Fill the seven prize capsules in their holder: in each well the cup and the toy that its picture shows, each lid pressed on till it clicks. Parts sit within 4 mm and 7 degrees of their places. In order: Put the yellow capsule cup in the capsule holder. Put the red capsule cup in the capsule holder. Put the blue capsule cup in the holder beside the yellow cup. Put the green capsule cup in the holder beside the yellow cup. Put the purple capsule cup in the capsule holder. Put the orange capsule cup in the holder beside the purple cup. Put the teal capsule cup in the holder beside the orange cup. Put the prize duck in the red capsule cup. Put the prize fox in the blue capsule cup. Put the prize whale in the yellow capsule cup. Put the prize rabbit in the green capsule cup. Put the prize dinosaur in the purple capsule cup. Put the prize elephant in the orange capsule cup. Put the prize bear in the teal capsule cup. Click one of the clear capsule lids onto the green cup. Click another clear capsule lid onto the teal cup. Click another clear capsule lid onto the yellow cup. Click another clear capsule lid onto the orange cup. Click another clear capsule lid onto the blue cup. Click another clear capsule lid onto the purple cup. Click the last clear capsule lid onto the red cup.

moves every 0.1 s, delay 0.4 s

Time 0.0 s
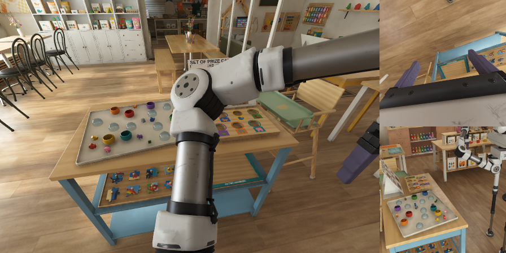C537 R578561290500600500400500494110e502540323

hold
R500498500
R500491500e500491500
R500482500e500482500
R500475500e500475500
R500472500e501474499
R500473500e501475499
R500474500e500476499
R500478500e500478500
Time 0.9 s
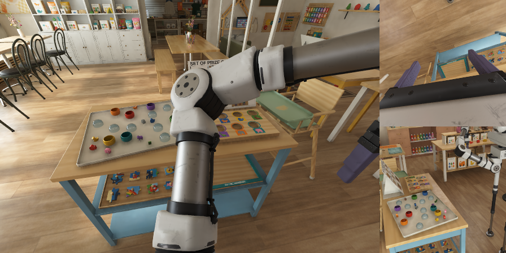C537 R578561290500600500400500494110e502538323

R500479500e500478500
R500483500e499480501
R500489500e499485502
hold
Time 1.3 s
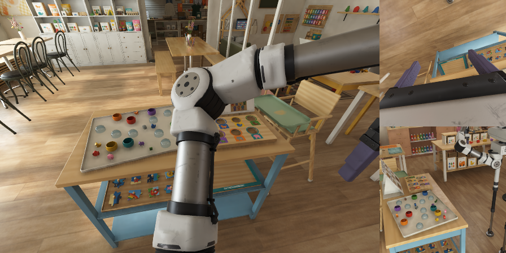C537 R578559290500600500400500495110e503538322

hold
hold
hold
hold
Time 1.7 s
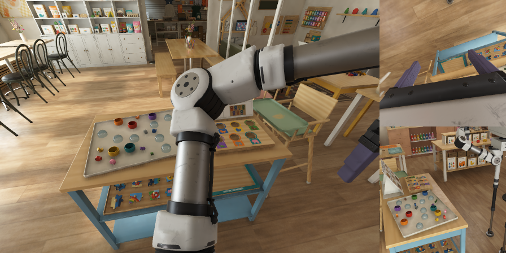C537 R578561290500600500400500494110e502540323

B501500500
B507500501
B517500504
B530499507
B543499509
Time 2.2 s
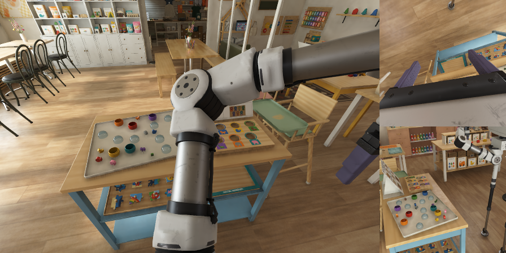C537 R578561290500600500400500494110e502540323

B553499511
B561499513
B567499515
B571498515
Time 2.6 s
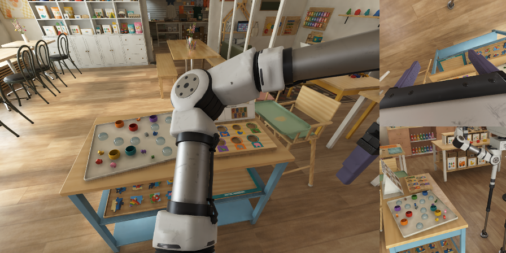C537 R578561290500600500400500494110e502540326

R500500501 B572499515
B571499515
B567499515
B562499514
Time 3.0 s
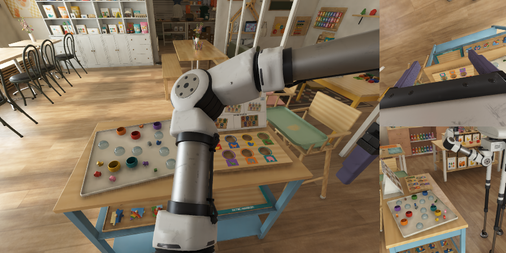C537 R578561290500600500400500494110e502540327

B554499512
B544499509
B533499507
B520499504
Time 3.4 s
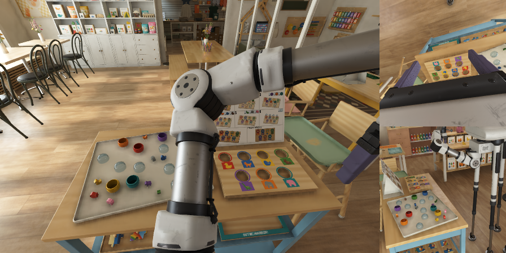C537 R578561290500600500400500494110e502540326

B509500502
hold
hold
hold
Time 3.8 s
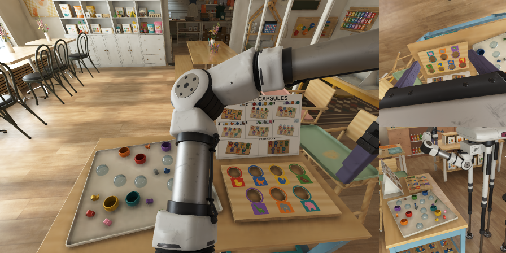C537 R578561290500600500400500494110e502540323

hold
hold
hold
R491501504500498500460
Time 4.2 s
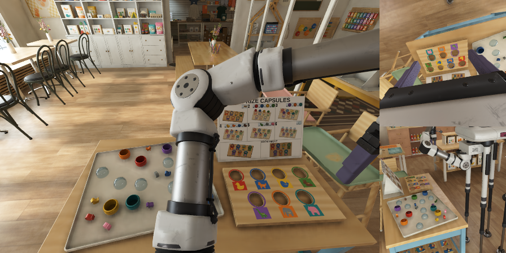C537 R578561290500600500400500494110e502540323

R481502510500496500460
R467506517500493500460
R458510522500490500500
R452516524500489500468e441511499
R451521523500489500500e436508492
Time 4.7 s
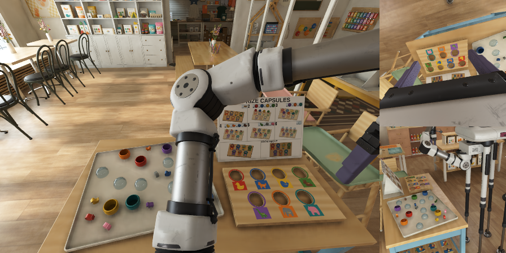C537 R576562291500600500400500493110e498541324

R451525521500489500500e437511488
R453528519499489500500e439510482
R454531518499490501500e442513480
R455532517500490501500e443511475
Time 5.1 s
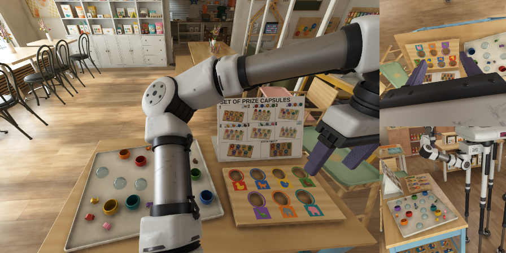C537 R560567300500600500402500480070e477545324

R455534516500491500500e446512471
R456535515500491500500e449514469
R456536513500491500500e453511464
R457536513500490500500e457514464
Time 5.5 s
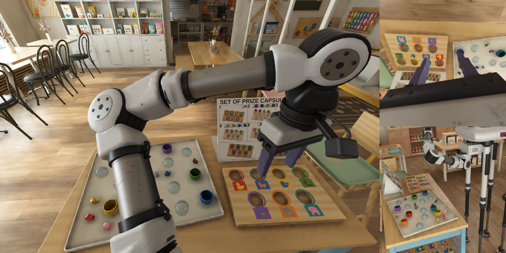C537 R541578308500600500406500466064e453551316

R456536512500490500500e460521465
R456536512500491500500
R456537511500491501500
R456536510501491501500
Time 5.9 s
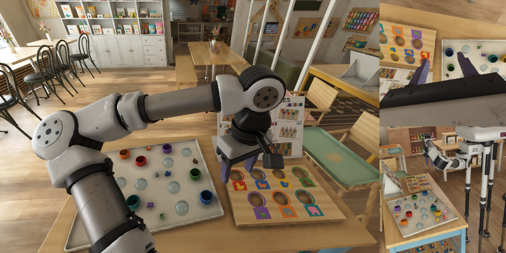C537 R523592314501600500411500454064e433556302

R455535509501491501500
R454534509500490500500
R453533509500490500500
R452532508500490500500
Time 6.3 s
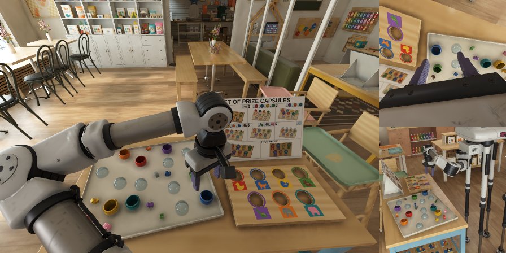C537 R506607319500600499418500443064e420568289

R450529507501490501500
R449527506500489501500
R447523506500489501500
R445519505500489500500
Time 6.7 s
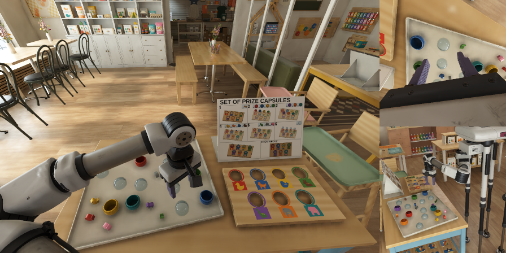C537 R487621322501600500426500432064e411579272

R444513504501489500500
R443508502500488501500
R442505501500488501500
R442504500500488501500
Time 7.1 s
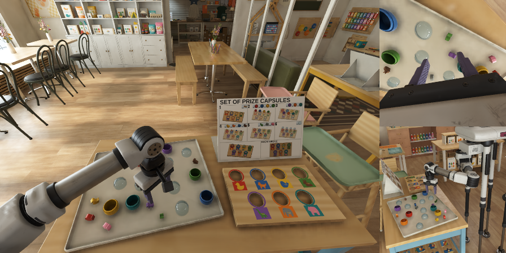C537 R466632325500600500437500422064e407586256

R446505500501489500500e501504478
R453508499500490500500e501507483
R470513499500494500500
R486516499500497501500
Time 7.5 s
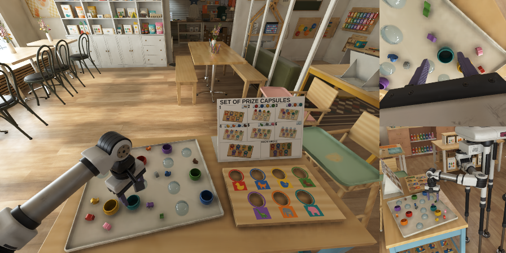C537 R443635326500600500451500413064e406587243

R497512500
hold
hold
hold
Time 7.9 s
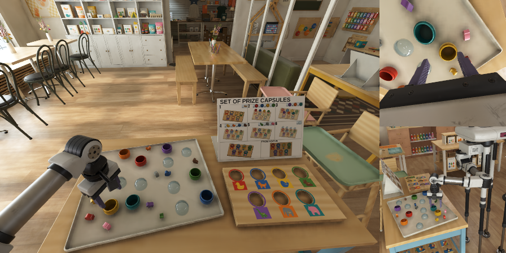C537 R427638325501600500461500408064e406589238

R499504498
R498509495
R498514493
R498517494
R498517497
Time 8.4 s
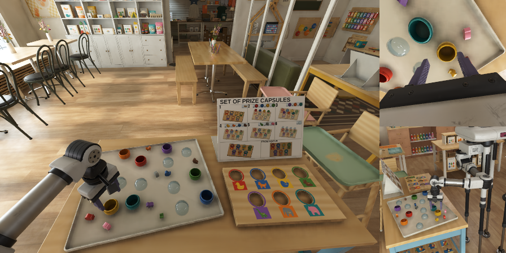C537 R427640325500600500461500408064e406590237

R499516499
R500512500
R500509500
R500505500
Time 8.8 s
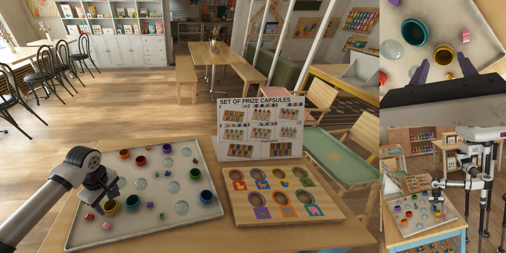C537 R426646323500600500461500408064e407593235

hold
hold
R500500500500500500460
R500500500500500500460
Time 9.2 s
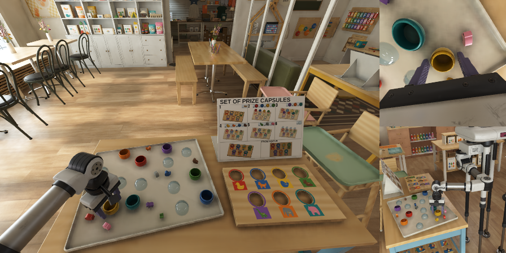C537 R426651323500600500461500408064e407595234

R500500500500500500460
hold
R500500500500500500460
R500500500500500500490
R500500500500500500490
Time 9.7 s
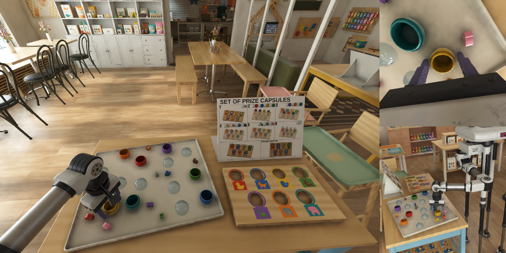C537 R426651323500600500461500408051e407595234

R500500500500500500490
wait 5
R500490500
R501479500
R506471501
R515471503500499500500
R532475507500498500500e498491518
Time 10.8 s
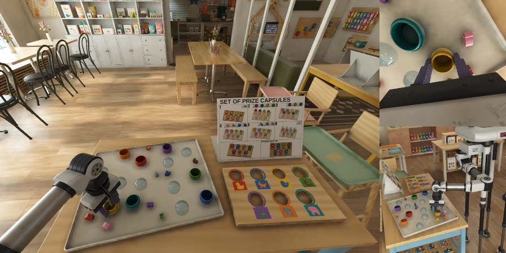C537 R426650323500600500461500408048e407594234

R547480510500496500500e498494527
R557487512500496500500e499495536
R559493512500496499500e501496541
R560497512500496499500e503499544
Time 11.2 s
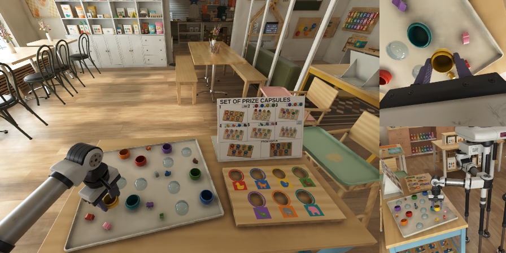C537 R432639324500600500463500407048e406589238

R560499512500495499500
R561499513500495499500
R560501513500495499500
R560500513500496499500
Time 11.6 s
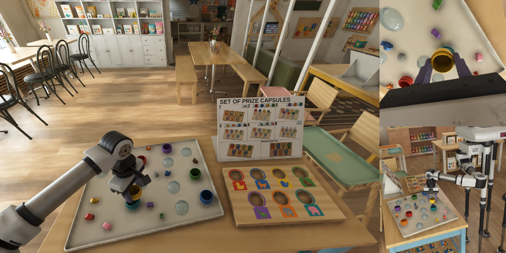C537 R455635329500600500468500405048e406587253

R560500512500496500500
R560500512500496500500
R559500512500496500500
R559500512500495499500e534501553
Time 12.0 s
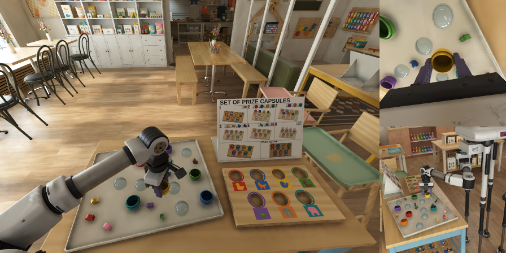C537 R479636334500600500475500403048e411587274

R560500513500495499500
R560500513500496499500
R560500513500496500500
R560500513500496500500
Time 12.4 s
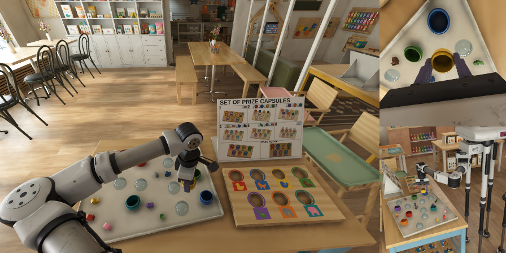C537 R503636339499600500480500402048e423585297

R560500513501495500500
R559500513501495499500
R559500513501496499500e553501529
R560500513500496500500e555502526
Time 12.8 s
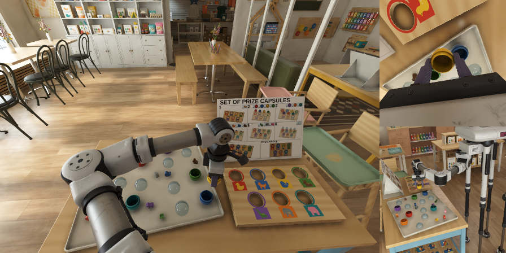C537 R527636344499600499487499401048e442584316

R560500513500496500500
R560500513500495500500
R559501513501495499500
R560502513501496499500
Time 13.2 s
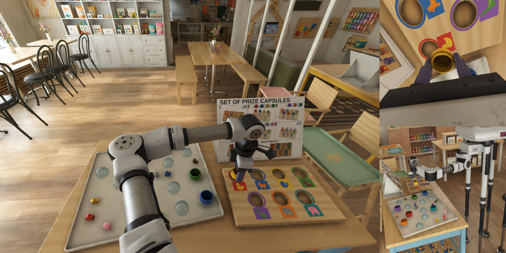C537 R551636349500600500493500400048e463583328

R558503513501496500500
R554506512500496500500
R545510510
R528516507501498499500
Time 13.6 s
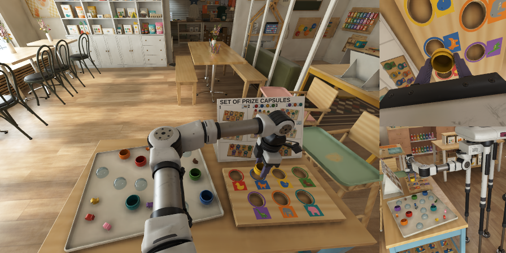C537 R575636353500600500499500400048e487582334

R511519504
R501514502
R499506501
hold
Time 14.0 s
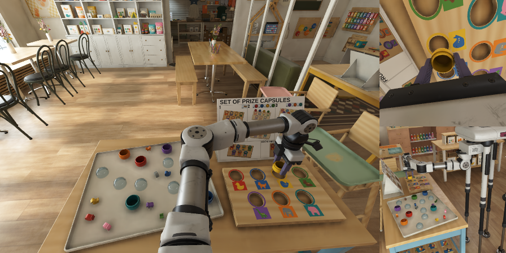C537 R593639357500600499503499400048e506583334

R499500500
hold
R501501501
R505503502
R506507502
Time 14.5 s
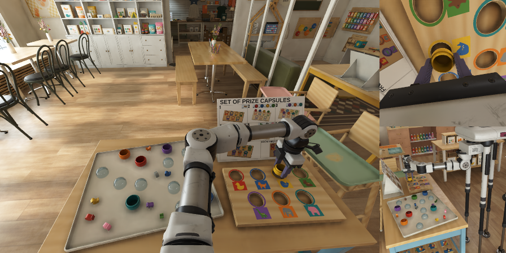C537 R594643357500600500504500400048e506585334

R504510501
R501511500
R500509500
R500506500
R500503500
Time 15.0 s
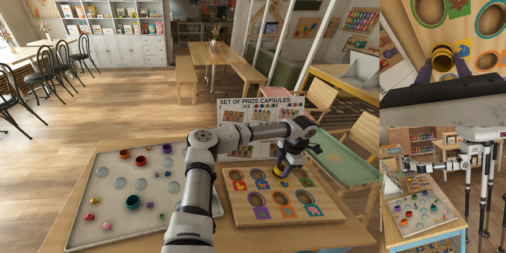C537 R595645358500600500504500400048e508586333

hold
hold
hold
R500500500500500500512
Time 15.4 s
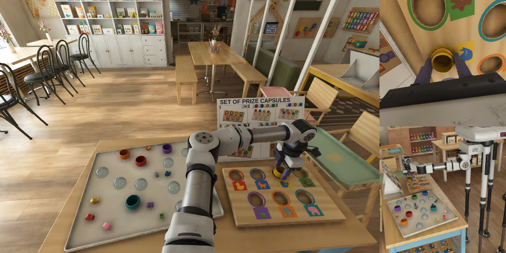C537 R595648358500600500504500400048e508587333

hold
hold
hold
hold
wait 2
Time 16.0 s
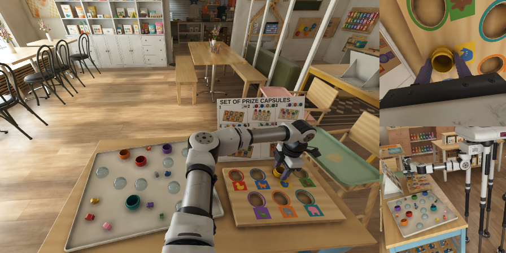C537 R595648358500600500504500400057e508587333

hold
R500490500
R498481500
R490477501
R478481503500500500504
R462485505e463496503
R450488506e452498501
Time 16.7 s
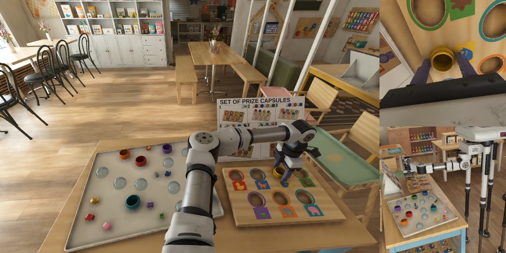C537 R595646358500600500504500400060e508585333

R442493506e446500498
R441496506e446499495
R441500505e447501491
R442500505e448501488
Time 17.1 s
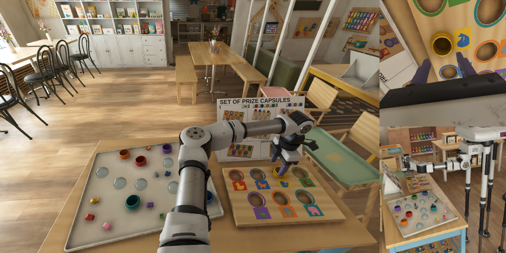C537 R585638359500600501504501400060e494583334

R442500505e451501486
R442500505e452501483
R441500506e455501481
R441500506e455500478
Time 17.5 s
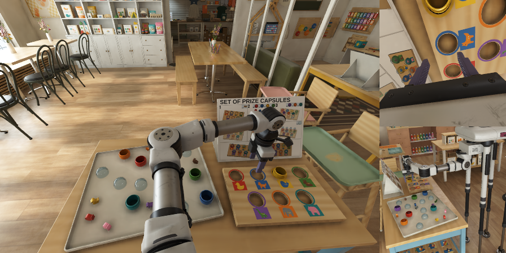C537 R561637362500600501504501400064e473583331

R442500505e457501476
R442500505e459502474
R442500506
R441500506
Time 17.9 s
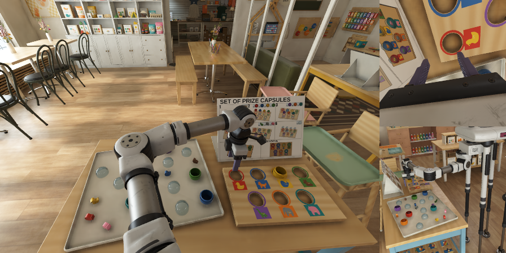C537 R538637364500600500504500400064e454583323

R441501506
R441500507
R442500507
R442500507
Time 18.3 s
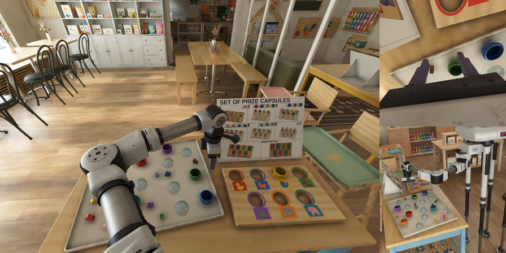C537 R515638366500600500504500400064e438585313

R442500508e480501476
R441500508e483502478
R442500509e485503479
R442499509
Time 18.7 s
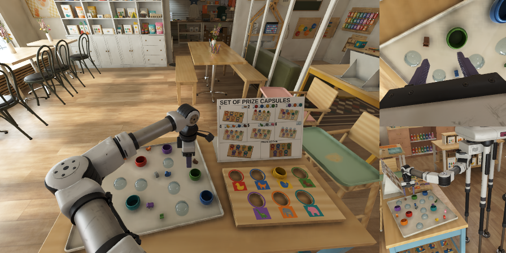C537 R491638369500600500504500400064e427584302

R442501510
R443504510500499501500
R447506510
R454509509
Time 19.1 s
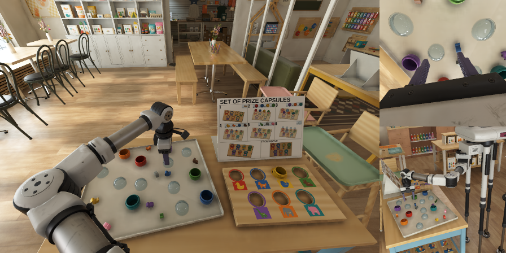C537 R468638373500600500504500400064e421585294

R470513506
R486516503
R497512501
hold
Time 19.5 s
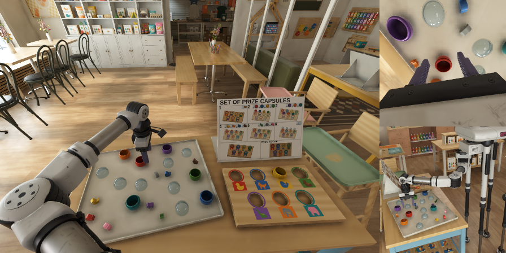C537 R446639377500600500505500400064e419585290

hold
hold
hold
R501504499
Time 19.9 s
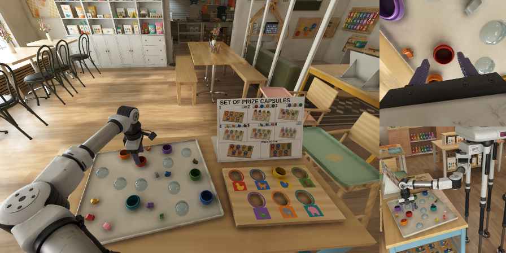C537 R440644378500600500505500400064e419587290

R501508498
R501512498
R501513499
R500512500
R500509500
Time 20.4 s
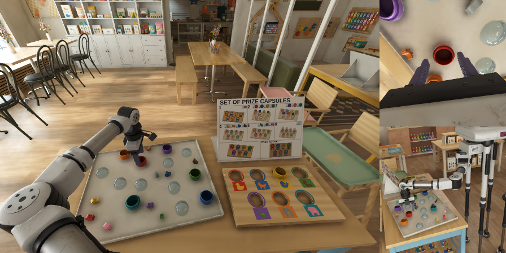C537 R440646377500600500505500400064e418588290

R500505500
hold
hold
R500500500500500500460
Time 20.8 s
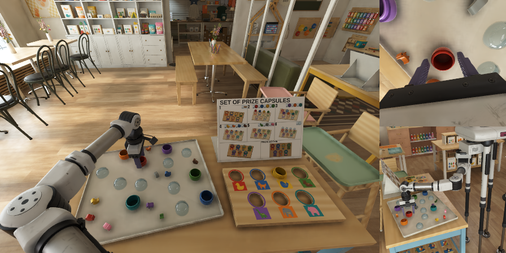C537 R440650377500600500505500400064e419590289

R500500500500500500460
R500500500500500500460
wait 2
R500500500500500500460
R500500500500500500490
R500500500500500500490
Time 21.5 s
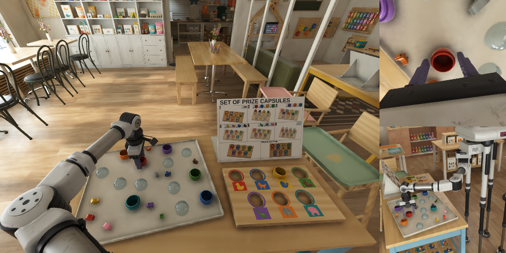C537 R440651377500600500505500400059e419590289

R500500500500500500490
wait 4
R500490500
R501479500
R506470499
R515469497
R532473494
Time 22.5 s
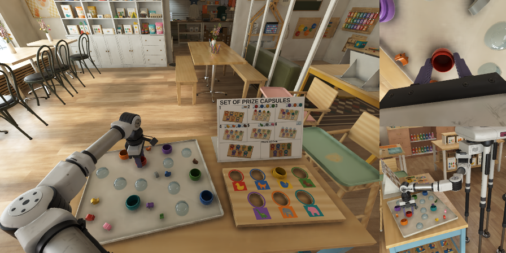C537 R440651377500600500505500400049e418590289

R547479491e504494507
R557487489
R559492489
R560496488
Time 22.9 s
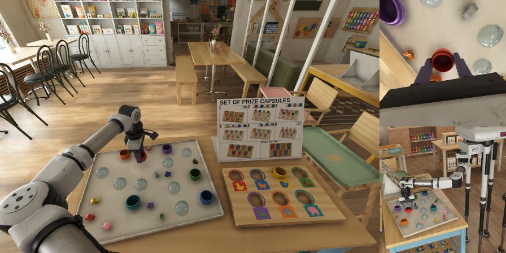C537 R444639376500600500505500400049e419584290

R561499488
R561501488500500499500
R560500489
R560500489
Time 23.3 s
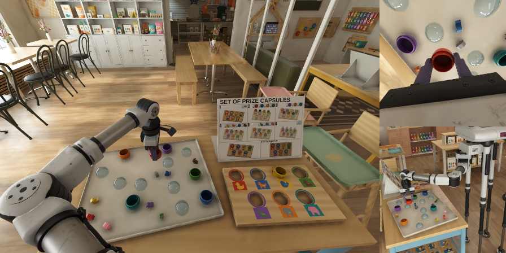C537 R467634372499600500505500400049e422582295

R560500488e524503527
R560500488
R560500488
R560500489
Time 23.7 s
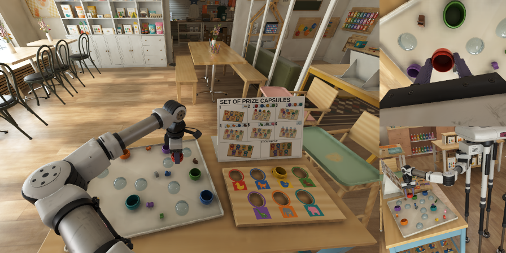C537 R491634367500600500505500400049e429581304

R560500489
R560501489
R559503488
R554506489
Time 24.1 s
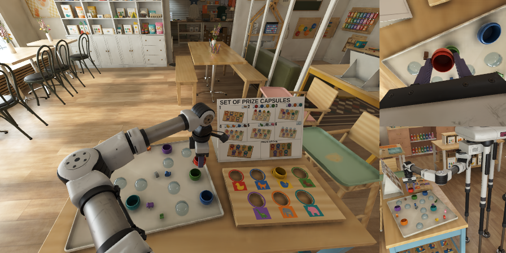C537 R515634362500600500505500400049e441582315

R545510491
R528516495
R512519498
R501513500
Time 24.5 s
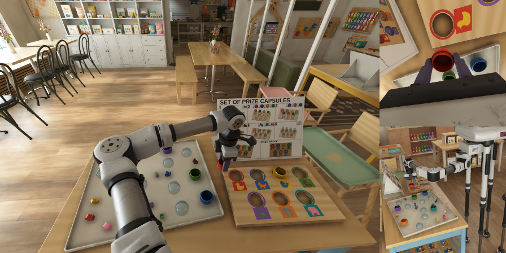C537 R538635358500600500505500400049e457581325

R499505500
R500500500
hold
hold
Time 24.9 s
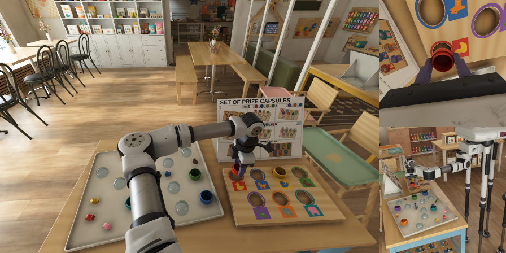C537 R548641356500600500505500400049e462584327

R499506501
R499512502
R500515502
R500514501
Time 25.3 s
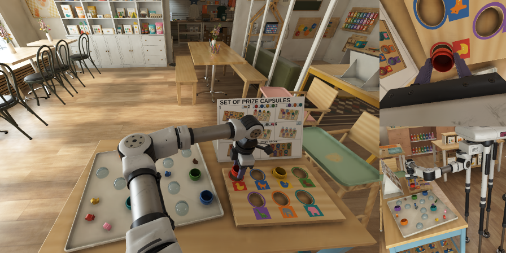C537 R548642356500600501505501400049e462584327

R500511499
R500508499e501508500
hold
hold
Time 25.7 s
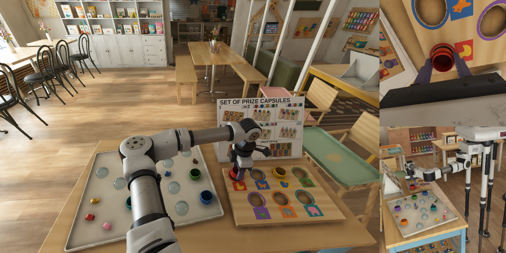C537 R548647356500600500505500400049e462587327

hold
R500500500500500500512
hold
hold
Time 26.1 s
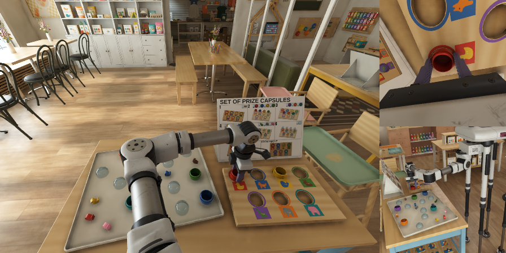C537 R548648356500600500505500400049e462588327

hold
hold
hold
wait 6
R500490500
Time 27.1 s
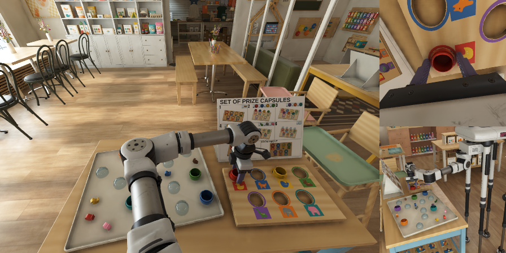C537 R548648356500600500505500400061e462588327

R498480499
R490475494
R480478486499500500504
R467483476
R457488468
R451494464500500500500
R451499463
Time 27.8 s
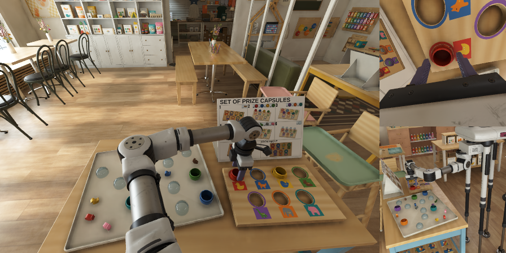C537 R546641355500600501505501400061e458584326

R454505465
R460509469e462509464
R473515480
R487517490
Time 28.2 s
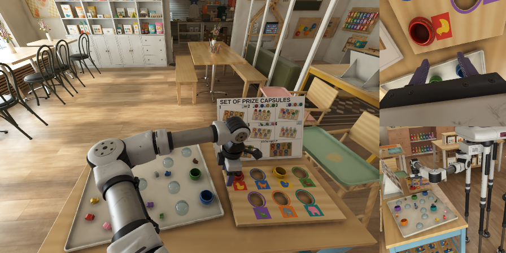C537 R529637342500600501505501400065e440582314

R496513497
hold
hold
hold
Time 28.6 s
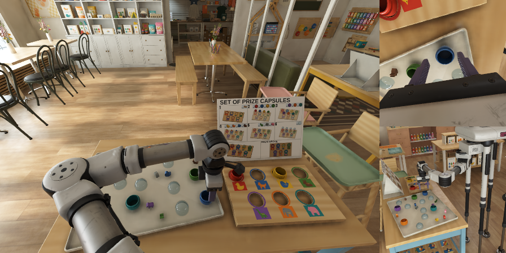C537 R515642332500600501505501400065e429587304

R499505501
R498510502
R498513501
R499513500
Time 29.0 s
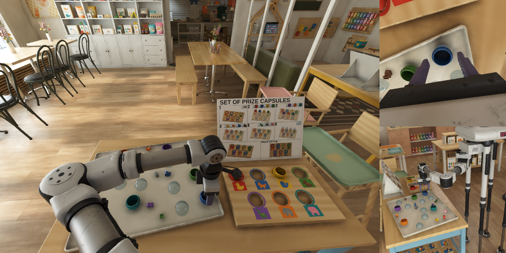C537 R514644332500600500505500400065e428587303

R500512500
R500509500
R500505500
R500502500
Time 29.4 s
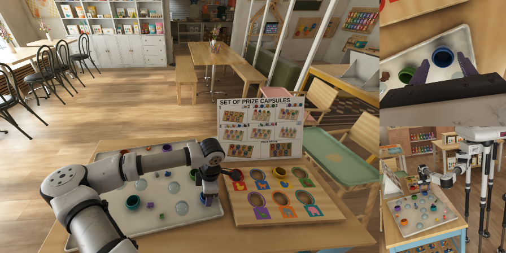C537 R514648332500600500505500400065e428589303

hold
R500500500500500500460
R500500500500500500460
R500500500500500500460
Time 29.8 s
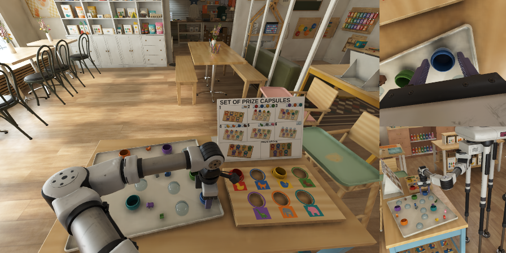C537 R514651332500600500505500400065e428590303

R500500500500500500460
R500500500500500500490
R500500500500500500490
R500500500500500500490
R500500500500500500490
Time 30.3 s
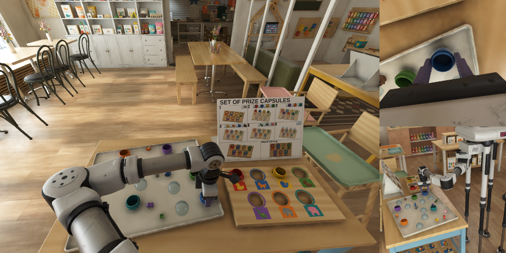C537 R514651332500600500505500400050e428590303

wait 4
R500492500
R501482500
R503473502
R509471504
R522473511
R536478516e531491532
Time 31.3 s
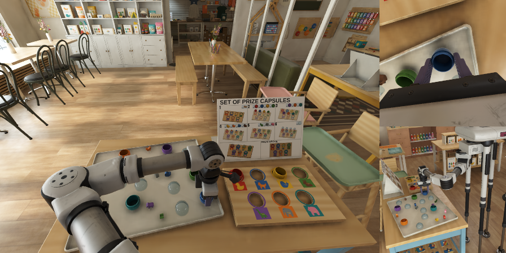C537 R514648332500600500505500400049e428589303

R546484520
R549490522
R550494523
R551498523
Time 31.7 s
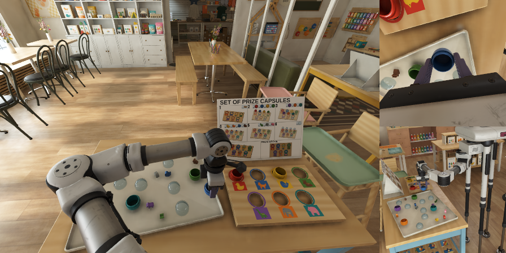C537 R522637336500600500505500400049e435583310

R551500522
R551501523
R550502523
R549505522
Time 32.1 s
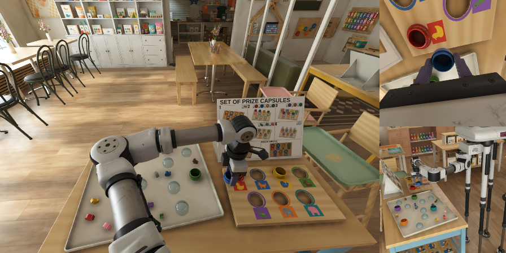C537 R542634344500600499505499400049e454581324

R544508519
R535512516e537509508
R520516510
R507518504
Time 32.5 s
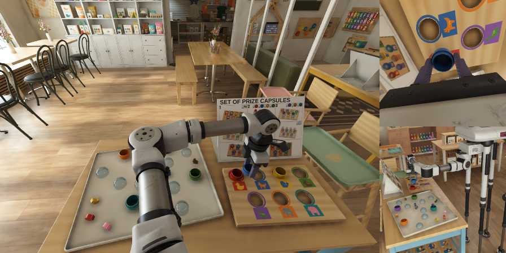C537 R562634353500600499505499400049e474580331

R500513501
hold
hold
hold
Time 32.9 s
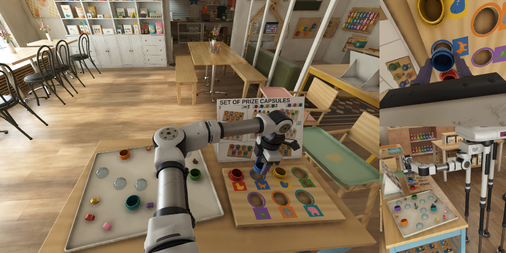C537 R572640357500600500505500400049e484584333

R500506499
R500512499
R500515499
R500513500
R500511500
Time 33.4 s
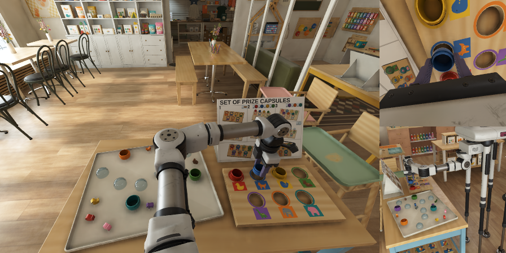C537 R572642357500600500505500400049e484585333

R500508500
R500504500
hold
hold
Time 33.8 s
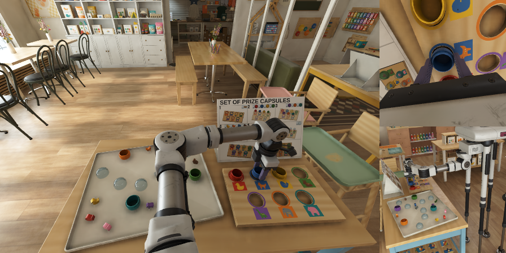C537 R572647357500600500505500400049e484587333

R500500500500500500511
hold
hold
hold
hold
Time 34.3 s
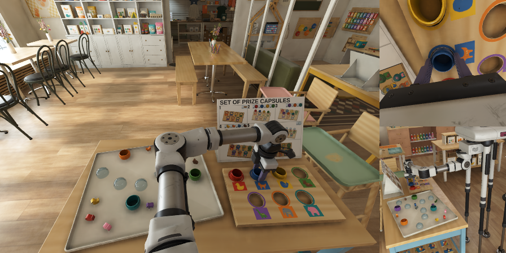C537 R572649357500600500505500400049e484588333

hold
R500492500
R499483500
R492477500
R482479500500500500504
R467483501
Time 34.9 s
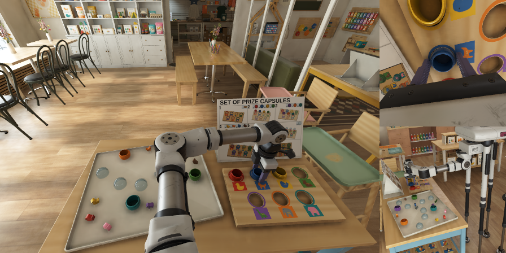C537 R572649357500600500505500400060e484587333

R455487501
R447492501
R446495500
R445498500e454503481
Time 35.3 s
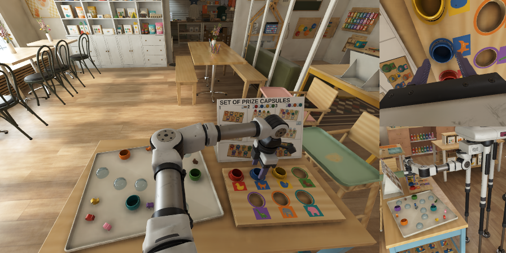C537 R567640357500600500505500400060e478583332

R445499501
R445500501
R445500501
R445502500
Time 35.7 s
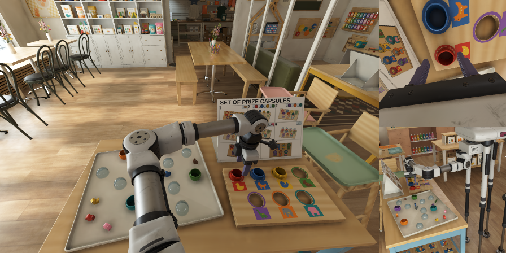C537 R546637358500600500505500400064e458582326

R446503500
R451506500
R458509501
R474514501
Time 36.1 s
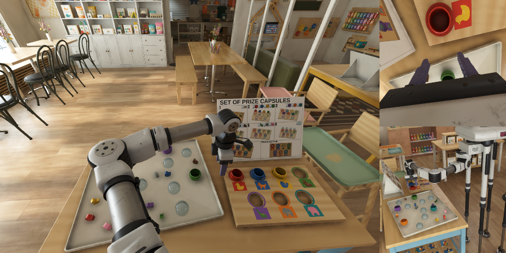C537 R524637358500600500505500400064e441583315

R488516500
R498511500
R500504500
hold
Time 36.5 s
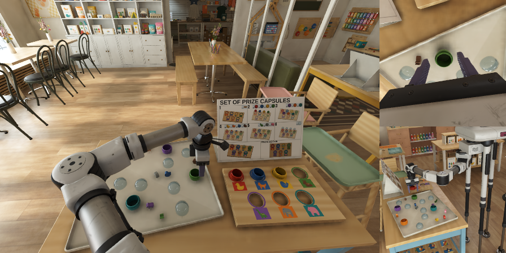C537 R506640358500600500505500400064e431584306

hold
R499505500e499505499
R498510500e498508498
R498514500e500510499
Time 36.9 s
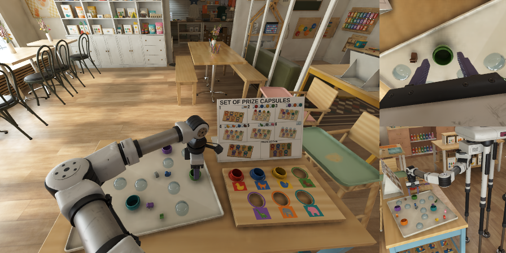C537 R504644358500600500505500400064e430586306

R499514500
R500512500
R500510500
hold
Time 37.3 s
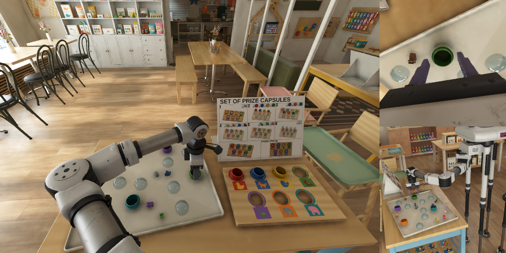C537 R504646358500600500505500400064e430587305

hold
hold
R500500500500500500460
R500501500500500500460
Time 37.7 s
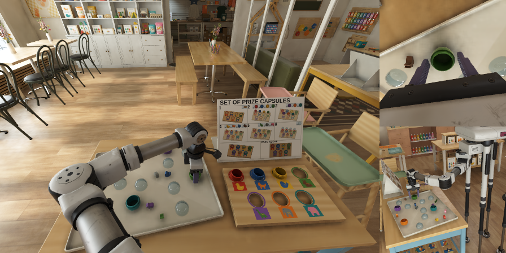C537 R504651358500600500505500400064e430590305

R500501500500500500460
hold
R500500500500500500460
R500500500500500500490
R500500500500500500490
R500500500500500500490
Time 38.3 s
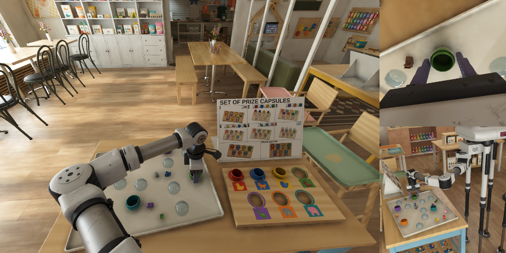C537 R504651358500600500505500400051e430590305

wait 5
R500490500
R501480500
R505471500
R513470500
R529472501
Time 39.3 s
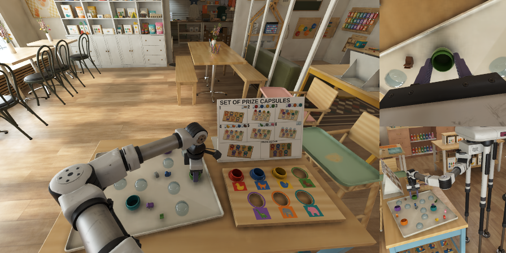C537 R504650358500600500505500400048e430590305

R544478501
R554485501
R557491500
R558496501
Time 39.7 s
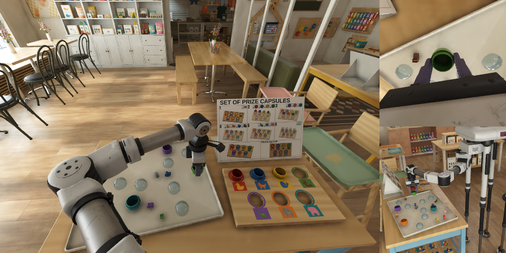C537 R509639358500600500505500400048e433584309

R558499501e545500527
R558500501e548501525
R558500501e549501522
R559499501e550498519
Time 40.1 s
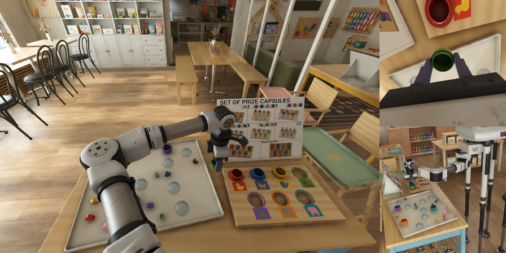C537 R531634359500600500505500400048e449580321

R559501501e551501516
R558501501
R558501501
R558500502
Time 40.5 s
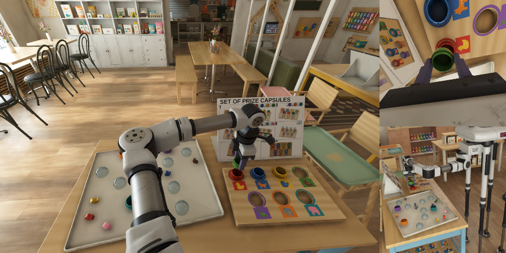C537 R554633359500600500505500400048e469579330

R559500502
R558500502
R558500501
R558501502
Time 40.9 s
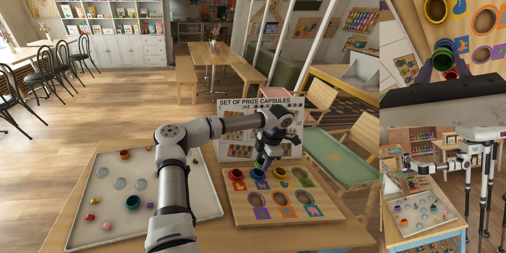C537 R578634359500600499505499400048e491580334

R558504502
R552507502501500500500
R542511501
R525516501
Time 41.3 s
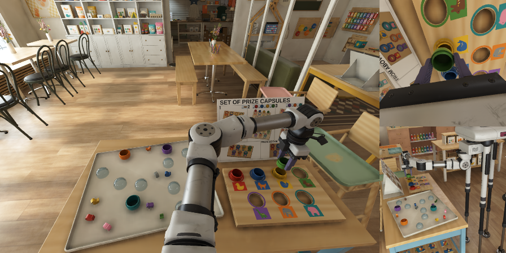C537 R601634359500600499505499400048e515579332

R510519501
R501513502
R499505501
hold
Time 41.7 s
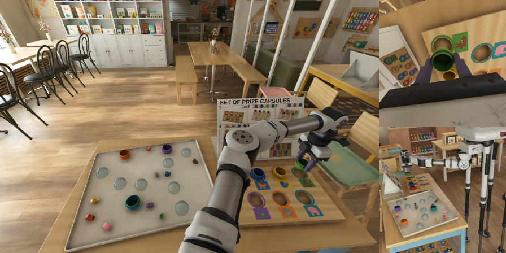C537 R618638359500600500505500400048e534581326

hold
hold
R500506498
R500512497
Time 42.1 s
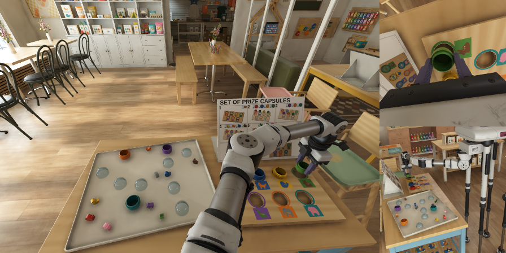C537 R619641360500600500505500400048e535583326

R499516498
R499514500
R500510500
R500507500
R500504500
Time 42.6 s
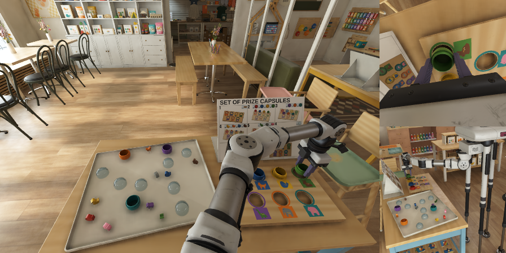C537 R618645359500600500505500400048e534585326

R500502500
hold
hold
hold
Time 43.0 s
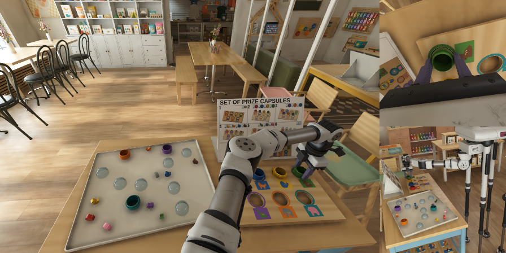C537 R618648359500600500505500400048e534586326

R500500500500500500512
hold
hold
hold
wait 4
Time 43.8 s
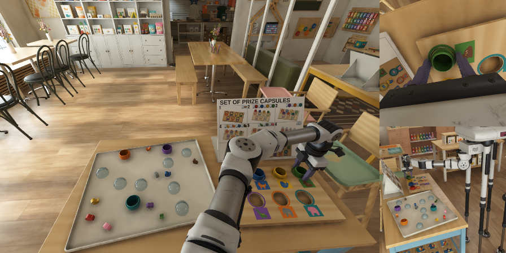C537 R618649359500600500505500400060e534586326

R500491500
R498481500
R490476500
R478478500500500500504
R462483499
R449488499e442496516
R441492499e437500514
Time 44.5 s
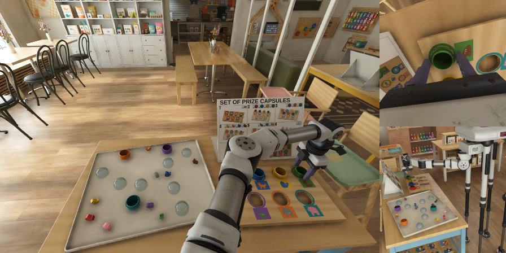C537 R618644359500600500505500400060e532583327

R440496499
R441498500
R440500501
R440500502
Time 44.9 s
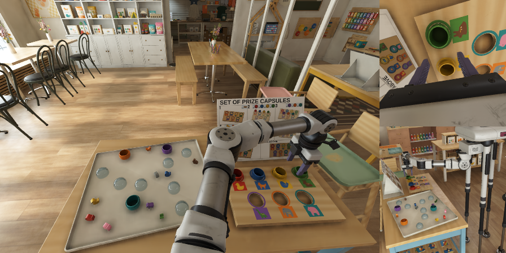C537 R602637359500600501505501400064e512581333

R440500503
R441500505
R441500506
R441500507
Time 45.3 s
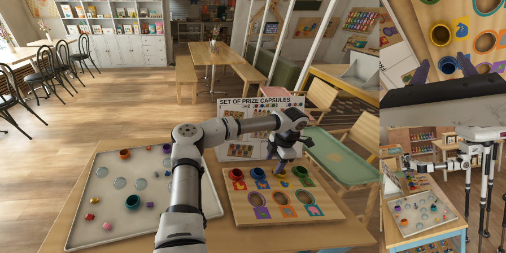C537 R578636359500600501505501400064e488580334

R441500509e451504482
R441500511
R442501513
R442500514
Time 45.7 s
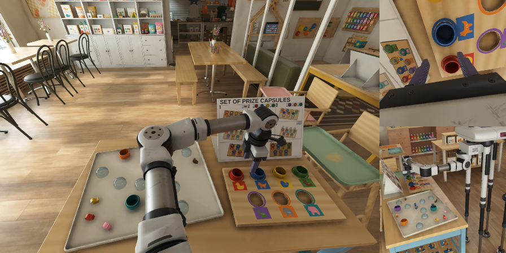C537 R555636361500600501505500400064e467580329

R443500516
R443500518
R444500520
R445500522
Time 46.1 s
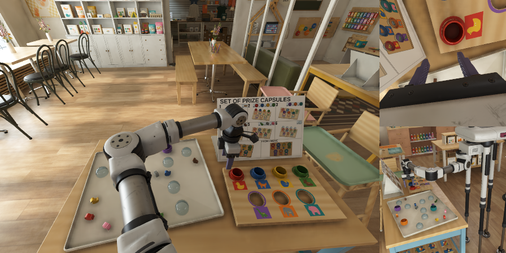C537 R531636366500600500505500400064e450581321

R446500525
R447500527
R447501529
R449501530
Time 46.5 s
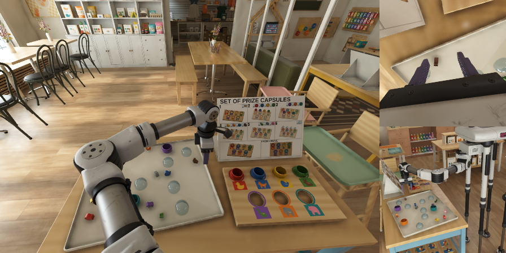C537 R509636373500600500505500400064e439580314

R451503532
R456506532
R462510529
R475514519
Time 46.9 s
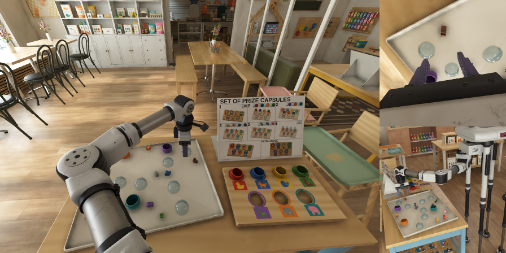C537 R488636384500600500505500400064e435580310

R489516509
R498512503
hold
hold
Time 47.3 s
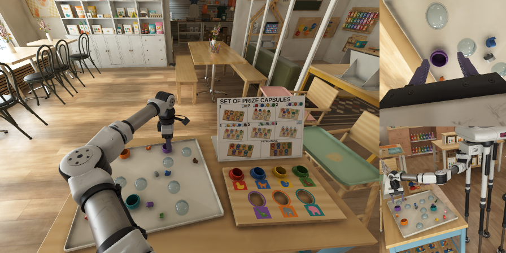C537 R471638396500600499505499400064e437582312

hold
hold
R501504500
R501509499
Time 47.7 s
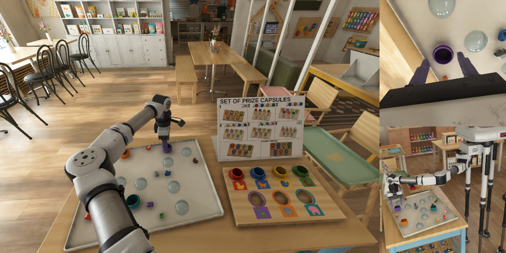C537 R469642397500600500505500400064e438583313

R501514499
R500514499
R500512500
R500509500
hold
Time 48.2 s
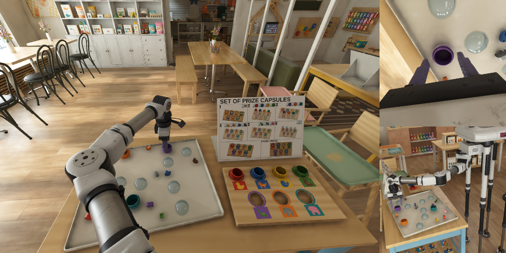C537 R469644397500600500505500400064e438585312

R500502500
hold
R500500500500500500460
R500500500500500500460
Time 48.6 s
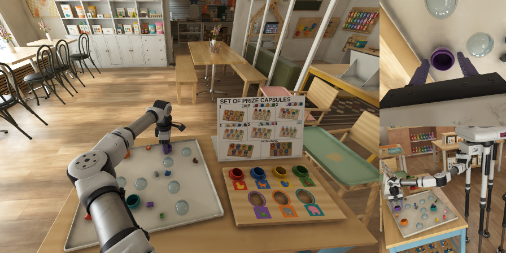C537 R469649397500600500505500400064e438587312

R500500500500500500460
hold
R500500500500500500460
R500500500500500500490
R500500500500500500490
R500500500500500500490
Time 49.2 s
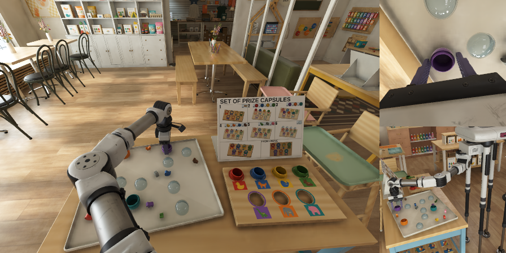C537 R469649397500600500505500400051e438587312

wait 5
R500491500
R501481500
R504472497e498489498
R510470492e496489497
R522473483
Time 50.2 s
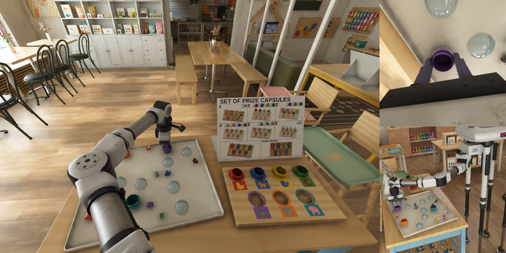C537 R469648397500600500505500400048e438586312

R536478475
R544486468
R546491466
R547496465
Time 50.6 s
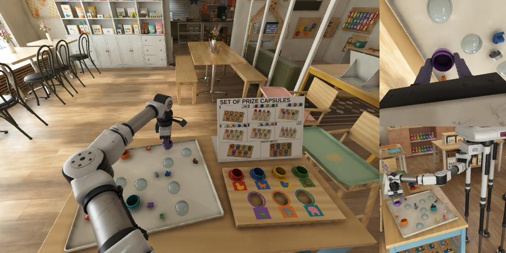C537 R473638394500600500505500400048e436582311

R548498465
R548500465
R548500465
R547500465
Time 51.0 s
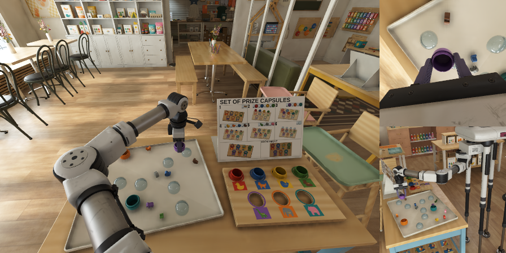C537 R491634381499600500505500400048e435580310

R547500465
R547500466e517503514
R548500466
R547500465
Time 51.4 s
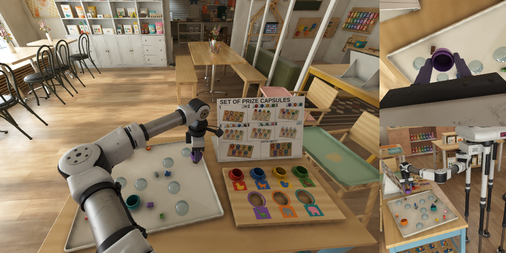C537 R510634367499600500505500400048e438579313

R547500465
R547500465
R547500466
R547502465
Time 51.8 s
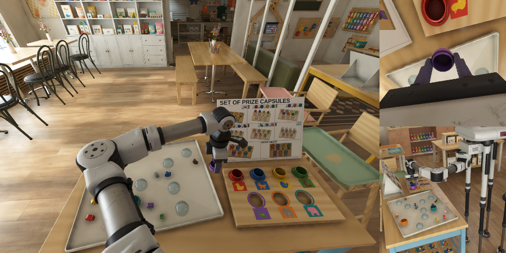C537 R529635353499600500505500400048e445581318

R546503466
R541507469
R533510475
R520515485
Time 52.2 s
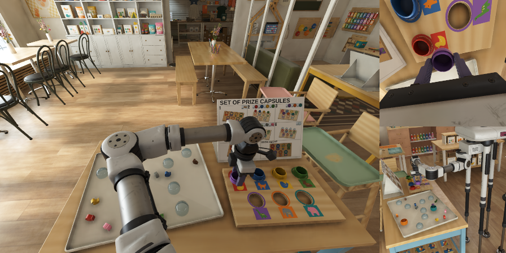C537 R547635339499600500505500400048e458579326

R509518494
R501513500
hold
hold
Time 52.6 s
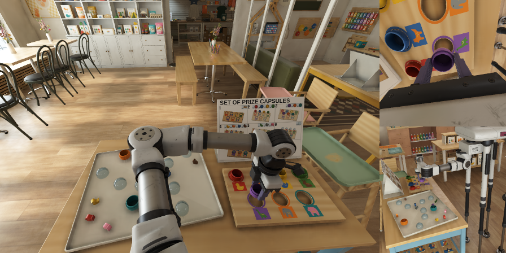C537 R561638329499600500505500400048e471581330

R500500500
hold
R500504500
R499510501
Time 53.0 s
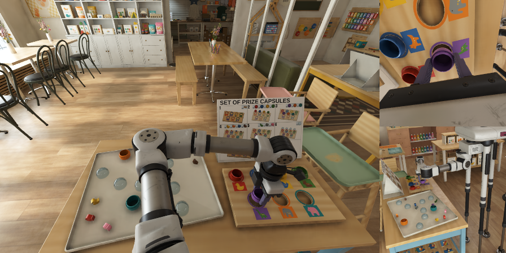C537 R561642329500600500505500400048e471582330

R499514502
R499514502
R500512500
R500510500
R500506500
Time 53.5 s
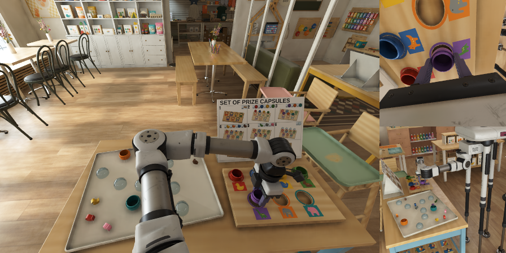C537 R561645329500600500505500400048e471584330

hold
hold
R500501500500500500512
hold
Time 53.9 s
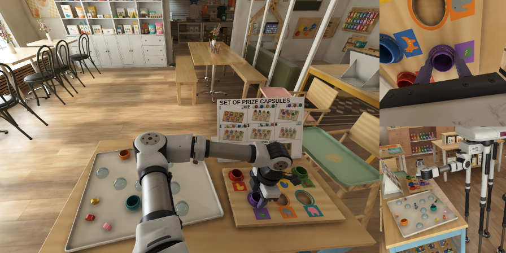C537 R561649329500600500505500400048e471586330

hold
hold
hold
hold
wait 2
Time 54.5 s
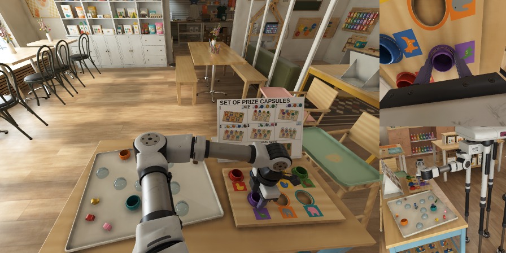C537 R561649329500600500505500400060e471586330

R500490500
R498481501e498494500
R491476504
R481479508500500500504
R467482514
R455487518
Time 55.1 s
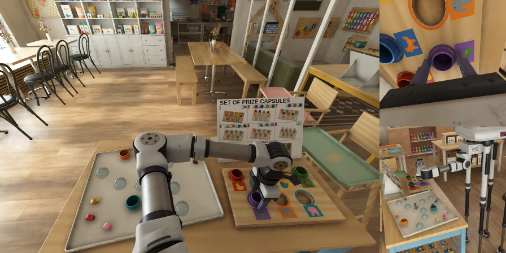C537 R561645329500600500505500400060e470584330

R447492521
R446496522
R446498522
R446499522
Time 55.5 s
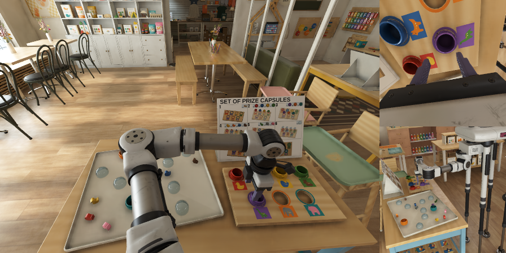C537 R549637334500600500505500400060e459580326

R446500522e463504471
R446500522e468506472
R447500523
R446500523
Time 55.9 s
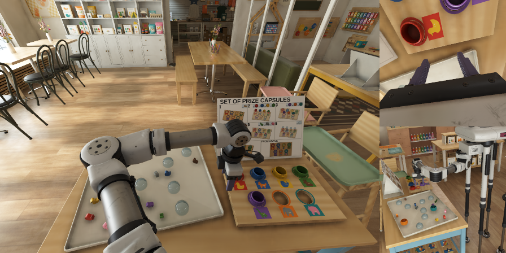C537 R527636343500600500504500400064e441579315

R446501522
R446500522
R446500522
R446500522
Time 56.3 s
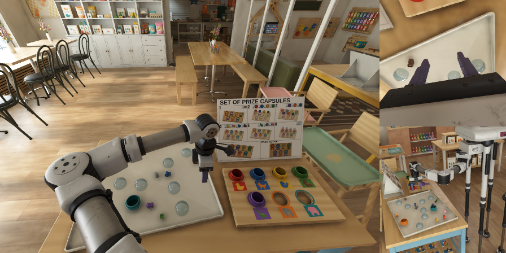C537 R506637352500600500504500400064e429582304

R445500522
R446500523
R446500523
R446500522e495504492
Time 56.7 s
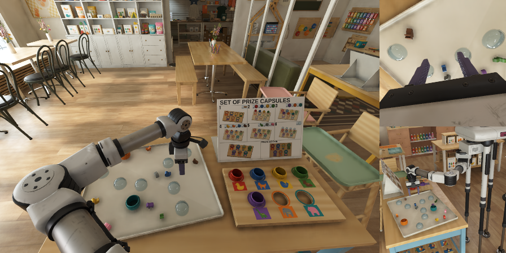C537 R484637361500600500504500400064e422582295

R445500522
R446501522
R446501523
R447501522
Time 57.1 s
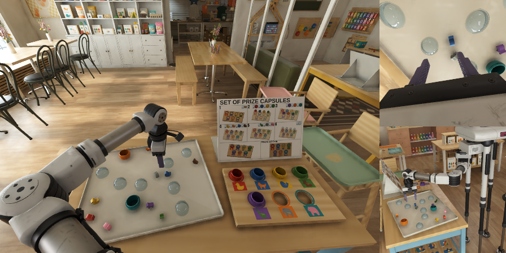C537 R463637370500600499504499400064e419582291

R446501522
R447503522
R451506521
R458509518
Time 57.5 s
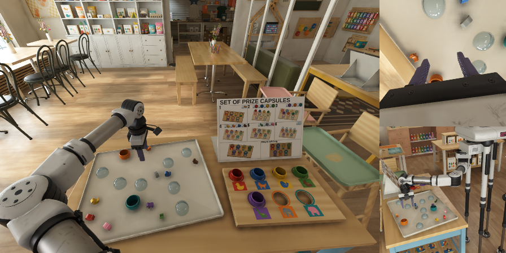C537 R441637379501600499505499400064e419582291

R472514512
R487516506
R498513502
R500505501
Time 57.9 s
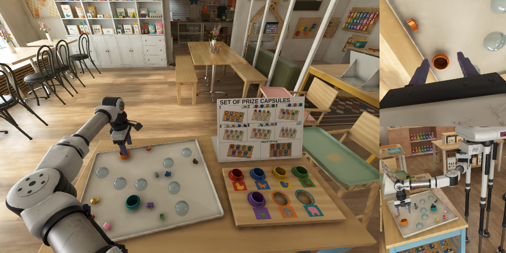C537 R422639387501600499505499400064e423583297

hold
hold
R500504500
R500509499
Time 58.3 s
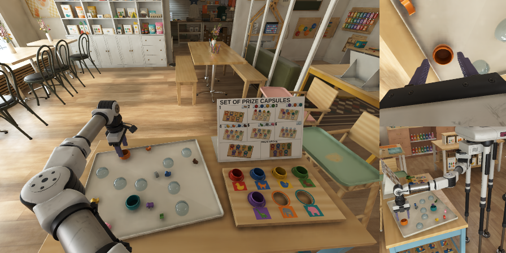C537 R418643388500600500505500400064e424585298

R500513499
R500514499
R500513500
R500510500
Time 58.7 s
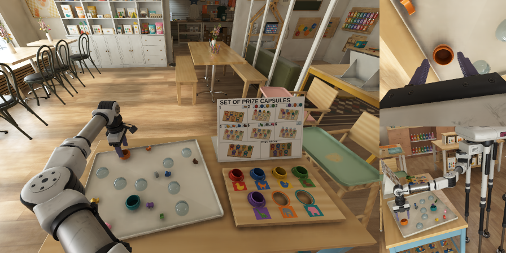C537 R418645388500600500505500400064e424585298

hold
hold
hold
R500500500500500500460
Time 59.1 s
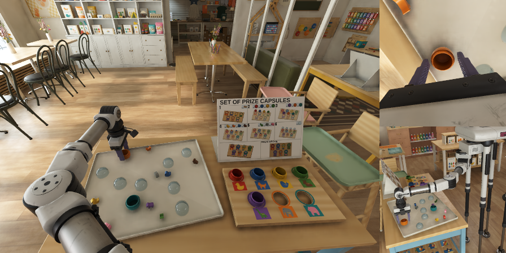C537 R418650388500600500505500400064e424588298

R500501500500500500460
R500501500500500500460
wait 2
R500500500500500500460
R500500500500500500490
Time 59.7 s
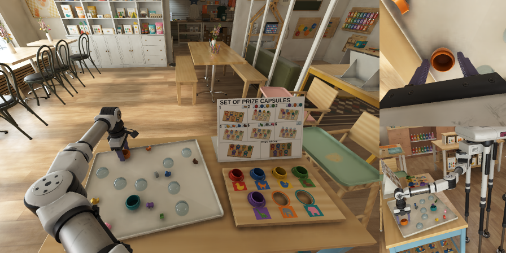C537 R418650388500600500505500400064e424588298

R500500500500500500490
R500500500500500500490
R500500500500500500490
hold
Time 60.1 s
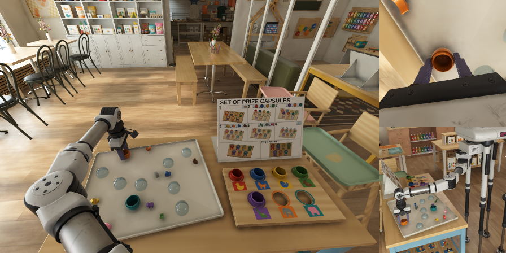C537 R418650388500600500505500400049e424588298

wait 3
R500490500
R501480500
R505470498
R512470495
R528473491
R543478486
R553486482
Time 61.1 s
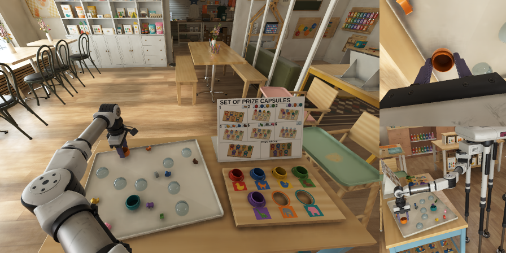C537 R419644388500600500505500400049e424585298

R556491481e495499492
R557496481e497502495
R557499481
R557499481
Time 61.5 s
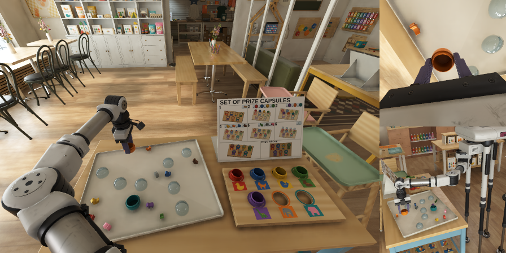C537 R433635383500600500505500400049e421580293

R557501480
R557500481
R557500481
R557500481
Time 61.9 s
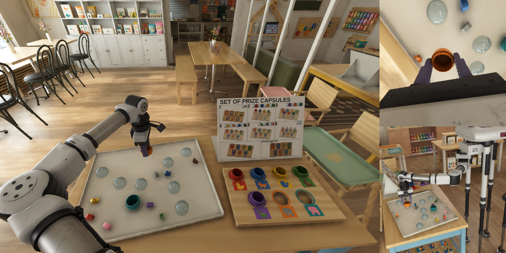C537 R456633375499600500505500400049e420580292

R557500481
R556500481
R556500481e517502521
R556500480e519504523
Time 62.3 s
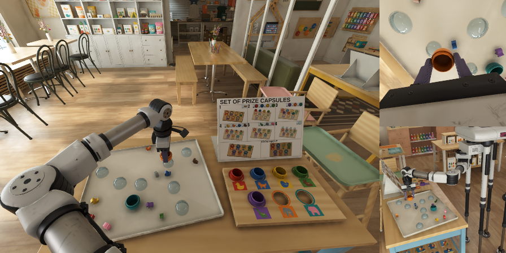C537 R478633368499600500505500400049e423579296

R556500481e521503524
R556499481e524498525
R556502480
R556500481
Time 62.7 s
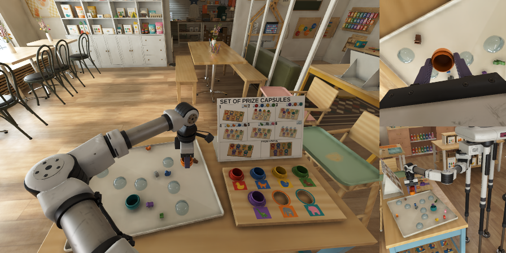C537 R501633360499600500505500400049e429579304

R556500482
R556500481
R556500481
R556500481
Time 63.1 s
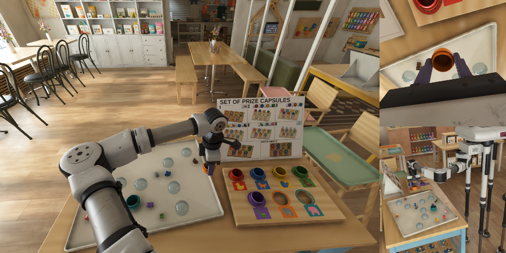C537 R523633352500600500505500400049e441579315

R556500481
R556500481
R556500481
R556501481
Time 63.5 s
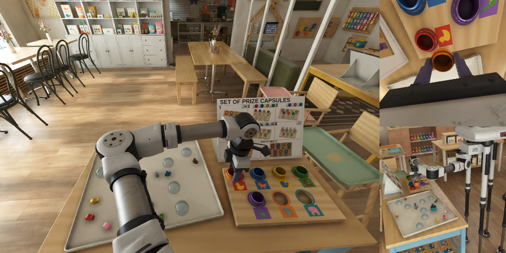C537 R545633344499600500505500400049e457577325

R555503481e551504511
R550507483
R541511486
R525515492
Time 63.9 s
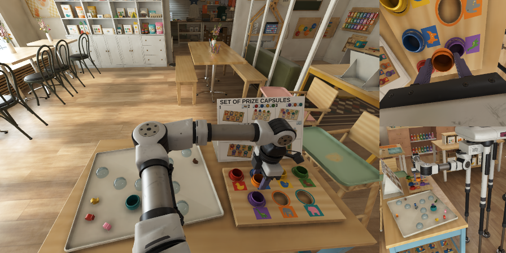C537 R568634336499600500505500400049e478576332

R510518497
R501513500
hold
hold
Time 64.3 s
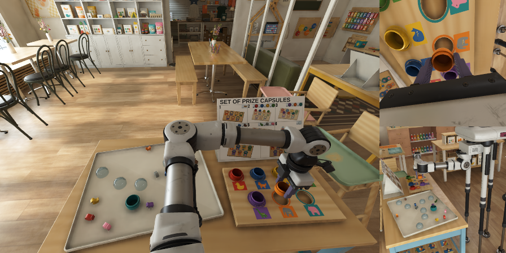C537 R584637331499600500505500400049e494579334

hold
R500506499
R500512498
R500515498
R500514499
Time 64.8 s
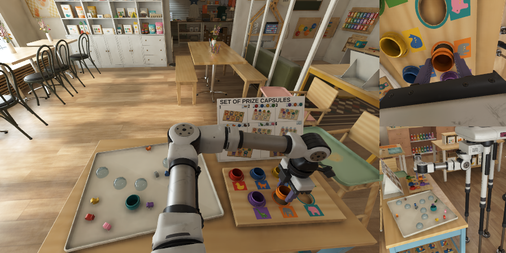C537 R585641331500600500505500400049e494580334

R500511500
R500508500
hold
hold
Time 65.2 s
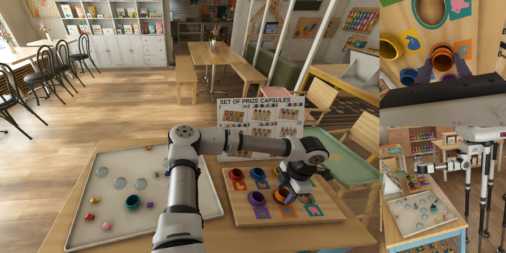C537 R585645330500600500505500400049e494583334

R500500500
hold
hold
R500500500500500500511
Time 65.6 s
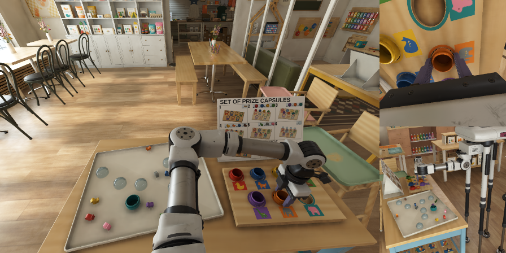C537 R585648330500600500505500400049e494584334

hold
hold
hold
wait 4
R500490500
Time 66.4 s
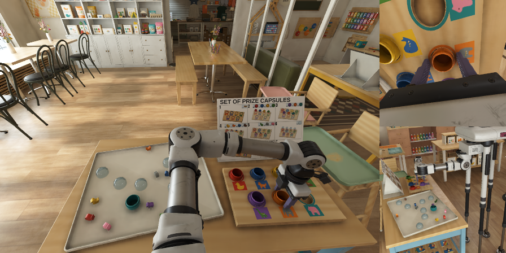C537 R585648330500600500505500400060e494584334

R498481500
R488476500
R475479500500500500504
R458484499
R447489499e445496491
R440494499e441501487
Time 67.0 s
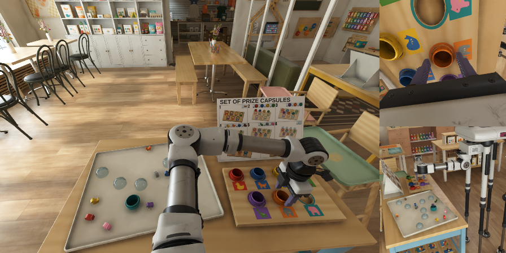C537 R583642330500600501505501400060e492581334

R439497498
R439498498
R438501498
R438500499
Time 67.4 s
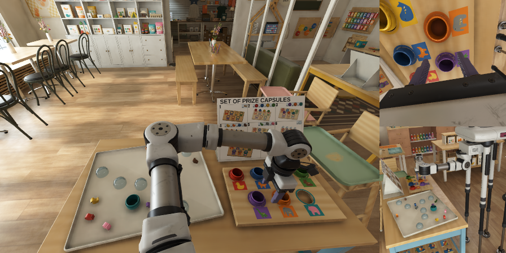C537 R564636330500600501505501400064e473578331

R439500499
R439500499
R439500499e450504455
R439500499
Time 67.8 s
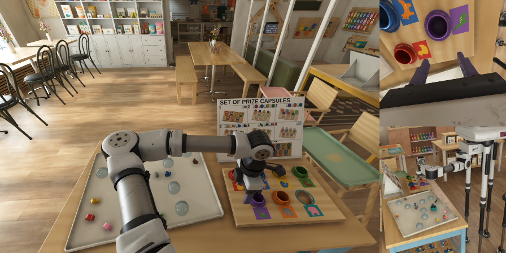C537 R539637329500600501505501400064e449579320

R439500499
R439500499
R439500499
R440500499
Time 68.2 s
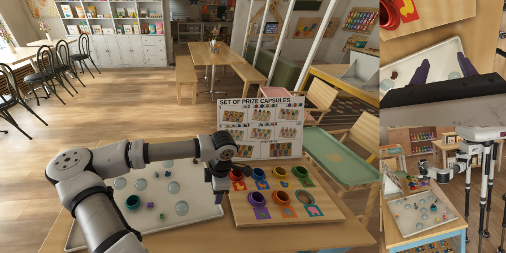C537 R515637329500600500505500400064e428580303

R439500499e477506445
R439500499e481507446
R439500499e486504449
R439501499
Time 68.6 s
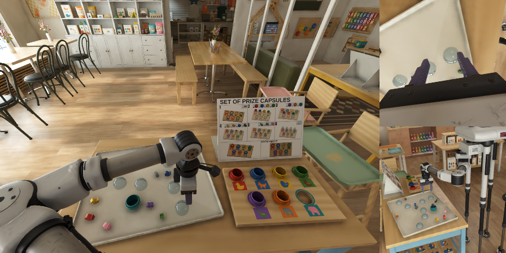C537 R490637329500600500504500400064e414580280

R440503499
R443505499
R450509499
R466514500
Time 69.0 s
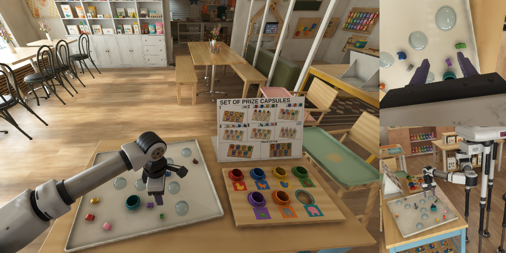C537 R466637328500600500504500400064e407582259

R484517501
R496512501
hold
hold
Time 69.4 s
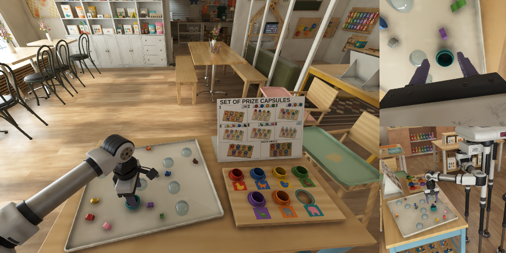C537 R446640328500600500505499400064e406584247

hold
hold
R499505498
R498510496
R498514496
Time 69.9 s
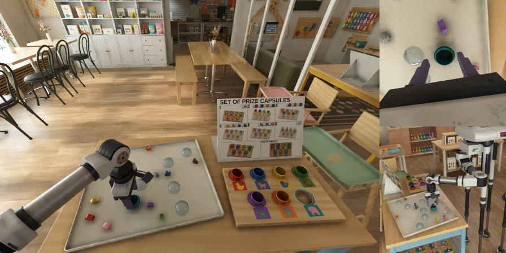C537 R445644328500600500505500400064e406585247

R499514499
R500512500
R500509501501500500500
hold
hold
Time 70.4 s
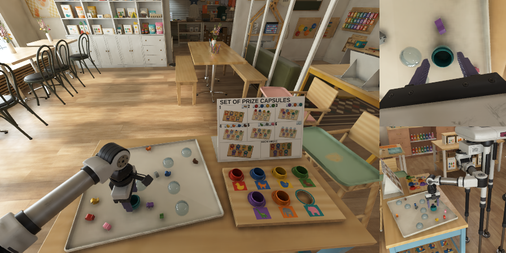C537 R444647327500600499505499400064e406587246

hold
R500500500500500500460
R500501500500500500460
R500501500500500500460
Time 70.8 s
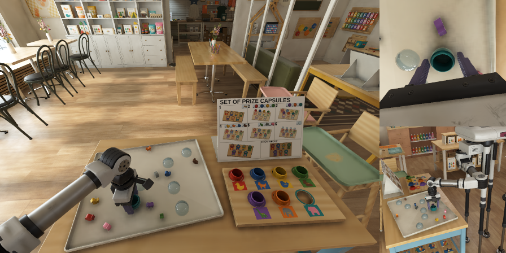C537 R444651327500600500505500400064e406588245

R500500500500500500460
R500500500500500500490
R500500500500500500490
R500500500500500500490
R500500500500500500490
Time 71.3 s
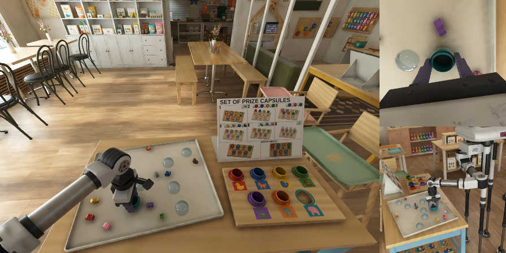C537 R444651327500600500505500400050e406588245

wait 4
R500490500
R501480500
R505471500e500488504
R513469500e500488508
R530472501
R545477501
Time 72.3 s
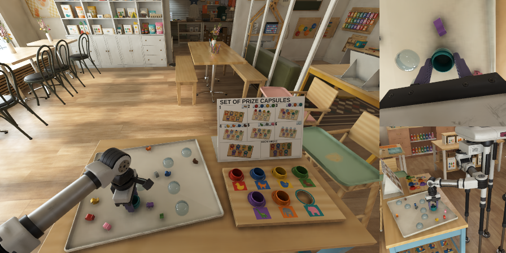C537 R445648327500600500505500400049e406586245

R555485501
R557490502
R559495502
R559499502499500499500
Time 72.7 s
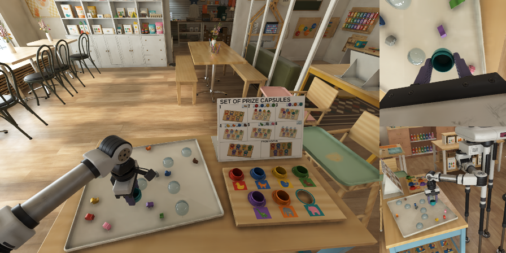C537 R453636328500600501505501400049e406581251

R559500501
R559500502e520499554
R559500502e525499555
R559501502e530498555
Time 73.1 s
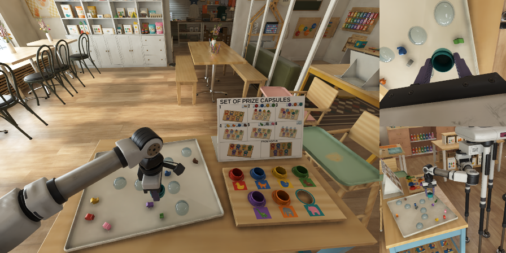C537 R475633328499600500505500400049e410578269

R558500502e535498554
R559500502e539496552
R559500502e542498549
R559500502
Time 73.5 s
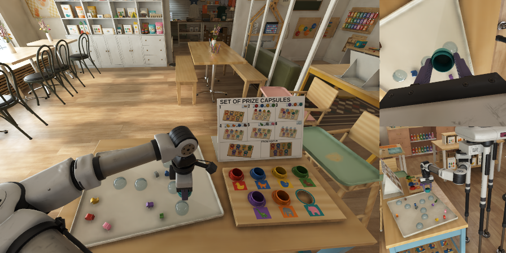C537 R499633329500600500505500400049e420576291

R558499502
R558500502
R559500502
R559500502
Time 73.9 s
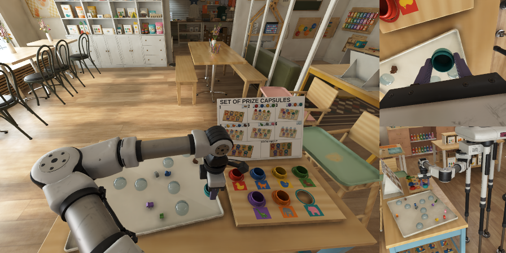C537 R523633329500600500505500400049e437575311

R559500502
R559500502
R559500502
R559501502
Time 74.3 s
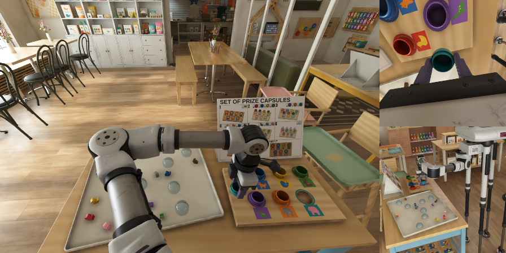C537 R546633330500600500505500400049e459574325

R558501502
R558500503e558504505
R559501503e557507502
R558503503e557506498
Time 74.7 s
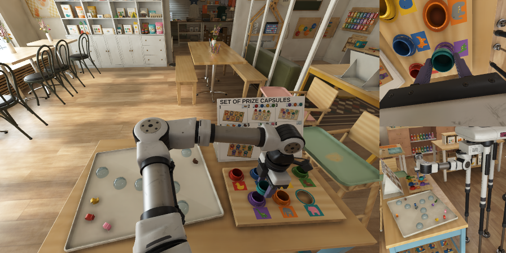C537 R570633331500600500505500400049e482573333

R552507502
R543511502
R526515502
R510518501
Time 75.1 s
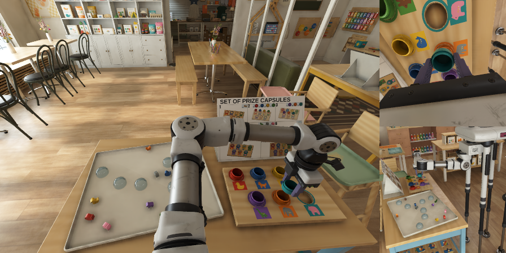C537 R593634331500600500505500400049e506576333

R500513501500500500500
R499506501
hold
hold
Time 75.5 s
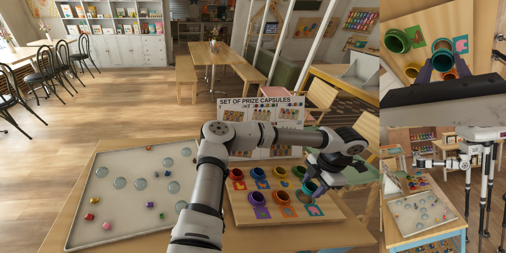C537 R608638331500600500505500400049e517578331

hold
R499506499
R500512498
R500515498
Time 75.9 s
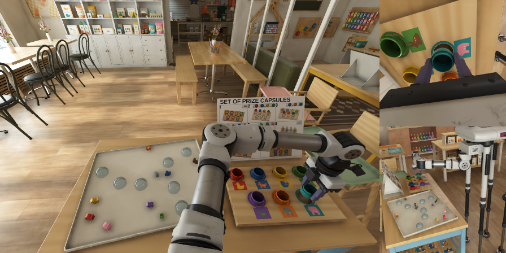C537 R608641332500600500505500400049e518579331

R500513499
R499511500
R500508500
R500504500
hold
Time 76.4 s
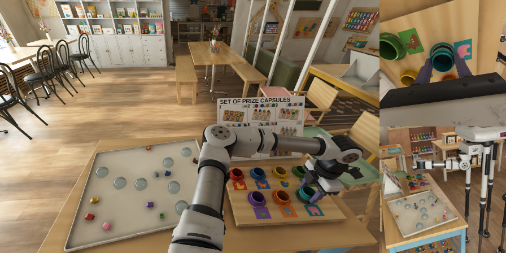C537 R608645331500600500505500400049e518581331

R500500500
hold
hold
R500500500500500500511
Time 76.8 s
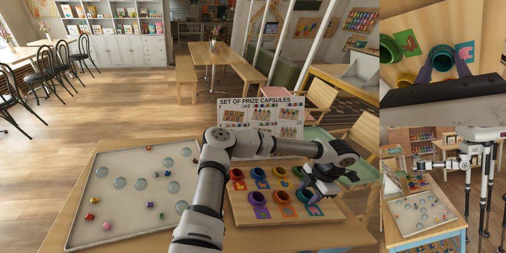C537 R608648331500600500505500400049e518582332

hold
hold
hold
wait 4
R500490500
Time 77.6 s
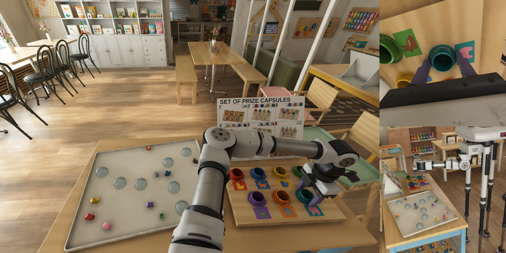C537 R608648331500600500505500400060e518582332

R498481500
R487477500500499500500
R473482500500498500471
R457487500500497500500
R446491500500496500500
R440495499500496500500
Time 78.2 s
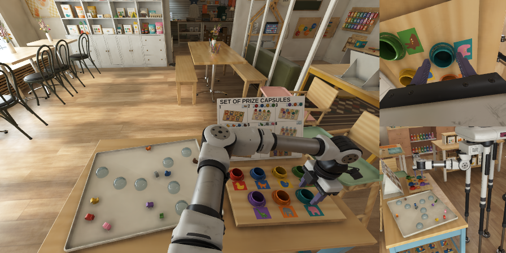C537 R606642331500600500505500400060e516579332

R439497499499495500500
R438499499499495500500e439501494
R438500499499495501500
R438500499500496501500
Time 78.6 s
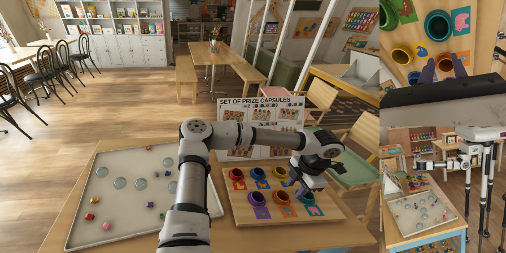C537 R587638331501600501510501401031e496576334

R438500499500496501500
R438500500500496500500
R438501500499495500500
R439500500499495500500
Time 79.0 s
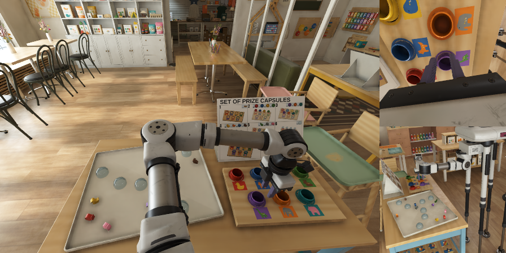C537 R562638331500600500516500401031e471575330

R439500499500495501500e445502463
R439500499500496501500
R439500499500496501500
R439500500500495500500
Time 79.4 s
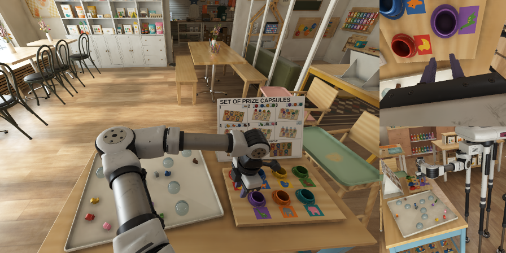C537 R538638331501600500523500403031e447575319

R439500500500495500500
R439500500500495501500
R439500499499496501500
R438500499500496501500e474504446
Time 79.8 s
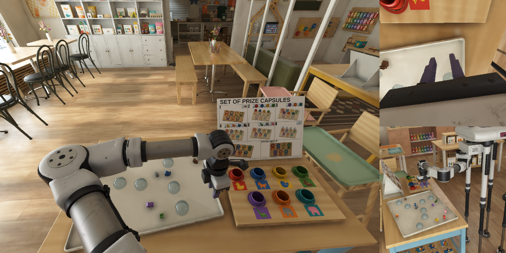C537 R513638331501600501529500404031e427576301

R438500500500495500500
R439500500500495500500
R439500500500495500500
R439501500500495501500
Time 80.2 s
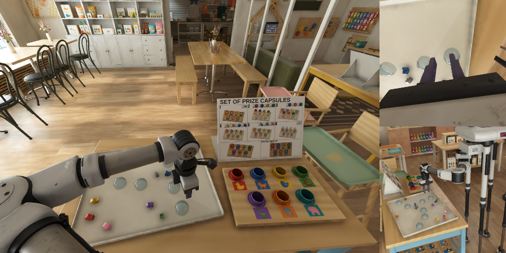C537 R488638331500600500534500406031e413576280

R439500500500495501500
R439500500500496501500
R438500500500496501500
R438500499500496501500
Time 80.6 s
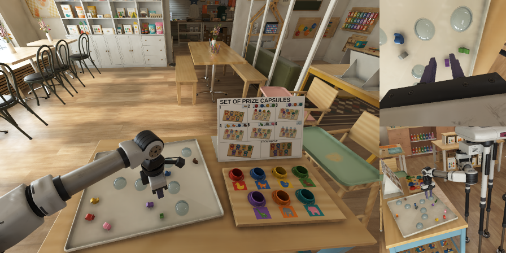C537 R464638331501600500541500409031e407577259

R438500499500495500500e500504478
R439501500500495500500
R440503500500495500500
R443506500500496501500
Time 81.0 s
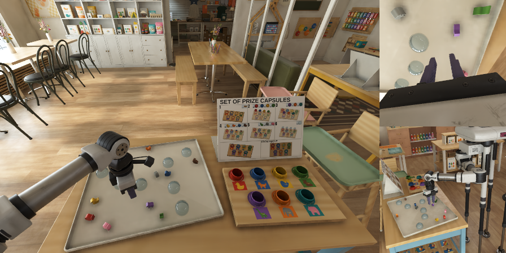C537 R439638331500600500546500411031e406577246

R450510499500496501500
R467515500
R484517500
R496512501
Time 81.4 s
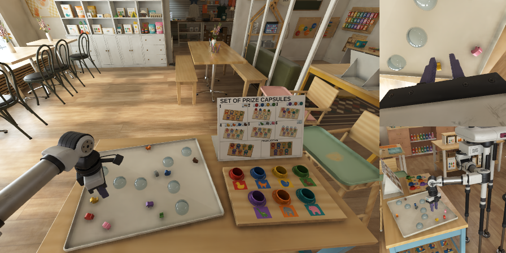C537 R415638331501600500552500414031e406578240

hold
hold
hold
R502506498
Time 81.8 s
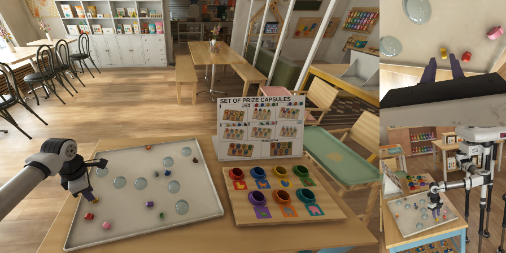C537 R406643330500600500554500416031e406580240

R504511497
R504512498500499500500
R502508499
R500505500
R499503500
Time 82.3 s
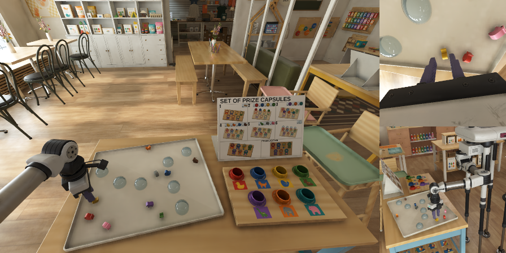C537 R407645330500600500554500416031e406581240

hold
R500501500
R501500500500500500470
hold
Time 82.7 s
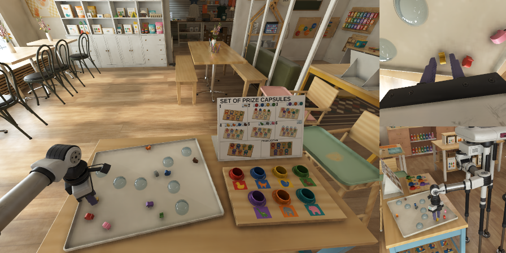C537 R407648330500600500554500416031e406583239

R500500500
hold
hold
hold
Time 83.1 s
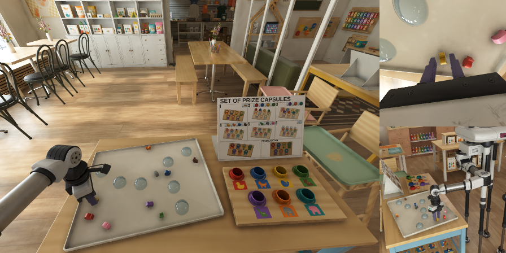C537 R407648330500600500554500416027e406583240

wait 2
R500491500
R501480500
R508467501500501500500
R517462503500502500500
R532465507500503500500
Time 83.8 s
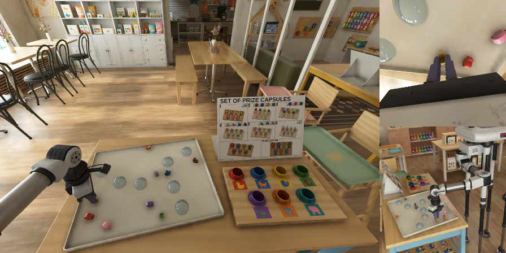C537 R407648330500600500554500416012e406582239

R546473509500505500500
R555482511500506499500
R558489511500507499500
R558495511499506499500
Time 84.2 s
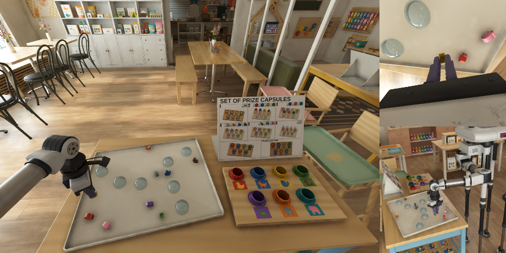C537 R412635331500600500553501415012e406575241

R559499511499506500500
R559500511500506500500
R559500511500507500500e505501537
R558500511500507499500
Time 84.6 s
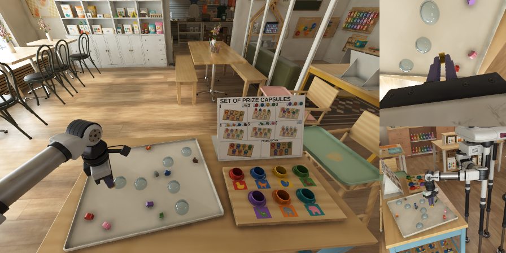C537 R433628335500600500546500411012e407571250

R559500512500507499500
R559500512500506499500
R559500511500506500500
R558500511500506500500
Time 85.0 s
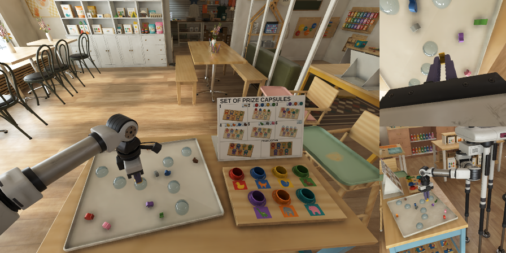C537 R457628339499600500538500407012e409570265

R558500511501507500500
R558500512500506499500
R559500511500506499500
R559500511500506500500
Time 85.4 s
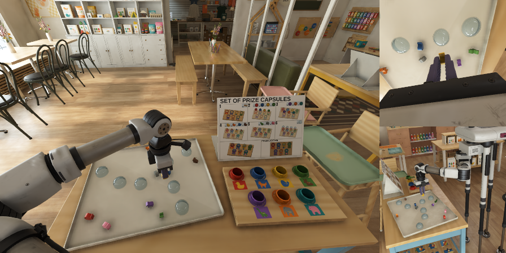C537 R480628343500600499530500404012e416569284

R559500511501507500500
R558500512500507500500
R558500512500506499500
R558501512500506499500
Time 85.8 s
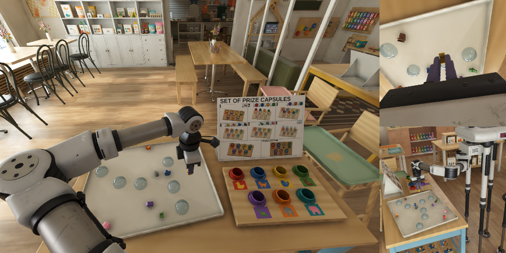C537 R504628348500600500521500402012e429568302

R557503511501506499500
R552507510501506500500
R544511508501505500500
R527516505
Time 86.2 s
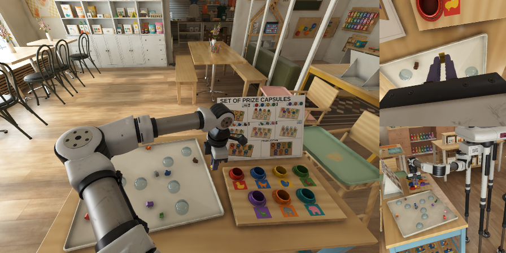C537 R527628352500600499513499401012e447567318

R511518502
R501513501
hold
hold
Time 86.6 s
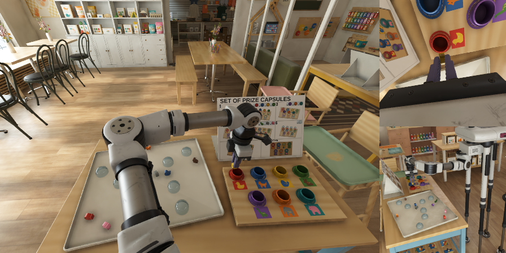C537 R547632356500600500505500400012e462569326

hold
R499505500
R499510499
R499514499
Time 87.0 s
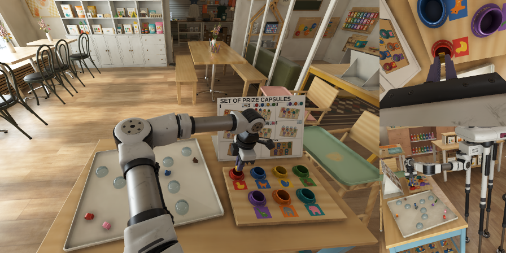C537 R548636356500600500505500400012e463571327

R500514499
R500513500e499512501
R500511500e500510501
R500508500
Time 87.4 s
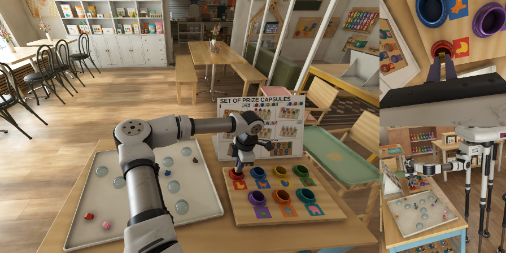C537 R548639356500600500505500400012e462573327

R500506500
hold
hold
hold
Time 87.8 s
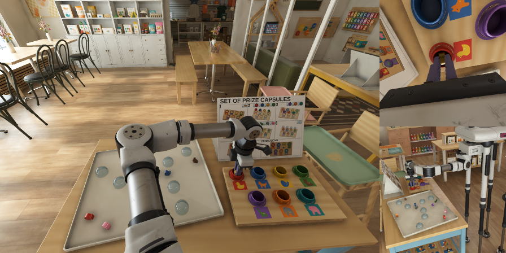C537 R548644356500600500505500400012e462576327

R500501501500500500510
R500501501500500500508
hold
hold
hold
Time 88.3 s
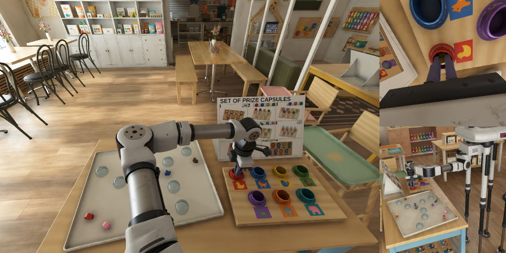C537 R548644356500600500505500400012e462576327

hold
hold
hold
R500501500500500500497
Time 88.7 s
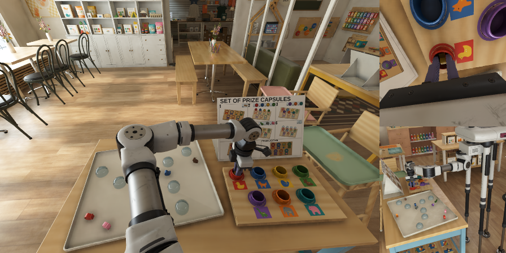C537 R548645356500600500505500400017e463577327

hold
hold
hold
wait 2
R500490500
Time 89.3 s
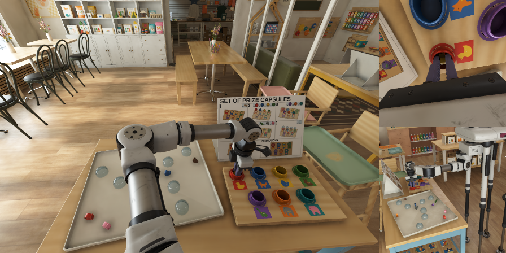C537 R548645356500600500505500400014e463577327

R499481501500499500516
R489478505500490500500
R477483510499479500500
R463488516499466500500
R455492519500459500500
R451496520500455500500
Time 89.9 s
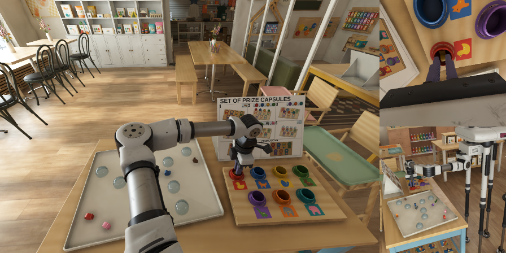C537 R547639357500600500509500400014e461574327

R450498520500454500500
R450499521500454500500
R450499521500454500500
R451500521500454500500
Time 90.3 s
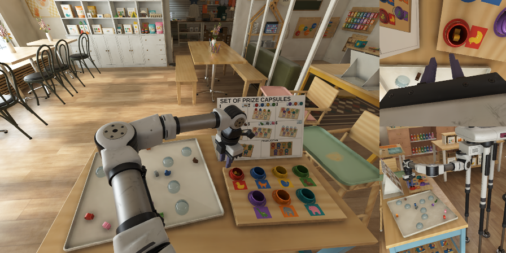C537 R530636364500600500558500418030e451571321

R451501521499454501500
R451501521499454501500
R450500521500454500500
R450500520501454500500
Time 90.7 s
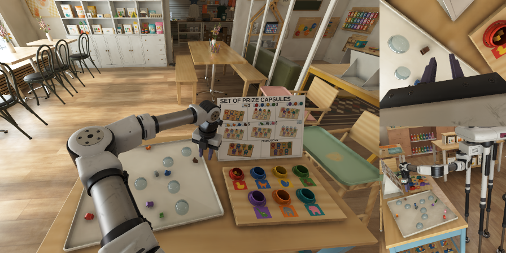C537 R510635372501600500595500469030e441569314

R450500520500454500500
R451500521500454501500
R450500521500454501500
R450500520500454501500
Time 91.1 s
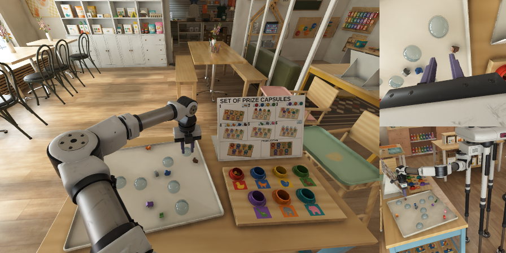C537 R491635381501600500595499532030e436568309

R450500521500454500500e498505499
R451502521500455500500
R451505521500455500500
R454508519500458501500
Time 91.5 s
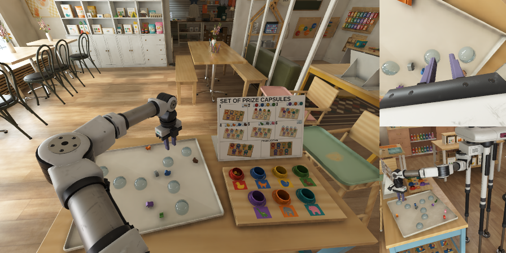C537 R471635389500600500557500582030e434567307

R460511517500463501500
R474516511500476501500
R488518505501488500500
R498513501
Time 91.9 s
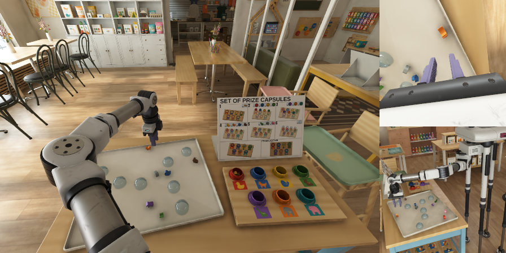C537 R451637397500600500498500600030e435570309

R500505500
hold
hold
R501505499
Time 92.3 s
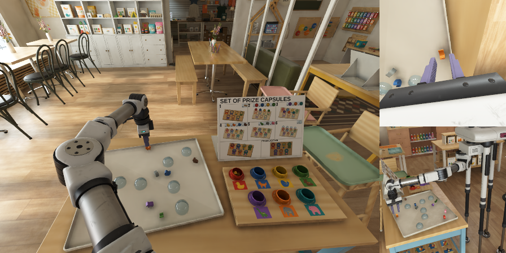C537 R444643400501600500475500597030e436574310

R503510499
R502512499
R501508500
R500505499
R500504500
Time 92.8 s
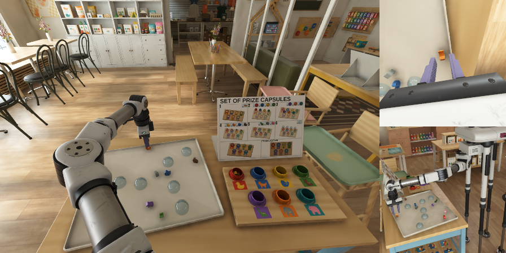C537 R445644400500600500476500597030e436575310

hold
hold
hold
R500500500500501500470
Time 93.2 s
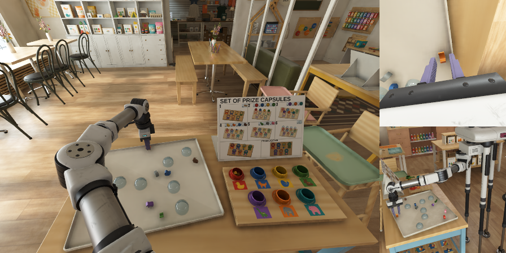C537 R445647400500600500476500597030e436576310

hold
hold
hold
hold
hold
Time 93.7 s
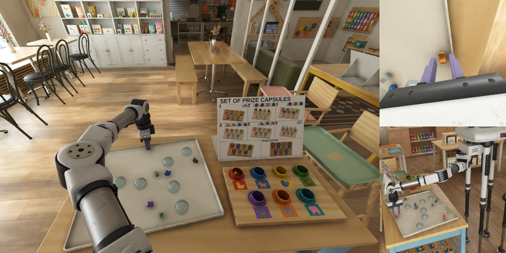C537 R445648400500600500476500597030e436576311

hold
hold
R500490500
R502479499
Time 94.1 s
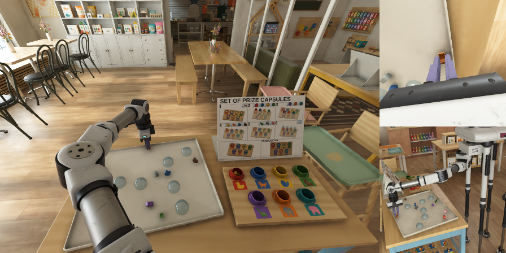C537 R445648400500600500477500597012e436576311

R508467497500506500500
R518463494500513500500
R532466489500525500500
R546473485499534500500
R553483481499541500500
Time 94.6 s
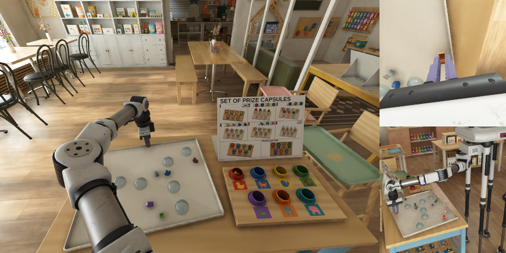C537 R446641399500600500479500598012e435573310

R556490480500542500500
R556495479500543500500
R557498480500543500500
R557500479499544499500
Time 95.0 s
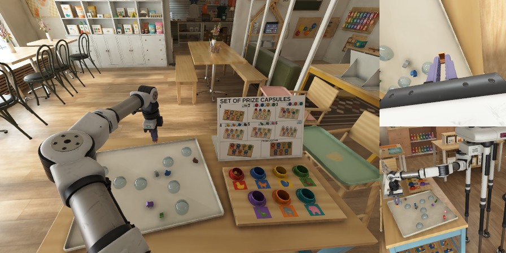C537 R463629394500600500521500598012e435565308

R558500479499544499500
R557500479500544500500
R557500479500543500500
R557500480500543499500
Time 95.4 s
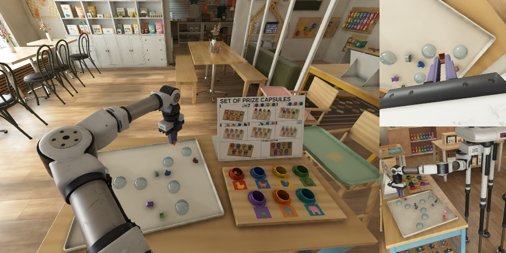C537 R485628386500600500573500569012e437564309

R557500480499543499500
R557500480500544500500
R558500480500544500500e527506519
R558500481500544500500e530509520
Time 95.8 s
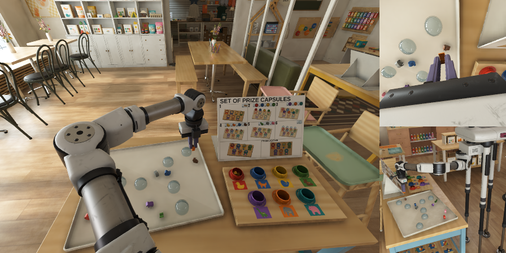C537 R508628377500600500599500515012e443564314

R557500482500543500500e534508520
R558500483500543499500
R558500483500543499500
R558501484500543499500
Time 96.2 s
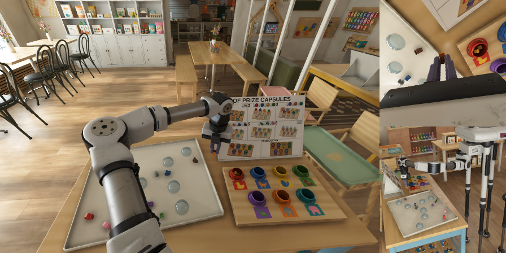C537 R530628369500600500590500456012e454566322

R557503485500543500500
R552507487500539500500
R544511490500533500500
R527516494500520499500
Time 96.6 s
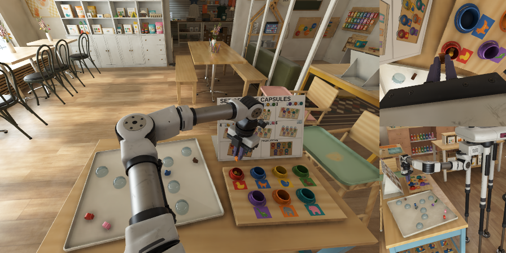C537 R554628362500600500549500413012e469569329

R512518498
R501513500501501499500
hold
R499500500500500500500
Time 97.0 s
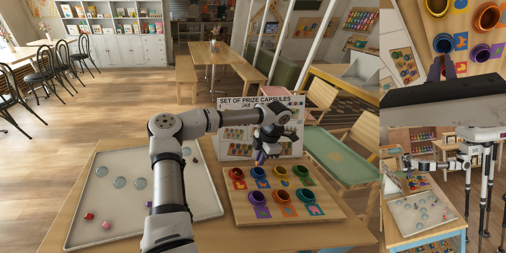C537 R571632358500600499506499400012e484572333

R500500500
hold
R500503499
R499508499
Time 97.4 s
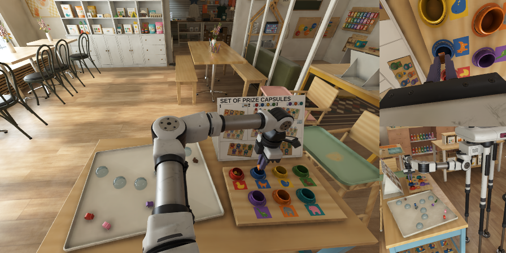C537 R571635358500600500505500400012e484574333

R499513498
R500515499
R500514499
R500512500
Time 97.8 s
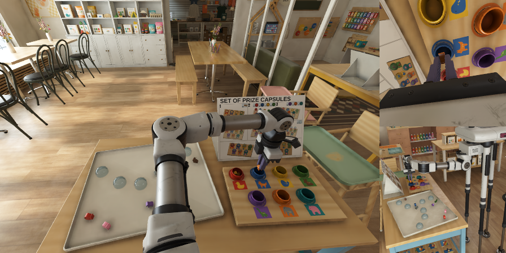C537 R571637357500600500505500400012e484574333

R500509500
R500507500
R500505500
hold
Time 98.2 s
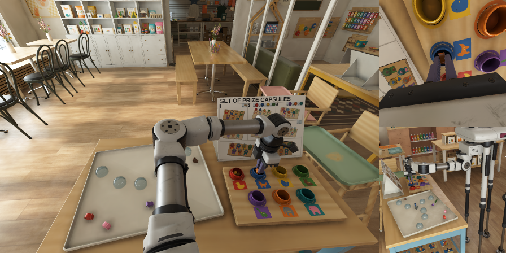C537 R571642357500600500505500400012e484577333

hold
hold
R501500500500500500510
R501499500500500500508
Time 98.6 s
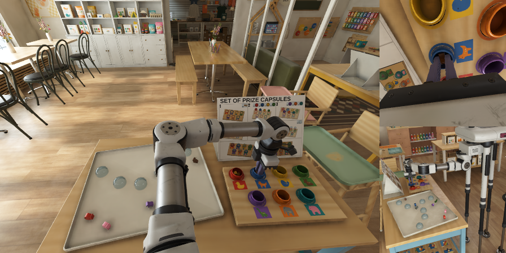C537 R571645357500600500505500400012e484578333

hold
hold
hold
hold
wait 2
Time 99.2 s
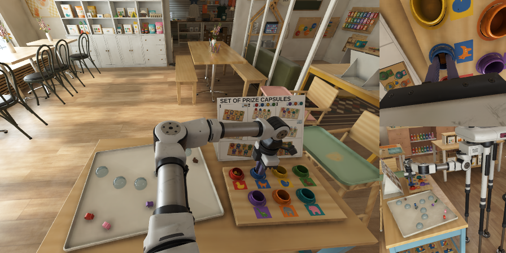C537 R572644357500600500505500400017e484578333

R500500500500500500497
hold
hold
hold
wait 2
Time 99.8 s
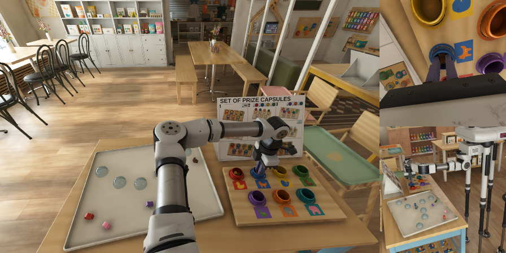C537 R572644357500600500505500400014e484578333

R500491500
R498483500
R488479500
R474483500500500500516
R458487501
R448491502
R442495502
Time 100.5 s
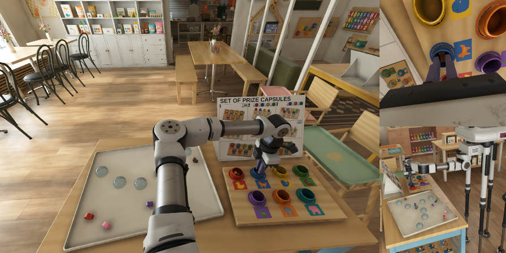C537 R571640357500600500505500400014e483575333

R441498502
R441499501
R442499501
R442500502e457503474
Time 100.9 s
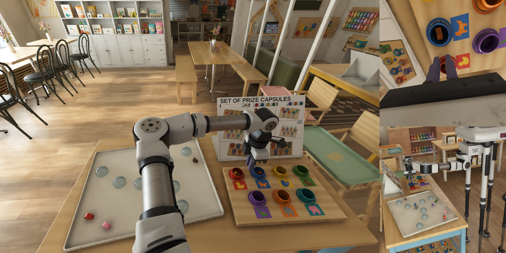C537 R554635358500600500505500400018e465572328

R442500502
R441501502500499500500
R441500502
R441500502
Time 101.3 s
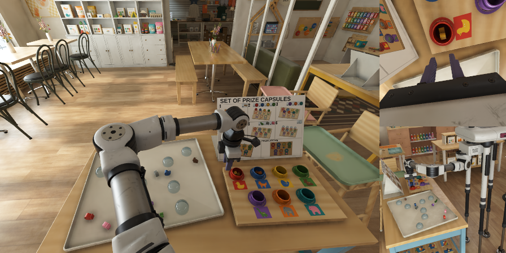C537 R531635358500600500505500400030e446572318

R442500502
R442502502
R442504502
R447509501
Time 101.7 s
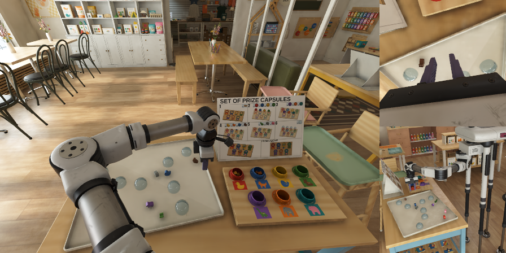C537 R507635359501600500505500400030e431573305

R455513501
R472517501
R487518501
R498513500
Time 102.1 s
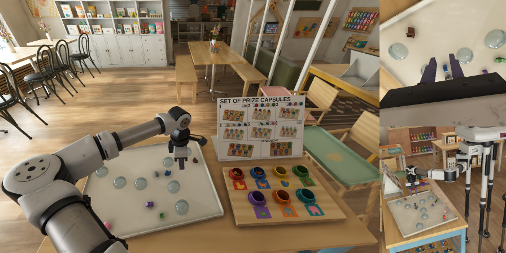C537 R484636360501600500505500400030e421574293

hold
hold
hold
R500505501
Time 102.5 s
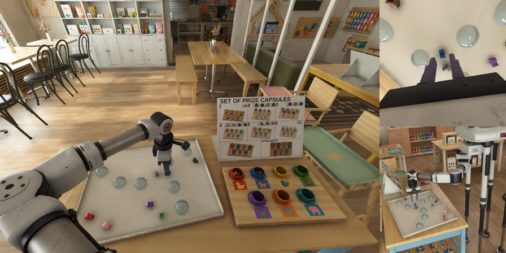C537 R474643361501600500505500400030e418577289

R499510501
R499511501
R500508500
R500505500
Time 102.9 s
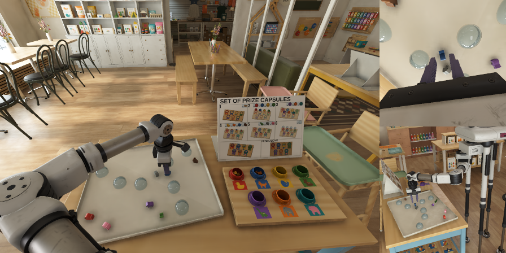C537 R474644361500600500505500400030e418577289

R500504500
hold
hold
R500500500500500500470
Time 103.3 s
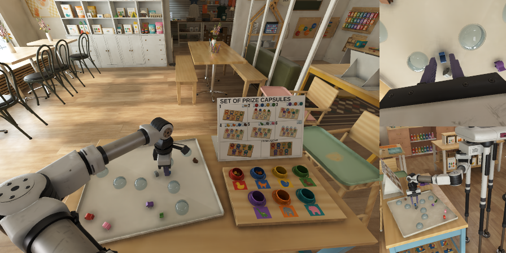C537 R474647361500600500506500400030e418579289

hold
hold
hold
hold
hold
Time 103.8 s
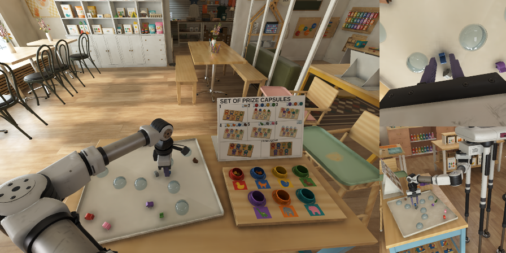C537 R474648361500600500506500400030e418579289

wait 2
R500490500e501498501
R502479500e500492499
R509467500e502486502
R518463500
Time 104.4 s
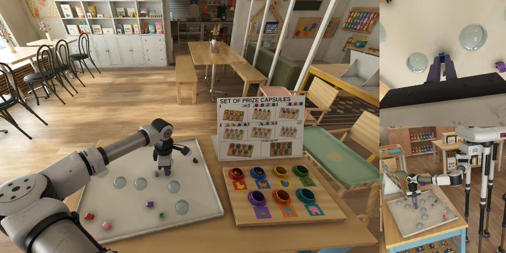C537 R473648361500600500506500400012e418579289

R534465500
R548473499
R557483499
R559490499
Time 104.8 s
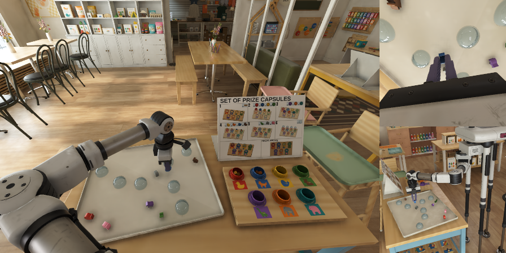C537 R477637361500600500506500400012e419575291

R560496499
R560498500
R561500500
R561500499500501500500
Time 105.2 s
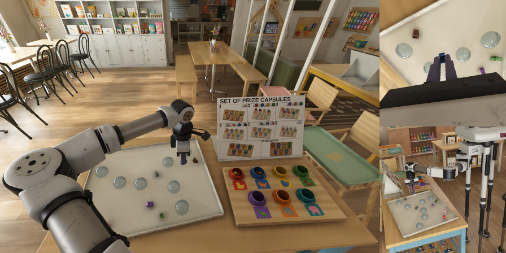C537 R498629360500600500506500400012e428570302

R560500499
R560500499
R560500500
R561500499
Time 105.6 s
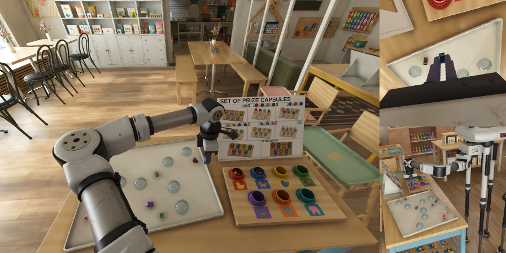C537 R522628360500600500505500400012e443568315

R561500499
R561500499
R560500500
R560501500
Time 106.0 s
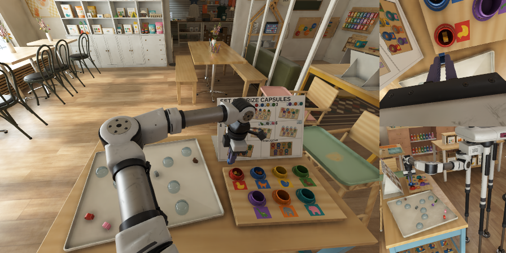C537 R546628360500600500505500400012e462568326

R560502500
R559503499
R554507499
R545511499
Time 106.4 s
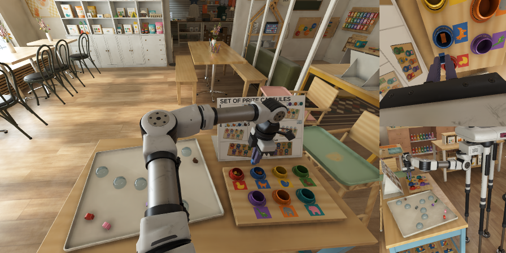C537 R570628359500600500505500400012e484568332

R528516500
R511518501
R501514501
hold
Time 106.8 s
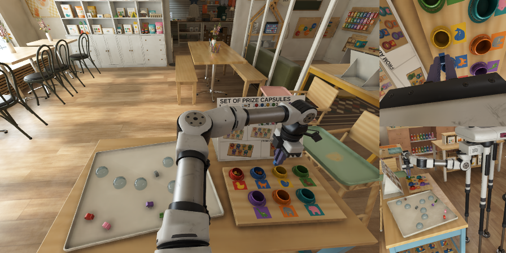C537 R592631358500600500505500400012e505570333

hold
hold
R501505499
R501510498
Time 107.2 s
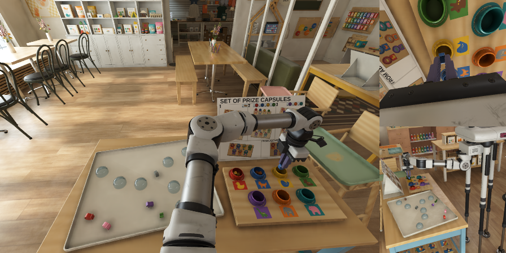C537 R595636358500600500505500400012e508573333

R501514498
R500514500
R500513500
R500511500
R500508500
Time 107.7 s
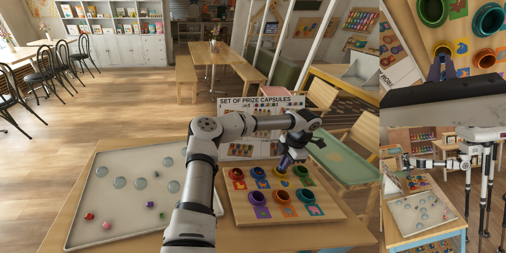C537 R595638358500600500505500400012e508575333

R500506500
hold
hold
hold
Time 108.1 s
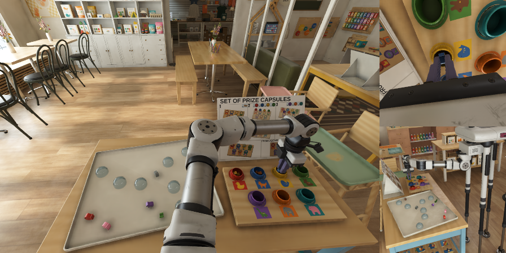C537 R595643358500600500505500400012e508577333

R500501500500500500510
R500501500500500500508
hold
hold
hold
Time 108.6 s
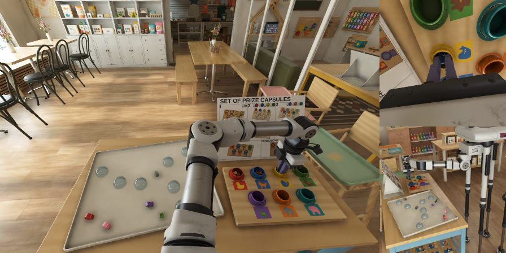C537 R595644358500600500505500400012e508577333

hold
hold
hold
R501500500500500500497
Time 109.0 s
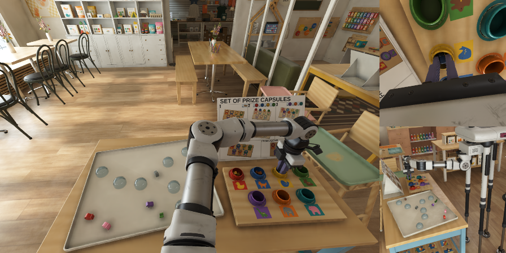C537 R595645358500600500505500400017e508578333

hold
hold
hold
hold
hold
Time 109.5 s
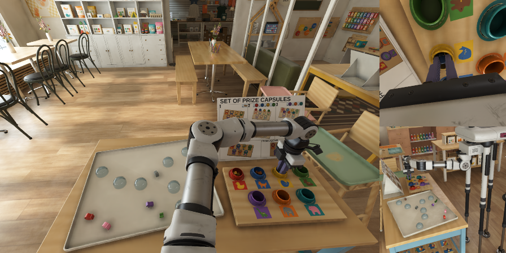C537 R596645358500600500505500400014e509578333

R499491500
R498483500
R488479499500501500500
R476483498500503500517e476494502
R460487498500504500500
R450491498500505500500
R443495498500505500500
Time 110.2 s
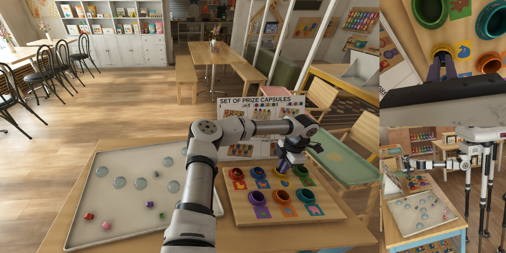C537 R595640358500600500505500400014e507575333

R442497499499505501500
R442499502499505501500
R442500504499505500500
R442500506500505500500
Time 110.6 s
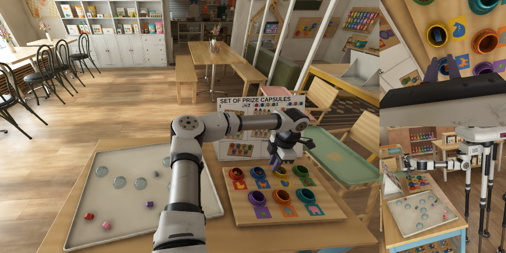C537 R579635357501600501499501400031e488572333

R443500508500505500500
R444500512500506501500
R444500515499506501500
R445500518500505500500
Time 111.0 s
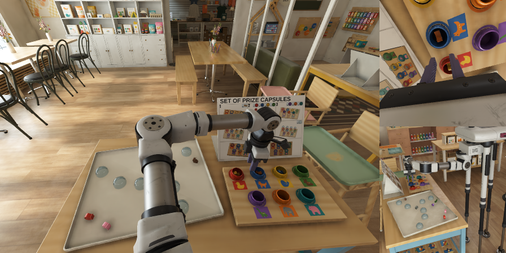C537 R555635358501600500492500400031e467572328

R446501521500505500500
R448502524500505500500
R451505527500505501500
R456509527500505501500
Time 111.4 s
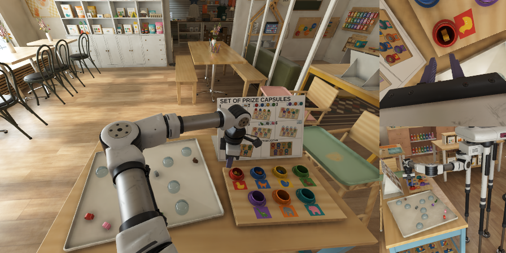C537 R533635363500600500484500401031e451571321

R463513524500504500500
R477516516500502500500
R490517507
R499512502
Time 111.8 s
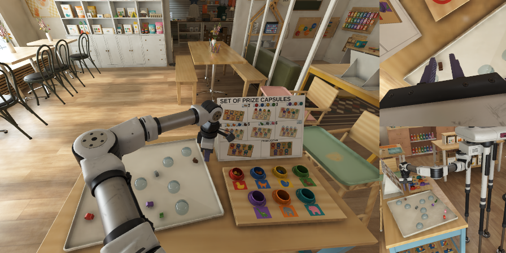C537 R513636373500600500477500403031e442573315

hold
hold
hold
hold
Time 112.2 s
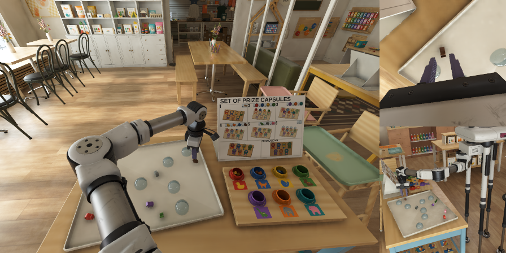C537 R504643379500600500474500403031e441577315

R501505499500501500500
R501510498
R501512498
R500509499
R500506500
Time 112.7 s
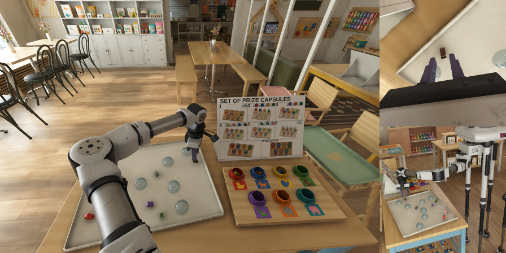C537 R505643379500600500474500403031e441577315

R500504500
hold
hold
R500500500500500500470
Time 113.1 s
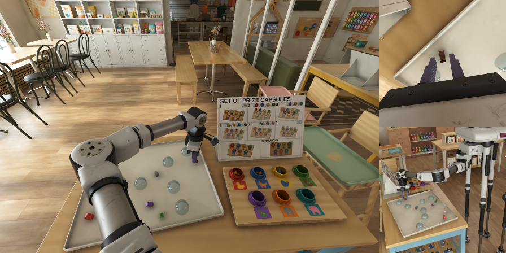C537 R505647378500600500474500404031e441579315

hold
hold
hold
hold
hold
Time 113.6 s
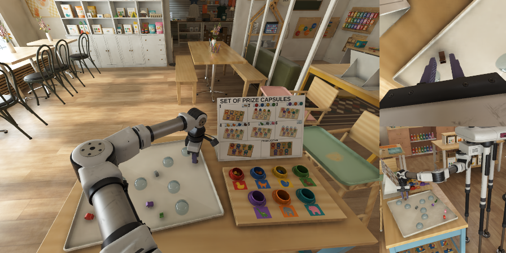C537 R505648378500600500474500404030e441579315

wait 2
R500490500
R501480499
R507468497500499500500
R515464494
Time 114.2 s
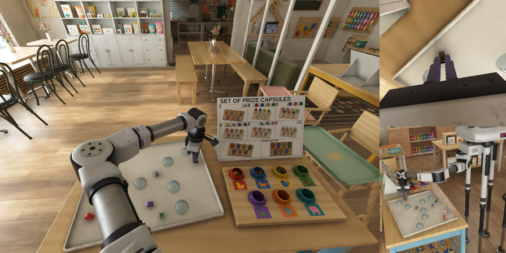C537 R505648378500600500474500404012e441579315

R530465489500498500500
R542473484500497500500e519488512
R551482482500496500500
R554489483500495500500
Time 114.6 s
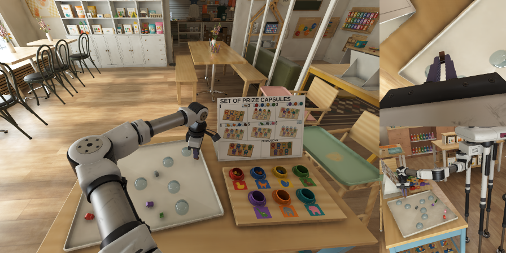C537 R507637377500600500475500403012e442573315

R556495485500495500500
R557499486499496500500
R557500487499496500500
R557500489500495500500
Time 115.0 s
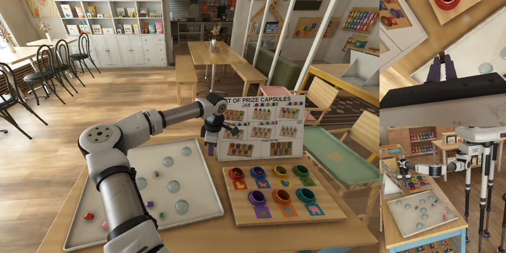C537 R526628371500600500480500402012e451569320

R558500490501495499500
R558500492500496499500
R558500493500496500500
R558500494500496500500
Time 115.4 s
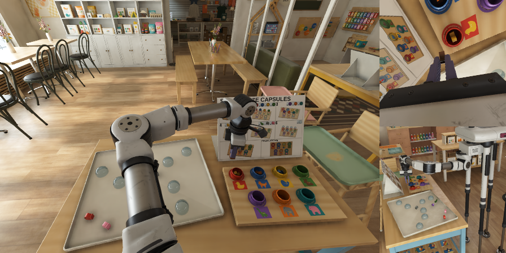C537 R549628365499600500486499401012e467568328

R558500495501496500500
R558500496501495499500
R559500497501495499500
R559501497500496500500
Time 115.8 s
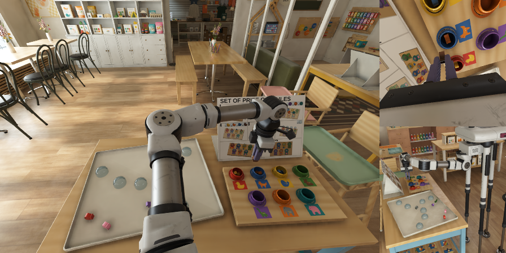C537 R572628362499600499492499400012e487568332

R558502498500496500500
R557504498501496500500
R551507499501496499500
R543511499501497499500
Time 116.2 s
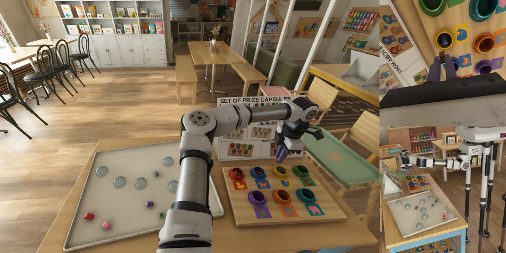C537 R595628360500600500498500400012e510569332

R525516500
R510518500500499500500
R501513502
R500505501500500500500
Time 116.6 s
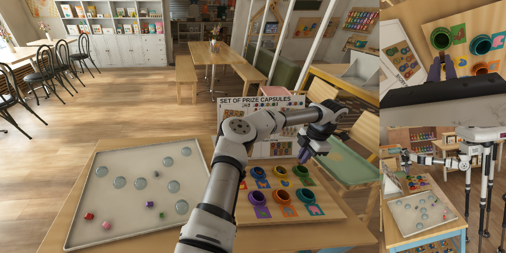C537 R616630359500600500504500400012e532573326

R500501500
hold
hold
R500506499
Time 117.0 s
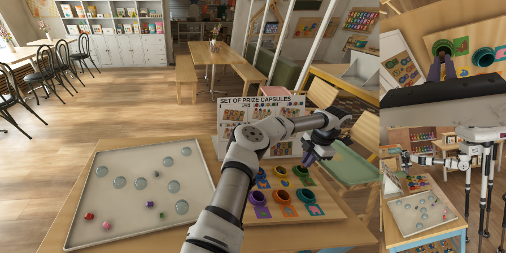C537 R619635359500600500505500400012e535575325

R500511497
R499515498
R500514499
R500513500
R500511500
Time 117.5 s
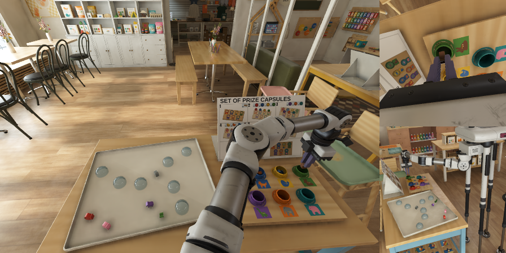C537 R619637359500600500505500400012e535576325

R500508500
R500506500
R500503500
hold
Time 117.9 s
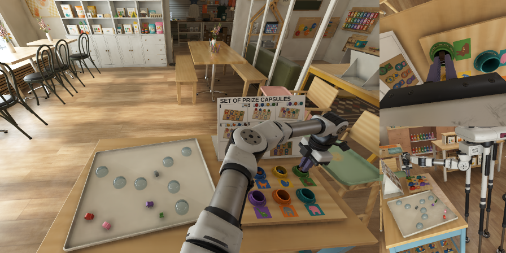C537 R619642359500600500505500400012e535579325

hold
R500500500500500500510
R500500501500500500508
hold
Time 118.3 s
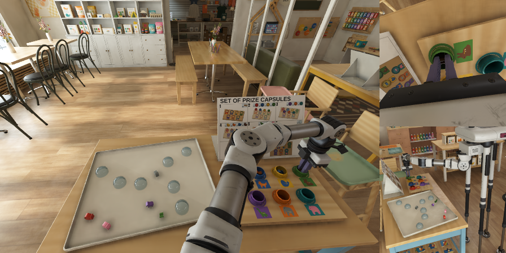C537 R619644359500600500505500400012e535580325

hold
hold
hold
hold
hold
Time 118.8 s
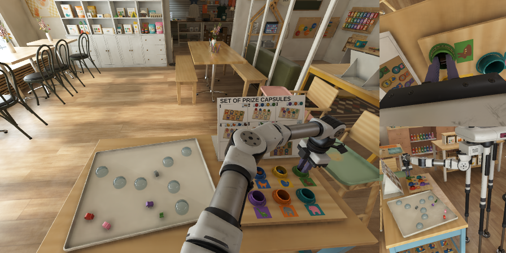C537 R619644359500600500505500400017e535580325

R500500500500500500497
hold
hold
hold
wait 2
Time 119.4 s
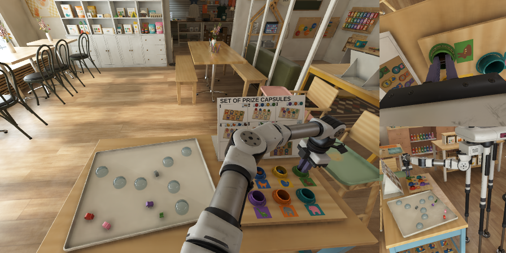C537 R619644359500600500505500400014e535580325

R500490500
R498481499500499500516
R487478496500495500500
R472483492500491500500
R456488488500485500500
R447491483500482500500
R442495481499480500500
R441497481499479500500
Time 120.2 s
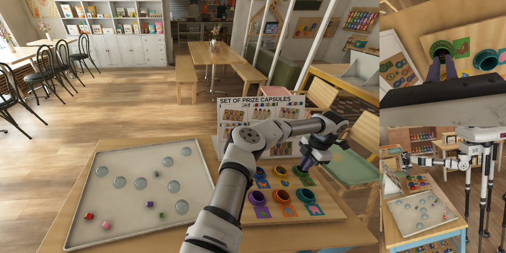C537 R615638358500600500509500400027e528575328

R440499482499479500500
R440500482499479500500
R440500482499479500500e440495494
R441500482499479500500
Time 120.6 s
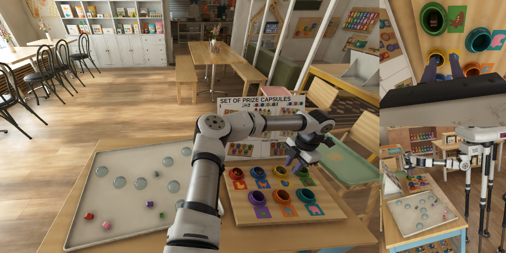C537 R595635352500600501532501405030e503570333

R441500481499479501500
R440500482499479501500
R440500482499480500500
R441500482499480500500
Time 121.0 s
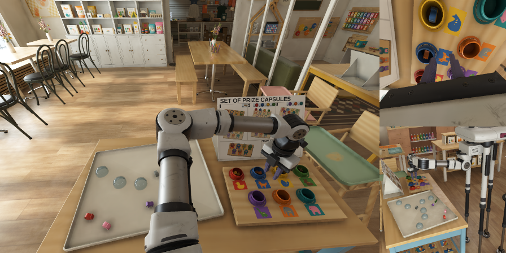C537 R571635345501600501558500418030e479567331

R441500482499479500500
R441500482499479501500
R441500482499479501500
R441500482500480500500
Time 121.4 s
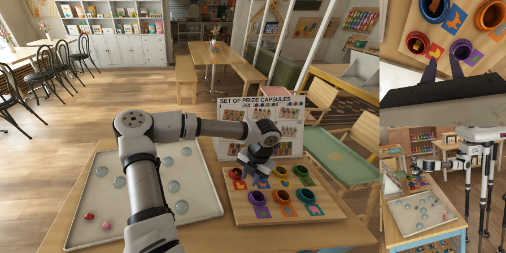C537 R547635338501600501578500438030e456563322

R442500482500480500500
R442500482499480500500e456498445
R442500482499479501500e460500442
R441500483499479501500e464499437
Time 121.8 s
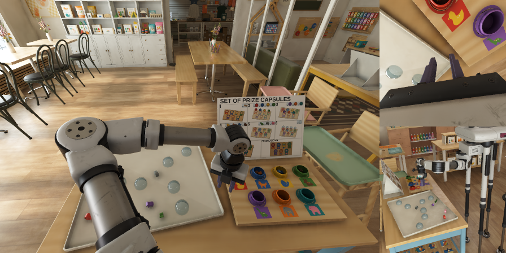C537 R524635331500600500593500463030e435560306

R441502483500480500500
R443504483500480500500
R448509484500482500500
R455514486499484501500
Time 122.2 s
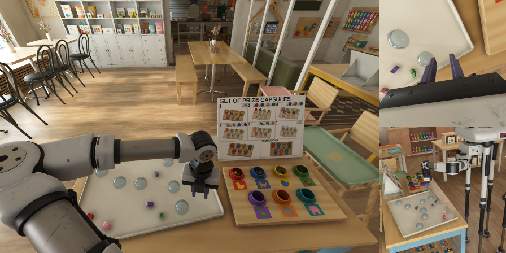C537 R500635324500600500600500490030e418560283

R471519491499490501500
R487519496500495501500
R497513500
hold
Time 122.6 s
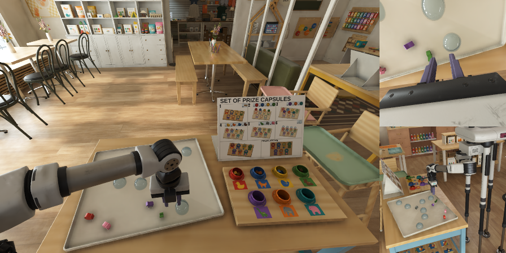C537 R478637318501600500599499516030e410560258

hold
hold
R500505499
R499510498
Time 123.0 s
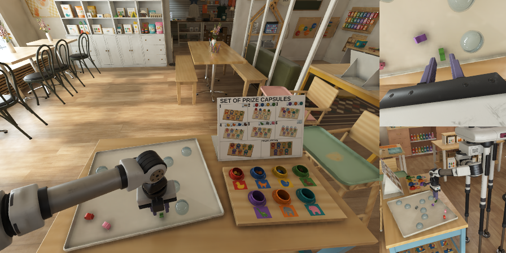C537 R473643316500600500597500523030e409563256

R499511498
R500508500500499500500
R500505500
R500504500
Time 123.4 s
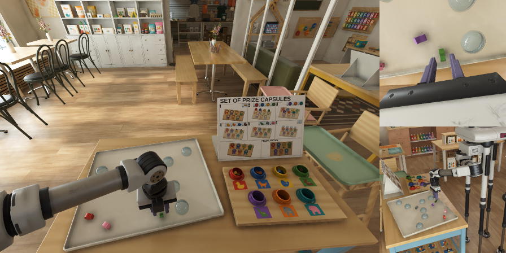C537 R473645316500600500597500523030e409563256

hold
hold
hold
R500500500500500500470
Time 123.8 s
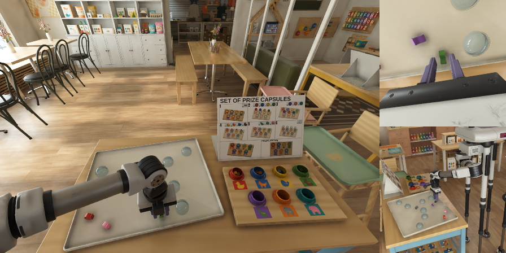C537 R472648316500600500597500524030e409565256

hold
hold
hold
hold
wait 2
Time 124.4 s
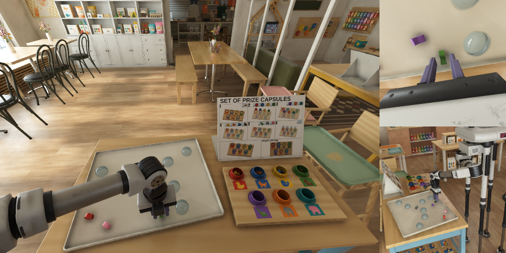C537 R472648316500600500597500524018e409565256

hold
R500491500
R501481500
R507470501500503500500
R515465503500509500500
R529466506500517500500
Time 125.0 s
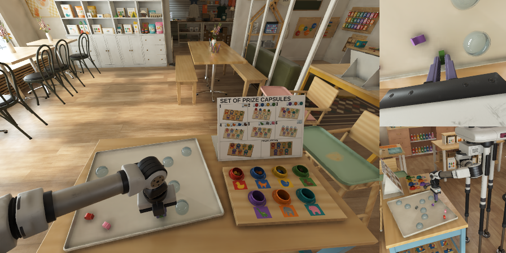C537 R472647316500600500597500524012e409564256

R542472508499524500500
R551481509499529500500
R554488511500532499500
R555495512500532499500e524505562
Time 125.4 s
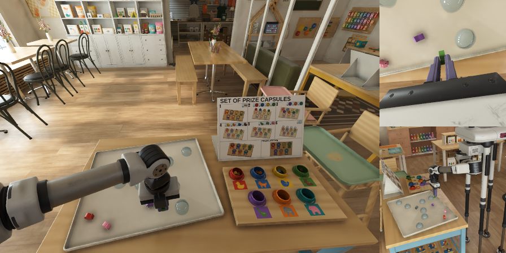C537 R478634317500600501599500513012e411558259

R556498512500532499500
R556500512500532500500
R556500512501533500500
R556500511501533499500
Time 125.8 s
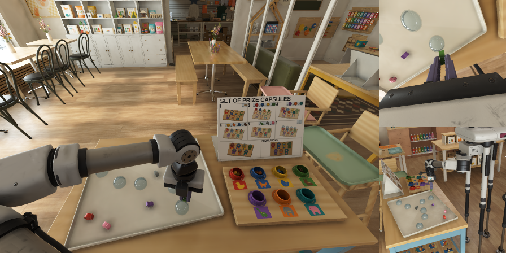C537 R499628321500600500596500471012e419556282

R556500510500532499500
R556500509500532500500
R557501508500532500500
R557502506500532499500
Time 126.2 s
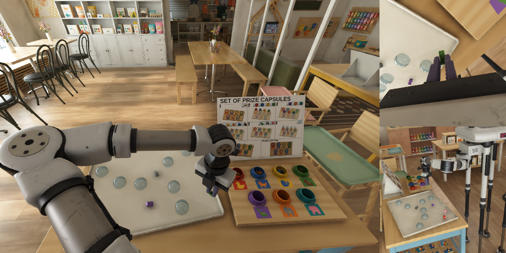C537 R522628325500600500573500432012e435558305

R555504505500531499500
R549507503501528499500
R541510502501523499500
R525515501501514499500
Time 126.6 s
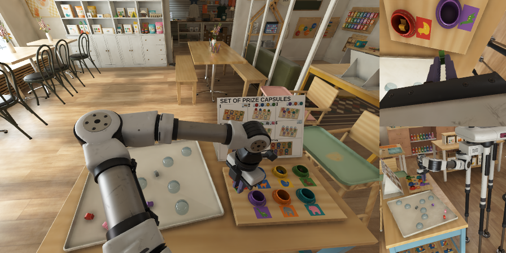C537 R545629328500600499537500407012e455561321

R510518500
R500513500500501500500
R499505500
hold
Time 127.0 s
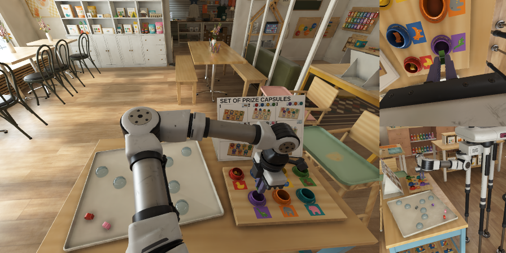C537 R561633329500600500505500400012e471565329

hold
R499505500
R498510501
R498513500
R499513500
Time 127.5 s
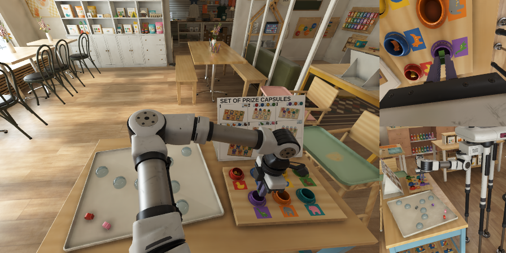C537 R561636329500600500504500400012e471566329

R500513500
R500511500
R500509500
R500506500
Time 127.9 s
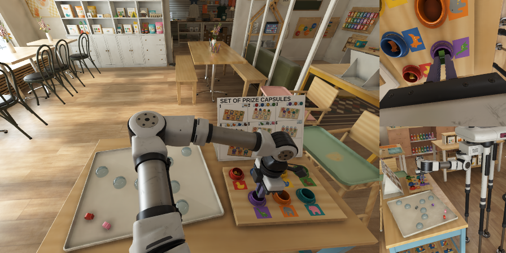C537 R561640329500600500504500400012e471568329

hold
R500501500
hold
hold
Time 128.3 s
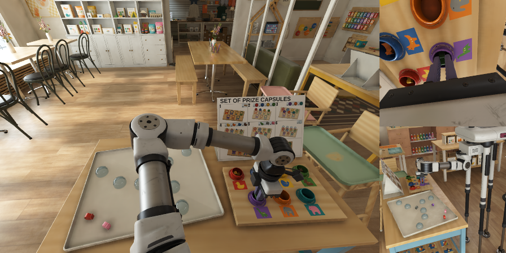C537 R561644329500600500504500400012e472570330

R500500500500500500510
R500501500500500500508
hold
hold
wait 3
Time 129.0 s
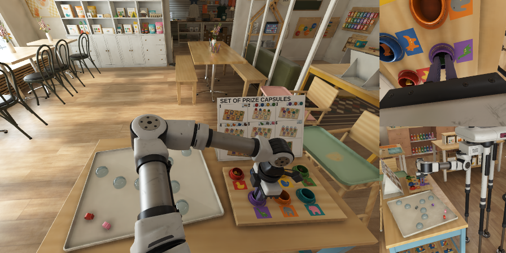C537 R561645329500600500504500400012e472570330

hold
R500500500500500500497
hold
hold
hold
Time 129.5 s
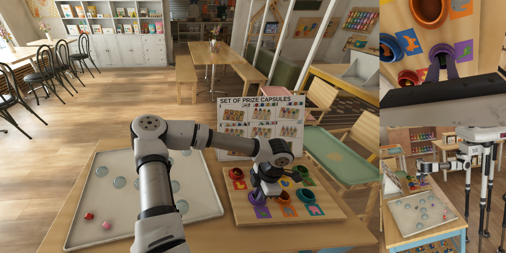C537 R561645329500600500504500400017e472570330

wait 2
R500490500
R498481501500498500517
R486478504500491500500e485492494
R472483508500483500500e472494489
R456488513500474500500e459493482
R447492517500467500500e451490475
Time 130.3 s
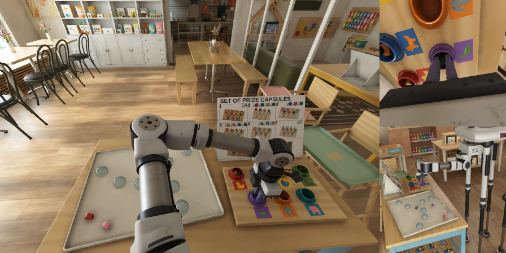C537 R561642329500600500504500400014e471569329

R442495518500464500500
R441498518499463500500
R441500517499463500500
R441500518500463501500
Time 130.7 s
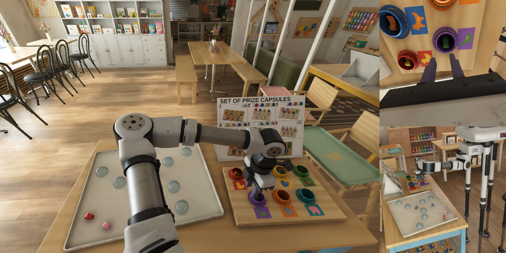C537 R548636333500600500531500405031e456566323

R441500518500464501500
R441500518500464501500
R441501518500463500500
R442500517500463500500
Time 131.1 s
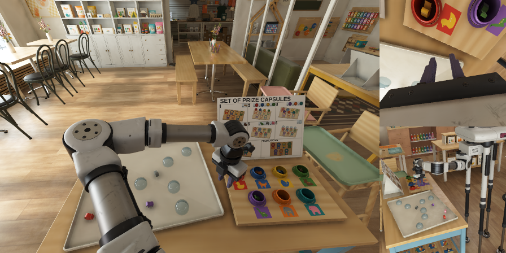C537 R525635340501600500574499432031e438563310

R441500518500464500500
R441500518500464501500
R441502518500464501500
R443504517500464500500e487503479
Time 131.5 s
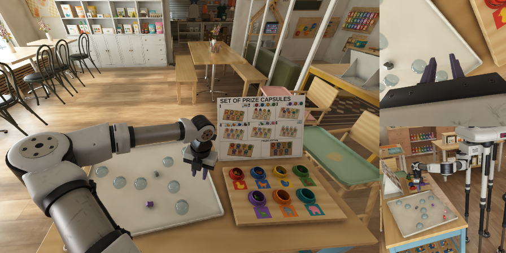C537 R501635348500600500597500477031e426561296

R446508516500466500500e489506483
R453512514500471500500
R470517510500482501500
R486519504500491501500
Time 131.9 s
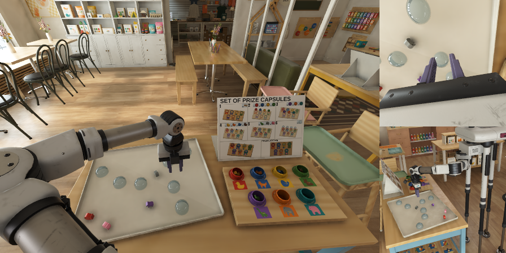C537 R478636355500600500596500527031e419561286

R497513501
hold
hold
hold
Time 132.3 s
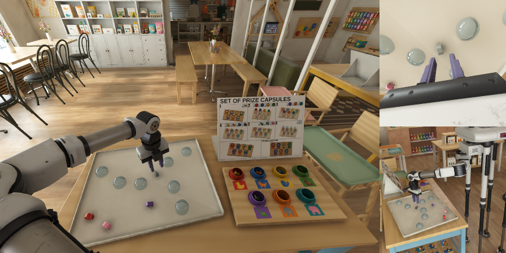C537 R462641360500600500582500558031e417564283

R500505501500500500500
R499510501500499500500
R499512500500498500500
R500508500500498500500
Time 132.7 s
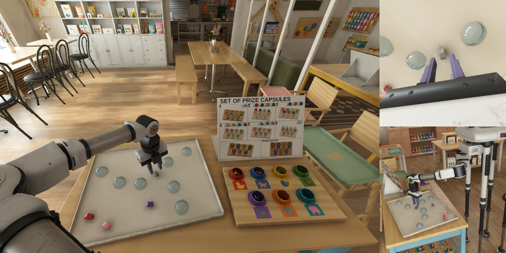C537 R461643360500600500581500559031e417565283

R501505500500498500500
R500503500
R500502500
hold
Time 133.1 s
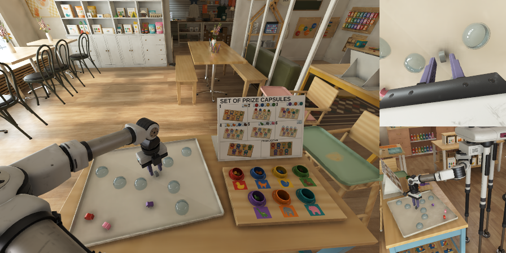C537 R461647360500600500580500560031e417567284

R500500500500500500470
hold
R500501500
hold
hold
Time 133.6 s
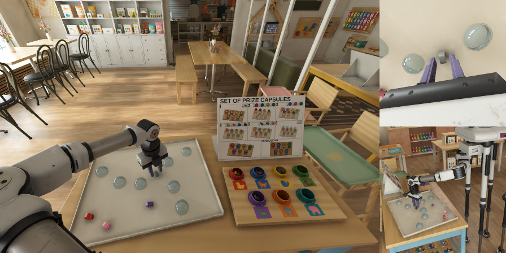C537 R461648360500600500579500561031e417567284

hold
hold
hold
R500491500
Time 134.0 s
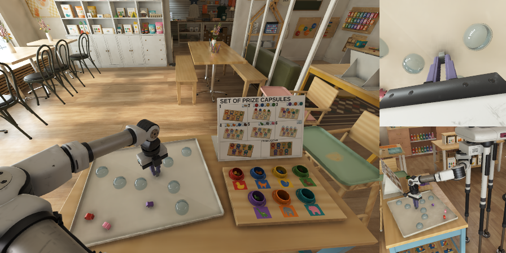C537 R461648360500600500579500561012e417567284

R501481500
R507469499500503500500
R515464496500508500500
R530465493500516500500
R543472490500522500500
R552481488500526500500
R555489487499528500500
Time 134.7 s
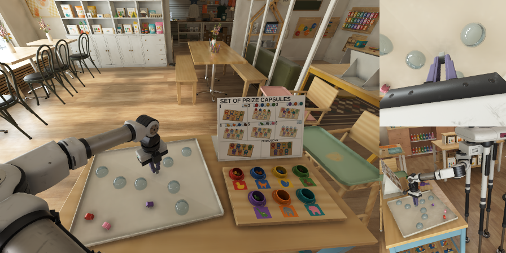C537 R463639360500600500581500559012e418562283

R556495487499529499500
R557498487500529499500
R557500487500529499500
R557500487500529500500e523505532
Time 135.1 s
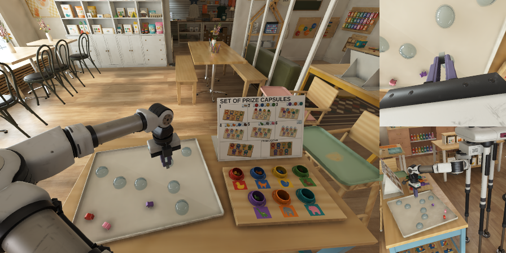C537 R480629355499600500595500532012e422557289

R557500487500529500500e526506533
R557500487500528500500
R557500487500528499500
R556500487500529499500
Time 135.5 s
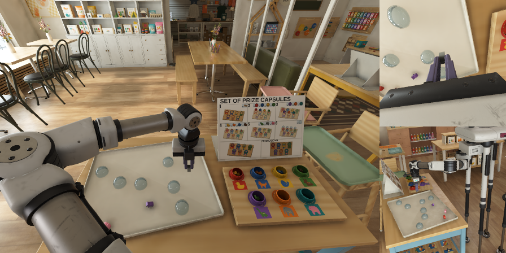C537 R503628350500600500600500492012e430558300

R556500487500529499500
R556500487500529500500
R557500487500529500500
R557500487500529500500
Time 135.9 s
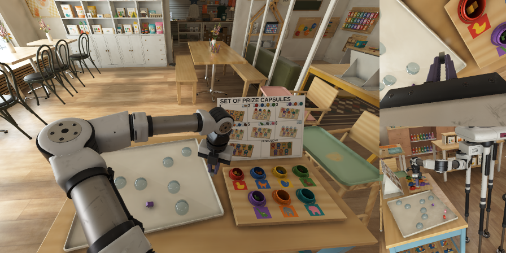C537 R526628345500600500589500454012e444560313

R556500487500528499500
R556501487500528499500
R556502488501529499500
R556503488501528500500
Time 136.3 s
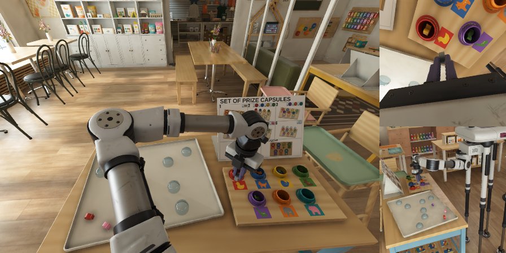C537 R548628339500600500564500423012e462561325

R550507489500525500500
R541511490500521500500
R524516494500513499500
R510517498
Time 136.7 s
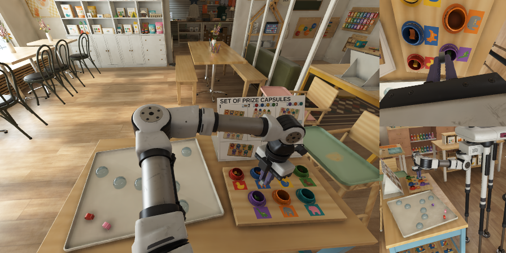C537 R571629334500600500528500404012e483564331

R501512500
hold
R499501500
hold
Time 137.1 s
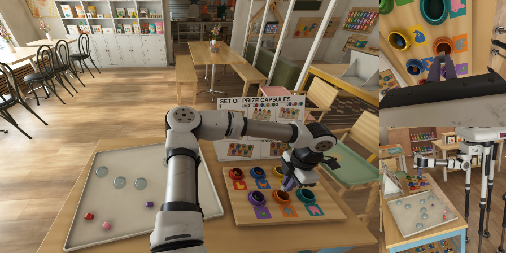C537 R585634331500600500504500400012e494568333

hold
R500505499
R500510497
R500514497
R500514499
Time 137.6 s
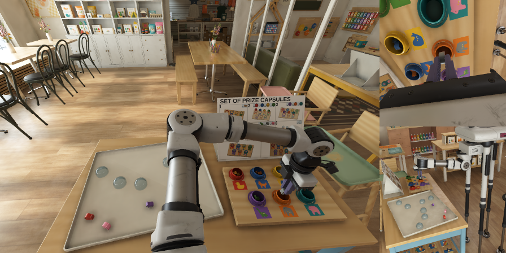C537 R585636331500600500504500400012e494568333

R500513500
R500511500
R500508500
R500506500
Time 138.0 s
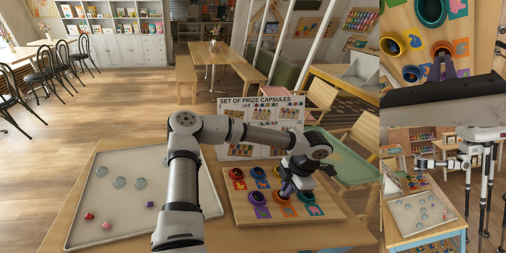C537 R585640330500600500504500400012e495571333

hold
hold
hold
R500501501500500500510
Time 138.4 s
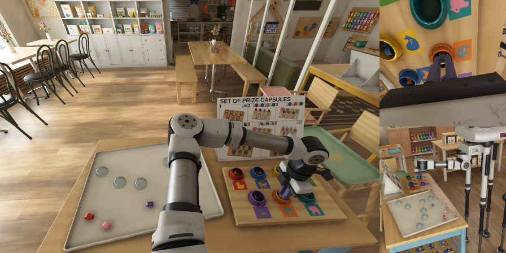C537 R585644330500600500504500400012e495572333

R500501501500500500508
hold
hold
hold
hold
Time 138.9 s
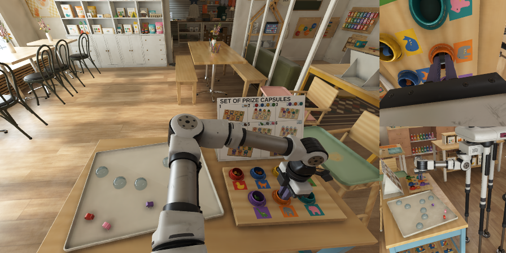C537 R585645330500600500505500400012e495573334

hold
hold
R500500500500500500497
hold
hold
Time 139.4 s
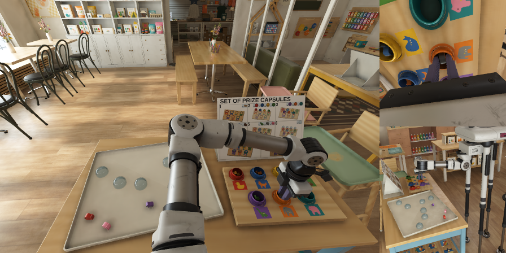C537 R585645330500600500505500400017e495573334

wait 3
R500491500
R498482500500499500516
R487478500500494500500
R474482498500487500500
R458488497500479500500e458491494
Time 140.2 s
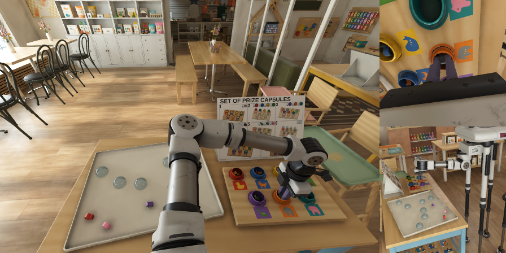C537 R585645330500600500505500400014e495572333

R448492496500474500500
R442495496499471500500
R441497495499471500500
R440499494499471501500
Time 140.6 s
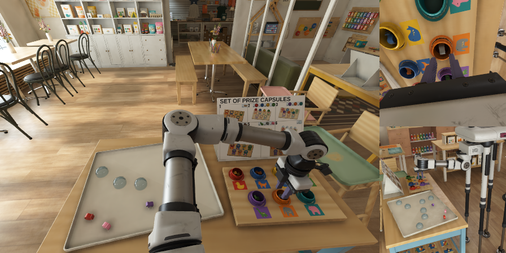C537 R578637330500600500516500401030e485567332

R440500494500471501500
R441500493500471501500
R441500493500471500500
R441500493499471500500
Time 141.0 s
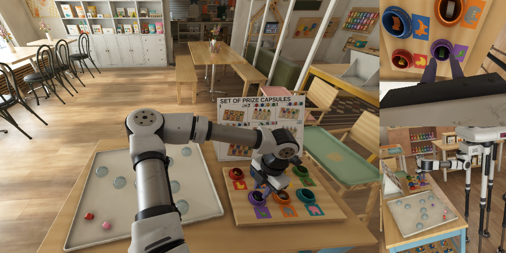C537 R555635328501600500553500415030e462564325

R441500493499470500500e450497454
R442500492499471501500e454497451
R442500491500471501500
R441500491500471501500
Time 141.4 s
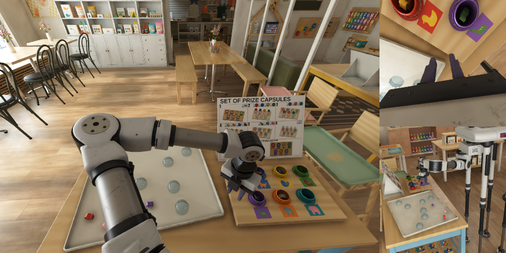C537 R531635326501600501582500443030e440560311

R441500491500471500500
R441500491499471500500
R442500490499471500500
R442500490500471501500
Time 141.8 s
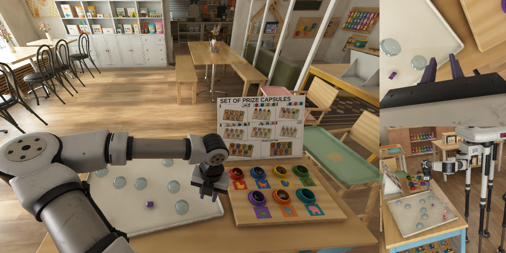C537 R508635323500600500598500480030e422559289

R442500489500471501500
R442500489500471501500e492500439
R442500489499471500500
R442500489500471500500
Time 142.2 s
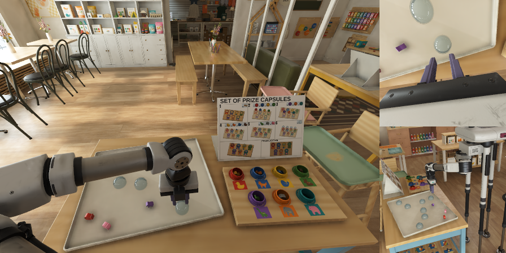C537 R484635319501600500598499520030e412557263

R442501488500470500500
R442502487500471501500
R443505487499471501500
R448509488499474501500
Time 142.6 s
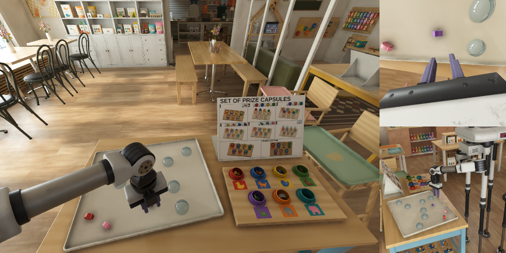C537 R461635315501600500582500557030e410558239

R456514490500478500500
R472518494500486500500
R487518497
R498512500500499501500
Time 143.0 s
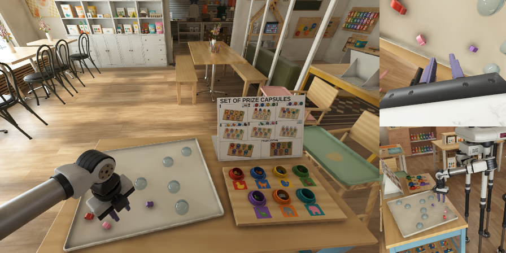C537 R438636309500600500553500585030e412558224

R500505500
hold
hold
R501505500
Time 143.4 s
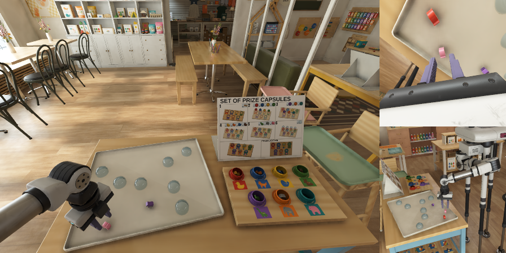C537 R428643307501600500538500593030e412561221

R501510499500499500500
R501511499
R500508500
R500505501
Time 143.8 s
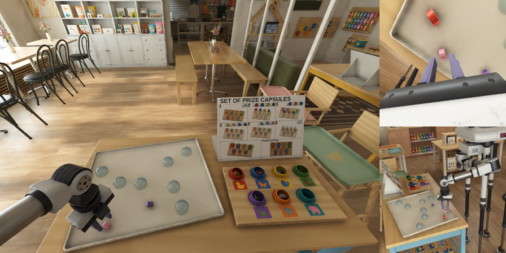C537 R428644307500600500538500593030e411561222

R500504500500499500500
R500502500
hold
hold
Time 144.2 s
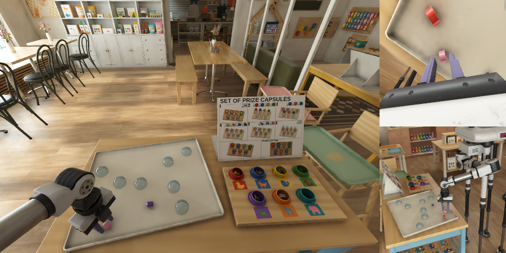C537 R428648307500600500537500593030e411563222

R500500500500500500470
hold
R500501500
hold
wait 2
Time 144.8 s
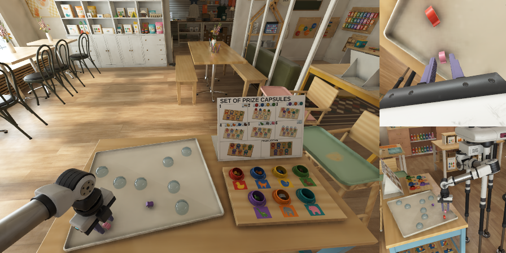C537 R428648307500600500536500593030e411563222

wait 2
R500490500
R501479500500501500500
R508467502500504500500e504486497
R518462504500508500500e504485501
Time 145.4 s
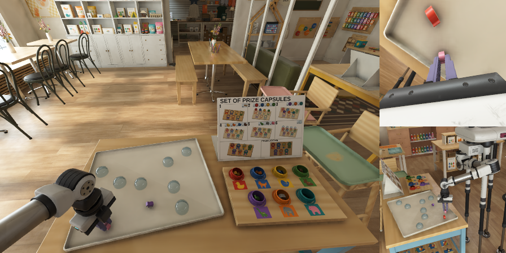C537 R428648307500600500536500593012e411563222

R533464507500515500500
R546472510500520500500
R556482512500524500500
R558490512499525500500
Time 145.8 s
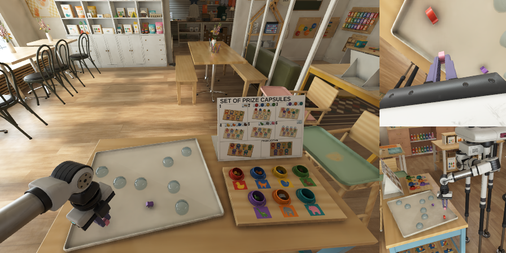C537 R431637308500600500541500591012e412558222

R559496511499526499500
R559499511500526499500
R560500511500526499500
R560500511500526499500
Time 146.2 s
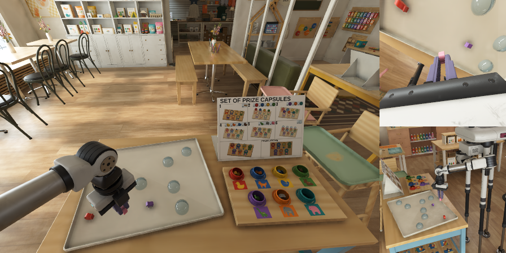C537 R451628312499600500566501575012e412553233

R560500511500526499500
R559500511501526500500
R559500510501527500500e520503567
R560500510500526499500
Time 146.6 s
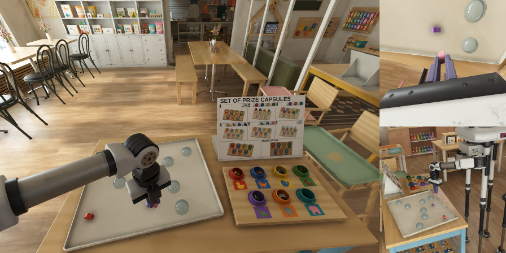C537 R475628316500600500589501546012e412552254

R560500509500526499500
R560500509500526499500
R559500509500526500500
R560500509500526500500
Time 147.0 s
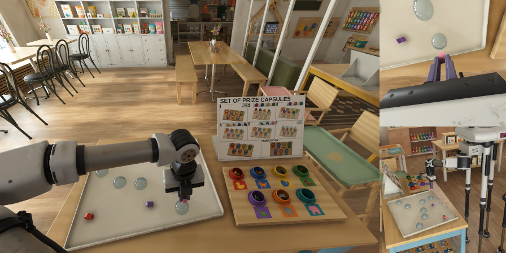C537 R499628320500600500599500511012e420552281

R560500508500526500500
R560500508500526499500
R560500507500526499500
R560500508501526499500
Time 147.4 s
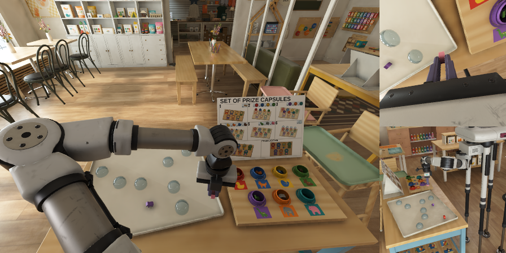C537 R523628324499600500597501475012e437553305

R560500507501526499500
R560500507500526499500
R560500507500526500500
R560500507501526500500
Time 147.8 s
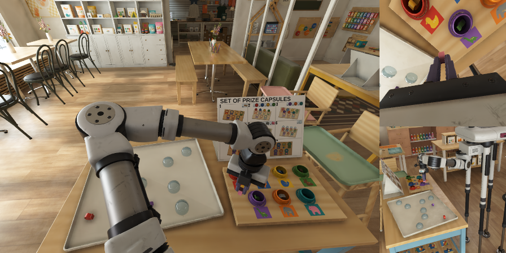C537 R548628327500600500582500442012e459555321

R560500506501526499500
R560501505501526499500
R560502505500526499500
R560503505500525499500
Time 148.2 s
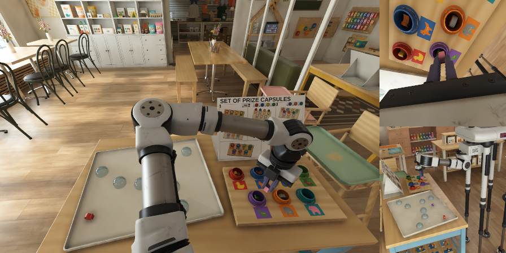C537 R572628329499600500556500417012e482559330

R554506505501523499500
R545510504501520500500
R527516503501512500500
R512518502500505499500
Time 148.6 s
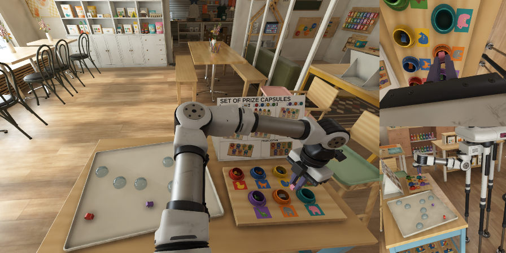C537 R596629331500600499523499403012e505564332

R501514501
hold
hold
hold
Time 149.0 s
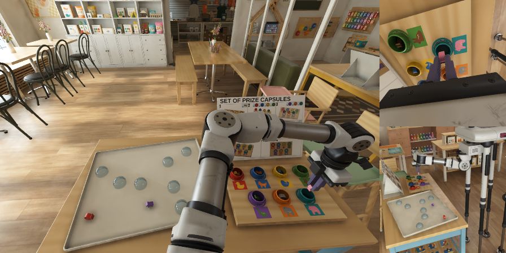C537 R608634331500600500504500400012e518569330

R500505500
R500510499
R500514498
R499514499
R499513500
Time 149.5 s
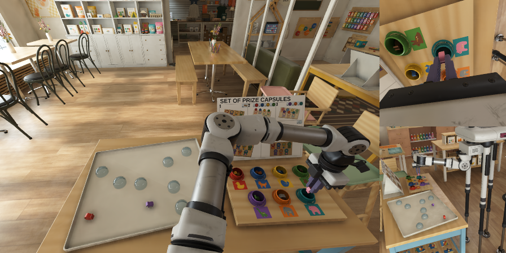C537 R608636331500600500504500400012e518570330

R500511500
R500508500
R500506500
R500503500
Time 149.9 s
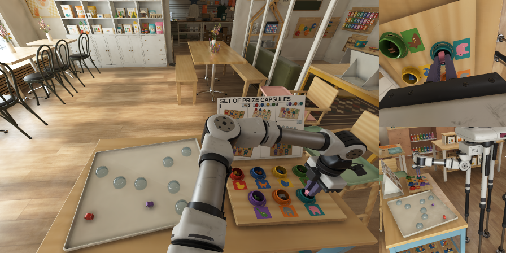C537 R608641331500600500504500400012e518572331

hold
hold
R500500500
hold
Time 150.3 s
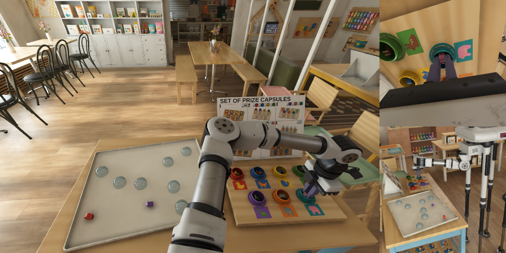C537 R608644331500600500504500400012e518574331

R500500500500500500510
R500501500500500500508
hold
hold
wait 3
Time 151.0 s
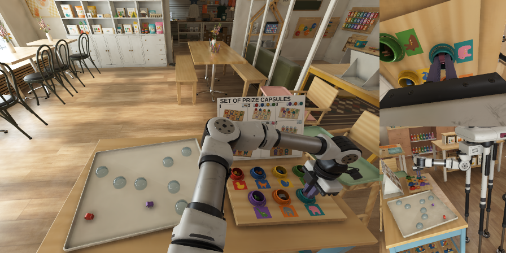C537 R608644331500600500504500400017e518574331

R500500500500500500497
hold
hold
hold
hold
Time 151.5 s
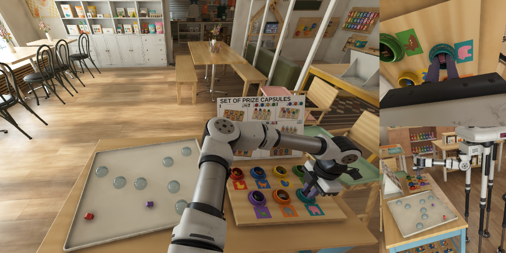C537 R608644331500600500504500400014e518574331

hold
R500491500
R498483500
R489479499500501500500
R476483498500503500540
R461487498500505500540e462492505
R450491496500506500540e451494505
R444495496500507500540
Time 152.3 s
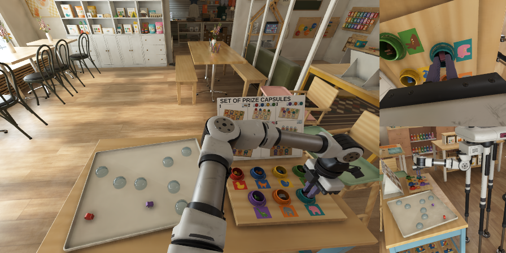C537 R608640331500600500504500400014e516571331

R443497496500508500538
R442499496500508501500
R442499495499507501500
R442500495499507501500
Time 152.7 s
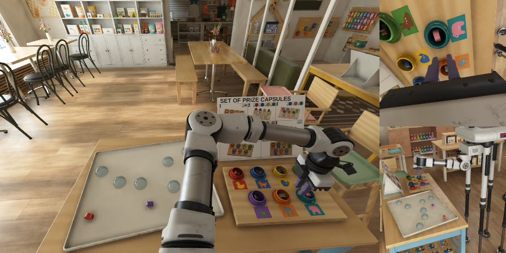C537 R592636330501600500498500400034e498568333

R443500496499507500500
R443500496500507500500
R443500496500507500500
R442500496500508501500
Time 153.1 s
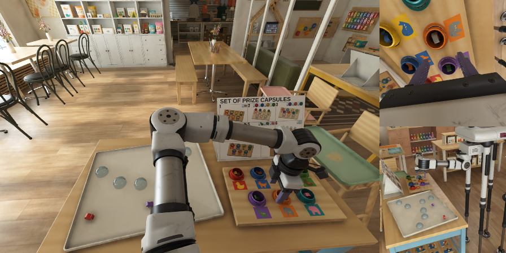C537 R569635328500600500487500401064e476566330

R443500496499508501500
R443500496499507501500e446504464
R443500496500507500500
R443500496500507500500
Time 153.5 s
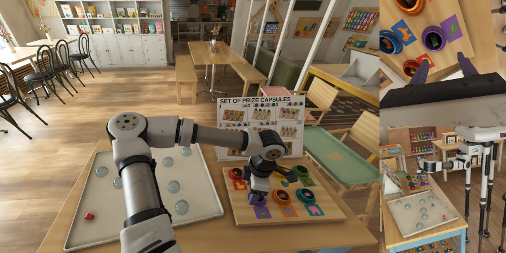C537 R546635327501600501477501403064e453566321

R443500496500507500500
R443502496500507501500
R444505496500507501500
R449509496500507501500
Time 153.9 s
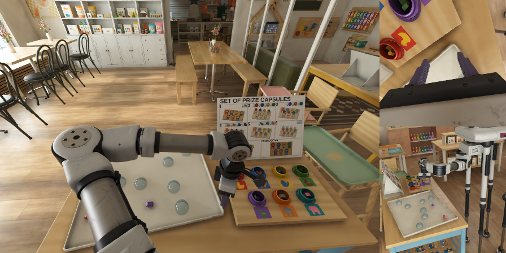C537 R523635326501600500467501406064e432567305

R457512497500506500500
R473516498
R488517499
R498512500
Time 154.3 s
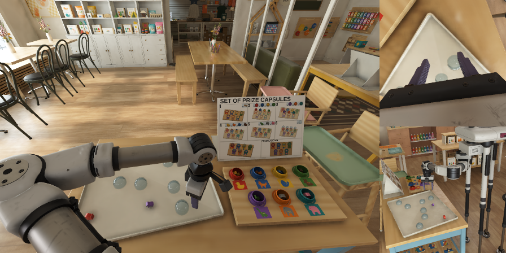C537 R500636324500600500458500409064e417569284

hold
hold
hold
R499503500
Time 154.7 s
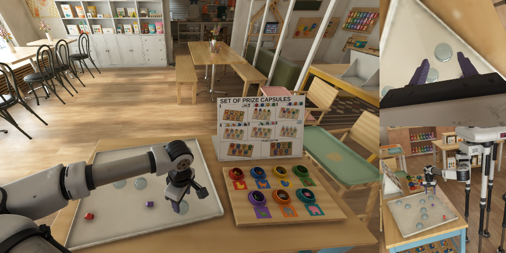C537 R490642323501600500454500411064e413572277

R498507500
R498512500
R499515500
R500516500
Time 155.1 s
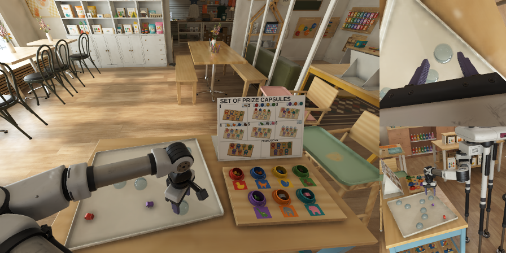C537 R491643324500600500454500411064e413572278

R500514500
R500510500
R500507500
R500504500
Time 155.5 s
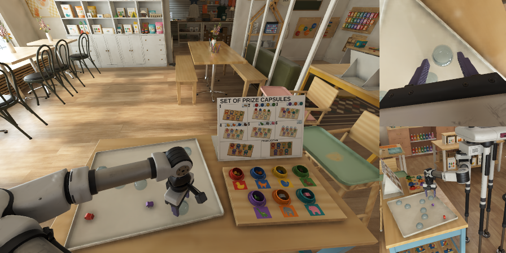C537 R490649323500600500454500411064e413575278

hold
hold
R500500500500500500460
R500500500500500500460
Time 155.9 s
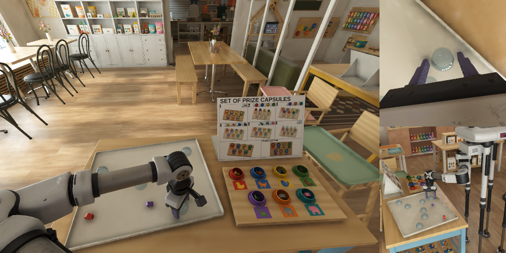C537 R490652324500600500454500411064e413576278

R500501500500500500460
R500501500500500500460
R500500500500500500460
R500500500500500500490
R500500500500500500490
R500500500500500500490
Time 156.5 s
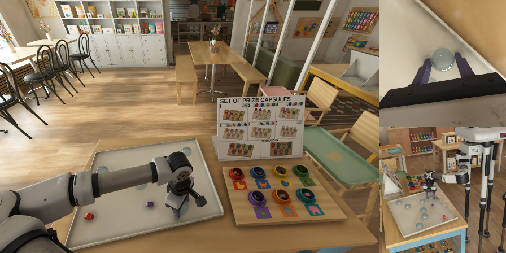C537 R490652324500600500454500411050e413577279

R500500500500500500490
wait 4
R500490500e499498498
R501478500
R506464502
R514458504500499500500
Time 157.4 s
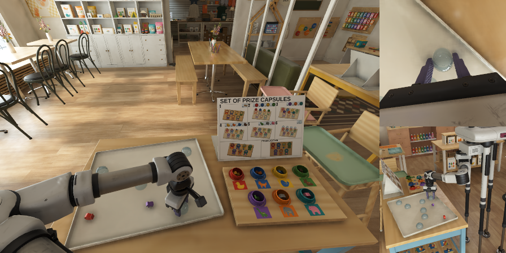C537 R490652324500600500454500411045e413577278

R529460509500497501500
R543468512499495500500
R553479516499494500500
R557487516500493500500
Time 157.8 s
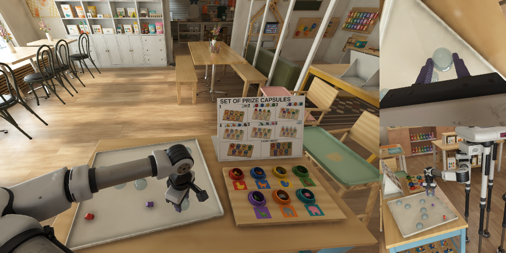C537 R492640324500600501455501411045e414571279

R558494517500493500500
R559498517500493500500
R559500517500493499500
R559500517501493499500
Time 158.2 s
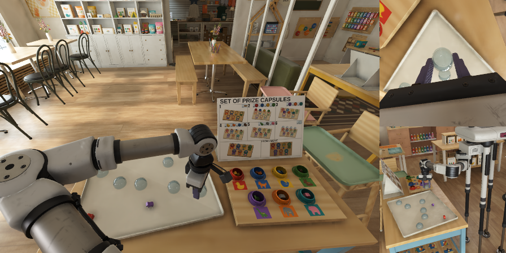C537 R512630330500600500462500408045e427565299

R559500517501493499500
R559500517500493500500
R559500517500493500500
R559501517500493500500
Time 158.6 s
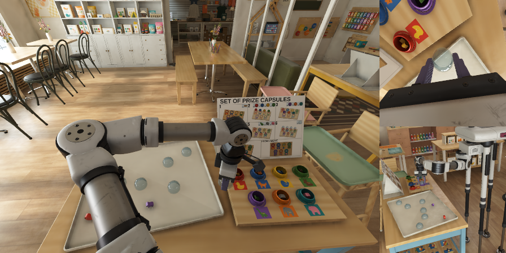C537 R535630336500600500471500404045e447563317

R559501518501494499500
R559501518501494499500
R558500518501493499500
R559500517501493500500
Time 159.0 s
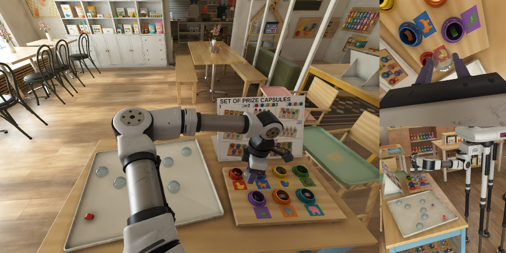C537 R559630343499600499481499402045e470563328

R558500518501493500500
R559501518501493500500
R559502519501493499500
R558504518501494499500
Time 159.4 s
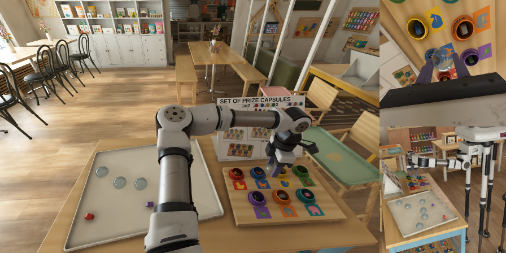C537 R583630349500600500490500400045e494565332

R552507517501494500500
R544511514501495500500
R527517509
R511519505501499499500
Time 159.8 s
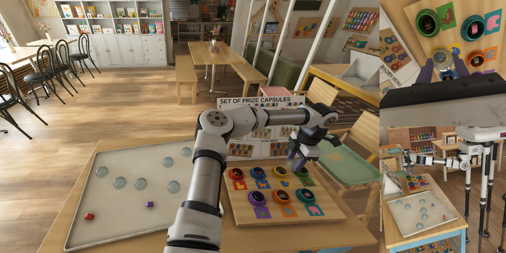C537 R606630356500600500499500400045e520569330

R501514503
hold
hold
R499500500500500500490
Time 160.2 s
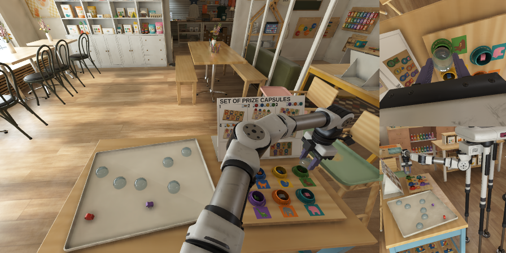C537 R619636359500600500504500400045e535574325

R499500501499500500490
R500500501499500500490
R500500500500500500490
hold
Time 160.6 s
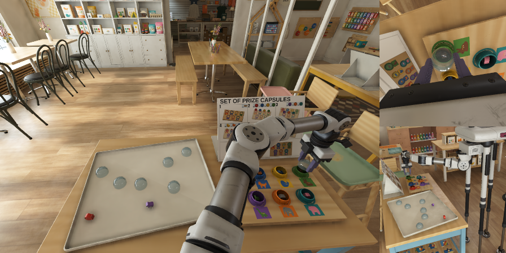C537 R619637359500600500504500400048e535575325

hold
hold
R500504499
R500508498
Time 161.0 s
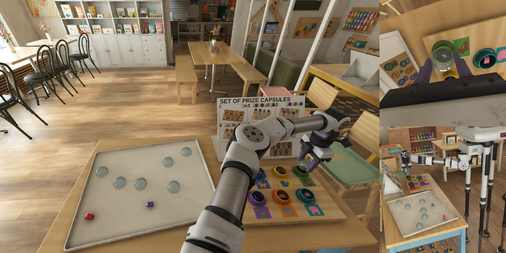C537 R619637359500600500504500400050e535575325

R500511498
R500511499
R500509500
R500508500
R500507500
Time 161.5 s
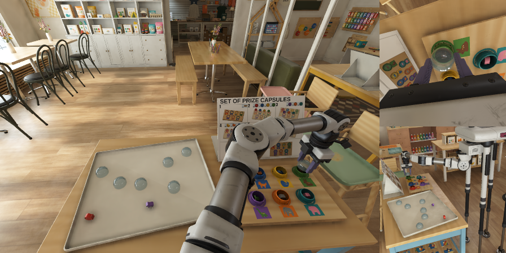C537 R619639359500600500504500400051e535576325

R500507500
R500507500
R500510500
R500512500
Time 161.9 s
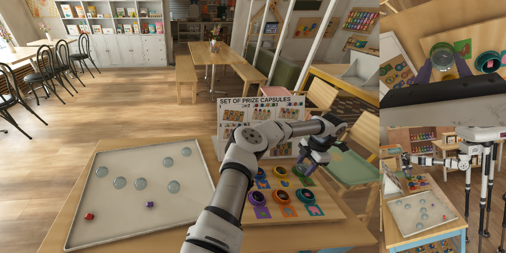C537 R619643359500600500504500400051e535578325

R500513500
hold
R500513500
hold
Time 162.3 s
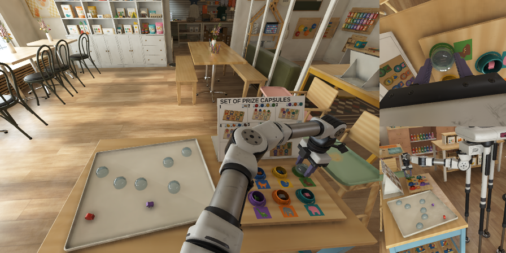C537 R619643359501600501504501400051e535578326

hold
R500507500
R500502500
R500499500
R500496500
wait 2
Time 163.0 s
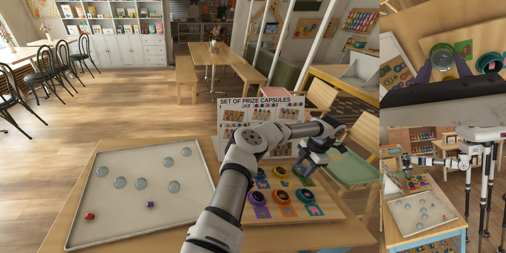C537 R619643359501600501504501400051e535578326

hold
R499501500
R499503500500500500510
R499503500500500500508
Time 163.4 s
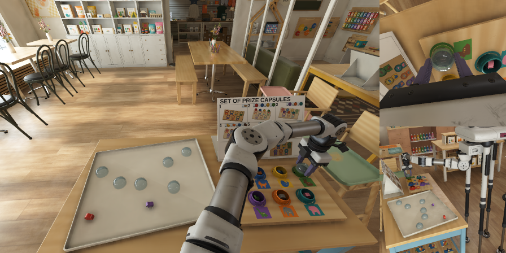C537 R619642359500600500504500400051e535577325

hold
hold
hold
hold
hold
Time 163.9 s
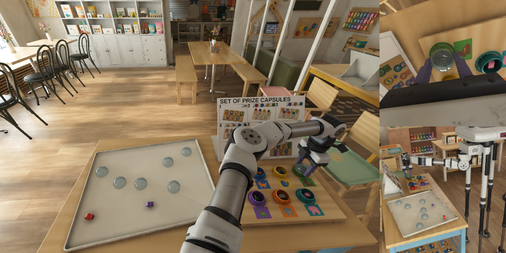C537 R618643359500600500504500400051e534578326

hold
R500491500
R499482500
R494475500
R486477499500500500506
R470482497
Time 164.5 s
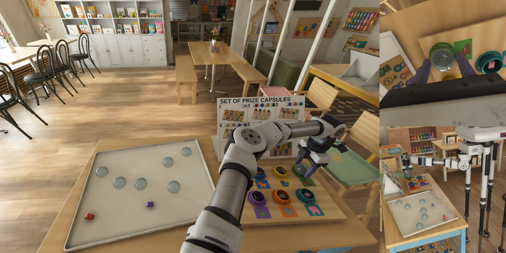C537 R618642359500600500504500400059e534577326

R456488494
R445493494
R443496493
R442498493
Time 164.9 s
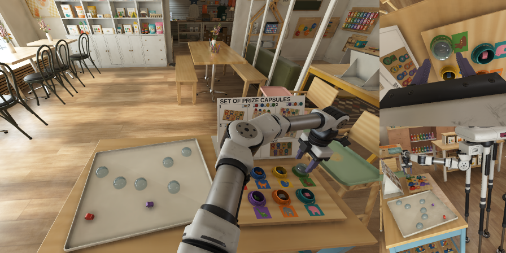C537 R613633358500600501504501400059e527572328

R442499493
R442500493
R442500493
R442500493
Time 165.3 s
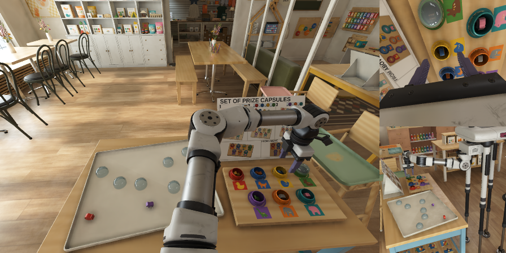C537 R591631356501600501504501400065e503567332

R442500493
R442500493
R442500493
R442500493e448501478
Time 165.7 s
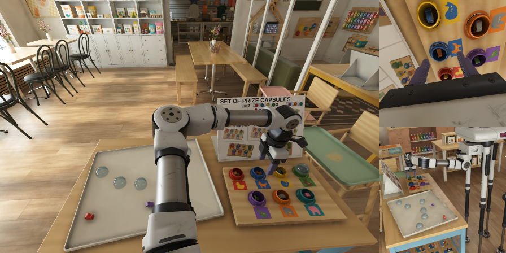C537 R568631354500600501504501400065e480564331

R442500493
R442500494
R442500494
R443500493
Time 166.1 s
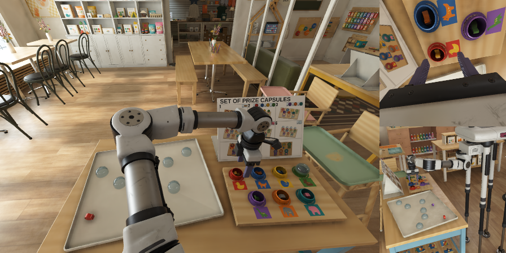C537 R545631351500600501504501400065e458563323

R443500493
R443500493
R443501494
R443504494
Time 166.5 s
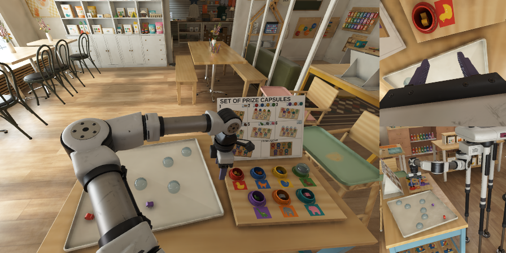C537 R522631348500600501504501400065e439563311

R444509494
R450516494
R459522495
R475524497
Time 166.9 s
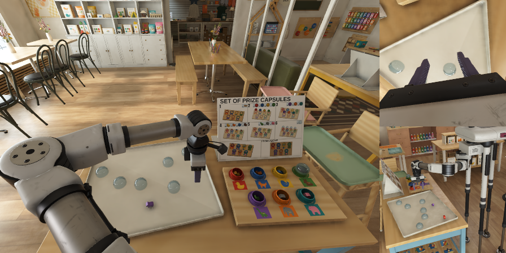C537 R499632346500600501504501400065e424564295

R490523498
R499514500
hold
R500500500
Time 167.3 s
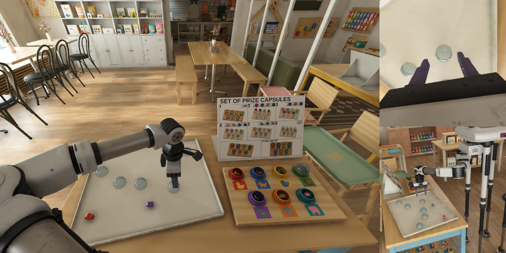C537 R482639344500600500504500400065e416568283

hold
hold
R499504501
R499507501
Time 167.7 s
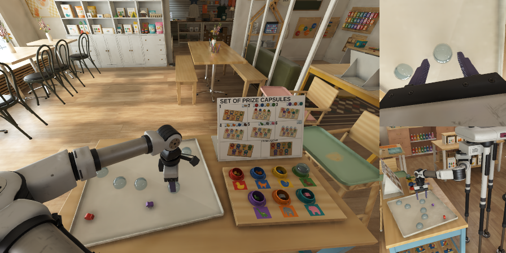C537 R482643344500600500504500400065e416569283

R499512500
R500515500
R500516500
R500514500
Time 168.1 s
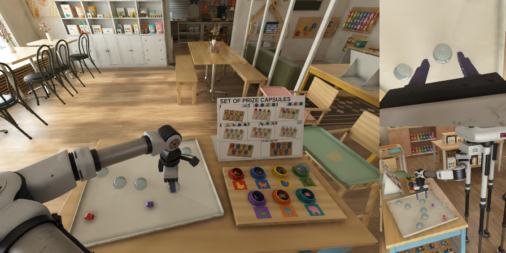C537 R481644344500600500504500400065e416570283

R500511500
R500508500
R500504500
hold
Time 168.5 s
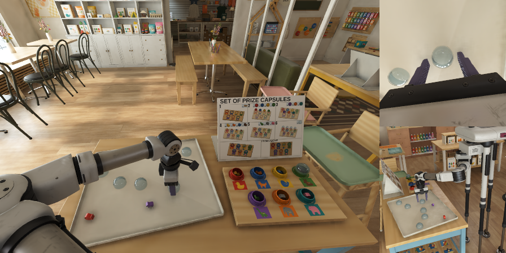C537 R481650344500600500504500400065e416573284

hold
R500500500500500500460
R500501500500500500460
R500501500500500500460
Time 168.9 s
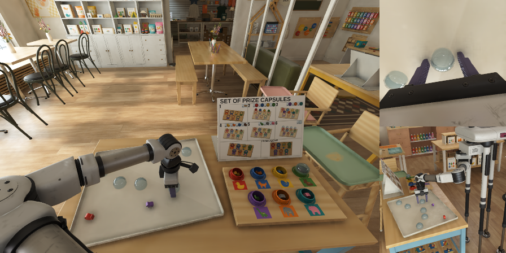C537 R481652344500600500504500400065e416574284

hold
R500500500500500500460
R500500500500500500490
R500500500500500500490
R500500500500500500490
R500500500500500500490
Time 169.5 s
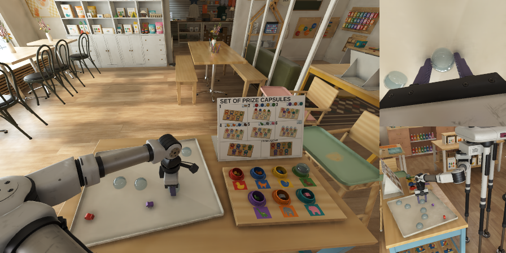C537 R481652344500600500504500400047e416574284

R500500500500500500490
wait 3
R500490500
R501478500
R505465500
R512460499
R527461497
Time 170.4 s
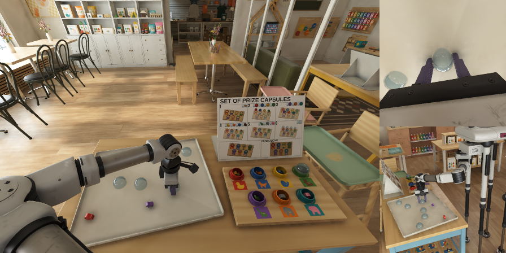C537 R481651344500600500504500400045e416574284

R542467496
R553477495
R556485495
R558493494
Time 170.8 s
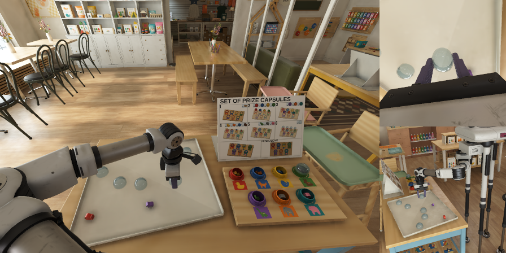C537 R486637344500600500504500400045e418566285

R559497495e534499540
R559500494
R559501495
R559500494
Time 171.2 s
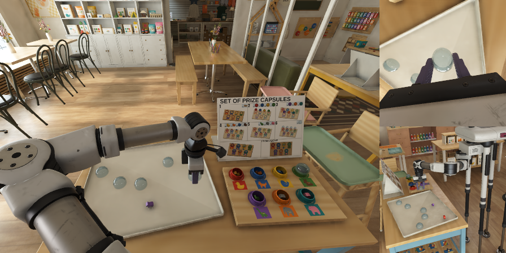C537 R508630342499600500504500400045e429561299

R559500495
R559500494
R559500495
R559500494
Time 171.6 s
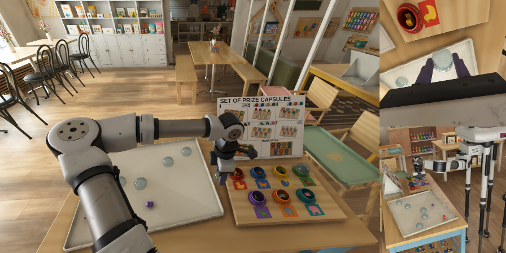C537 R532629339500600500504500400045e445560315

R559500495
R559500495
R559500495
R559500494
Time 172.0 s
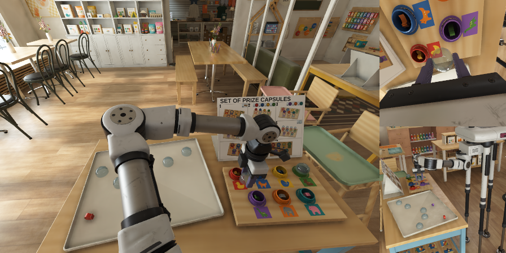C537 R555629337500600500504500400045e466560326

R559501494
R559502495500500500500
R557504495
R552507495
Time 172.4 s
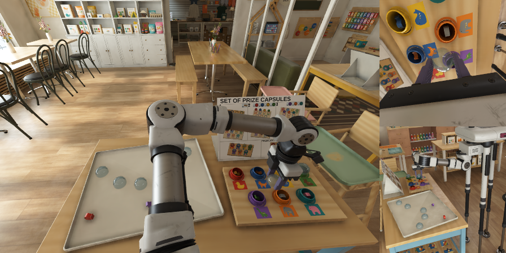C537 R579629334500600500504500400045e489561331

R543511496
R526515498
R510518500
R501513501
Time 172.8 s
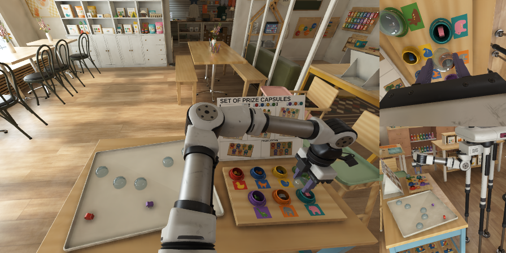C537 R602631332499600500504500400045e512564331

hold
hold
R500500500500500500490
R500500500500500500490
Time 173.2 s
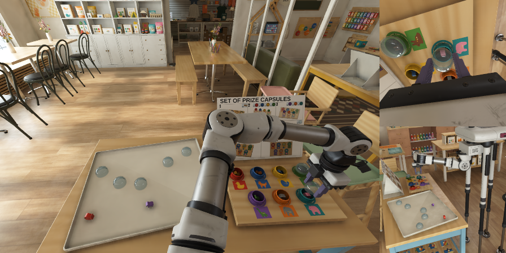C537 R609637331500600500504500400045e519568330

R500500500500500500490
R500500500500500500490
hold
hold
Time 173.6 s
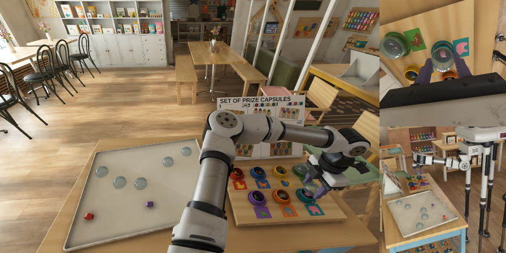C537 R609637331500600500504500400049e519568330

hold
R498505500
R497509499
R497511499
R499510500
R500509500
R500507500
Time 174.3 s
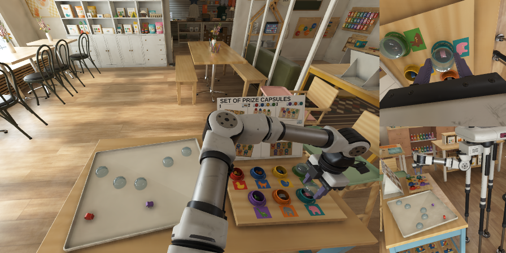C537 R608638331500600500504500400050e518568330

R500507500
R500507500
R500508500
R500509500
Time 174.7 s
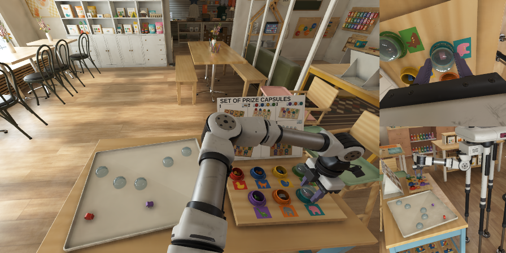C537 R608642331500600500505500400051e518570330

R500511500
R500512500
hold
hold
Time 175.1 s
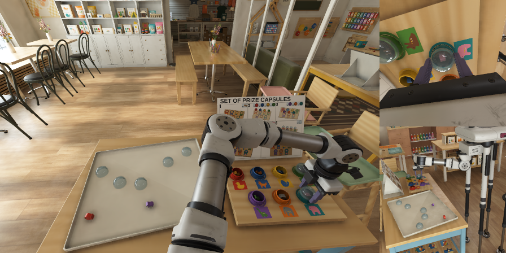C537 R608643331500600500505500400051e519571331

R500506500
R500502500
R500499500
R500496500
hold
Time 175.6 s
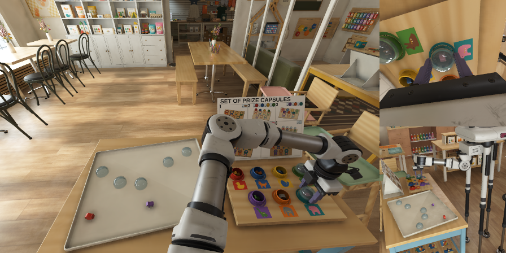C537 R608644332500600501505501400051e519571331

hold
hold
R499501500
R499503500500500500510
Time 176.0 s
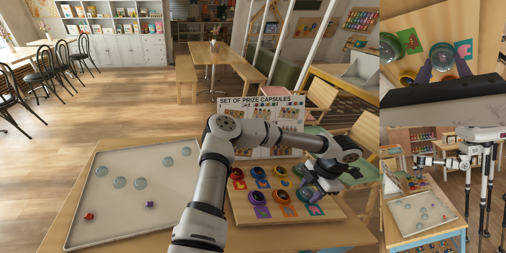C537 R608643331500600500504500400051e518570330

R499503500500500500508
hold
hold
hold
hold
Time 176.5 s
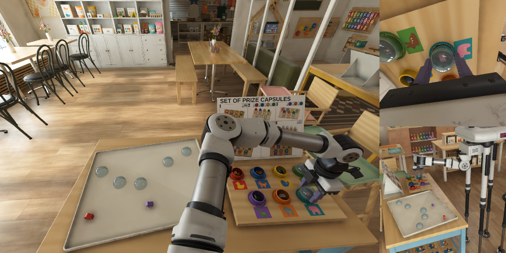C537 R608643331500600500504500400051e518571331

hold
hold
R500491500
R499481500
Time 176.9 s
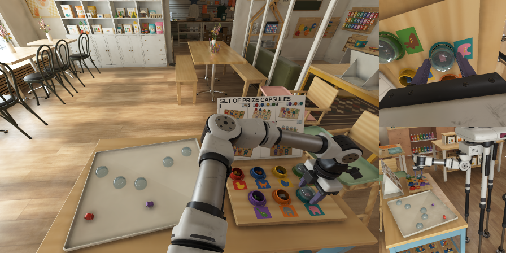C537 R608643331500600500504500400059e518571331

R493475502
R484477504500500500506
R469482510
R455488514
R446493518
R444496519
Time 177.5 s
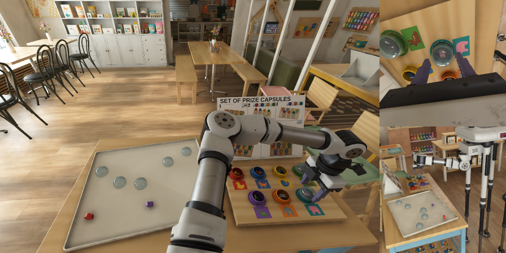C537 R606636332500600500504500400059e515566331

R445498521
R445500522
R445500523
R445500524
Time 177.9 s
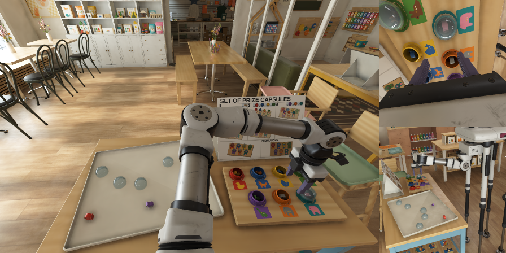C537 R588632337500600500504500400065e495563332

R446500526
R447500527
R448500528
R448500528
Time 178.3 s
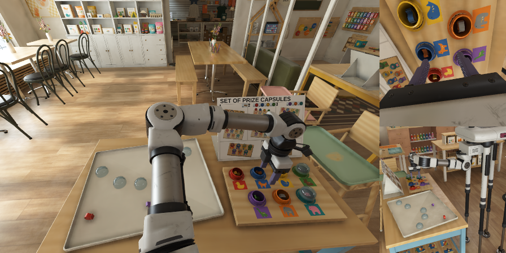C537 R566631346500600500504500400065e475562329

R449500530
R449500531
R450501532
R450501533
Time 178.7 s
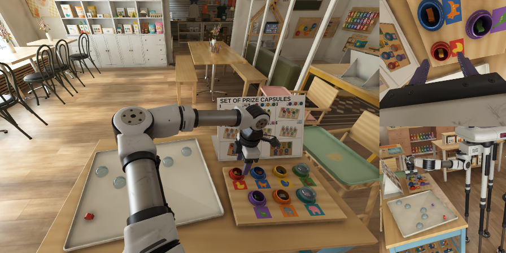C537 R545631357500600500504500400065e459563324

R451501534
R452501535
R453503536
R455507536
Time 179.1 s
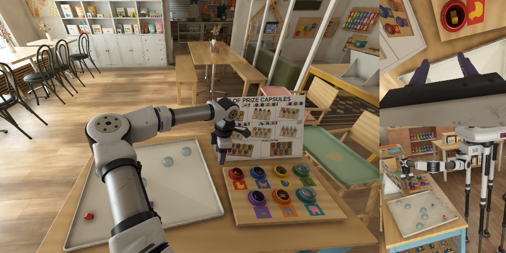C537 R525631370500600500504500400065e449564319

R459514534
R466520529
R479523518
R491522507
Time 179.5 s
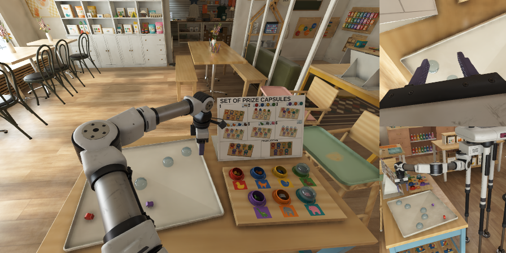C537 R506632384500600500504500400065e445567317

R499514501
hold
hold
R501500500
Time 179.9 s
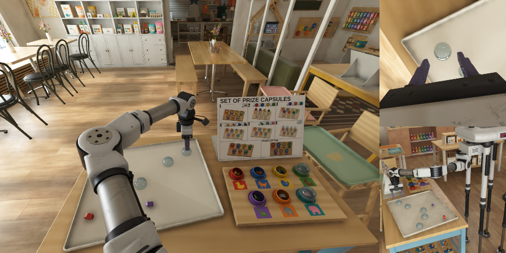C537 R494640394500600499504499400065e446573318

hold
hold
R500503499
R500506498
R500512499
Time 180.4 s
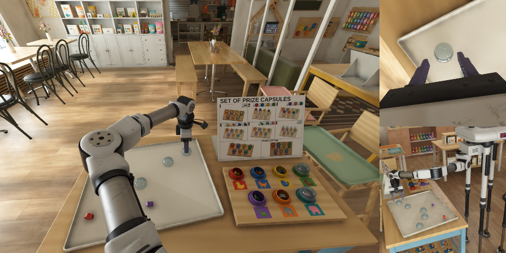C537 R494642394500600500504500400065e446574318

R501515500
R501516500
R500514500
R500511500
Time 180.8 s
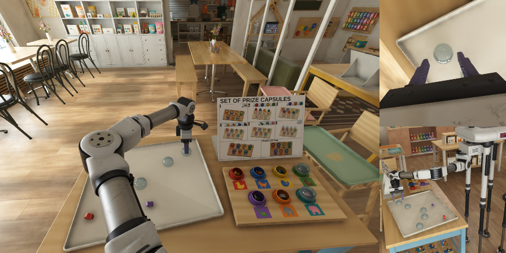C537 R494645394500600500504500400065e445575318

R500508500
R500504500
hold
hold
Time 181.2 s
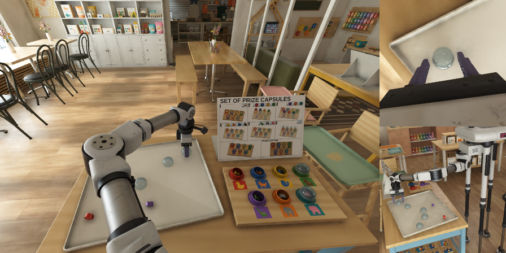C537 R494650394500600500504500400065e446578318

R500500500500500500460
R500501500500500500460
R500501500500500500460
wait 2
R500500500500500500460
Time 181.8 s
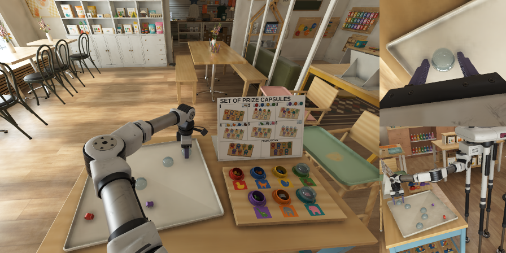C537 R494651394500600500504500400065e446578319

R500500500500500500490
R500500500500500500490
R500500500500500500490
R500500500500500500490
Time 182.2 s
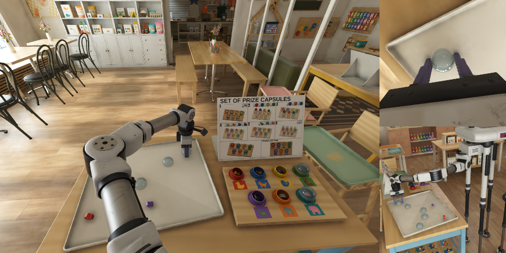C537 R494652394500600500504500400047e446578319

hold
hold
hold
hold
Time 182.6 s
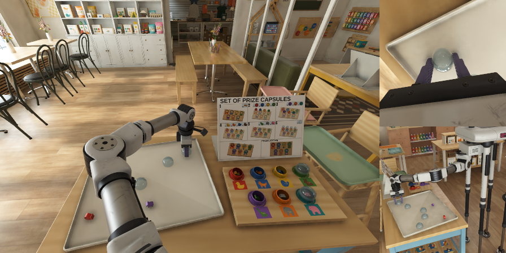C537 R494652394500600500504500400045e446578319

R500490500
R501480499
R503467497
R507462492
R517461483
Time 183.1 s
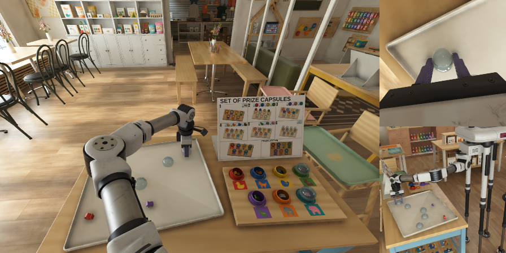C537 R494651393500600500504500400045e446578318

R528467473
R538476468
R543484467
R547492468
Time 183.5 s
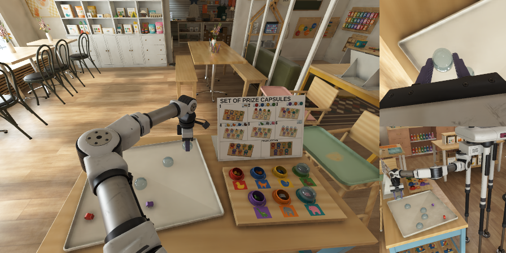C537 R497637390500600500504500400045e445570317

R548496470
R551499474
R552500477
R554500480
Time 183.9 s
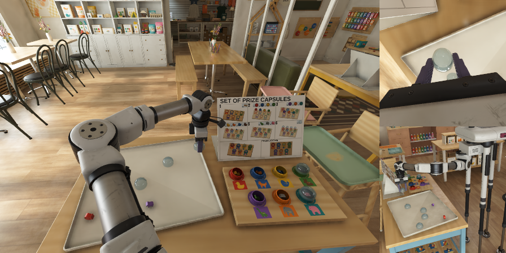C537 R513629377499600500504500400045e447564317

R554500483
R555500485
R556501488
R556500490
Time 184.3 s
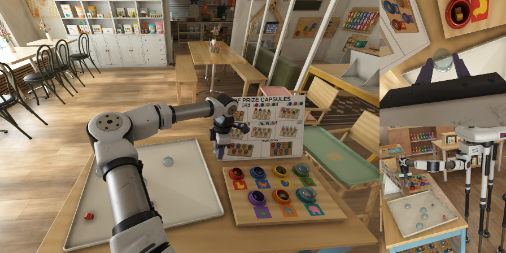C537 R534629368499600500505500400045e456562322

R556500492
R557500493
R557501494
R557502495
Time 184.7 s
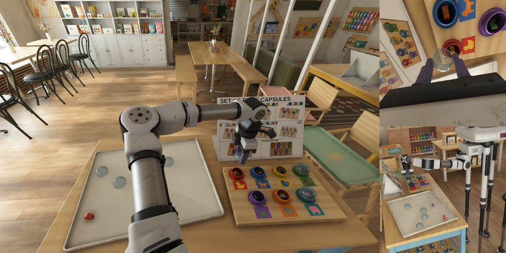C537 R556629362499600500504500400045e473563329

R555504496
R550507497
R540511498
R524516499
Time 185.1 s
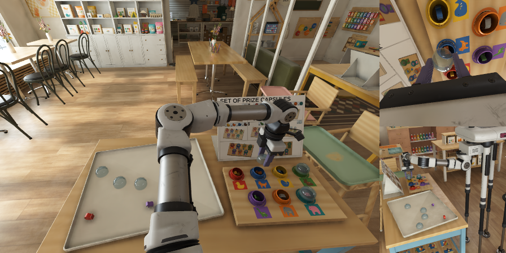C537 R579629360500600500504500400045e493564332

R509518500
R501513500
hold
hold
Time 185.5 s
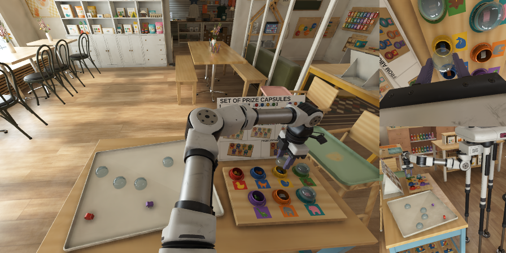C537 R595634358500600500504500400045e509568332

R499500500500500500490
R499500500500500500490
R500500500500500500490
R500499500500500500490
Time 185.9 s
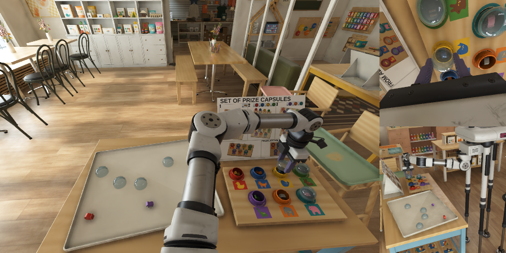C537 R596637358500600500504500400047e509570332

hold
R500500500
hold
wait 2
R500504499
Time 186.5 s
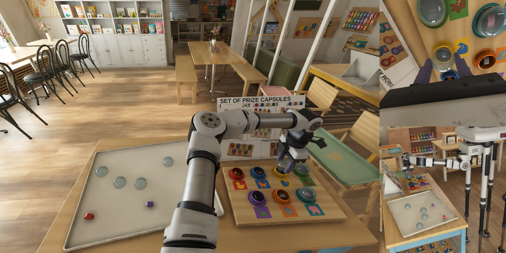C537 R596637358500600500504500400050e509570332

R500509499
R500511499
R500510499
R500508499
R500507500
R500507501
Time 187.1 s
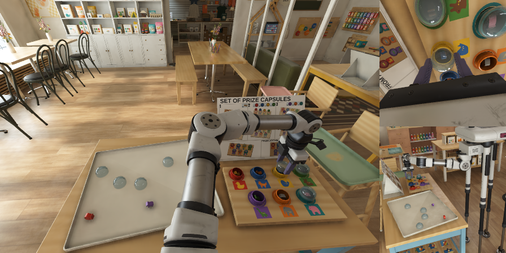C537 R596639358500600500505500400051e509571332

R500507500
R500508500
R500510500
R500511500
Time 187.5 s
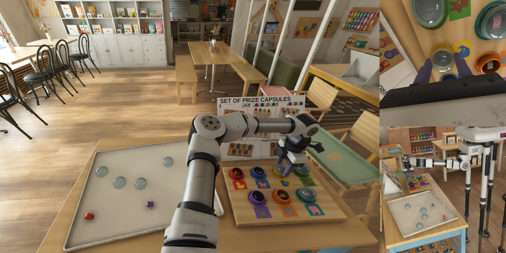C537 R595643358500600500504500400051e509572333

R500513500
hold
hold
R500507500
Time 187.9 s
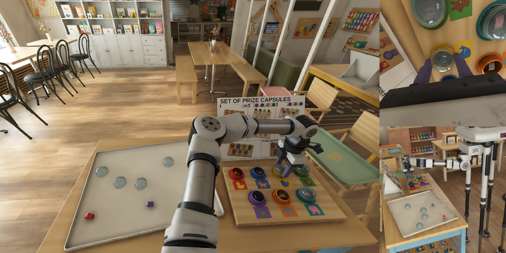C537 R596643359500600501504501400051e510573333

R500502500
R500499500
R500497500
R500496500
hold
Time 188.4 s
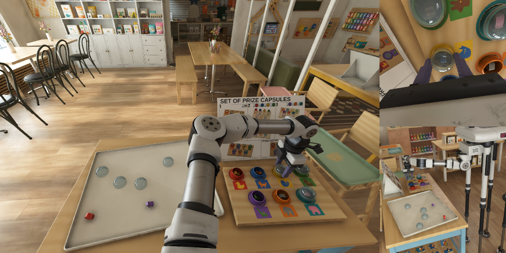C537 R596643358500600500504500400051e509573333

hold
hold
R500502500
R499503500500500500510
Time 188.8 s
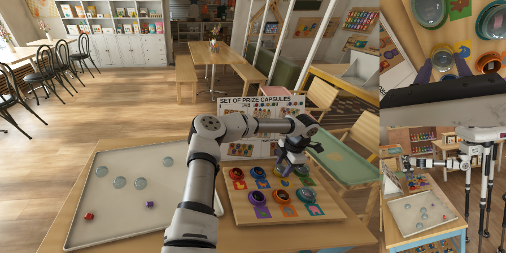C537 R595642358500600500504500400051e509572333

R499503500500500500508
hold
hold
hold
hold
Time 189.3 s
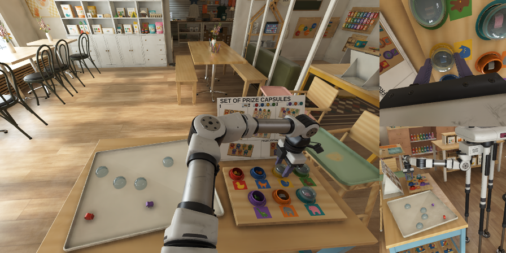C537 R595643358500600500504500400060e509573333

hold
hold
R500490500
R498480500
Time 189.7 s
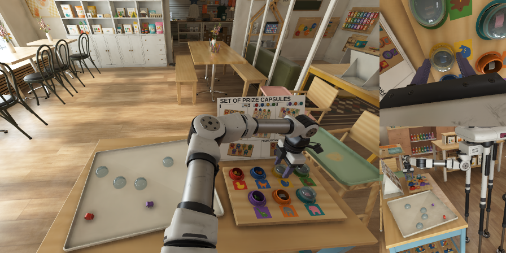C537 R595643358500600500504500400059e509573333

R492474502
R482477503500500500506
R465483505
R451488506
R441494507
R439497507
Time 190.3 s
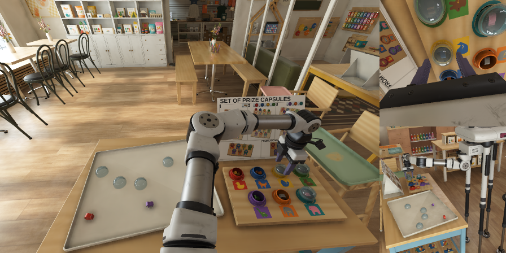C537 R593636359500600500504500400059e505568332

R439499507
R439499507
R439500507
R439500507
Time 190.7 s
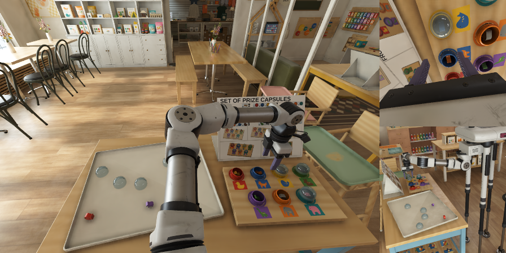C537 R574631361500600501504501400065e485564331

R439500507
R439500507
R439500508
R439500508
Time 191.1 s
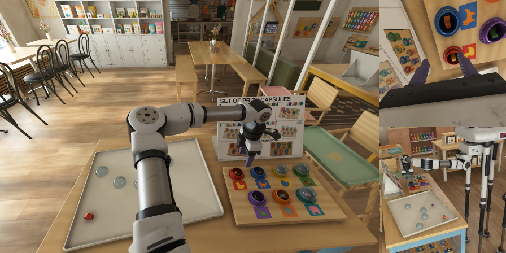C537 R549631364500600500504500400065e464563326

R439500509
R440500509
R440500510
R440501511
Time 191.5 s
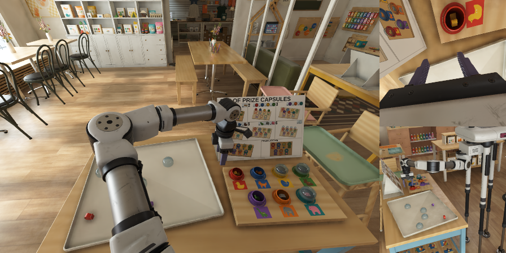C537 R525631367500600500504500400065e447563317

R440503512
R441507512
R446514512
R455521511
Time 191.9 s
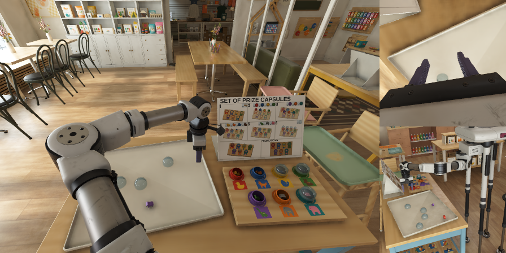C537 R501631371500600500504500400065e435564307

R472525507
R488523503
R497515501
hold
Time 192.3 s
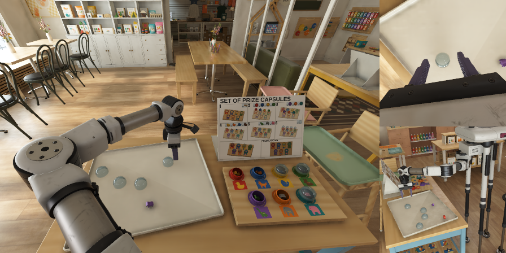C537 R478635376500600500504500400065e428568301

hold
hold
hold
R500502499
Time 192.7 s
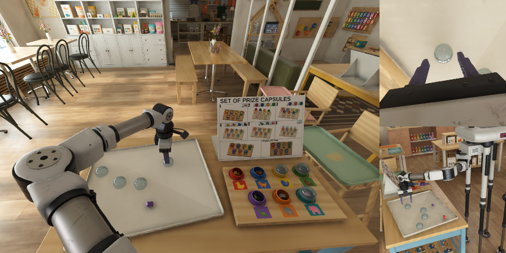C537 R473643377500600500504500400065e427571300

R499506498
R499512498
R499515500
R500516500
R500514500e500511502
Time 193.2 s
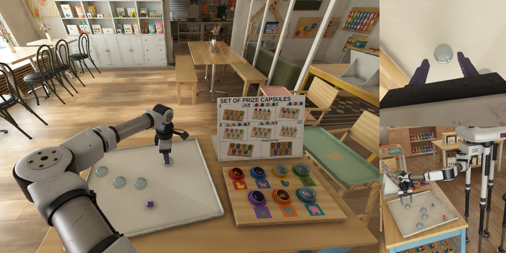C537 R473643377500600500504500400065e427571300

R501511500
R500508500
hold
hold
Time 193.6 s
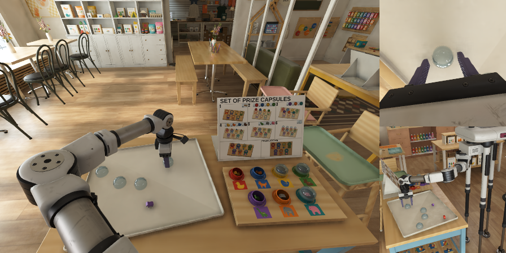C537 R472649377500600500504500400065e426575301

hold
R500500500500500500460
R500500500500500500460
R500501500500500500460
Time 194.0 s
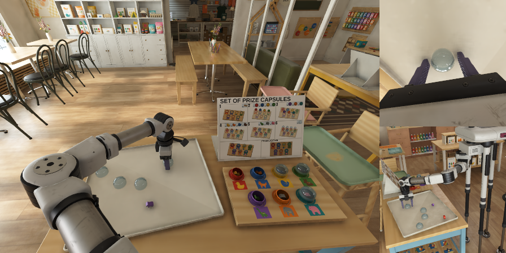C537 R472652377500600500504500400065e426576301

hold
R500500500500500500460
R500500500500500500490
R500500500500500500490
R500500500500500500490
R500500500500500500490
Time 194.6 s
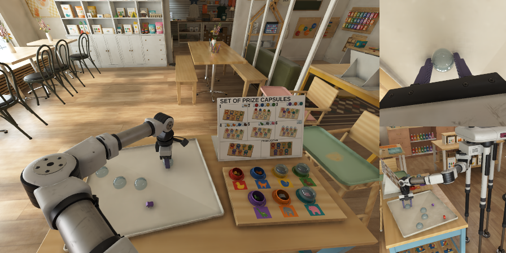C537 R472652377500600500504500400046e426576301

hold
hold
hold
hold
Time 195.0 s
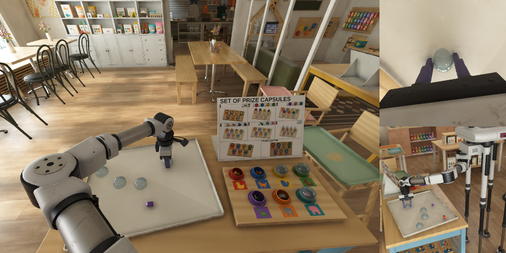C537 R472652377500600500504500400045e426576301

R500490500
R501478500
R506464498
R513458495
R528461488
R542469483
R552479479
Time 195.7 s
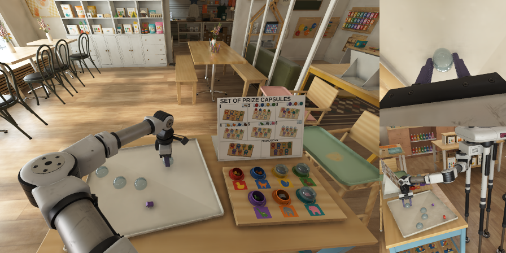C537 R473646377500600500504500400045e426572300

R556487478
R557494477
R557498477
R557499477
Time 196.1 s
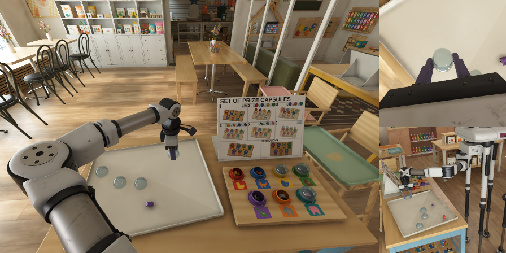C537 R485632372500600500504500400045e430564302

R557500477
R557500477
R557500477
R557500477
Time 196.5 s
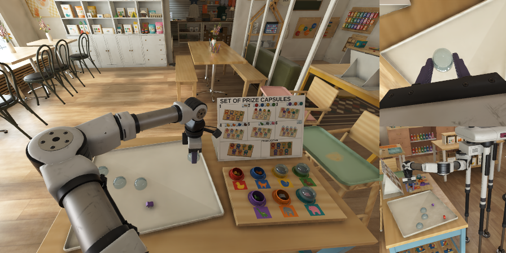C537 R508629362499600500504500400045e437561309

R557500476
R557500477
R557500477
R557500477
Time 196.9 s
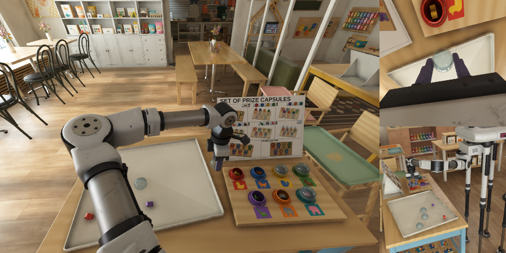C537 R531629353499600500504500400045e450560318

R557500477
R556501477
R555503478
R551507479
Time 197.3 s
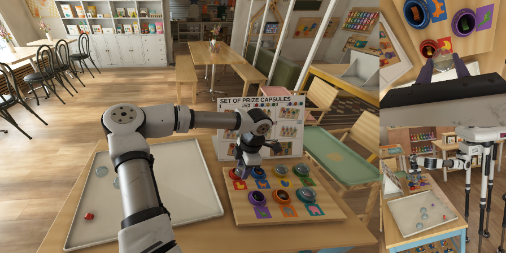C537 R553629344499600500504500400045e468559326

R544510482
R527516489
R511519496
R501514500
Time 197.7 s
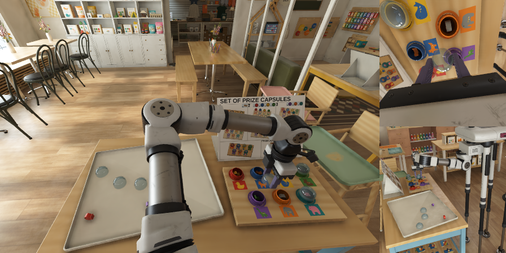C537 R576630334499600500504500400045e489560331

hold
hold
R500499500500500500490
R500500500500500500490
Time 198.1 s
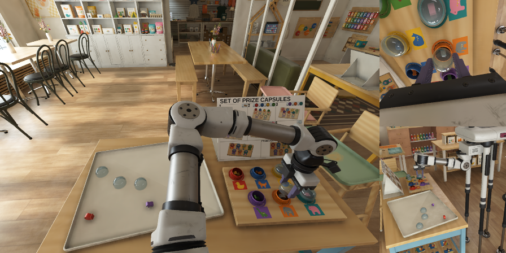C537 R585637330500600500504500400045e496563332

R500500500500500500490
R500500500500500500490
hold
hold
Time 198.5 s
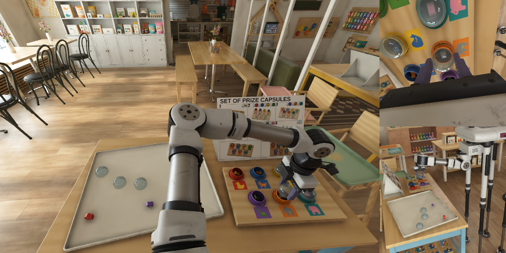C537 R585637330500600500504500400049e496563332

R499504500
R498509499
R498512499
R499510500
R500508500
R500507500
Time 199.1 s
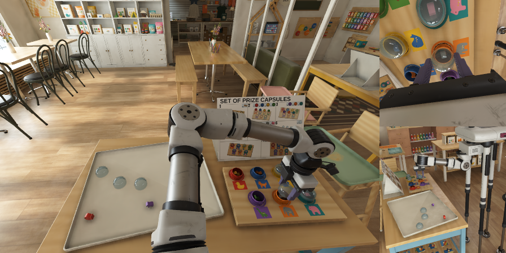C537 R585638330500600500504500400051e496564332

R500507500
R500507500
R500508500
R500510500
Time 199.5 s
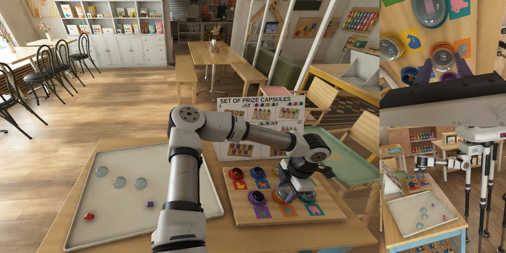C537 R585642330500600500504500400051e496566332

R500512500
R500513500
hold
hold
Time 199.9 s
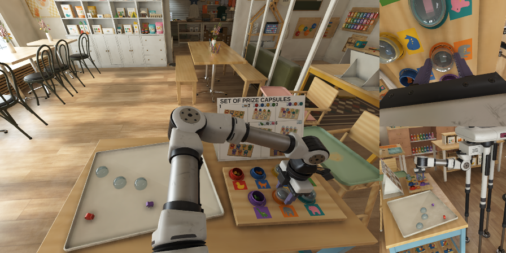C537 R585643331500600501505501400051e496566333

R499511500
hold
hold
R499506500
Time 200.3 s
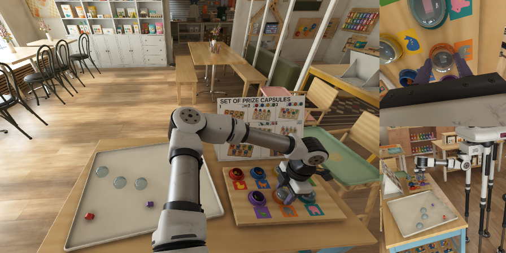C537 R585644331500600501504501400051e496567333

R499502500
R499499500
R499497500
R500496500
hold
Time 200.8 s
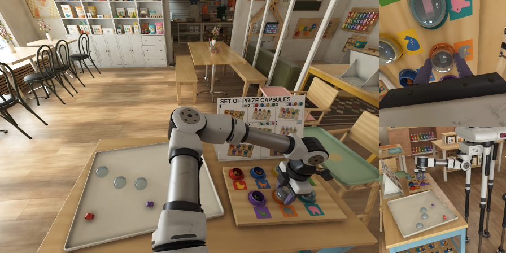C537 R585644330500600501504501400051e496566333

hold
hold
R500502501
R500503501500500500510
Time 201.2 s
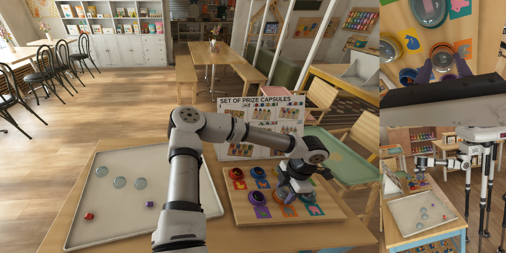C537 R584643330500600500505500400051e496566332

R500503501500500500508
R500502500
hold
hold
hold
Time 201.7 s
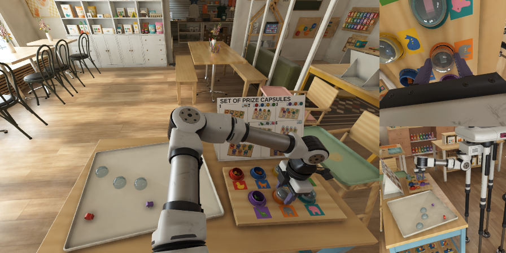C537 R584643331500600500505500400051e496566333

hold
hold
R500490500
R499481500
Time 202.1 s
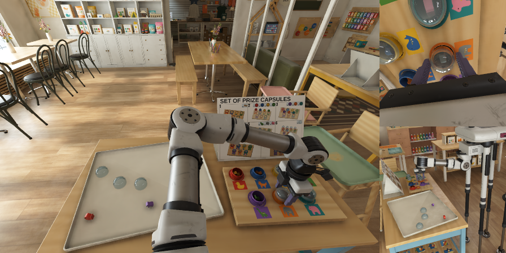C537 R584644330500600500504500400059e496566333

R494475501
R485478502499500500506
R470482504
R455488505
R446493507
R443496507
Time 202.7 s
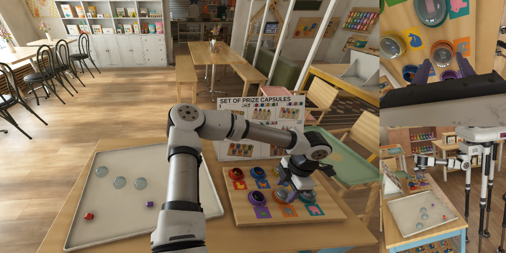C537 R583637331500600500504500400059e492562332

R443498507
R442499507
R442500507
R442500507
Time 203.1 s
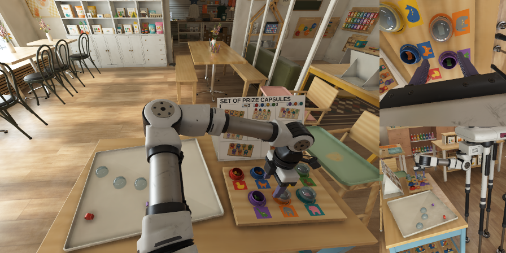C537 R565632333500600500504500400065e473559328

R443500507
R443500507
R443501507
R442501506
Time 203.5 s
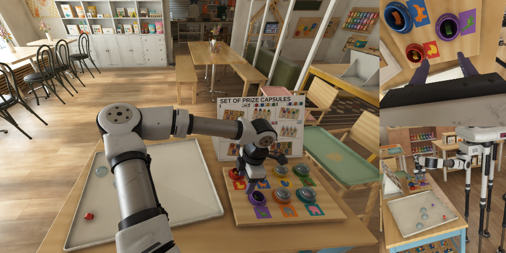C537 R542632336500600500504500400065e451558318

R442500507501500500500
R442500507
R443500507
R443500507
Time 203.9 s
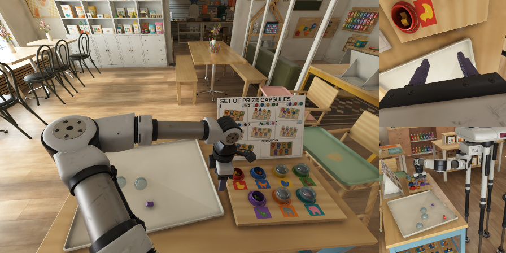C537 R519632339500600500504500400065e434559304

R443500507
R442500507e480507464
R442500507e483509467
R442501508
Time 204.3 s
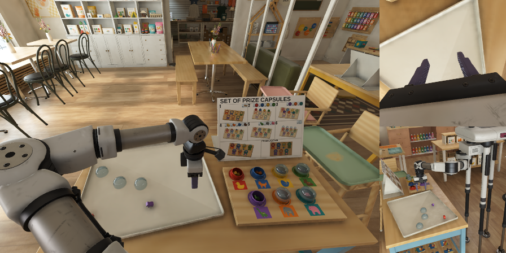C537 R496632342501600500504500400065e421560288

R443504508
R444508507
R450515506
R458521505
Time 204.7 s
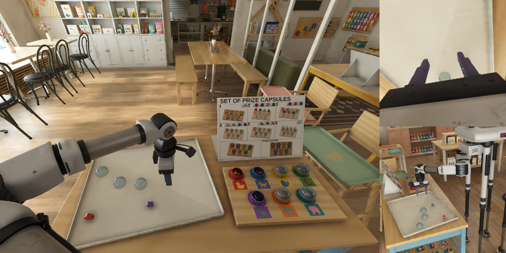C537 R473632345501600500504500400065e414563274

R475523503
R490521501
R499513500
R500506500
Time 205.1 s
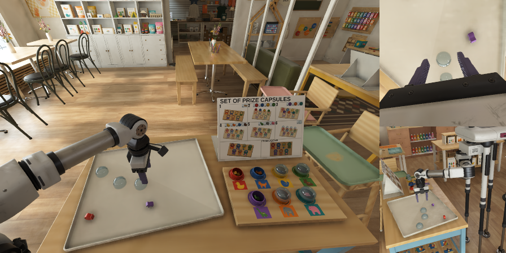C537 R452636347501600500504500400065e410568267

hold
hold
hold
R500503501
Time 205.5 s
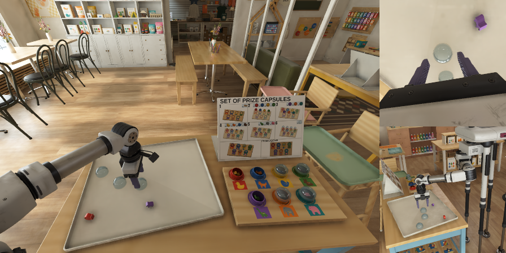C537 R447643348500600500504500400065e410571266

R499506501
R499512501
R500515500
R500516500
R500514500
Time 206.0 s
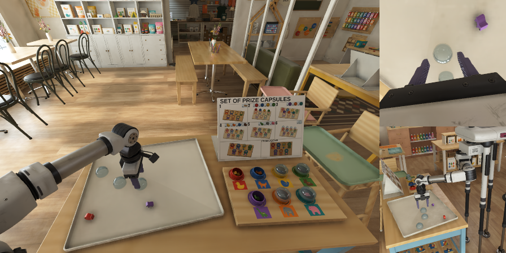C537 R447644348500600500504500400065e410571267

R500511500
R500508500
R500504500
hold
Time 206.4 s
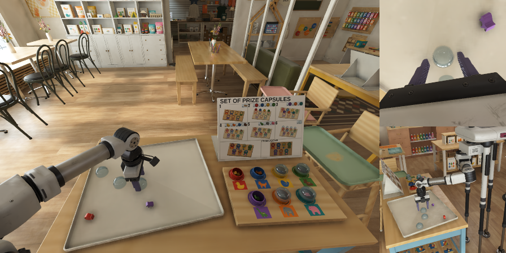C537 R447649348500600500504500400065e409574267

hold
R500500500500500500460
R500500500500500500460
R500500500500500500460
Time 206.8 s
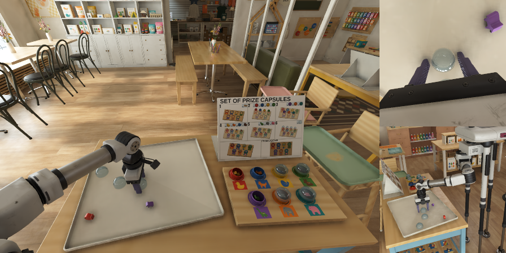C537 R447652348500600500504500400065e409575268

hold
R500500500500500500460
R500500500500500500490
R500500500500500500490
R500500500500500500490
R500500500500500500490
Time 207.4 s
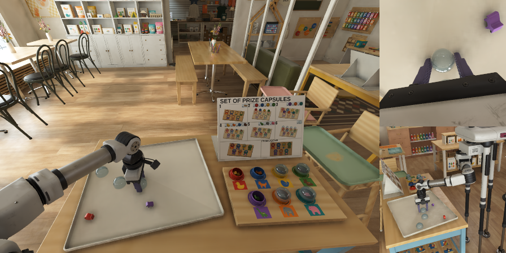C537 R447652348500600500504500400048e409575268

R500500500500500500490
hold
hold
hold
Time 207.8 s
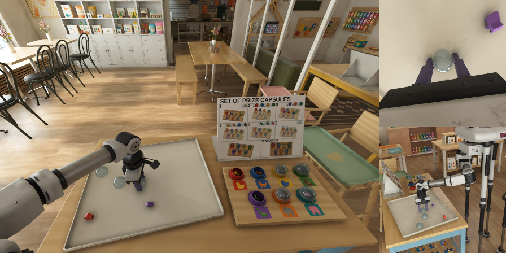C537 R447652348500600500504500400045e409575268

hold
R500491500
R500480500
R504466500
R512460500
R527461502
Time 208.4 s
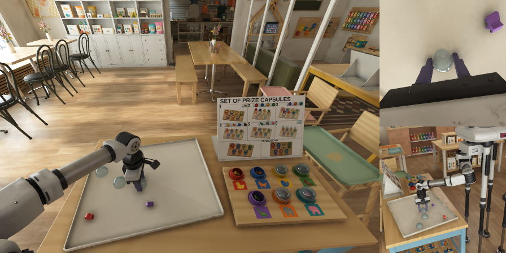C537 R447651348500600500504500400045e409575268

R541467504
R551477505
R555485505
R557493504
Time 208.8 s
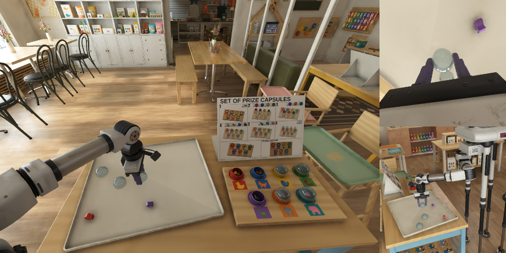C537 R452637349500600500504500400045e411567268

R558496504
R559499505
R559500505500500500500
R558501505
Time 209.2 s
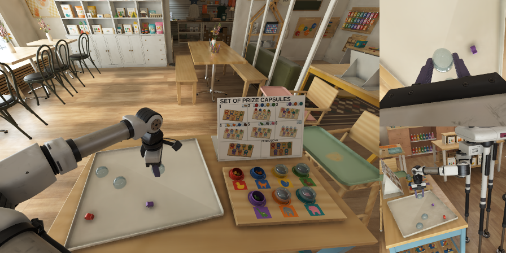C537 R473630350500600500504500400045e416562280

R558500505
R558500505
R558500505
R558500505
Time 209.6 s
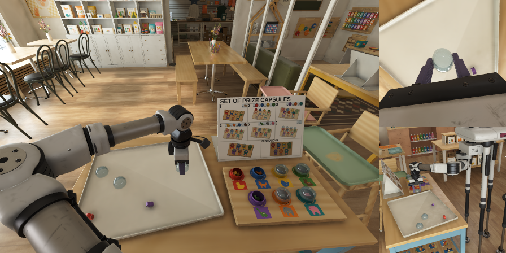C537 R496630352500600500504500400045e426560296

R558500504
R558500505
R558500505
R559500505
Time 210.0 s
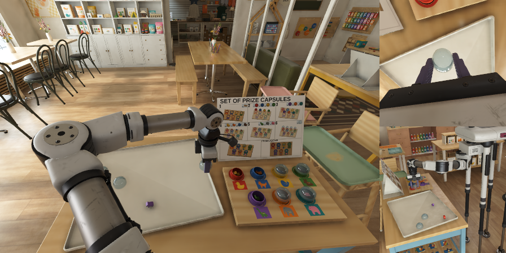C537 R520630354500600500505500400045e441560311

R558500505
R558502505
R557504505
R552507504
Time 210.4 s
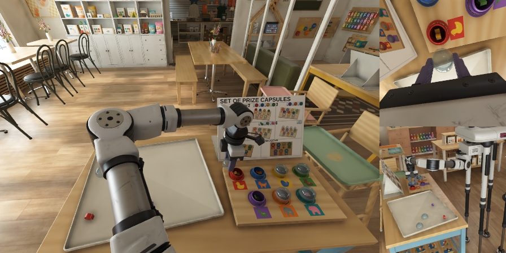C537 R543630355500600500505500400045e459560323

R542510503
R525515502
R510518501
R501514501
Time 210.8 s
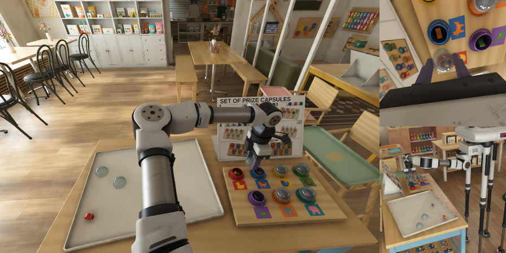C537 R566631357500600500504500400045e480563330

hold
hold
R499499500500500500490
R499500500500500500490
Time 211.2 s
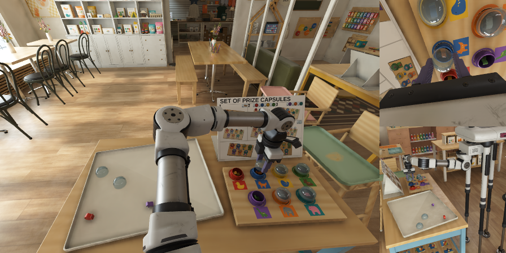C537 R572637358500600500505500400045e486566332

R500500500500500500490
R500500500500500500490
hold
hold
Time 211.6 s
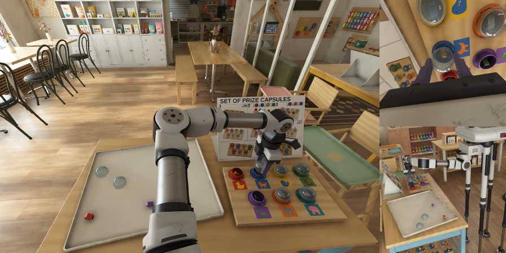C537 R572637358500600500505500400049e486566332

R500504499
R500508498
R500511498
R500510499
R500509499
R500508499
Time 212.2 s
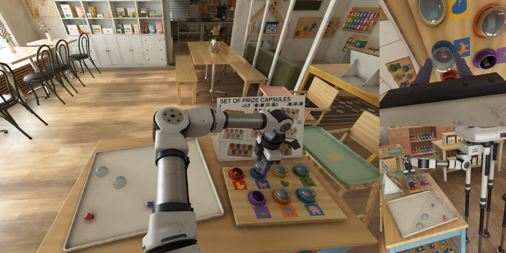C537 R572639357500600500505500400050e486567332

R500507500
R500507500
R500507500
R500508500
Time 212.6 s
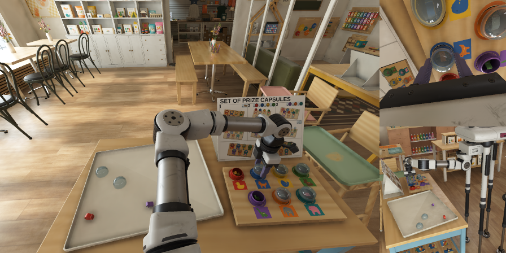C537 R572642357500600500505500400051e486569332

R500510500
R500511500
hold
R500511500
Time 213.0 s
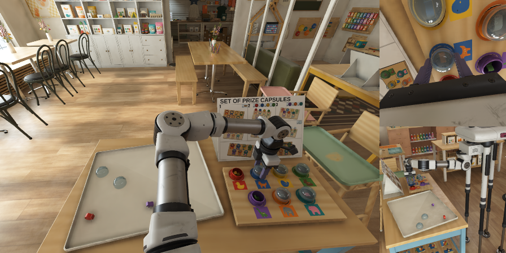C537 R572644357500600501505501400051e486570333

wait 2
R500506500
R500501500
R500498500
R500496500
hold
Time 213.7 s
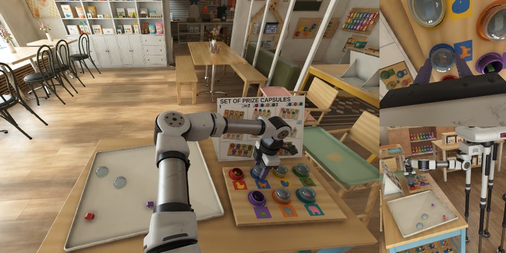C537 R572644358500600501505501400051e486570333

hold
hold
R499501500
R498502500500500500510
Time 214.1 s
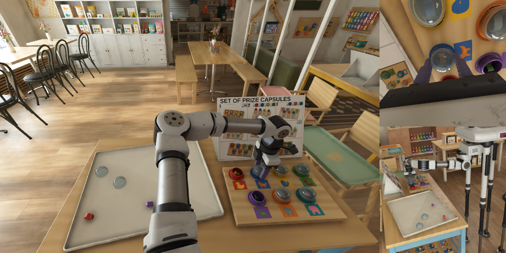C537 R572643357500600500505500400051e486569332

R498503501500500500508
hold
hold
hold
hold
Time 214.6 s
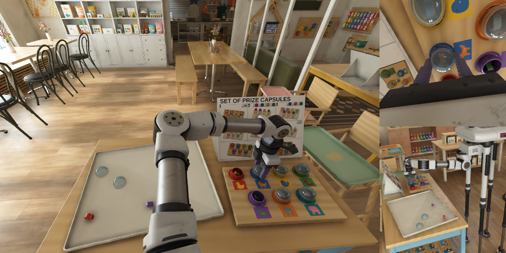C537 R572643357500600500505500400051e485569332

hold
hold
R500490500
R498480500
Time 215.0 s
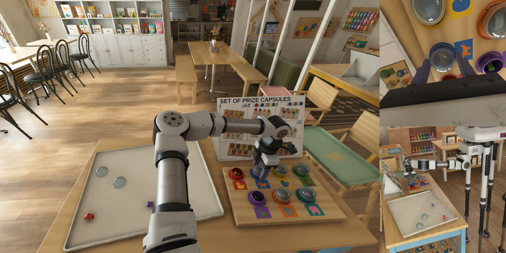C537 R571643357500600500505500400059e486569332

R492474499
R482478498499500500506
R465483498
R450489497
R441493497
R440496497
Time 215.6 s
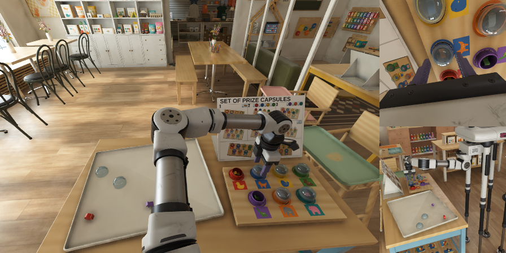C537 R570636357500600500504500400059e482565331

R439499496
R439500496
R439500496
R440500497
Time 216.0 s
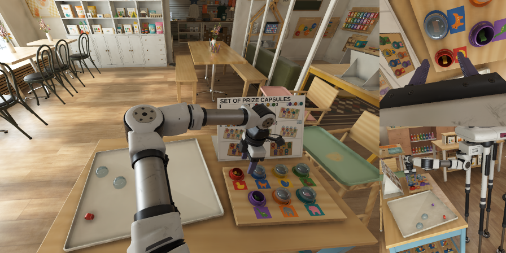C537 R550632356501600500504500400065e462561325

R439500497
R439500497
R439500496
R440500496
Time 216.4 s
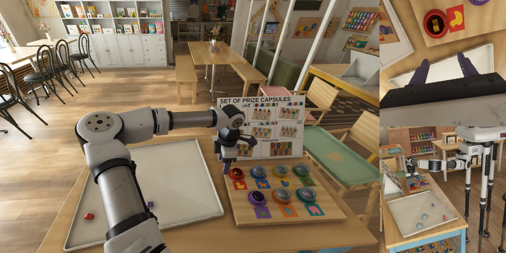C537 R526631355501600500504500400065e443560313

R440500496
R439500497
R439500497
R439500497
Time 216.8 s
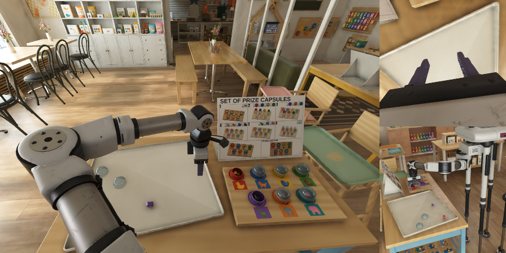C537 R501631353500600500504500400065e427561298

R439500496501500500500
R439501496
R439500497
R439501497
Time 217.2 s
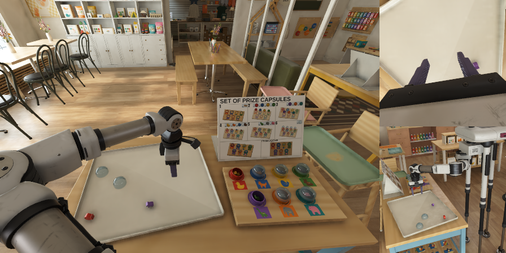C537 R477631352500600499504499400065e417562282

R439503497
R441507496
R446515497
R454522497
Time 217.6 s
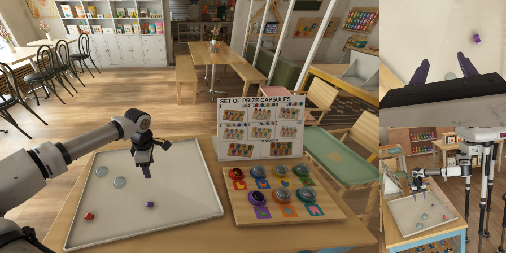C537 R452631351501600500504500400065e411564269

R471525499
R487523500
R498514500500500501500
R501506500
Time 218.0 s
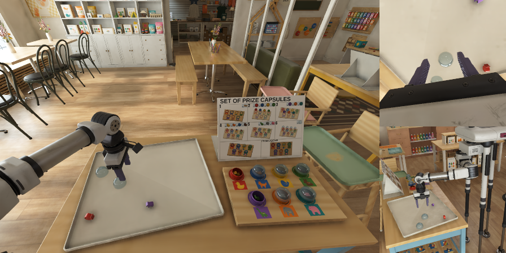C537 R430635350501600500504500400065e409568261

hold
R500500500
hold
hold
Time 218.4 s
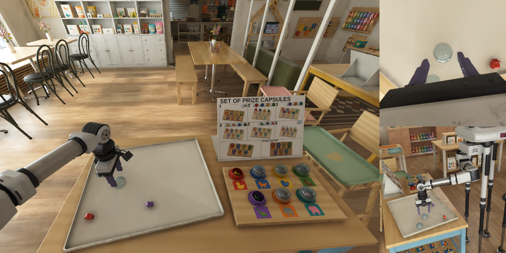C537 R424643349501600500504500400065e408571261

R500503500
R499506501
R499512501
R500515500
R501516500
R500514500
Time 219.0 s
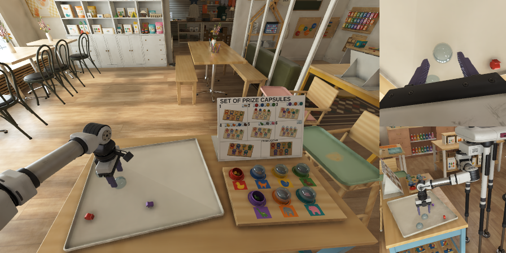C537 R424644349500600500504500400065e408572261

R500511500
R500508500
hold
hold
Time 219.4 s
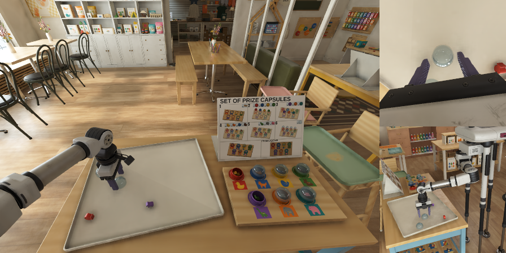C537 R424649350500600500504500400065e408575262

hold
R500500500500500500460
R500500500500500500460
R500501500500500500460
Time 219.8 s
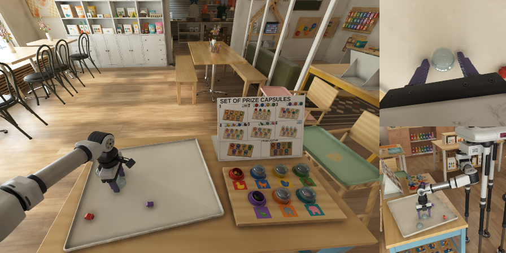C537 R424652350500600500504500400065e408576262

hold
R500500500500500500460
R500500500500500500490e500504500
R500500500500500500490
R500500500500500500490
R500500500500500500490
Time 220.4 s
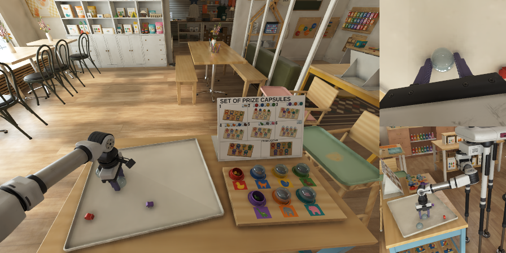C537 R424652350500600500504500400047e408576262

R500500500500500500490
hold
hold
hold
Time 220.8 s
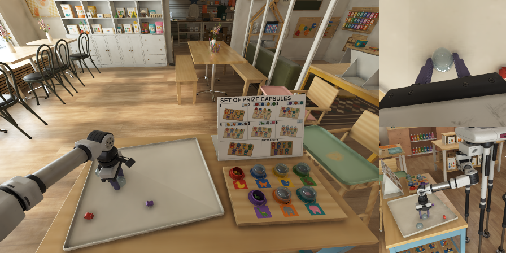C537 R424651350500600500504500400046e408576262

hold
R500490500
R500479500
R505466499
R512460498
R527461496
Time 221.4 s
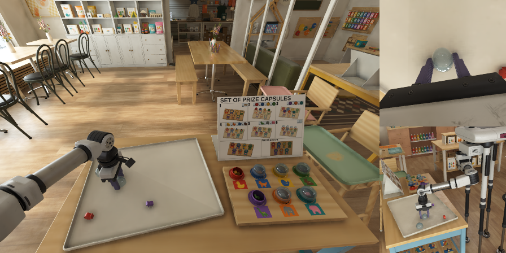C537 R424651350500600500505500400045e408575262

R541467494
R552477493
R556485492
R558493492
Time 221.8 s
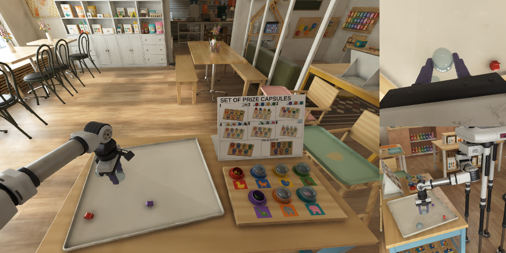C537 R427637349500600500505500400045e409567261

R559498492
R559500492
R558500492
R558500492
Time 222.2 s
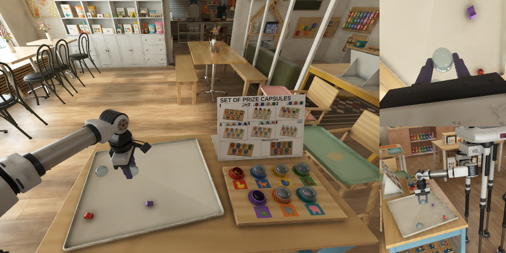C537 R448629346500600500505500400045e411561265

R559500492
R559500491
R558500491
R558500492
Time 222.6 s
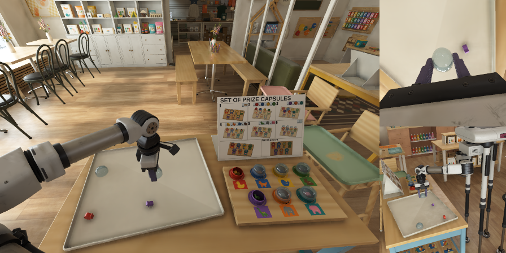C537 R471629343500600500504500400045e415559275

R559500492
R559500492
R558500491
R558500492
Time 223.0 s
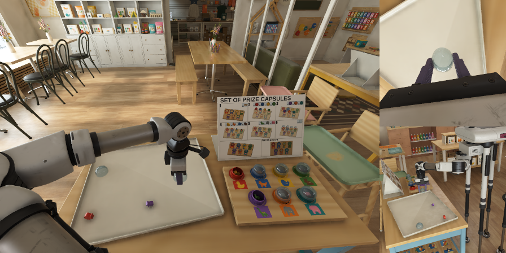C537 R494629339500600500505500400045e423556289

R558500492
R558500492
R558500492
R558501492
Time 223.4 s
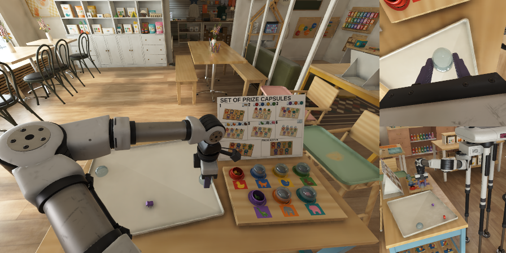C537 R518629336500600500505500400045e437554306

R557503492
R552507493
R543510494
R526515497
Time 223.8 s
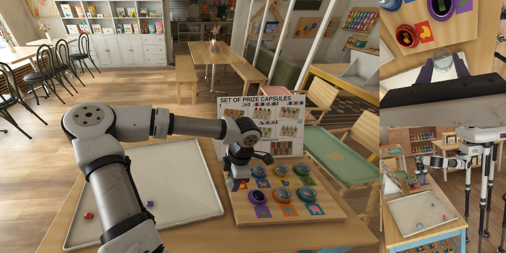C537 R541629333500600500505500400045e456553319

R510518499
R501513500
R500506500499500500500
R500500500
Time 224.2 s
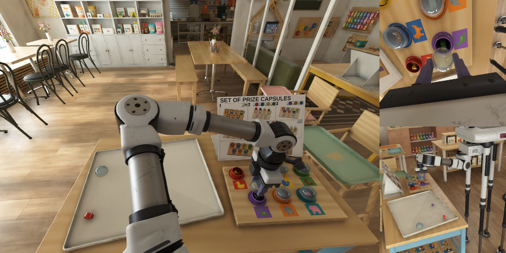C537 R561632330500600500505500400045e473555327

R500500500500500500490
R499500500500500500490
R499500500500500500490
R500500500500500500490
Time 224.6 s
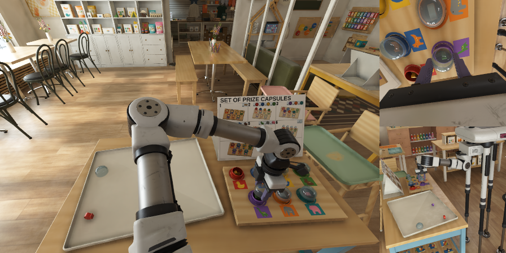C537 R562636330500600500505500400047e474557327

hold
hold
hold
R498504500e500496501
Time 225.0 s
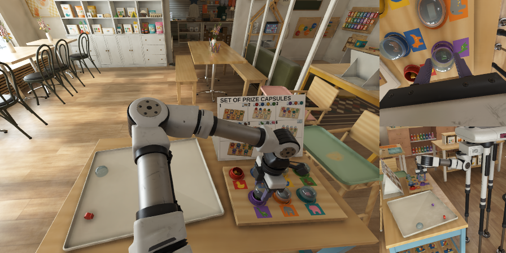C537 R562636330500600500504500400050e473557327

R497508499e499499502
R497511499
R499511499
R500509500
R500507499
R500506500
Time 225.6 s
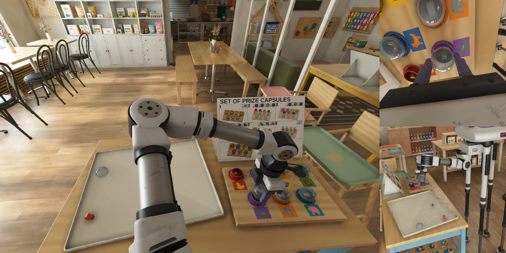C537 R561640329500600500504500400051e473560328

R500507500
R500507500
R500508500
R500509500
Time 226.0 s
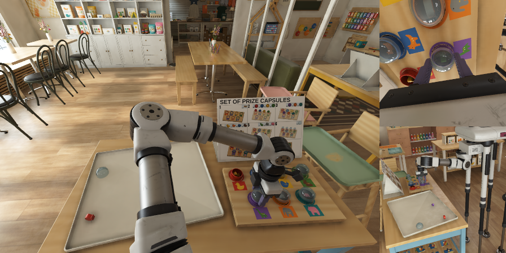C537 R561644329500600500504500400051e474561328

R500511500
hold
hold
R500506500
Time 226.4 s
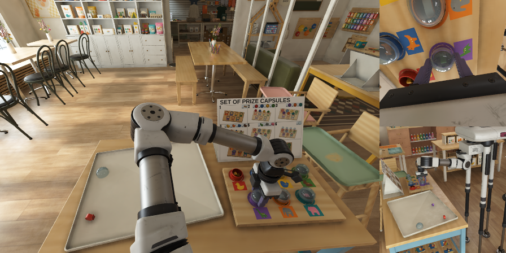C537 R561645330500600500504500400051e474562329

R500501500
R500498500
R500496500
hold
hold
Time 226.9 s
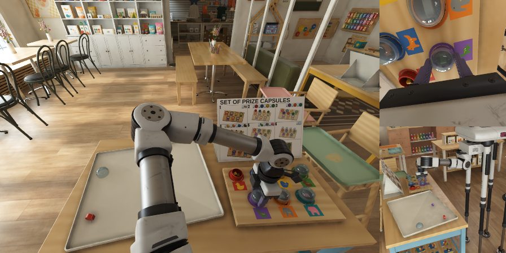C537 R561645330500600500504500400051e474562329

hold
R499501500
R499503500500500500510
R499503500500500500508
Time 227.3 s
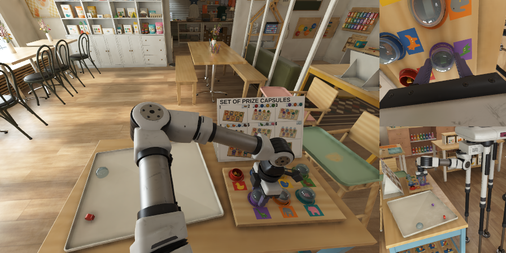C537 R561644329500600500504500400051e474561328

hold
hold
hold
hold
hold
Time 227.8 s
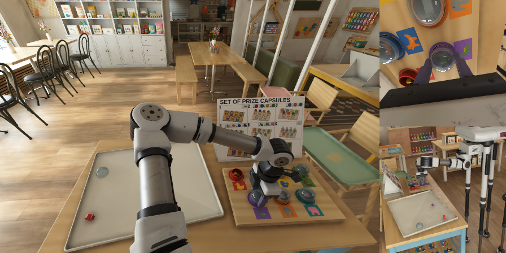C537 R561645329500600500504500400059e474561328

hold
R500491500
R499481501
R493475502
R485477503500500500506
R470483506
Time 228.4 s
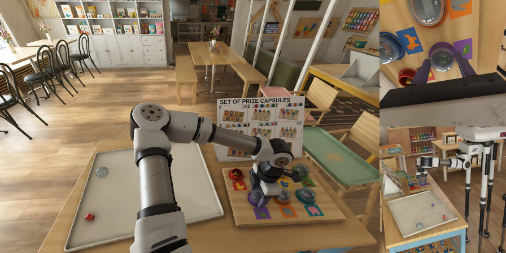C537 R561644329500600500504500400059e473561328

R455488509
R445493511
R443496512
R443498512
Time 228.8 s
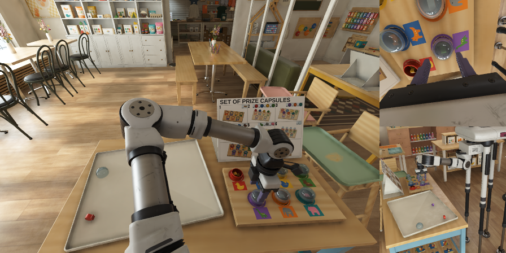C537 R555635331500600500504500400059e466556325

R443500512
R442500512
R443501512
R443500512
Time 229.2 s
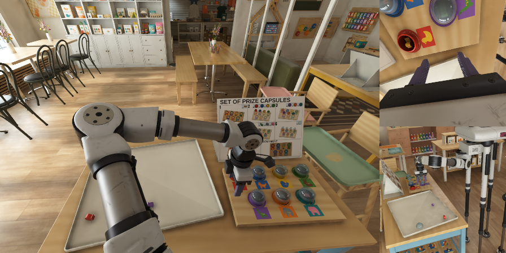C537 R533633335500600500504500400065e446555314

R443500512
R442500512
R442500512
R442500512
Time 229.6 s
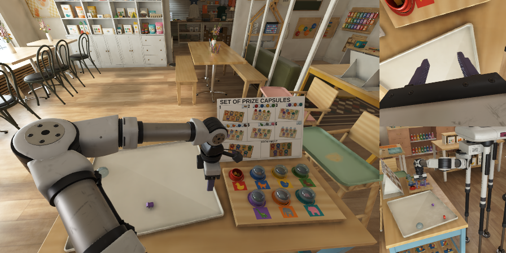C537 R510633340500600500504500400065e431556300

R443500512
R443501512
R442501512
R442500512
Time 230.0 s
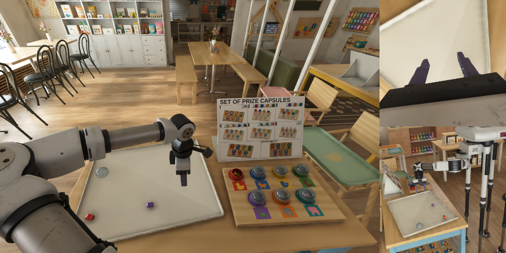C537 R486633345500600500504500400065e420558286

R442500512
R443500512
R443501512
R442500512
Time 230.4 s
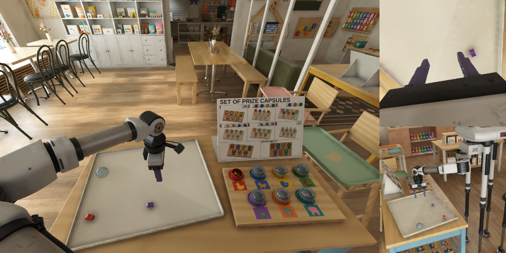C537 R463633350500600499504499400065e415560275

R442500512501500501500
R442500512
R442501512
R443504513
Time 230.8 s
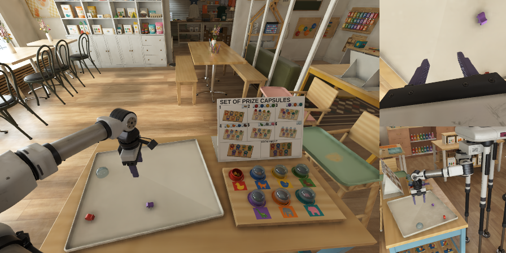C537 R440633355501600499504499400065e412563270

R444508512
R450515511
R458520509
R475523506
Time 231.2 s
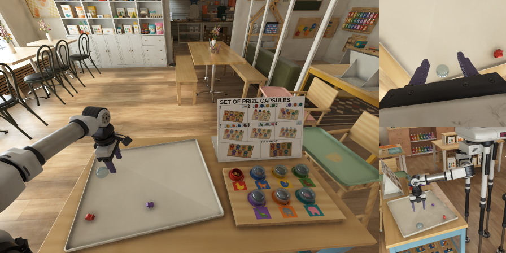C537 R417633360500600500504500400065e411566270

R489522503
R499514501
hold
hold
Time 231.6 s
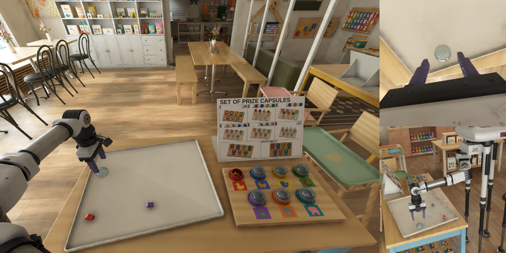C537 R400640363501600500504500400065e412572274

hold
hold
R499503500
R499507500
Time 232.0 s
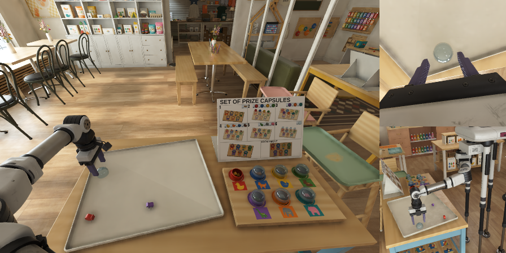C537 R400644363500600500504500400065e412574274

R499513499
R500516500
R500516500
R501514500
R500511500
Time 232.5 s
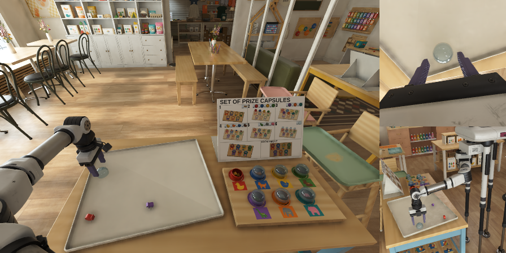C537 R400646363500600500504500400065e411576274

R500508500
hold
hold
hold
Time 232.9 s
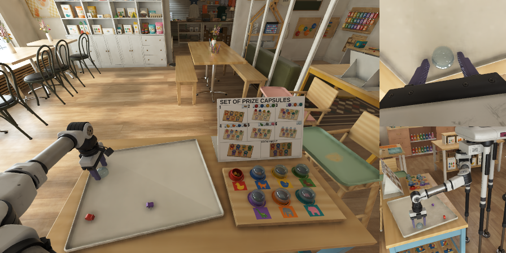C537 R400652363500600500504500400065e411578275

R500500500500500500460
R500500500500500500460
R500501500500500500460
hold
R500500500500500500460
R500500500500500500490
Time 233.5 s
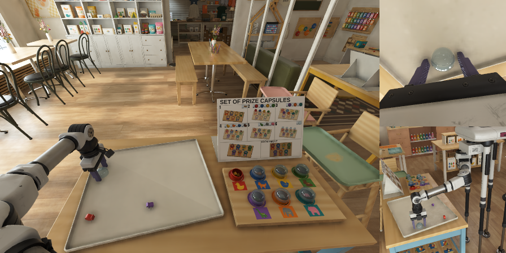C537 R400653363500600500504500400065e411579275

R500500500500500500490
R500500500500500500490
R500500500500500500490
hold
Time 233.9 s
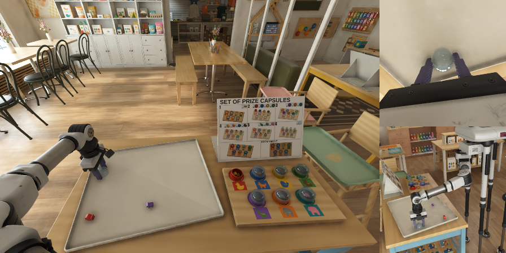C537 R400653363500600500504500400046e411579275

hold
hold
hold
R500490500
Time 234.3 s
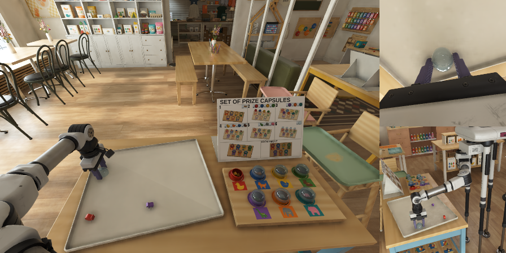C537 R400653363500600500504500400045e411579275

R501479500
R505466500
R512461499
R526461499
R540467498
R552477498
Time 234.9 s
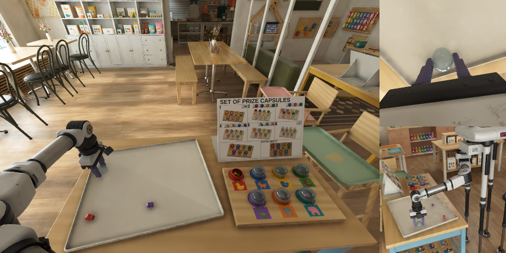C537 R400646363500600500504500400045e411575274

R556485498
R558493498
R558496498
R559499497
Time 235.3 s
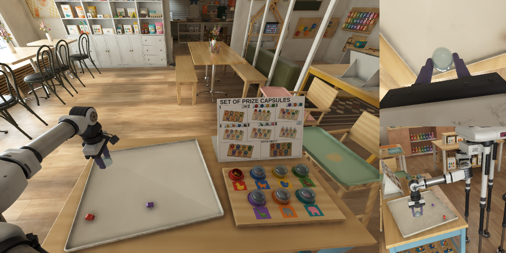C537 R415633363499600501504501400045e412567272

R559500498
R559500498
R558500498
R558500498500500499500
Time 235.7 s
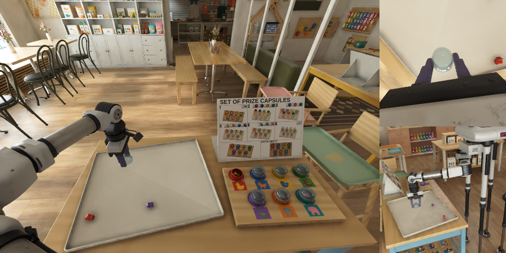C537 R438631362499600500504500400045e414563275

R559500498
R559500498
R559500497
R558500497
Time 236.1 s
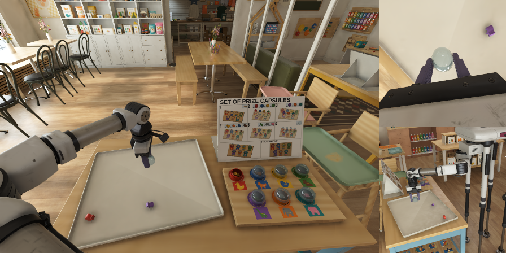C537 R461631361499600500504500400045e417561282

R558500497
R558500498
R559500498
R558500498
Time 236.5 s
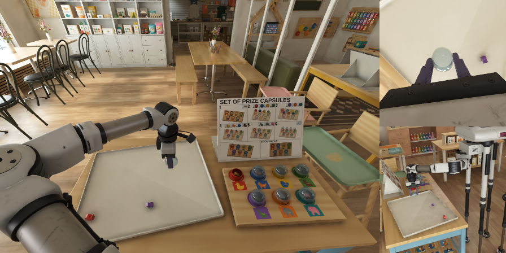C537 R485631359500600500504500400045e424559293

R558500498
R558500498
R559500498
R558501498
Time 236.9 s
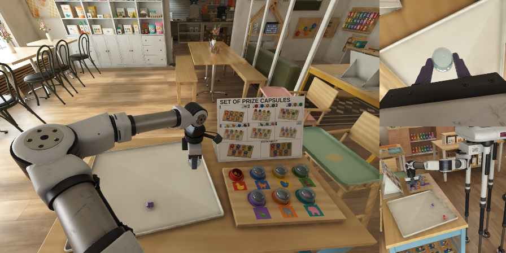C537 R508631358500600500504500400045e436558306

R557503498
R551507498
R542511498
R525516499
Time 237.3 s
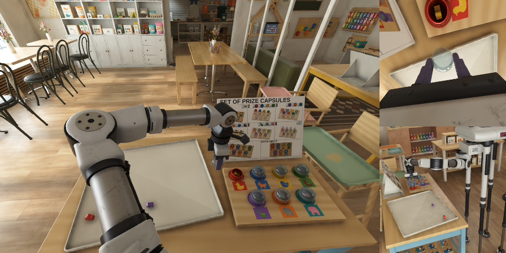C537 R531631357500600500504500400045e451558318

R510518499
R501513500
hold
R500500500499500500500
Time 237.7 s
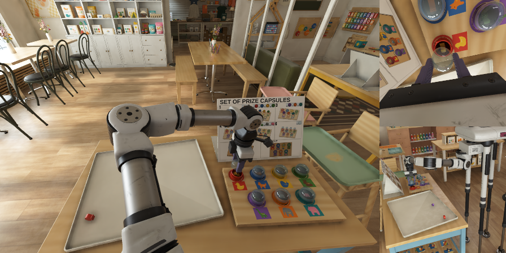C537 R548635357500600500504500400045e465561325

R500500500499500500490
R500500500500500500490
R500500500500500500490
R500500500500500500490
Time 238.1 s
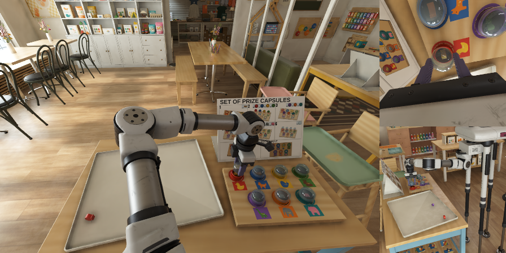C537 R549638357500600500504500400048e465562326

R500500500
hold
hold
R498504499
R497508498
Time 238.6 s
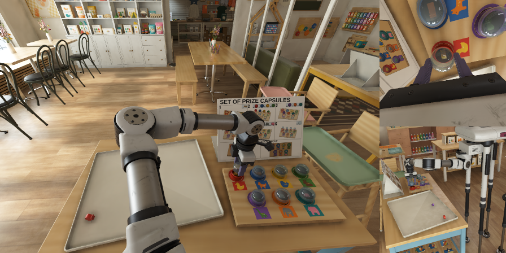C537 R549638357500600500504500400051e465563326

R497511498
R499510500
R500509501
R501507500
R500507500
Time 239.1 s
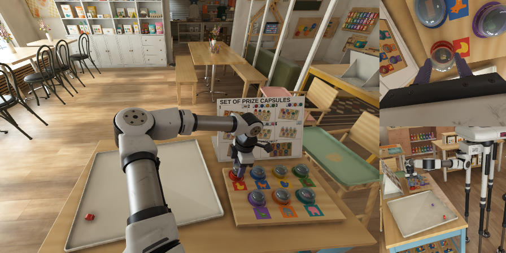C537 R548641356500600500504500400051e464564326

R500507500
R500508500
R500508500
R500509500
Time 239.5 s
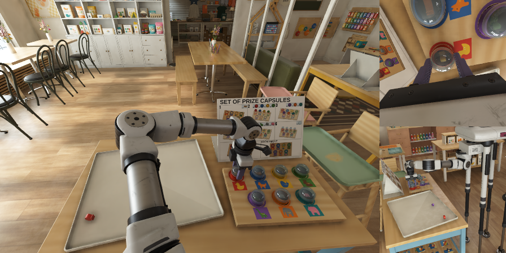C537 R548644356500600500504500400051e465565327

R500511500
hold
hold
R500505500
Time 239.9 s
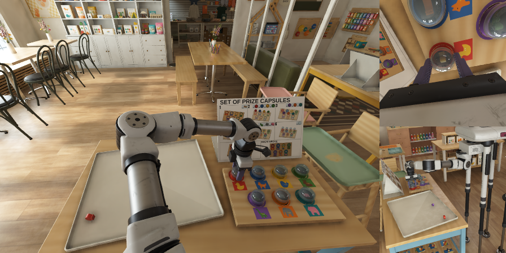C537 R548645357500600500504500400051e465566327

R500500500
R500497500
R500495500
hold
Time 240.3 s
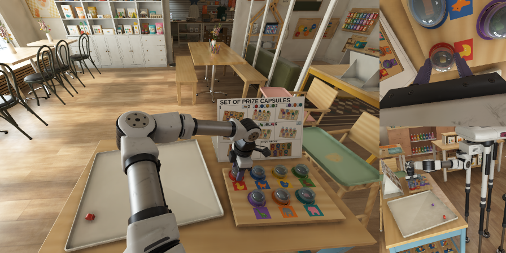C537 R548645357500600500504500400051e465566327

hold
hold
R500501500
R500503499500500500510
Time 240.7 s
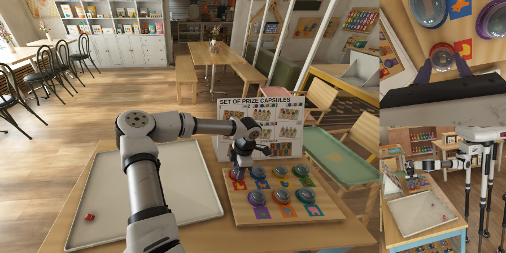C537 R548644356500600500504500400051e465565327

R500503499500500500507
hold
hold
hold
hold
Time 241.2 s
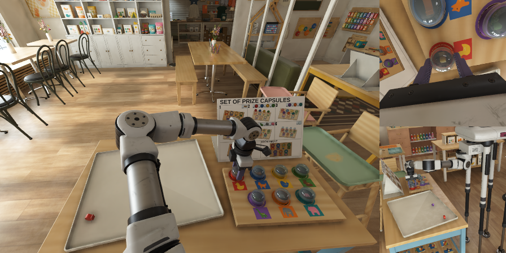C537 R548645356500600500504500400051e465565327

hold
hold
R499491501
R500479501500500500522
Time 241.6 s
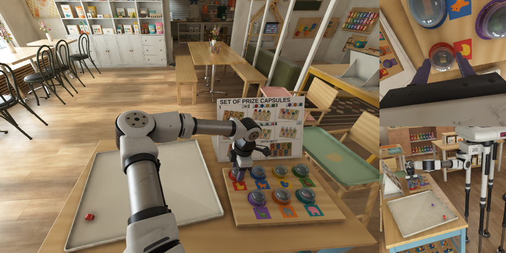C537 R548645356500600500504500400058e465565327

R500462500
R503451499
R508445496
R516445493
R525448489e518489503
R531452487e524494506
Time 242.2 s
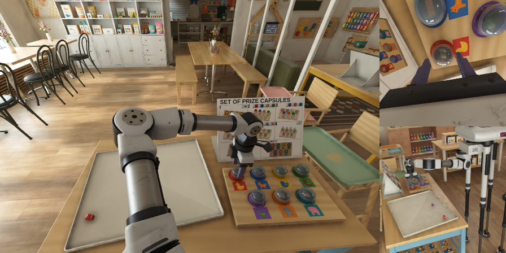C537 R548634356500600500504500400072e464559325

R535458485e529493506
R536462485e532496507
R531471486e529500507
R522481490e522499505
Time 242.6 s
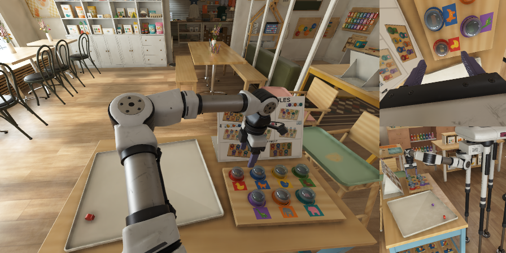C537 R555613353500600500504500400080e470553325

R512490495
hold
hold
hold
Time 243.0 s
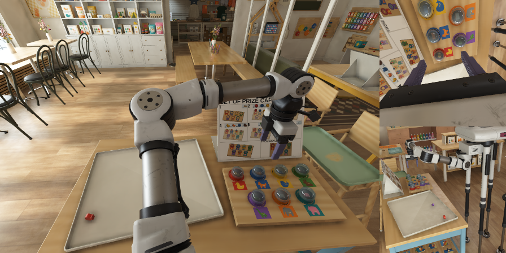C537 R568598347500600500504500400080e481551327

hold
hold
hold
hold
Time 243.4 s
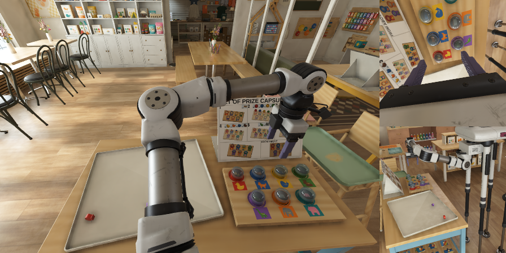C537 R570597346500600500504500400080e482551327

hold
hold
hold
hold
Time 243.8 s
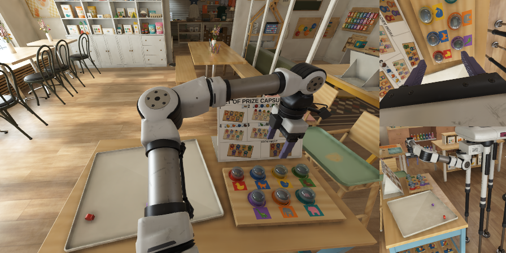C537 R570597346500600500504500400080e482551327

hold
hold
hold
hold
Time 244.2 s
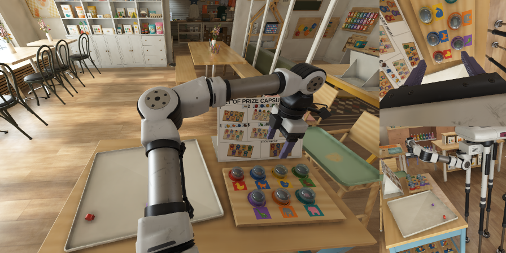C537 R570597346500600500504500400080e482551327

done
